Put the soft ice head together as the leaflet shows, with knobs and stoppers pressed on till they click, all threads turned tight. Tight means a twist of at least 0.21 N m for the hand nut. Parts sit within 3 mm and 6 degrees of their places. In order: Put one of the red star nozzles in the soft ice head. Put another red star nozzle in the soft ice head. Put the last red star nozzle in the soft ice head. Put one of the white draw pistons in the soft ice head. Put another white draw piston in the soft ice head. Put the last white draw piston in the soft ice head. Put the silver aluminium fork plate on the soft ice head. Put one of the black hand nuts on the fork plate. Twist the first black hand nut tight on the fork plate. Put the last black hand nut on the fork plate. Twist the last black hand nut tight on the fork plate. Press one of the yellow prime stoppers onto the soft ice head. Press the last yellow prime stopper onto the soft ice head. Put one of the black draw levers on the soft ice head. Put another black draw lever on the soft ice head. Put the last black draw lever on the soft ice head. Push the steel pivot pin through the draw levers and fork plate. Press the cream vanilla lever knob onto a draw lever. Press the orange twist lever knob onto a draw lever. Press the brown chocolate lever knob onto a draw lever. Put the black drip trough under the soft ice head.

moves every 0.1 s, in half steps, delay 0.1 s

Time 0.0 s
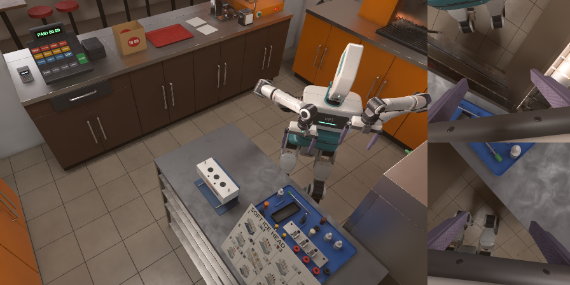C548 R615786499500600500404500526128e571731558 L685771493500600500597500474128e755719517

hold
R500496500 L500496500
R500484500e500484500 L500484500e500484500
R500468500e500466500 L500468500e500466500
R500456500e500458500 L500456500e500458500
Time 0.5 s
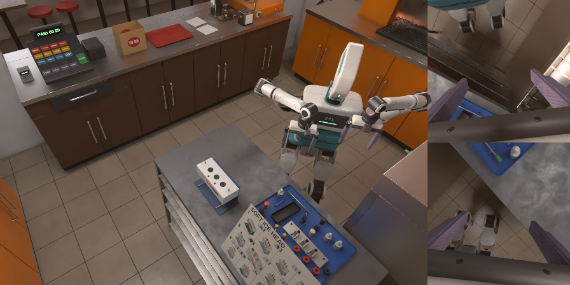C548 R615784499500600500404500526128e571730558 L685768493500600500597500474128e755717517

R501450502e502456499 L500450500e498458501
R500452500e502458499 L500452500e498458501
R500458500e500460500 L500458500e500460500
R500462500e500460500 L500462500e500460500
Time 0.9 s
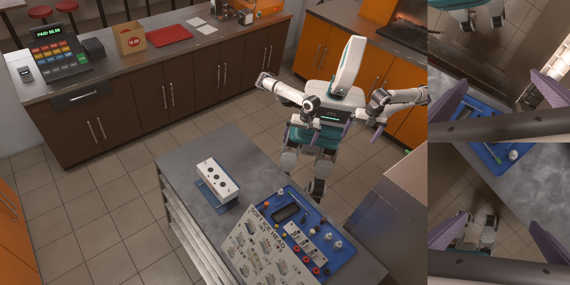C548 R615773499500600500404500526128e571720558 L685758493500600500597500474128e754708517

R500462500e500460500 L500462500e500460500
R500460500e500460500 L500460500e500460500
R500460500e500460500 L500460500e500460500
R500464500e500460500 L500464500e502460499
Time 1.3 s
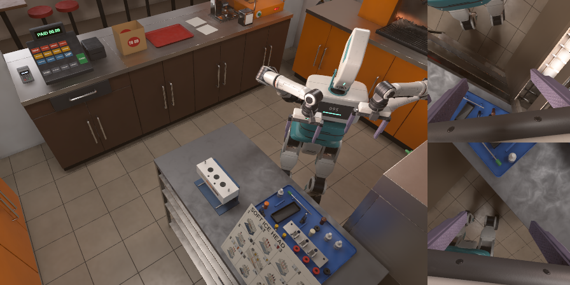C548 R615764499500600500404500526128e571711558 L685749493500600500597500474128e754699517

R500474500e497462499 L500474500e504462499
R500486500e497478499 L500488500e504478499
R500498500
hold
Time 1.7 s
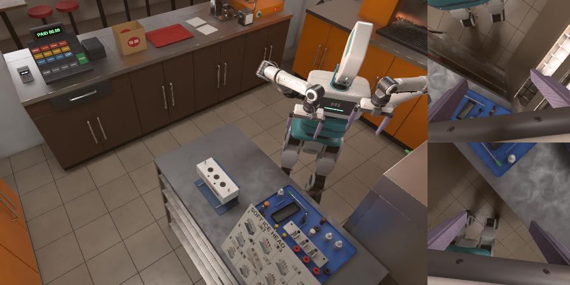C548 R615759499500600500404500526128e571704558 L685744493500600500597500474128e755691517

hold
L500498500
hold
E488500
E465499
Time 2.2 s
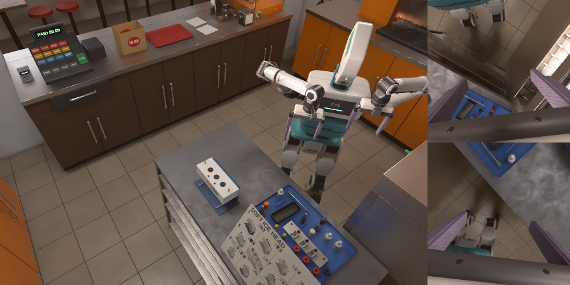C548 R615759499500600500404500526128e571704558 L685744493500600500597500474128e755692517

E433497
E401495
E375494
E357494
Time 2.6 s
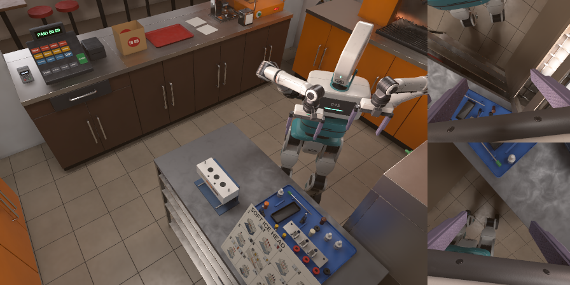C548 R615759499500600500404500526128e571704558 L685744493500600500597500474128e755692517

E351494
E356494
E373495
E399496
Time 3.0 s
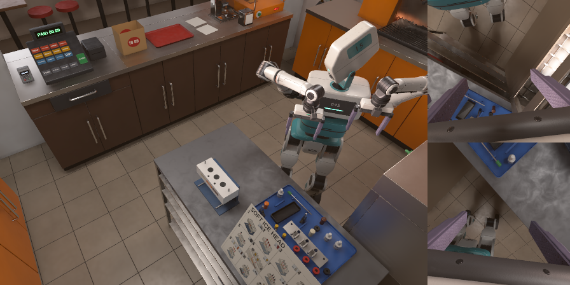C548 R615759499500600500404500526128e571704558 L685744493500600500597500474128e755692517

E432497
hold
hold
hold
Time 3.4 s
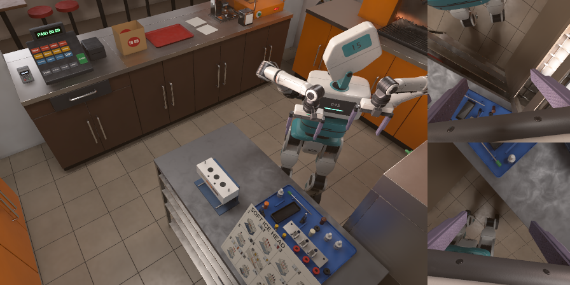C548 R615759499500600500404500526128e571704558 L685744493500600500597500474128e755692517

hold
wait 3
B501500498
B503500491
B505500481
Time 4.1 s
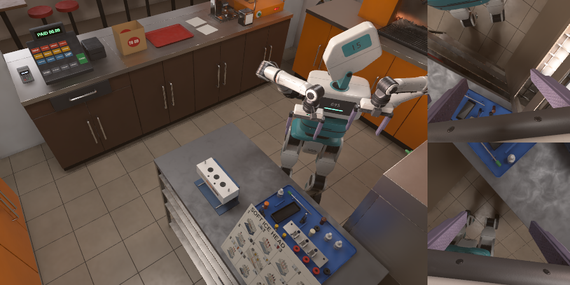C548 R614759499500600500404500527128e571704558 L685744493500600500596500474128e755692517

B508500470
R498500500 B511500461
L498500500 B513499452
R498500500 B515499445
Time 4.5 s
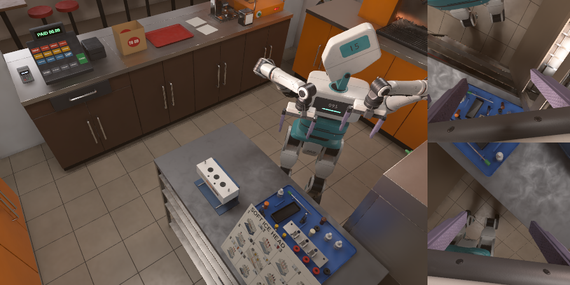C548 R606759502500600500406500535128e568704565 L676744490500600500594500466128e748692508

B517499438
L498500500 B519499432
L498500499 B520499427
R498500501 B521499424
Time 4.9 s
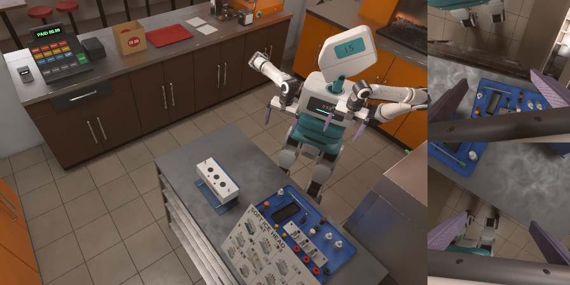C548 R587759512500600500416500554128e563704580 L652744485500600500584500446128e729692490

B522498423
B522498422
B521498423
B521499425
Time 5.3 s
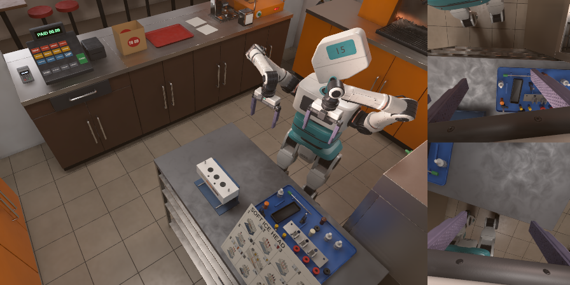C548 R570759526500600500429500571128e561704600 L628744486500600500571500430128e701692472

B520499428
B519499432
B517499438
B515499445
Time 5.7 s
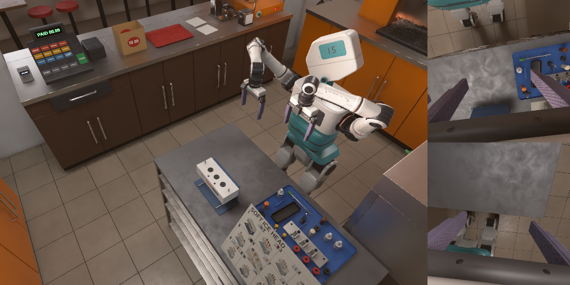C548 R555759546500600500449500586128e564704618 L601744493500600500552500414128e671692463

B513499453
R501500498 B511499462
L501500498 B508500472
B505500481
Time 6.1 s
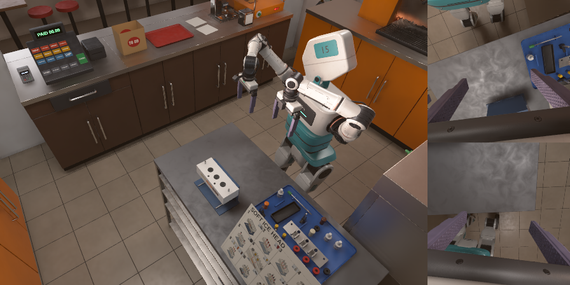C548 R549759558500600500460500592128e568704630 L588744499500600500540500409128e651692460

L504498498 B502500491
R501500498 B500500494
R501500498 B500500486
B500500472
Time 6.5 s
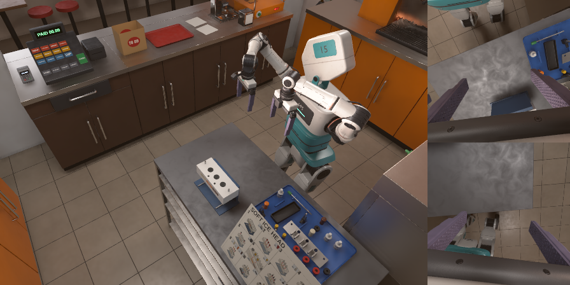C548 R548759561500600500464500593128e569704632 L585744501500600500537500407128e646692460

B500500458
R500500504 L498500503 B500500447
B500500439
B500500433
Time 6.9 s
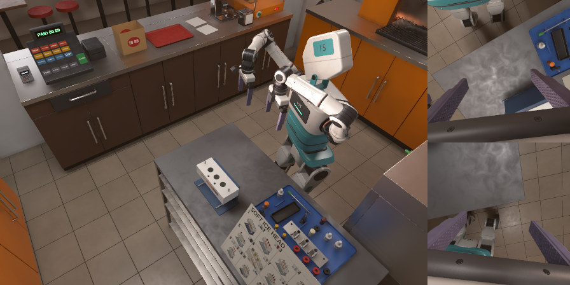C548 R549759575500600500475500597128e579704643 L579744510500600500525500403128e634692462

B500500429
B500500427
B500500428
B500500432
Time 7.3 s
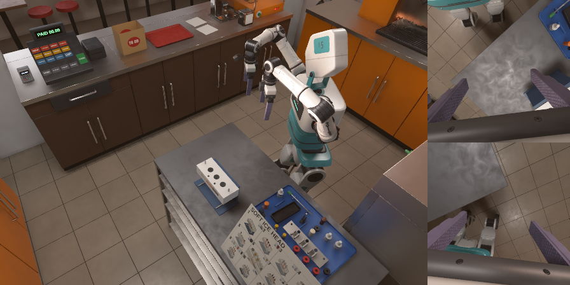C548 R556759601500600500499500600128e599704658 L569744531500600500501500400128e614692470

B500500439
B500500448
B500500459
B500500471
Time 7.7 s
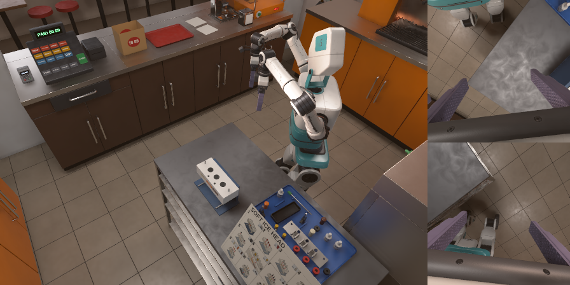C548 R565759619500600500517500599128e618704667 L565744548500600500483500401128e597692480

B500500484
R498500498 L500500496
hold
hold
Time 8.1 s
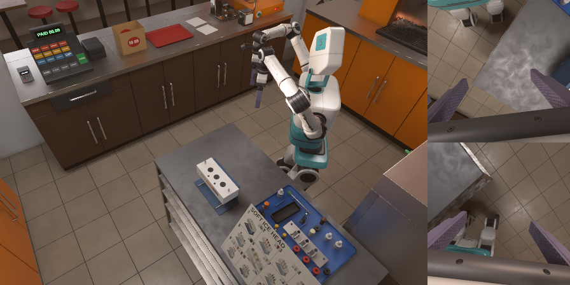C548 R567759622500600500521500598128e625704669 L565744551500600500479500402128e593692483

hold
hold
E504500
E518500
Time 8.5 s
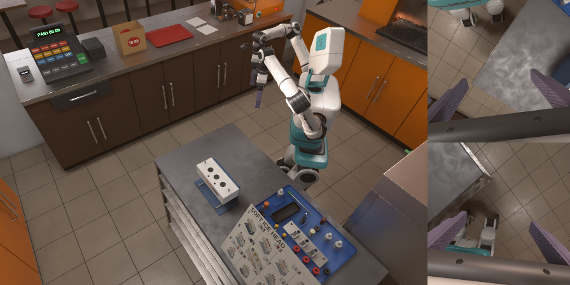C548 R567759622500600500521500598128e624704669 L565744551500600500479500402128e593692483

E540500
E566500
E592500
E615500
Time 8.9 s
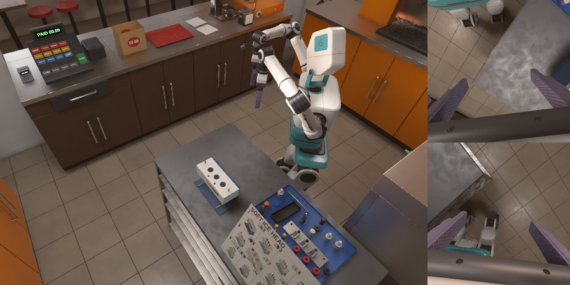C548 R567759622500600500521500598128e624704669 L565744551500600500479500402128e593692483

E636500
E653500
E665500
E671500
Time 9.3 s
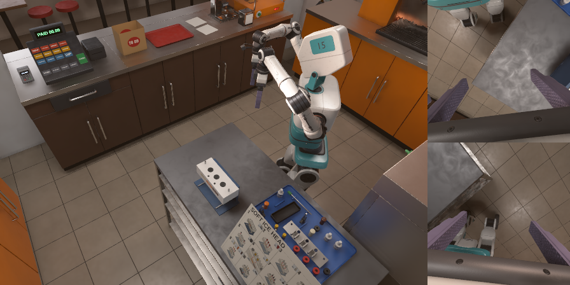C548 R567759622500600500521500598128e624704669 L565744551500600500479500402128e593692483

E673500
E669500
E661500
E647500
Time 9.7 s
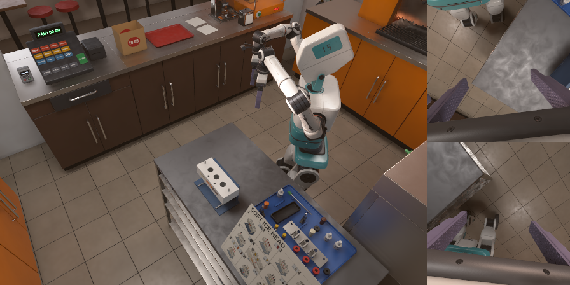C548 R567759622500600500521500598128e624704669 L565744551500600500479500402128e593692483

E629500
E607500
E582500
E554500
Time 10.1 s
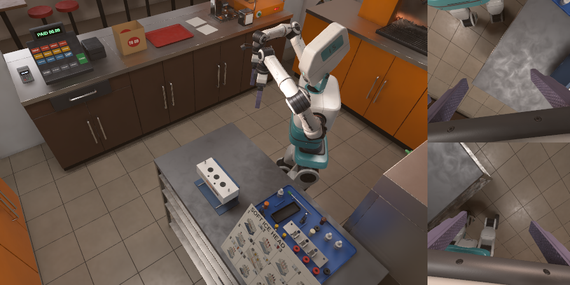C548 R567759622500600500521500598128e624704669 L565744551500600500479500402128e593692483

hold
hold
hold
hold
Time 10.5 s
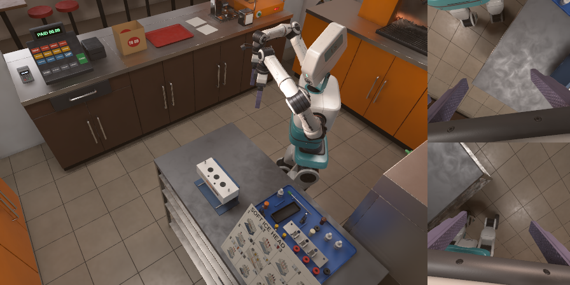C548 R567759622500600500521500598128e624704669 L565744551500600500479500402128e593692483

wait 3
L480498483507492504500
L458496466515482507500
L436494445525472510500
L419492431533464514500e502552403
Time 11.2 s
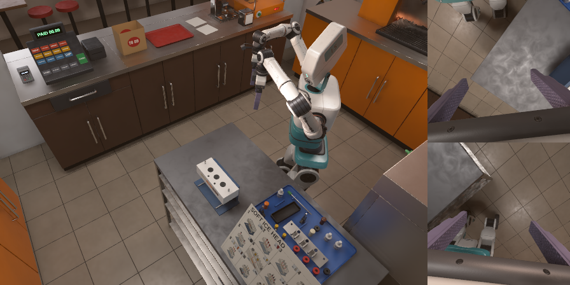C548 R567759622500600500521500598128e624704669 L561743548497600506486505401128e593694477

L410492426534460515500e500566402
L407492424534458515500e503572412
L407490424533458517500
L407488424533460517500
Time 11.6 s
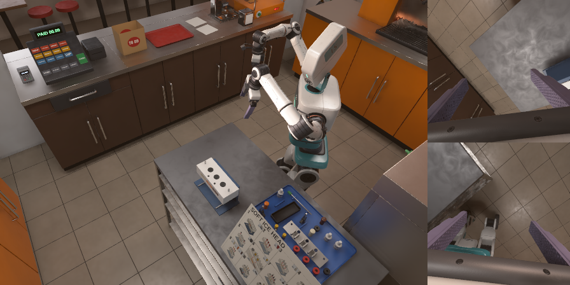C548 R567759622500600500521500598128e624704669 L542742532482594528513531406128e594707456

L406486422533460517500
L406486420534458515500
L406488420536458516500
L407488418534460518500
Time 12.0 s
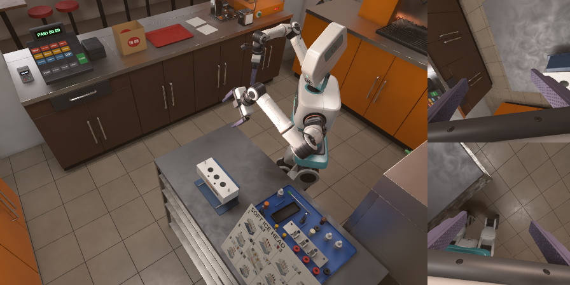C548 R567759622500600500521500598128e624704669 L521739514460581542535556425128e598721443

L407486415533460517500
L407484415533458517500
L407484415534458515500
L407484415536458516500
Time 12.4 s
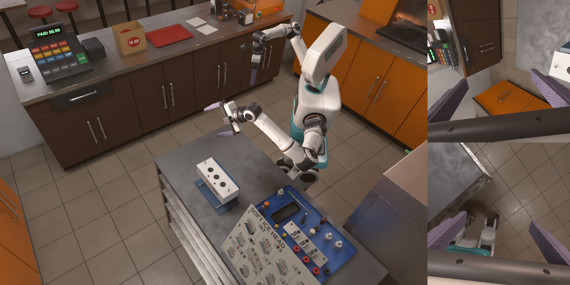C548 R567759622500600500521500598128e624704669 L500736495437563545546577456128e601732437

L408484414534458518500
L408484411533460517500
L408484411533460517500
L409486412534458518500e486496507
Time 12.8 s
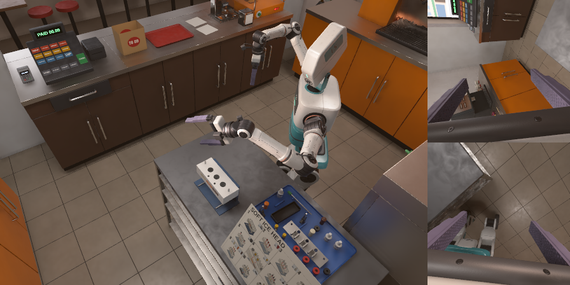C548 R567759622500600500521500598128e624704669 L482733478419545538545589489128e600737435

L410486411536458516500
L409482409534458515500
L409486409534458515500
L410486411534458518500
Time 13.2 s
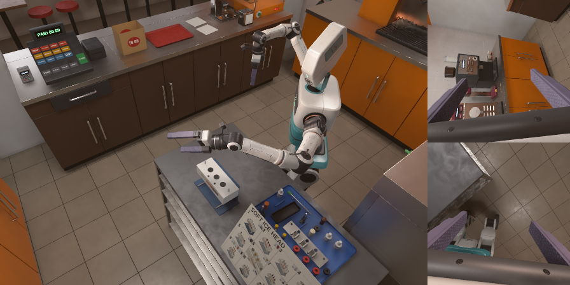C548 R567759622500600500521500598128e624704669 L462730458406527520532591525128e595735439

L415488412533460517500
L421488417530462514500
L435488434525468513500
L450490454518476510500
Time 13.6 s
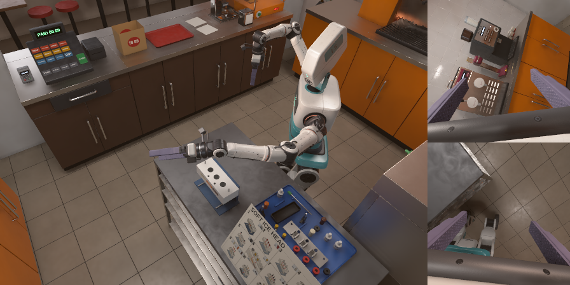C548 R567759622500600500521500598128e624704669 L441727435401513493506582557128e581733450

L472496474511486506500
L488502495504496501500
hold
hold
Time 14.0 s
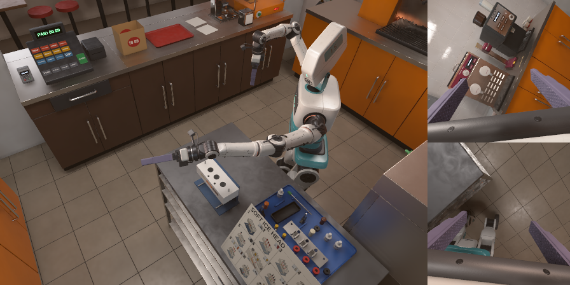C548 R567759622500600500521500598128e624704669 L435727428402509482496576564128e572736460

hold
L499498504502500501500
L498494506506502502500
L498486509512502505500
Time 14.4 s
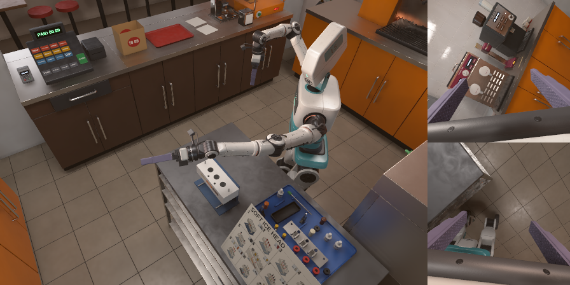C548 R567759622500600500521500598128e624704669 L434726429402509483496576565128e571735460

L497480516519504508500
L496472520525506513500
L498466522533506517500
L498458524540508517500
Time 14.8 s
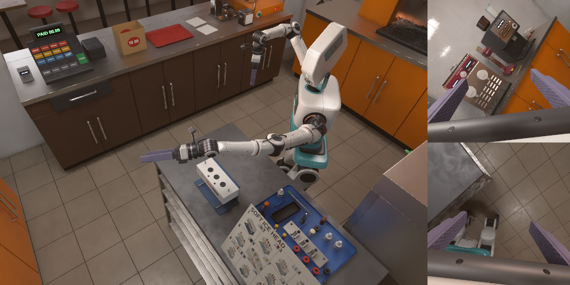C548 R567759622500600500521500598128e624704669 L434722432401505487493566575128e571736461

L501448524546510520500
L504442524552510522500
L508434519558512524500
L510428513562514528500
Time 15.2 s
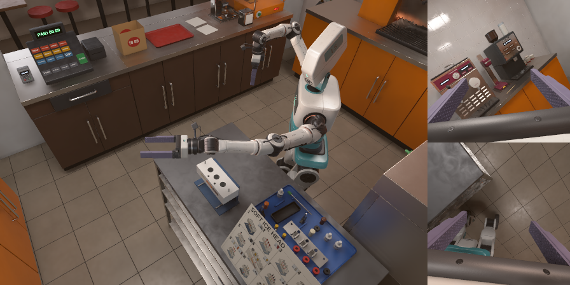C548 R567759622500600500521500598128e624704669 L434711437400494493491535593128e571736461

L515426507567514529500
L521424497574516530500
L528422484578518531500
L531424471580520532500
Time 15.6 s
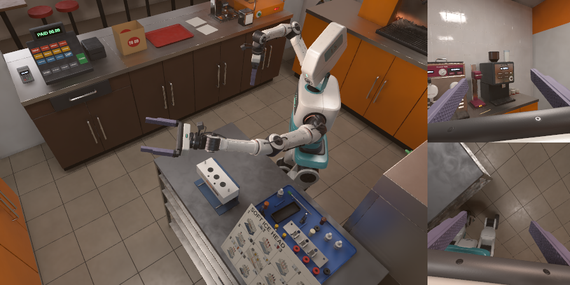C548 R567759622500600500521500598128e624704669 L437694438403475496501482598128e570736461

L535428461583522532500
L538438451585522531500
L541446441589524534500
L542458431589526534500
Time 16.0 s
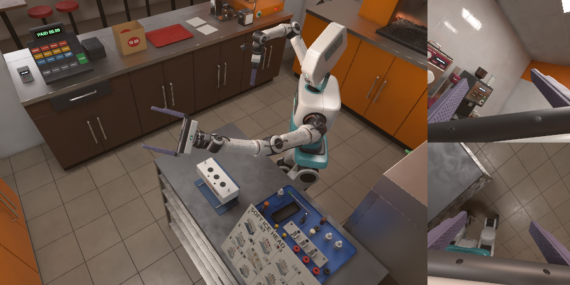C548 R567759622500600500521500598128e624704669 L445679430411457489526429566128e570737462

L539472424590526532500
L540482419591528534500
L539496418589530534500
L535510417586530534500
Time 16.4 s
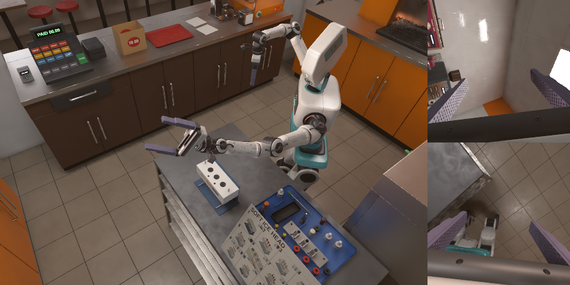C548 R567759622500600500521500598128e624704669 L453672416418448475551415508128e570739461

L530518419584530536500
L527528426583530535500
L522534433580530535500
L521536437574530535500
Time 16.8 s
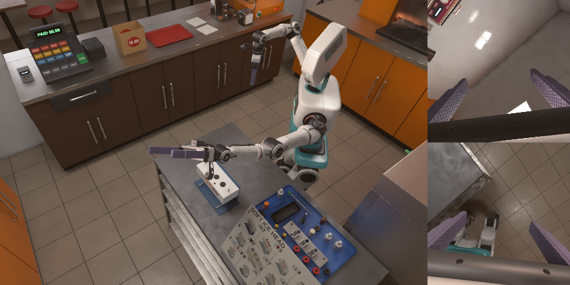C548 R567759622500600500521500598128e624704669 L461676396424450457565454439128e570741460

L517540444570528534500
L515542447566526533500
L510542456561526532500
L509540461557524531500e502504501
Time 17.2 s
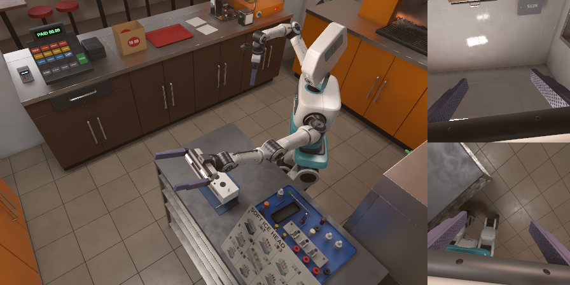C548 R567759622500600500521500598128e624704669 L464685383426457448552513416128e571743459

L508536468551522529500e496506502
L506536471551522529500
L505532475545518527500
L505526481536514522500
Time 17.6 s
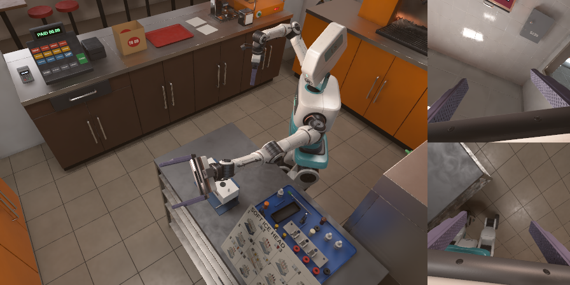C548 R567759622500600500521500598128e624704669 L466693376426462445529556422128e571745458

L504522485529512519500
L503516487523510516500
L503512490518506512500
L502508494511504506500
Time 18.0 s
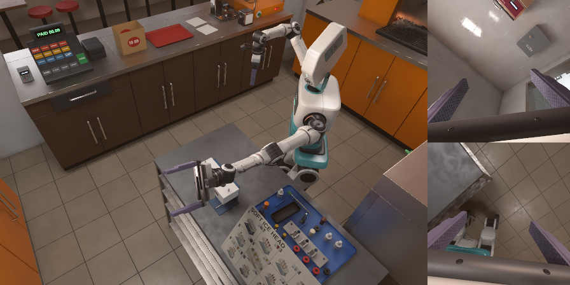C548 R567759622500600500521500598128e624704669 L467698373426464443512576436128e571746458

L500504497505502504500
L500500500502500501500
hold
hold
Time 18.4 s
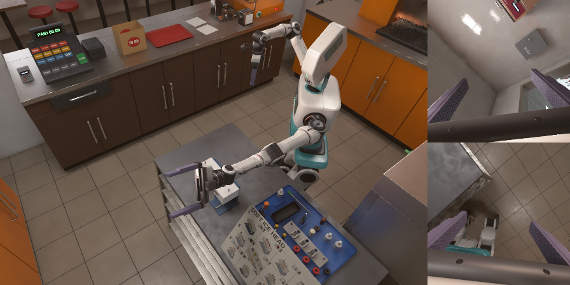C548 R567759622500600500521500598128e624704669 L467699372427464442508580440128e571747458

L501500498
L508494494503498503500
L522482482510492510500
L539472468516488518500
L558466455522482526500
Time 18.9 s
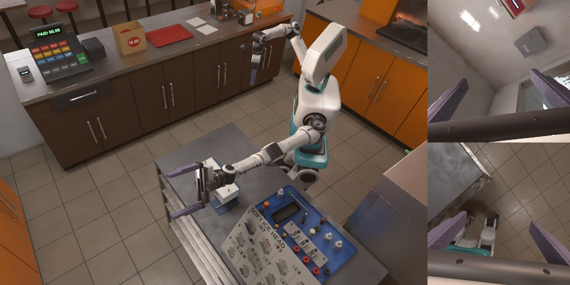C548 R567759622500600500521500598128e624704669 L470697370430463439507582443128e571746458

L578466443527476533500
L596474437535472539500
L610488432541470544500
L621510434549466548500
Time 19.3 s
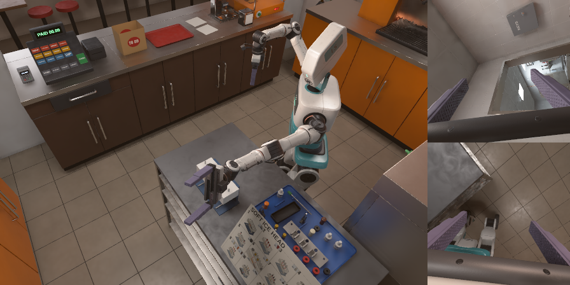C548 R567759622500600500521500598128e624704669 L486690358450463421493592461128e570742460

L629536441555462550500e499466514
L626564456560462550500e498462519
L620590477564462548500e498462519
L605612501567462545500e502462517
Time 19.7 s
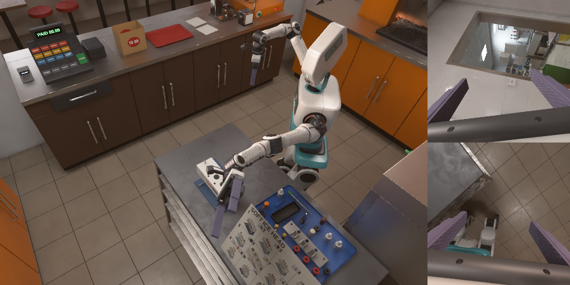C548 R567759622500600500521500598128e624704669 L514698345484488402464593495128e570735463

L588624528569462542500e507460514
L571628556570464537500e508460512
L553624580570466532500e510462513
L535612599568470525500e514464511
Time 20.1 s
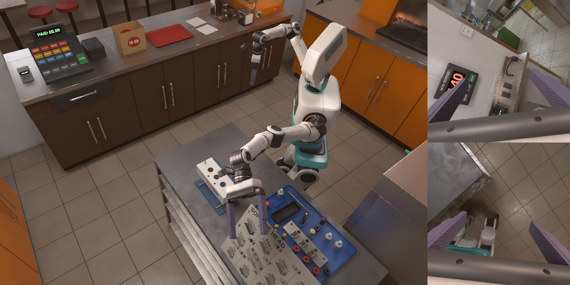C548 R567759622500600500521500598128e624704669 L533724350507538408434571524128e570727467

L525594608563474518500e514466509
L518576613557478513500e509470508
L511556610550482508500e512474507
L508540600543486504500e512478502
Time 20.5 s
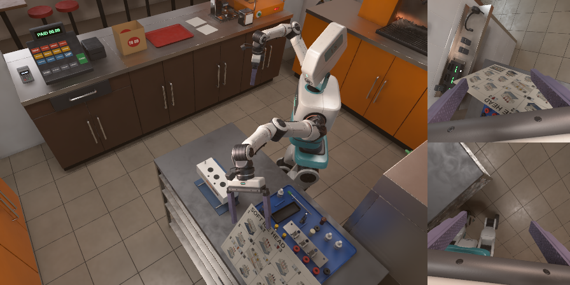C548 R567759622500600500521500598128e624704669 L539745372514577438418544537128e572720471

L507526583536490504500e510482500
L504516561527494502500e511488499
L502508538516496500500
L502504517
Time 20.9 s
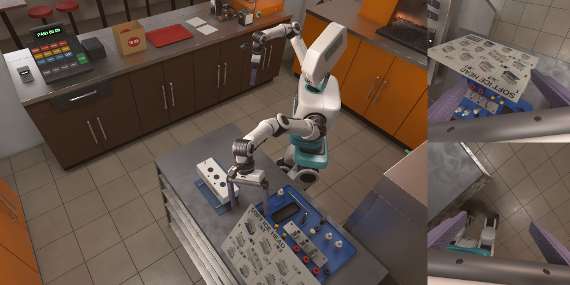C548 R567759622500600500521500598128e624704669 L540752391515591462414531541128e574715472

L501502506503500500500
hold
hold
hold
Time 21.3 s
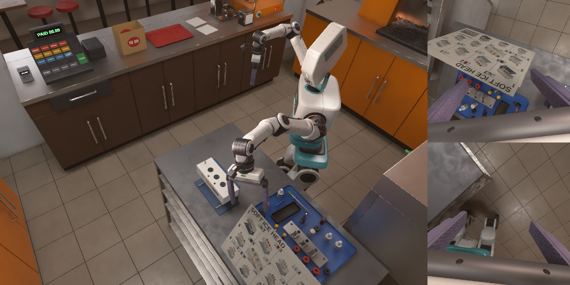C548 R567759622500600500521500598128e624704669 L540752393515592465414530541128e574715472

L504502498500500500487
L526506493503500503500
L556512489505498507461
L588518484508498509500
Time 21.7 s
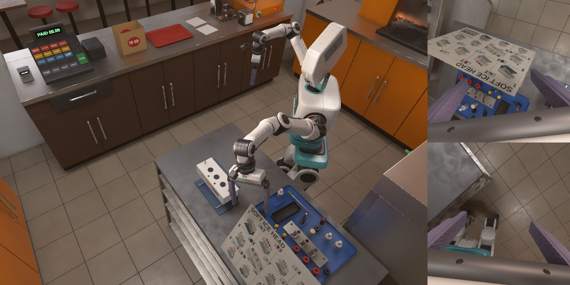C548 R567759622500600500521500598128e624704669 L541753393515593465414530542127e574714474

L609522481510500510467
L619526479511500512500
L620530477513498513477
L614544478511498512500e550464477
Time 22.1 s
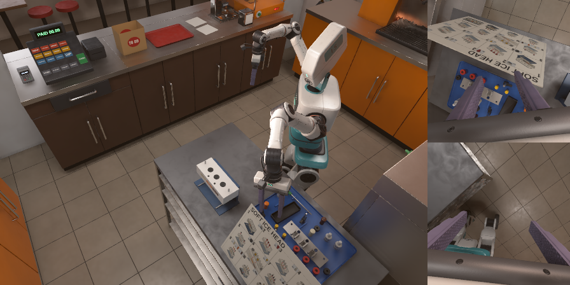C548 R567759622500600500521500598128e624704669 L565758388507596473412518543063e580704479

L605564480510500510497
L581588486506500508500
L559608489506498505500
L546618491505498504500
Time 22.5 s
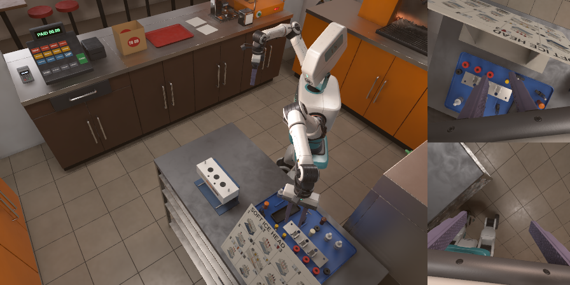C548 R567759622500600500521500598128e624704669 L586769384498598480410508544042e589698472

L542622490503500503500
L540620492503500503500
L538614495502500504500
L531592494502500504500
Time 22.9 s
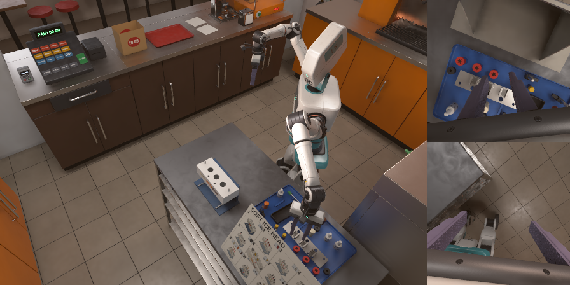C548 R567759622500600500521500598128e624704669 L597799382495599484410503543042e592703462

L521564497
L510532498
L503508500
hold
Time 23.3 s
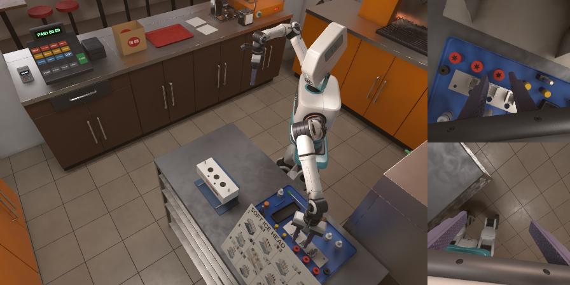C548 R567759622500600500521500598128e624704669 L602814381493599485410500543042e596707455

hold
hold
hold
L500522500502500501500
L501546498
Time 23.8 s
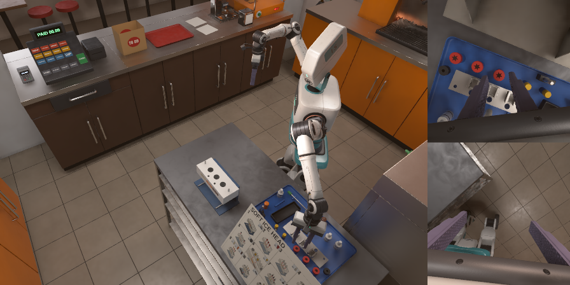C548 R567759622500600500521500598128e624704669 L602814381493599485410501543042e596707455

L501558498e512520473
L500552497
L500538500
L501522498
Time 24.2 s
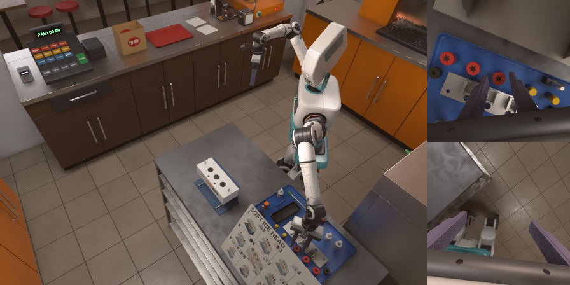C548 R567759622500600500521500598128e624704669 L602825381493599486410500543042e598712449

L500510500
hold
hold
L500498500500500500476
hold
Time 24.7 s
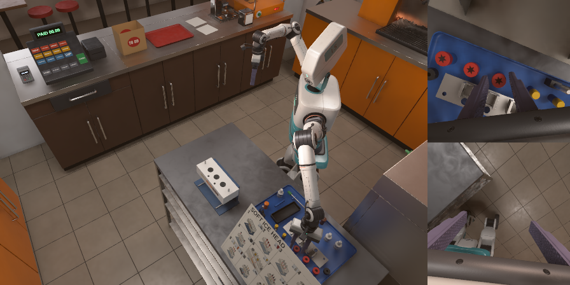C548 R567759622500600500521500598128e624704669 L602828381493599485410500543042e598713448

hold
hold
hold
hold
hold
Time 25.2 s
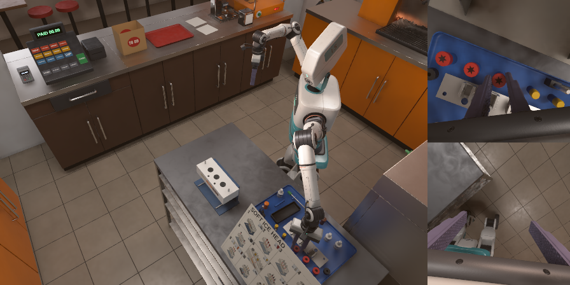C548 R567759622500600500521500598128e624704669 L602828381493599485410500543028e598713448

hold
L500472500
L497444503
L478424521500502500500
L456418541500506500500
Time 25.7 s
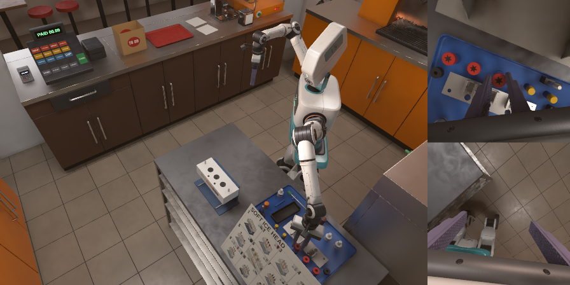C548 R567759622500600500521500598128e624704669 L602820382492599485410500544028e597710451

L432432563500510500500
L416452576501512498500
L410460581503514500500
L410462581503514500500
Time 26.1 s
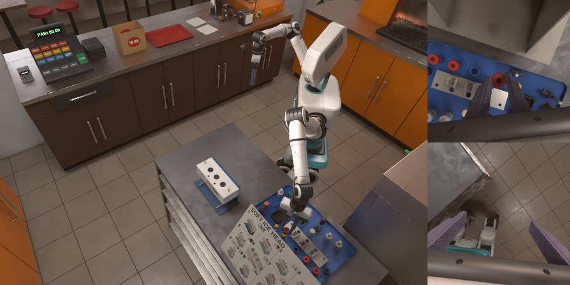C548 R567759622500600500521500598128e624704669 L586806396492599485414501550028e590701468

L411460582502514501500
L411460582502514501500
L410460581502512501500
L410462581502512501500
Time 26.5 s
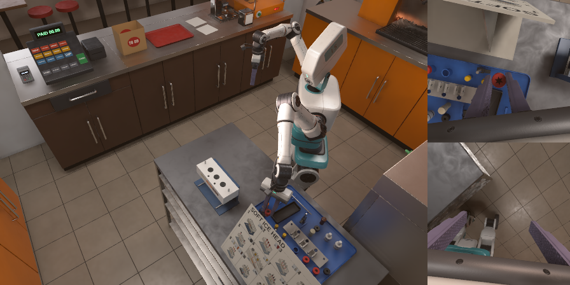C548 R567759622500600500521500598128e624704669 L566797414490599486419500559028e584697487

L411462580500514500500
L410460581502514501500e495504563
L409466583503514500500e495506556
L409472583502514501500
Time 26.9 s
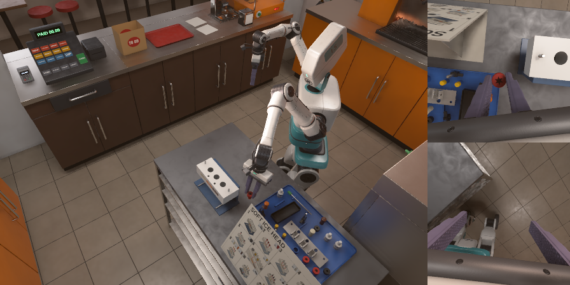C548 R567759622500600500521500598128e624704669 L546788433489599488426500567028e581697505

L406484583502514501500
L404492585502514501500
L406498586500514500500
L407500584500514500500
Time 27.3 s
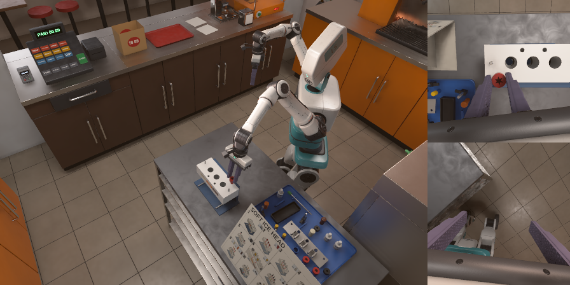C548 R567759622500600500521500598128e624704669 L527785449488599489432500574028e578701516

L409500583502514501500
L411502580502514501500e481528510
L431510562502510501500
L453518542502506501500
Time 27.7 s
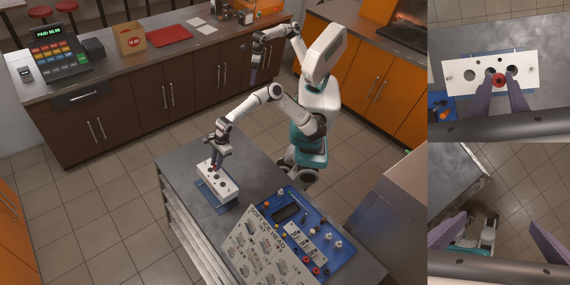C548 R567759622500600500521500598128e624704669 L505785469488599490442501581028e573709521

L476514519
L493504505500502503500
hold
hold
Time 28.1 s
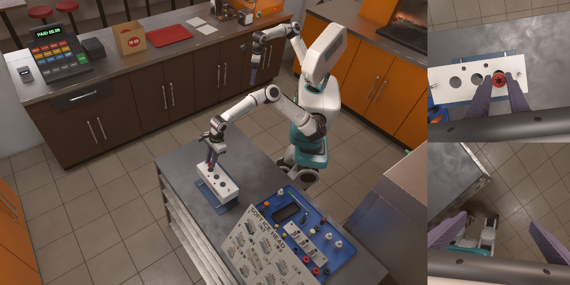C548 R567759622500600500521500598128e624704669 L501788473487599491443500582028e571712522

hold
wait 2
L500500497
hold
hold
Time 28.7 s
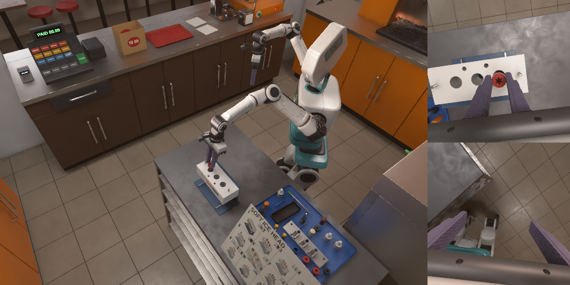C548 R567759622500600500521500598128e624704669 L501788473486599491443499582028e571712522

hold
L500510500501500498500
L500520500
L500524500
L502524501
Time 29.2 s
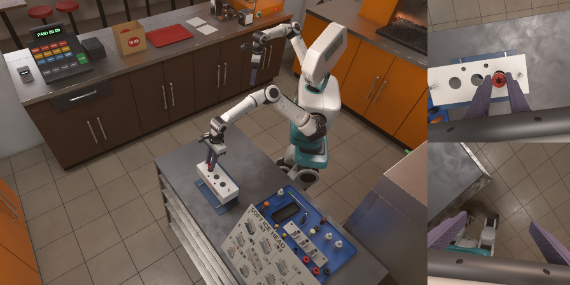C548 R567759622500600500521500598128e624704669 L501790473487599492443499582028e570713521

L502522501
L500522500
L500522500
L500520500
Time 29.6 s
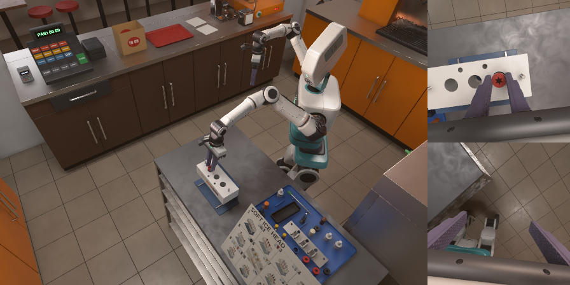C548 R567759622500600500521500598128e624704669 L501794473487599492443499582028e570714522

L500512500
hold
hold
L500500500500500500510
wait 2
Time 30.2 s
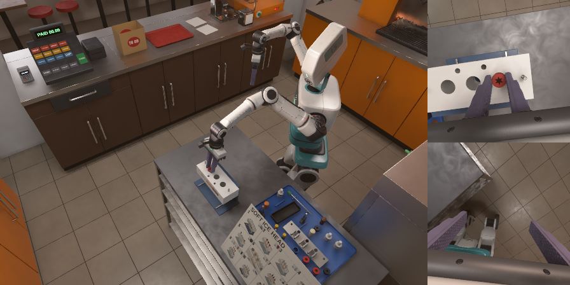C548 R567759622500600500521500598128e624704669 L501798473487599492443499582028e569715522

hold
hold
hold
L501496498
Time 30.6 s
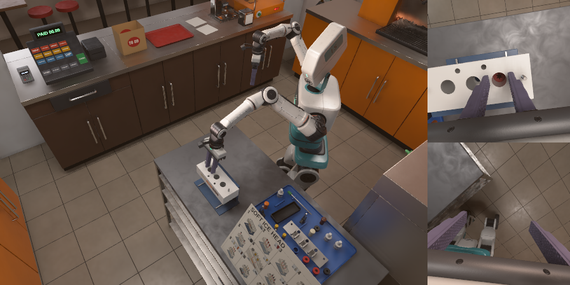C548 R567759622500600500521500598128e624704669 L501798473487599492443499582038e569715522

L510478490500498500500
L523460478500498500503
L552460449500496500500
L579472426500494500500e528454476
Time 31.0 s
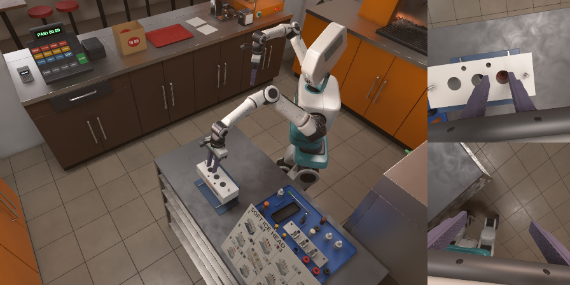C548 R567759622500600500521500598128e624704669 L503793471487599491443499582038e571713522

L592482413500494500500
L595488410498494499500
L594494411498494499500
L594502411498494499500
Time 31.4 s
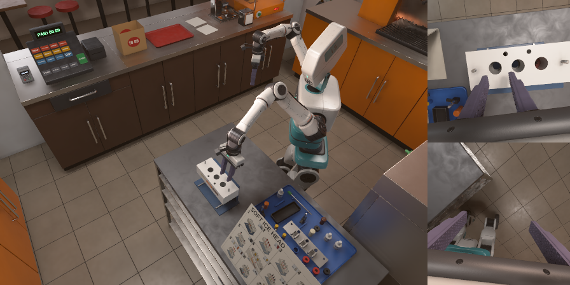C548 R567759622500600500521500598128e624704669 L522788452487599491439499579041e577703516

L594512411500492500500
L592520410500492500500e518478434
L591526412498494499500e519484430
L592530413498494499500e519490427
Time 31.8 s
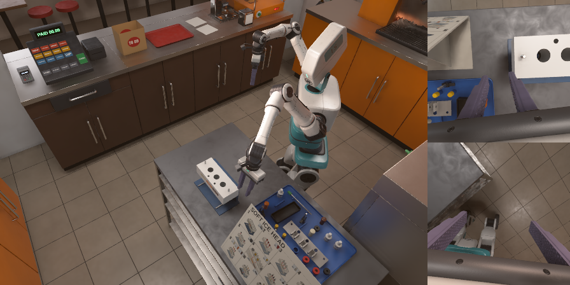C548 R567759622500600500521500598128e624704669 L543791433487599490435499576041e581697503

L592530413498494499500
L592530413498494499500
L591530412498492499500
L590530413498492499500
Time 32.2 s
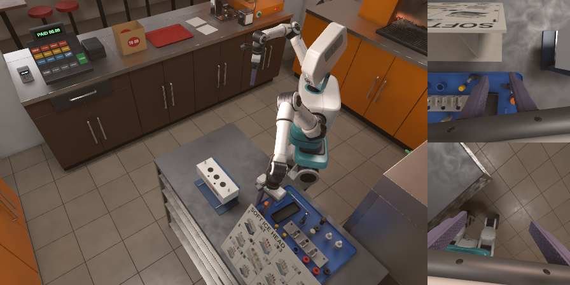C548 R567759622500600500521500598128e624704669 L561797416488599490432499574041e586696486

L591532414498494499500
L592532413497494500500
L591530412497494500500
L590530413500492500500
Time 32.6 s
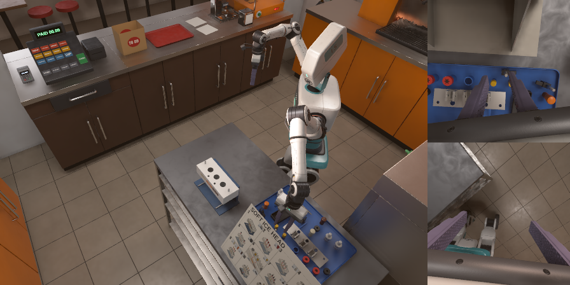C548 R567759622500600500521500598128e624704669 L584805394488599489428500569041e593700466

L590532416500492500500e520554426
L586530418498494499500e512562435
L569522432496496499500e514552449
L548516454497496500500e506544464
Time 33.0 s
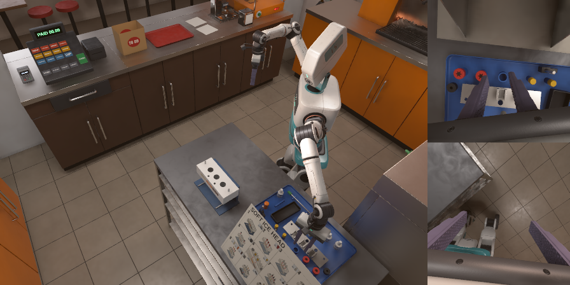C548 R567759622500600500521500598128e624704669 L604811375489599489425499566041e599711449

L525506476e498526483
L506502492
hold
hold
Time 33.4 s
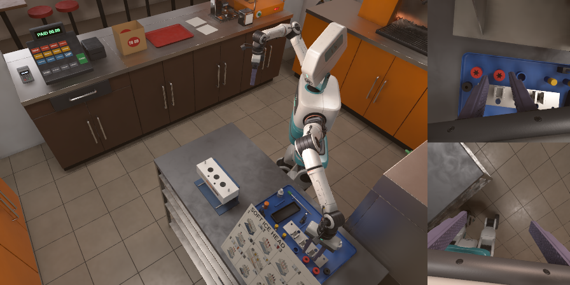C548 R567759622500600500521500598128e624704669 L611814369489599488424500564041e600717444

hold
hold
L500522500
L500546500
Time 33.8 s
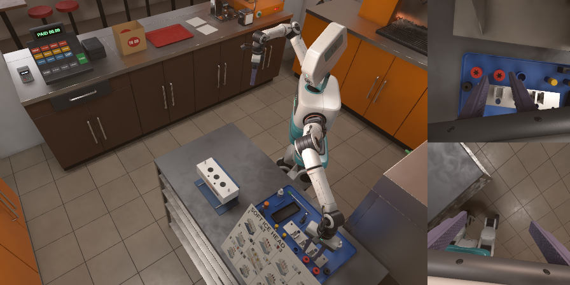C548 R567759622500600500521500598128e624704669 L611814369489599487424500564041e600717444

L500558500
L498554499
L500538500
L500522500
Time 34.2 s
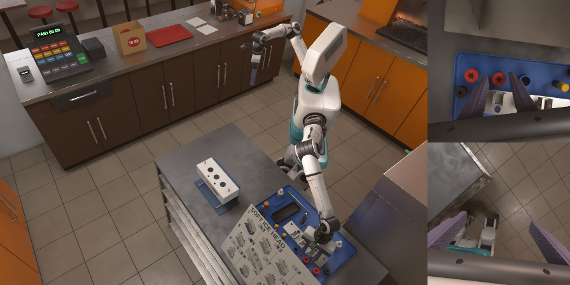C548 R567759622500600500521500598128e624704669 L611826369489599488423500564041e601722441

hold
L500502500
L500500500500500500477
hold
hold
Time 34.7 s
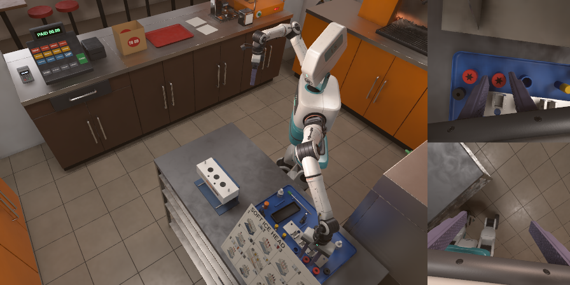C548 R567759622500600500521500598128e624704669 L611828369489599487423500564041e601723440

hold
hold
hold
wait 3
L500474500
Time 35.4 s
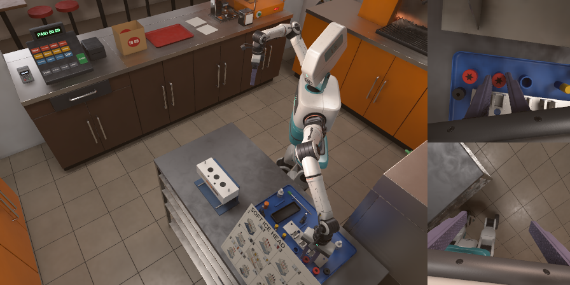C548 R567759622500600500521500598128e624704669 L611828369489599487423500564028e601723440

L497446503
L482422516500502500500
L465414533500504500500
L443426554500504500500
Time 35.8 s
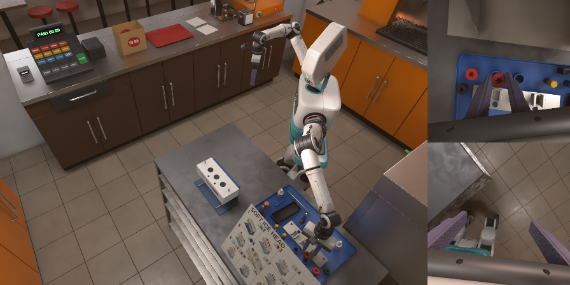C548 R567759622500600500521500598128e624704669 L608815371489598487424500565028e599717444

L426442568501506498500
L419450573501506498500
L418452575503506500500
L418452575502506501500
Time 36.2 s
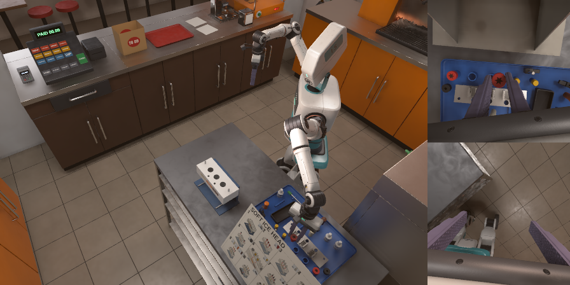C548 R567759622500600500521500598128e624704669 L594803384489598487426501568028e590706461

L418450575502506501500
L418450575503506500500
L418450575503506500500
L419452573502506501500
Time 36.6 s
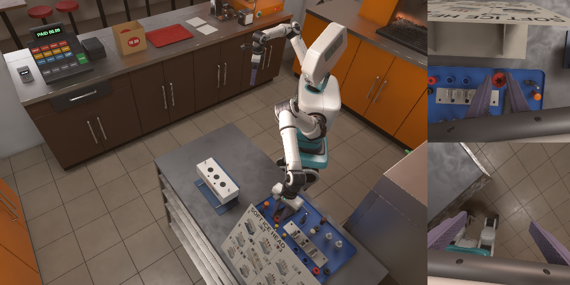C548 R567759622500600500521500598128e624704669 L576792401488599488430501571028e582701480

L419452573502506501500
L416456576502506501500
L415462578500508500500
L414476579500508500500
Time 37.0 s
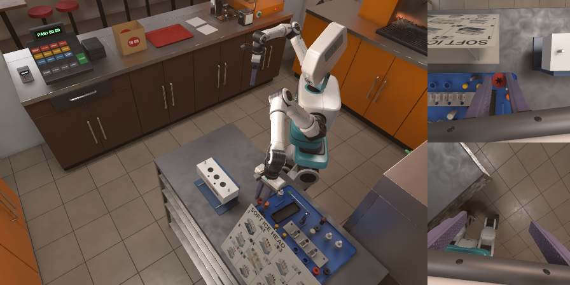C548 R567759622500600500521500598128e624704669 L555780419488599488433500575028e578700498

L411492580502506501500
L411502580502506501500e489516548
L411508580502506501500
L411512580502508501500
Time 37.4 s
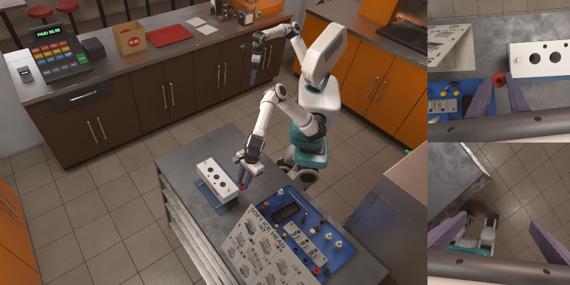C548 R567759622500600500521500598128e624704669 L535779437487599489437500578028e575704511

L411516580502508501500
L415522578500506500500
L420530572500506500500
L437532557
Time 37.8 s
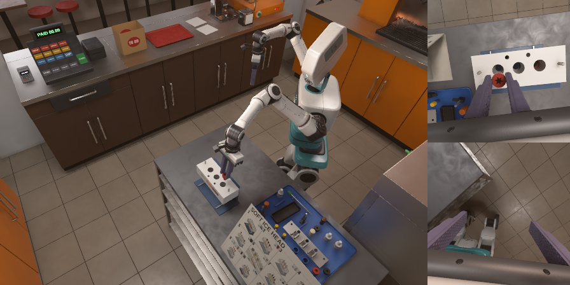C548 R567759622500600500521500598128e624704669 L516783455487599490441501581028e571711520

L460528537502504501500
L480516518
L495504503
hold
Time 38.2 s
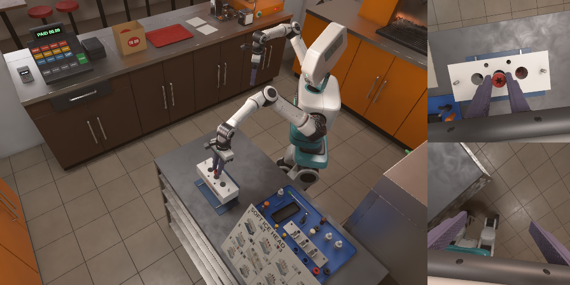C548 R567759622500600500521500598128e624704669 L509788462487599491443500582028e569716523

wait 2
L501508498
L501518498
L500524500
L499522502
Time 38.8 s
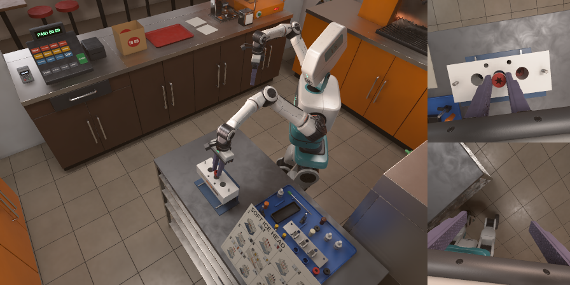C548 R567759622500600500521500598128e624704669 L509789462486599491443500582028e568717523

L500522500
L500522500
L500522500
L500520500
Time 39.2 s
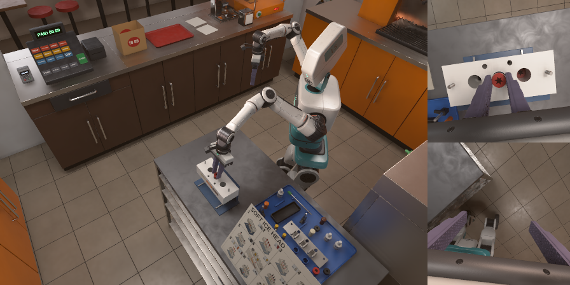C548 R567759622500600500521500598128e624704669 L509795462486599491443500582028e567718523

L500512500
hold
hold
hold
hold
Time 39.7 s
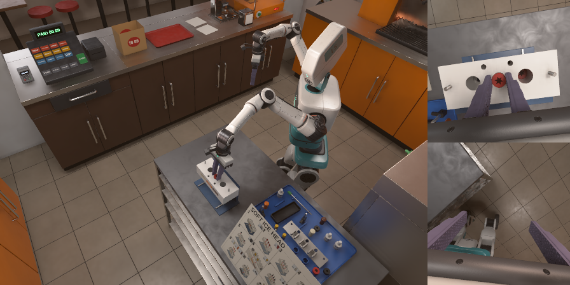C548 R567759622500600500521500598128e624704669 L509798462487599491443500582028e567720524

L500500500500500500510
hold
hold
hold
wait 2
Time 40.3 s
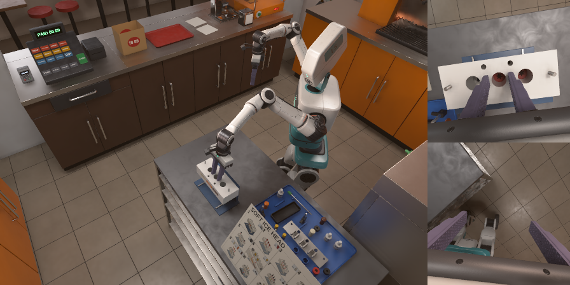C548 R567759622500600500521500598128e624704669 L509798462487599491443500582038e567720524

L505488497e507488495
L512466492
L537456476500500500503
L570462456
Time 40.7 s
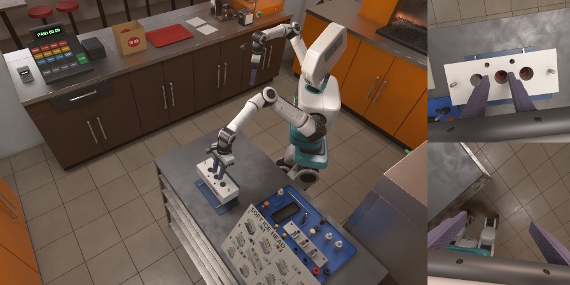C548 R567759622500600500521500598128e624704669 L510794461487599491443500582038e568717523

L592478441500500500504
L600496435
L600508432
L598516431e513468459
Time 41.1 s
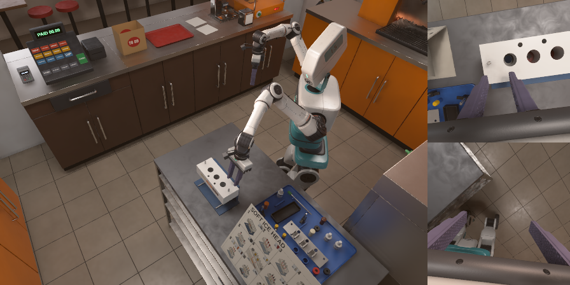C548 R567759622500600500521500598128e624704669 L531789447486599491443499582042e573709520

L597522429e512470448
L595524428
L595522425
L591522424
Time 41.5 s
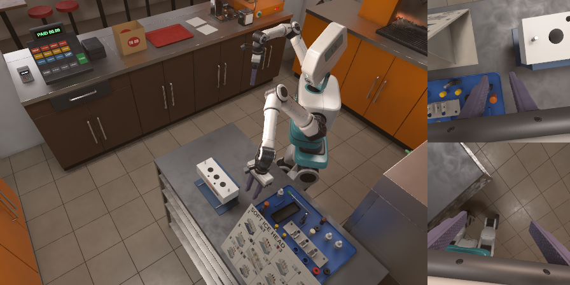C548 R567759622500600500521500598128e624704669 L553794431486599491443499582042e576703509

L589522423
L589522420
L587522416
L584522414
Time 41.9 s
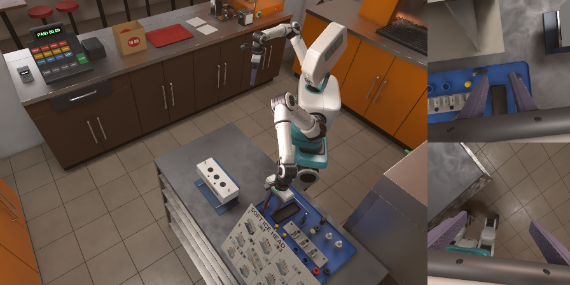C548 R567759622500600500521500598128e624704669 L570798416486599491443499582042e580700490

L583524415
L581522414
L579522410
L576522407497500500500
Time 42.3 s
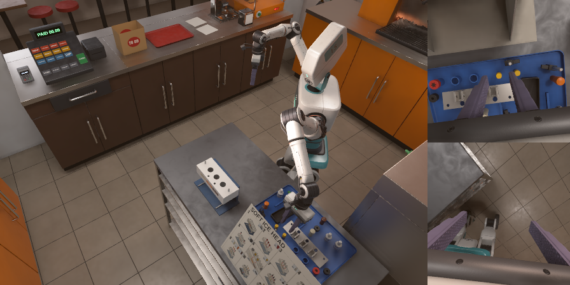C548 R567759622500600500521500598128e624704669 L591804395486599491443499582042e587703469

L575524406
L572522404
L568522405
L565522406497498500500e543578426
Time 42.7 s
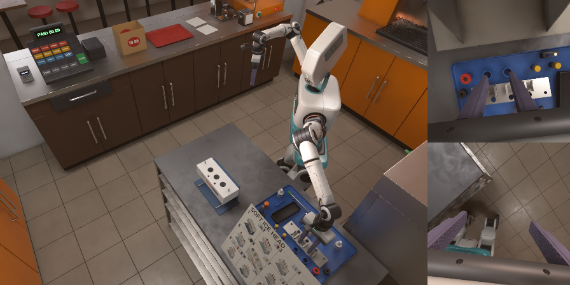C548 R567759622500600500521500598128e624704669 L606809376486599491443499582042e598712449

L554520415e534586437
L541514435e531572453
L525506461
L508500484
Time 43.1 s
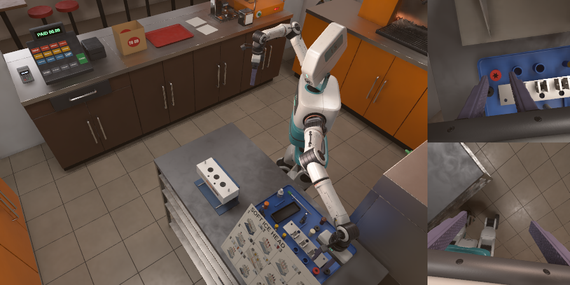C548 R567759622500600500521500598128e624704669 L618813359486599491443499582042e607729435

L501498496
hold
L498500499500500500500
hold
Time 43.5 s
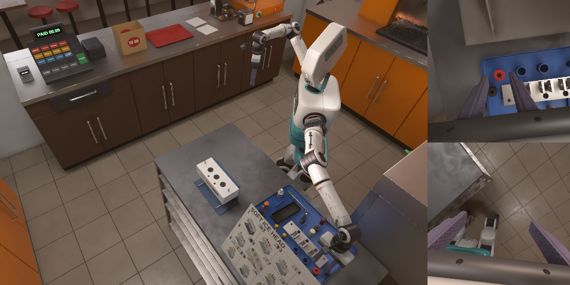C548 R567759622500600500521500598128e624704669 L619813357486599490443500582042e608731434

hold
L500524500
L500548500
L500558500
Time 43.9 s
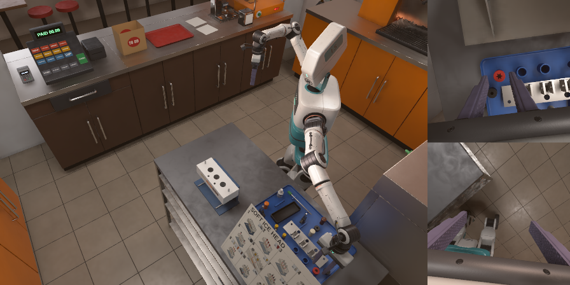C548 R567759622500600500521500598128e624704669 L619815357486599490443500582042e608732433

L498552499
L500538500
L500522500
L500510500
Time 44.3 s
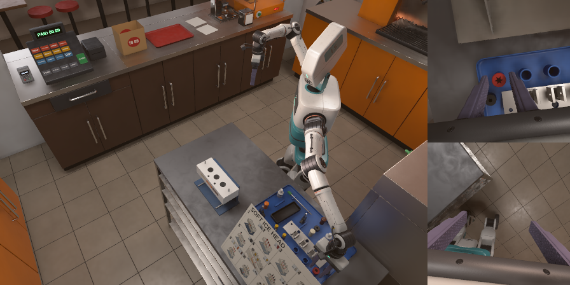C548 R567759622500600500521500598128e624704669 L619827356486599490443500582042e609737432

hold
L500500500
L500500500500500500476
hold
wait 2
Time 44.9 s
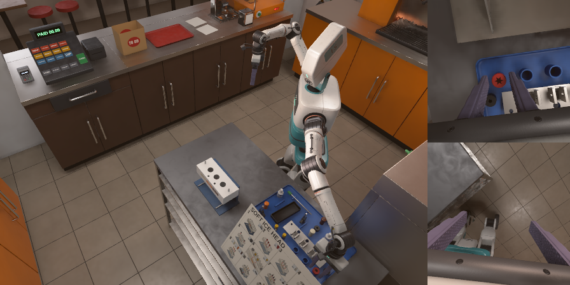C548 R567759622500600500521500598128e624704669 L619828356486599490443500582041e609737432

hold
hold
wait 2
L500474500
L497446503
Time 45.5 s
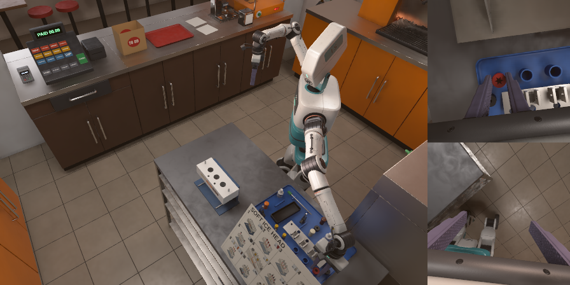C548 R567759622500600500521500598128e624704669 L619827357486599490443500582028e609737432

L487426523
L470420546
L453436570
L439458590
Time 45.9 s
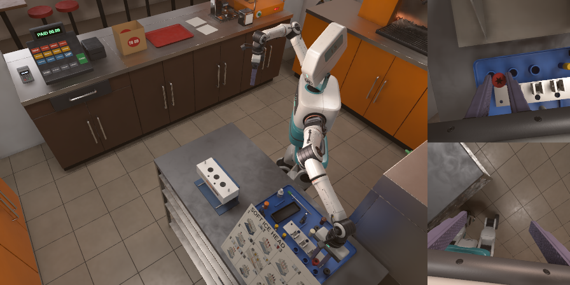C548 R567759622500600500521500598128e624704669 L614811363486598489443501582028e604726437

L431468596
L430470595
L427470592
L423468590
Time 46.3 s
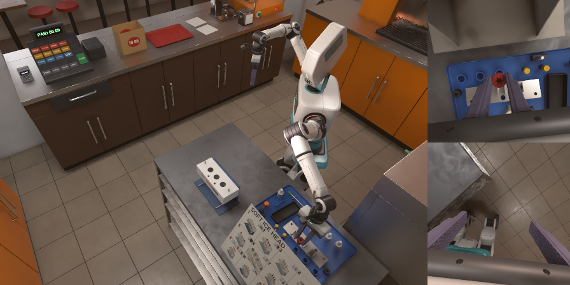C548 R567759622500600500521500598128e624704669 L599804384486598489443501582028e590711456

L422468589
L419470586
L417470582
L415468581
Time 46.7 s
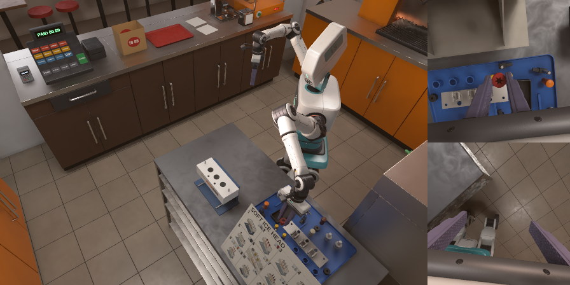C548 R567759622500600500521500598128e624704669 L584798401486598489443501582028e580705477

L412468578
L409470576
L409470573
L407470571
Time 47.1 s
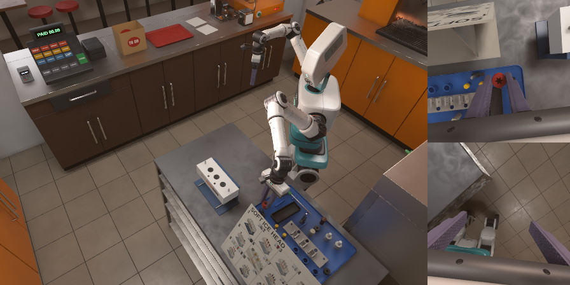C548 R567759622500600500521500598128e624704669 L562790421487599490443501582028e574705498

L404470569
L404470566
L403472565
L401476564
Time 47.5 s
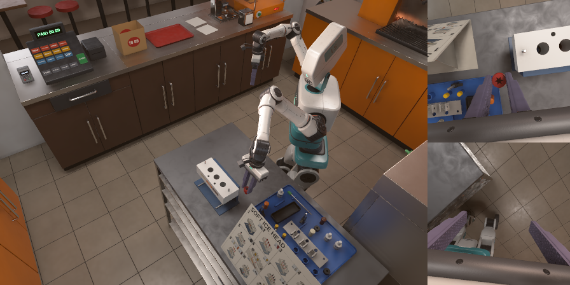C548 R567759622500600500521500598128e624704669 L541783436487599490443501582028e571709513

L402496559
L409520554
L431532539
L457532524
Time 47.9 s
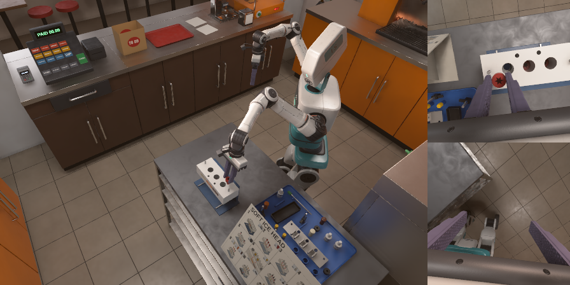C548 R567759622500600500521500598128e624704669 L520784448487599490443501582028e568716520

L480520509
L493506502
L500500500
hold
L500500500
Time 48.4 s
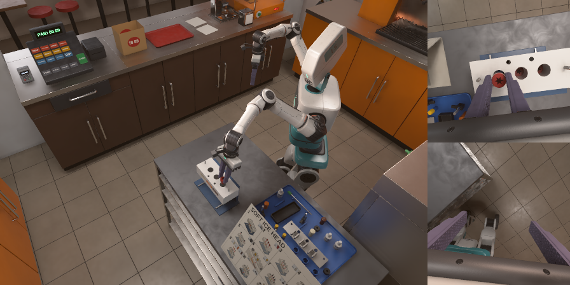C548 R567759622500600500521500598128e624704669 L516788451486599490443500582028e566719520

hold
L500504500
L500514497
L500520497501500498500e497502495
L501522498e498502496
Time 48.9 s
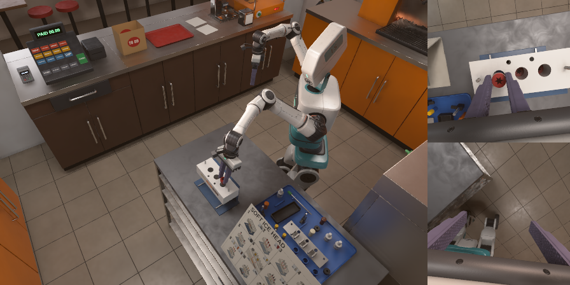C548 R567759622500600500521500598128e624704669 L516789450486599490443500582028e566719520

L500522500
L500522500
L500520500
L500522500
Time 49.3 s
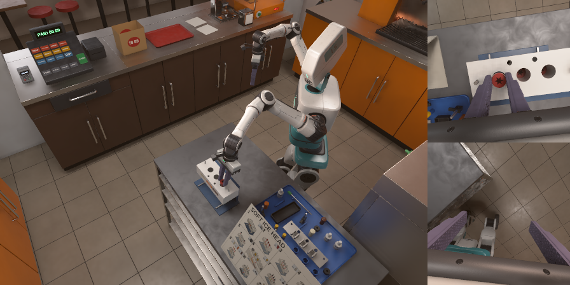C548 R567759622500600500521500598128e624704669 L516794450487599491443500582028e565721520

L500516500
hold
L500502500
hold
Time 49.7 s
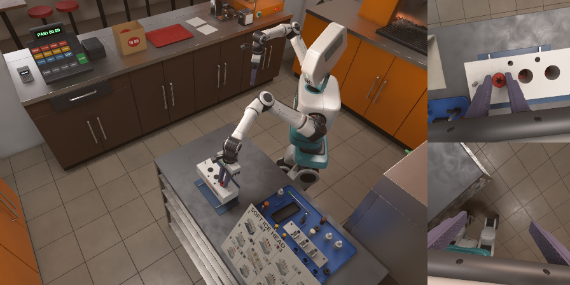C548 R567759622500600500521500598128e624704669 L516798450487599491443500582028e565722520

L500500500
L500500500500500500510
hold
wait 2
L503486500
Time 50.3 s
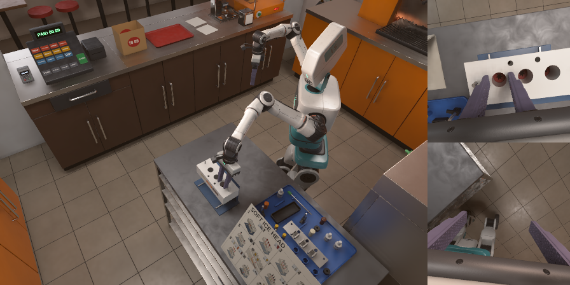C548 R567759622500600500521500598128e624704669 L516798450487599491443500582038e565722520

L507464501
L530456504503500497492
L567466506504500493500
L598488510506500489500
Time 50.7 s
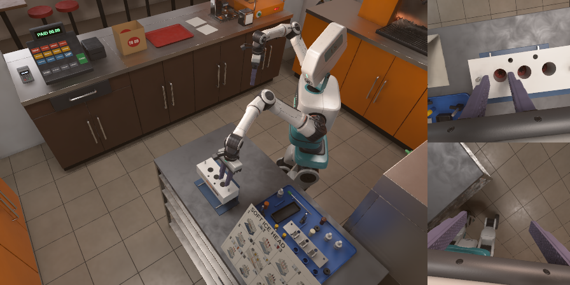C548 R567759622500600500521500598128e624704669 L518793450487599491443500582038e566719521

L612514512507500488500
L615532512509500486500e515482513
L616540510509500486500
L616542510507500488500
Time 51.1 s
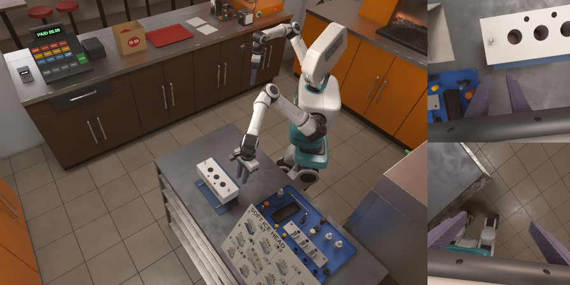C548 R567759622500600500521500598128e624704669 L543793453495600496443500582030e571714525

L615542512507500488500
L612542512509500486500
L612544509509500486500
L612542509507500488500
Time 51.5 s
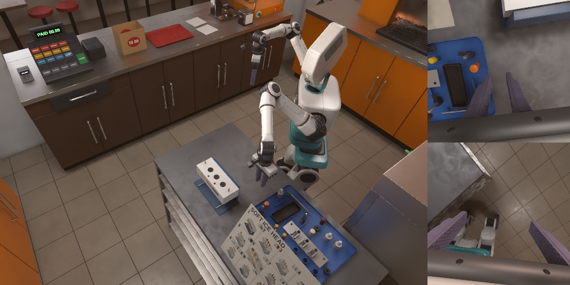C548 R567759622500600500521500598128e624704669 L565801455502600502443500582030e572712525

L609540509507500488500
L593534509506500489500
L570526509505500491500e496496471
L543516504
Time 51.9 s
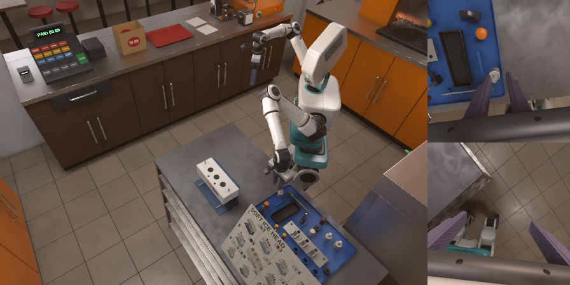C548 R567759622500600500521500598128e624704669 L591811458511599508443500582030e570712518

L517506501
hold
L500500500501500498500
hold
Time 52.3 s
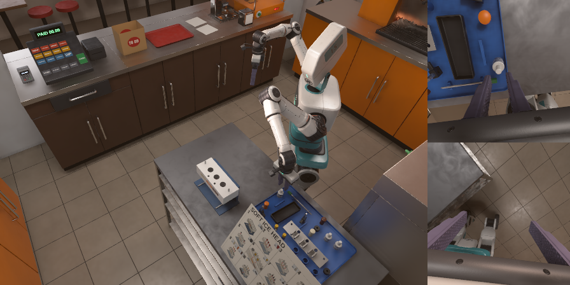C548 R567759622500600500521500598128e624704669 L597813458513599509443500582030e570711516

hold
L499518502
L499538502
L500544500
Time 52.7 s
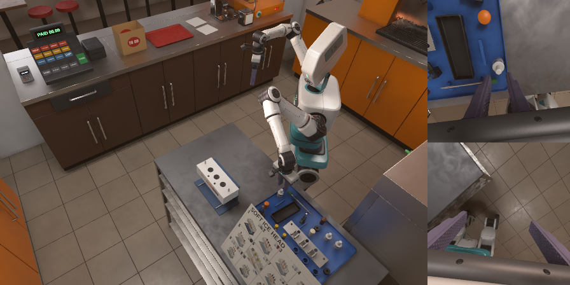C548 R567759622500600500521500598128e624704669 L597815458514599510443500582030e570712515

L500538500
L500526500
L500516500
L500508500
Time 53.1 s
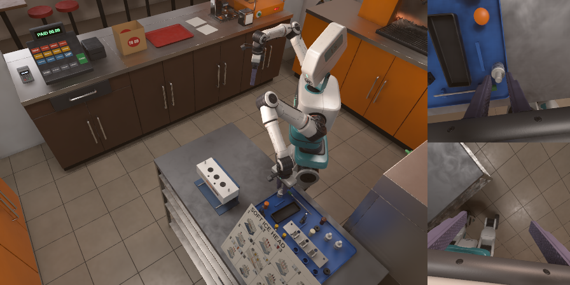C548 R567759622500600500521500598128e624704669 L597823458514598510443500582030e567715511

hold
L500500500
L500500500500500500470
hold
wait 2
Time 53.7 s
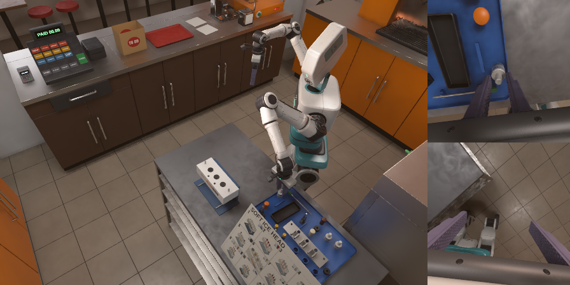C548 R567759622500600500521500598128e624704669 L597824458514599510443500582030e567715510

hold
hold
hold
hold
L494472501
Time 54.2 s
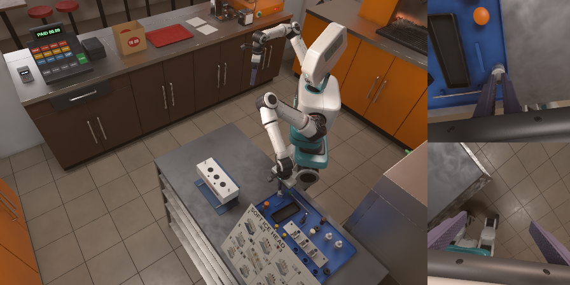C548 R567759622500600500521500598128e624704669 L597824458514599510443500582012e567715510

L485444503500496500500
L452432507500484500500
L420430512500474500500
L399432515500468500500
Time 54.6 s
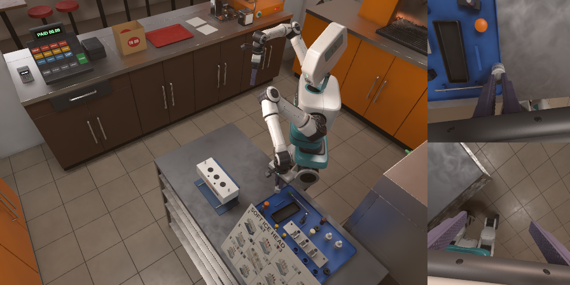C548 R567759622500600500521500598128e624704669 L589812460513599511437500577012e569713517

L391436519500466500500
L388440519500464500500
L388440519502464501500
L387440518502464501500
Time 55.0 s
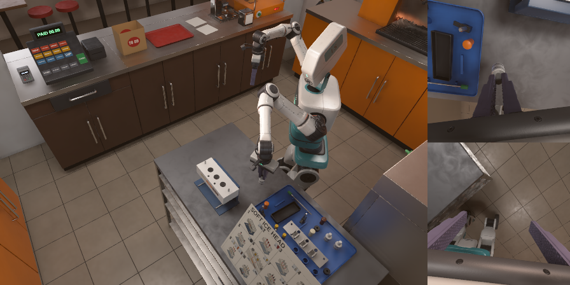C548 R567759622500600500521500598128e624704669 L565798464511599513419501558012e571715527

L388442517502464501500e496500489
L387444518500464503500
L384448518500462503500
L378466516500460503500
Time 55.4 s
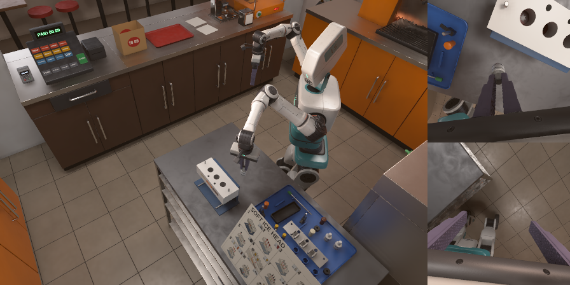C548 R567759622500600500521500598128e624704669 L540785468507599515406501534012e569716526

L374484518500460503500
L373496519500460503500
L378502516502462504500
L402510512502470504500
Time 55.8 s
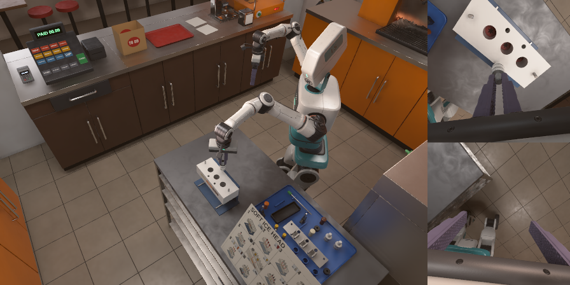C548 R567759622500600500521500598128e624704669 L517781472503599516400502509012e564722517

L431516508502478504500
L463512504502488504500
hold
hold
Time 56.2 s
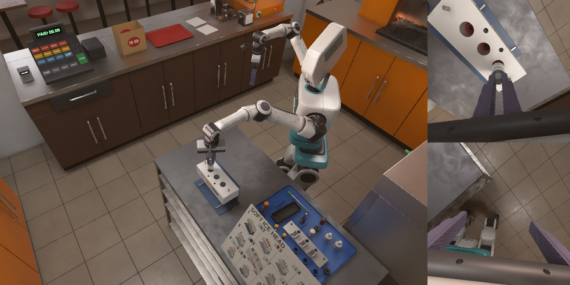C548 R567759622500600500521500598128e624704669 L501783474499599517400500492012e561727508

hold
L498510499
L500520497
L501526498
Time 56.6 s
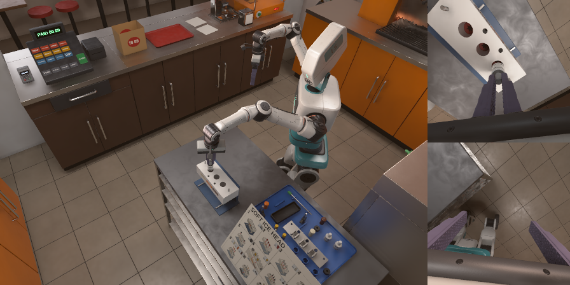C548 R567759622500600500521500598128e624704669 L501785474498599517400500492012e561727508

L500526500
L500524500498500499500
L501524498
L501524498
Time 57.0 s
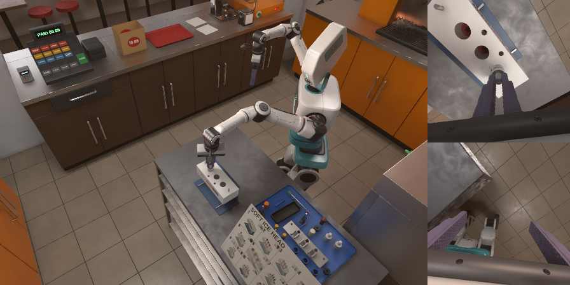C548 R567759622500600500521500598128e624704669 L501791474499599517400500492012e560729510

L500524500
L500522500
L500522500
L500514500
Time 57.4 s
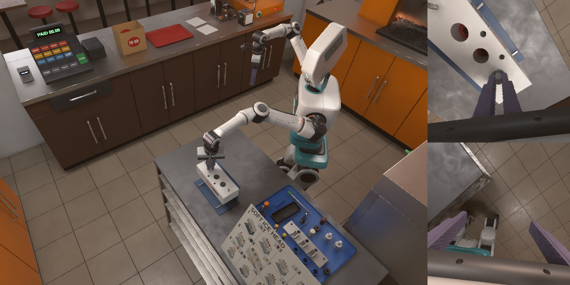C548 R567759622500600500521500598128e624704669 L501796474499599517400500492012e559732511

hold
hold
L500500500500500500510
hold
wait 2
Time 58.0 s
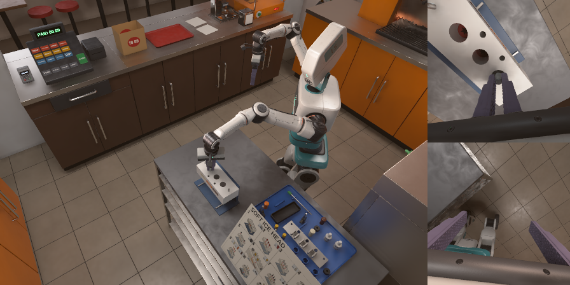C548 R567759622500600500521500598128e624704669 L501797474499599517400500492012e559732511

hold
hold
L503486500500500500503
L509460495500502500500
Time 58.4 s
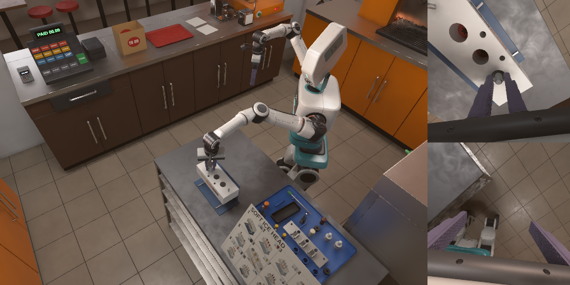C548 R567759622500600500521500598128e624704669 L501797474499599517400500492022e559732511

L534450481499508502505e513462506
L571464460497514500500e518460520
L600486448497520500500e517470527
L611504441496524499500e513478521
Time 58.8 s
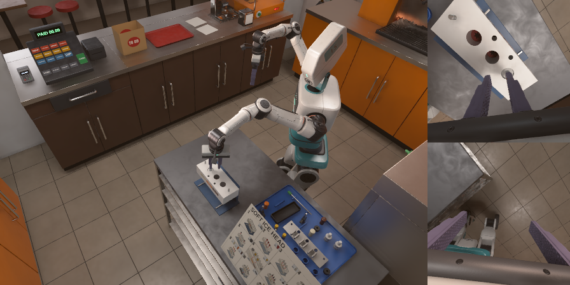C548 R567759622500600500521500598128e624704669 L507789471499599516400499496030e562726513

L615514439496524499500e511480512
L615516439496524499500e509482502
L615518439496524499500e506484492
L616520438496524499500e505484481
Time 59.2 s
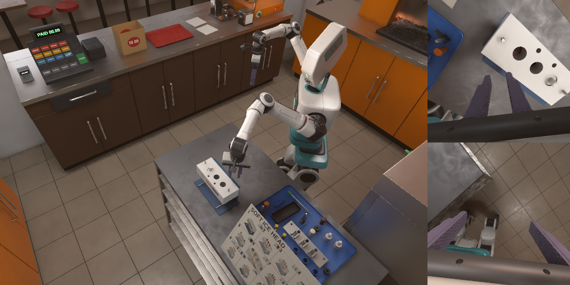C548 R567759622500600500521500598128e624704669 L534790456501599513401499516030e564721516

L615522436496524499500e504484473
L613524438496524499500e505482463
L613524438496524499500
L613524438494524501500
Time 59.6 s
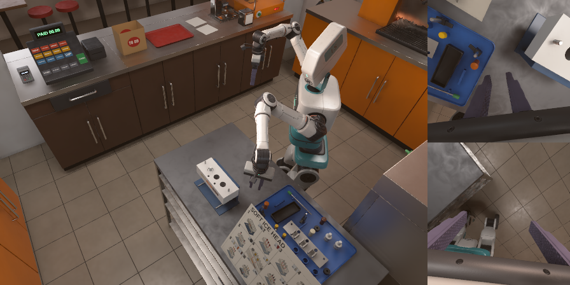C548 R567759622500600500521500598128e624704669 L559795443502599510406499533030e566716510

L612524439496524502500
L612524439496524502500
L612526439494524501500
L612526439496524499500
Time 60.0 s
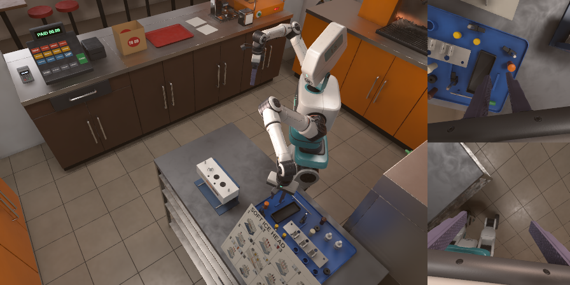C548 R567759622500600500521500598128e624704669 L581800431502600508412498548030e569712495

L612524439497524500500
L611524438496524502500
L611524438494522501500
L612524439494522501500
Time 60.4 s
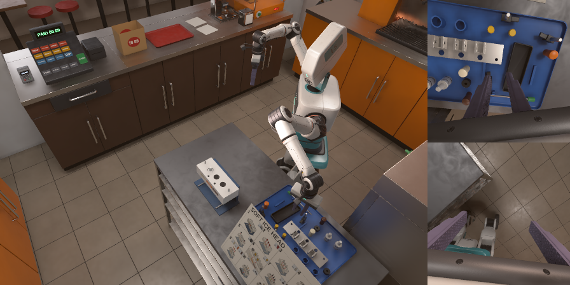C548 R567759622500600500521500598128e624704669 L609806416501600505424498565030e577709474

L609524440496524502500
L608524441496524502500
L594520448494520501500
L573516459494516501500
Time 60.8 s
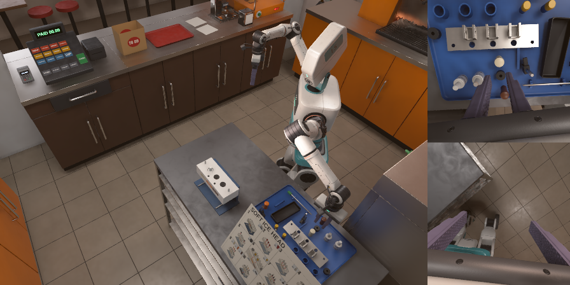C548 R567759622500600500521500598128e624704669 L634812403500600502437498577030e592710454

L543508473497510500500
L517502488
hold
hold
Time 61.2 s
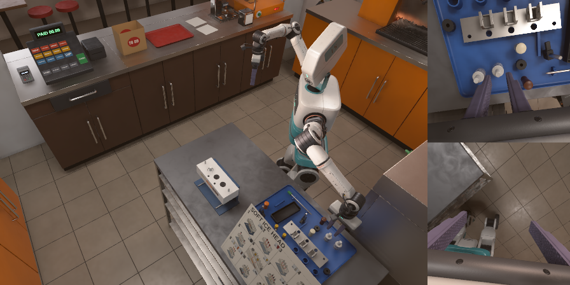C548 R567759622500600500521500598128e624704669 L645814397499600501443499582030e600713447

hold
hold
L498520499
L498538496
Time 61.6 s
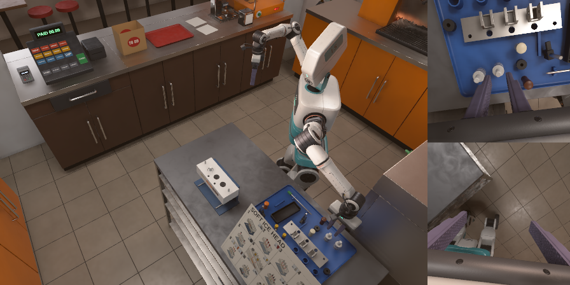C548 R567759622500600500521500598128e624704669 L645814397500600500443500582030e600713447

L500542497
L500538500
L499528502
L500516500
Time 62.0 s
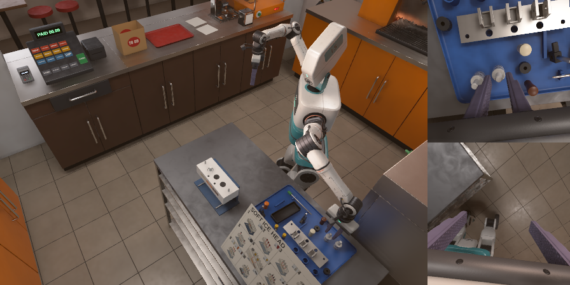C548 R567759622500600500521500598128e624704669 L645823396500600500443500582030e601716444

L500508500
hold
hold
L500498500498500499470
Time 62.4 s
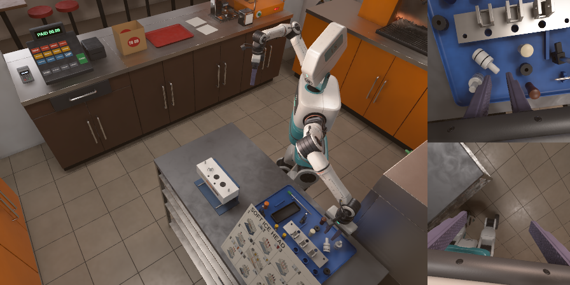C548 R567759622500600500521500598128e624704669 L645825397500600500443500582030e602717443

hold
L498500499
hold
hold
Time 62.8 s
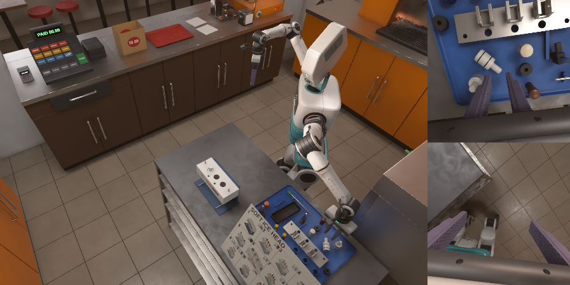C548 R567759622500600500521500598128e624704669 L644825397500600500443500582025e601717443

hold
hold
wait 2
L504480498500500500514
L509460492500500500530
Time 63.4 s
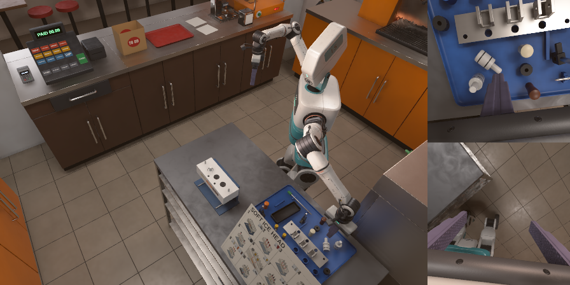C548 R567759622500600500521500598128e624704669 L644825396500600500443500582000e601717443

L523452475
L536456462e509526479
L539474459e513536472
L531492466
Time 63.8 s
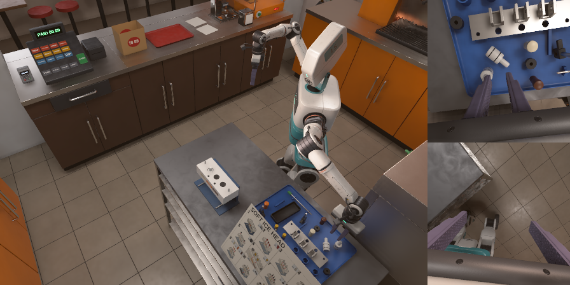C548 R567759622500600500521500598128e624704669 L649815392500600500443500582030e602718442

L517500483
L507500495
hold
hold
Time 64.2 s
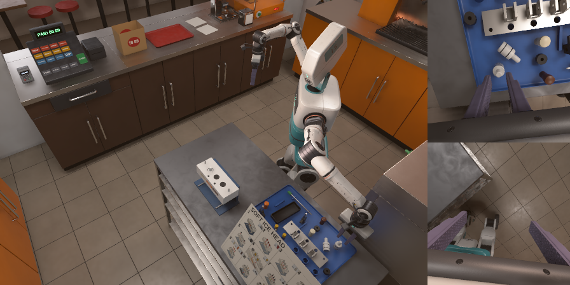C548 R567759622500600500521500598128e624704669 L654814387500600500443500582030e605722439

L498518499
L498536499e500522490
L500542500e495532488
L500538500e498524490
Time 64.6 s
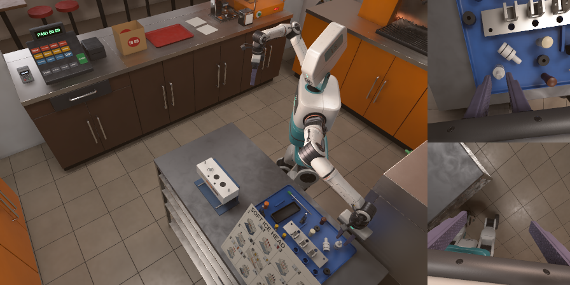C548 R567759622500600500521500598128e624704669 L654818387500600500443500582030e605724438

L500528500e504514493
L500518500
L500508500
hold
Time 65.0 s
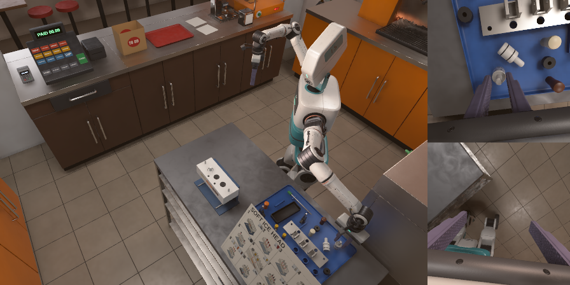C548 R567759622500600500521500598128e624704669 L654824387500600500443500582030e605728436

hold
L500500500502500501470
hold
L500500500
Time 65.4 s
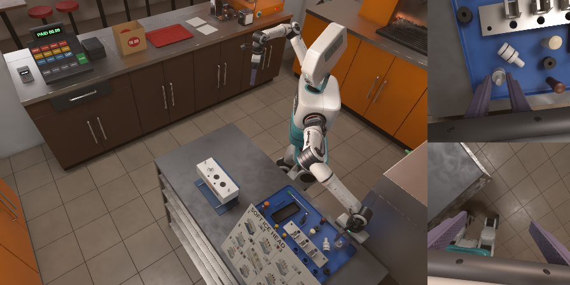C548 R567759622500600500521500598128e624704669 L654825387500600500443500582030e605728436

hold
hold
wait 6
L502500501
hold
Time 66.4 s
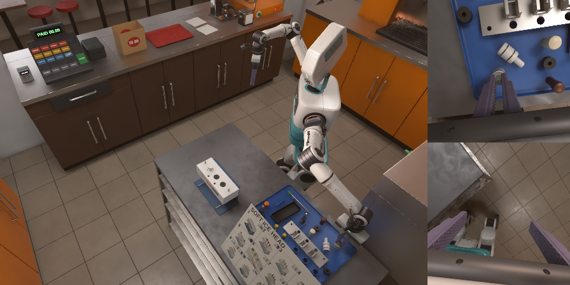C548 R567759622500600500521500598128e624704669 L654825387500600500443500582012e605728436

hold
hold
L500472500
L493446502
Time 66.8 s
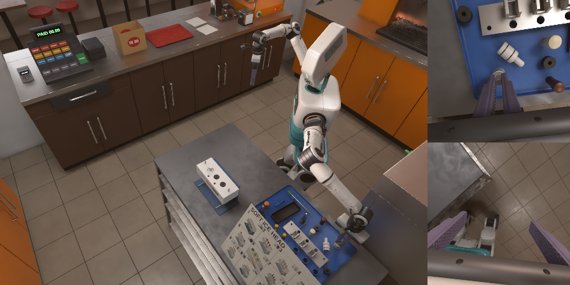C548 R567759622500600500521500598128e624704669 L654824387500600500443499582012e605728436

L465432518
L434434536
L411446548
L399462554
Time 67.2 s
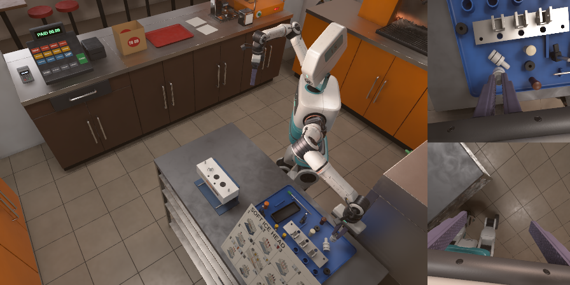C548 R567759622500600500521500598128e624704669 L646812391500600499443500582012e598720444

L395470556
L395470556
L392470556
L392470556
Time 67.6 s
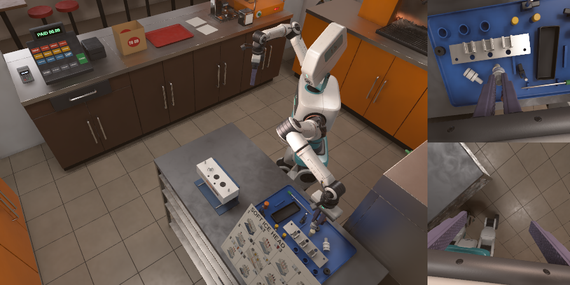C548 R567759622500600500521500598128e624704669 L620803404500600499443501582012e584712462

L395470556
L395470556
L393470554
L393470554
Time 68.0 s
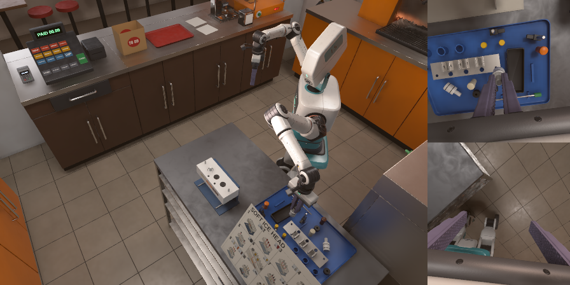C548 R567759622500600500521500598128e624704669 L597796417500600500443500582012e573710483

L393470554
L393470554
L395470556
L395470556
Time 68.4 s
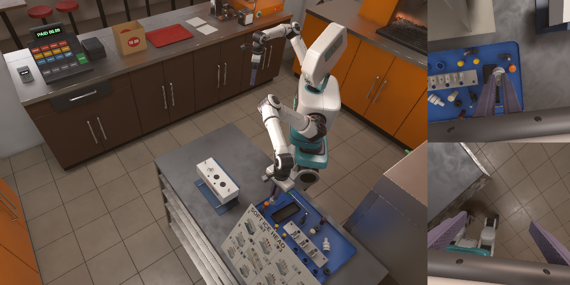C548 R567759622500600500521500598128e624704669 L573790429500600500443500582012e568713502

L393470554
L393472554
L393478554
L392484556
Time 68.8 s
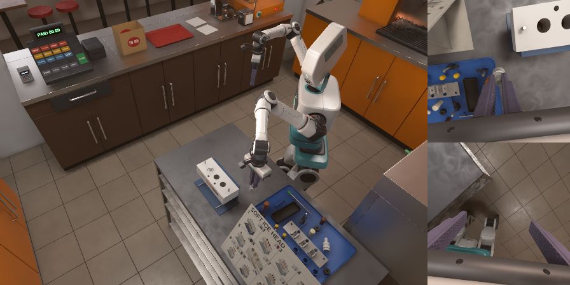C548 R567759622500600500521500598128e624704669 L549783441500600500443500582012e567716514

L392492556
L390498555
L393500554
L400502552
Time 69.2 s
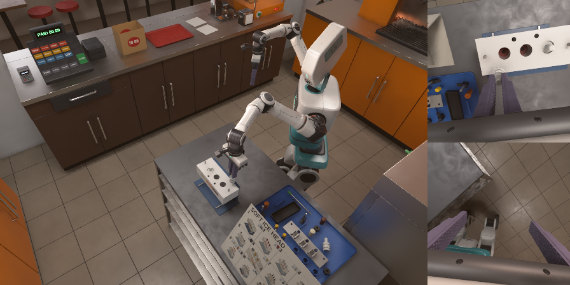C548 R567759622500600500521500598128e624704669 L525782454501600500443500582012e565721518

L420508540
L446512525
L470508511
hold
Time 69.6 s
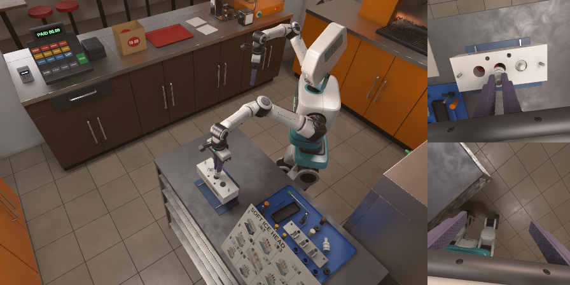C548 R567759622500600500521500598128e624704669 L510784462500600500443500582012e562726515

hold
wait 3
L501500498
hold
L500500497
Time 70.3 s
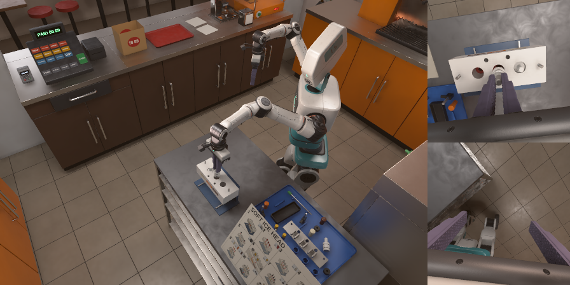C548 R567759622500600500521500598128e624704669 L509784462500600500443500582012e562726515

hold
hold
hold
L500510503499500502500
L500522503
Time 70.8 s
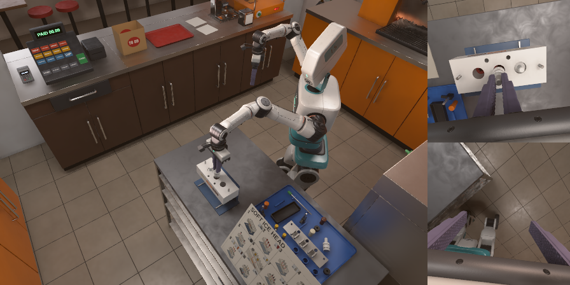C548 R567759622500600500521500598128e624704669 L509784462500600500443500582012e562726515

L499526502
L500524500
L500524500
L500524500
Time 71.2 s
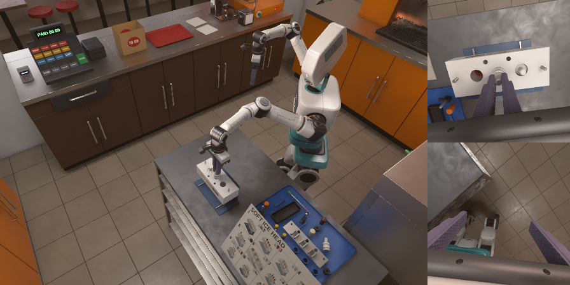C548 R567759622500600500521500598128e624704669 L509788462499600500443500582012e561728517

L500526500
L500524500
L500524500
L500522500
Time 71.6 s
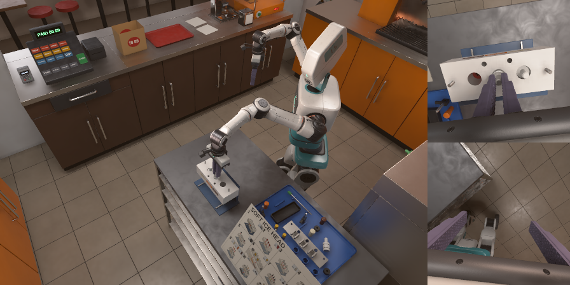C548 R567759622500600500521500598128e624704669 L509794462499600500443500582012e561731518

L500514500
hold
hold
L500502500500500500510
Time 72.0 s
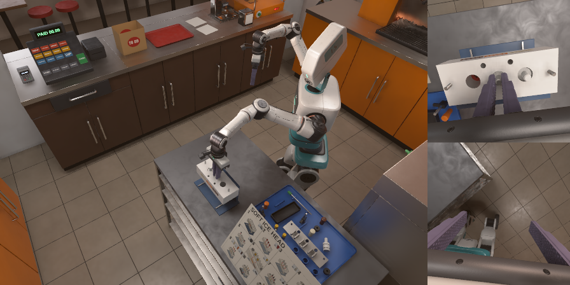C548 R567759622500600500521500598128e624704669 L509797462499600500443500582012e560732518

hold
hold
hold
L500484500
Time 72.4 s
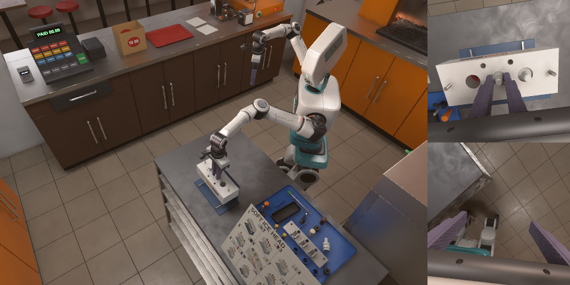C548 R567759622500600500521500598128e624704669 L509798462499600500443500582022e560732518

L501456498
L526446488497496500500
L566460467493490502503
L596484449491486505500e521472538
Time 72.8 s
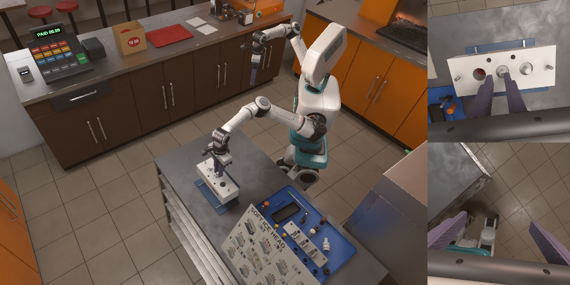C548 R567759622500600500521500598128e624704669 L513789460498600498441501581022e561729518

L610506442489482507500
L615520442489482504500
L616524440489482504500
L615524439487482503500
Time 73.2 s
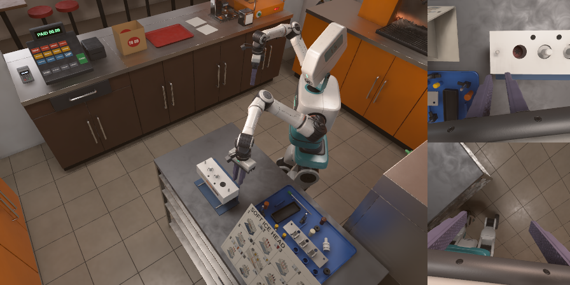C548 R567759622500600500521500598128e624704669 L538791447494599490431503572025e565725525

L615522439486482501500
L616524440487482500500
L618524439487482500500
L618524439487482500500
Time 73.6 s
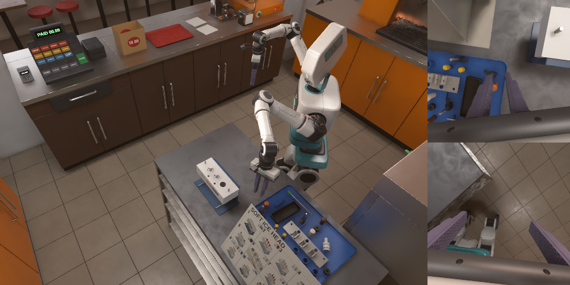C548 R567759622500600500521500598128e624704669 L563796434494598480421508561025e565724524

L615524439487482500500
L615524439487482500500e493488432
L616522440487482500500
L616522440487482500500
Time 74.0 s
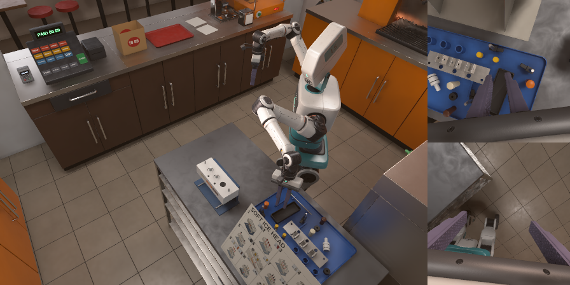C548 R567759622500600500521500598128e624704669 L586801423496596472415512551025e563722511

L616522440487482500500
L616522440487482500500
L616522440486482499500
L615522442487482500500
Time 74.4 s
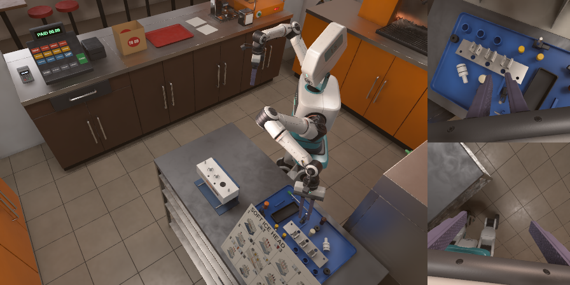C548 R567759622500600500521500598128e624704669 L615806408500592462408515536025e565720489

L612522442487484500500
L599518449487486500500
L577512460490488500500
L546508476494492501500
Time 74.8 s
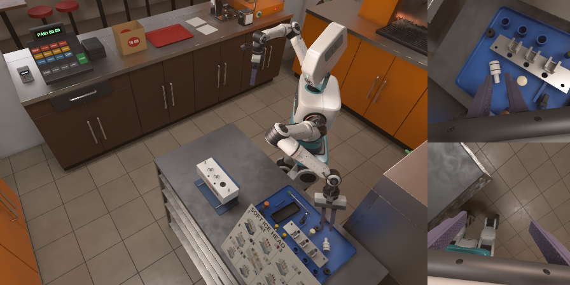C548 R567759622500600500521500598128e624704669 L638811396505589454404518523025e574723465

L517502488
L501500498
L499500502498500499500
hold
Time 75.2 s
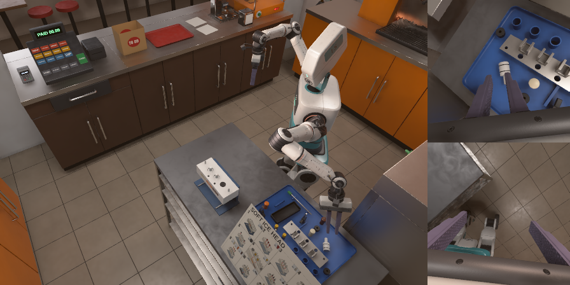C548 R567759622500600500521500598128e624704669 L642812394506588453404518521025e577725459

hold
L498520499e505498494
L498540499
L500552500
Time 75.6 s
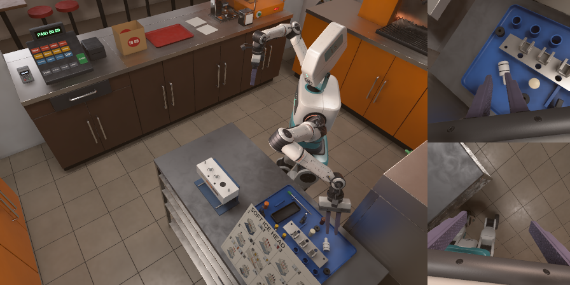C548 R567759622500600500521500598128e624704669 L642815394506588453404518521025e577725459

L502556501
L499556502
L500552500
L500540500
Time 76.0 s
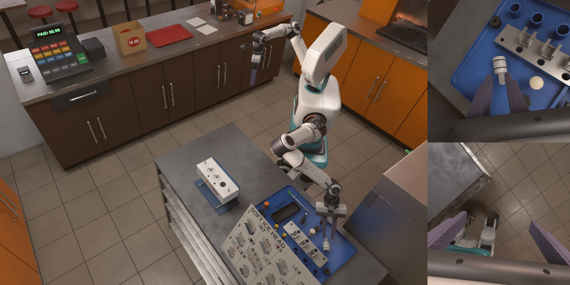C548 R567759622500600500521500598128e624704669 L642827394506588453404518521025e579729454

L500526500
L500518500
L500514500
hold
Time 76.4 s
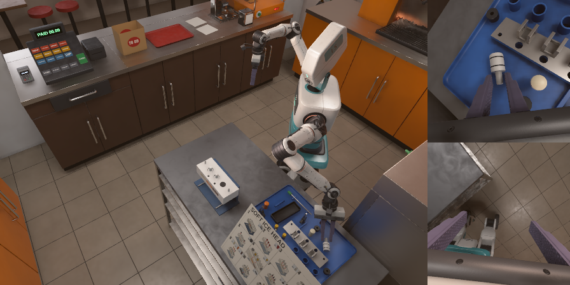C548 R567759622500600500521500598128e624704669 L642833394506588452404518521025e580732451

L500502500
hold
L500500500499500502475
hold
L500500500500500500500
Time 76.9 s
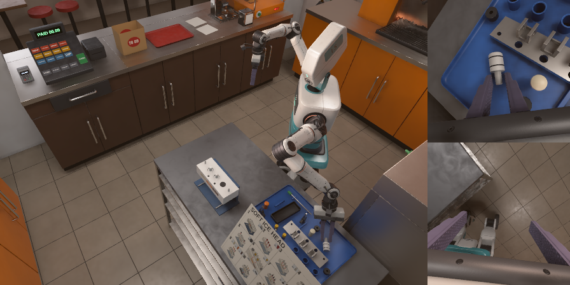C548 R567759622500600500521500598128e624704669 L642833394506588452404518521025e581732451

hold
hold
hold
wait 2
L499472502e498482512
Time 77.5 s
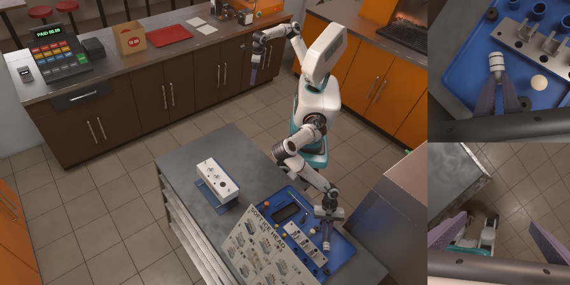C548 R567759622500600500521500598128e624704669 L642833394506588452404518520012e581732451

L493444505503498500500
L469428519512486502500
L442422533522474505500
L422434542528466513500e467454584
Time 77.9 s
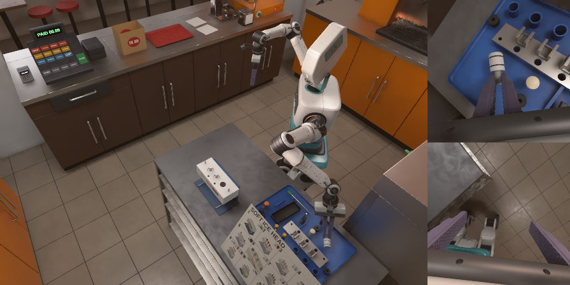C548 R567759622500600500521500598128e624704669 L641825395507589454403517519012e578725458

L408452549530460520500e470482568
L403464552532458524500
L399466554534460525500
L396466554534460525500
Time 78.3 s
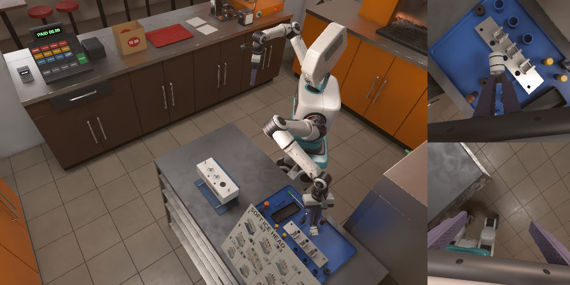C548 R567759622500600500521500598128e624704669 L620811406504598478400502491012e571718474

L396464554534460525500
L394462553532460527500
L393462552534460528500
L391462550534460528500
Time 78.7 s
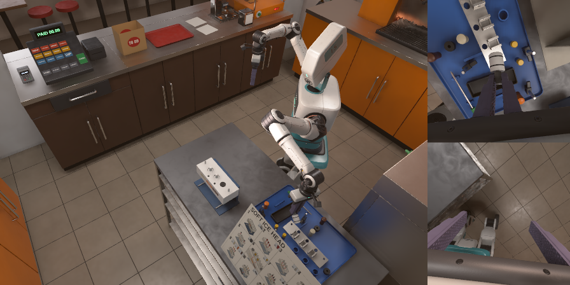C548 R567759622500600500521500598128e624704669 L600804416491600499407491464012e570716480

L390460549532458527500
L391460550532458527500
L392458549531460528500
L392456546531460528500
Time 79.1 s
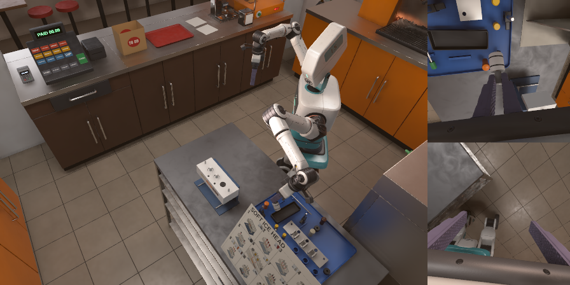C548 R567759622500600500521500598128e624704669 L574794429466592518429487431012e572711485

L392456546532460527500
L393456544532460527500
L395456543531460528500
L394456540524458530500
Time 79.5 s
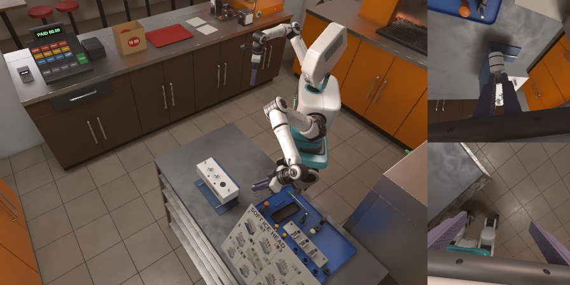C548 R567759622500600500521500598128e624704669 L550785439442578524455495411012e573707492

L394460537517458532500e512478570
L400478534509458533500
L408500530503460534500
L431522521500468526500
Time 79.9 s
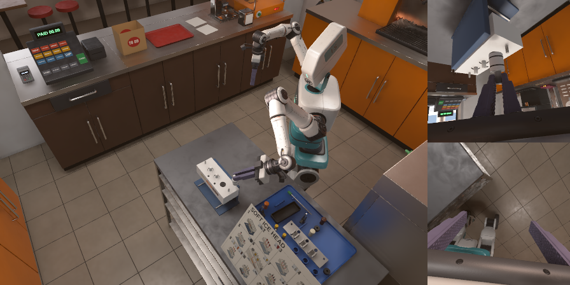C548 R567759622500600500521500598128e624704669 L529777447422560515482501402012e575703506

L457532511499478517500
L479524503
hold
hold
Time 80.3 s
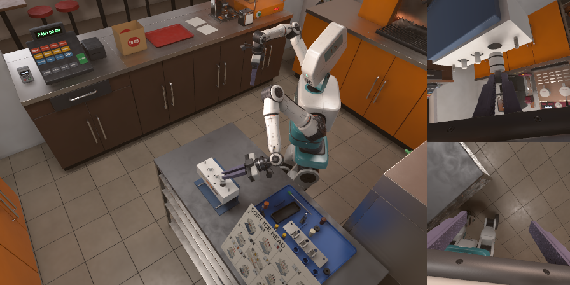C548 R567759622500600500521500598128e624704669 L516782451411545497504500400012e573708514

hold
hold
L500500500500498500500
L502506501
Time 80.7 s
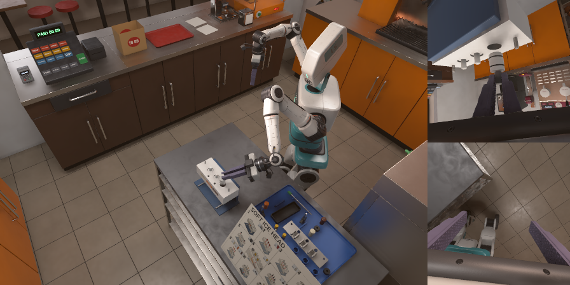C548 R567759622500600500521500598128e624704669 L516782451411546497503500400012e572708514

L504516501
L503524500500502497500
L501526498
L501524498500500500500
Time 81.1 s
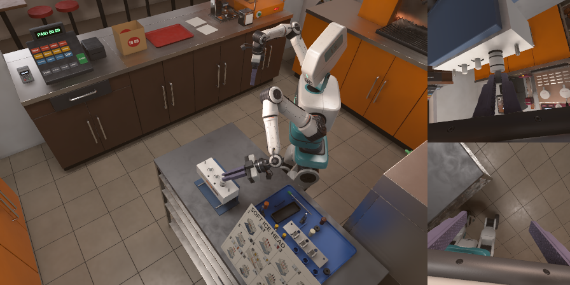C548 R567759622500600500521500598128e624704669 L516785451411546497504500400012e571709513

L502524501
L502526501
L500526500
L500524500
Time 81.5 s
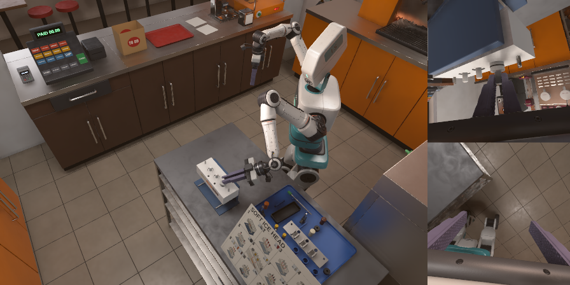C548 R567759622500600500521500598128e624704669 L516790451411546497504500400012e569712511

L500524500
L500518500
L500510500
L500502500
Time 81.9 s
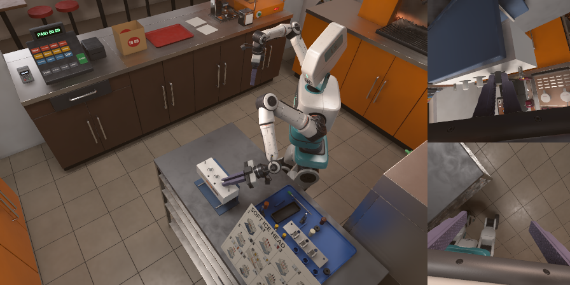C548 R567759622500600500521500598128e624704669 L516796451411546497504500400012e567715509

hold
hold
L500500500500500500510
hold
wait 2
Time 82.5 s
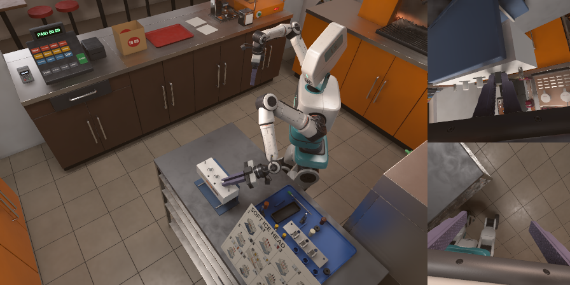C548 R567759622500600500521500598128e624704669 L516796451411546497504500400012e566716509

hold
hold
L506488499
L514468501
L528456494501498496517
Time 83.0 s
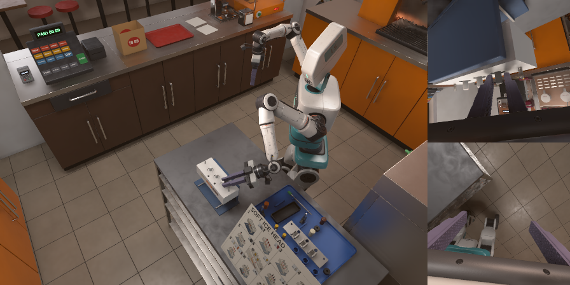C548 R567759622500600500521500598128e624704669 L517795451411546497504500400022e567715509

L543452479500494487500
L563474458502490476500
L585510438504486467500
L599534426506482461500
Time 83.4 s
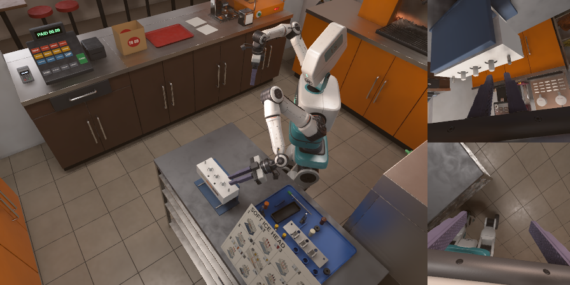C548 R567759622500600500521500598128e624704669 L526786446417555493508500400022e572708512

L604540425510482459500
L605538426512482458500
L607538427513482459500
L608538428516482459500
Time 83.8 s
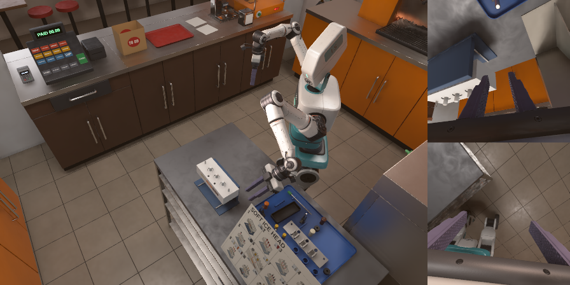C548 R567759622500600500521500598128e624704669 L549794430438578489521503402039e570709502

L608538428516482459500
L607536430515482460500
L608534431515482460500
L608532431515482460500
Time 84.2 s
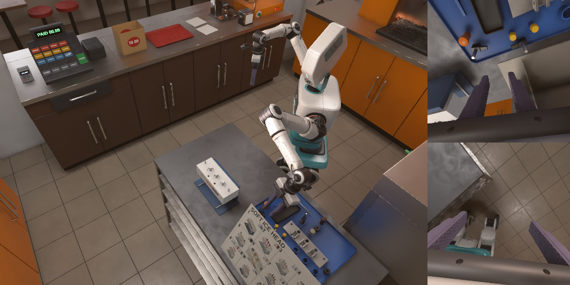C548 R567759622500600500521500598128e624704669 L570801416463593492534505406039e568716485

L608532431515484460500
L606532431515484460500
L603530435513482462500
L591524443512484466500
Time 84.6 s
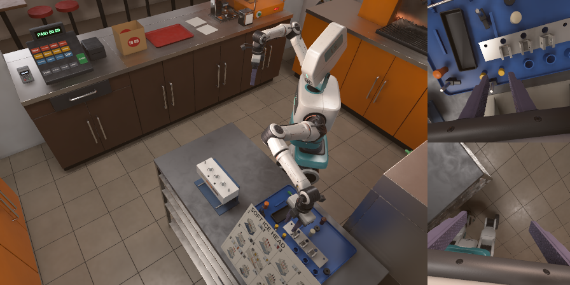C548 R567759622500600500521500598128e624704669 L597809399497600503549504413039e571729465

L570518456510490475500
L542510475504494485500
L516504490
L501500498498500499500
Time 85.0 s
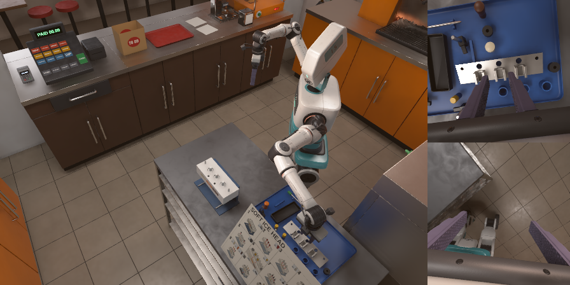C548 R567759622500600500521500598128e624704669 L613813389516598511557500418039e577739452

hold
hold
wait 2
L497500500
hold
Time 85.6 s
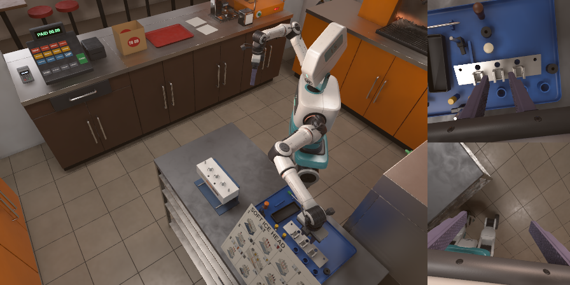C548 R567759622500600500521500598128e624704669 L614813389517598511557499418039e577739452

hold
hold
L502520504
L505542507
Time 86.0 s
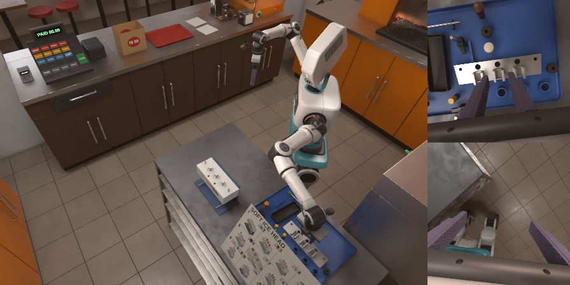C548 R567759622500600500521500598128e624704669 L613814389517598511557499418039e577739452

L505554504499502502500
L502556501
L500552500500500500500
L500546500
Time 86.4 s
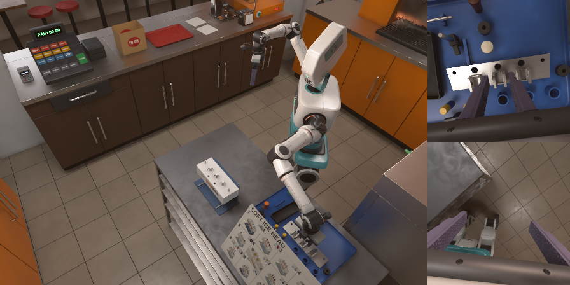C548 R567759622500600500521500598128e624704669 L614826390516598510557499418039e577742451

L500532500
L500518500
L500508500
hold
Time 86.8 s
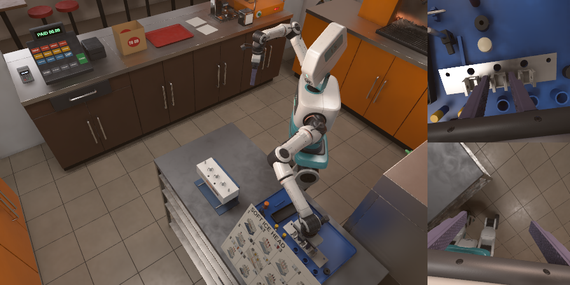C548 R567759622500600500521500598128e624704669 L614832390516598511557499418039e577745450

hold
L500500500500500500478
hold
hold
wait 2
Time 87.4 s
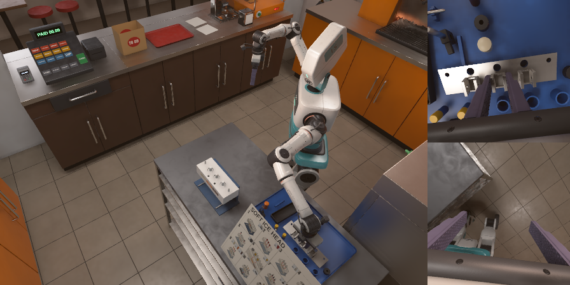C548 R567759622500600500521500598128e624704669 L614832390516598510557499418029e577745450

hold
L500472500
L499444504500504500500
L492424525499518502500
L482418547499536502500
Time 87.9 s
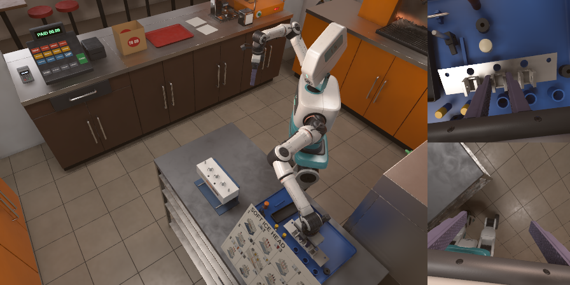C548 R567759622500600500521500598128e624704669 L614826390516598510556499417029e577743451

L476432561499548502500e461446576
L474454566502554501500e464450582
L470466568502556501500e470456584
L464468566500558503500
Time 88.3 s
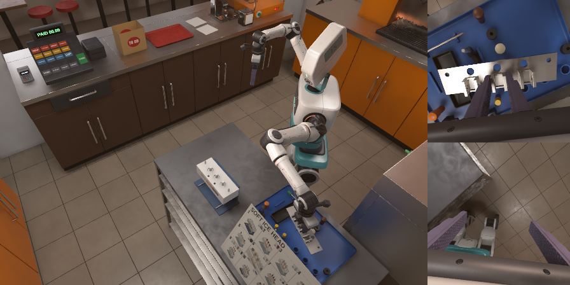C548 R567759622500600500521500598128e624704669 L609812402516599503525499403029e568732468

L461468563502558504500
L459468562503556503500
L458468561502556501500
L453468560502556501500
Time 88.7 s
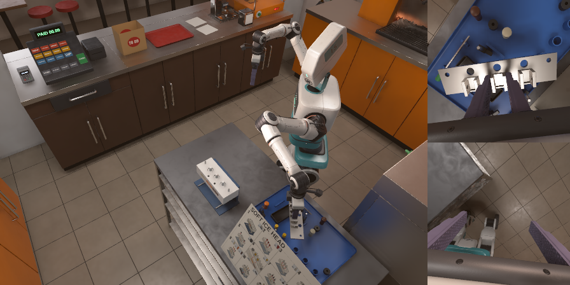C548 R567759622500600500521500598128e624704669 L601806416514599497481499402029e564722487

L450468557503556503500
L447470555505556504500e520462573
L444470552503556503500
L441468553503558503500
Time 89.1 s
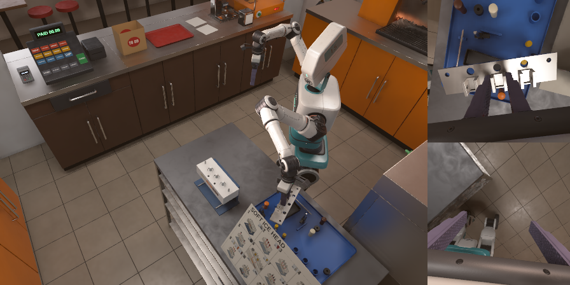C548 R567759622500600500521500598128e624704669 L590799429509599493440500420029e567715505

L438468550503556503500
L435468548503556503500
L432468548503556503500
L432468545503556503500e526480537
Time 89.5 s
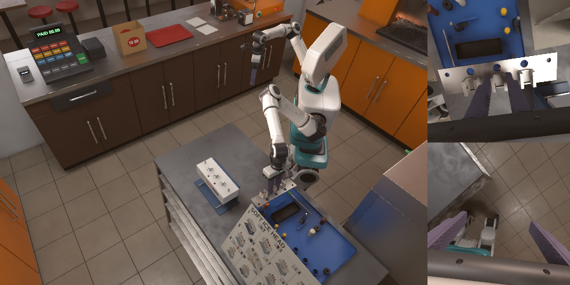C548 R567759622500600500521500598128e624704669 L576793440504600492412500453029e572710520

L428470544504556501500e525480526
L424472541504556501500
L421478539504556501500
L418484536504556501500
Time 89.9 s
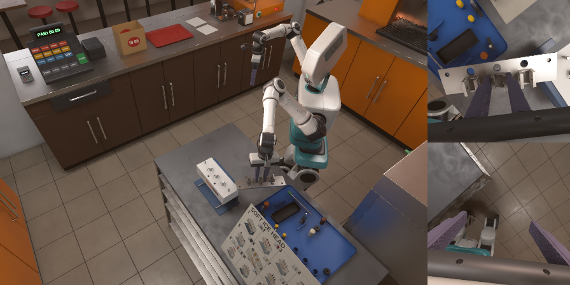C548 R567759622500600500521500598128e624704669 L560787450501600493400500495029e577707527

L417490535504556501500
L414494533504556501500
L411498530503556500500e491502480
L409498529503556500500e486504473
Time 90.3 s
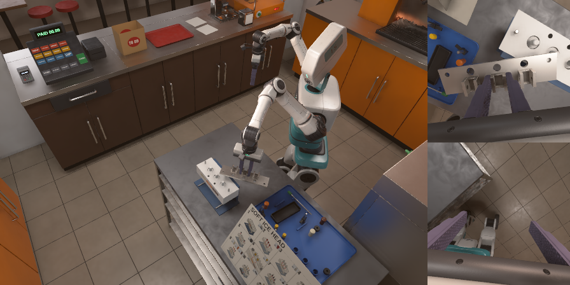C548 R567759622500600500521500598128e624704669 L541784458499600497408500539029e576707526

L407498527503556500500e481510469
L412500526503552500500
L428508518502542501500
L449514512502530501500
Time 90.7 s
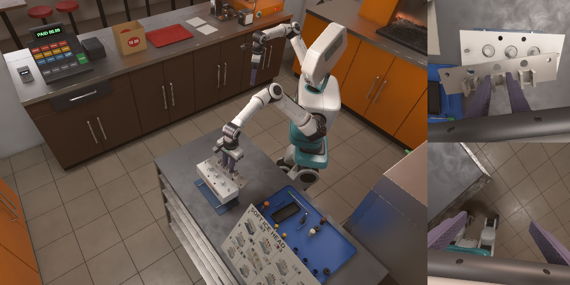C548 R567759622500600500521500598128e624704669 L521785464500600499432501573029e572710519

L473510504502514501500
hold
hold
L502498501500500500500
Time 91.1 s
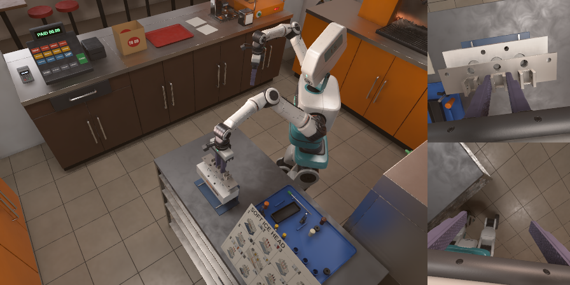C548 R567759622500600500521500598128e624704669 L514787466500600500443500582029e569712516

hold
L500502500
L501506498
L503508500
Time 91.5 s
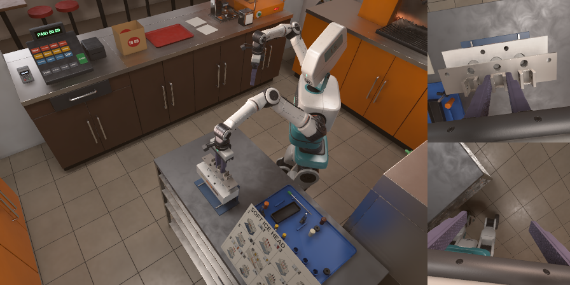C548 R567759622500600500521500598128e624704669 L514788466500600500443500582029e569713516

L503508500501500498500
L500508500
L500510500
L500508500
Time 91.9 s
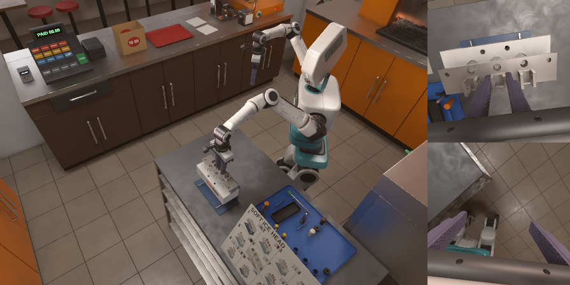C548 R567759622500600500521500598128e624704669 L514790466501600501443499582029e568714516

L502508501
L500508500
L500508500
L500508500
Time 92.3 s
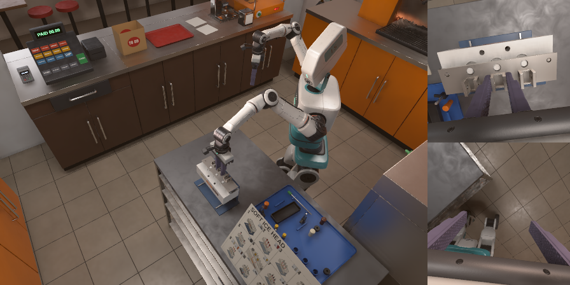C548 R567759622500600500521500598128e624704669 L514792466500600501443499582029e568715516

L502508501
L502508501
L500508500
L500504500
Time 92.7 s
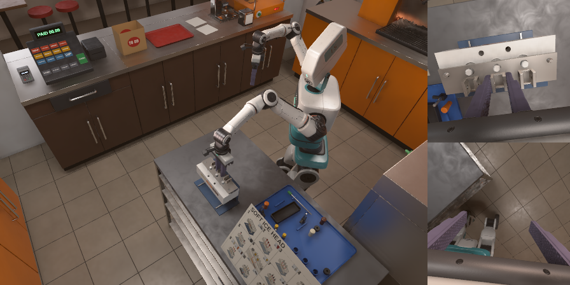C548 R567759622500600500521500598128e624704669 L514795466500600501443499582029e567715516

hold
hold
L500498500
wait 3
L500500500500500500510
L500500500500500500508
hold
hold
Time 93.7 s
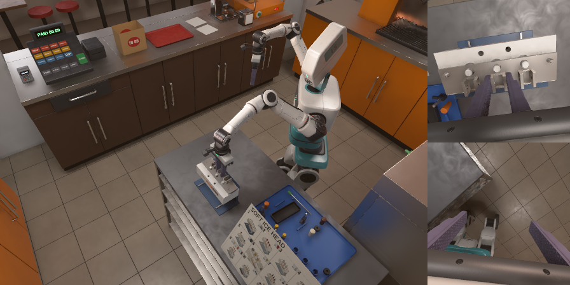C548 R567759622500600500521500598128e624704669 L514795466500600501443499582029e567716516

hold
hold
L500494500
L500472500
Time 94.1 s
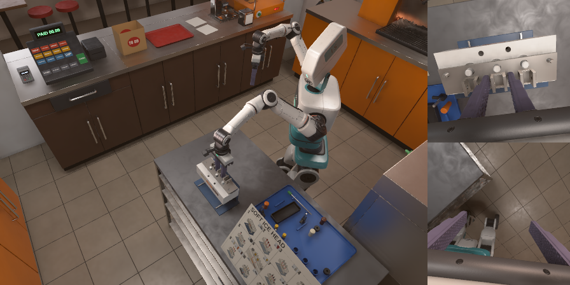C548 R567759622500600500521500598128e624704669 L514795466500600501443499582037e567716516

L512452495500498500500
L543452479500492500500
L576464464500486500500
L598482454500482500500
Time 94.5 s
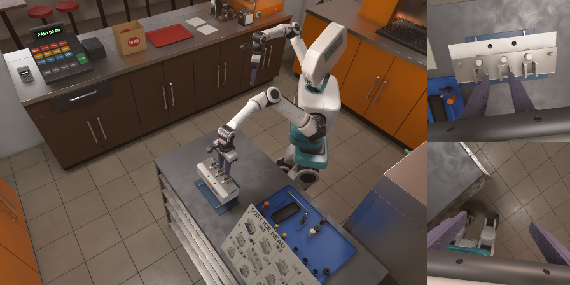C548 R567759622500600500521500598128e624704669 L520786462500600501440499580037e570711516

L608500451500480500500
L608514451500480500500e524470496
L608522451498480499500e519474487
L607528448500480497500e512482479
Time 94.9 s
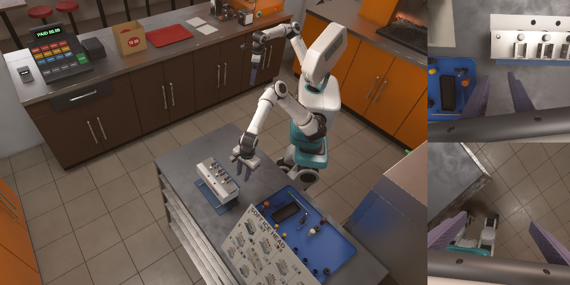C548 R567759622500600500521500598128e624704669 L544787452499600501428498570037e576704517

L606532450500480497500e509486471
L606532450498480499500
L606530450498480499500
L606532450498480499500
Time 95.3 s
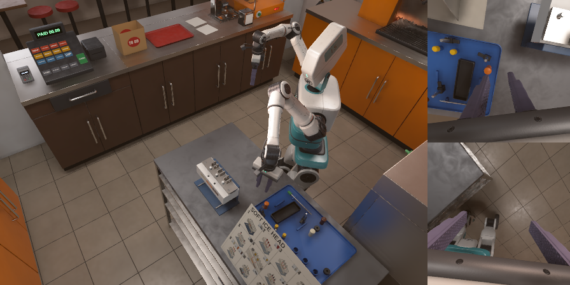C548 R567759622500600500521500598128e624704669 L568794441499600501418499558037e579700511

L606532450498480499500
L605532451500480497500
L605532451500480497500
L606532450498480499500e526494418
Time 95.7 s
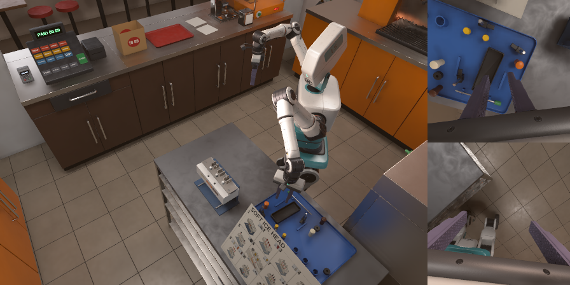C548 R567759622500600500521500598128e624704669 L591801430500600501411499545037e581698497

L606530450498480499500
L606530450498482499500
L604530449498482499500
L602530452498480499500
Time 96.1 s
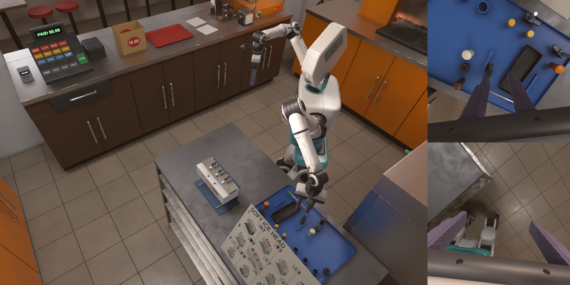C548 R567759622500600500521500598128e624704669 L615808419499600501405499531037e588697477

L594528455498482499500
L573522464498486499500
L549514475498490499500
L522506489
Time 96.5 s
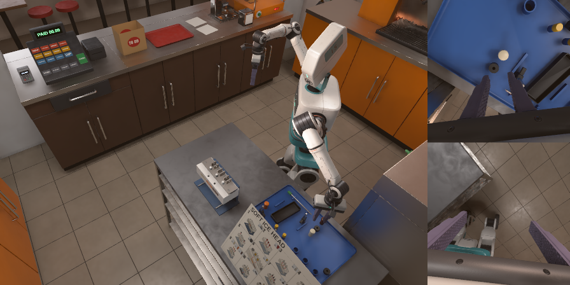C548 R567759622500600500521500598128e624704669 L633814410499600501402499519037e597701460

hold
hold
hold
L498522499e493514489
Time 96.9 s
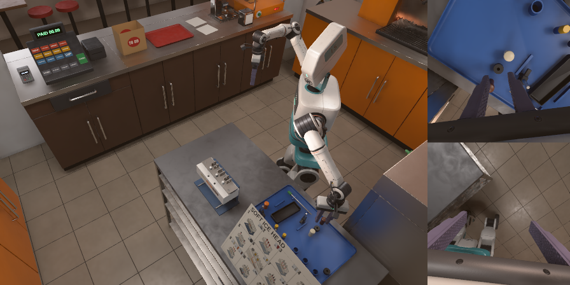C548 R567759622500600500521500598128e624704669 L635814410500600500402500518037e598702458

L500546497e488530477
L500558497
L498560499
L500558500
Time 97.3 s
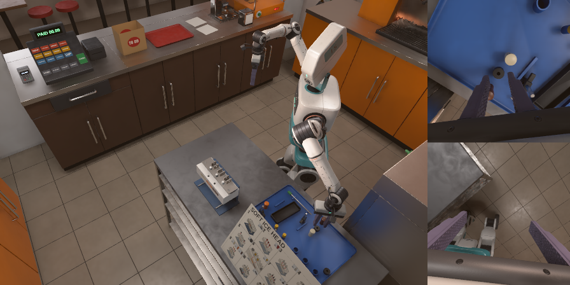C548 R567759622500600500521500598128e624704669 L635824409500600500402500518037e597707454

L500550500
L498536499
L500522500e495514491
hold
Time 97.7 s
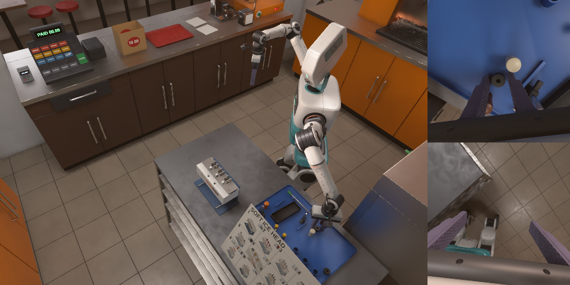C548 R567759622500600500521500598128e624704669 L635834409500600500402500518037e600712448

hold
hold
L500500500500500500479
hold
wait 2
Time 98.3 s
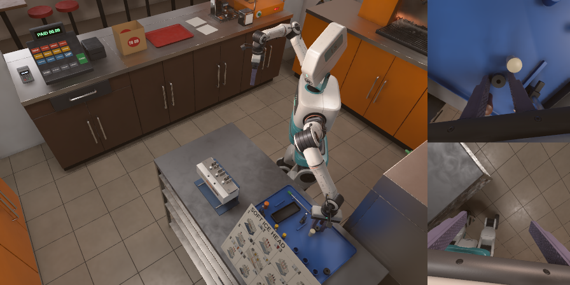C548 R567759622500600500521500598128e624704669 L635834409500600500402500518037e599713447

hold
hold
hold
hold
L500472500
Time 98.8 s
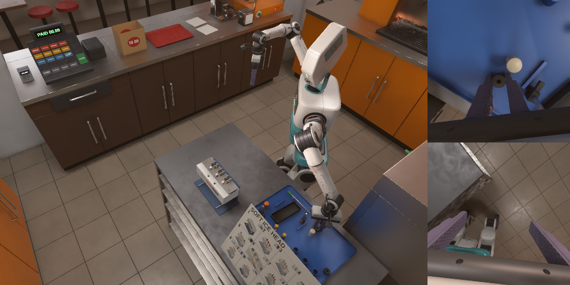C548 R567759622500600500521500598128e624704669 L635834409500600500402500518026e599713447

L496442502
L482416509500494500500
L462406521500486500500
L434418536501474498500
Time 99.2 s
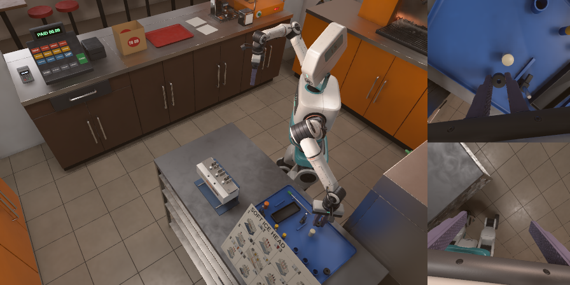C548 R567759622500600500521500598128e624704669 L632820410500600499401500514026e595708454

L408440549503466500500
L396458554502462501500
L393466557502460501500
L392468559502460501500
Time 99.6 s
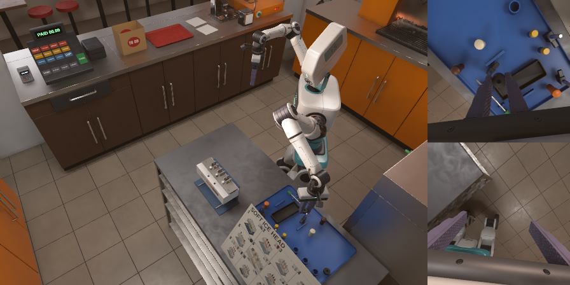C548 R567759622500600500521500598128e624704669 L612807421501600499401500488026e581704476

L390470558502460501500
L392468556502458501500
L392468556502458501500
L389468556500460503500
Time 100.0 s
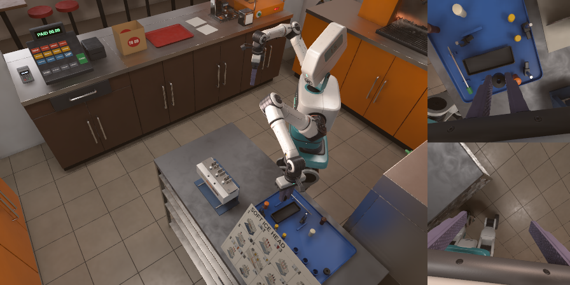C548 R567759622500600500521500598128e624704669 L588800434501600499409501458026e570710501

L390468555500460503500e494526580
L392466556502460501500e498524568
L392466556502460501500e499528558
L390468555500458503500e500526547
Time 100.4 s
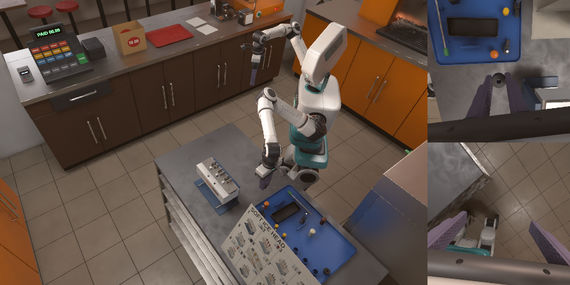C548 R567759622500600500521500598128e624704669 L564793447501600499426500433026e567717520

L389466556500458503500e500522534
L389466556502460501500e500518526
L390468555502460501500e497518513
L390476555500458503500e493518505
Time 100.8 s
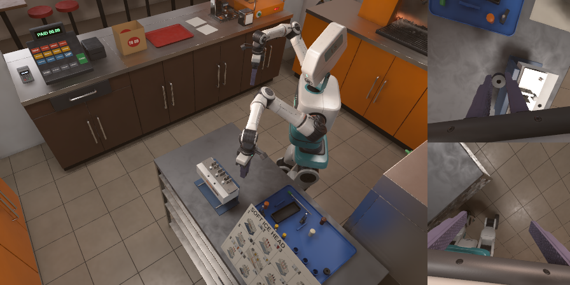C548 R567759622500600500521500598128e624704669 L540786459502600500450500413026e567723529

L387484555500458503500e491516495
L386492557500458503500
L386498557500458503500
L387502555500458503500
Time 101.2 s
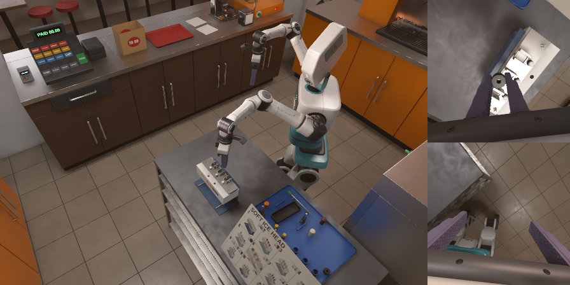C548 R567759622500600500521500598128e624704669 L516783473502600499480500402026e565727528

L396508551502460504500
L420520538502470504500
L448528522502482504500
L472520508502490504500
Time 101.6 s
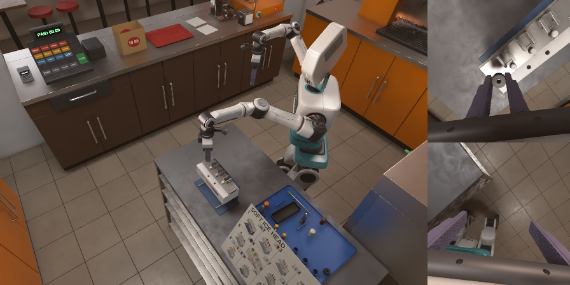C548 R567759622500600500521500598128e624704669 L497787483502600500505500400026e560733519

L490506500500496503500
hold
hold
hold
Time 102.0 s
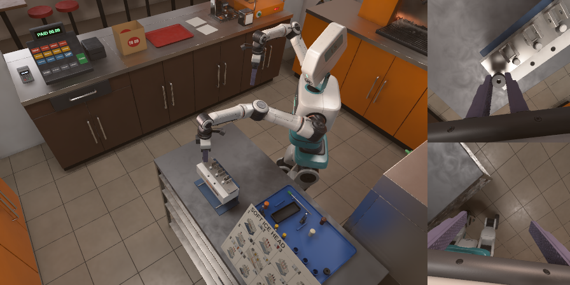C548 R567759622500600500521500598128e624704669 L494789483500600500508500400026e560734518

hold
L500506500500500503500
L501512498499500504500
L503514500
L502514501
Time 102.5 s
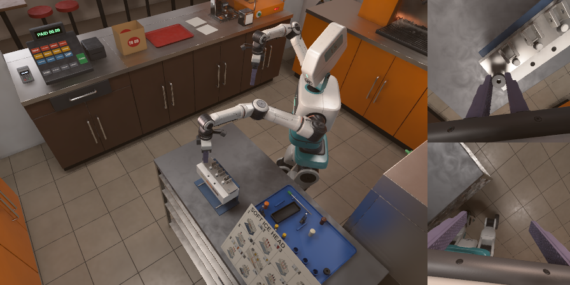C548 R567759622500600500521500598128e624704669 L494790483498600500508500400026e560735520

L500516500
L500516500
hold
L500502500
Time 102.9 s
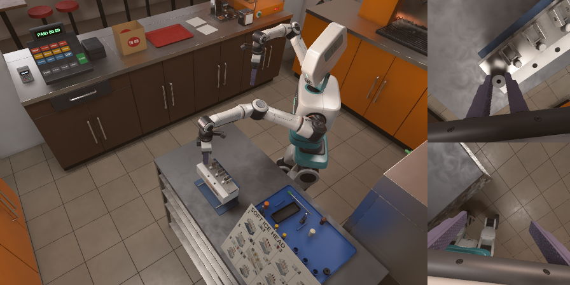C548 R567759622500600500521500598128e624704669 L494793484498600500508500400025e560736521

hold
hold
L501500498500506500500
L501500498500518500500
L501500498499554502500
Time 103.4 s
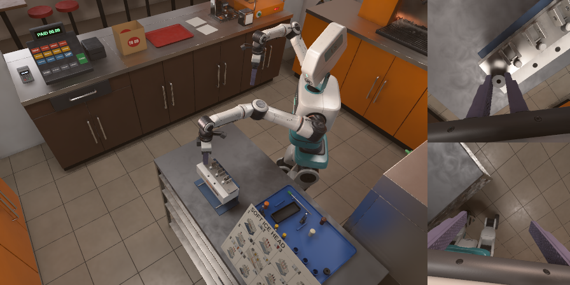C548 R567759622500600500521500598128e624704669 L494793484498600500508500400025e560736521

L501500498497588500500
L501500498497604500500
L501502498497608500500
L501502498496610499500
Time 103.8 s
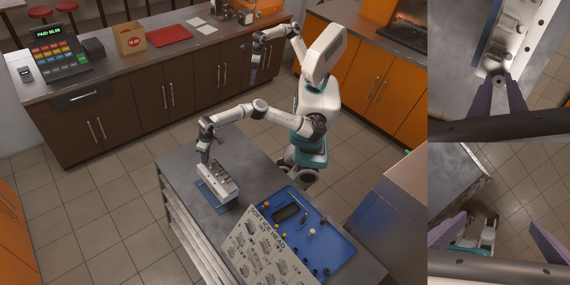C548 R567759622500600500521500598128e624704669 L494793483498600500460499408025e560736521

L501502498494610501500
L501500498494608501500e503490505
L501500498494608501500
L503500500496608502500
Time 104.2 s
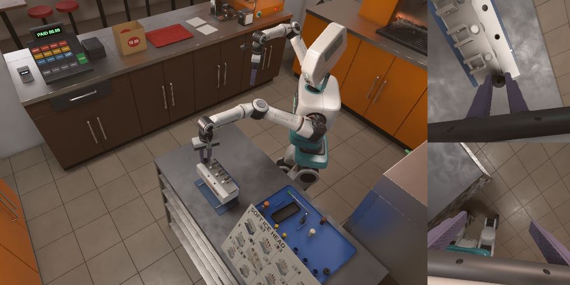C548 R567759622500600500521500598128e624704669 L494793483498600501403499477025e560734520

L503500500496608502500
L503500500497610500500
L503500500497610500500
L503500500497608500500
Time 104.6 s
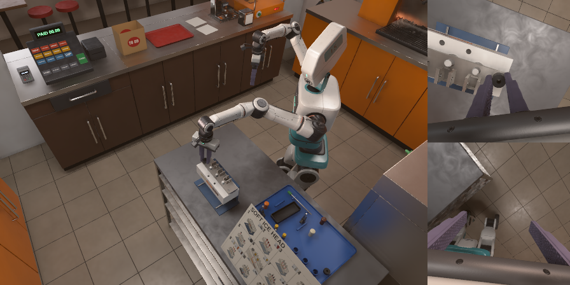C548 R567759622500600500521500598128e624704669 L494793483498600500412498547025e561733521

L503500500497608500500
L503500500497608500500
L503500500496608499500e504486498
L504500498496608499500
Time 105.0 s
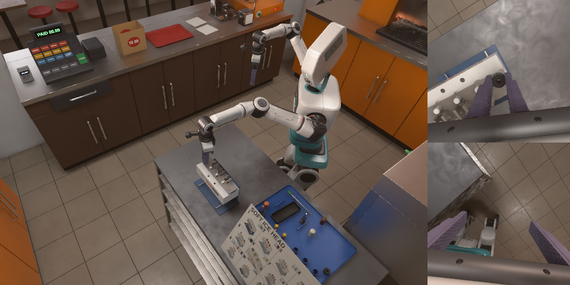C548 R567759622500600500521500598128e624704669 L494794483498600500475499597025e561732520

L504500498496610499500
L504500498496610499500
L504500498496608499500
L503500497494608501500
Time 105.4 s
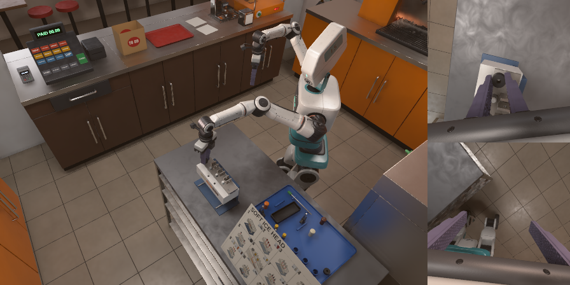C548 R567759622500600500521500598128e624704669 L494794484498600501563501577025e562729519

L503500497494608501500
L503500497494608501500
L503500497496608502500
L503500497496608502500
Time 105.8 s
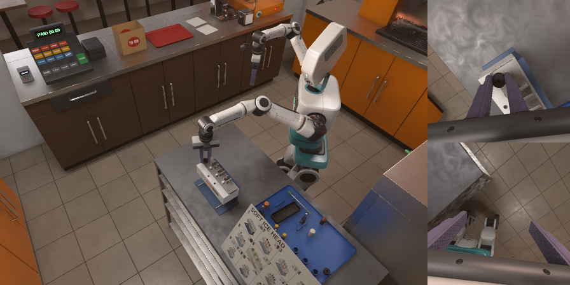C548 R567759622500600500521500598128e624704669 L494794484498600500600502506025e562727518

L503500497496600502510
L501500498497558500500
L501500498497506500500
L501500498499450502500
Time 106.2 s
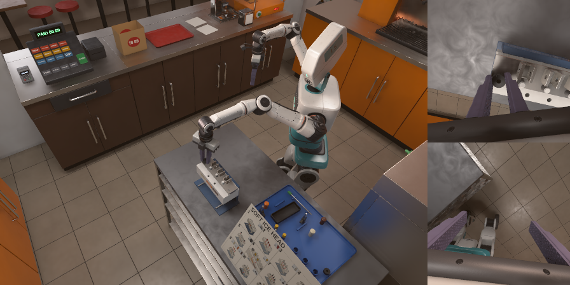C548 R567759622500600500521500598128e624704669 L494794484498600500583502444025e563726518

L501500498502406501500
L500500500503390500500
L498500499503390500500
L499500502502390501500
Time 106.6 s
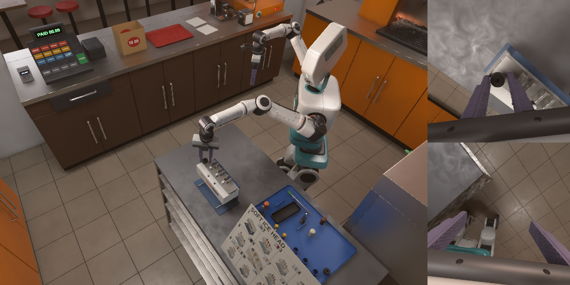C548 R567759622500600500521500598128e624704669 L495794483498600500600502499035e562727519

L499500502502388501500
L500500500503388500500
L501502498503388500500
L500502500503388500500e499504502
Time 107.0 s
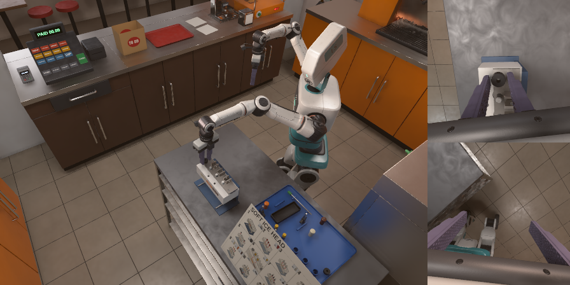C548 R567759622500600500521500598128e624704669 L495794483498600500567502574035e562730520

L499498502502388501500
L500498500502388501500
L500500500503390500500
L500502500503390500500
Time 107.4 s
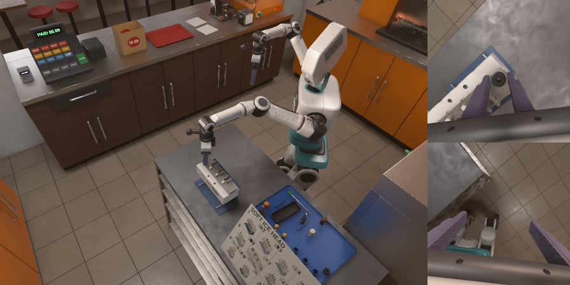C548 R567759622500600500521500598128e624704669 L495794483498600500488500599035e561731521

L500502500503388500500
L500500500502388501500
L500498500500388500500
L500500500503388500500
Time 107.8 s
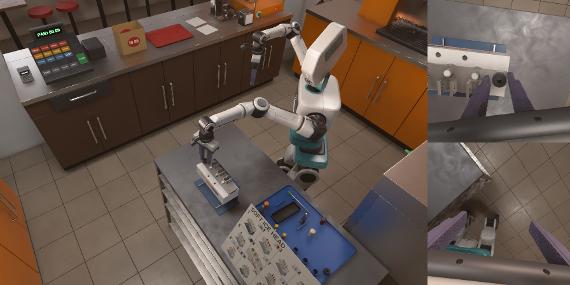C548 R567759622500600500521500598128e624704669 L495794483498600500417498556035e561733521

L500500500503390500500
L500500500503390500500
L500500500502388501500
L500500500502388501500
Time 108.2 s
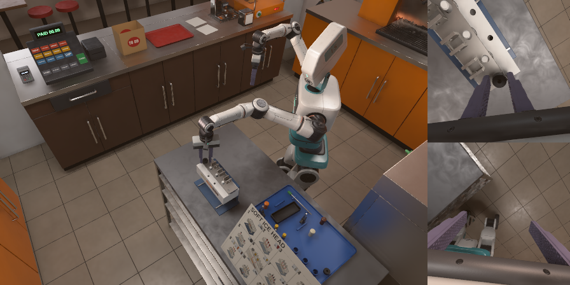C548 R567759622500600500521500598128e624704669 L495794483498600500403498475035e560735522

L500500500503388500500
L500502500503388500500
L500502500503388500500
L500500500503390500500e501500498
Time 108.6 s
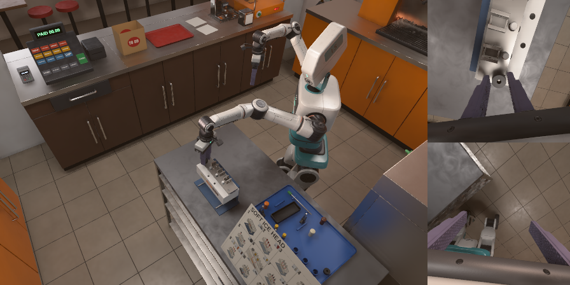C548 R567759622500600500521500598128e624704669 L495794483498600500456499410035e560736522

L500500500503398500500
L500498500502436501500
L498498499500478500500
L500500500500496500500
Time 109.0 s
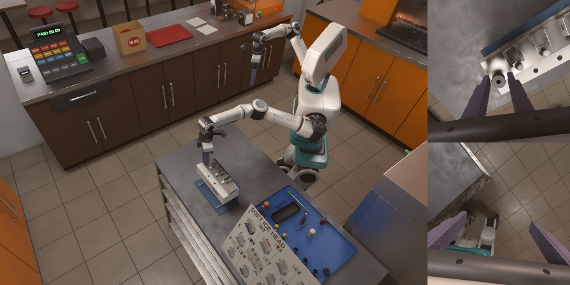C548 R567759622500600500521500598128e624704669 L495794483498600500524500403035e560737522

hold
hold
L500500500500506500481
L500500500500518500500
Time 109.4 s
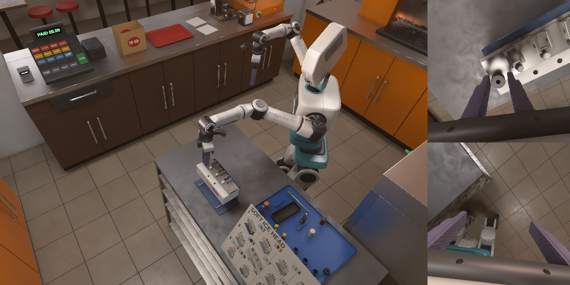C548 R567759622500600500521500598128e624704669 L495794483498600500526500403035e560737522

L500500500498556499500
L500500500497592500500
L500500500497608500500
L498500499497612500500
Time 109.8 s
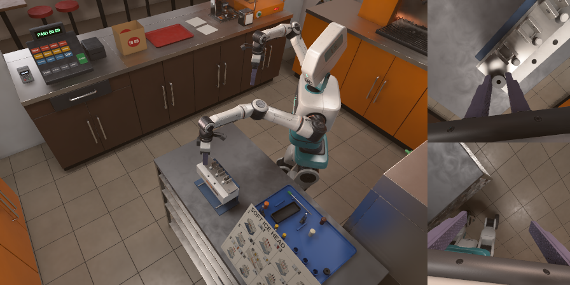C548 R567759622500600500521500598128e624704669 L495794483498600500485499401027e560736522

L500500500497612500500
L500500500497612500500
L500500500496612502500e503488503
L500500500496612502500
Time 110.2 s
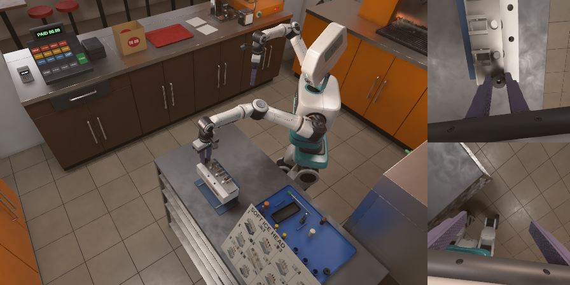C548 R567759622500600500521500598128e624704669 L494794483498600501416499446026e560735521

L502500501496612502500
L502500501497610500500
L502500501497610500500
L502500501497612500500
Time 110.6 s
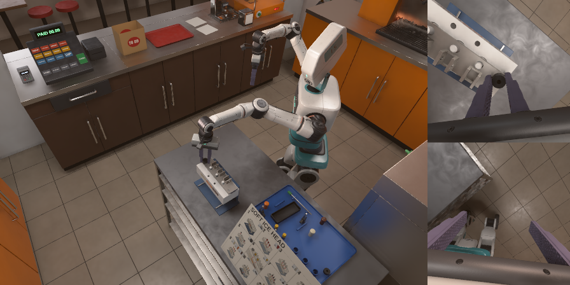C548 R567759622500600500521500598128e624704669 L494794483498600500404498528026e560734521

L504500501497612500500
L504500501498612499500
L504500501497612497500
L504500501497612497500
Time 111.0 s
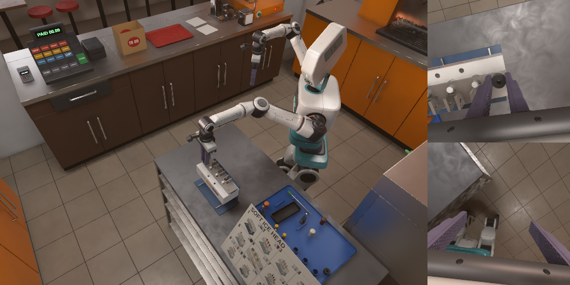C548 R567759622500600500521500598128e624704669 L494794483497600500458499591026e561732521

L506500499497612497500e502486494
L504500498496610499500
L504500498496610499500
L504500498496612499500
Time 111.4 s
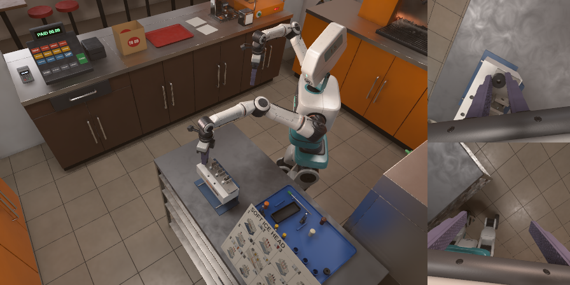C548 R567759622500600500521500598128e624704669 L494794484498600500541501591026e561730520

L504500498496612499500
L503500497497612500500
L503500497497610500500
L503500497496610502500
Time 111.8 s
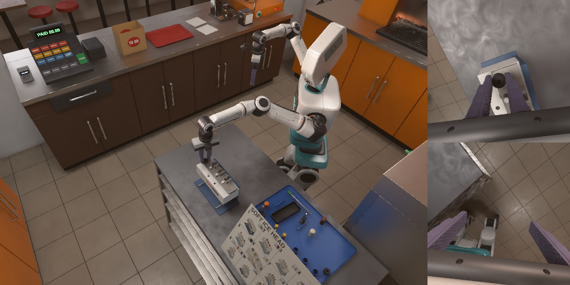C548 R567759622500600500521500598128e624704669 L494794484498600500596501529026e562728519

L503500497496612502500
L501500496497604500510
L501500496498558499509
L501500496500504500500
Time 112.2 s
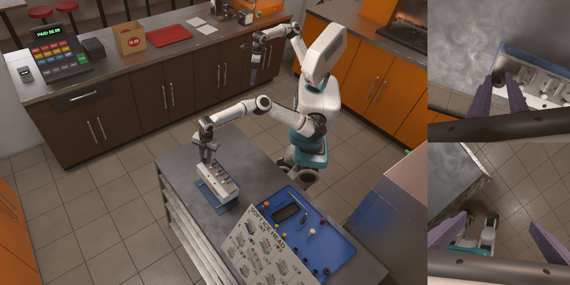C548 R567759622500600500521500598128e624704669 L494794484498600500586501449026e562726518

L500500497500448500500
L500500497500406500500
L500500500502390501500
L502500501502388501500
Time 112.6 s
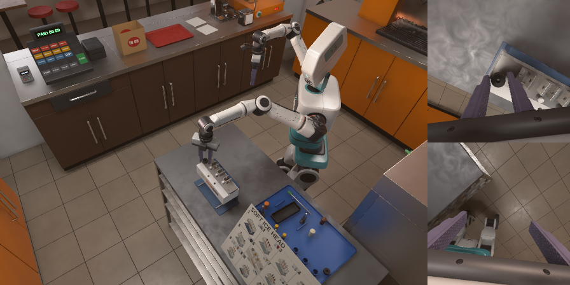C548 R567759622500600500521500598128e624704669 L494794483498600500597502477035e562727518

L502500501502388501500
L500500500503388500500
L498500499503390500500
L498502499502390501500
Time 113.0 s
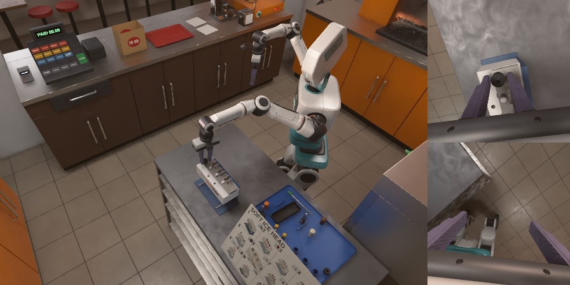C548 R567759622500600500521500598128e624704669 L495794484498600500581502559035e562729520

L500500500502388501500
L500498500502388501500e500502503
L500500500502388501500
L500500500503388500500
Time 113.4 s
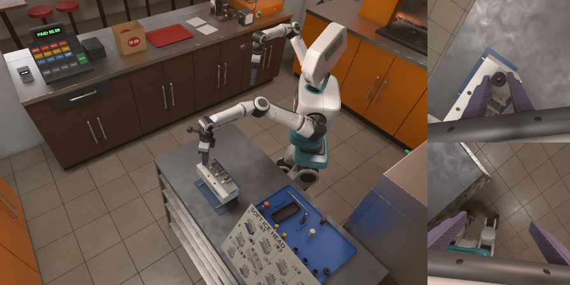C548 R567759622500600500521500598128e624704669 L495794483498600499509501600035e561731521

L500502500503388500500
L500502500502390501500
L500500500502390501500
L500498500502388501500
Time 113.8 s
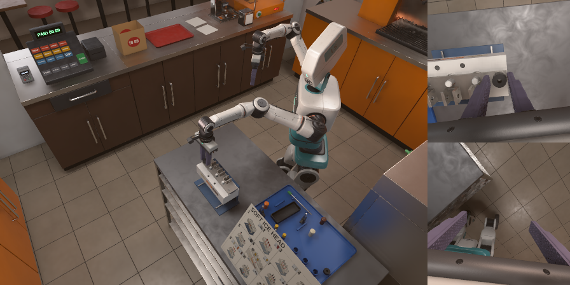C548 R567759622500600500521500598128e624704669 L495794483498600500431499572035e561733521

L500500500503388500500
L500500500503388500500
L500500500503388500500
L500500500502390501500
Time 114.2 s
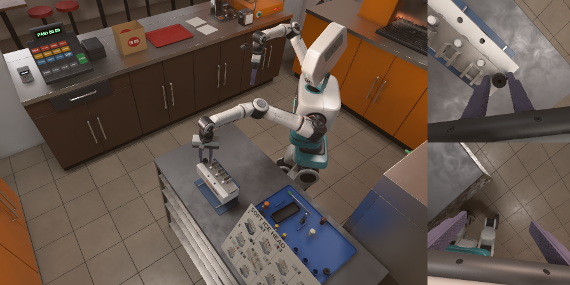C548 R567759622500600500521500598128e624704669 L495794483498600500400498506035e560735521

L500500500502390501500
L500500500503388500500
L500500500503388500500
L500502500503388500500
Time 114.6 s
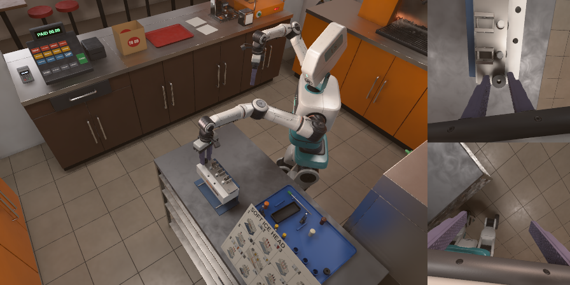C548 R567759622500600500521500598128e624704669 L495794483498600500438498422035e560736522

L500500500503388500500
L500500500503396500500e501498498
L500500500502436501500
L500500500500478500500
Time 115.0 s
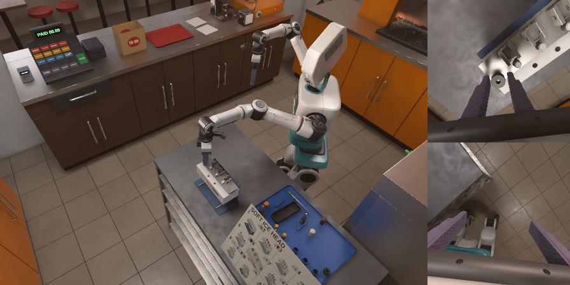C548 R567759622500600500521500598128e624704669 L495794483498600500516500401035e560737522

hold
L500500500
L500500500500502500481
L500500500500506500500
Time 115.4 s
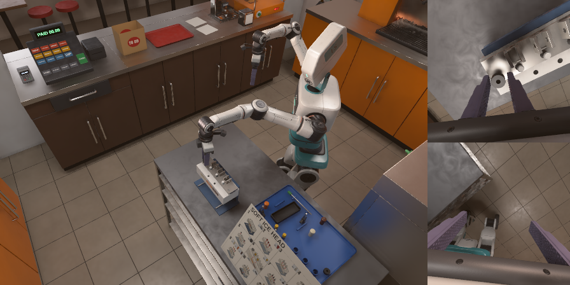C548 R567759622500600500521500598128e624704669 L495794483498600500525500403035e560737522

L500500500500518500500
L500500500500556500500
L501500498497592500500
L501500498497608500500
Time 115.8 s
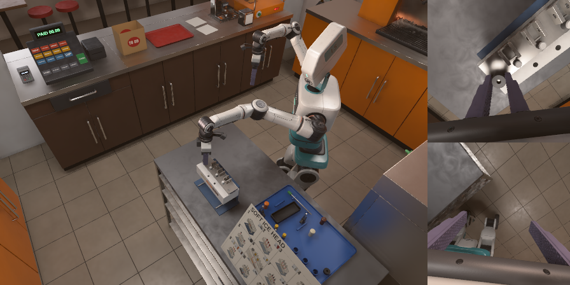C548 R567759622500600500521500598128e624704669 L495794483498600500495500400026e560737522

L500500500497610500500
L500500500497612500500
L500500500496612502500
L500500500496612502500
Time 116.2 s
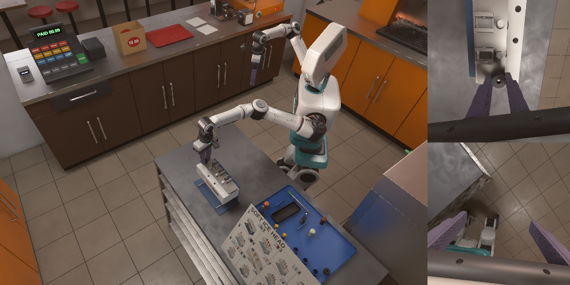C548 R567759622500600500521500598128e624704669 L494794483498600501422499438026e560736521

L500500500496612502500
L502500501496612502500e502488504
L502500501497612500500
L502500501497612500500
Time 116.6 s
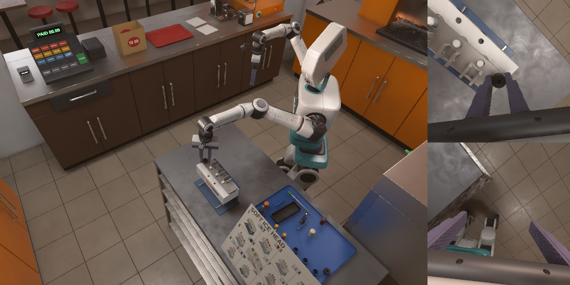C548 R567759622500600500521500598128e624704669 L494794483498600500400498507026e560734521

L503500500497610500500
L503500500497610500500
L503500500498612499500
L503500500497612497500
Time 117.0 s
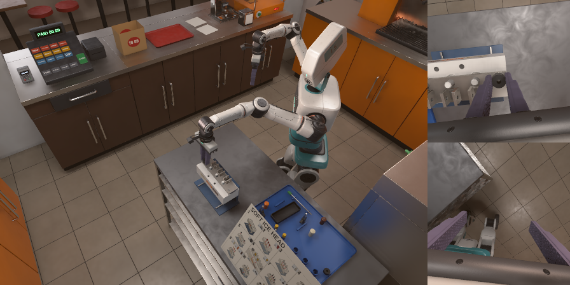C548 R567759622500600500521500598128e624704669 L494794483497600500449499586026e561733521

L503500500496612499500
L503500500497612500500
L504500498496612499500
L504500498496610499500e504486498
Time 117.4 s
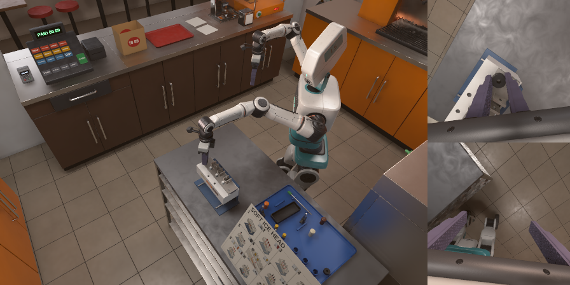C548 R567759622500600500521500598128e624704669 L494794484498600500531500595026e561731520

L504500498496610499500
L503500497497612500500
L503500497497612500500
L503500497496612502500
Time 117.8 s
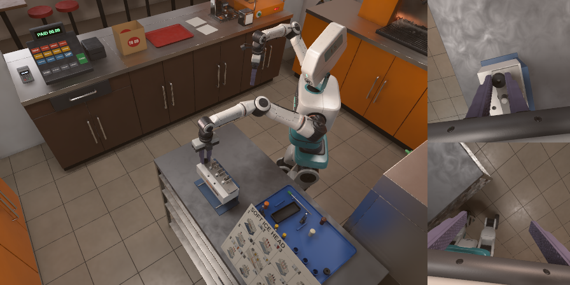C548 R567759622500600500521500598128e624704669 L494794484498600501592501539026e562729519

L503500497496612502500
L503500497497610500500
L503500497497602500510
L501500498497558500509
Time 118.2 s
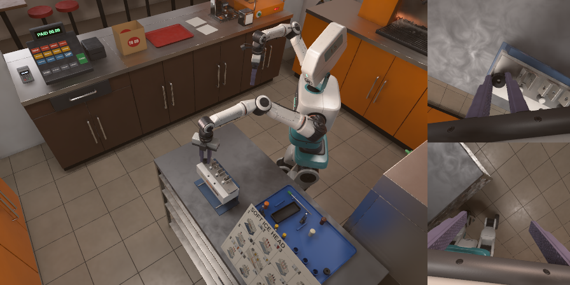C548 R567759622500600500521500598128e624704669 L494794484498600500590502457026e562727519

L501500498498504499500
L501500498500448500500
L501500498502408501500
L500500500502392501500
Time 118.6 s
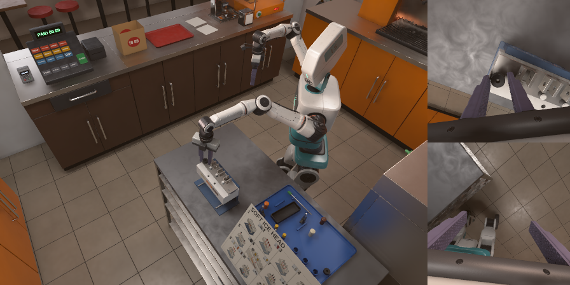C548 R567759622500600500521500598128e624704669 L495794483498600500591502459035e562727519

L500500500503388500500
L500500500503388500500
L498500499503388500500
L499500502502390501500
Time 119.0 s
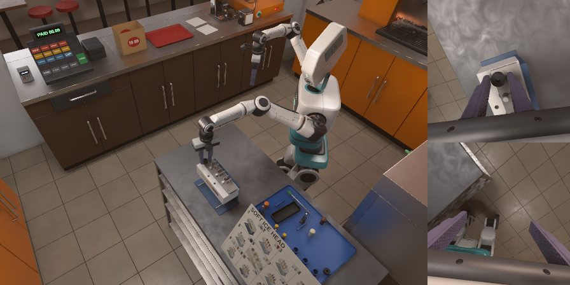C548 R567759622500600500521500598128e624704669 L495794483498600500592502540035e562729520

L500500500502390501500
L500500500502388501500
L500500500503388500500e501500498
L500502500503388500500
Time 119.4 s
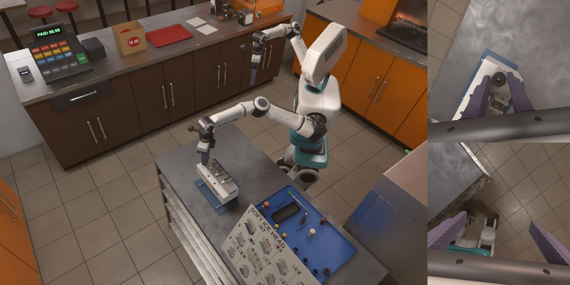C548 R567759622500600500521500598128e624704669 L495794483498600499530501595035e561731521

L500500500502388501500
L500500500502388501500
L500500500503390500500
L500500500503390500500
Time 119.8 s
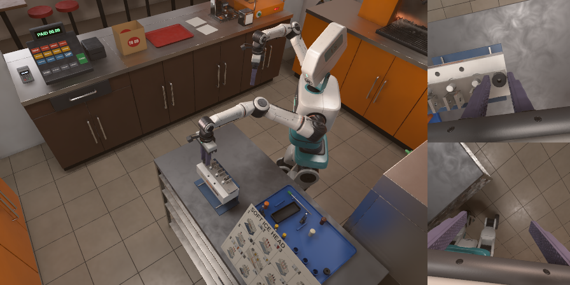C548 R567759622500600500521500598128e624704669 L495794483498600500439499579035e561732521

L500500500502388501500
L500500500502388501500
L500500500503388500500
L500500500503388500500
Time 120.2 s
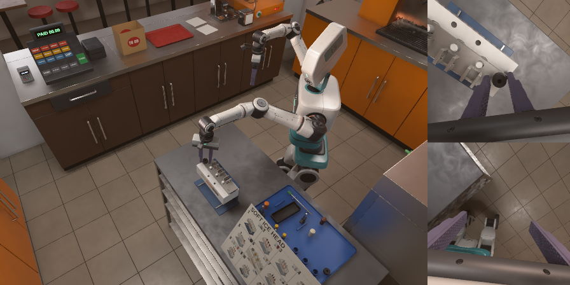C548 R567759622500600500521500598128e624704669 L495794483498600500401498517035e561734522

L500500500503388500500
L500500500503390500500
L500500500503390500500
L500500500501388498500
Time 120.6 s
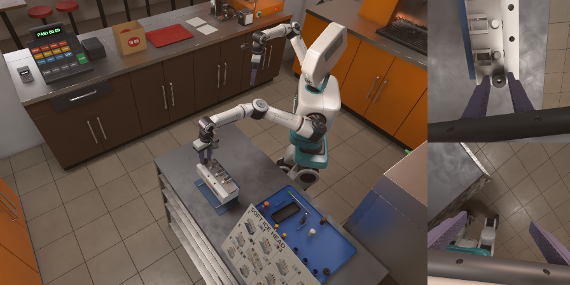C548 R567759622500600500521500598128e624704669 L495794483498600500430498429035e560736522

L500500500503388500500
L500500500502388501500
L500500500502396501500
L500500500502436501500
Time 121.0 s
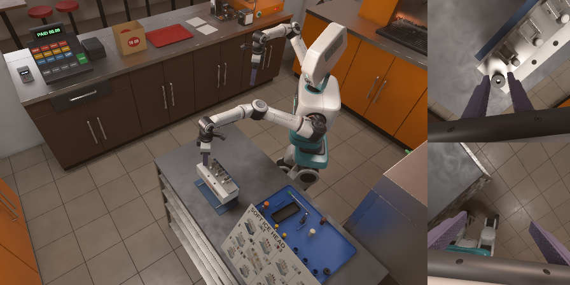C548 R567759622500600500521500598128e624704669 L495794483498600500497499400035e560737522

L500500500500478500500
hold
hold
L500502500501506498481
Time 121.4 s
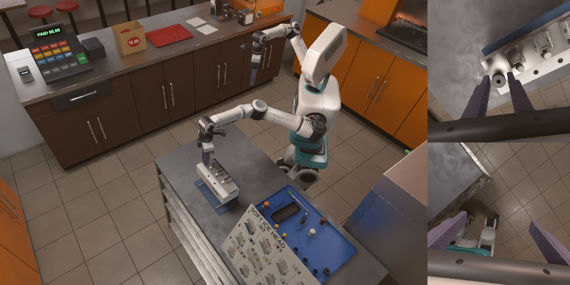C548 R567759622500600500521500598128e624704669 L495794483498600499526500403035e560738522

L500502500500518500500
L501500498500556500500
L501500498498592499500e503488497
L501500498497608500500
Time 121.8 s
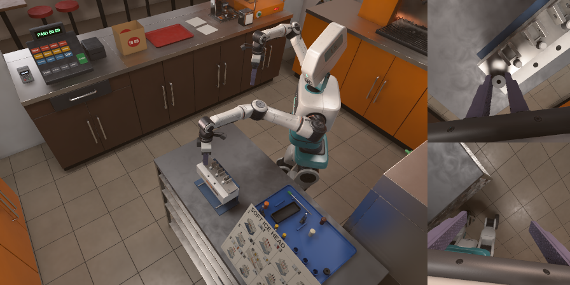C548 R567759622500600500521500598128e624704669 L495794484498600500505500400026e560737522

L500500500497612500500
L500500500497612500500
L500500500497612500500
L500500500496612502500
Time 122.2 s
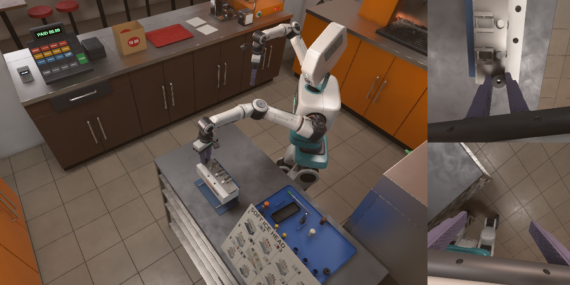C548 R567759622500600500521500598128e624704669 L494794483498600501429499429026e560735521

L500500500496612502500
L502500501497612500500
L502500501497612500500
L502500501497612500500
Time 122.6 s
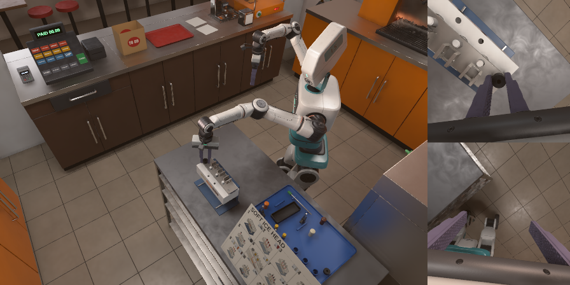C548 R567759622500600500521500598128e624704669 L494795483498600500402498518026e560735521

L503500500497610500500
L503500500498610499500
L503500500498612499500e504486495
L503500500498612499500
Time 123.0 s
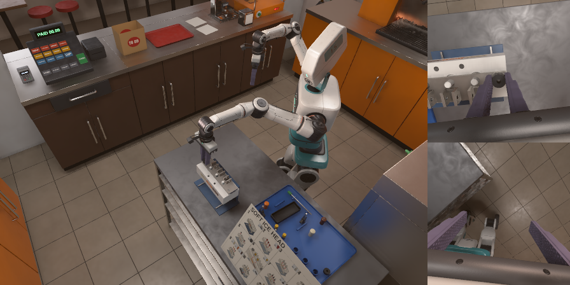C548 R567759622500600500521500598128e624704669 L494795483498600499449499586025e561733521

L503500500498612499500
L503500500496612499500
L503500500496612499500
L501500498496612499500
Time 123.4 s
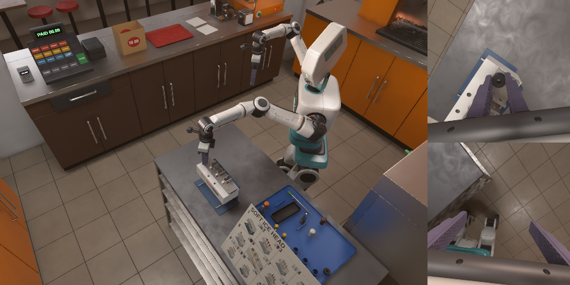C548 R567759622500600500521500598128e624704669 L494795484498600500531500595025e561731520

L501500498497610500500
L501500498496610502500
L501500498496612502500
L501500498496612502500
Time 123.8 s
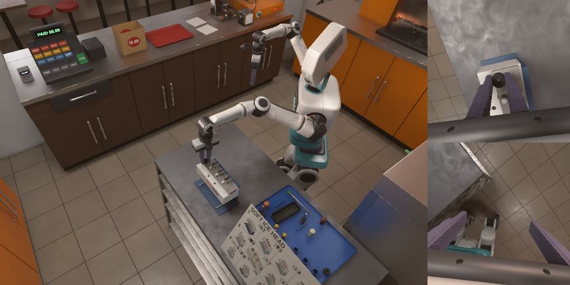C548 R567759622500600500521500598128e624704669 L494795484498600500592501539025e561729519

L501500498497612500500
L501500498497612500500
L501500498497602500510e510482498
L501500498497558500500
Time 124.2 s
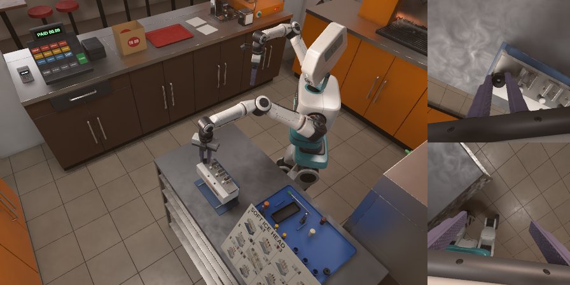C548 R567759622500600500521500598128e624704669 L494795484498600500590502457025e562728519

L501500498499504502500
L501500498500448500500
L500498500502406501500
L499500502502388501500
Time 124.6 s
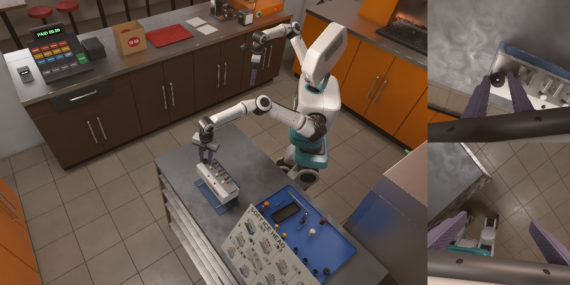C548 R567759622500600500521500598128e624704669 L495795483498600500595502468035e562726518

L499500502503386500500
L500500500503386500500
L501500498503386500500
L500500500502386501500
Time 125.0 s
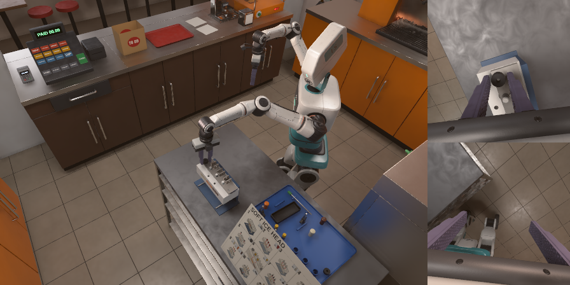C548 R567759622500600500521500598128e624704669 L495794483498600500586502552035e562729520

L500500500502386501500
L500500500503386500500
L500500500503386500500
L500502500502386501500
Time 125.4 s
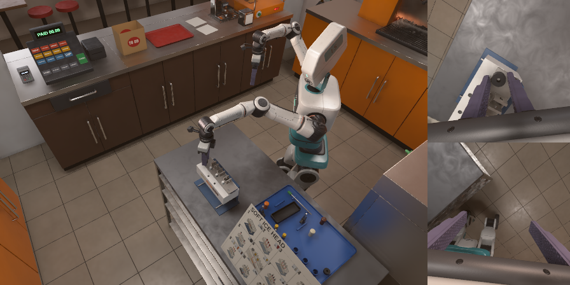C548 R567759622500600500521500598128e624704669 L495794483498600500515500599035e561731521

L499500502502386501500
L500500500503386500500
L500500500503386500500
L498500499502386501500
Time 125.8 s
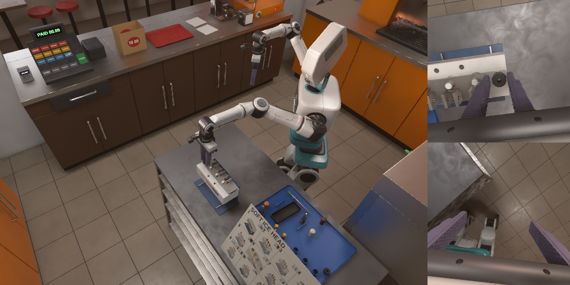C548 R567759622500600500521500598128e624704669 L495795483498600500434499575035e561733521

L500500500502386501500
L500500500503384500500
L500500500503386500500
L500500500503386500500
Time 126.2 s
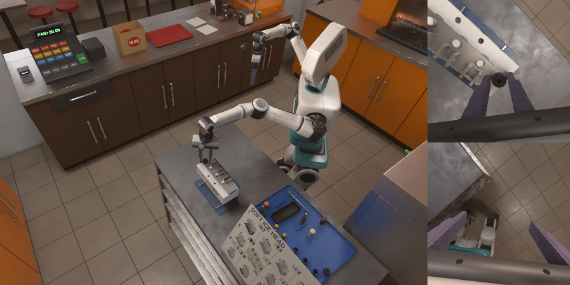C548 R567759622500600500521500598128e624704669 L495794483498600500400498497035e560735522

L502500501503394500481
L500500500500440500500
L500500500500496500500e501494498
L500500500500552500500e503490497
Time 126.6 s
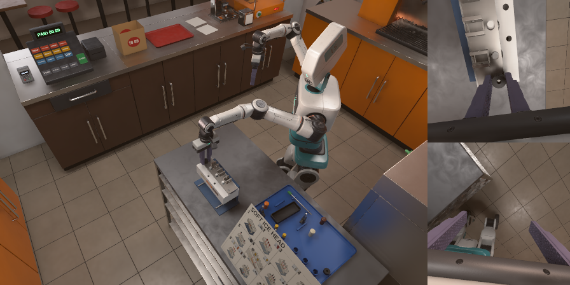C548 R567759622500600500521500598128e624704669 L495794483498600499418498443027e560736522

L500502500498592499500
L502502501497608500500
L502502501497610500500
L502502501497610500500
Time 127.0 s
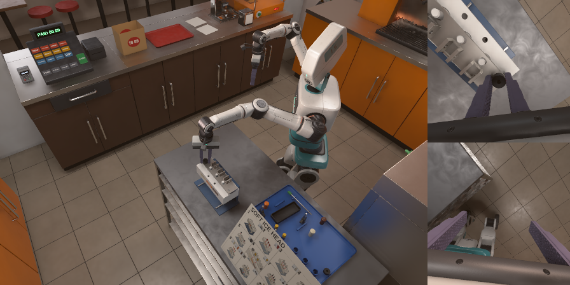C548 R567759622500600500521500598128e624704669 L494795483498600500400498507027e560735521

L502502501497612500500
L503502503498612499500
L504502501498610499500
L504502501496610499500
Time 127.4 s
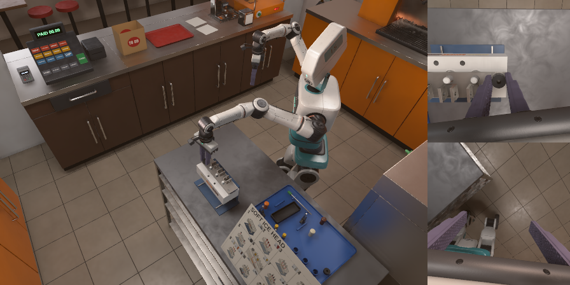C548 R567759622500600500521500598128e624704669 L494795483497600500440498580027e561734521

L504502501496612499500e503486500
L506500499497612497500
L506500499497610497500
L504500498496610499500
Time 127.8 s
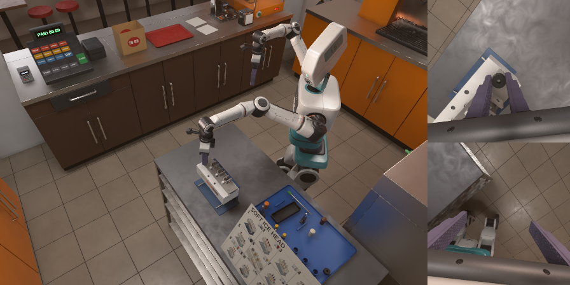C548 R567759622500600500521500598128e624704669 L494795484497600501520500598027e561731521

L504500498496604499500
L504500498496564499500
hold
hold
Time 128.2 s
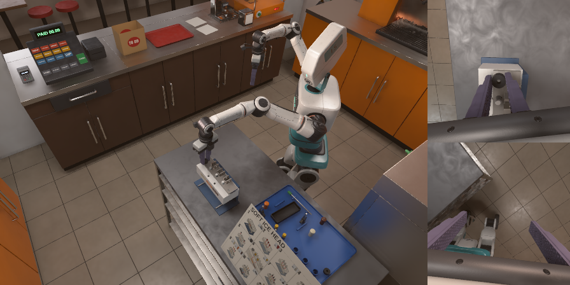C548 R567759622500600500521500598128e624704669 L494795484498600501572501569027e561730520

L504500495497500500500
hold
hold
L503500497497520500500
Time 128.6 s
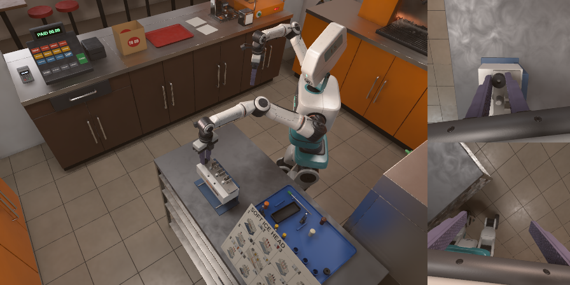C548 R567759622500600500521500598128e624704669 L494795484498600501573501569027e561730520

L503500497496540499500
L504500495496548499500
L504500495497548500500
L504500495496548502500
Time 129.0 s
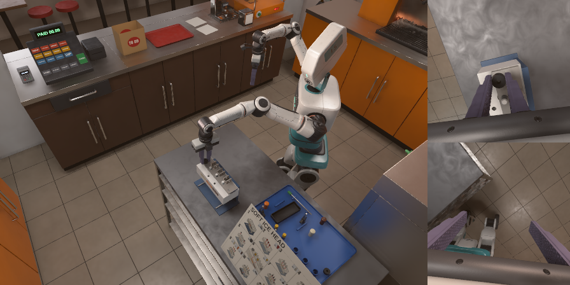C548 R567759622500600500521500598128e624704669 L494795484498600501587501549027e561729519

L503500497496550502500
L503500497497550500500
L500500500500488500500
hold
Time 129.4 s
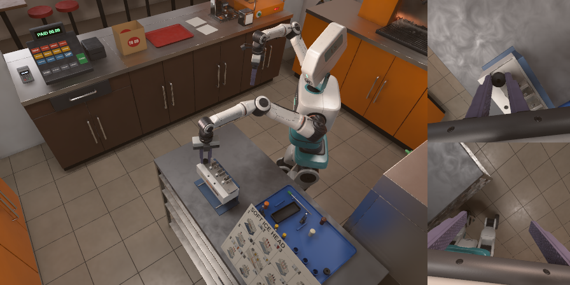C548 R567759622500600500521500598128e624704669 L494795483498600500599502514027e562728519

hold
hold
hold
L500500503500528500500
L500500503500554500500
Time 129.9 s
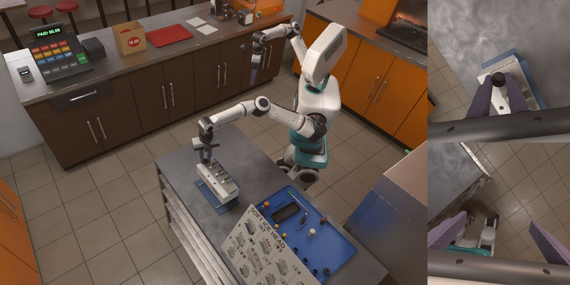C548 R567759622500600500521500598128e624704669 L494795483498600500596502528026e562729519

L500500503500540500500
L500500500500514500500
hold
hold
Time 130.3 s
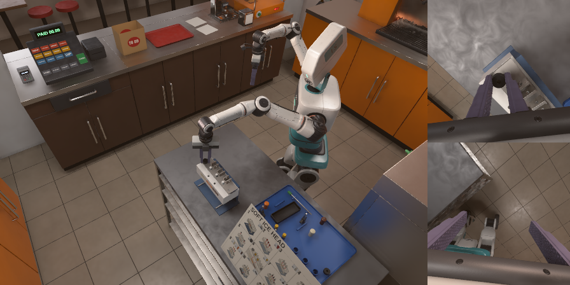C548 R567759622500600500521500598128e624704669 L494795484498600501600502503025e562728519

L500500500500524500500
L500500500499544502500
L500500500499534502500
hold
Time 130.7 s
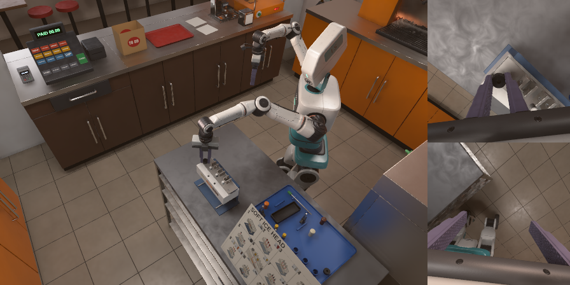C548 R567759622500600500521500598128e624704669 L494795484498600501599502487025e562728519

hold
L500500500500502500511
hold
hold
hold
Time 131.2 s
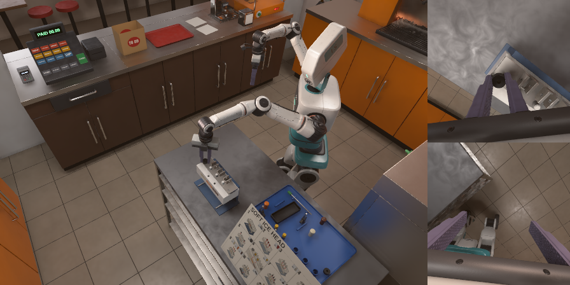C548 R567759622500600500521500598128e624704669 L494795484498600501598502482025e562728519

hold
hold
L500494500
L500470500
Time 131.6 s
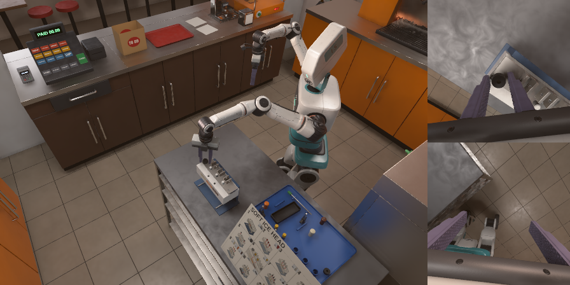C548 R567759622500600500521500598128e624704669 L494795484498600501598502482036e562728519

L505448494500496500500
L527452473500478500503
L552470452500458500500
L567486441500446500500
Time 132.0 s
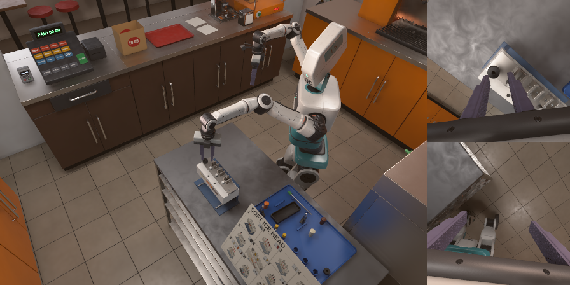C548 R567759622500600500521500598128e624704669 L497786481498600500599502489036e563724518

L571496436500442500500
L572500435500442500503
L572500435500442497503
L572500435500442497503
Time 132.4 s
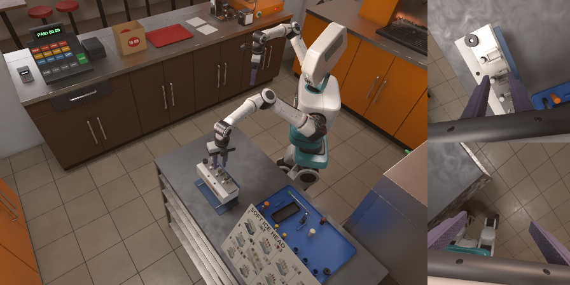C548 R567759622500600500521500598128e624704669 L514785466497600500593502537036e567719521

L572502435498442499503
L572506435498442499500
L572510435501442498500
L572516435501442498500
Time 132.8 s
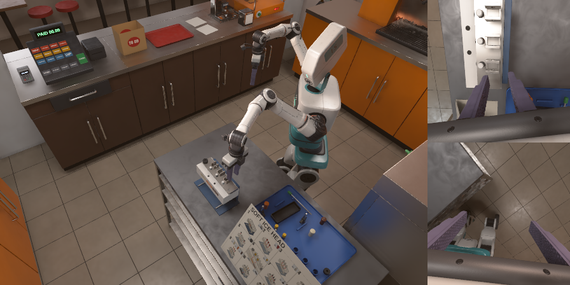C548 R567759622500600500521500598128e624704669 L530785451498600499567502574039e567717519

L572520435498442499500
L572520435498442499500
L572520435500440500500
L572520435500442500500
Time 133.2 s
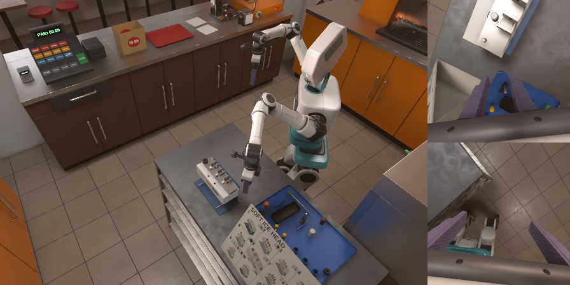C548 R567759622500600500521500598128e624704669 L546789437499600499528501596039e565718512

L571520436500442497500
L571520436500442497500
L572520435500442500500
L572520435500442500500
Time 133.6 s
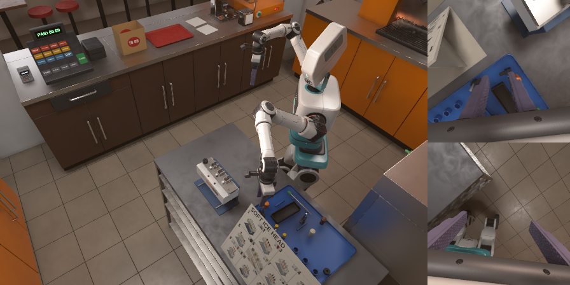C548 R567759622500600500521500598128e624704669 L560793424500600499488501599039e563721500

L572520435498442499500
L572520435498442499500
L573520436498442499500
L571522436500442500500
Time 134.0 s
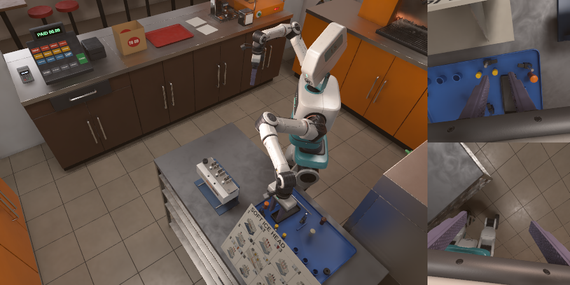C548 R567759622500600500521500598128e624704669 L579798408500600500441501581039e564724484

L572520435499442502500
L572520435497442500500
L571520436498442499500
L571520436498442499500
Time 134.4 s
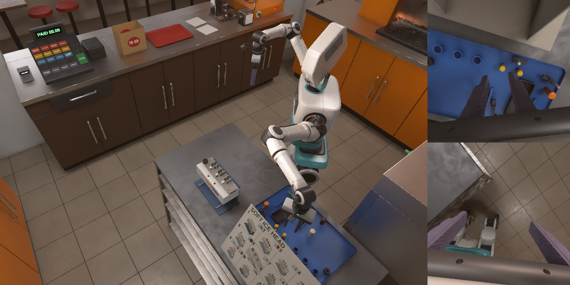C548 R567759622500600500521500598128e624704669 L595803394500600500412500547039e570729467

L570520434499442502500
L572520435499442502500
L572520438498442499500
L572520435498440499500
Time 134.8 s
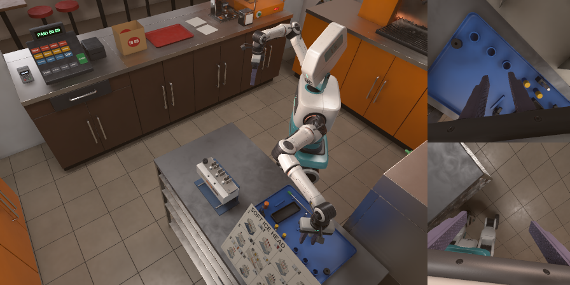C548 R567759622500600500521500598128e624704669 L611808379500600500400500504039e580734450

L570520434497440500500
L569520435497442500500
L566518438499446502500
L553514451499456502500
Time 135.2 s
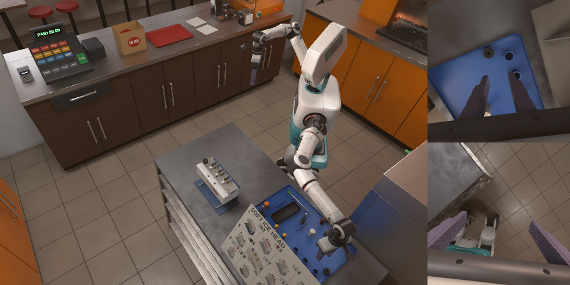C548 R567759622500600500521500598128e624704669 L626812365501600500409501460039e596742436

L536512465497468500500
L518504481497484500500
L505500494
hold
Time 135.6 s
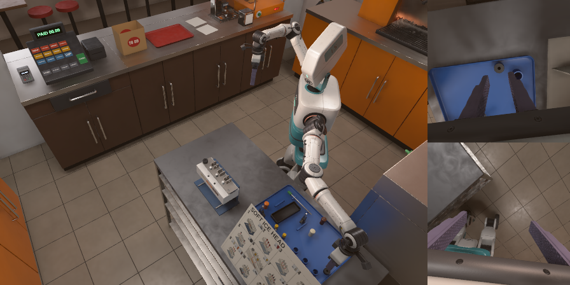C548 R567759622500600500521500598128e624704669 L633814359500600500418500442039e609748430

hold
L500522497
L501546496
L501558496
L500560497
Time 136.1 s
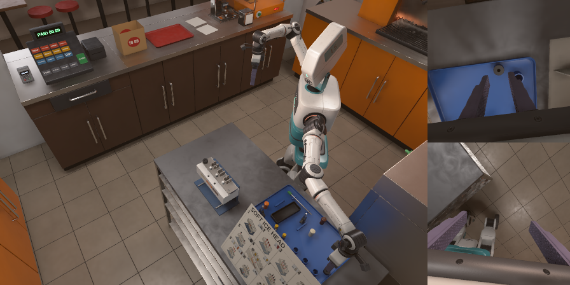C548 R567759622500600500521500598128e624704669 L633819358500600500418500442039e609749430

L498556499
L500550500
L500536500
L500522500
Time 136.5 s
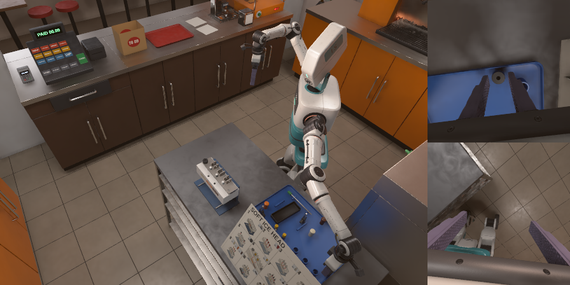C548 R567759622500600500521500598128e624704669 L633830358500600500418500443039e612751429

hold
hold
hold
L501500498500500500477
hold
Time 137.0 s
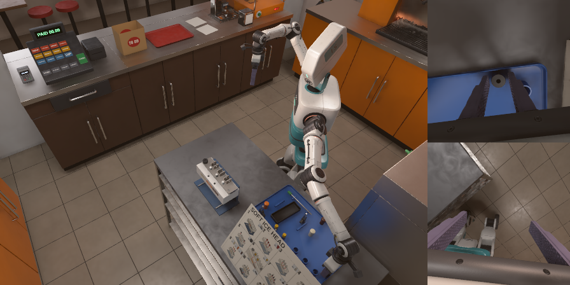C548 R567759622500600500521500598128e624704669 L633834358500600499418500443039e612751429

L500500500
hold
hold
hold
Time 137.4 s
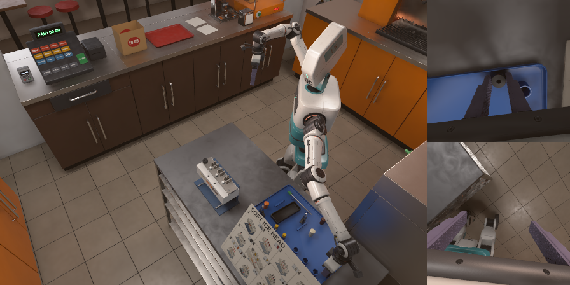C548 R567759622500600500521500598128e624704669 L633834358500600500418500442027e612751429

hold
hold
L497474503
L490446512500498500500
L468432539501488498500
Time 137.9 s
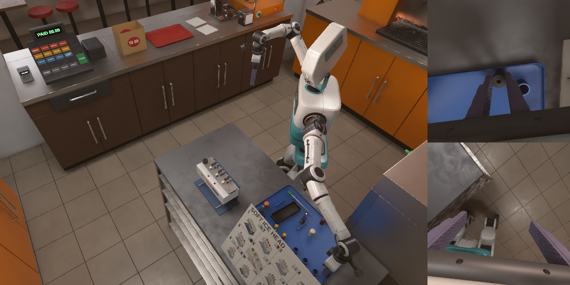C548 R567759622500600500521500598128e624704669 L633832358500600499418500443026e611751429

L447432568501480498500
L431438583501476498500
L425446588503474500500
L422448589503474500500
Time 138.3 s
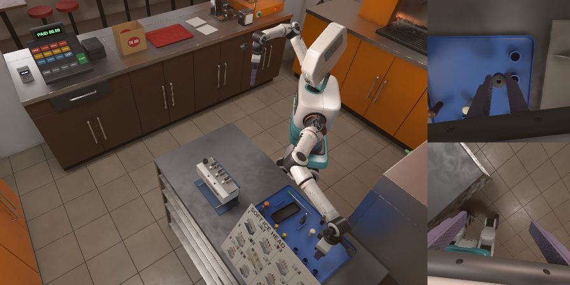C548 R567759622500600500521500598128e624704669 L621816373500600498428499431026e592739439

L419448586503474500500
L416448583503472500500
L414450582503472500500
L413450581503474500500
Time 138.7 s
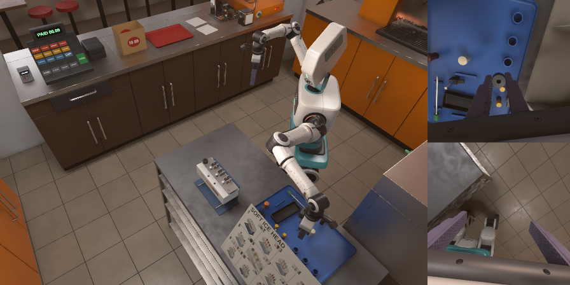C548 R567759622500600500521500598128e624704669 L603805391500600498444499417026e575731458

L410450578503474500500
L405454575503474500500
L403460573503472500500
L400464571503472500500
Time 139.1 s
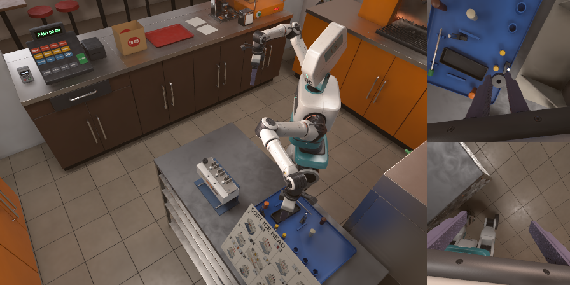C548 R567759622500600500521500598128e624704669 L582794408501600499461499408026e564728479

L397466568502474501500
L394468566502474501500
L394472563500474500500
L391484560500474500500
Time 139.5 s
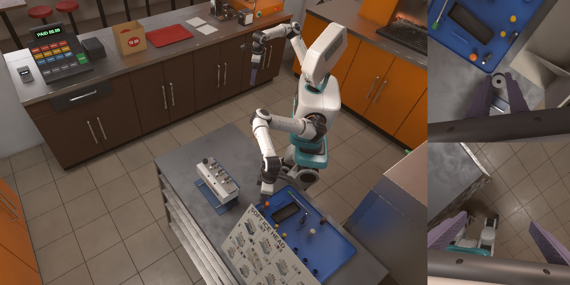C548 R567759622500600500521500598128e624704669 L559787423501600500481500402026e560730496

L389496559502474501500
L389502556502474501500
L394504550500476503500
L416512539500482503500
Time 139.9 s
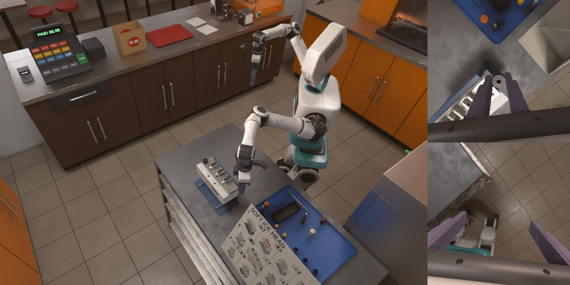C548 R567759622500600500521500598128e624704669 L535786436502600500500500400026e558734505

L443518525502488501500
L470514511502492501500
hold
hold
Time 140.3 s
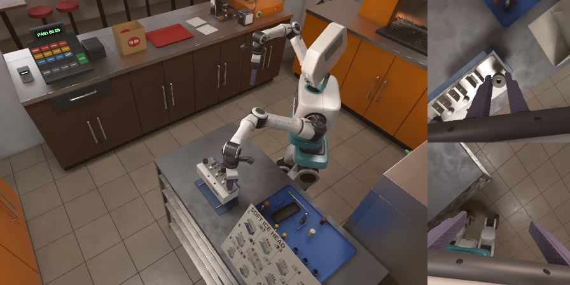C548 R567759622500600500521500598128e624704669 L524789441502600500509500400026e558736506

hold
L498506499497500503500
L500512497498500506500
L501514498
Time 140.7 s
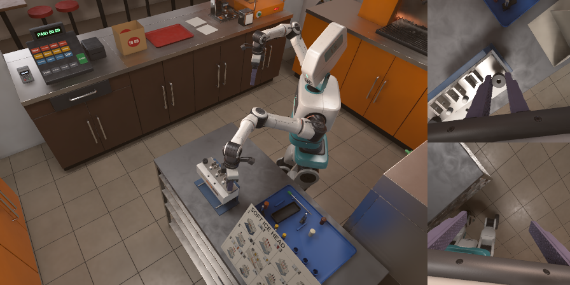C548 R567759622500600500521500598128e624704669 L524789441500600500509500400026e558736506

L500516500
L500516500
L500514500
L500508500
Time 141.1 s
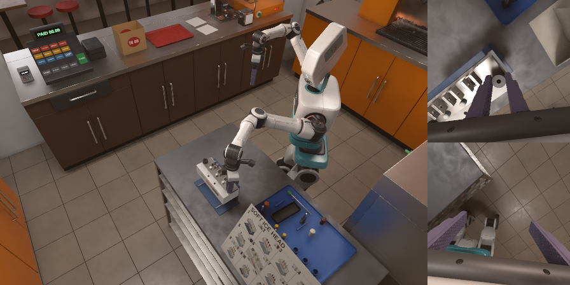C548 R567759622500600500521500598128e624704669 L524793441499600499509500400026e557738508

hold
hold
L500500500500506500500
L500500500500518500500
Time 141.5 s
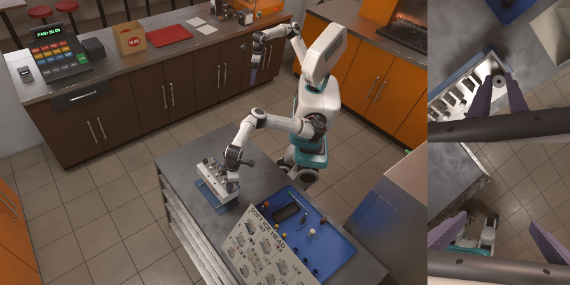C548 R567759622500600500521500598128e624704669 L524793441499600500508500400026e557738508

L500500500500556500500
L500500500498594499500
L500500500497610500500
L500500500497614500500
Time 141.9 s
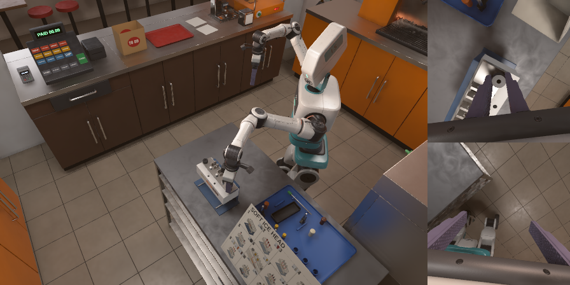C548 R567759622500600500521500598128e624704669 L524793441499600500468499405026e558738507

L500500500497614500500
L500500500499614502500
L502502501499614502500e505484504
L502502501499614502500
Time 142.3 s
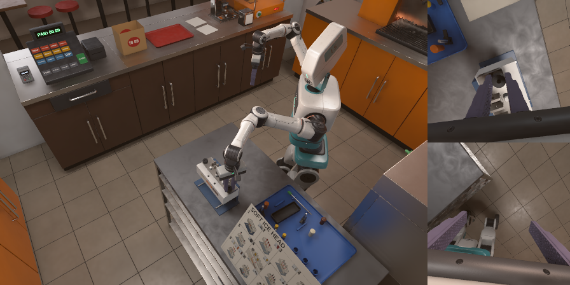C548 R567759622500600500521500598128e624704669 L524793440499600500404499474026e558736507

L502500501499614502500
L502500501500614500500
L502500501498614499500
L502500501497614500500
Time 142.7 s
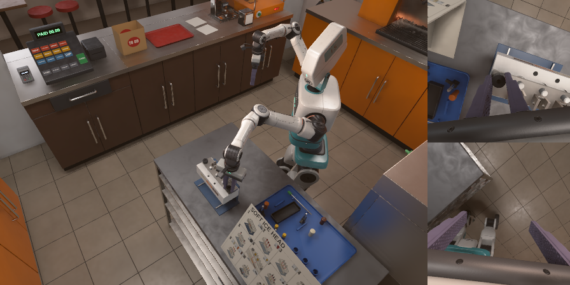C548 R567759622500600500521500598128e624704669 L524793440499600500418499557026e559732507

L503500503497614500500
L504500501498614499500
L504500501498614499500
L503502500498614499500e508478496
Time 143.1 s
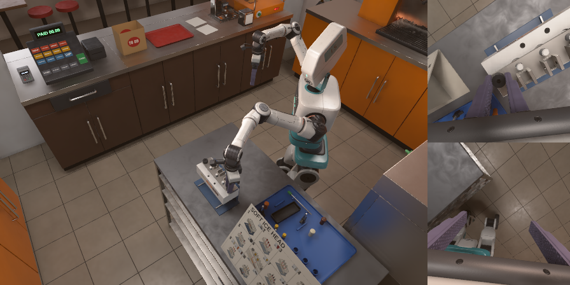C548 R567759622500600500521500598128e624704669 L524793441498600500491500600026e560729507

L503502500498614499500
L503502500498614499500
L503502500497612500500
L504502498497612500500
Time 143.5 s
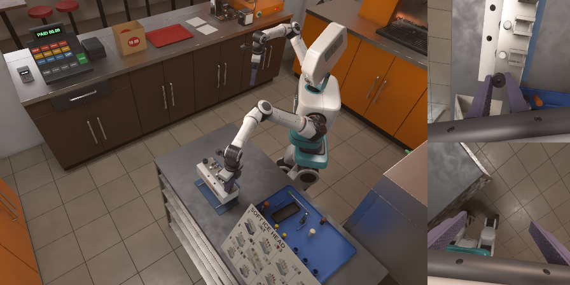C548 R567759622500600500521500598128e624704669 L524794441499600501570501571026e562725506

L504502498497614500500
L503502497497606500510
L501500498498560499509
L501500498500504500500
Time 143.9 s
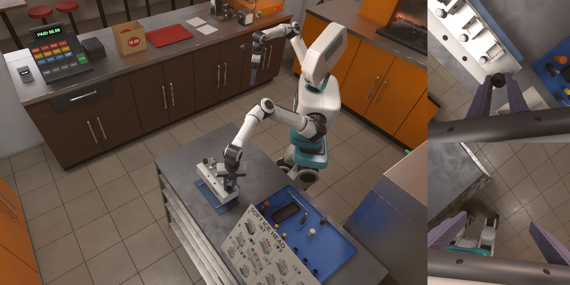C548 R567759622500600500521500598128e624704669 L524794441499600500600501500026e563721505

L501502498500448500500
L500502500500408500500
L499500502502392501500
L499500502502388501500
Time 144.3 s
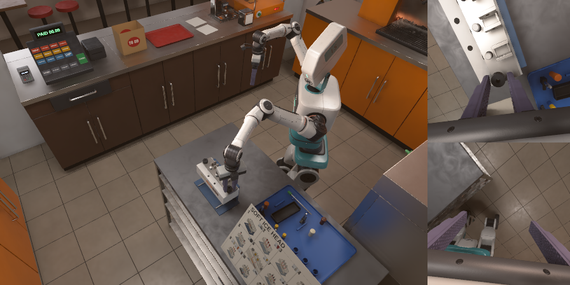C548 R567759622500600500521500598128e624704669 L524794441499600500589501545035e563723506

L500500500502388501500
L500500500500390500500
L500500500500390500500
L500500500502388501500
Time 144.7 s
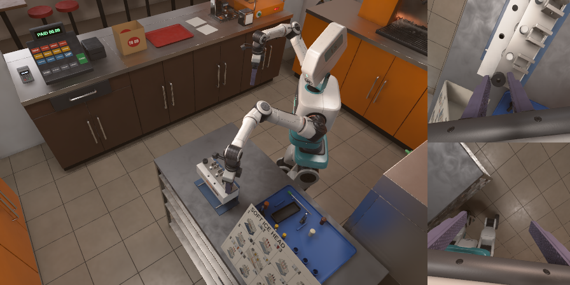C548 R567759622500600500521500598128e624704669 L524794441499600500525501597035e561727507

L500500500502388501500
L500500500503388500500
L498500499502388501500
L501500498502388501500
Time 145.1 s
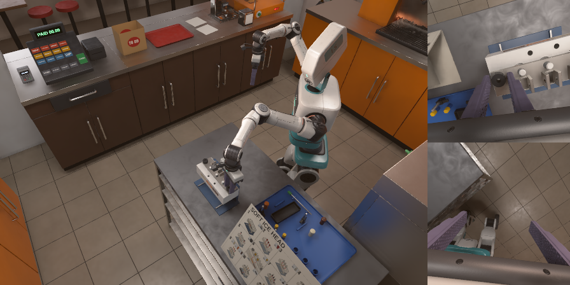C548 R567759622500600500521500598128e624704669 L524794441499600500443499582035e559731507

L500500500503390500500
L500500500501390498500
L500502500501388498500
L499500502502388501500
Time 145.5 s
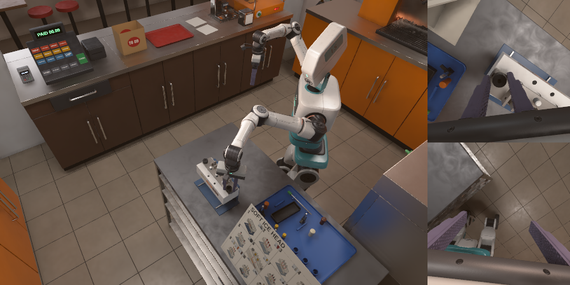C548 R567759622500600500521500598128e624704669 L524794441499600500401499512035e558734507

L500500500502388501500
L500500500500388500500
L501500498501388498500
L500500500503390500500
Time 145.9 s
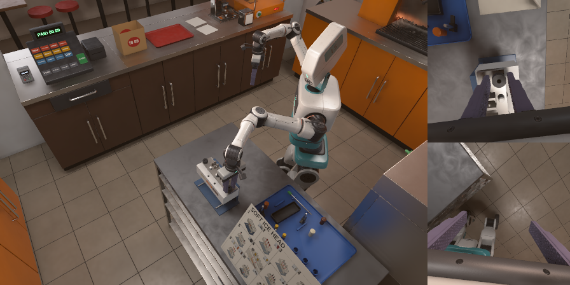C548 R567759622500600500521500598128e624704669 L524794441499600499426498433035e558737508

L500500500502390501500
L500500500500388500500
L500500500503388500500
L500500500502388501500
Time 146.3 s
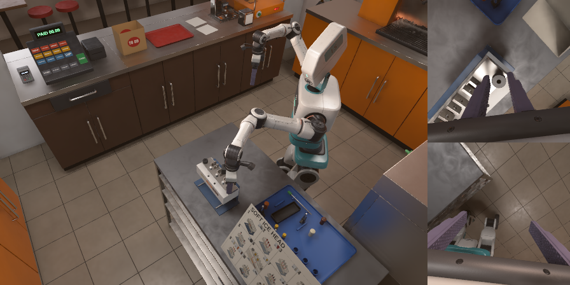C548 R567759622500600500521500598128e624704669 L524794441499600499491499400035e557739508

L500500500502388501500
L500500500503396500500
L500500500501436498500
L500500500500478500500
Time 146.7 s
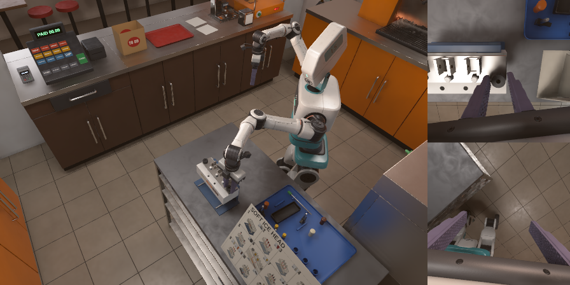C548 R567759622500600500521500598128e624704669 L524794441499600500568501427035e557740507

hold
hold
L500500500500508500481
L500500500500520500500
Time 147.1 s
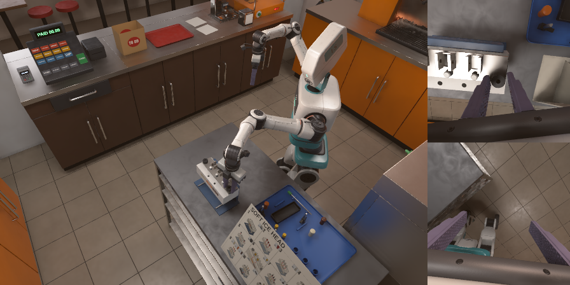C548 R567759622500600500521500598128e624704669 L524794441499600499574501433035e557741508

L500500500500554500500
L500500500500592500500
L501500498497608500500
L500500500497610500500e503484503
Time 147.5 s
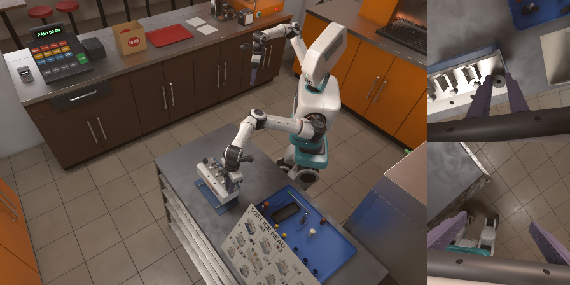C548 R567759622500600500521500598128e624704669 L524794441499600500532501405027e557740507

L500500500497612500500
L500500500497612500500
L500500500497612500500
L500500500497612500500
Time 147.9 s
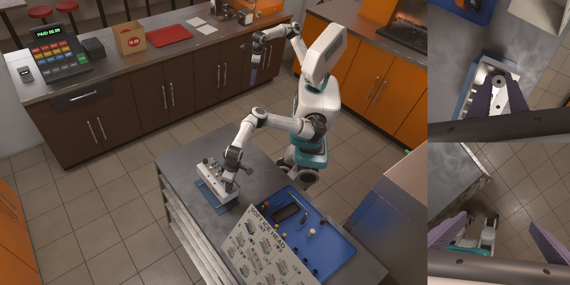C548 R567759622500600500521500598128e624704669 L524794441498600501460500408026e558737507

L500500500497612500500
L500500500496612502500
L502500501496612502500
L502500501499610502500
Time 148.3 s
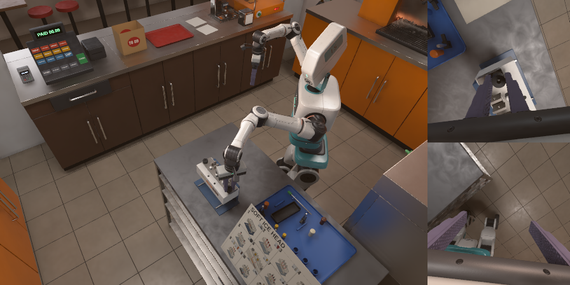C548 R567759622500600500521500598128e624704669 L524794440499600500404499471027e558735507

L502500501499610502500
L502500501499612502500
L502500501500612500500
L502500501500612500500
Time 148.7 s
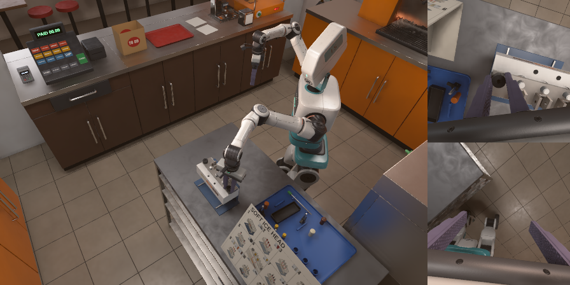C548 R567759622500600500521500598128e624704669 L524794440499600500415499552026e559733508

L504500501498612499500
L504500501498610499500
L504500501498610499500
L503500500497612500500
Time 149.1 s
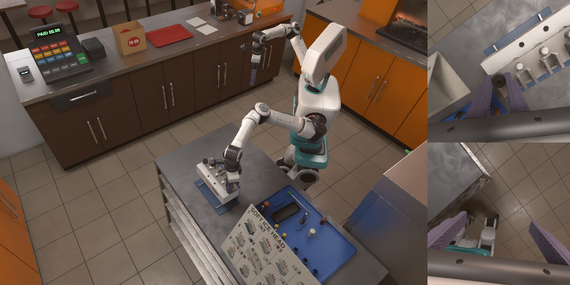C548 R567759622500600500521500598128e624704669 L524794441499600500494500600026e560730507

L503500500497612500500
L504500498497612500500e510476498
L504500498497612500500
L504500498497610500500
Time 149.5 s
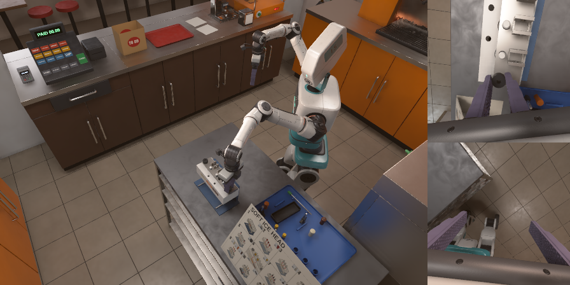C548 R567759622500600500521500598128e624704669 L524794441499600501572500570026e561725506

L504500498497610500500
L503500497497602500510
L503500497497558500508
L501500498499504502500
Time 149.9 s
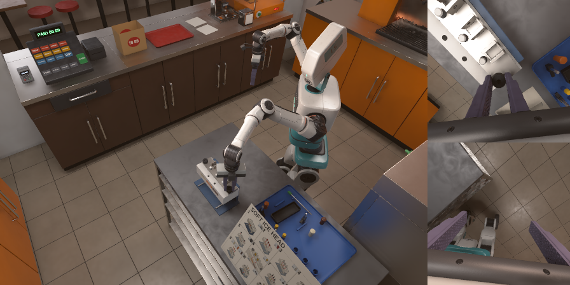C548 R567759622500600500521500598128e624704669 L524794441499600500600501500026e563721505

L501500498499448502500
L501500498500408500500
L500500500502392501500
L500500500502388501500
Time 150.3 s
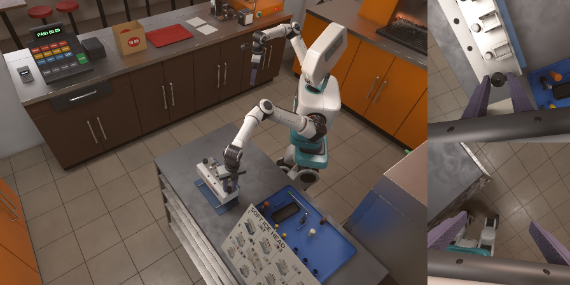C548 R567759622500600500521500598128e624704669 L524794441499600500590501544034e563723506

L500500500502388501500
L500500500500388500500
L500500500501388498500
L499500502502388501500
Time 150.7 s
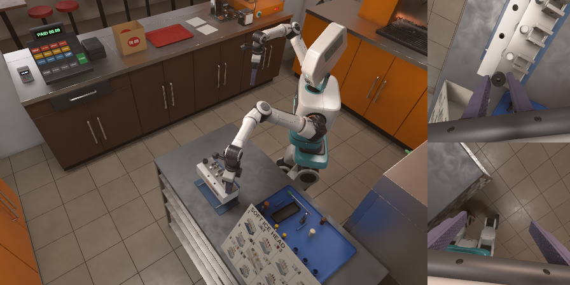C548 R567759622500600500521500598128e624704669 L524794441499600500525501597034e561727507

L498500499502388501500
L500500500502390501500
L500500500502390501500
L500500500503388500500
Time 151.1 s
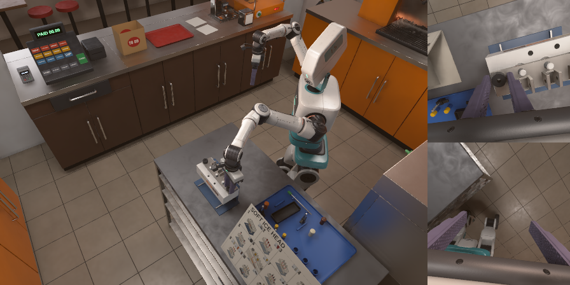C548 R567759622500600500521500598128e624704669 L524794441498600500444499583034e559731507

L501502498501388498500
L500502500500388500500
L499500502502388501500
L500498500502388501500
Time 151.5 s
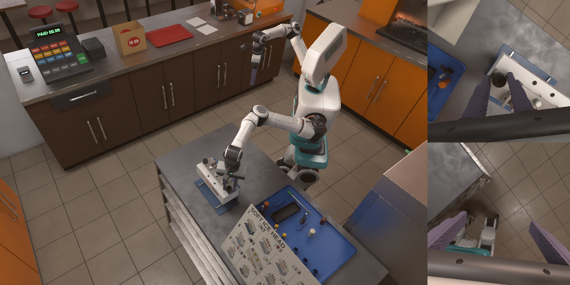C548 R567759622500600500521500598128e624704669 L524794441499600500402499522034e558734508

L501500498501390498500
L500502500503390500500
L500500500502388501500
L500500500500388500500
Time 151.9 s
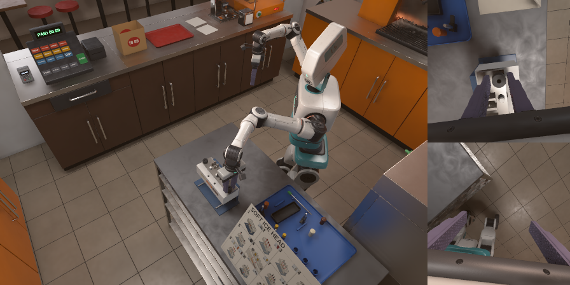C548 R567759622500600500521500598128e624704669 L524794441498600500419499441034e558737508

L500500500501388498500
L500500500503388500500
L500500500502388501500
L500500500502390501500
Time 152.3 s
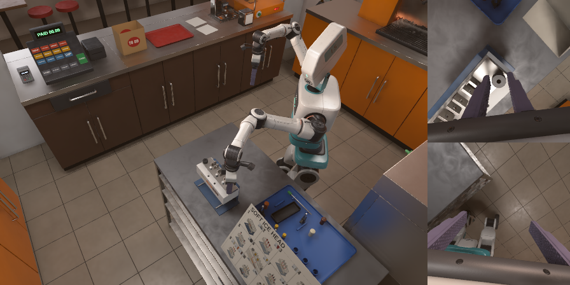C548 R567759622500600500521500598128e624704669 L524794441499600500502500400034e557739508

L500500500502390501500
L501500498503396500500
L500500500501436498500
L500500500500478500500
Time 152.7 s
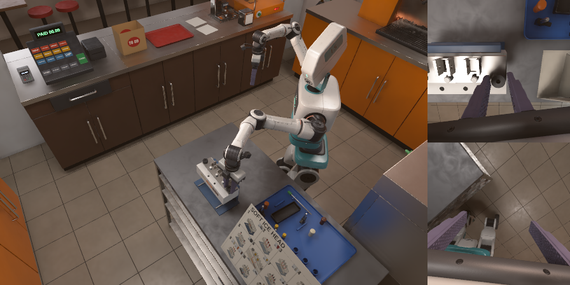C548 R567759622500600500521500598128e624704669 L524794441499600500568501426034e557741507

hold
hold
L498500499500506500482
L498500499500518500500
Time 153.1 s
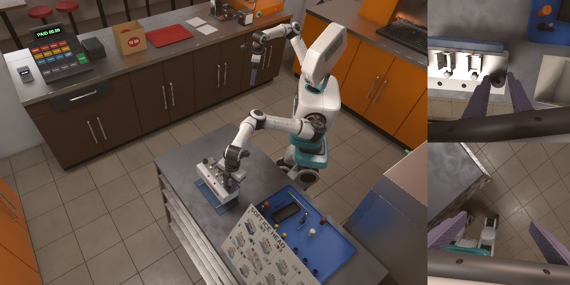C548 R567759622500600500521500598128e624704669 L524794441499600500574501433034e557741508

L500500500500556500500
L500500500498592499500
L503500500497608500500
L503500500497612500500e502488504
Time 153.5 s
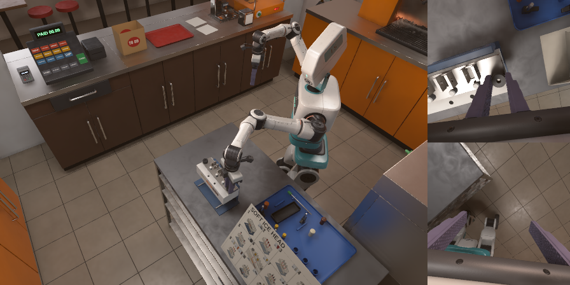C548 R567759622500600500521500598128e624704669 L524794441499600500533500405027e557740507

L503500500498612499500
L503500500497610500500
L501500498496610499500
L501500498496612499500
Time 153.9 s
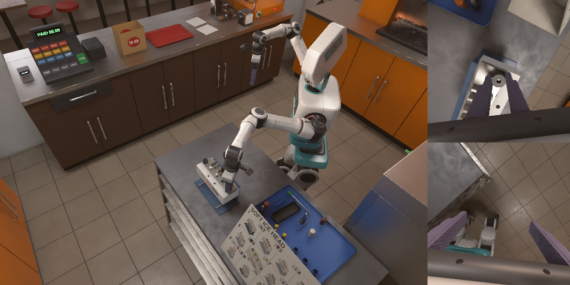C548 R567759622500600500521500598128e624704669 L524794441498600501451500413027e557738507

L501500498497612500500
L501500498497612500500
L501500498496612502500
L501500498496612502500
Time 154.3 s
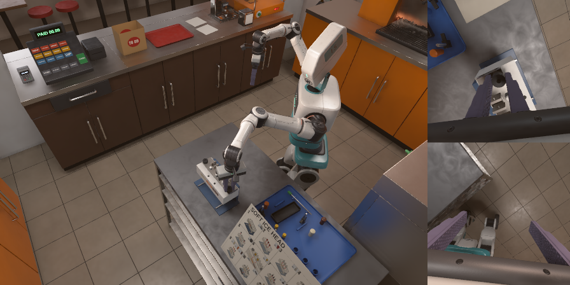C548 R567759622500600500521500598128e624704669 L524794441499600501405499470027e558736507

L501500498499612502500e506482502
L501500498499612502500
L501500498499610502500
L501500498499610502500
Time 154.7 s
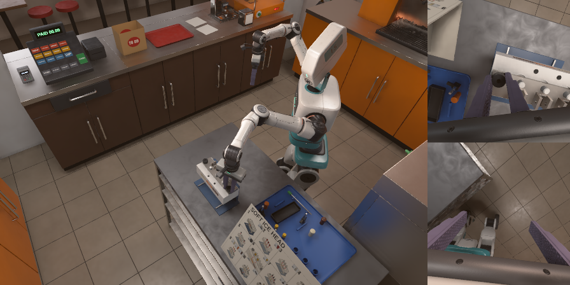C548 R567759622500600500521500598128e624704669 L524794441499600500421499561027e559733507

L501500498499612502500
L501500498497612500500
L503500500497612500500
L503500500497612500500
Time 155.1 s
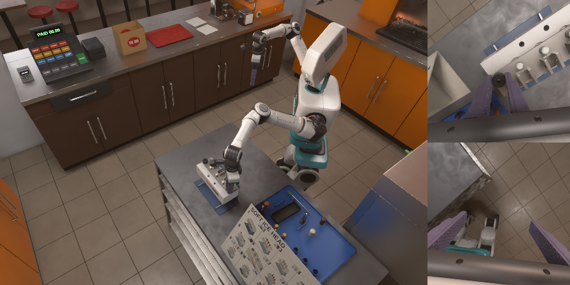C548 R567759622500600500521500598128e624704669 L524794441499600500494500600027e560730507

L503500500497612500500
L503500500497612500500
L501500498497612500500
L501500498497610500500
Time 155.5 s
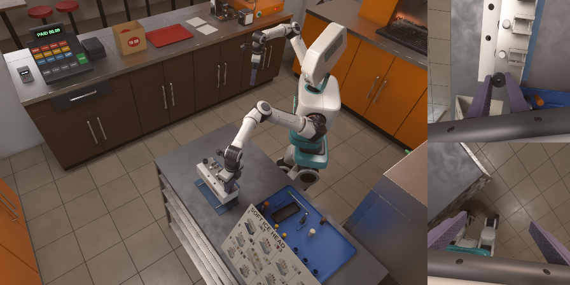C548 R567759622500600500521500598128e624704669 L524794441499600500564500577027e561726506

L503500500497610500500
L503500500497604500510
L503500500497560500508
L503500500499504502500
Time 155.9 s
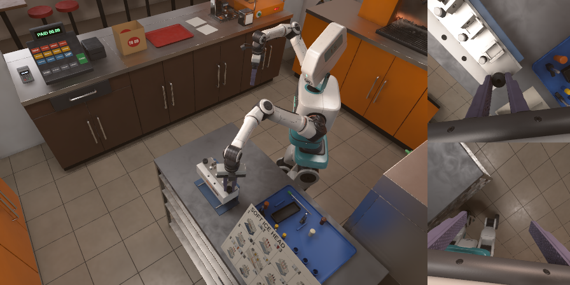C548 R567759622500600500521500598128e624704669 L524794441499600500600501500027e563722505

L500500500499448502500
L497500500500408500500
L499500502503392500500
L499500502502388501500
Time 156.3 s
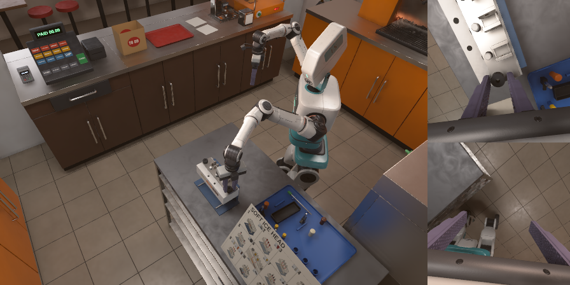C548 R567759622500600500521500598128e624704669 L524794441499600499594501535035e562724506

L500500500502388501500
L500500500502388501500
L500500500502388501500
L498500499500390500500
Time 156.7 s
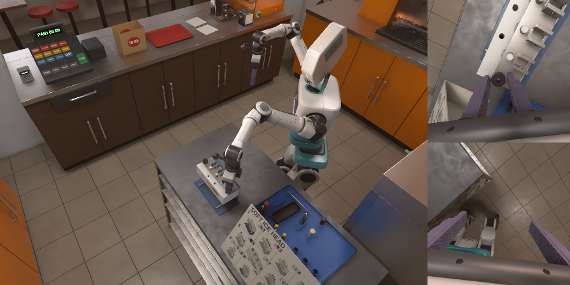C548 R567759622500600500521500598128e624704669 L524794441499600500525501597035e560728507

L500500500503390500500
L500500500503388500500
L500500500502388501500
L500500500500388500500
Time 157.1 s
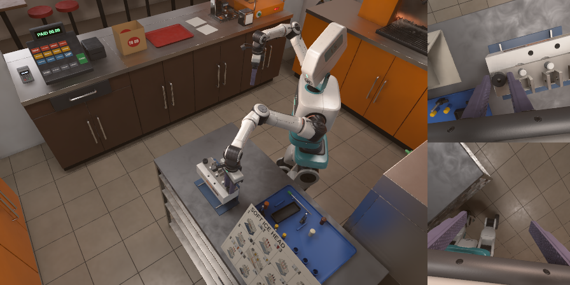C548 R567759622500600500521500598128e624704669 L524794441499600500453499588035e559732507

L500500500500388500500
L500502500503388500500
L500500500502390501500
L501500498500390500500
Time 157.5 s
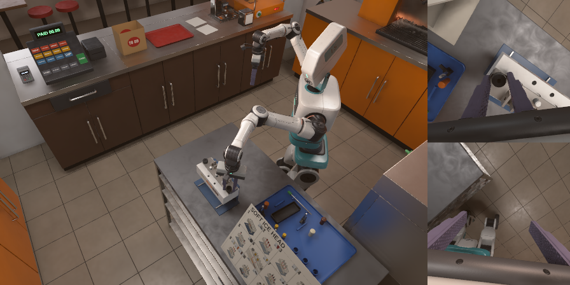C548 R567759622500600500521500598128e624704669 L524794441498600500402499522035e558735508

L499500502503388500500
L500500500503388500500
L501500498502388501500
L500500500500388500500
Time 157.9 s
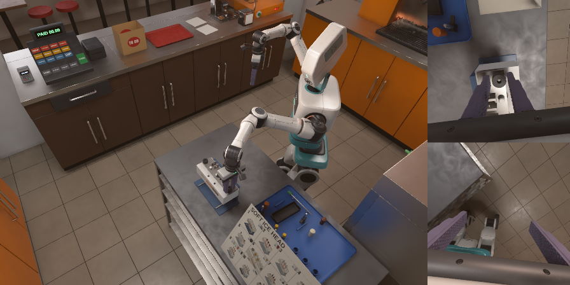C548 R567759622500600500521500598128e624704669 L524794441499600500426499433035e558737508

L499500502501388498500
L500500500503390500500
L501500498502390501500
L500500500502388501500
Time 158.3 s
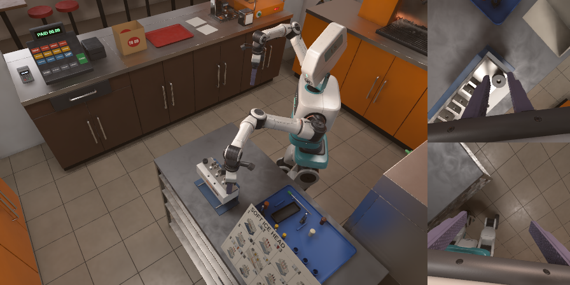C548 R567759622500600500521500598128e624704669 L524794441499600500502500400035e557739508

L499500502502388501500
L500500500503396500500
L500500500501436498500
L500500500500478500500
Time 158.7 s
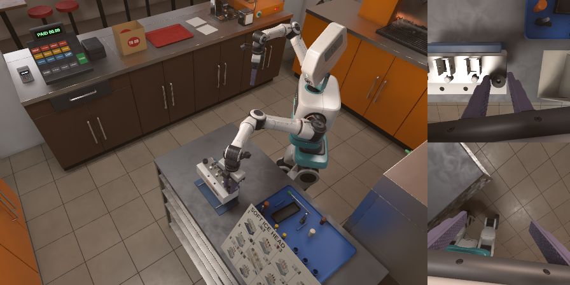C548 R567759622500600500521500598128e624704669 L524794441499600500568501426035e557741507

L500500500
hold
L500500500500502500481
L500500500500506500500
L500500500500518500500
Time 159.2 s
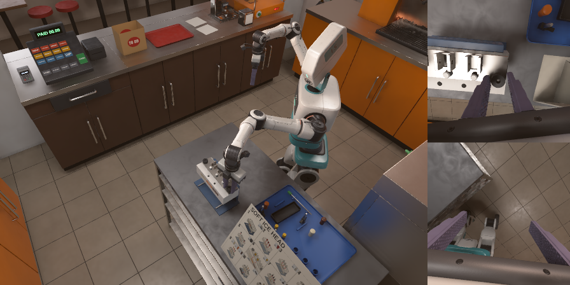C548 R567759622500600500521500598128e624704669 L524794441499600500574501433035e557741508

L500500500500554500500
L500500500498592499500
L501500498497608500500e502488501
L500500500497612500500
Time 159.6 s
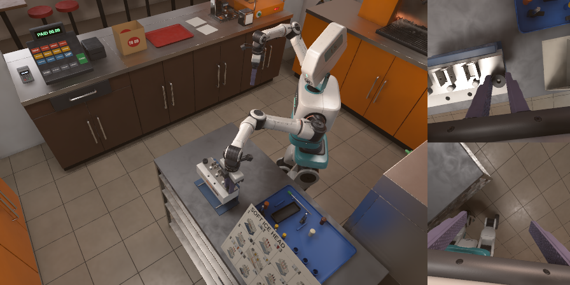C548 R567759622500600500521500598128e624704669 L524794441499600500542501409027e557740507

L500500500497612500500
L500500500497612500500
L500500500497612500500
L500500500497612500500
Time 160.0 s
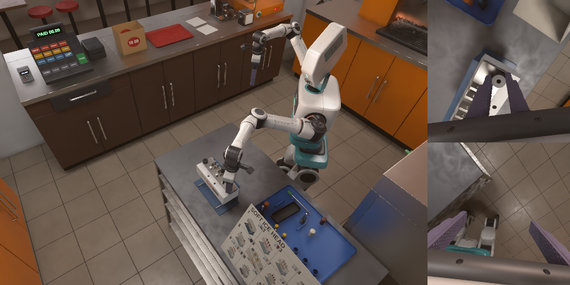C548 R567759622500600500521500598128e624704669 L524794441499600501460500409027e557738507

L500500500496612502500
L500500500496612502500
L502500501496610502500
L502500501499610502500
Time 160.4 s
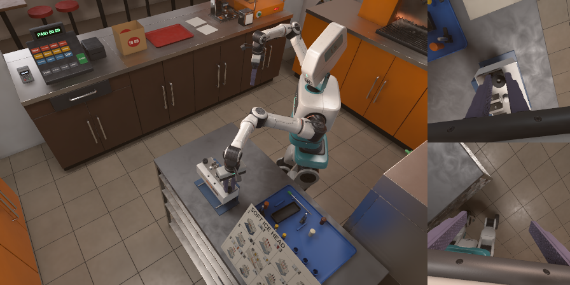C548 R567759622500600500521500598128e624704669 L524794441499600500404499471027e558736507

L502500501499612502500e504482501
L502500501499612502500
L502500501500612500500
L502500501500612500500
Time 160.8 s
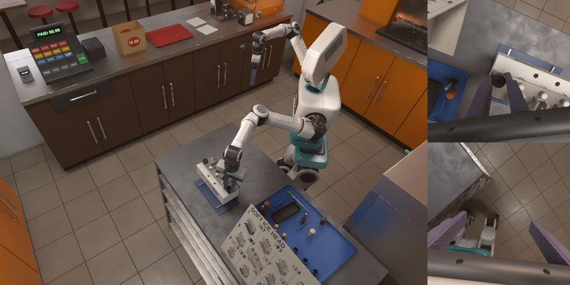C548 R567759622500600500521500598128e624704669 L524794441499600500415499552027e559733508

L503500500498612499500
L503500500497612500500
L503500500497610500500
L503500500498610499500
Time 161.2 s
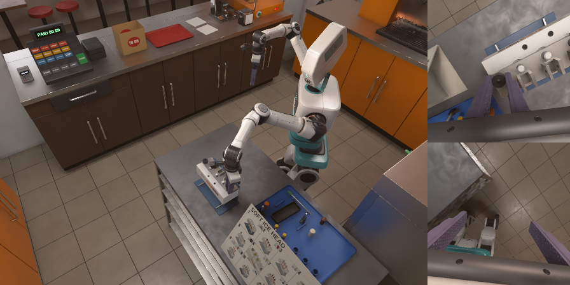C548 R567759622500600500521500598128e624704669 L524794441499600500484499599027e560730507

L503500500498612499500
L503500500497612500500
L503500500497612500500
L503500500497612500500
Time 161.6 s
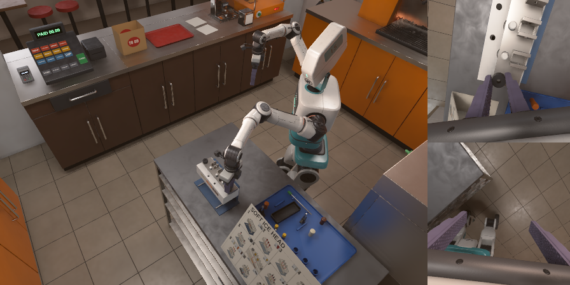C548 R567759622500600500521500598128e624704669 L524794441499600501564500577027e561727506

L503500500497610500500e511476499
L501500498497602500510
L501500498499558502508
L501500498499506502500
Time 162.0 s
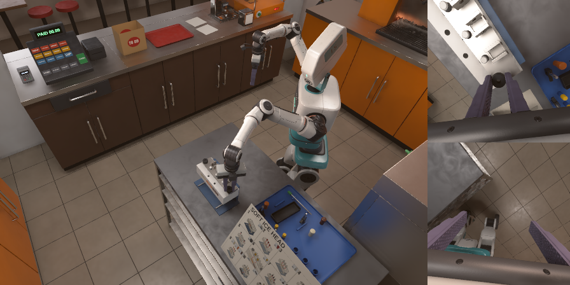C548 R567759622500600500521500598128e624704669 L524794441500600500600500505027e563722505

L501500498499450502500
L501500498500410500500
L500500500502394501500
L498500499502392501500
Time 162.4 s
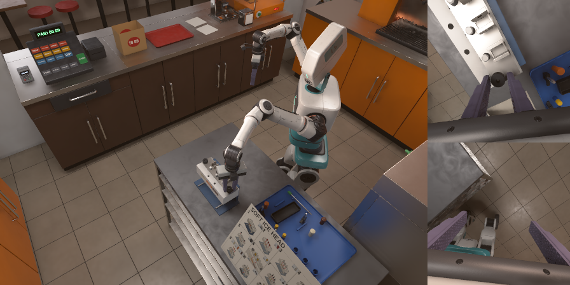C548 R567759622500600500521500598128e624704669 L524794441499600500597501524035e562724506

L499500502502392501500
L499500502500392500500
L500500500500392500500
L500500500502392501500
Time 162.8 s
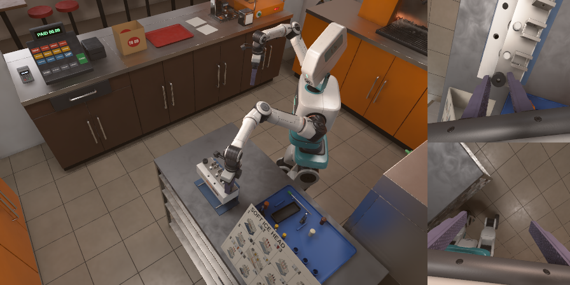C548 R567759622500600500521500598128e624704669 L524794441499600500539501592035e560728507

L500502500502394501500
L500500500502394501500
L500500500502392501500
L500500500503392500500
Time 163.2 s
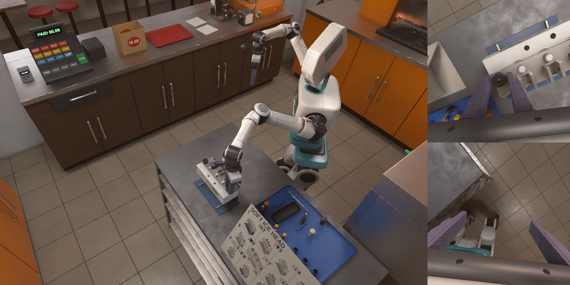C548 R567759622500600500521500598128e624704669 L524795441499600500469500595035e559731508

L500500500503392500500
L501500498500392500500
L500500500500392500500
L499500502502392501500
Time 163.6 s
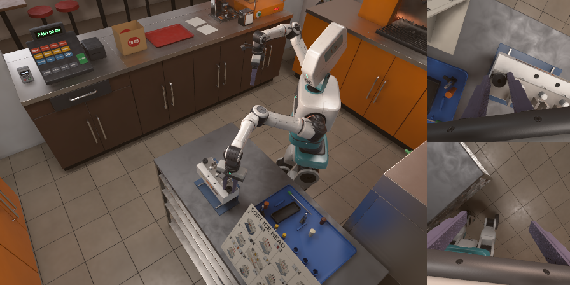C548 R567759622500600500521500598128e624704669 L524795441499600500405499531035e558734508

L500502500503392500500
L500500500503392500500
L501500498500392500500
L500500500500392500500
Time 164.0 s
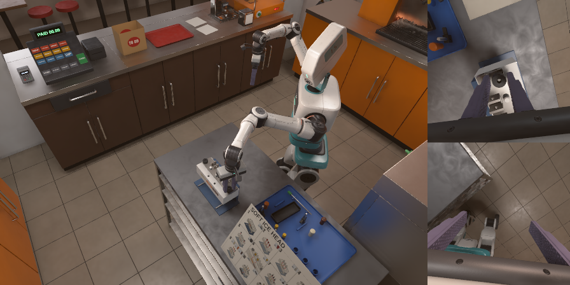C548 R567759622500600500521500598128e624704669 L524794441498600500413499451035e558737508

L500500500503392500500
L500500500503392500500
L500500500502394501500
L500500500502400501500
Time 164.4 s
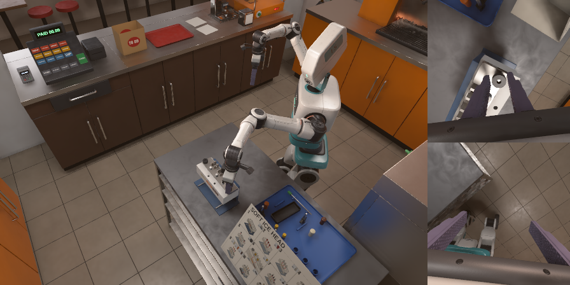C548 R567759622500600500521500598128e624704669 L524794441499600500477499403035e557739508

L500500500500438500500
L500500500500480500500
L500500500
hold
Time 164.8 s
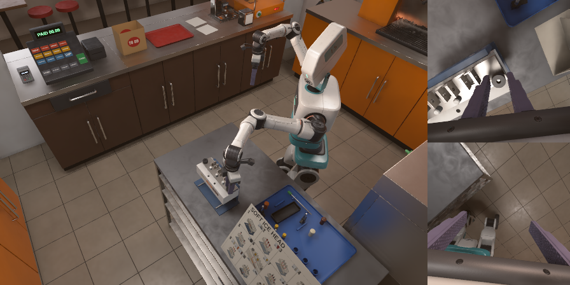C548 R567759622500600500521500598128e624704669 L524794441498600499524499403035e557740508

L500500500501500498481
L500500500501504498500
L500500500500518500500
L500500500499552502500
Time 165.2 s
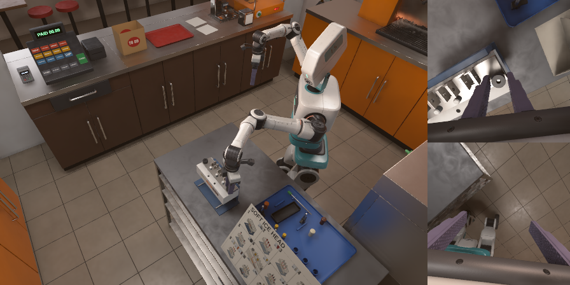C548 R567759622500600500521500598128e624704669 L524794441499600500523500403027e557740507

L500500500497586500500
L500500500497600500500
L500500500497602500500
L500500500497604500500e503486503
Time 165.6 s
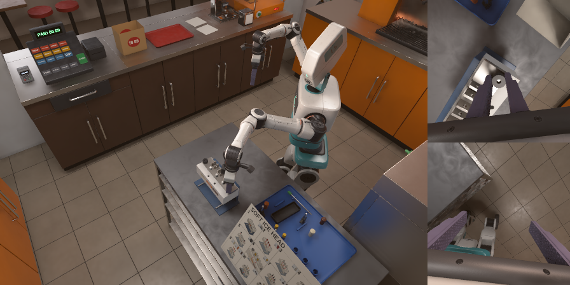C548 R567759622500600500521500598128e624704669 L524795441499600500468500405025e557739508

L500500500497604500500
L500500500497602500500
L502500501499602502500
L502500501499604502500
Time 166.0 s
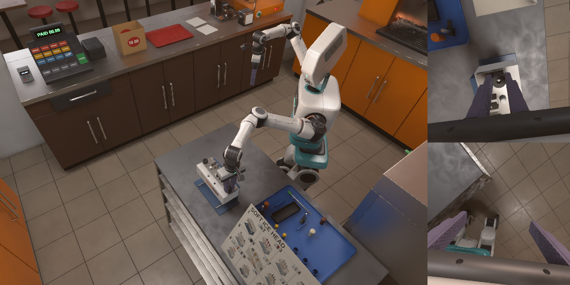C548 R567759622500600500521500598128e624704669 L524795440499600500410499456025e558737508

L502500501500604500500
L502500501500604500500
L502500501498602499500
L502500501498602499500
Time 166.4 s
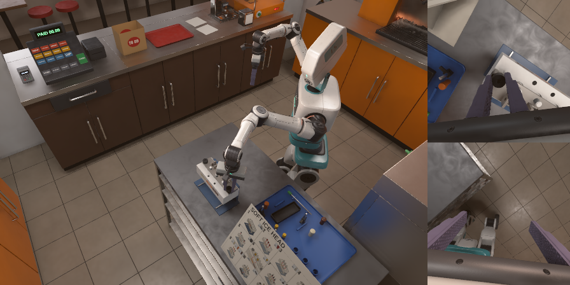C548 R567759622500600500521500598128e624704669 L524795441498600500403499524025e558734507

L502500501498604499500
L503500500498604499500
L503500500497602500500
L503500500497602500500
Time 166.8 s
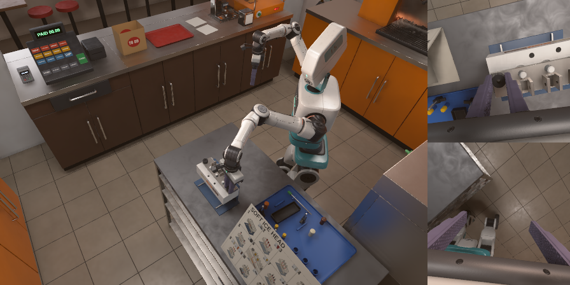C548 R567759622500600500521500598128e624704669 L524795441499600500457499590025e559732507

L503500500498596499500
L503500500498560499500
hold
hold
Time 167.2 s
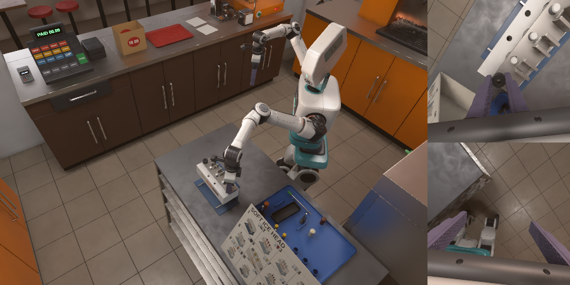C548 R567759622500600500521500598128e624704669 L524795441499600501518500598025e560729507

hold
L503500500497522500500
L503500500497542500500
L503500500498548499500
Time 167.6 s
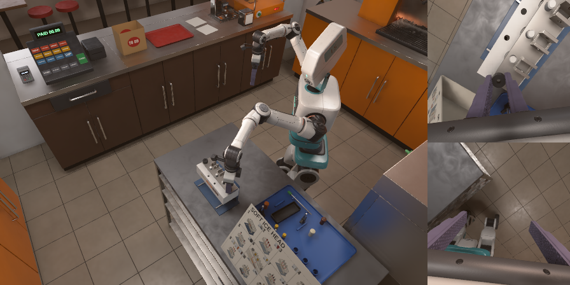C548 R567759622500600500521500598128e624704669 L524795441499600500528500596025e560729507

L503500500497550500500
L503500500497550500500
L503500500497548500500
L500500500500496500500
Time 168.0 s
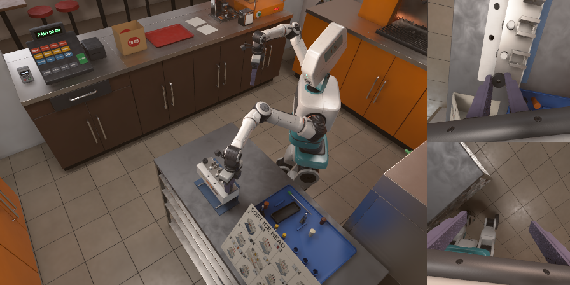C548 R567759622500600500521500598128e624704669 L524795441499600500561500579025e561728507

hold
hold
hold
hold
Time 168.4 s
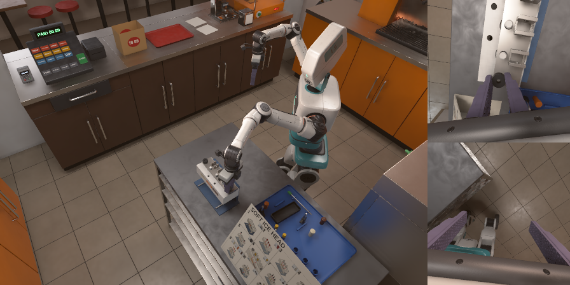C548 R567759622500600500521500598128e624704669 L524795441499600500561500579025e561728507

L500500500500530500500
L500500500500556500500
L500500500500544500500
hold
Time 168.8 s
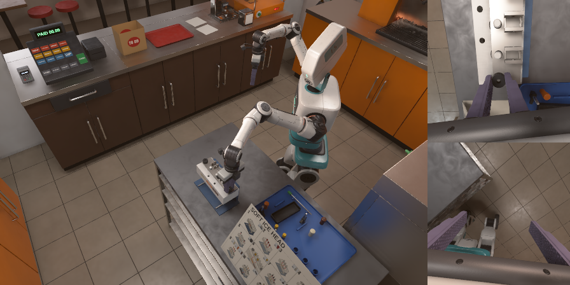C548 R567759622500600500521500598128e624704669 L524795441499600500575500566025e561727506

hold
hold
L500500500500504500511
hold
hold
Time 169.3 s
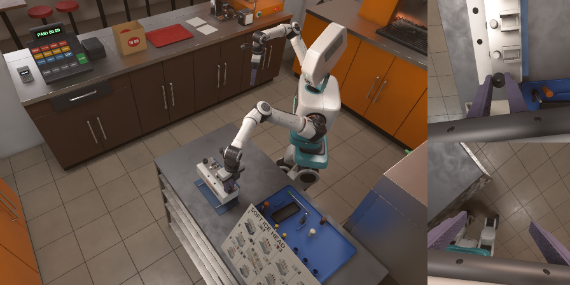C548 R567759622500600500521500598128e624704669 L524795441499600501579500561025e561727506

hold
hold
hold
L503486500
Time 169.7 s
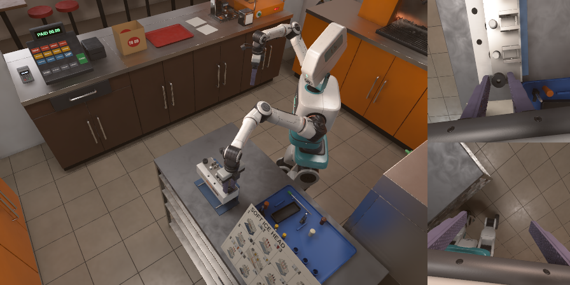C548 R567759622500600500521500598128e624704669 L524795441499600501580500560036e561727506

L504462498500498500500
L519454490500484503500
L545464477502466504500
L564478467502452504497
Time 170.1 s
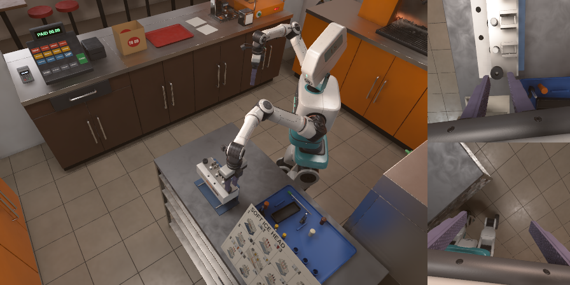C548 R567759622500600500521500598128e624704669 L527787439498600501574501567036e562723506

L572490463502448504500
L572496463505446504500
L572498463505446504500
L570504462503446503500
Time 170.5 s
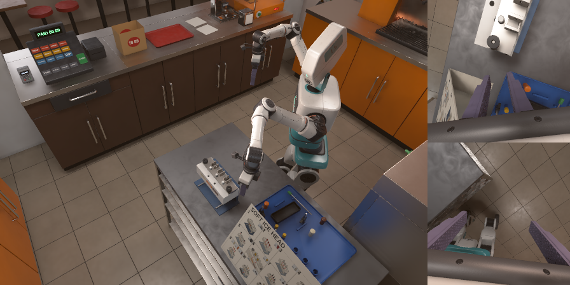C548 R567759622500600500521500598128e624704669 L541785432494600502547502588033e564720504

L570514462502448504500
L571530460501448506500
L571546460499446504500
L571560460499446504500
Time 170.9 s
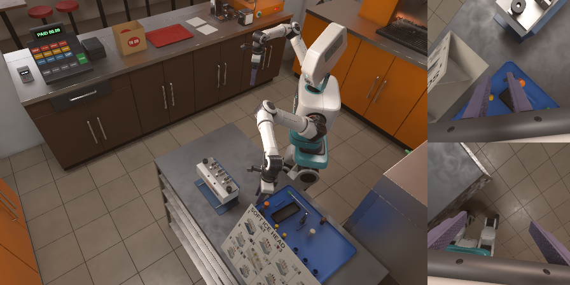C548 R567759622500600500521500598128e624704669 L559790423489599500502501600033e564719499

L571568460499446504500
L571572460499448504500
L569570461499450504500
L558560467497456503500
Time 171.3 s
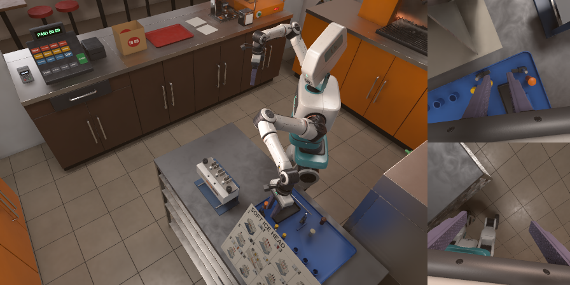C548 R567759622500600500521500598128e624704669 L574805414486599494462500592033e563725490

L546544476497466503500
L528526484499478502500
L511510493
hold
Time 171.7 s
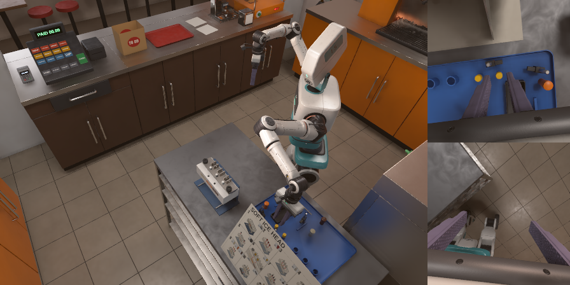C548 R567759622500600500521500598128e624704669 L583813409486599490442500581033e563729483

hold
hold
L502524501
L502550501500502500500
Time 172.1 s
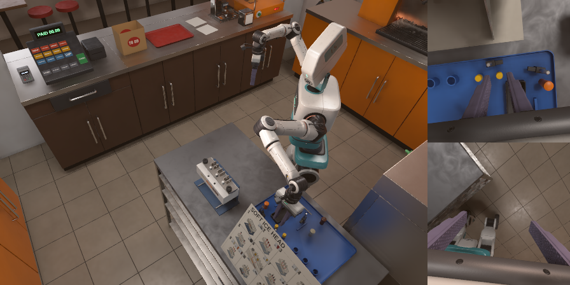C548 R567759622500600500521500598128e624704669 L583813409486599490442500582033e563729483

L500560500
L498556499
L500540500
L500522500
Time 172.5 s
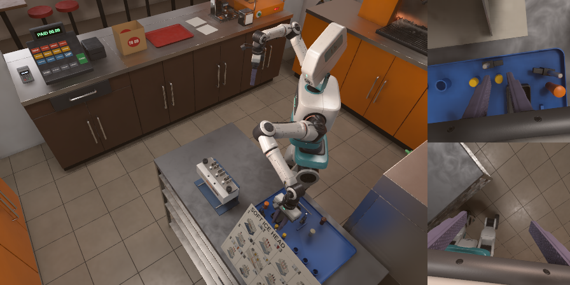C548 R567759622500600500521500598128e624704669 L583826409486599490443500582033e562733480

L502510501
hold
hold
L500500500500500500475
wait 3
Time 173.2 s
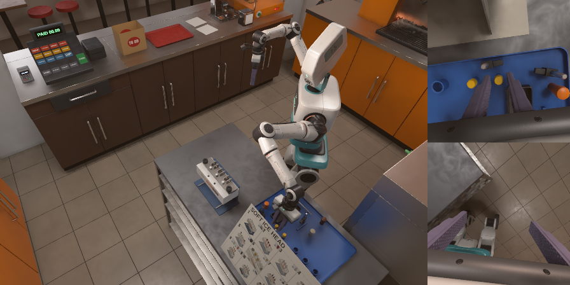C548 R567759622500600500521500598128e624704669 L583828409486599490443500582033e562735479

hold
hold
hold
hold
L500472500
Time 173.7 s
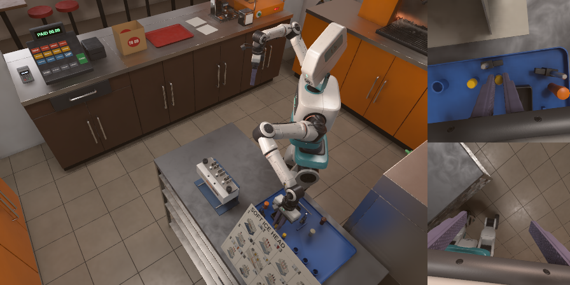C548 R567759622500600500521500598128e624704669 L583828409486599490443500582016e562735479

L496442502
L476420517
L452410530
L429416545
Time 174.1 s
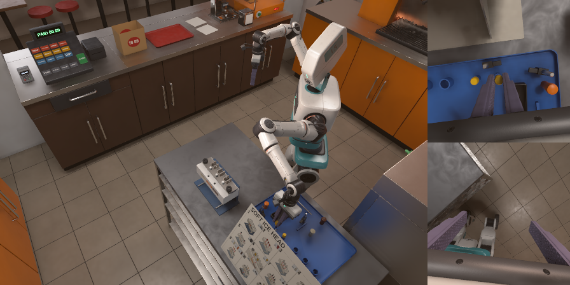C548 R567759622500600500521500598128e624704669 L581817411486598490443500582016e562730484

L414428554
L409436557
L408436559
L408436559
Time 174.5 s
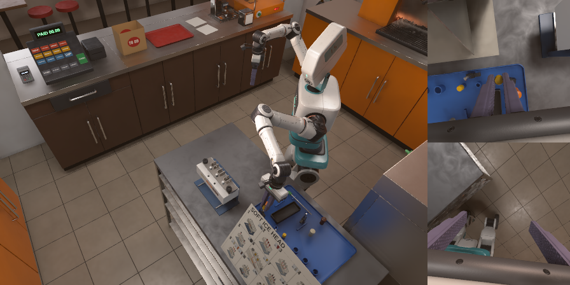C548 R567759622500600500521500598128e624704669 L566802420486599490443501582016e561726503

L408436559
L408436559
L406440560
L402452562
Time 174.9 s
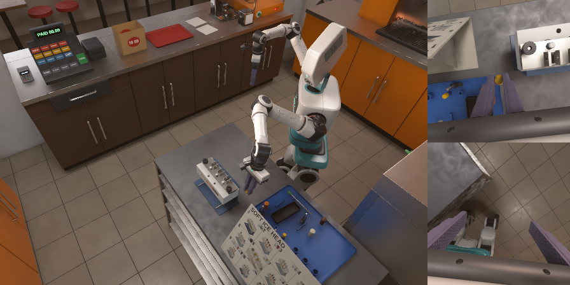C548 R567759622500600500521500598128e624704669 L545788433486599490443501582016e563724516

L398466564
L396482567
L396496567
L398518564
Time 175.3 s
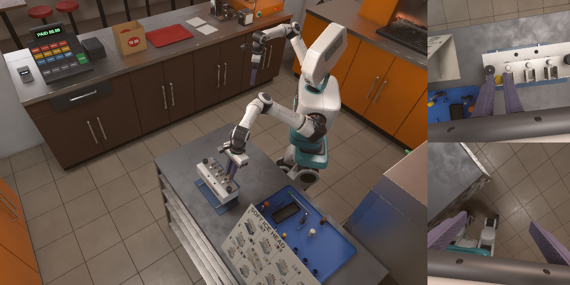C548 R567759622500600500521500598128e624704669 L520778449487599490443501582016e563726522

L408538559
L433548541
L460546524
L482528509
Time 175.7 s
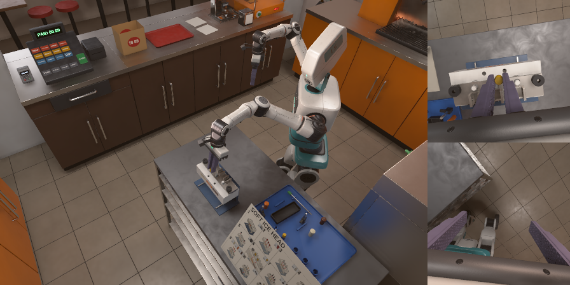C548 R567759622500600500521500598128e624704669 L501784462487599490443501582016e561732522

hold
hold
hold
L498514499
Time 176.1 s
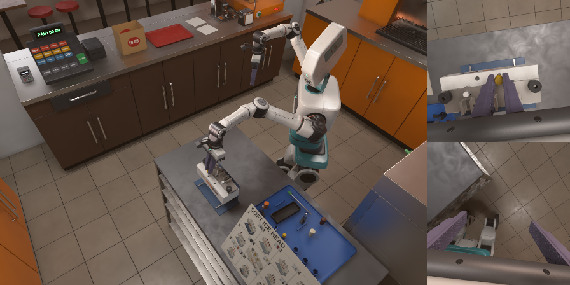C548 R567759622500600500521500598128e624704669 L499788463486599490443500582016e561734522

L498526499
L498532499
L500532500
L500528500
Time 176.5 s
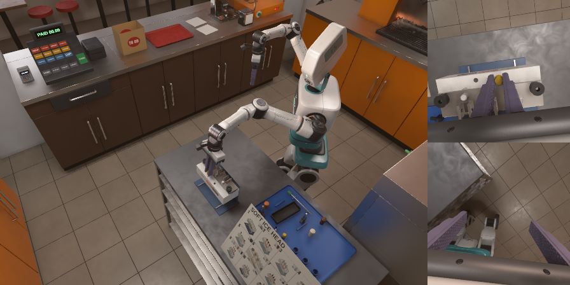C548 R567759622500600500521500598128e624704669 L498793463486599490443500582016e560736523

L500526500
L500524500
L500528500
hold
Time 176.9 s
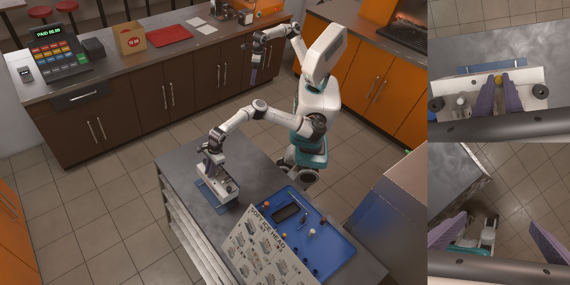C548 R568759622500600500521500598128e624704669 L498796463485598490443500582016e560738524

hold
hold
L500536500
L500542500
hold
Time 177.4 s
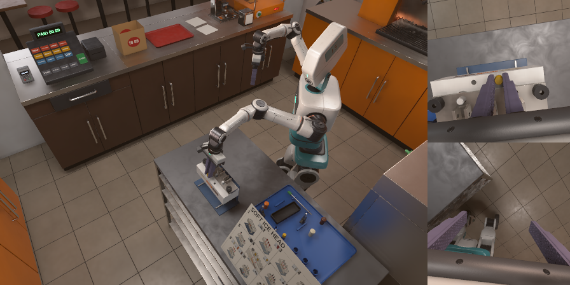C548 R568759622500600500521500598128e624704669 L498797463484598489443500582016e560739524

L500540500
hold
hold
L500528500
L500516500
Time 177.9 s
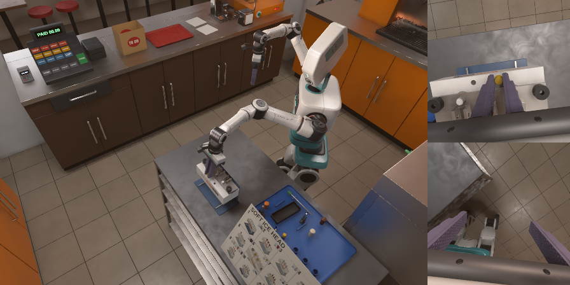C548 R568759623500600500521500598128e624704669 L498797463484598489443500582016e560739524

L500506500
L500496500
L500494500
hold
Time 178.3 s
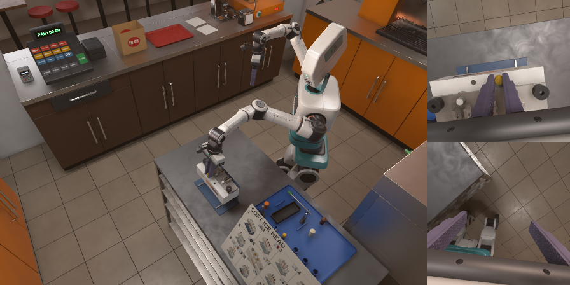C548 R567759622500600500521500598128e624705669 L498797463486599490443500582016e560738524

hold
L500496500
L500498500500500500510
L500500500
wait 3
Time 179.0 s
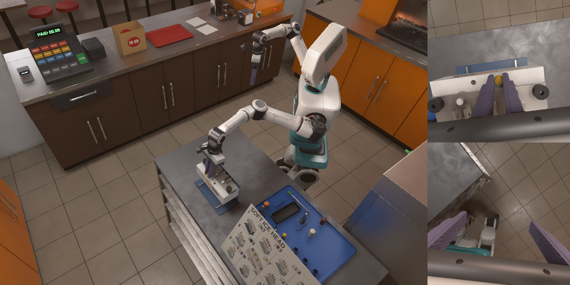C548 R567759622500600500521500598128e624704669 L498797463486599490443500582024e560738523

hold
L500496500
L503472500
L509448495500500500506
L540444471
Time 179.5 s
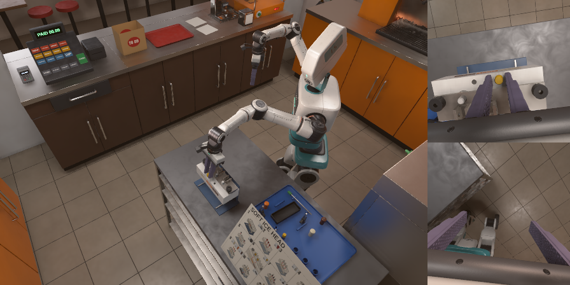C548 R567759622500600500521500598128e624704669 L498794463486599490443500582026e560737523

L574454447
L593474434
L601492428
L605504426e504476480
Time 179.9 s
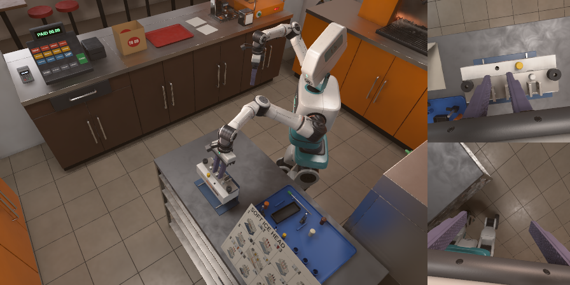C548 R567759622500600500521500598128e624704669 L513784453485598490443500582032e562730522

L605510426
L604520427
L601530428
L597542429
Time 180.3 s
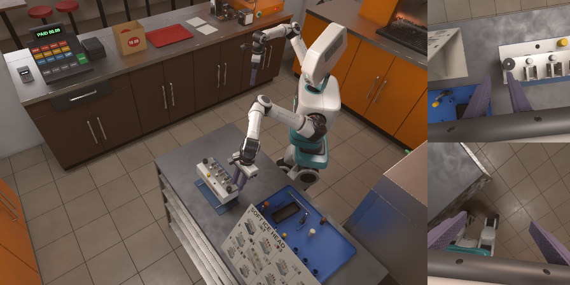C548 R567759622500600500521500598128e624704669 L536787437485598491443499582032e562726516

L596548431
L596550431
L596548431
L596548431
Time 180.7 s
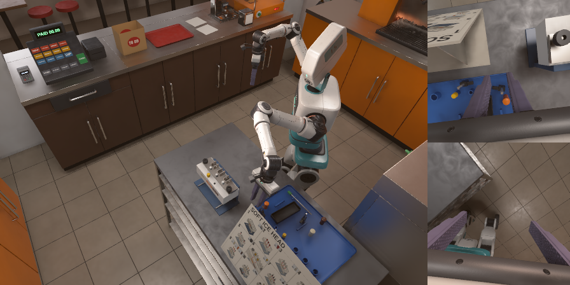C548 R567759622500600500521500598128e624704669 L557797421486599491443499582032e561726502

L596550431
L594550433
L589546436
L573536449
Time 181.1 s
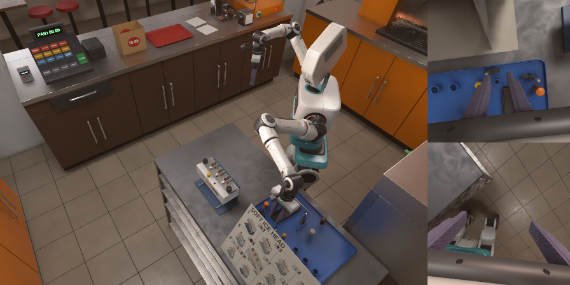C548 R567759622500600500521500598128e624704669 L579808406486599491443499582032e564727482

L550524464
L525512482
hold
L500500500
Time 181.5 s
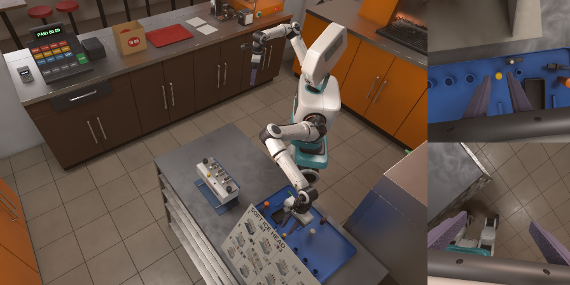C548 R567759622500600500521500598128e624704669 L591814398486599491443499582032e568729470

hold
L500504500
L500524500
L503546500
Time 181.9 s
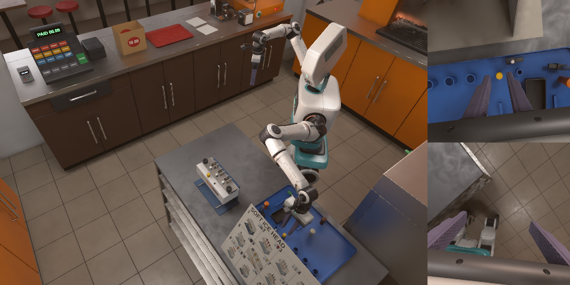C548 R567759622500600500521500598128e624704669 L591814398486599490443500582032e568729470

L503558500
L500556500
L500540500
L500524500
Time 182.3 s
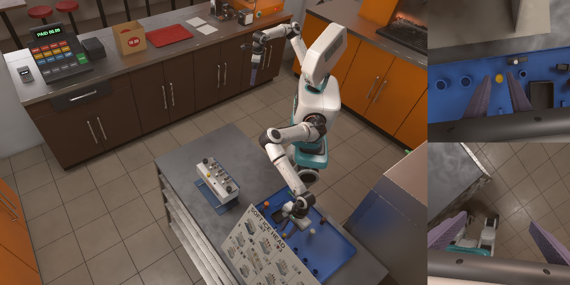C548 R567759622500600500521500598128e624704669 L591825398486599490443500582032e568733467

hold
L500502500
L500500500500500500476
hold
hold
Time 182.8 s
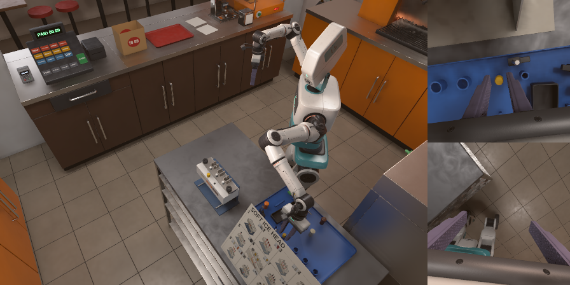C548 R567759622500600500521500598128e624704669 L591828398486599490443500582032e568734466

hold
hold
hold
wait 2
L500474500
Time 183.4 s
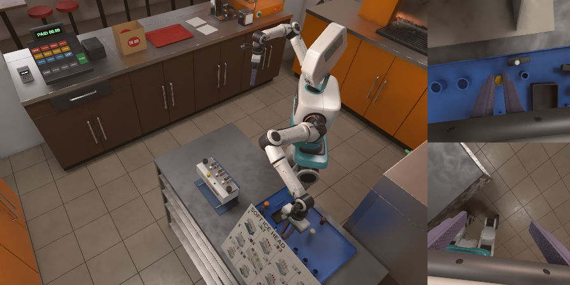C548 R567759622500600500521500598128e624704669 L591828398486599490443500582016e568734466

L497446500
L487420510
L475406518
L452408530
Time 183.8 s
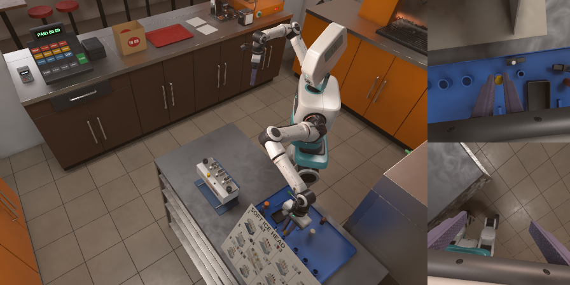C548 R567759622500600500521500598128e624704669 L590818398486599490443500582016e567730470

L433416543
L424424549
L421428552
L420430550
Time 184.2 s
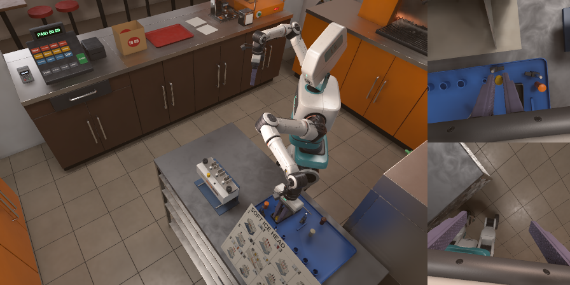C548 R567759622500600500521500598128e624704669 L576798407486599490443500582016e564724485

L420430550
L417436554
L413444555
L408464559
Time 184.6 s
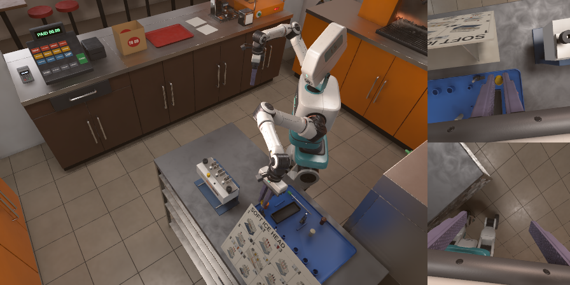C548 R567759622500600500521500598128e624704669 L558783419486599490443500582016e563722500

L401482561
L399494562
L399498562
L401502564
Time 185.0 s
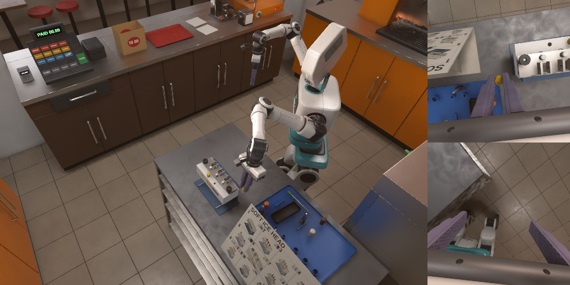C548 R567759622500600500521500598128e624704669 L537778432487599490443500582016e562724511

L401506564
L406522560
L418538552
L441546537
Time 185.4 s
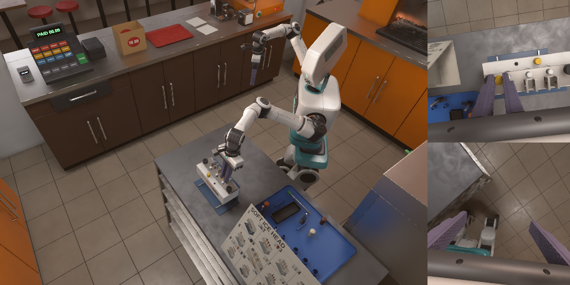C548 R567759622500600500521500598128e624704669 L515780446487599490443500582016e561729516

L465542520
L485524509
L496506502
L500500500
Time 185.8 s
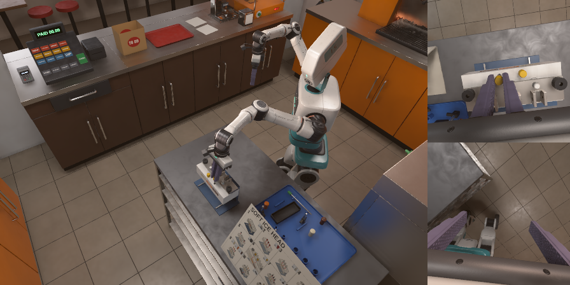C548 R567759622500600500521500598128e624704669 L506788452486599490443500582016e560734518

hold
L501502498
L501512498
L501524498
L500530500
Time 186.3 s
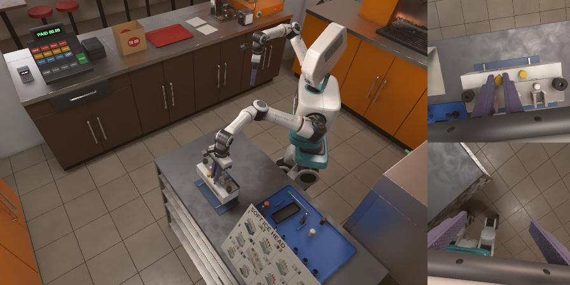C548 R567759622500600500521500598128e624704669 L506789452486599490443500582016e560735518

L499530502
L500528500
L501524498
L500522500
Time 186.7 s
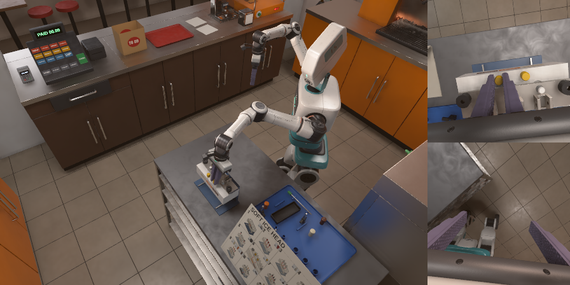C548 R567759622500600500521500598128e624704669 L506795452486599491443500582016e559738519

L500524500
L500534500
L500540500
hold
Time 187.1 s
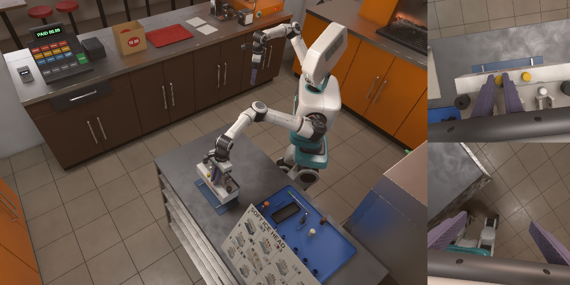C548 R568759623500600500521500598128e624704669 L506797452485598489443500582016e559739520

hold
hold
L500528500
L500516500
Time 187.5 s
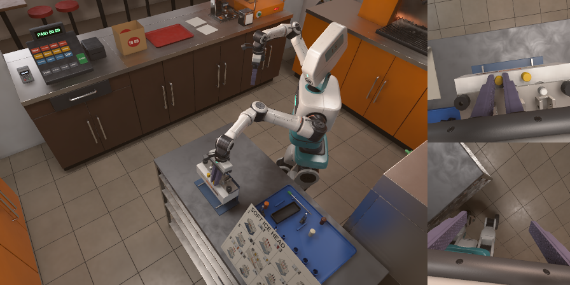C548 R568759623500600500521500598128e624704669 L506797452484598489443500582016e559739520

L500504500
L500496500
L500492500
hold
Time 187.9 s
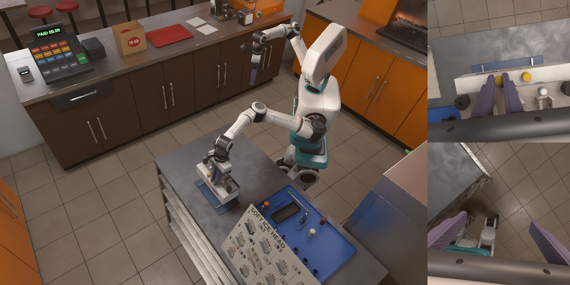C548 R567759622500600500521500598128e624705669 L506797452486599490443500582016e559739519

hold
L500494500
L500498500500500500510
hold
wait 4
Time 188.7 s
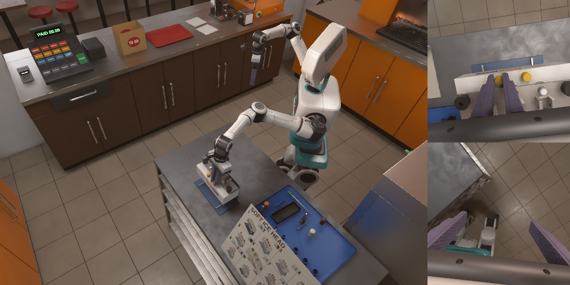C548 R567759622500600500521500598128e624704669 L506797452486599490443500582016e559739519

hold
L502502501500500500500
L500498500
L503474500
L511448496
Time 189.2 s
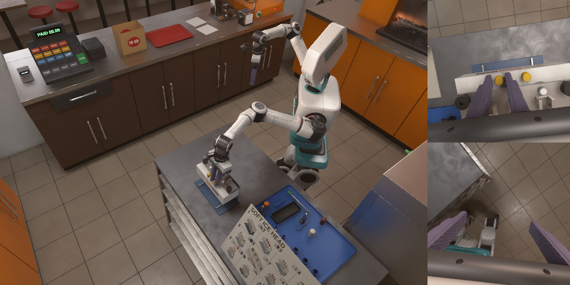C548 R567759622500600500521500598128e624704669 L506797452486599490443500582026e559738519

L547442484
L585454472
L609476465500502500500
L616498463
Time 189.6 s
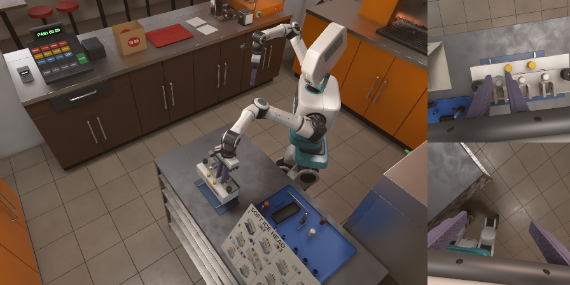C548 R567759622500600500521500598128e624704669 L516785448485598490443500582026e561732520

L616524463
L613546463500502497500
L605566464
L596578468
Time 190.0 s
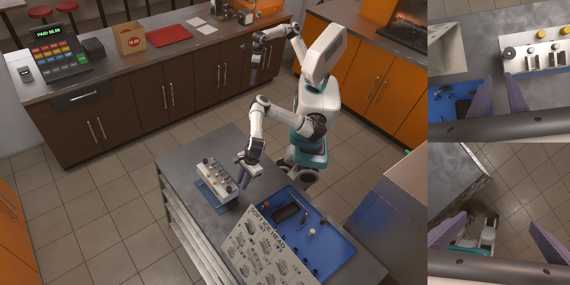C548 R567759622500600500521500598128e624704669 L541789440485598490444499583026e562730521

L589584470
L583582475
L566566479
L545546486
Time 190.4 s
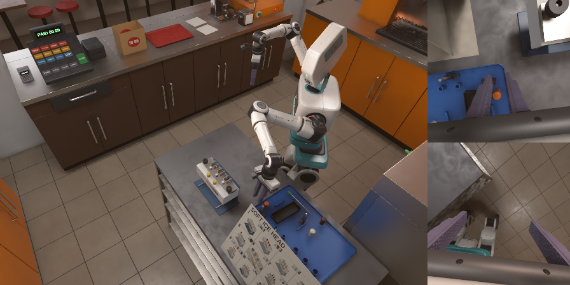C548 R567759622500600500521500598128e624704669 L561807434485598490444500583026e559734514

L525524492
L507508498
hold
hold
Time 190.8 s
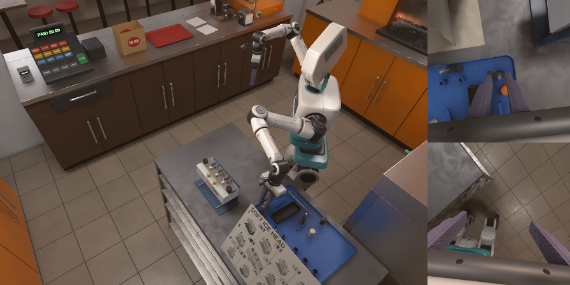C548 R567759622500600500521500598128e624704669 L568814432486598490444500583026e558737510

L500522500501498498500
L499544502501494498500
L500550500e495518496
L500546500
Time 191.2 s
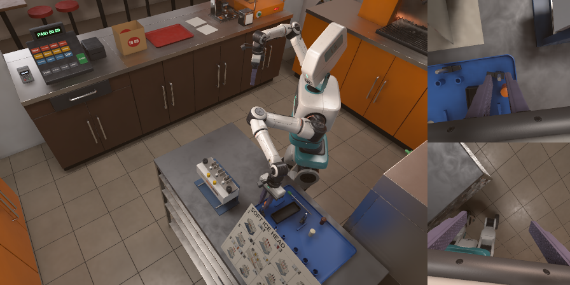C548 R567759622500600500521500598128e624704669 L568818432487599491443500582026e557739510

L500534500
L500522500
hold
L500502500
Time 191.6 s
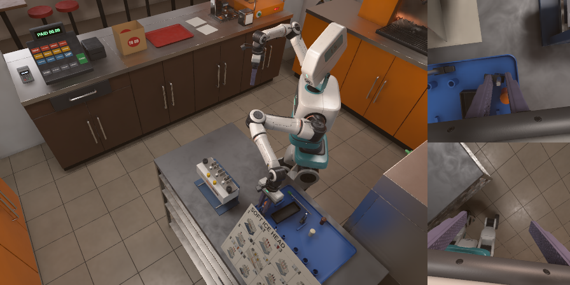C548 R567759622500600500521500598128e624704669 L568826432487599490442500582026e557742509

L500500500499500502474
hold
hold
hold
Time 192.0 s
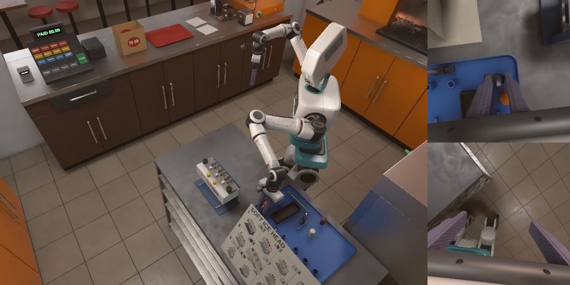C548 R567759622500600500521500598128e624704669 L568827432486599490442500582026e557743509

hold
hold
hold
hold
L496474502
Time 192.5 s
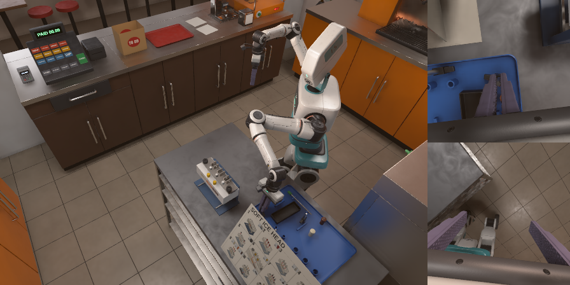C548 R567759622500600500521500598128e624704669 L568827432486599490442500582008e557742509

L492444506500504500500
L476422519501516498500
L459408531501526498500
L444404540500534500500
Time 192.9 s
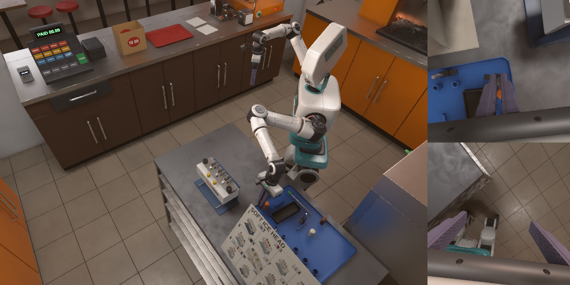C548 R567759622500600500521500598128e624704669 L564813435486599491449500586008e558737512

L438406544500538500500
L436406546500538500500
L435406548502540501500
L434410549502542501500
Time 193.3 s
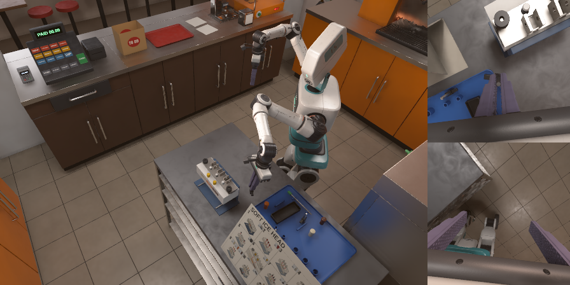C548 R567759622500600500521500598128e624704669 L550792444484599495475501597008e563728522

L430418554502544501500
L422440557500548500500
L414466564500552500500
L411486567502554501500
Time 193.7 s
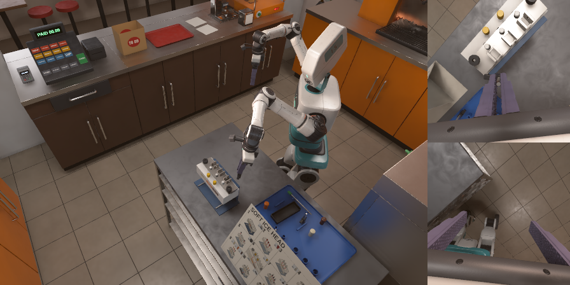C548 R567759622500600500521500598128e624704669 L534776457484599501511501599008e567721526

L411496567502556501500
L413500565500554503500
L418504562502550504500
L437510549502540501500
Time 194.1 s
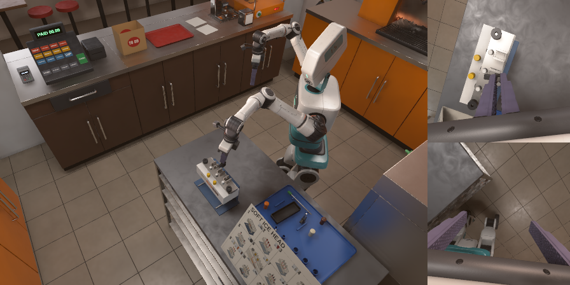C548 R567759622500600500521500598128e624704669 L514775472486599508551500586008e567722527

L456516531502528501500
L477512515500514503500
hold
hold
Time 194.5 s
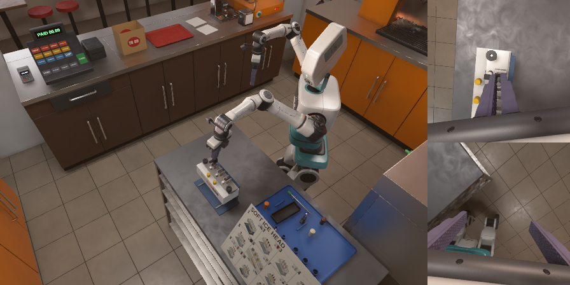C548 R567759622500600500521500598128e624704669 L506778478487599511565501576008e565724525

hold
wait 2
L500512500
L502524501502500501500
L502528501
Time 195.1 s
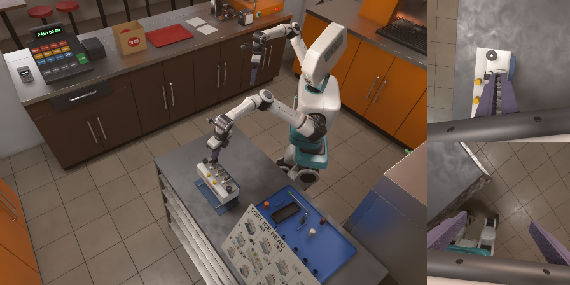C548 R567759622500600500521500598128e624704669 L506778478487599510565501576008e565724525

L500528500
L500528500
L500526500
L500516500
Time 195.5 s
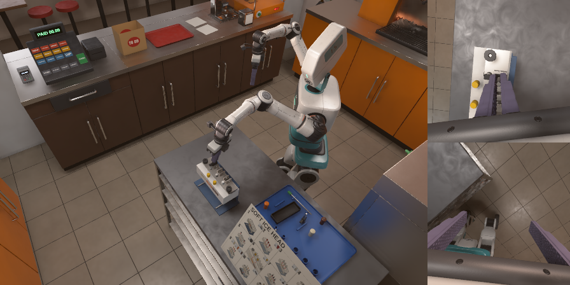C548 R567759622500600500521500598128e624704669 L506784478486598511565501576008e565727527

hold
hold
L500500500500500500510
hold
hold
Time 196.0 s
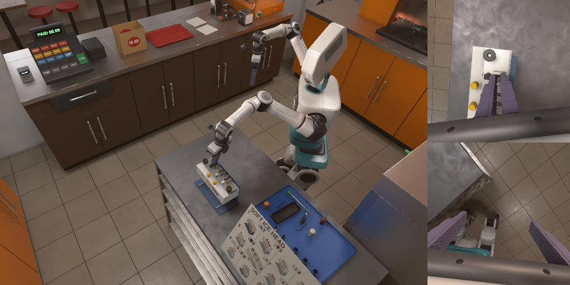C548 R567759622500600500521500598128e624704669 L506787478486598511565500576008e564727527

hold
L501486498
L505458497
L527446486498498499507
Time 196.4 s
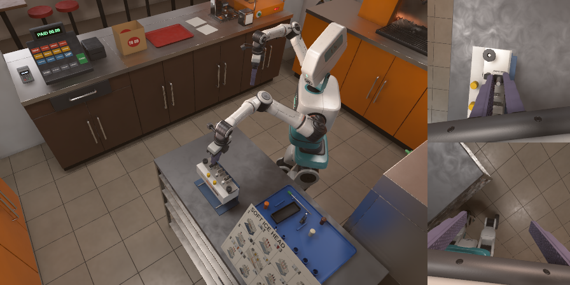C548 R567759622500600500521500598128e624704669 L506786478486598511565500576018e565727527

L560454471498494499500
L586478459498490496500
L603512450498488496500e513486513
L609536447499488494500e508492509
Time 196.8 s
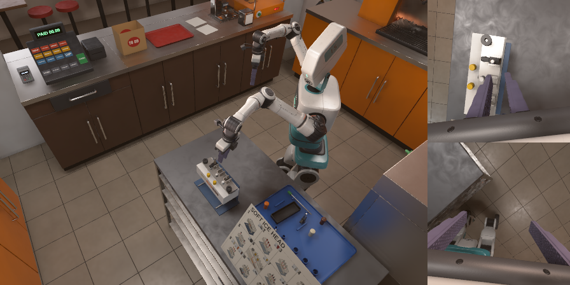C548 R567759622500600500521500598128e624704669 L518777472487599509562501579025e567722528

L611544447498488493500
L613542445496488492500
L613542445498488493500
L611542444497488495500
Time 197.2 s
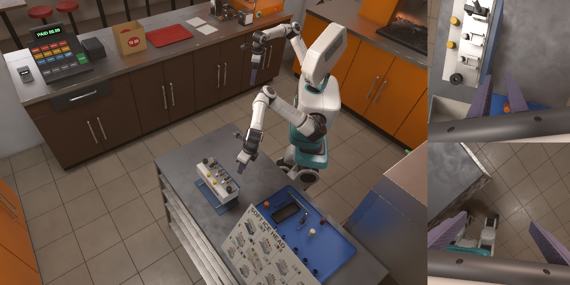C548 R567759622500600500521500598128e624704669 L542785460489599507554500584025e568721528

L611542444497488495500
L613542445498488493500
L613542445498488493500
L610542445496488492500
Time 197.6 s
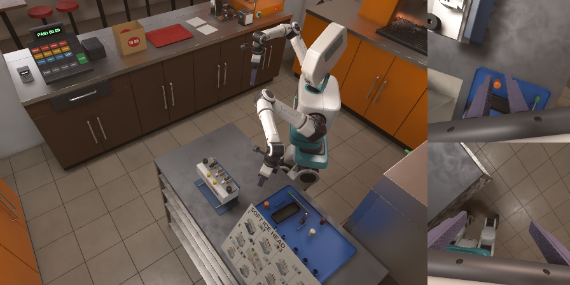C548 R567759622500600500521500598128e624704669 L567794448492600505546499589025e566720519

L610540445495488493500
L613540445497488495500
L611540447497488495500
L610540445498488493500
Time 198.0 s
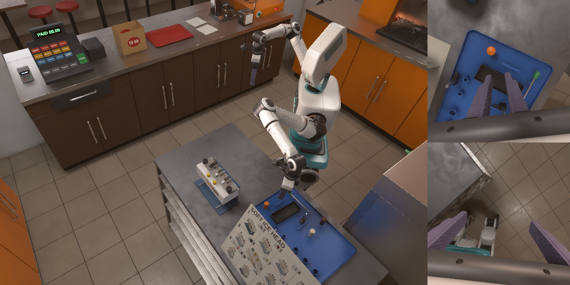C548 R567759622500600500521500598128e624704669 L589802438495600503539499592025e564720501

L607540446498488493500
L593534453497490495500
L572526463495492496500
L543516476497496497500
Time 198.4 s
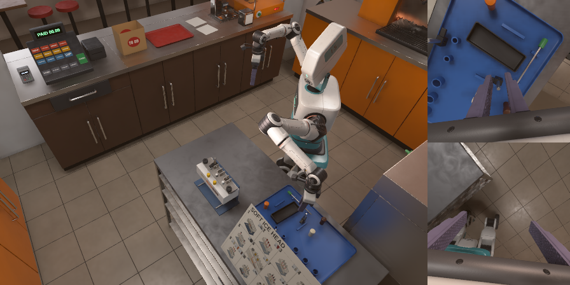C548 R567759622500600500521500598128e624704669 L615812425499600502529499596025e568721477

L518506491
hold
hold
hold
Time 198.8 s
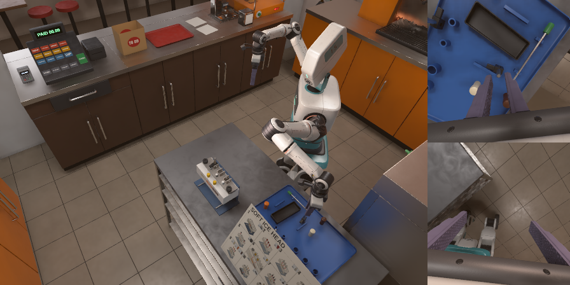C548 R567759622500600500521500598128e624704669 L621814422500600500528500596025e570722472

L498522499500498500500
L500544500
L501552498
L501548498
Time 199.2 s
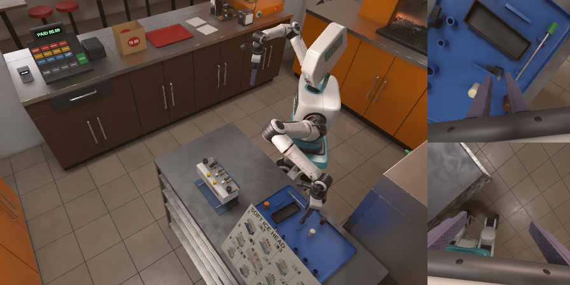C548 R567759622500600500521500598128e624704669 L621819422500600500527500596025e571723470

L500534500
L500520500
L500508500
hold
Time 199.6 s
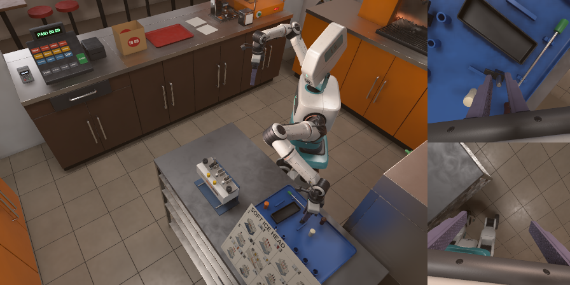C548 R567759622500600500521500598128e624704669 L621827422500600500527500596025e571725467

L500500500
L500500500500500500474
hold
hold
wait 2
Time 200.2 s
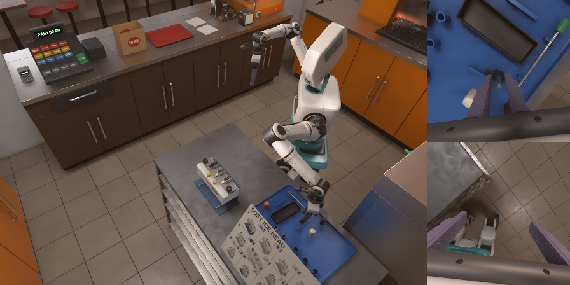C548 R567759622500600500521500598128e624704669 L621827422500600500527500596020e571725467

hold
hold
hold
L496476502
L488450505
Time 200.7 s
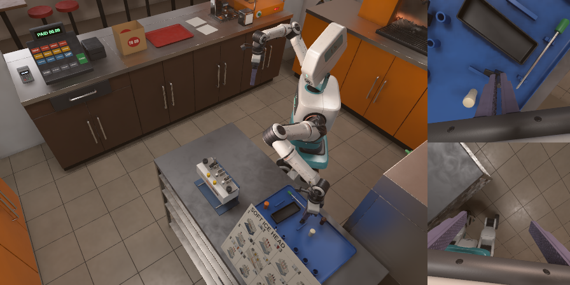C548 R567759622500600500521500598128e624704669 L621827422500600500527500596008e571725467

L459436518500502500500
L429434530e466490591
L410440537501504498500e466494607
L402448541500506500500e478492609
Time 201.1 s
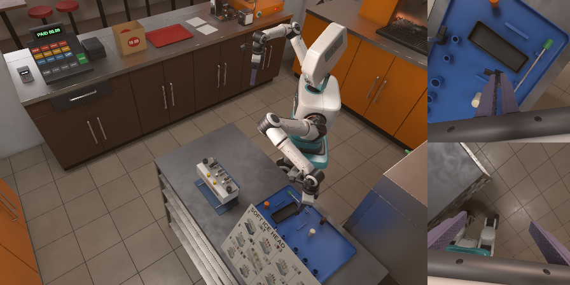C548 R567759622500600500521500598128e624704669 L610813427500600500528500596008e567722480

L399450541502506501500e486496602
L400450542502504501500
L398450543502504501500
L398450543502504501500
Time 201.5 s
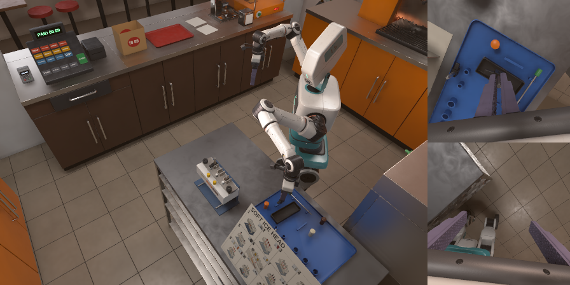C548 R567759622500600500521500598128e624704669 L590803435501600500531500595008e563722504

L399450541502506501500
L399450541
L399450541500504503500
L400450542500506503500
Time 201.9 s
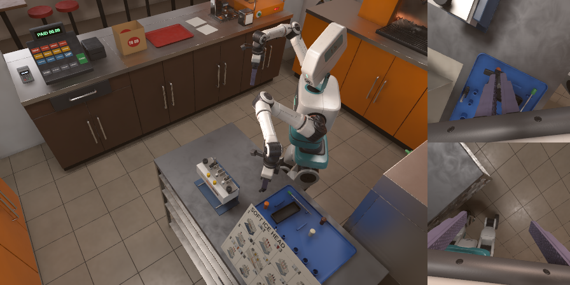C548 R567759622500600500521500598128e624704669 L565790445501600500535500594008e564722519

L400450542502506501500
L399452541500504500500
L396460541500504503500
L393468544500506503500
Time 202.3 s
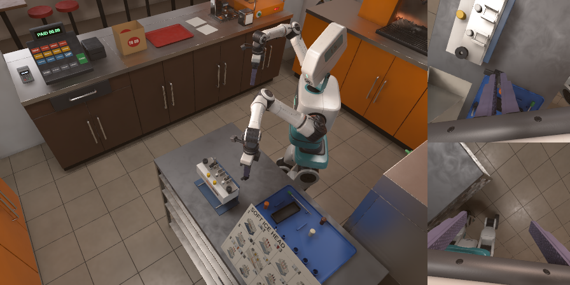C548 R567759622500600500521500598128e624704669 L542779455501600500539500592008e566723525

L392482543502506501500
L397494540502504501500
L421508530500504503500
L447516521
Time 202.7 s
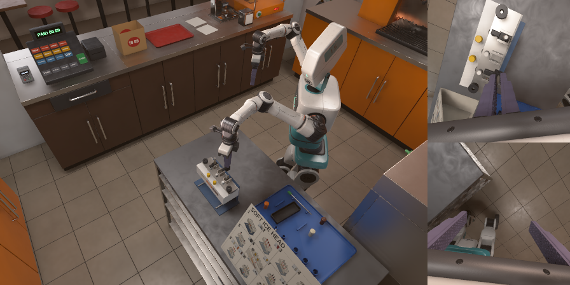C548 R567759622500600500521500598128e624704669 L522776463501600500542499591008e564724522

L471512510
hold
L498502499502500501500
L501500498
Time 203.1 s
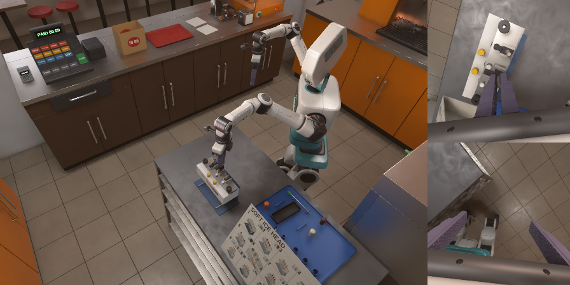C548 R567759622500600500521500598128e624704669 L514778466500600500543500590008e563726521

L501502498
L500512500
L500522500499500502500
L500528500
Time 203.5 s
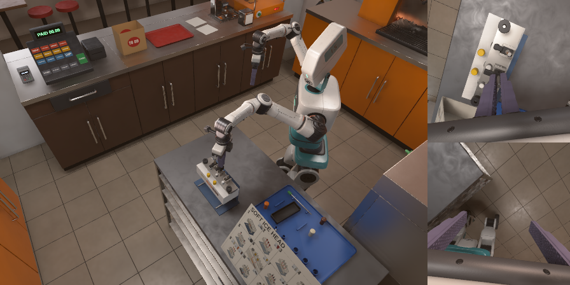C548 R567759622500600500521500598128e624704669 L514780466500600500543500590008e563727521

L500528500
L502528501
L500526500
L500514500
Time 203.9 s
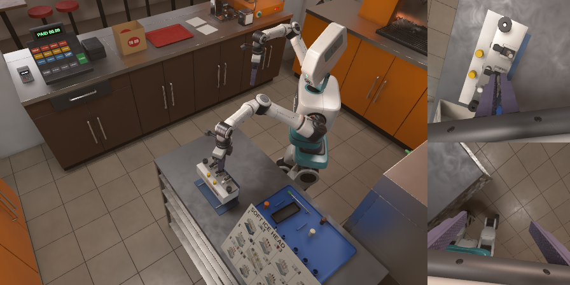C548 R567759622500600500521500598128e624704669 L515785466499600500543500590008e563729523

hold
hold
L500500500500500500510
hold
hold
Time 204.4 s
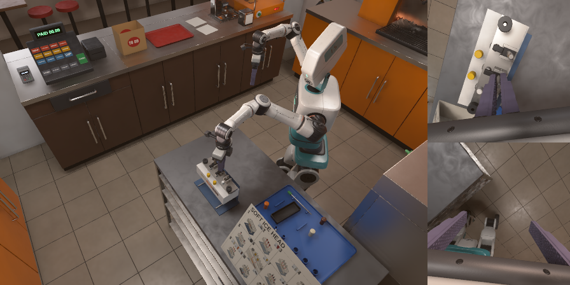C548 R567759622500600500521500598128e624704669 L515787466499600500543500590008e562730524

hold
L501496498
L504472498500498500500
L512450495502496501507
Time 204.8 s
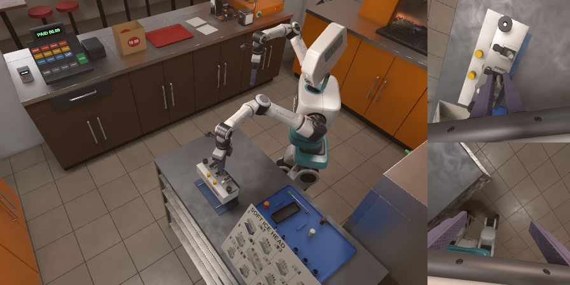C548 R567759622500600500521500598128e624704669 L515786466499600500543500590018e562730524

L539450481502488504500
L568468465502476507500
L585502453502470510500
L595534444504466511500
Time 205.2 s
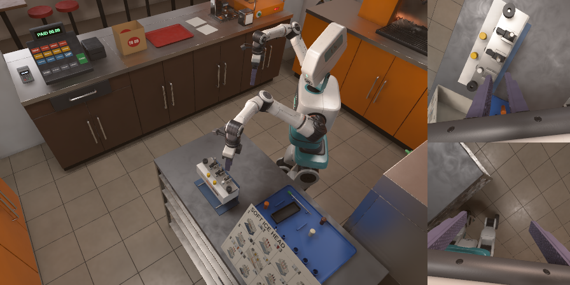C548 R567759622500600500521500598128e624704669 L525778461495600501531501595025e565725524

L596548437502464510500
L593550431501464508500
L589550426500462510500
L586552421500462510500
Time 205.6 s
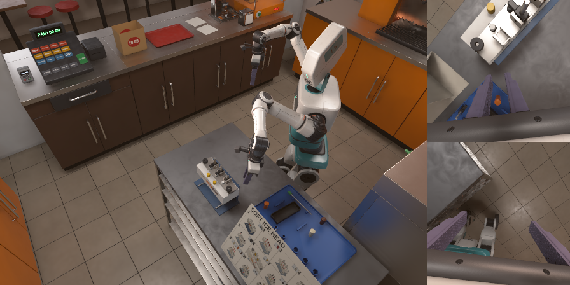C548 R567759622500600500521500598128e624704669 L546788446486599500503500600025e564724522

L580552416498462512500
L574552410498462512500
L569552407497460510500
L564550403494460511500
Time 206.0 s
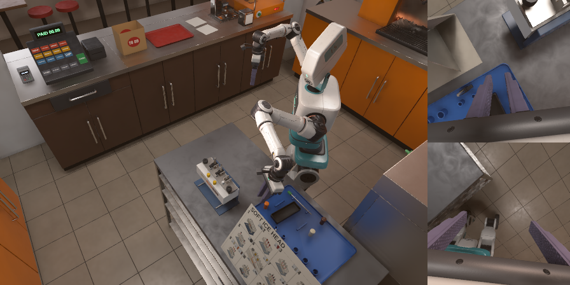C548 R567759622500600500521500598128e624704669 L564800427477597494474499597025e562725506

L557550399494462511500
L550548399494464511500
L537538417494470508500
L524526442495480506500
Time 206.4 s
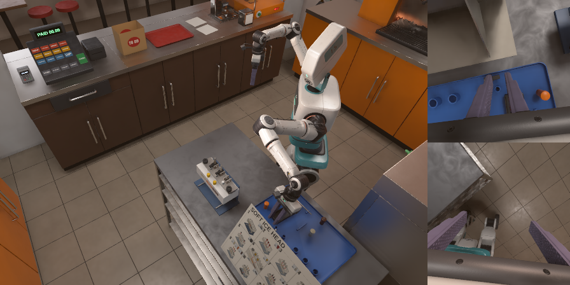C548 R567759622500600500521500598128e624704669 L576811405472595484448499585025e562729484

L511512470496490502500
hold
hold
hold
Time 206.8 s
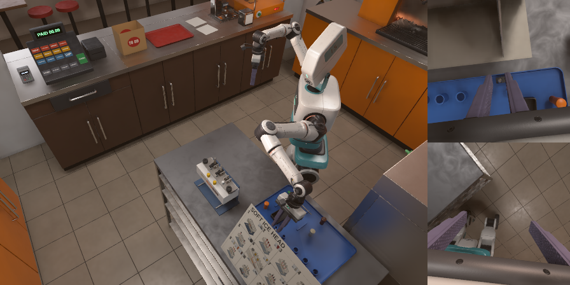C548 R567759622500600500521500598128e624704669 L579813400472594480442500581025e564731478

L500522500500498500500
L502544501500496500500
L502550501
L500546500
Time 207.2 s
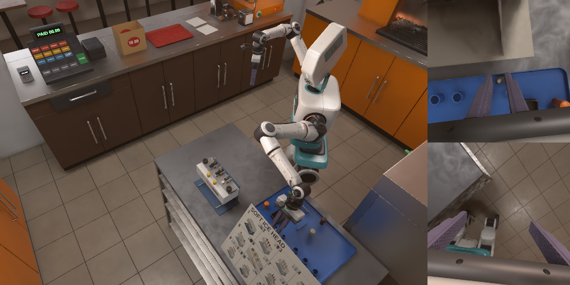C548 R567759622500600500521500598128e624704669 L579819400473594480441500581025e563733477

L500534500
L500522500
L500510500
hold
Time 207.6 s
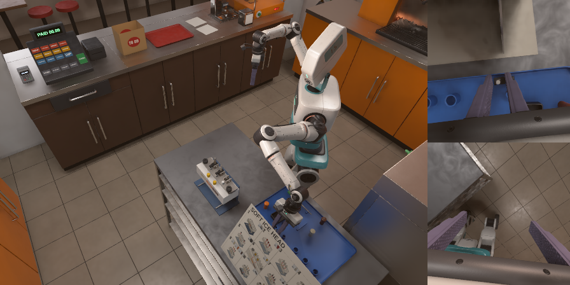C548 R567759622500600500521500598128e624704669 L579826400473594480441500580025e563736476

hold
L500500500502498501474
hold
L500500500500500500500
hold
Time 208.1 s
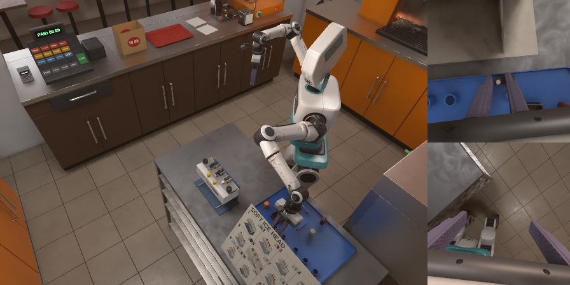C548 R567759622500600500521500598128e624704669 L579826400472594480440500580025e563736475

hold
hold
hold
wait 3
L499472502500498500500
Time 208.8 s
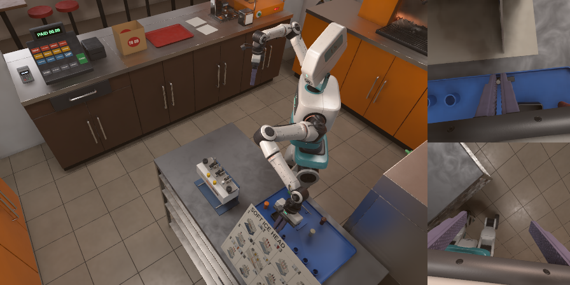C548 R567759622500600500521500598128e624704669 L579826400473594480440500580008e563736475

L492444506500494500500
L474422522500482500500
L457410540500468500500
L445408551500458500500
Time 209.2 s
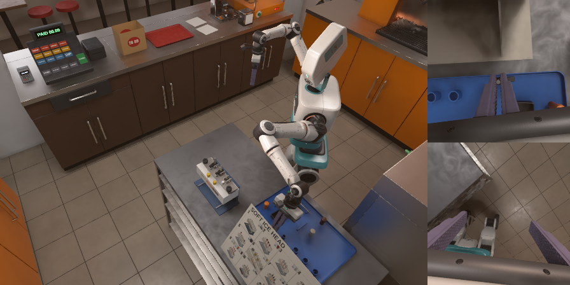C548 R567759622500600500521500598128e624704669 L577818401473594479437500578008e562732482

L440412557500452500500
L435420560500448500500
L432426563502446501500
L431436565502444501500
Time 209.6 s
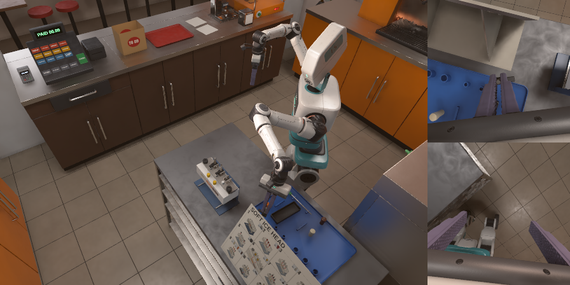C548 R567759622500600500521500598128e624704669 L563796414483594469413500548008e560730509

L430448566502442501500
L428456568502442501500
L429458571502442501500
L429460571502442501500
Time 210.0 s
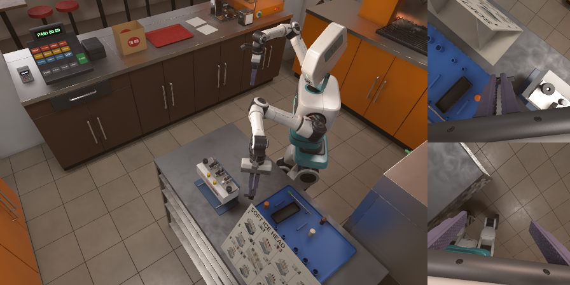C548 R567759622500600500521500598128e624704669 L547783429497594465400500507008e561736525

L430464569502442501500
L430474569502442501500
L435486566502446501500
L448504553502456501500
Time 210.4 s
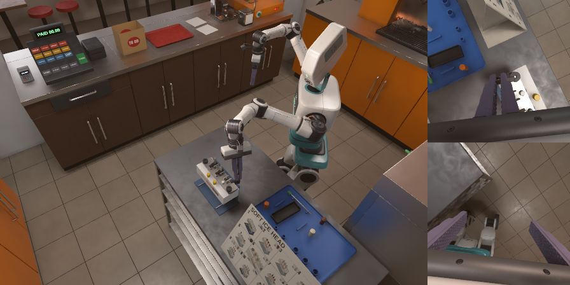C548 R567759622500600500521500598128e624704669 L534776443511594467405500469008e561739526

L462518536500470503500
L480516518500484503500
hold
hold
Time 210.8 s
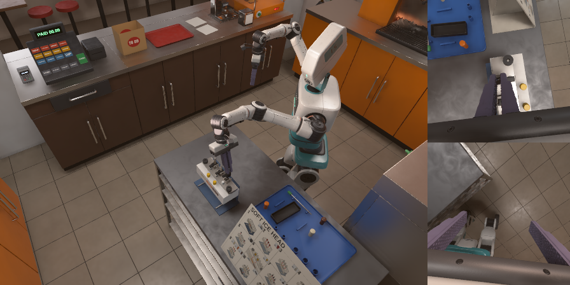C548 R567759622500600500521500598128e624704669 L523777454520594471418500443008e560740524

L500500500502500501500
L500502500
L500512497501502498500
L498524496501504498500
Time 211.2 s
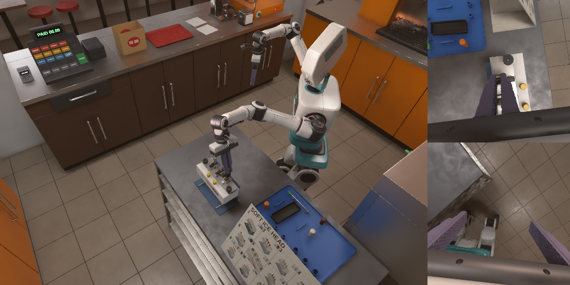C548 R567759622500600500521500598128e624704669 L523777454519594472418499443008e560740523

L498528499500504500500
L500528500
L500528500
L500526500
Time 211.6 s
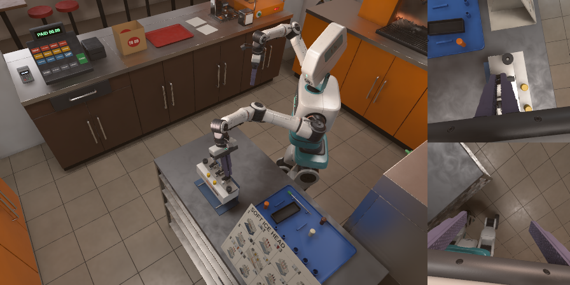C548 R567759622500600500521500598128e624704669 L523783454519594472417500445008e559743525

L500516500
hold
hold
L500502500500500500510
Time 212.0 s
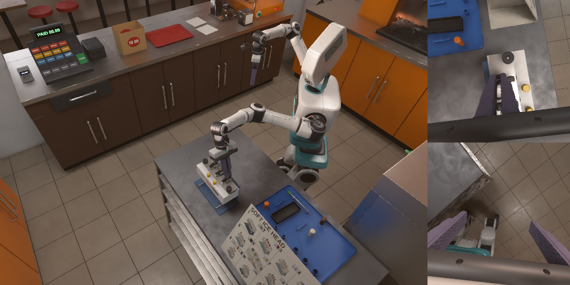C548 R567759622500600500521500598128e624704669 L523786454519594471417500445008e559745525

hold
hold
hold
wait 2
L503484500500500500503
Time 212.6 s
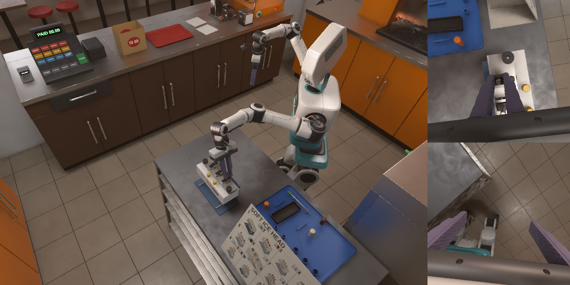C548 R567759622500600500521500598128e624704669 L523787454519594471417500445018e559746526

L504458501
L523442506505500504509
L552438512511500506500
L580464519514498509500
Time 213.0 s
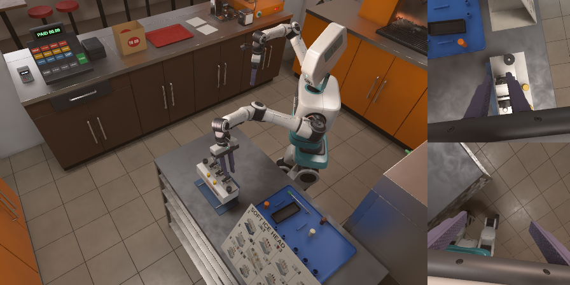C548 R567759622500600500521500598128e624704669 L525779454518595473417500445030e560741526

L600508523517498511500e524486553
L609540525520500511500e524496553
L613550523520500511500e519494539
L613552520521500512500
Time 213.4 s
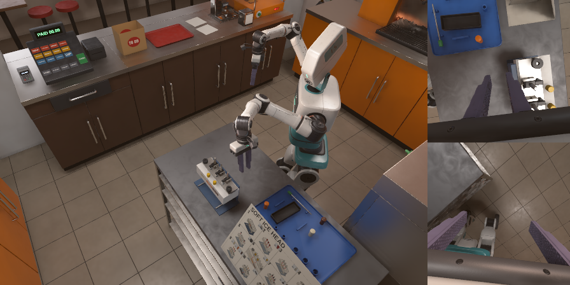C548 R567759622500600500521500598128e624704669 L546778459509598485417499444030e565737535

L611552519521500512500
L611554516521498512500
L609556512524498512500
L609558507525500513500
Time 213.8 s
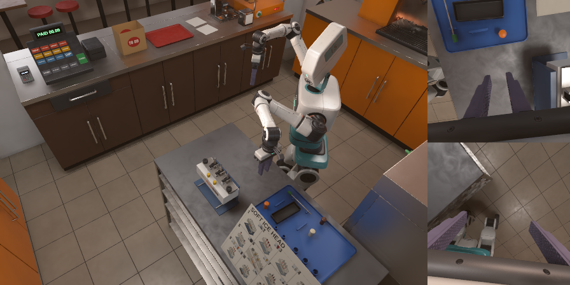C548 R567759622500600500521500598128e624704669 L571790463498600501417499444030e566734537

L608560501526500516500e480452383
L603560497526498516500
L598560495526500516500
L584554492523500513500
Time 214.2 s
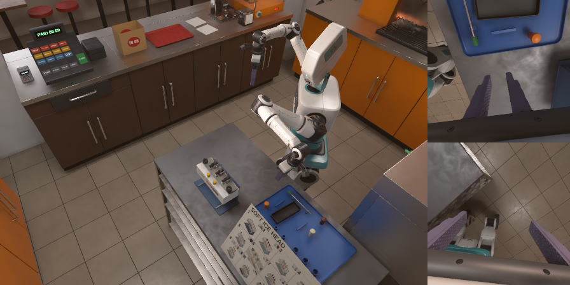C548 R567759622500600500521500598128e624705669 L594803464485597520418499443030e563724512

L565544494520500511500
L542528493512500507500
L518512497
hold
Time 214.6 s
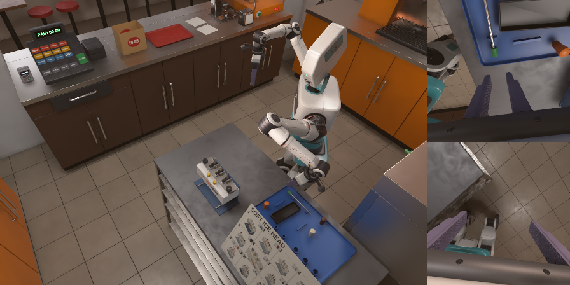C548 R567759622500600500521500598128e624705669 L608812463475590535418500443030e568722478

L500500500
hold
hold
L501522498
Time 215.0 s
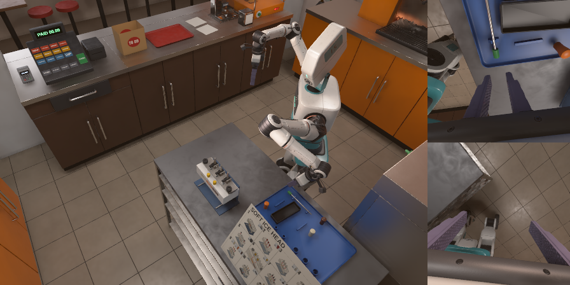C548 R567759622500600500521500598128e624705669 L609813463476591534418500443030e568722478

L501546498
L501556498
L500560497
L498556499
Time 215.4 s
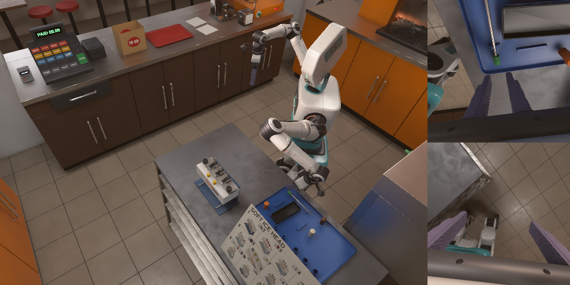C548 R567759622500600500521500598128e624704669 L609821462476591535418500443030e568725473

L500548500
L501534498
L501520498
L500510500
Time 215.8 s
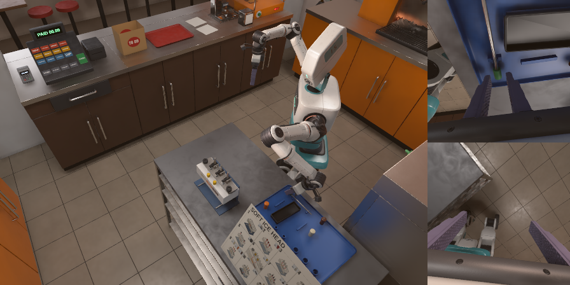C548 R567759622500600500521500598128e624705669 L609832462476591535418500443030e570729467

hold
hold
L500498500500500500477
hold
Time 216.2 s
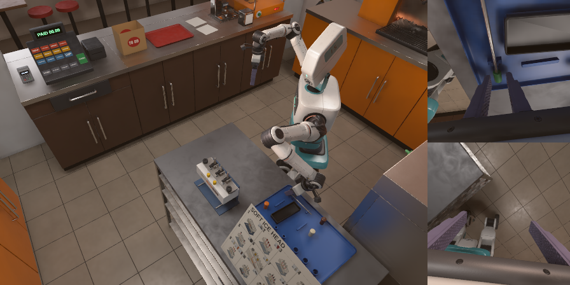C548 R567759622500600500521500598128e624705669 L609833462476591534418500443030e570729467

hold
hold
hold
hold
L498472499500504500500
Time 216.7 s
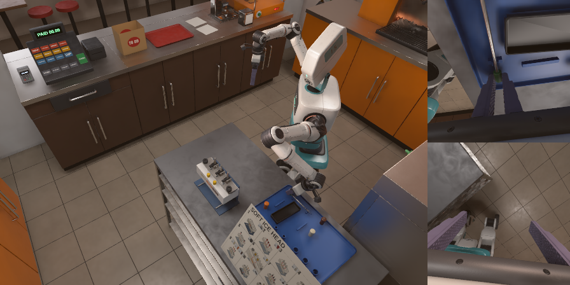C548 R567759622500600500521500598128e624704669 L609833462476591534418500443014e570729467

L494446498500510500500
L488444493500528500500
L480452486500546500500
L474462481501556498500
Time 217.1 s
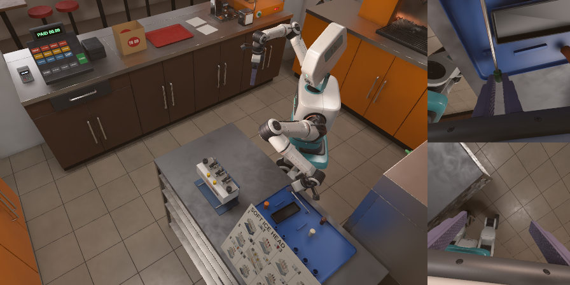C548 R567759622500600500521500598128e624704669 L608824461480591536412500452014e568725474

L472468480500558500500
L475472480500556500500
L475472480502556501500
L474472478502558501500
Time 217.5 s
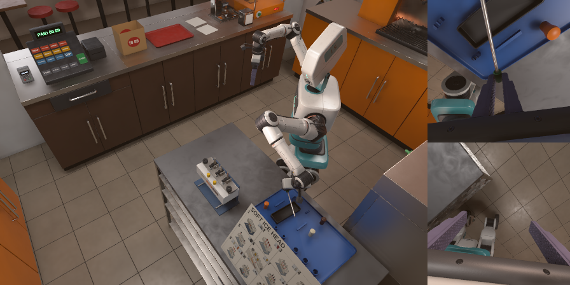C548 R567759622500600500521500598128e624704669 L601815456500591542400501499014e565723485

L473472476499558502500
L473470476499556502500
L473470476500556500500
L473472476500558500500
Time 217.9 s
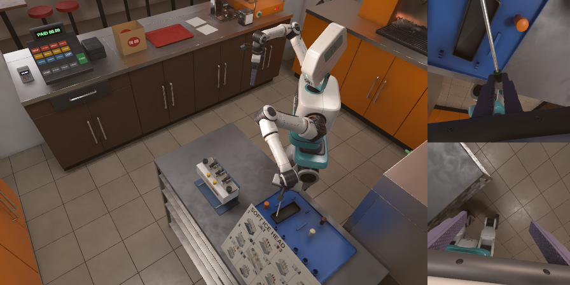C548 R567759622500600500521500598128e624704669 L595809451518591538410500543014e564721493

L473472476500558500500
L472472474500558500500
L470472473500556500500
L470472473500556500500
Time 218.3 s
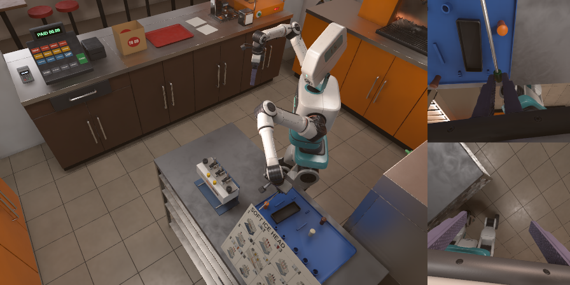C548 R567759622500600500521500598128e624704669 L589802445533591526437500578014e564720499

L472472471500558500500
L470470470500558500500
L469470472502556501500
L469472472502556501500
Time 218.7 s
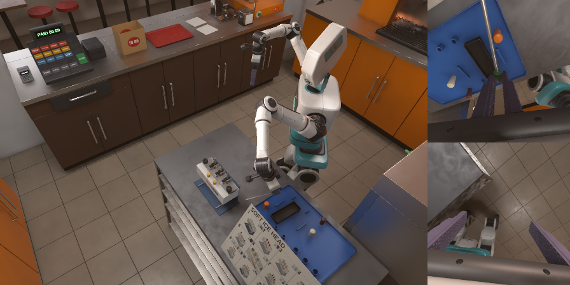C548 R567759622500600500521500598128e624704669 L583796439541591510477500597014e565717504

L469474472499558502500
L467478470499558502500
L466484472500558500500
L464494471500558500500
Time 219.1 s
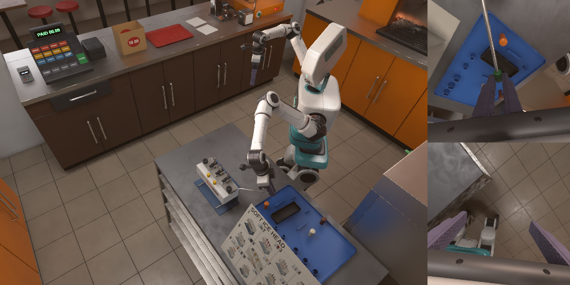C548 R567759622500600500521500598128e624704669 L576791433541591493516500599014e568713509

L464502471499556502500
L463506472500556500500
L462508474500558500500
L457508470499554502500e514478496
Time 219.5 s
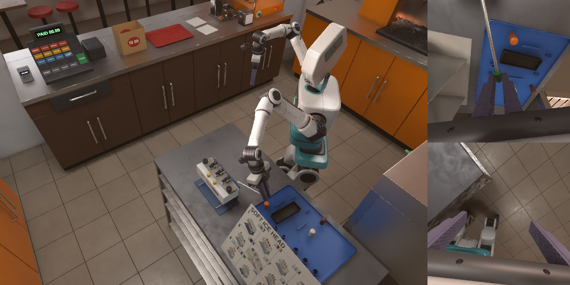C548 R567759622500600500521500598128e624704669 L567791426533591474561500579014e570710511

L453508466499548502500
L451506465500530500500
L451506465500512500500
L456506469
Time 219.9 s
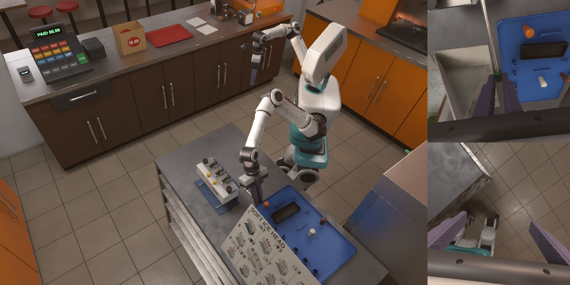C548 R567759622500600500521500598128e624704669 L557792419524591466582500558014e571708508

L463504475
L477500487
hold
L500500500
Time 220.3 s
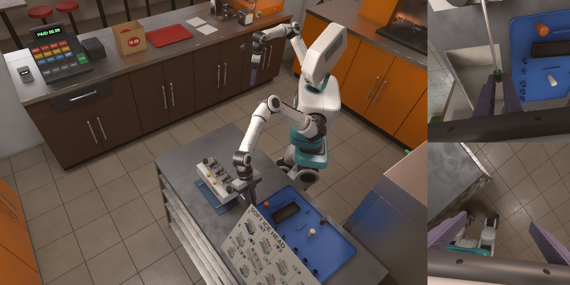C548 R567759622500600500521500598128e624704669 L550793415524591465582500557014e568712502

hold
hold
L499500504
L495500509500502500500
L494500511
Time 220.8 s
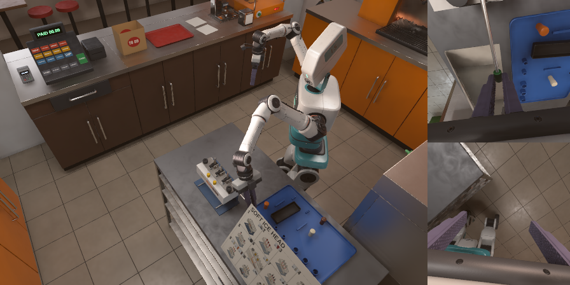C548 R567759622500600500521500598128e624704669 L550793415524591465582500557014e568712502

L494500511
L494500511
L492500509
L494500508
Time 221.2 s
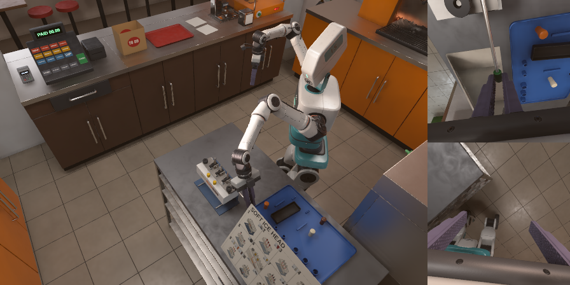C548 R567759622500600500521500598128e624704669 L549793417524591465583500556014e568712504

L494500508
L494500511
L494500511
L492500509
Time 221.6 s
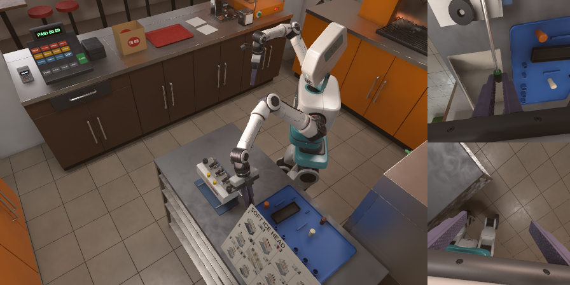C548 R567759622500600500521500598128e624704669 L547793419524591465583500556014e568712505

L494500508
L496500505
hold
hold
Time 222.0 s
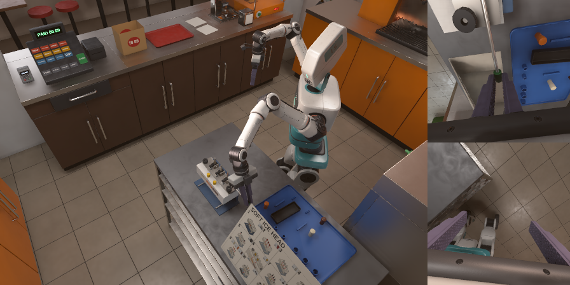C548 R567759622500600500521500598128e624704669 L546793421524591465583500556014e568713506

L491500514
L483500527
L479498532
L477500531
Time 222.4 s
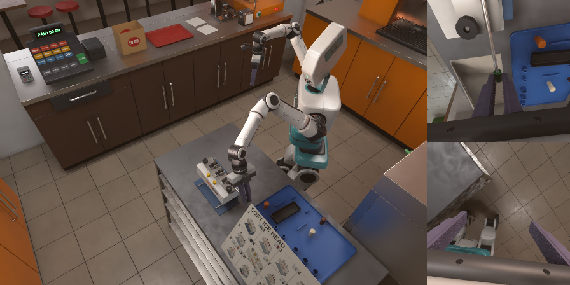C548 R567759622500600500521500598128e624704669 L544793424524591465583500556014e568713508

L477500531
L479500532
L479500532
L479500532
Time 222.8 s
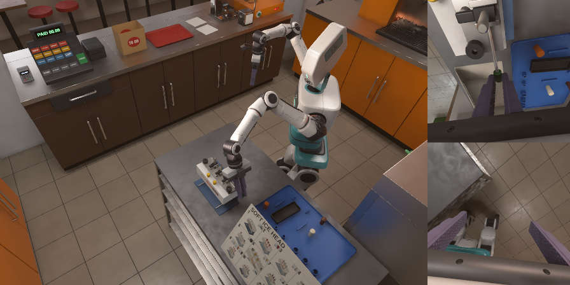C548 R567759622500600500521500598128e624704669 L539793431524591465583500556014e567715513

L479500529
L480500528500500500510
L489500517
hold
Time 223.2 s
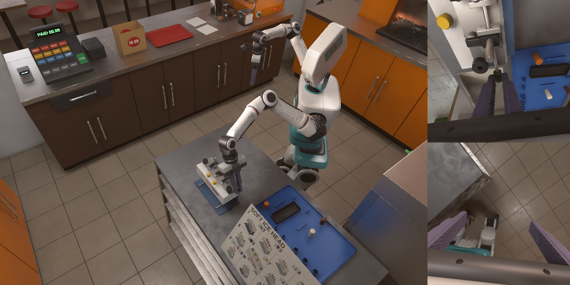C548 R567759622500600500521500598128e624704669 L535793436524591465582500557014e567716516

L500500500
hold
hold
L501500498
L508500491
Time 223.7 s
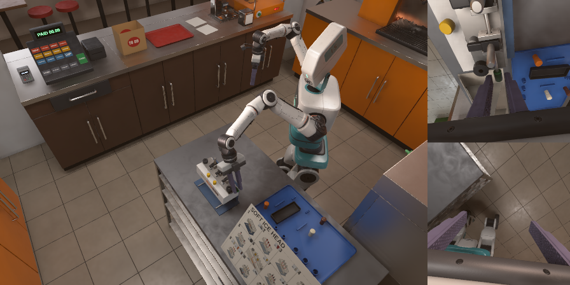C548 R567759622500600500521500598128e624704669 L534793438524591465583500556024e567716517

L514500483
L515500479
L514500480
L509500489
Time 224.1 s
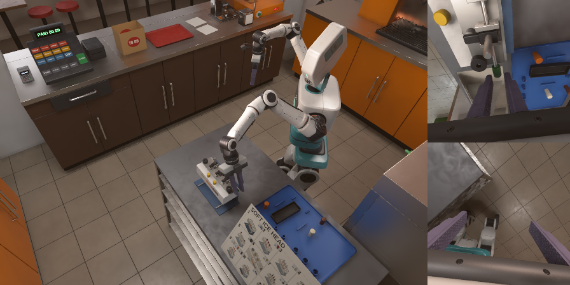C548 R567759622500600500521500598128e624704669 L537793435524591465583500556024e567716515

hold
L500500500
L500500500500500500476
hold
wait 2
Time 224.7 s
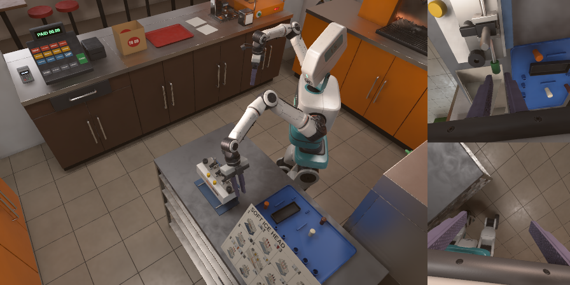C548 R567759622500600500521500598128e624704669 L538793433524591465583500556024e567715515

hold
hold
L499500502
L491500511
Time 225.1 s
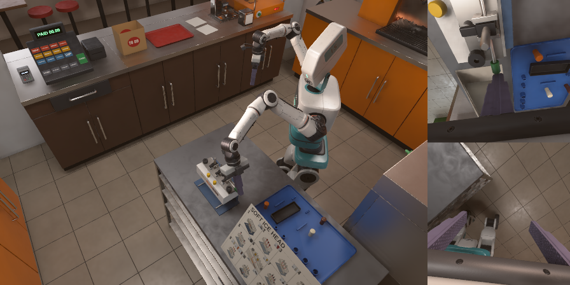C548 R567759622500600500521500598128e624704669 L538793433524591465583500557000e567715515

L485500521
L483500527
L481500529
L481500526
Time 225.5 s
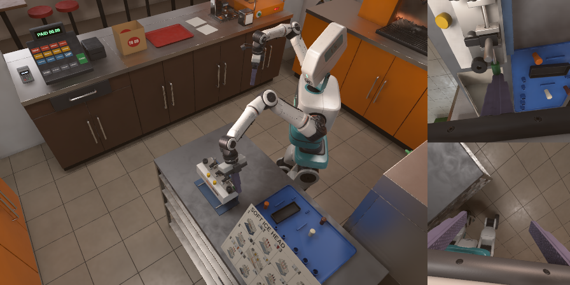C548 R567759622500600500521500598128e624704669 L535793437524591465583500557000e567716517

L482500524
L486500520
L490500515
hold
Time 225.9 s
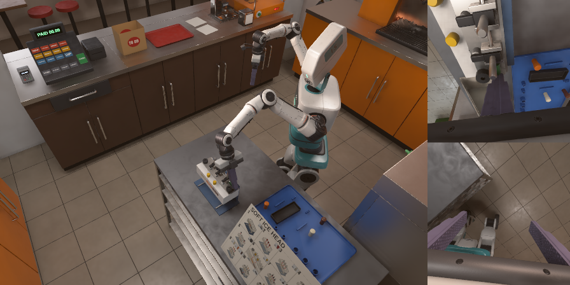C548 R567759622500600500521500598128e624704669 L531793443524591465583500556000e567718519

hold
hold
L503476497
L510454490502498501538
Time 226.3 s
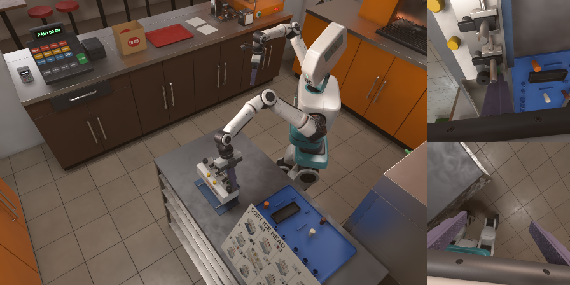C548 R567759622500600500521500598128e624704669 L531793444524591465583500556000e567718520

L543462479505488504500
L579486467508476506500
L597506458509470508500
L604520456510468510500
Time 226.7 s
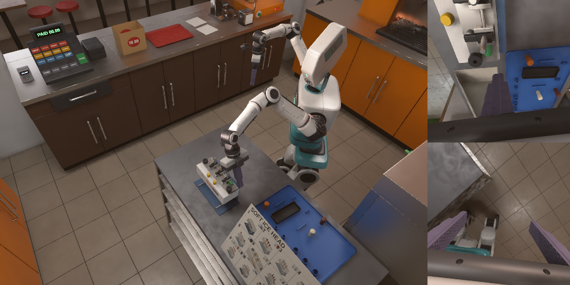C548 R567759622500600500521500598128e624704669 L540786439524592470577501564000e570711517

L607526458510466510500e522466458
L607526458508466509500
L605528457508466509500
L604530456507468511500
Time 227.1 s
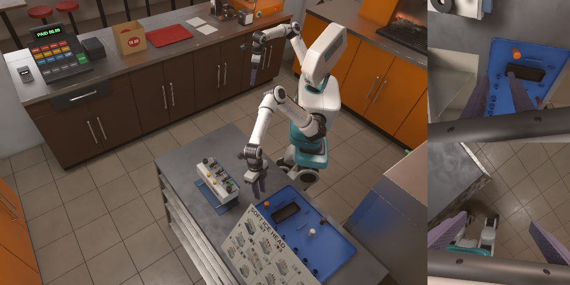C548 R567759622500600500521500598128e624704669 L564791430522596483558501581038e575704508

L601534456504468511500
L601536456503468513500
L599536455503468513500
L599538455501468511500
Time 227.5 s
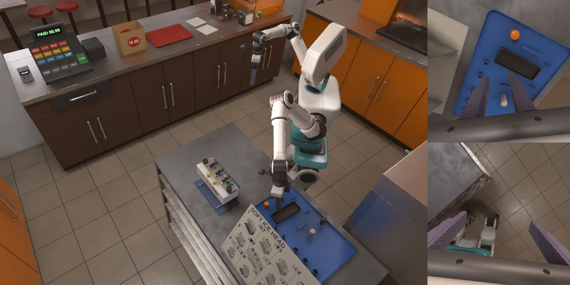C548 R567759622500600500521500598128e624704669 L586799420516598492536501593038e580700492

L599538455501468511500
L599538455503468513500
L598538456503468513500
L591536458501470511500
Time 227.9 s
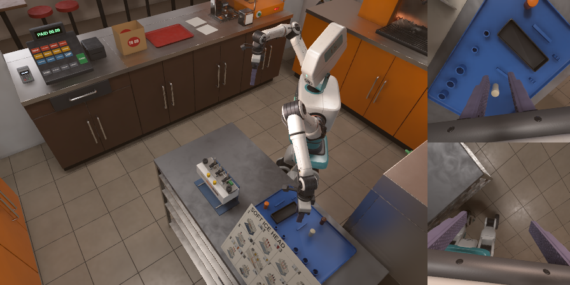C548 R567759622500600500521500598128e624704669 L609807410507600498511501599038e590698472

L572528466501476508500e535520438
L550518477501484506500e512526458
L526508488
L508502496498498499500
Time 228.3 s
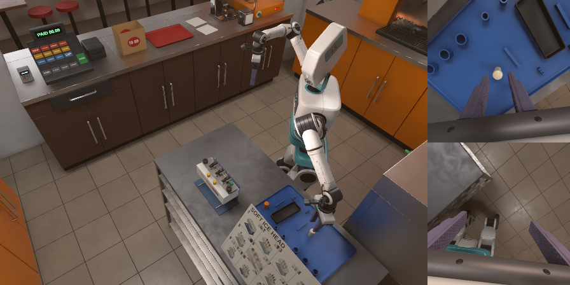C548 R567759622500600500521500598128e624704669 L624814403500600500494500600038e599703458

hold
hold
L497524500e485520490
L497550500e484532479
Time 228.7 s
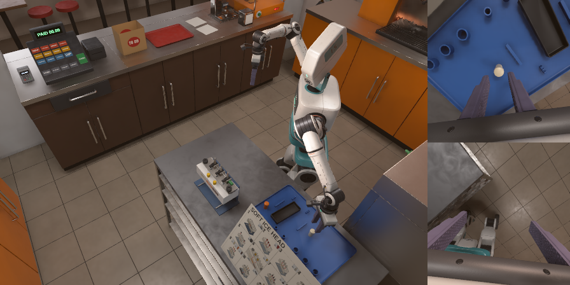C548 R567759622500600500521500598128e624704669 L626814402500600500492500600038e599703457

L498560499e496530473
L500556500
L500542500
L499526502
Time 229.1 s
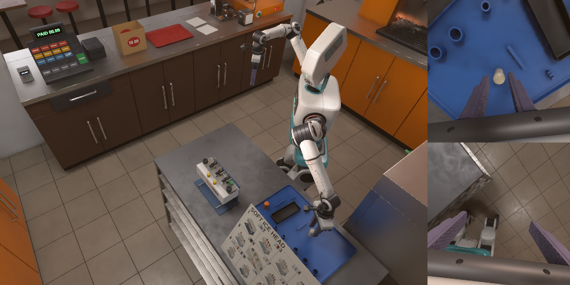C548 R567759622500600500521500598128e624704669 L626826402500600500492500600038e597710452

hold
L500502500
L500500500
L500500500500500500476
hold
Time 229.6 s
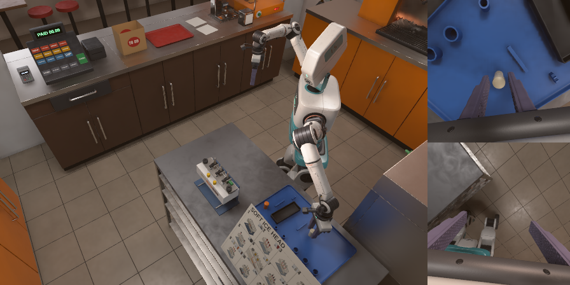C548 R567759622500600500521500598128e624704669 L626829402500600500492500600038e598711450

hold
L500500500
hold
hold
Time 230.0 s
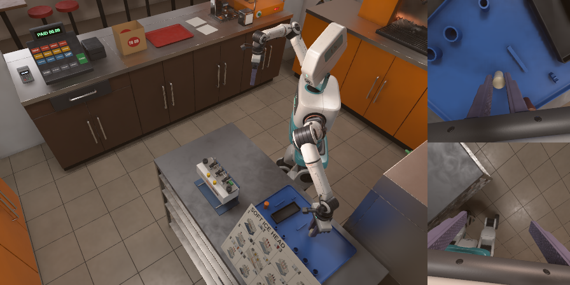C548 R567759622500600500521500598128e624704669 L626829402500600500492500600024e598711450

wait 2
L496474502
L489450507500498500500
L464438525500496500500
L433436543500492500500
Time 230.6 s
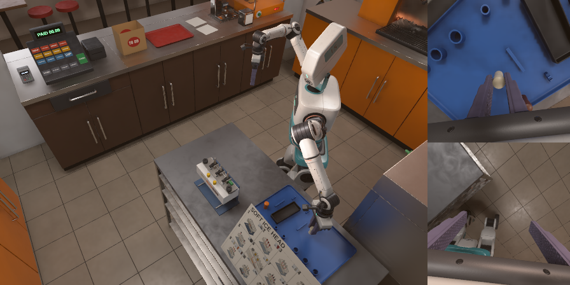C548 R567759622500600500521500598128e624704669 L624822403500600500491500600024e596708454

L414442554500490500500
L408450559502488501500
L408452559502488501500
L406452560503488500500
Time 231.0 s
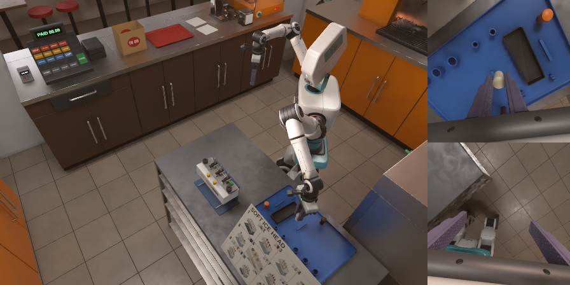C548 R567759622500600500521500598128e624704669 L605810415500600499483501598024e586701473

L406452560503488500500
L408452559502488501500
L406452557500488503500
L405452559502490501500
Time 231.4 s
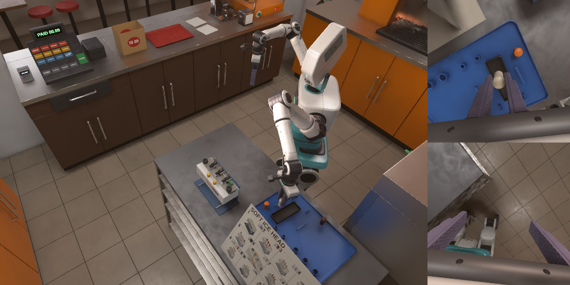C548 R567759622500600500521500598128e624704669 L584799429500600499474501596024e578701495

L406452560502490501500
L408452559502488501500
L406450557502488501500
L406452557502488501500
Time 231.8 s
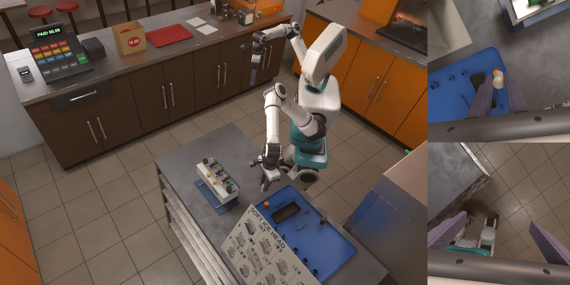C548 R567759622500600500521500598128e624704669 L563788442501600500465501594024e575704513

L406452557500488500500
L406452560500488500500
L406452560502488501500
L406452557502488501500
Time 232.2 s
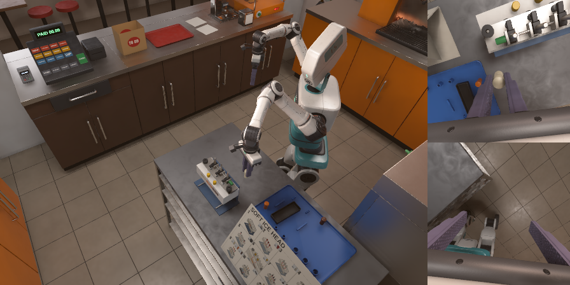C548 R567759622500600500521500598128e624704669 L542777455501600499457501590024e574709523

L406454557502488501500
L405460559500488503500
L405472559500488503500
L406488557502488501500
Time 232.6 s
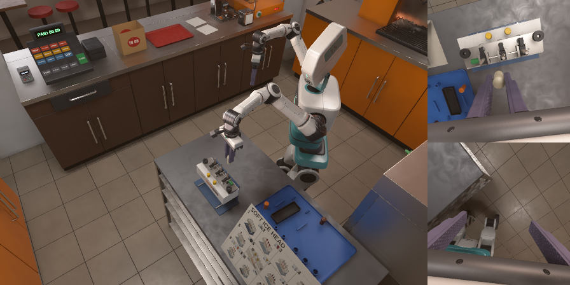C548 R567759622500600500521500598128e624704669 L524768467501600499450501587024e572712524

L425504544502490501500
L450514529500494503500
L474512515500496503500
hold
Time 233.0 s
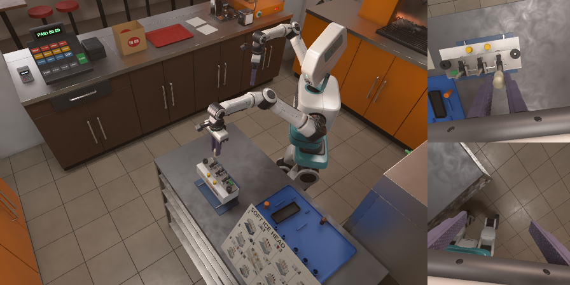C548 R567759622500600500521500598128e624704669 L507769478501600499444501583024e567717519

hold
hold
hold
hold
L500512497
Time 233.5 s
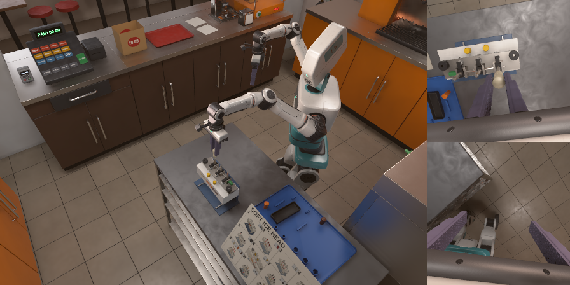C548 R567759622500600500521500598128e624704669 L507769478500600500443501582024e567718519

L500526497502500501500
L498532499
L500528500
L500526500
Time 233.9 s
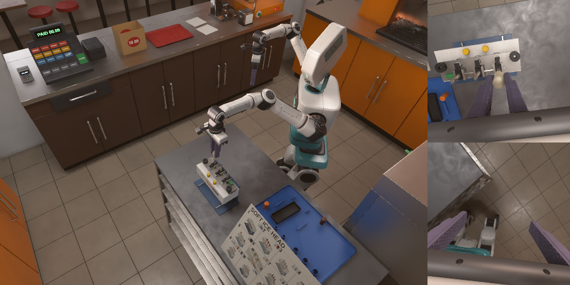C548 R567759622500600500521500598128e624704669 L506773477500600500443500582024e566719521

L500524500
L501524498
L500526500e501504506
L500528500
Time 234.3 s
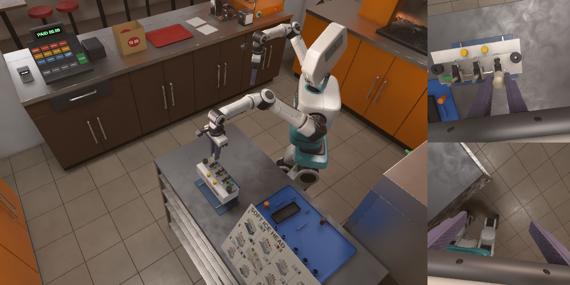C548 R567759622500600500521500598128e624704669 L507777477499600500444500583024e566721522

hold
hold
L498534499
L498540499
hold
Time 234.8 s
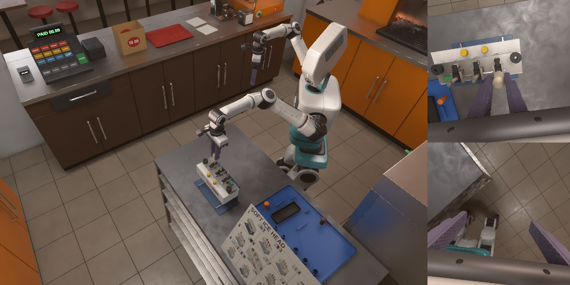C548 R568759622500600500521500598128e624704669 L507777477498600499444500583024e566720522

hold
L498538499501500496500
hold
L500536500
L500526500
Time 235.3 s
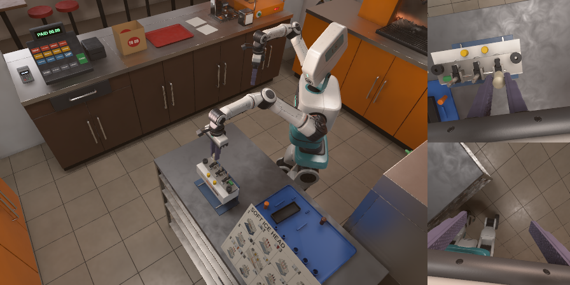C548 R568759623500600500521500598128e624704669 L507777477498600499444500583024e566720523

L500514500
L500500500
L500490500
L500488500
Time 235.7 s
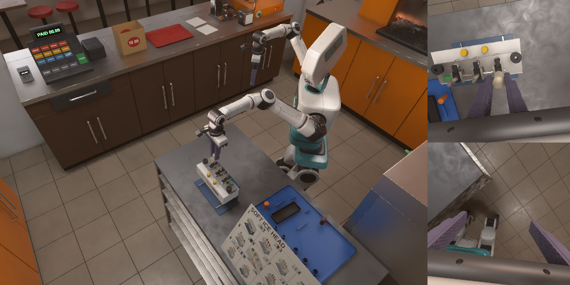C548 R567759622500600500521500598128e624705669 L507777477500600500444500583024e566720522

hold
hold
L500498500
L500504500500500500511
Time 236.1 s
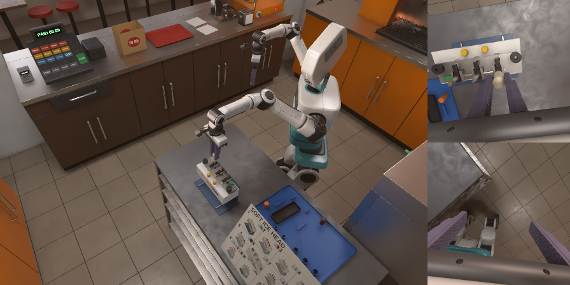C548 R567759622500600500521500598128e624704669 L506776477500600500444500583024e566720522

L502506501
hold
L500502500
hold
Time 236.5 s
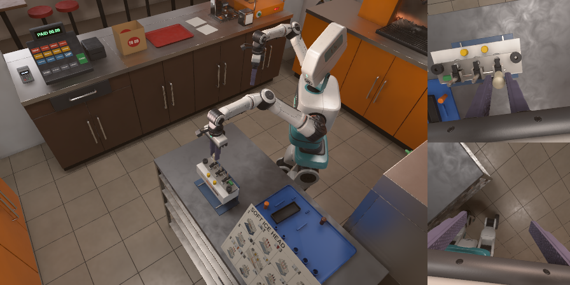C548 R567759622500600500521500598128e624704669 L507777477500600500444500583035e566720522

hold
L501496498
L500476500
L505454497500500500503
L530450483
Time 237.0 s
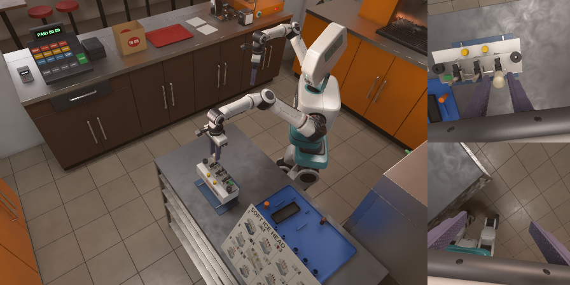C548 R567759622500600500521500598128e624704669 L507775477500600500444500583035e566719521

L557462469
L580492457
L590526450e523480529
L590552450
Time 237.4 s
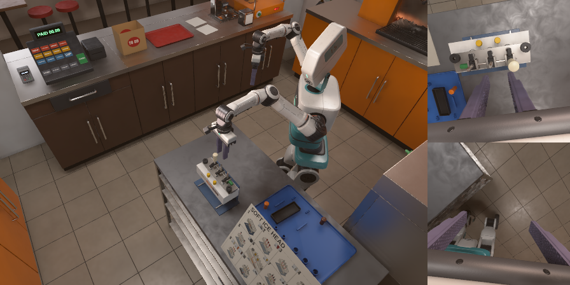C548 R567759622500600500521500598128e624704669 L518768471500600500444500583038e570714523

L585568453
L585574453
L582574454
L582572454
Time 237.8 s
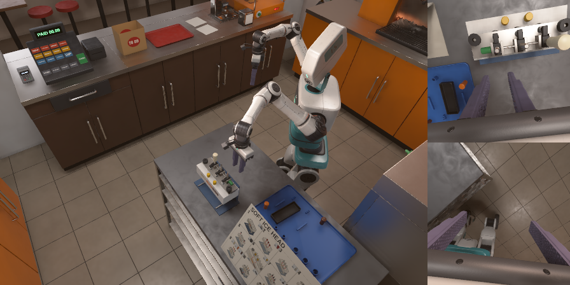C548 R567759622500600500521500598128e624704669 L537781460500600500444499583038e572713527

L582572454
L584572455
L582572456e489500457
L581570455
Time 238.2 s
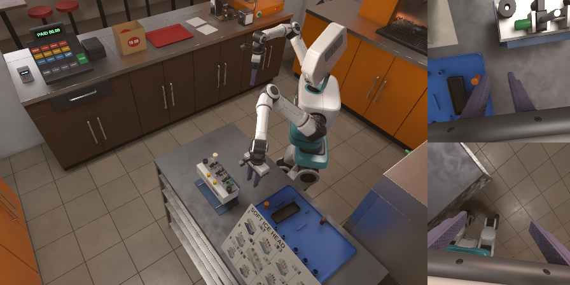C548 R567759622500600500521500598128e624704669 L556797450500600500444500583038e570714522

L574566457
L559552466
L542536477
L523518488
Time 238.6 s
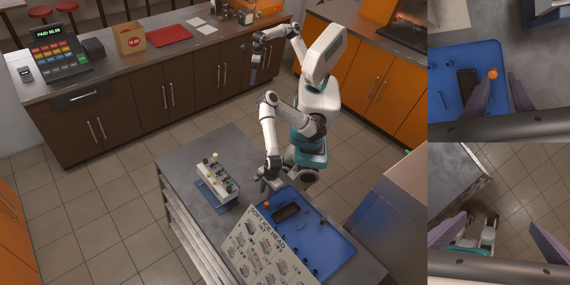C548 R567759622500600500521500598128e624704669 L572812441500600501444500583038e567714510

L508506496500498500500
L500500500
hold
hold
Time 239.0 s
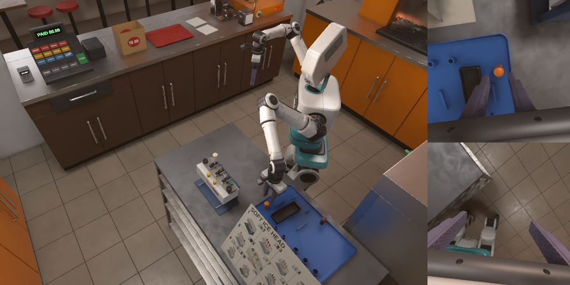C548 R567759622500600500521500598128e624704669 L575814440500600500443500582038e567715507

hold
L498524499
L498550499
L498562499
L500558500
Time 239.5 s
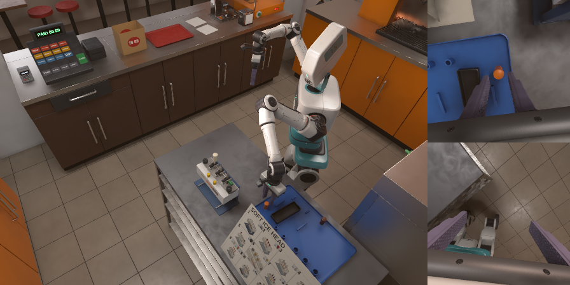C548 R567759622500600500521500598128e624704669 L575818440500600500443500582038e565717505

L500542500499500502500
L500524500
L500510500
hold
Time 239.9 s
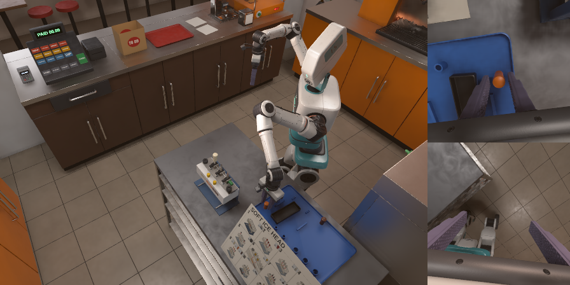C548 R567759622500600500521500598128e624704669 L575829440500600500443500582038e563721502

L500500500
L500500500500500500476
hold
hold
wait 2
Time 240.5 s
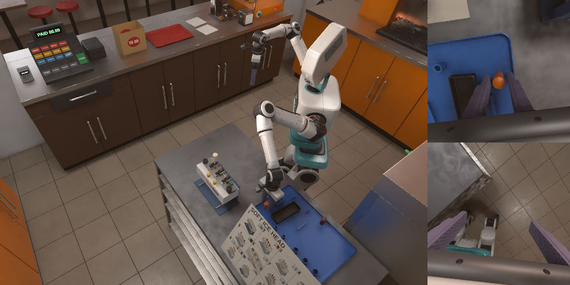C548 R567759622500600500521500598128e624704669 L574829439500600500443500582025e563721502

hold
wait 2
L497472503
L491442505
L467420515
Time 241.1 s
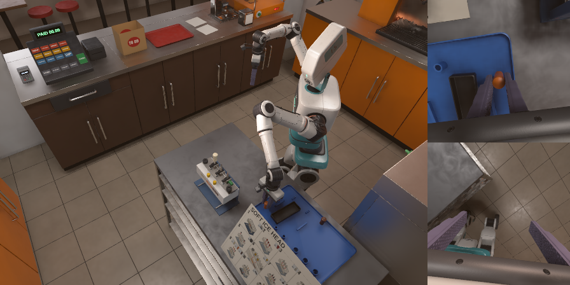C548 R567759622500600500521500598128e624704669 L574827440500600500443500582024e564720503

L444408524
L431404531
L425406534
L422408535
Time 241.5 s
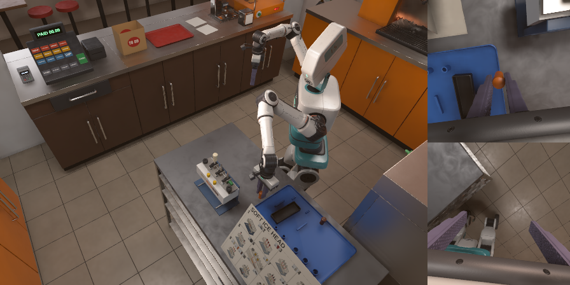C548 R567759622500600500521500598128e624704669 L566810443500600500443500582024e568715515

L421408533
L421408533
L422408535
L422408535
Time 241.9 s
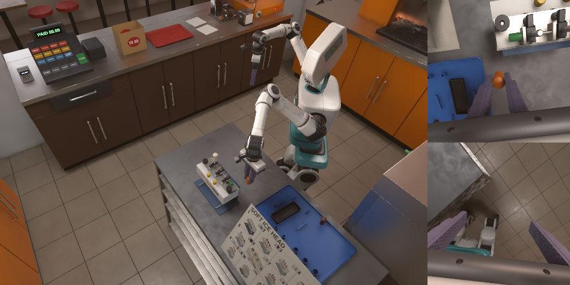C548 R567759622500600500521500598128e624704669 L548789451500600500443500582024e571712523

L418414536
L409438539
L402466541
L417496535
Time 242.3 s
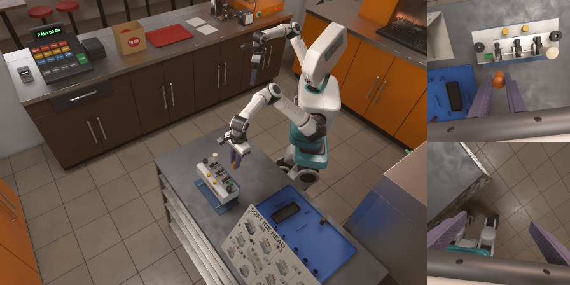C548 R567759622500600500521500598128e624704669 L528768460500600500443501582024e571712521

L441514524e489512485
L470514514
hold
hold
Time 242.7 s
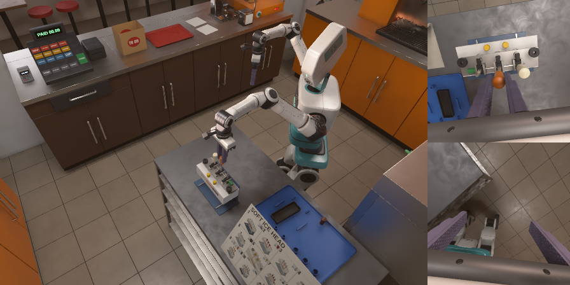C548 R567759622500600500521500598128e624704669 L515769466500600500443500582024e568714517

hold
L498512499
L498524499
L500530500
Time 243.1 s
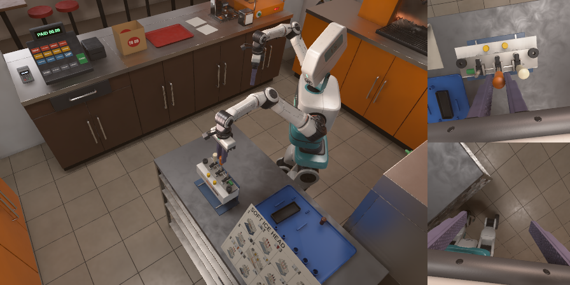C548 R567759622500600500521500598128e624704669 L514769466500600500443500582024e568715517

L500528500497500500500
L501526498
L500524500500500500500
L500522500
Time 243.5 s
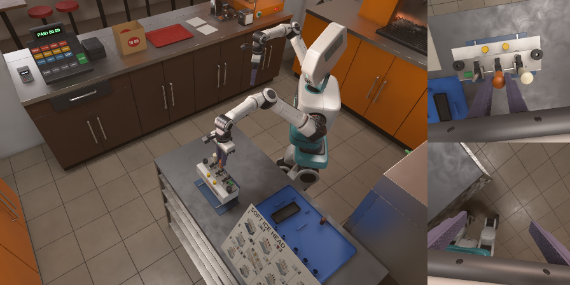C548 R567759622500600500521500598128e624704669 L514776466500600499443501582024e567717520

L500524500
L499532502
L497536500
L497538500
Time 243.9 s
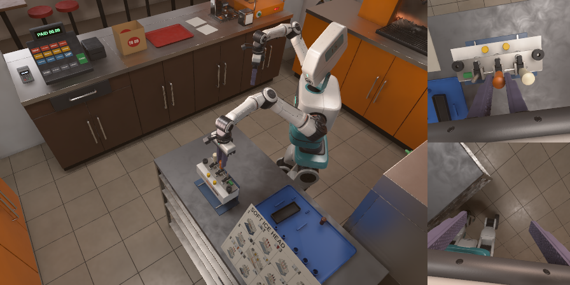C548 R568759622500600500521500598128e624704669 L515777466499600499443500582024e567718520

hold
hold
L497526500
L497514500
L498500499
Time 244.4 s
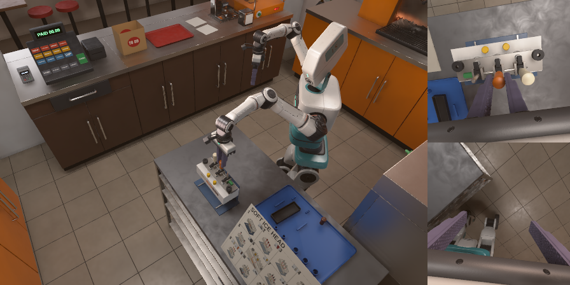C548 R568759622500600500521500598128e624704669 L514777466499600498443501582024e567718520

L500490500
L500488500
hold
hold
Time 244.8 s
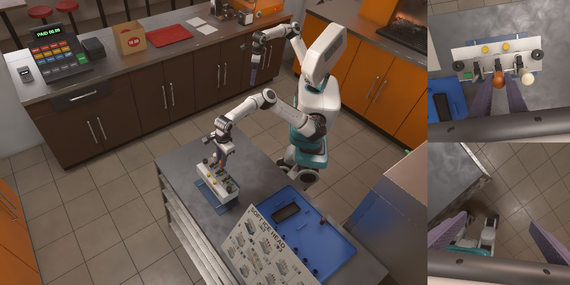C548 R567759622500600500521500598128e624704669 L514776466500600499443500582024e567717519

L500498500
L502504501500500500510
L502506501
L499504502
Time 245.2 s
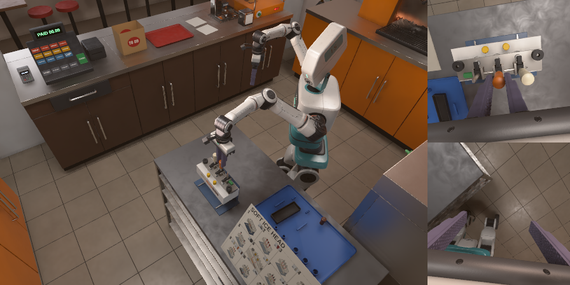C548 R567759622500600500521500598128e624704669 L514777466500600499443500582024e567717520

hold
hold
hold
L501496498
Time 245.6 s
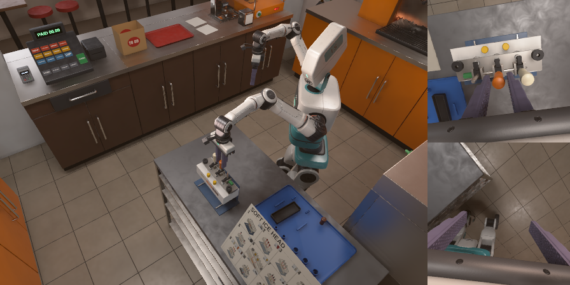C548 R567759622500600500521500598128e624704669 L514777466500600499443500582034e567718520

L501474498
L511450496500500500504
L548450483
L586468467503500497500
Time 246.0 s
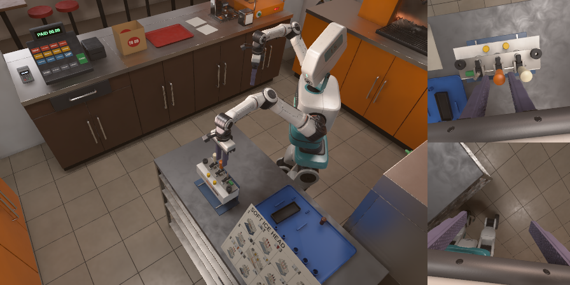C548 R567759622500600500521500598128e624704669 L515771466500600499443500582038e568715519

L607498461e527470514
L611526459504500495500e523476513
L614542459502500494500
L615546458502500494500
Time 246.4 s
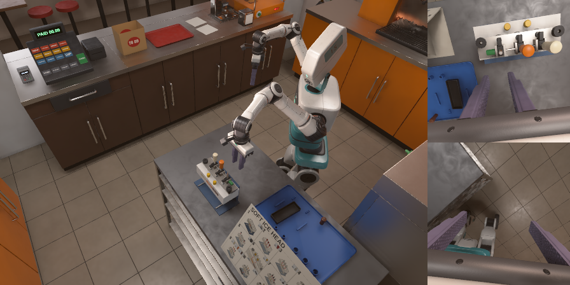C548 R567759622500600500521500598128e624704669 L537770458501600502443499582038e573709521

L614546459
L612546458501500496500
L612546458502500494500e505484468
L612546458502500494500
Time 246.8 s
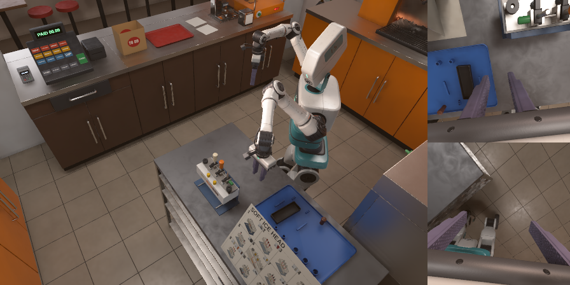C548 R567759622500600500521500598128e624704669 L559779450503600503443499582038e575706520

L612546458502500494500
L612544458
L612544458501500496500
L612546458501500493500
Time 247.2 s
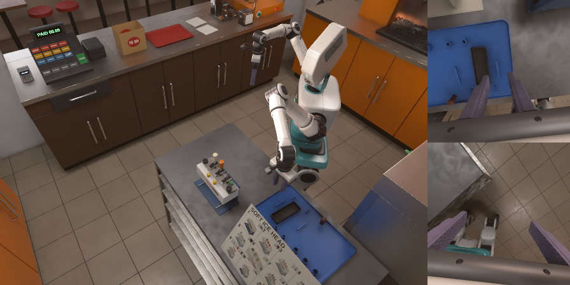C548 R567759622500600500521500598128e624704669 L587790439506600506443499582038e576702508

L611546457501500493500
L611544457501500496500
L612544458501500496500
L612546458501500496500
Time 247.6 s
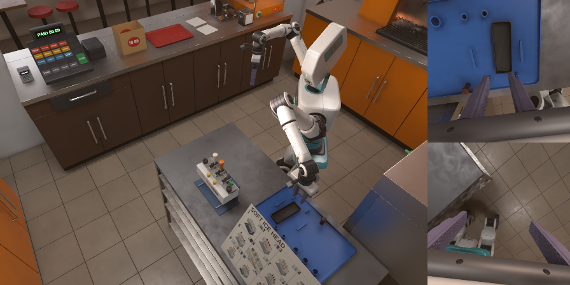C548 R567759622500600500521500598128e624704669 L612800430510599508443499582038e580701488

L611544457501500496500
L604542459501500496500
L585534466499500494500
L560522474
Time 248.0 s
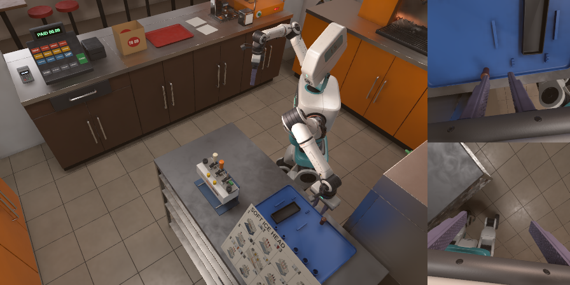C548 R567759622500600500521500598128e624704669 L636810422512599510443499582038e590703465

L530510486
hold
L501500498
L500500500
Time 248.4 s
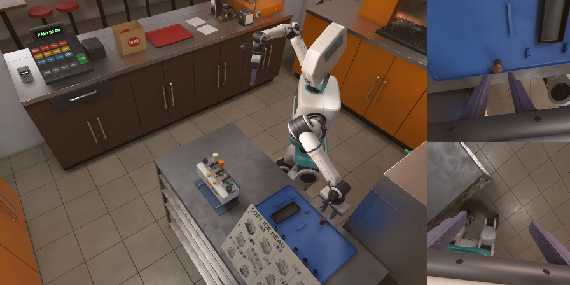C548 R567759622500600500521500598128e624704669 L644814418513599509443500582038e594705459

L500504500
L498524499
L500548500
L500560500
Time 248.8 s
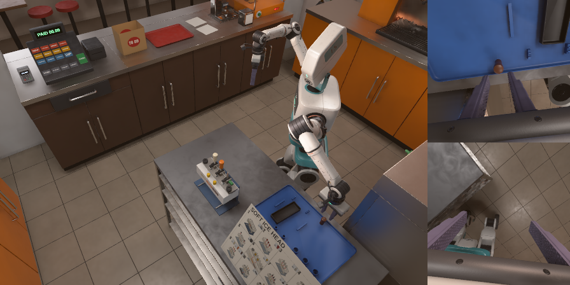C548 R567759622500600500521500598128e624704669 L644816418514599509443500582038e594706458

L498558499
L498542499500500500500
L500526500
L500512500
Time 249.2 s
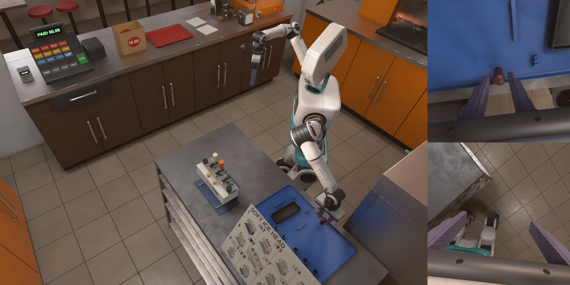C548 R567759622500600500521500598128e624704669 L644828418514599510443500582038e596710452

hold
hold
L500500500500500500476
hold
hold
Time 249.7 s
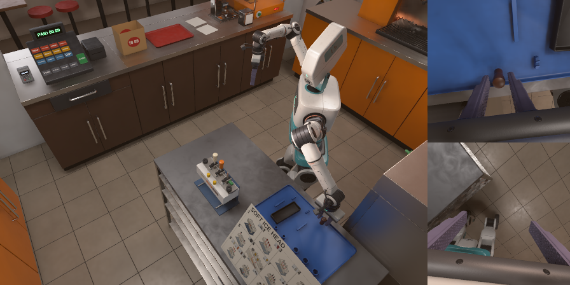C548 R567759622500600500521500598128e624704669 L644829418514599509443500582038e597711451

hold
hold
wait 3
L497474500
L489448504
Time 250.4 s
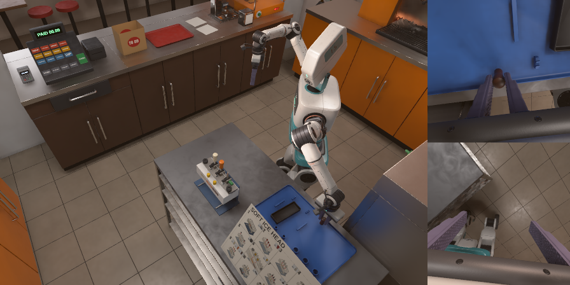C548 R567759622500600500521500598128e624704669 L644829418514599509443500582024e597711451

L457436514
L424436523
L403442529
L396450531
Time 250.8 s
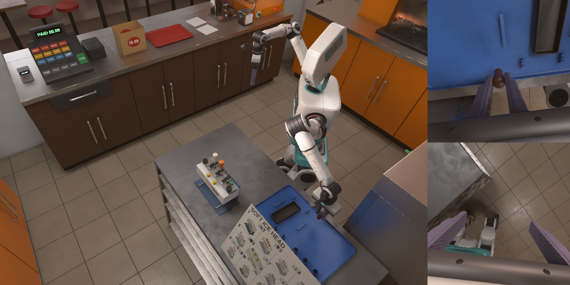C548 R567759622500600500521500598128e624704669 L635816421514599509443501582024e589705463

L395452533
L395452533
L395450533
L394450532
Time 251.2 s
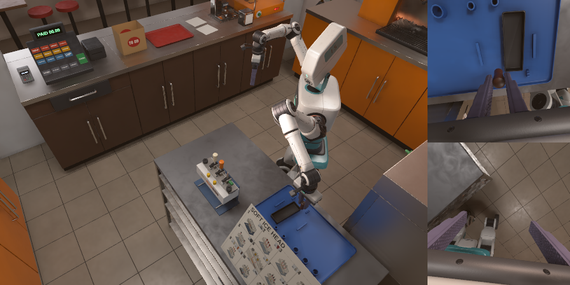C548 R567759622500600500521500598128e624704669 L615807427515599509443501582024e579703484

L394452532
L392452530
L392450530
L395450530
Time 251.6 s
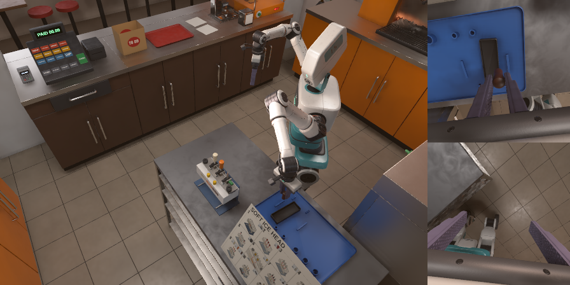C548 R567759622500600500521500598128e624704669 L588794435515599509443501582024e574705501

L395452530
L394452532
L394452532
L394452532
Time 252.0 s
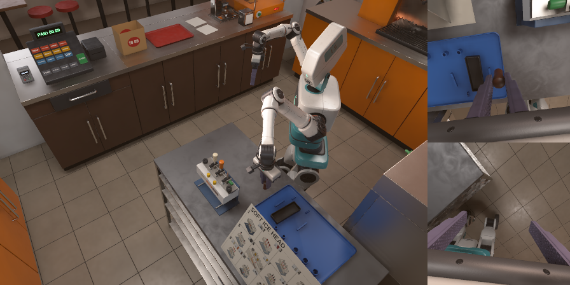C548 R567759622500600500521500598128e624704669 L565783442514599509443501582024e572707509

L394450532
L395452530
L398456530e491508470
L402462528
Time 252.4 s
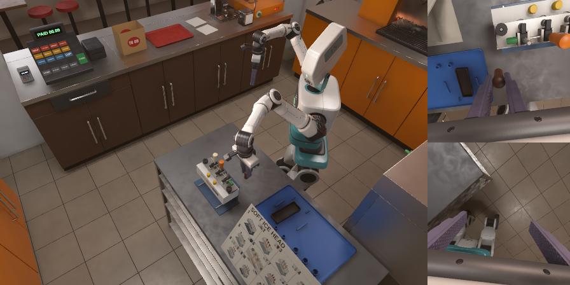C548 R567759622500600500521500598128e624704669 L544773449515599509443501582024e570711508

L421482520
L445506514
L471510507
hold
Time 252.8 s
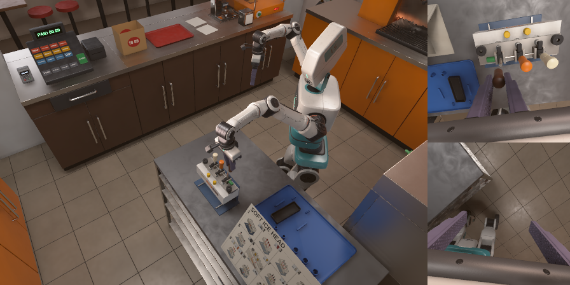C548 R567759622500600500521500598128e624704669 L525768455515598509443501582024e567714501

hold
L500500500
L498504499
L500514497
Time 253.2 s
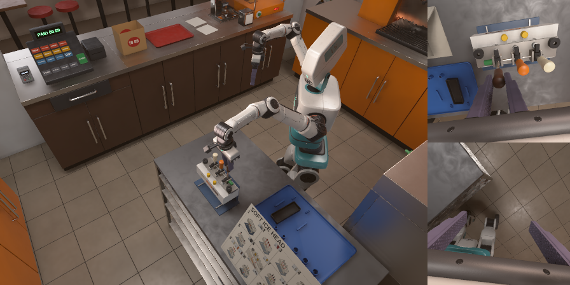C548 R567759622500600500521500598128e624704669 L523769455514599509443500582024e567715500

L500524497
L498526499499500502500
L500526500
L500526500
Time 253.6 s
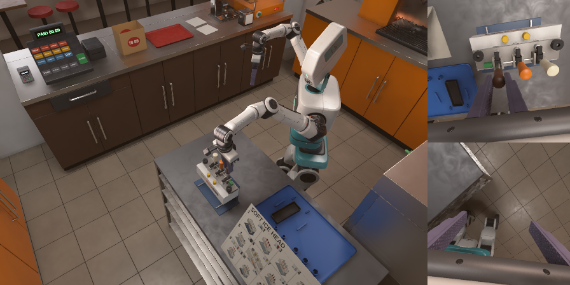C548 R567759622500600500521500598128e624704669 L523772455514599509443500582024e566716502

L500526500
L500522500
L500524500
L498532499
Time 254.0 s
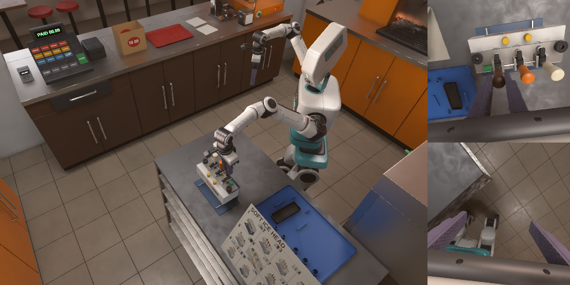C548 R567759622500600500521500598128e624704669 L523777455513599509443500582024e565717503

L500540497
hold
hold
L498540499
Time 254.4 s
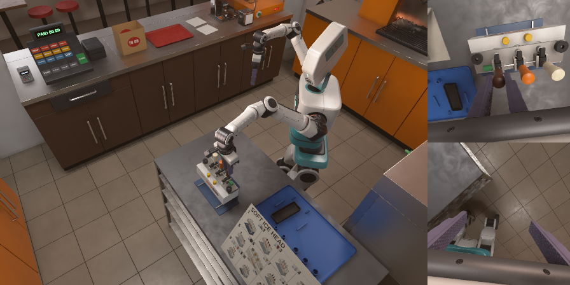C548 R568759623500600500521500598128e624704669 L523777455512599508443500582024e565718504

hold
L498538499
L498526499
L498514499
L498502499
L500490497
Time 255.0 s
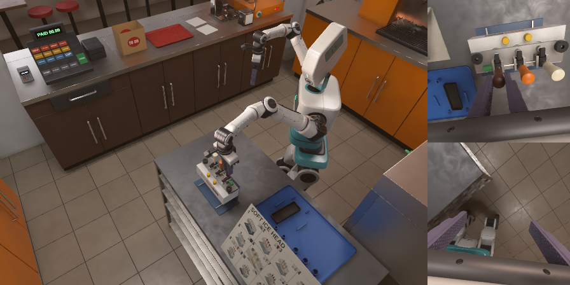C548 R568759622500600500521500598128e624704669 L523777455513599508443500582024e565718503

L501488498
L500492500
hold
hold
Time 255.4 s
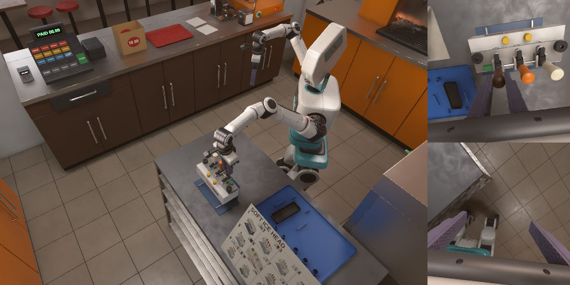C548 R567759622500600500521500598128e624704669 L523776455513599509443500582024e565717503

L500500500
L500504500500500500510
L500506500
hold
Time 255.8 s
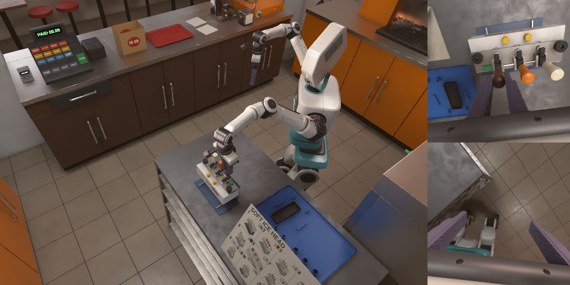C548 R567759622500600500521500598128e624704669 L523776455513599509443500582024e565717503

hold
L500496500
L501472498
L507450495502496501486
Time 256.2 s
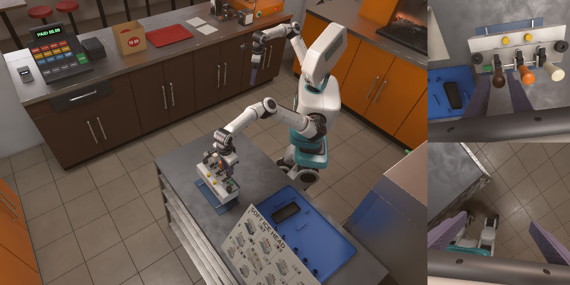C548 R567759622500600500521500598128e624704669 L523777455513599509443500582034e565718503

L530452476500478503500
L555468455502458504483
L570496446507448504500e521472478
L574520447513446503500
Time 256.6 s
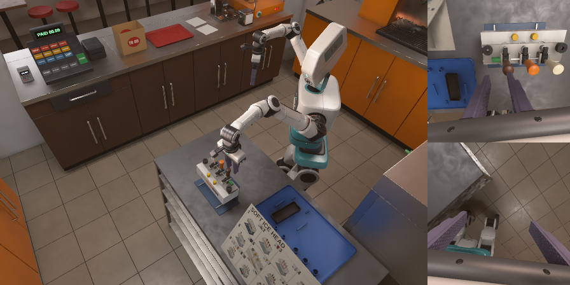C548 R567759622500600500521500598128e624704669 L529767450509599512430498571033e568712500

L576534451520446504500
L577536454523448503500
L578534458527452502500
L579530464533454501500e540482417
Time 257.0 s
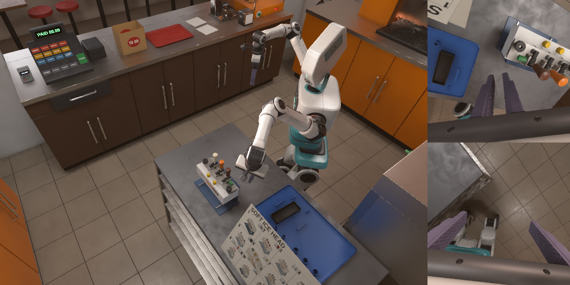C548 R567759622500600500521500598128e624704669 L546773439498596528408488536017e572709491

L578530468534454500500e552482408
L577530470535456498500e560488405
L577528473538458498500e559504406
L576532474538458498500e562514409
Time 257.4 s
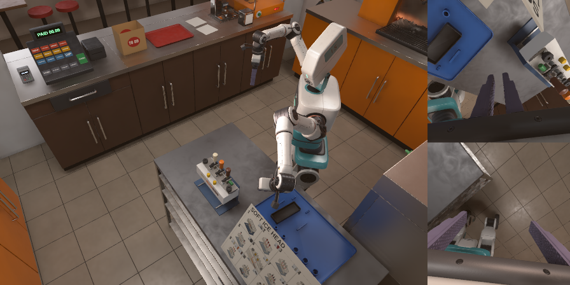C548 R567759622500600500521500598128e624704669 L563780431484586549401483497017e583706471

L567552475535460495500e561528410
L557578475534464494500e548552413
L542598475528470494500e533572419
L526604475519476495500e527576432
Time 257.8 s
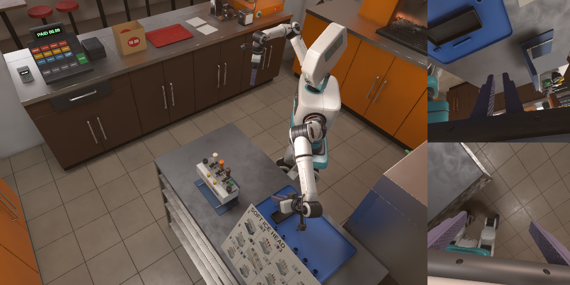C548 R567759622500600500521500598128e624704669 L578792426468570564407491464017e596713450

L517588480514484496500
L512562489510488498500
L505532494
L503510497498498499500
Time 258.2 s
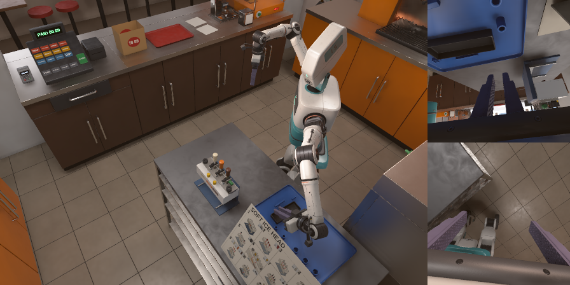C548 R567759622500600500521500598128e624704669 L583811421461562568413500450017e601728438

hold
L500498500
hold
hold
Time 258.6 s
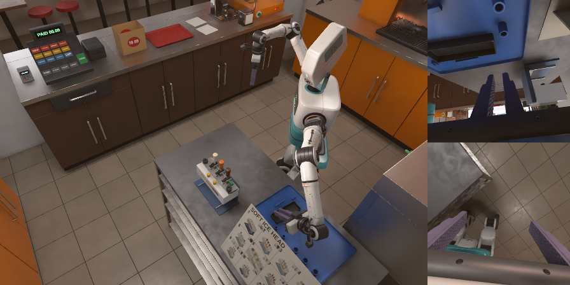C548 R567759622500600500521500598128e624704669 L583812421460562567414500449017e601728438

L500522500
L500544500
L501556498500498500500
L500558497
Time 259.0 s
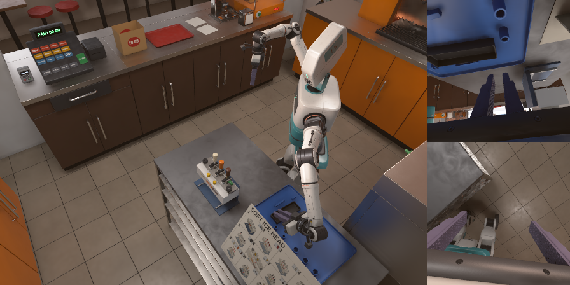C548 R567759622500600500521500598128e624704669 L583817421461562567414500450017e602731436

L498554499
L500546500500500500500
L500532500
L500520500
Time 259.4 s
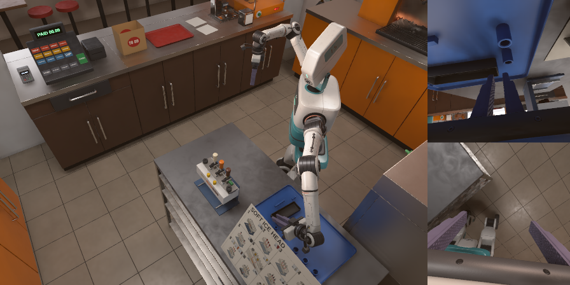C548 R567759622500600500521500598128e624704669 L583827421460562567414500449017e605738433

L500510500
hold
hold
L500498500500500500483
hold
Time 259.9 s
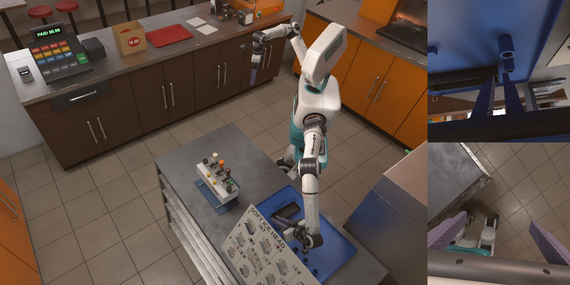C548 R567759622500600500521500598128e624704669 L583831421460562567414500449017e606740432

hold
hold
hold
hold
L500480500
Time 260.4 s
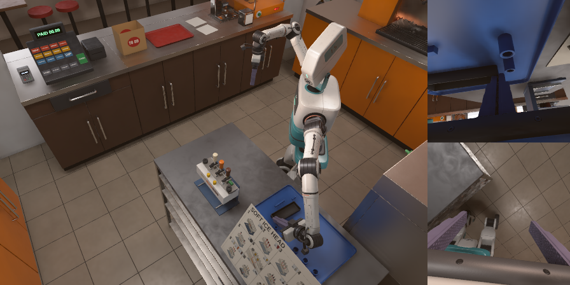C548 R567759622500600500521500598128e624704669 L583831421460562567414500449002e606740432

L499458502
L498442512
L497438526
L489448558
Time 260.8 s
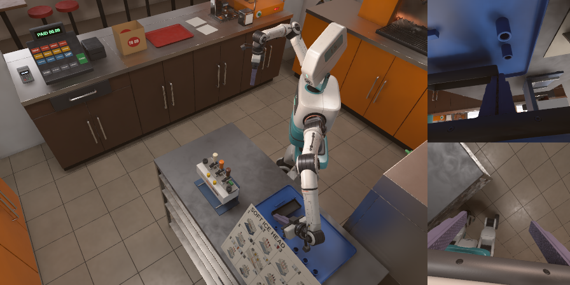C548 R567759622500600500521500598128e624704669 L583823422460562567414500449002e603734435

L483462590
L479474607e471428557
L478482612
L478490612
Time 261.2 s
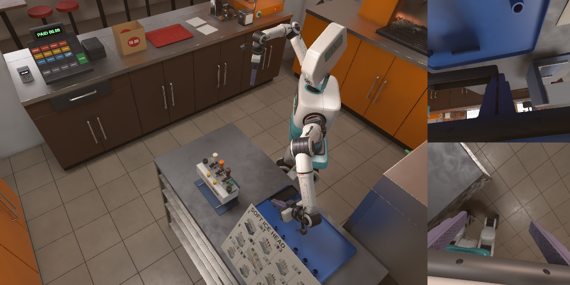C548 R567759622500600500521500598128e624704669 L580815436459562567414499448002e596719446

L479494610
L481496608
L480496603
L485496581
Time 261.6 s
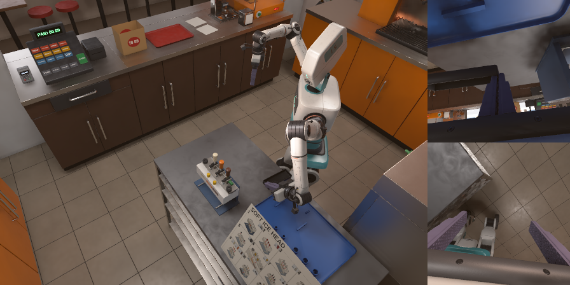C548 R567759622500600500521500598128e624704669 L575812461460562567414500449002e591708459

L490498556
L494500529
hold
hold
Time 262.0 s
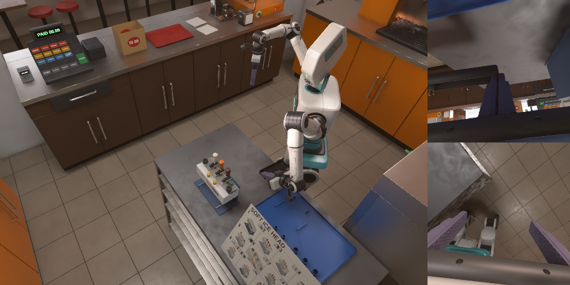C548 R567759622500600500521500598128e624704669 L572812477460562567414500449002e590703465

hold
hold
B499500494
B497500484
B494500473
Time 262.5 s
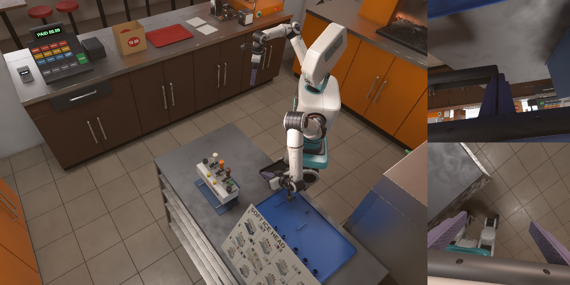C548 R567759622500600500521500598128e625704669 L572812477460562567414500449002e589703465

B492500463
R502500501 B490500453
R502500501 L499500502 B488501445
B487501438
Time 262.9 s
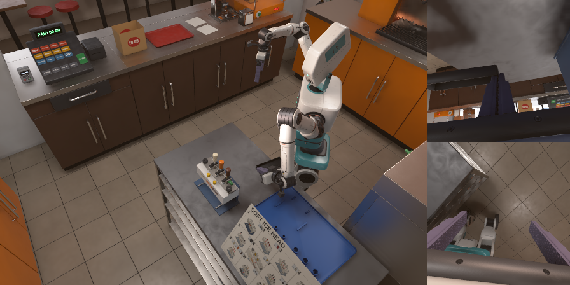C548 R578759631500600500532500595128e641704672 L567812486468562572409500459002e583703473

B486501432
R502500501 L500498500 B485501427
B484501424
B484501423
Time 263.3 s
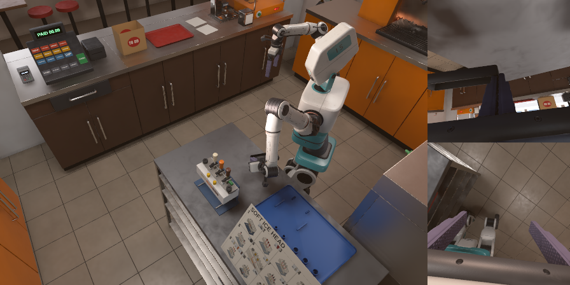C548 R601759644500600500551500586128e670705671 L559812505484562577402500479002e572703489

L500500500 B484501424
B484501426
B485501430
B486501435
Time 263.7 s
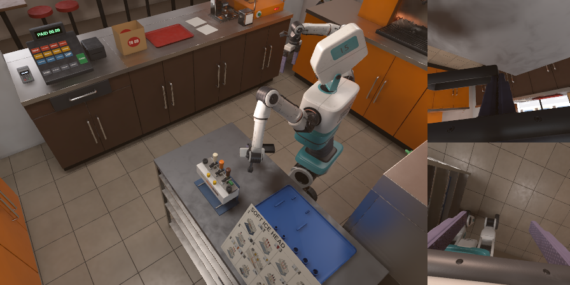C548 R629759653500600500570500571128e703705663 L556812528502562578400500503002e565703508

B488501442
B490501450
R498500500 L500500498 B492500459
B493500468
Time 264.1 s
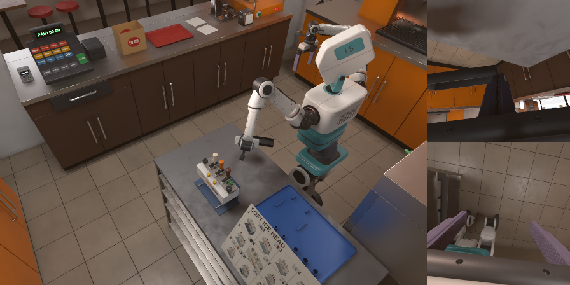C548 R650759655500600500581500559128e726705651 L557812543515562577402500519002e562703525

B495500479
R498500500 B498500490
R496500500 L498500498 B503500498
B510500501
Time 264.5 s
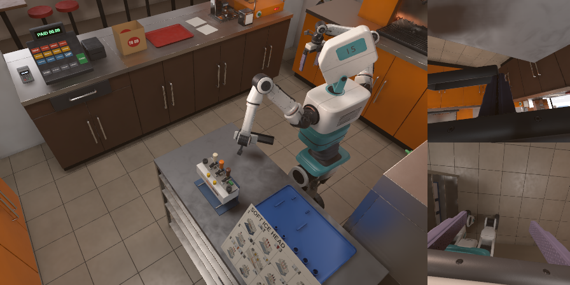C548 R661759655500600500586500552128e735705645 L559812551521562575404500528002e562703531

B518500501
B527500500
B535500500
B542500500
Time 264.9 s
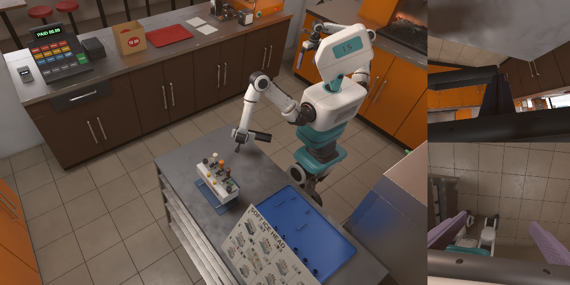C548 R657759661500600500586500552128e730705652 L555812557521562576404500527002e558703537

B548500500
B554500500
B559500500
B563500500
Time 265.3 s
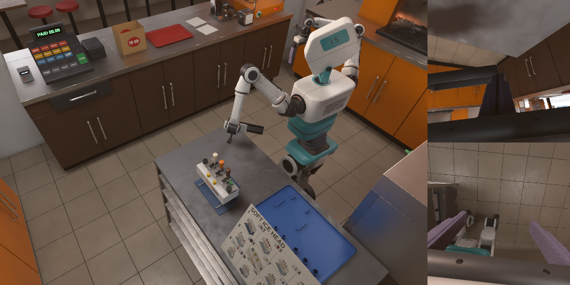C548 R646759679500600500586500552128e719705670 L544812575521562575404500527002e547703555

B566500500
R500500500 B568500500
B568500500
B568500500
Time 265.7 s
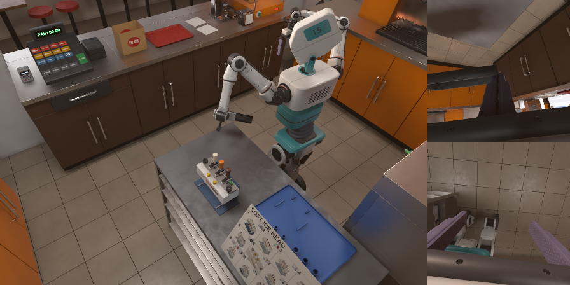C548 R631759704500600500586500552128e704705695 L528812600521562575404500527002e532703580

B566500500
B564500500
B560500500
B556500500
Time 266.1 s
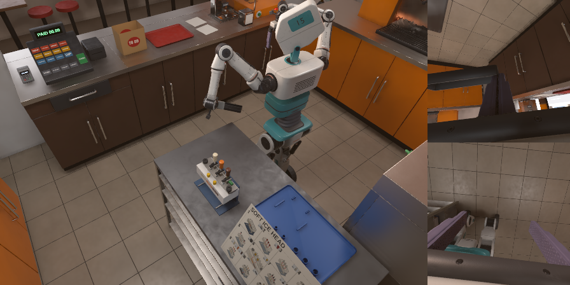C548 R615759730500600500586500552128e689705720 L513812626521562575404500527002e517703605

L502500498 B550500500
B544500500
B536500500
B529500500
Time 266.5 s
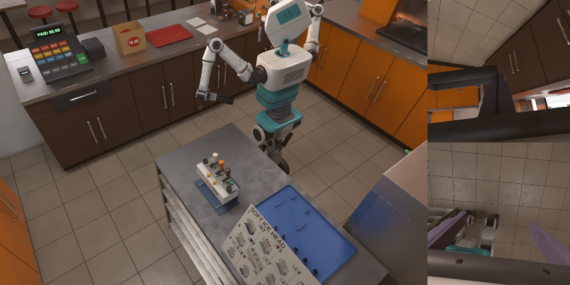C548 R603759749500600500586500552128e677705740 L501812645521562575404500527002e505703625

B521500500
B513500500
B505500501
B502500504
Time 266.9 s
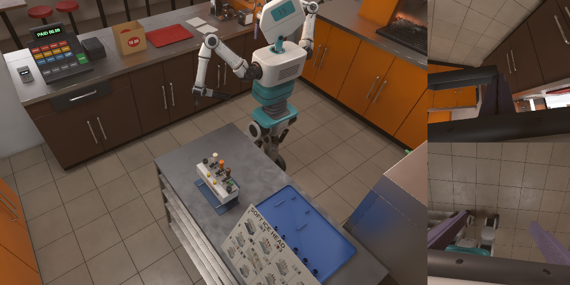C548 R598759757500600500586500552128e672705748 L496812654521562575404500527002e500703633

B505500510
B510500517
B515500523
B519501529
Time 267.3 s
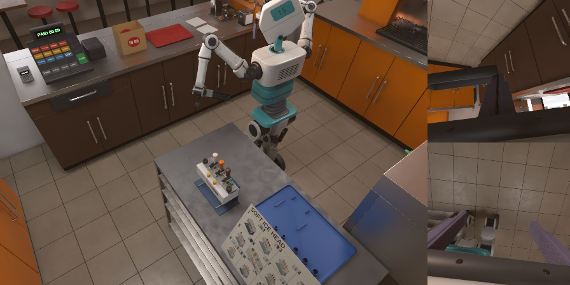C548 R594759759500600500584500554128e668705752 L495812652519562576403500524002e499703632

R498500500 B523501535
B527501542
B530501547
L500500500 B533501552
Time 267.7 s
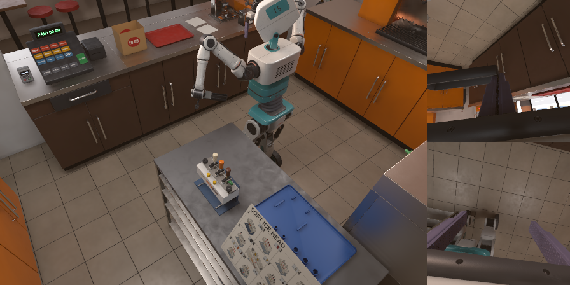C548 R576759764500600500578500563128e650704765 L490812647511562578401500514002e496703627

L500500498 B535502557
B538503562
R498500498 B541503566
B544502570
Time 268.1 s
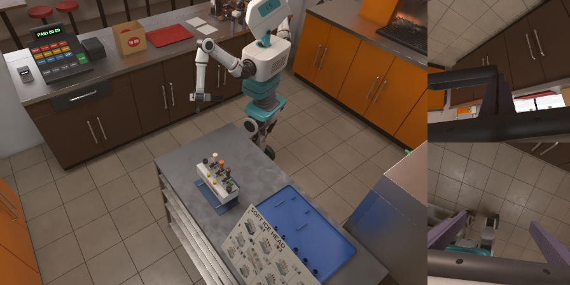C548 R548759768500600500566500576128e620704782 L483812638497562578400500496002e492703619

L500500500 B546503573
B547503576
B548504578
B550504580
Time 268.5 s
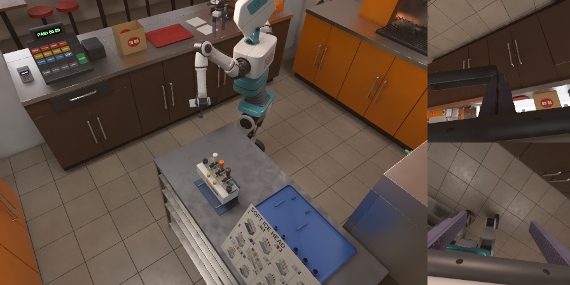C548 R515759767500600500550500587128e578704796 L477812626482562576403500477002e489703609

R498500499 B551504582
B551504583
B551504583
B551504582
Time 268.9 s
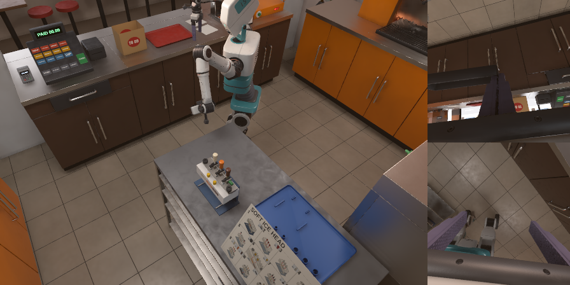C548 R469759753500600500523500597128e528704799 L472812608461562568413500451002e489704596

B551504581
B550503580
B549503579
B548503577
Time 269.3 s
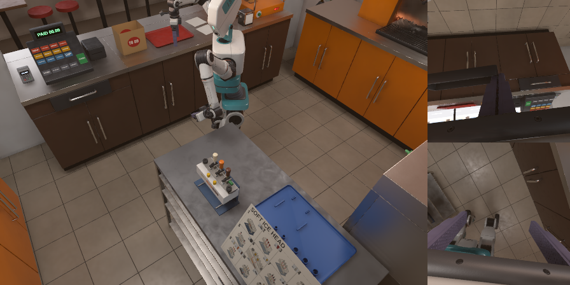C548 R434759731500600500498500600128e478704790 L473812591445562556428500430002e492704584

B546504574
B544503571
B542503567
B539502562
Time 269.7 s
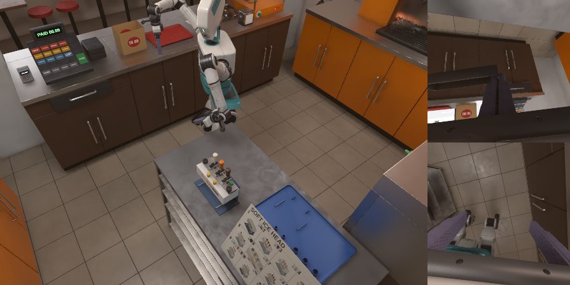C548 R407759703500600500475500597128e437704771 L477812576434562542446500416002e498704573

R501500502 B536502558
B533501554
B530501548
B527501542
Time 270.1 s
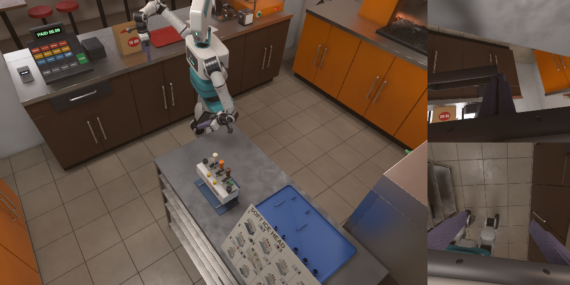C548 R391759678500600500458500591128e408705750 L483812565427562529462500407002e504704566

B523501537
L500500500 B519501531
B515500524
B511500518
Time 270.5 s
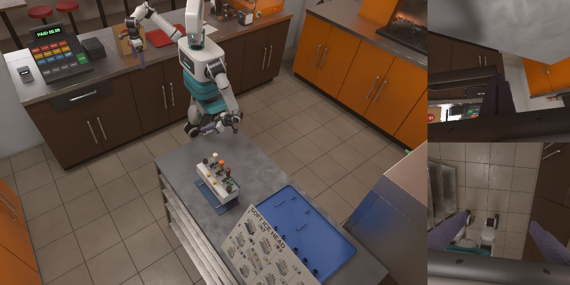C548 R383759660500600500447500585128e391704733 L488812559424562521474500404002e508704562

R500500504 L498498500 B507500512
L498500500 B504500505
B504500501
B510500500
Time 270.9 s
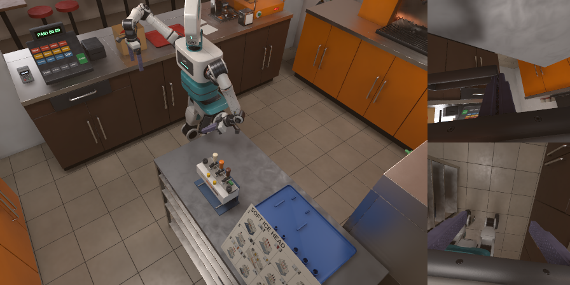C548 R381759654500600500444500583128e386705728 L489812557424562518477500403002e509703561

B518500500
B527500500
B536500500
B543500500
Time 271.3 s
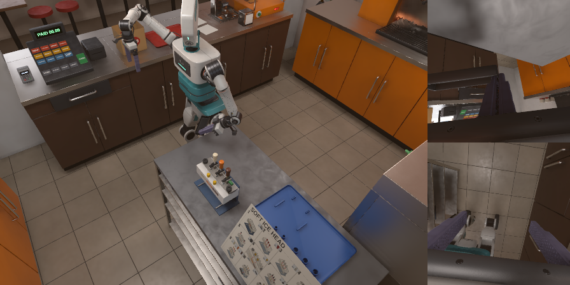C548 R375759650500600500444500583128e380705724 L483812553424562518477500403002e503704557

B549500501
B554500501
B559500500
B563500500
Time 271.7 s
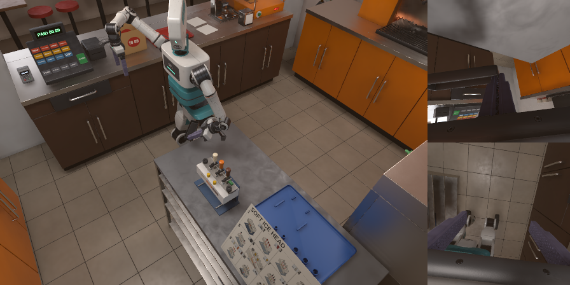C548 R357759638500600500444500583128e362705712 L466812541424562517478500403002e486704545

B566500500
B568500501
B569500501
B568500500
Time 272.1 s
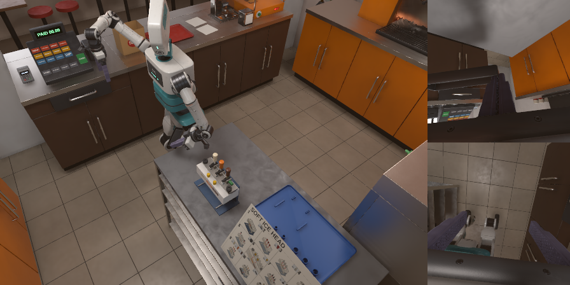C548 R333759621500600500444500583128e338705695 L441812524424562517478500403002e462704529

B567500500
B565500500
B561500501
B557500501
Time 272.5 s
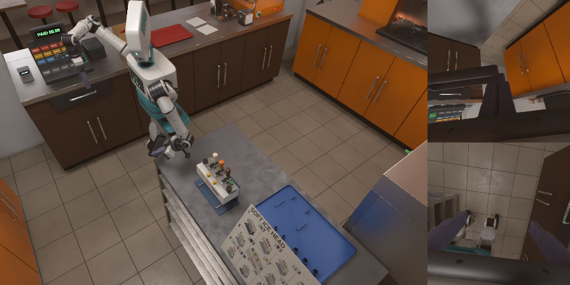C548 R308759604500600500444500583128e313705678 L417812508424562517478500403002e437704512

B552500500
B546500500
B539500500
L502498502 B532500500
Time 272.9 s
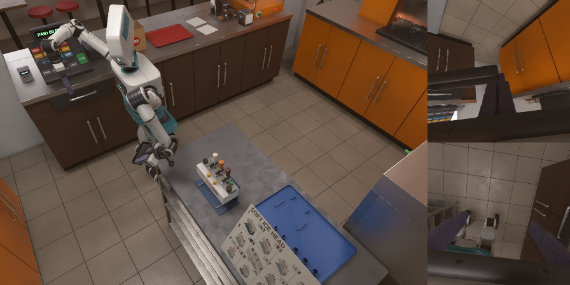C548 R288760591500600500444500583128e294705665 L397812494424562517478500403002e418704499

B524500500
B516500500
B507500500
hold
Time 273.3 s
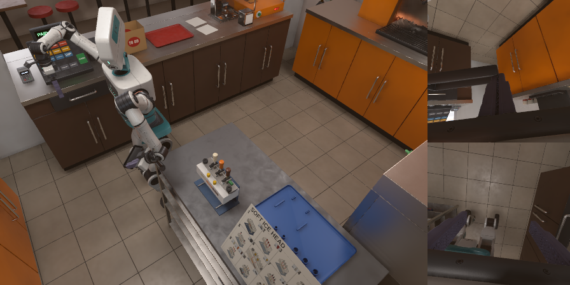C548 R279760584500600500444500583128e284705658 L388812488424562517478500403002e408703493

hold
hold
hold
hold
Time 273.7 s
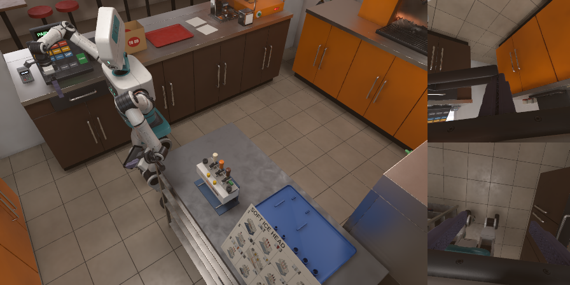C548 R279759584500600500444500583128e284705658 L388812488424562517478500403002e408703493

hold
L508500499500512500500
L514502499500528500500
L520502499500542500500
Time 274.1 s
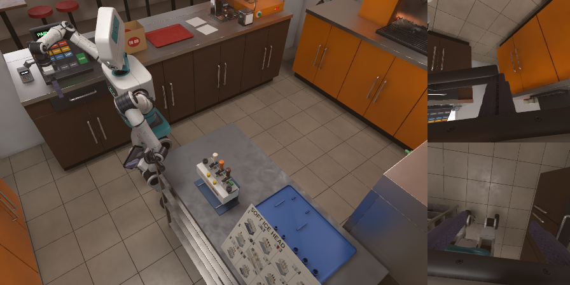C548 R279759584500600500444500583128e284705658 L389812488424562520474500403002e408704492

L528502498500552500500
L532504498500556500500
L534504498500558500500
L538504495500558500500
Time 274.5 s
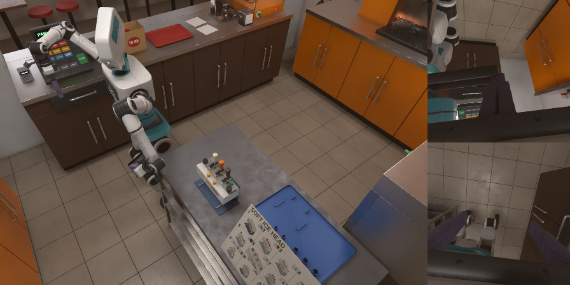C548 R279759584500600500444500583128e284705658 L394812487437562547440500420002e406709488

L541504491500556500500
L549506486500556500500
L559508482500558500500
L565508479500558500500
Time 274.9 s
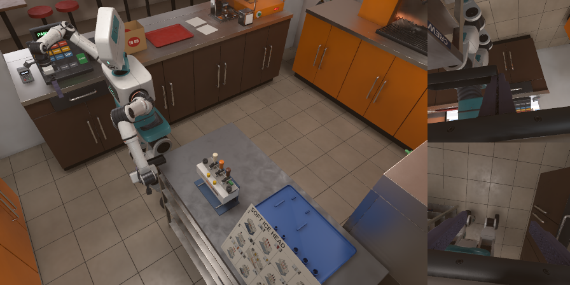C548 R279759584500600500444500583128e284705658 L404813485464562569411500454002e403717483

L568508475500558500500e493530486
L570508473500558500500
L572510471500558500500
L572510471498558500500
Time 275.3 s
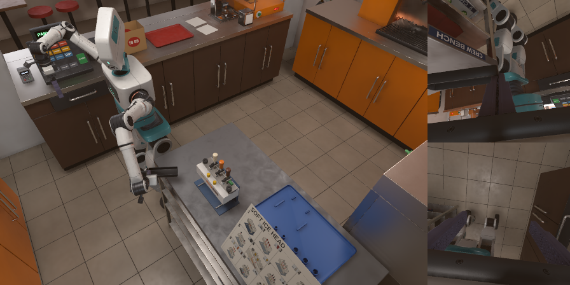C548 R279759584500600500444500583128e284705658 L419815480497562579400499497002e401724480

L572508469498558500500e466514500
L576508467500558498500e458514503
L584510466500558498500
L602514465500556500500
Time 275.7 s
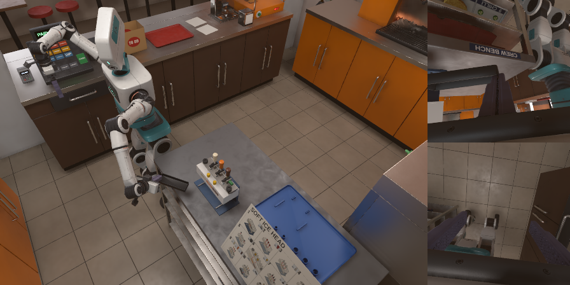C548 R279759584500600500444500583128e284705658 L435817473532562572409499541002e394728479

L620516465498552500500
L628518471498548498500
L623516475498542498500
L599514485500526500500
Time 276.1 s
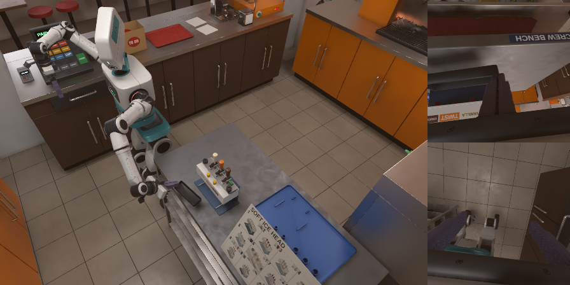C548 R279759584500600500444500583128e284705658 L461821466557562553432500574002e395729479

L570512493500512500500
L536506499498506498500
L510500501
hold
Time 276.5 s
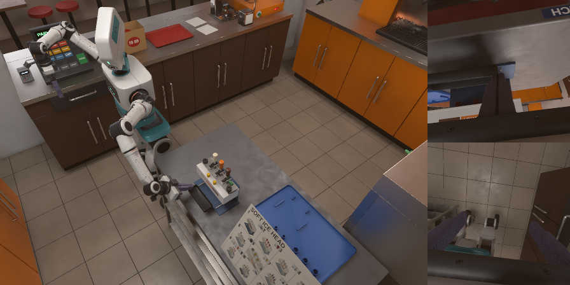C548 R279759584500600500444500583128e284705658 L477823463564562545443500582002e399731477

hold
L500502500
hold
L506502506
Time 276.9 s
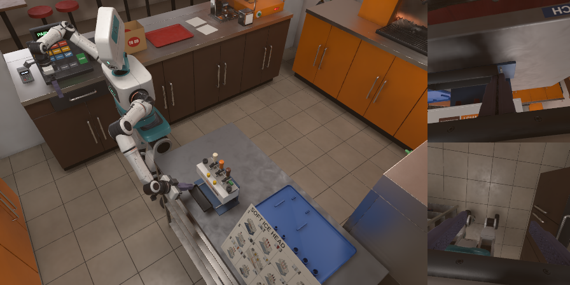C548 R279759584500600500444500583128e284705658 L477823463565562544443500582002e399730477

L517506513500498500500e516498499
L525510518
L528512520
L528512520
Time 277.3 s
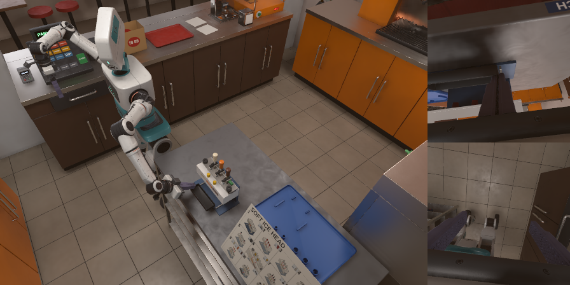C548 R279759584500600500444500583128e284705658 L480824466564562545442500582002e402731477

L528510520
L528508520
L528508520
L529508520
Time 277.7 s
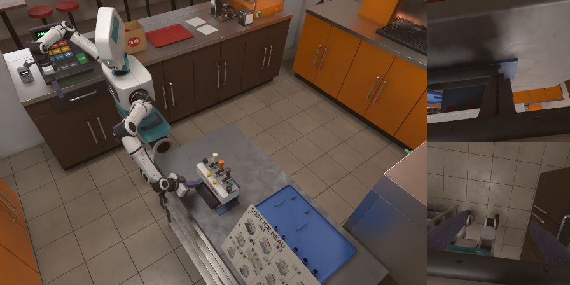C548 R279759584500600500444500583128e284705658 L486827470564562545442500582002e404732476

L529502520
L529500520
L528500520
L523502518
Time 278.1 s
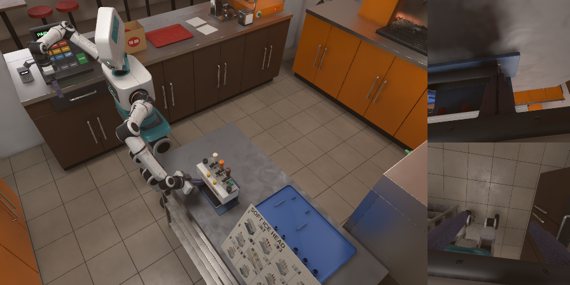C548 R279759584500600500444500583128e284705658 L493828475564562545442500582002e407732476

L517506513
L509508507
hold
hold
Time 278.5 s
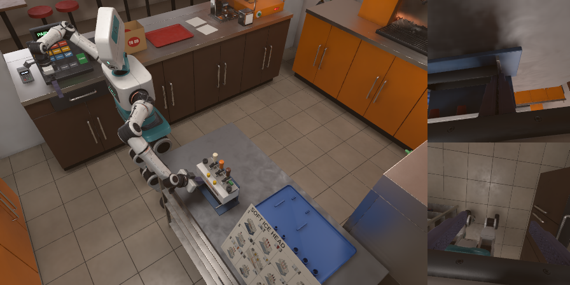C548 R279759584500600500444500583128e284705658 L497829478564562545443500582002e409733476

L500502500500500500511
hold
hold
hold
L498498498
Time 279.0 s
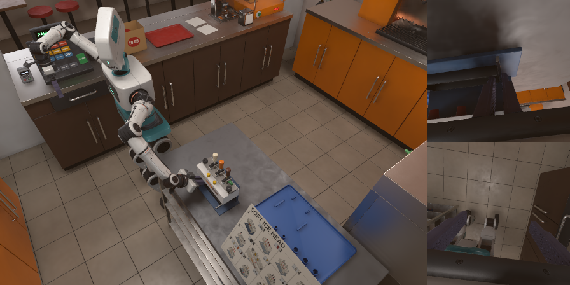C548 R279759584500600500444500583128e284705658 L497829478564562545443500582013e409733476

L485486489
L472472480
L464464476
L460458475500500500511
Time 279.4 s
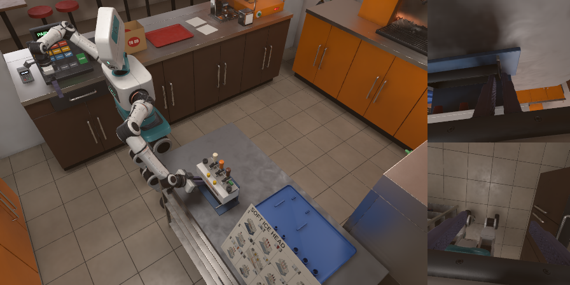C548 R279759584500600500444500583128e284705658 L494826475564562545443500582013e407731477

L454442473
L448426474500500500526
L444414474e472446530
L444408476502498500535
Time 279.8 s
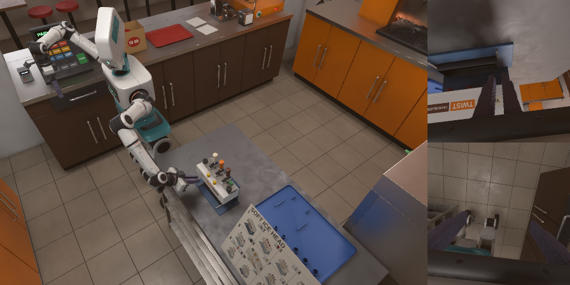C548 R279759584500600500444500583128e284705658 L485816470564562544443500582013e400723481

L446406478
L448412480500500500507
L457430485500500500500
L471452490
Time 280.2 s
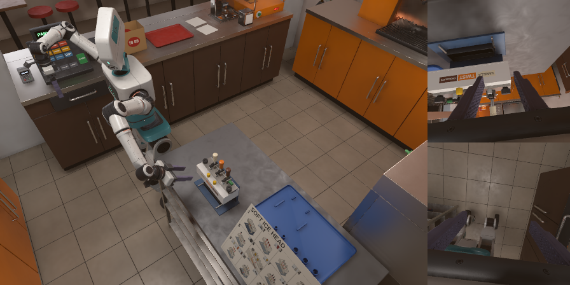C548 R279759584500600500444500583128e284705658 L471793464564563544443500582060e393711488

L487476493
hold
hold
L500502502
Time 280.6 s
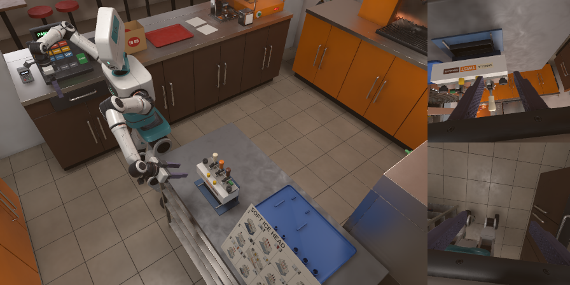C548 R279759584500600500444500583128e284705658 L467786463564562545443500582060e391709491

L502504502500500500492
L512520505
L525542508500500500478
L539566513
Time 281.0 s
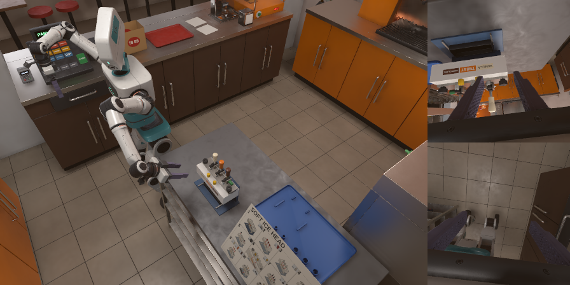C548 R279759584500600500444500583128e284705658 L468788464564562545442500582060e392710490

L549584517500500500463e532536468
L556594520
L556596520500500500493
L554584522
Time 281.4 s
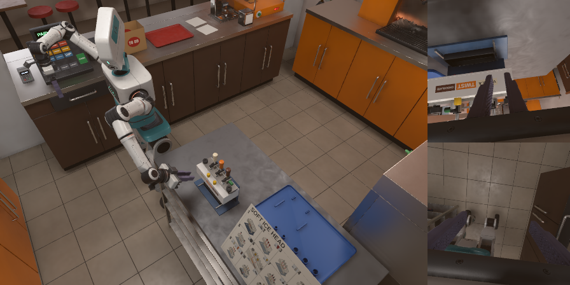C548 R279759584500600500444500583128e284705658 L479806467564562546442500582023e398718483

L550570525
L544554527
L538540525
L527528518
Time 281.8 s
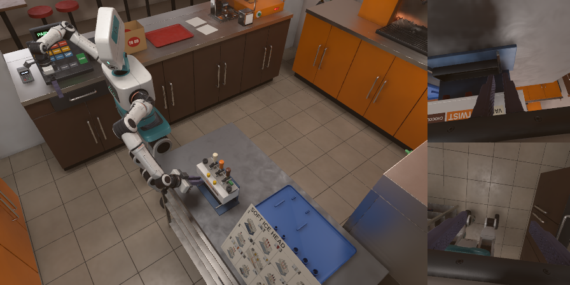C548 R279759584500600500444500583128e284705658 L490822473564562546442500581016e405729477

L519518513
L513512509
L513512509
L513512509
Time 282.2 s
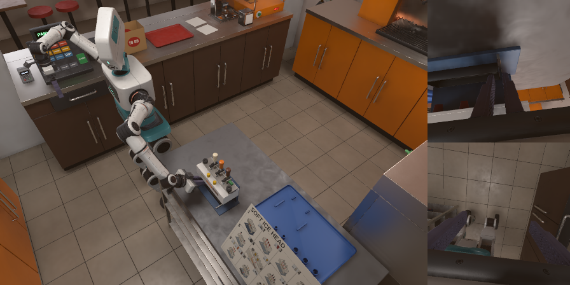C548 R279759584500600500444500583128e284705658 L495827476564562546442500581016e408732476

L513510507500502500484
L506506506
L502502502500500500500
hold
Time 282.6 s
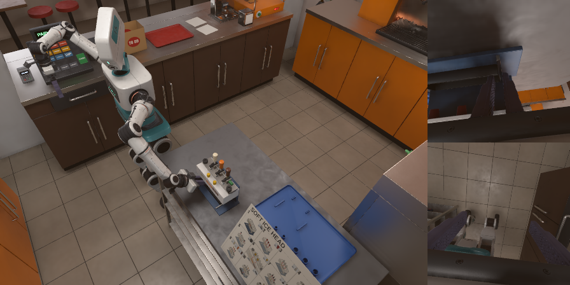C548 R279759584500600500444500583128e284705658 L497829478564562545443500582016e409733476

hold
hold
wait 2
L502500502
L504500504
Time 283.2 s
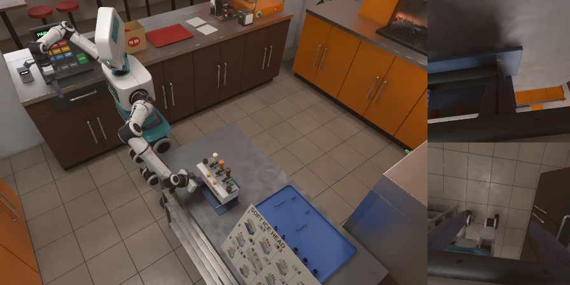C548 R279759584500600500444500583128e284705658 L497829478564562545442500582002e410733476

L504500504
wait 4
L502500502
hold
hold
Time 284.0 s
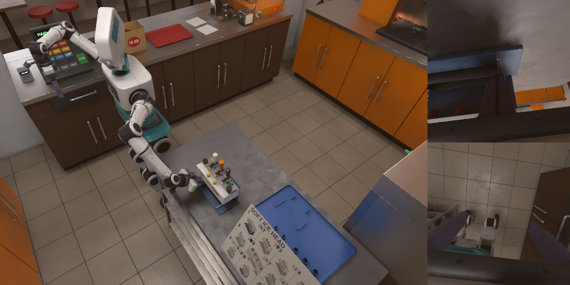C548 R279759584500600500444500583128e284705658 L498829478564562545443500582002e410733476

hold
L500500502500498500511
hold
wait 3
L500500498500500500500
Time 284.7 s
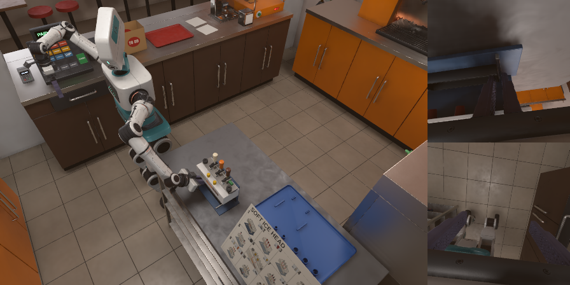C548 R279759584500600500444500583128e284705658 L498829479564562545442500582013e410733476

L496496494
L487488491
L481482487
L479480485
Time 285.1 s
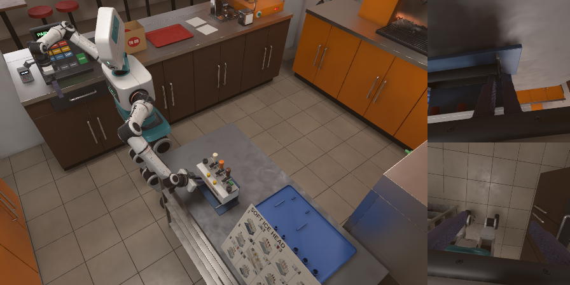C548 R279759584500600500444500583128e284705658 L496827477564562545442500582013e409732476

L475476484
L468468478
L458454475500500500512e479466514
L450434473
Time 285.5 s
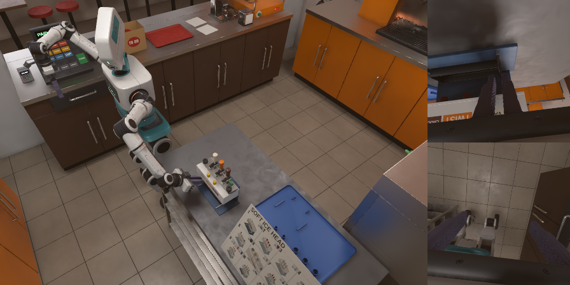C548 R279759584500600500444500583128e284705658 L490821473564562545442500582013e405728478

L446418476500500500527
L442410478
L442410478502498500540
L444412478502498500524
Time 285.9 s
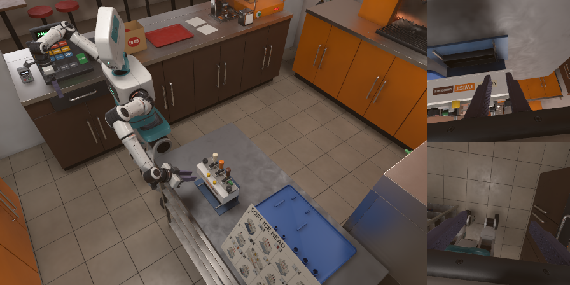C548 R279759584500600500444500583128e284704658 L477802467564562545443500582040e397717484

L452424479502500500509
L465444484e487478521
L479466491
L492486497
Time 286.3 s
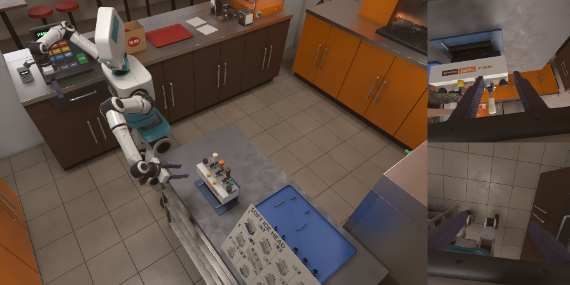C548 R279760584500600500444500583128e284705658 L468787464564562545443500582060e392710490

hold
hold
hold
hold
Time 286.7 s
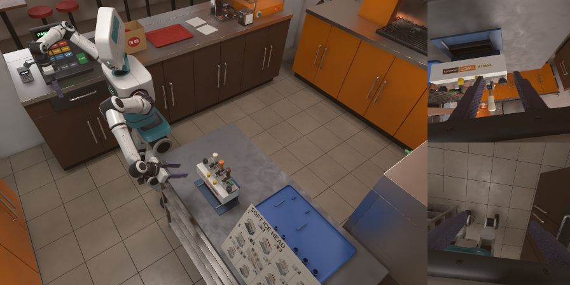C548 R279759584500600500444500583128e284705658 L467786463564562545443500582060e392709491

hold
hold
hold
hold
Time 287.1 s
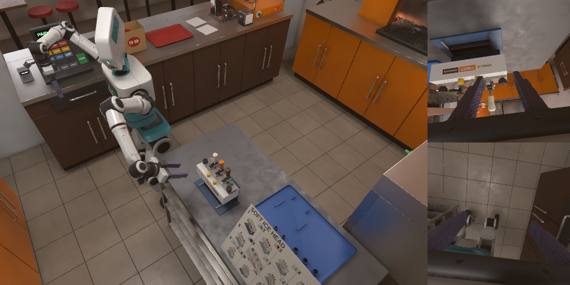C548 R279759584500600500444500583128e284705658 L467786463564562545442500582060e392709491

hold
hold
hold
hold
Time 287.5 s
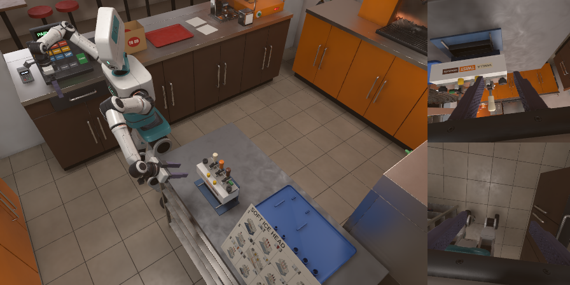C548 R279759584500600500444500583128e284705658 L467786463564562545442500582060e392709491

done
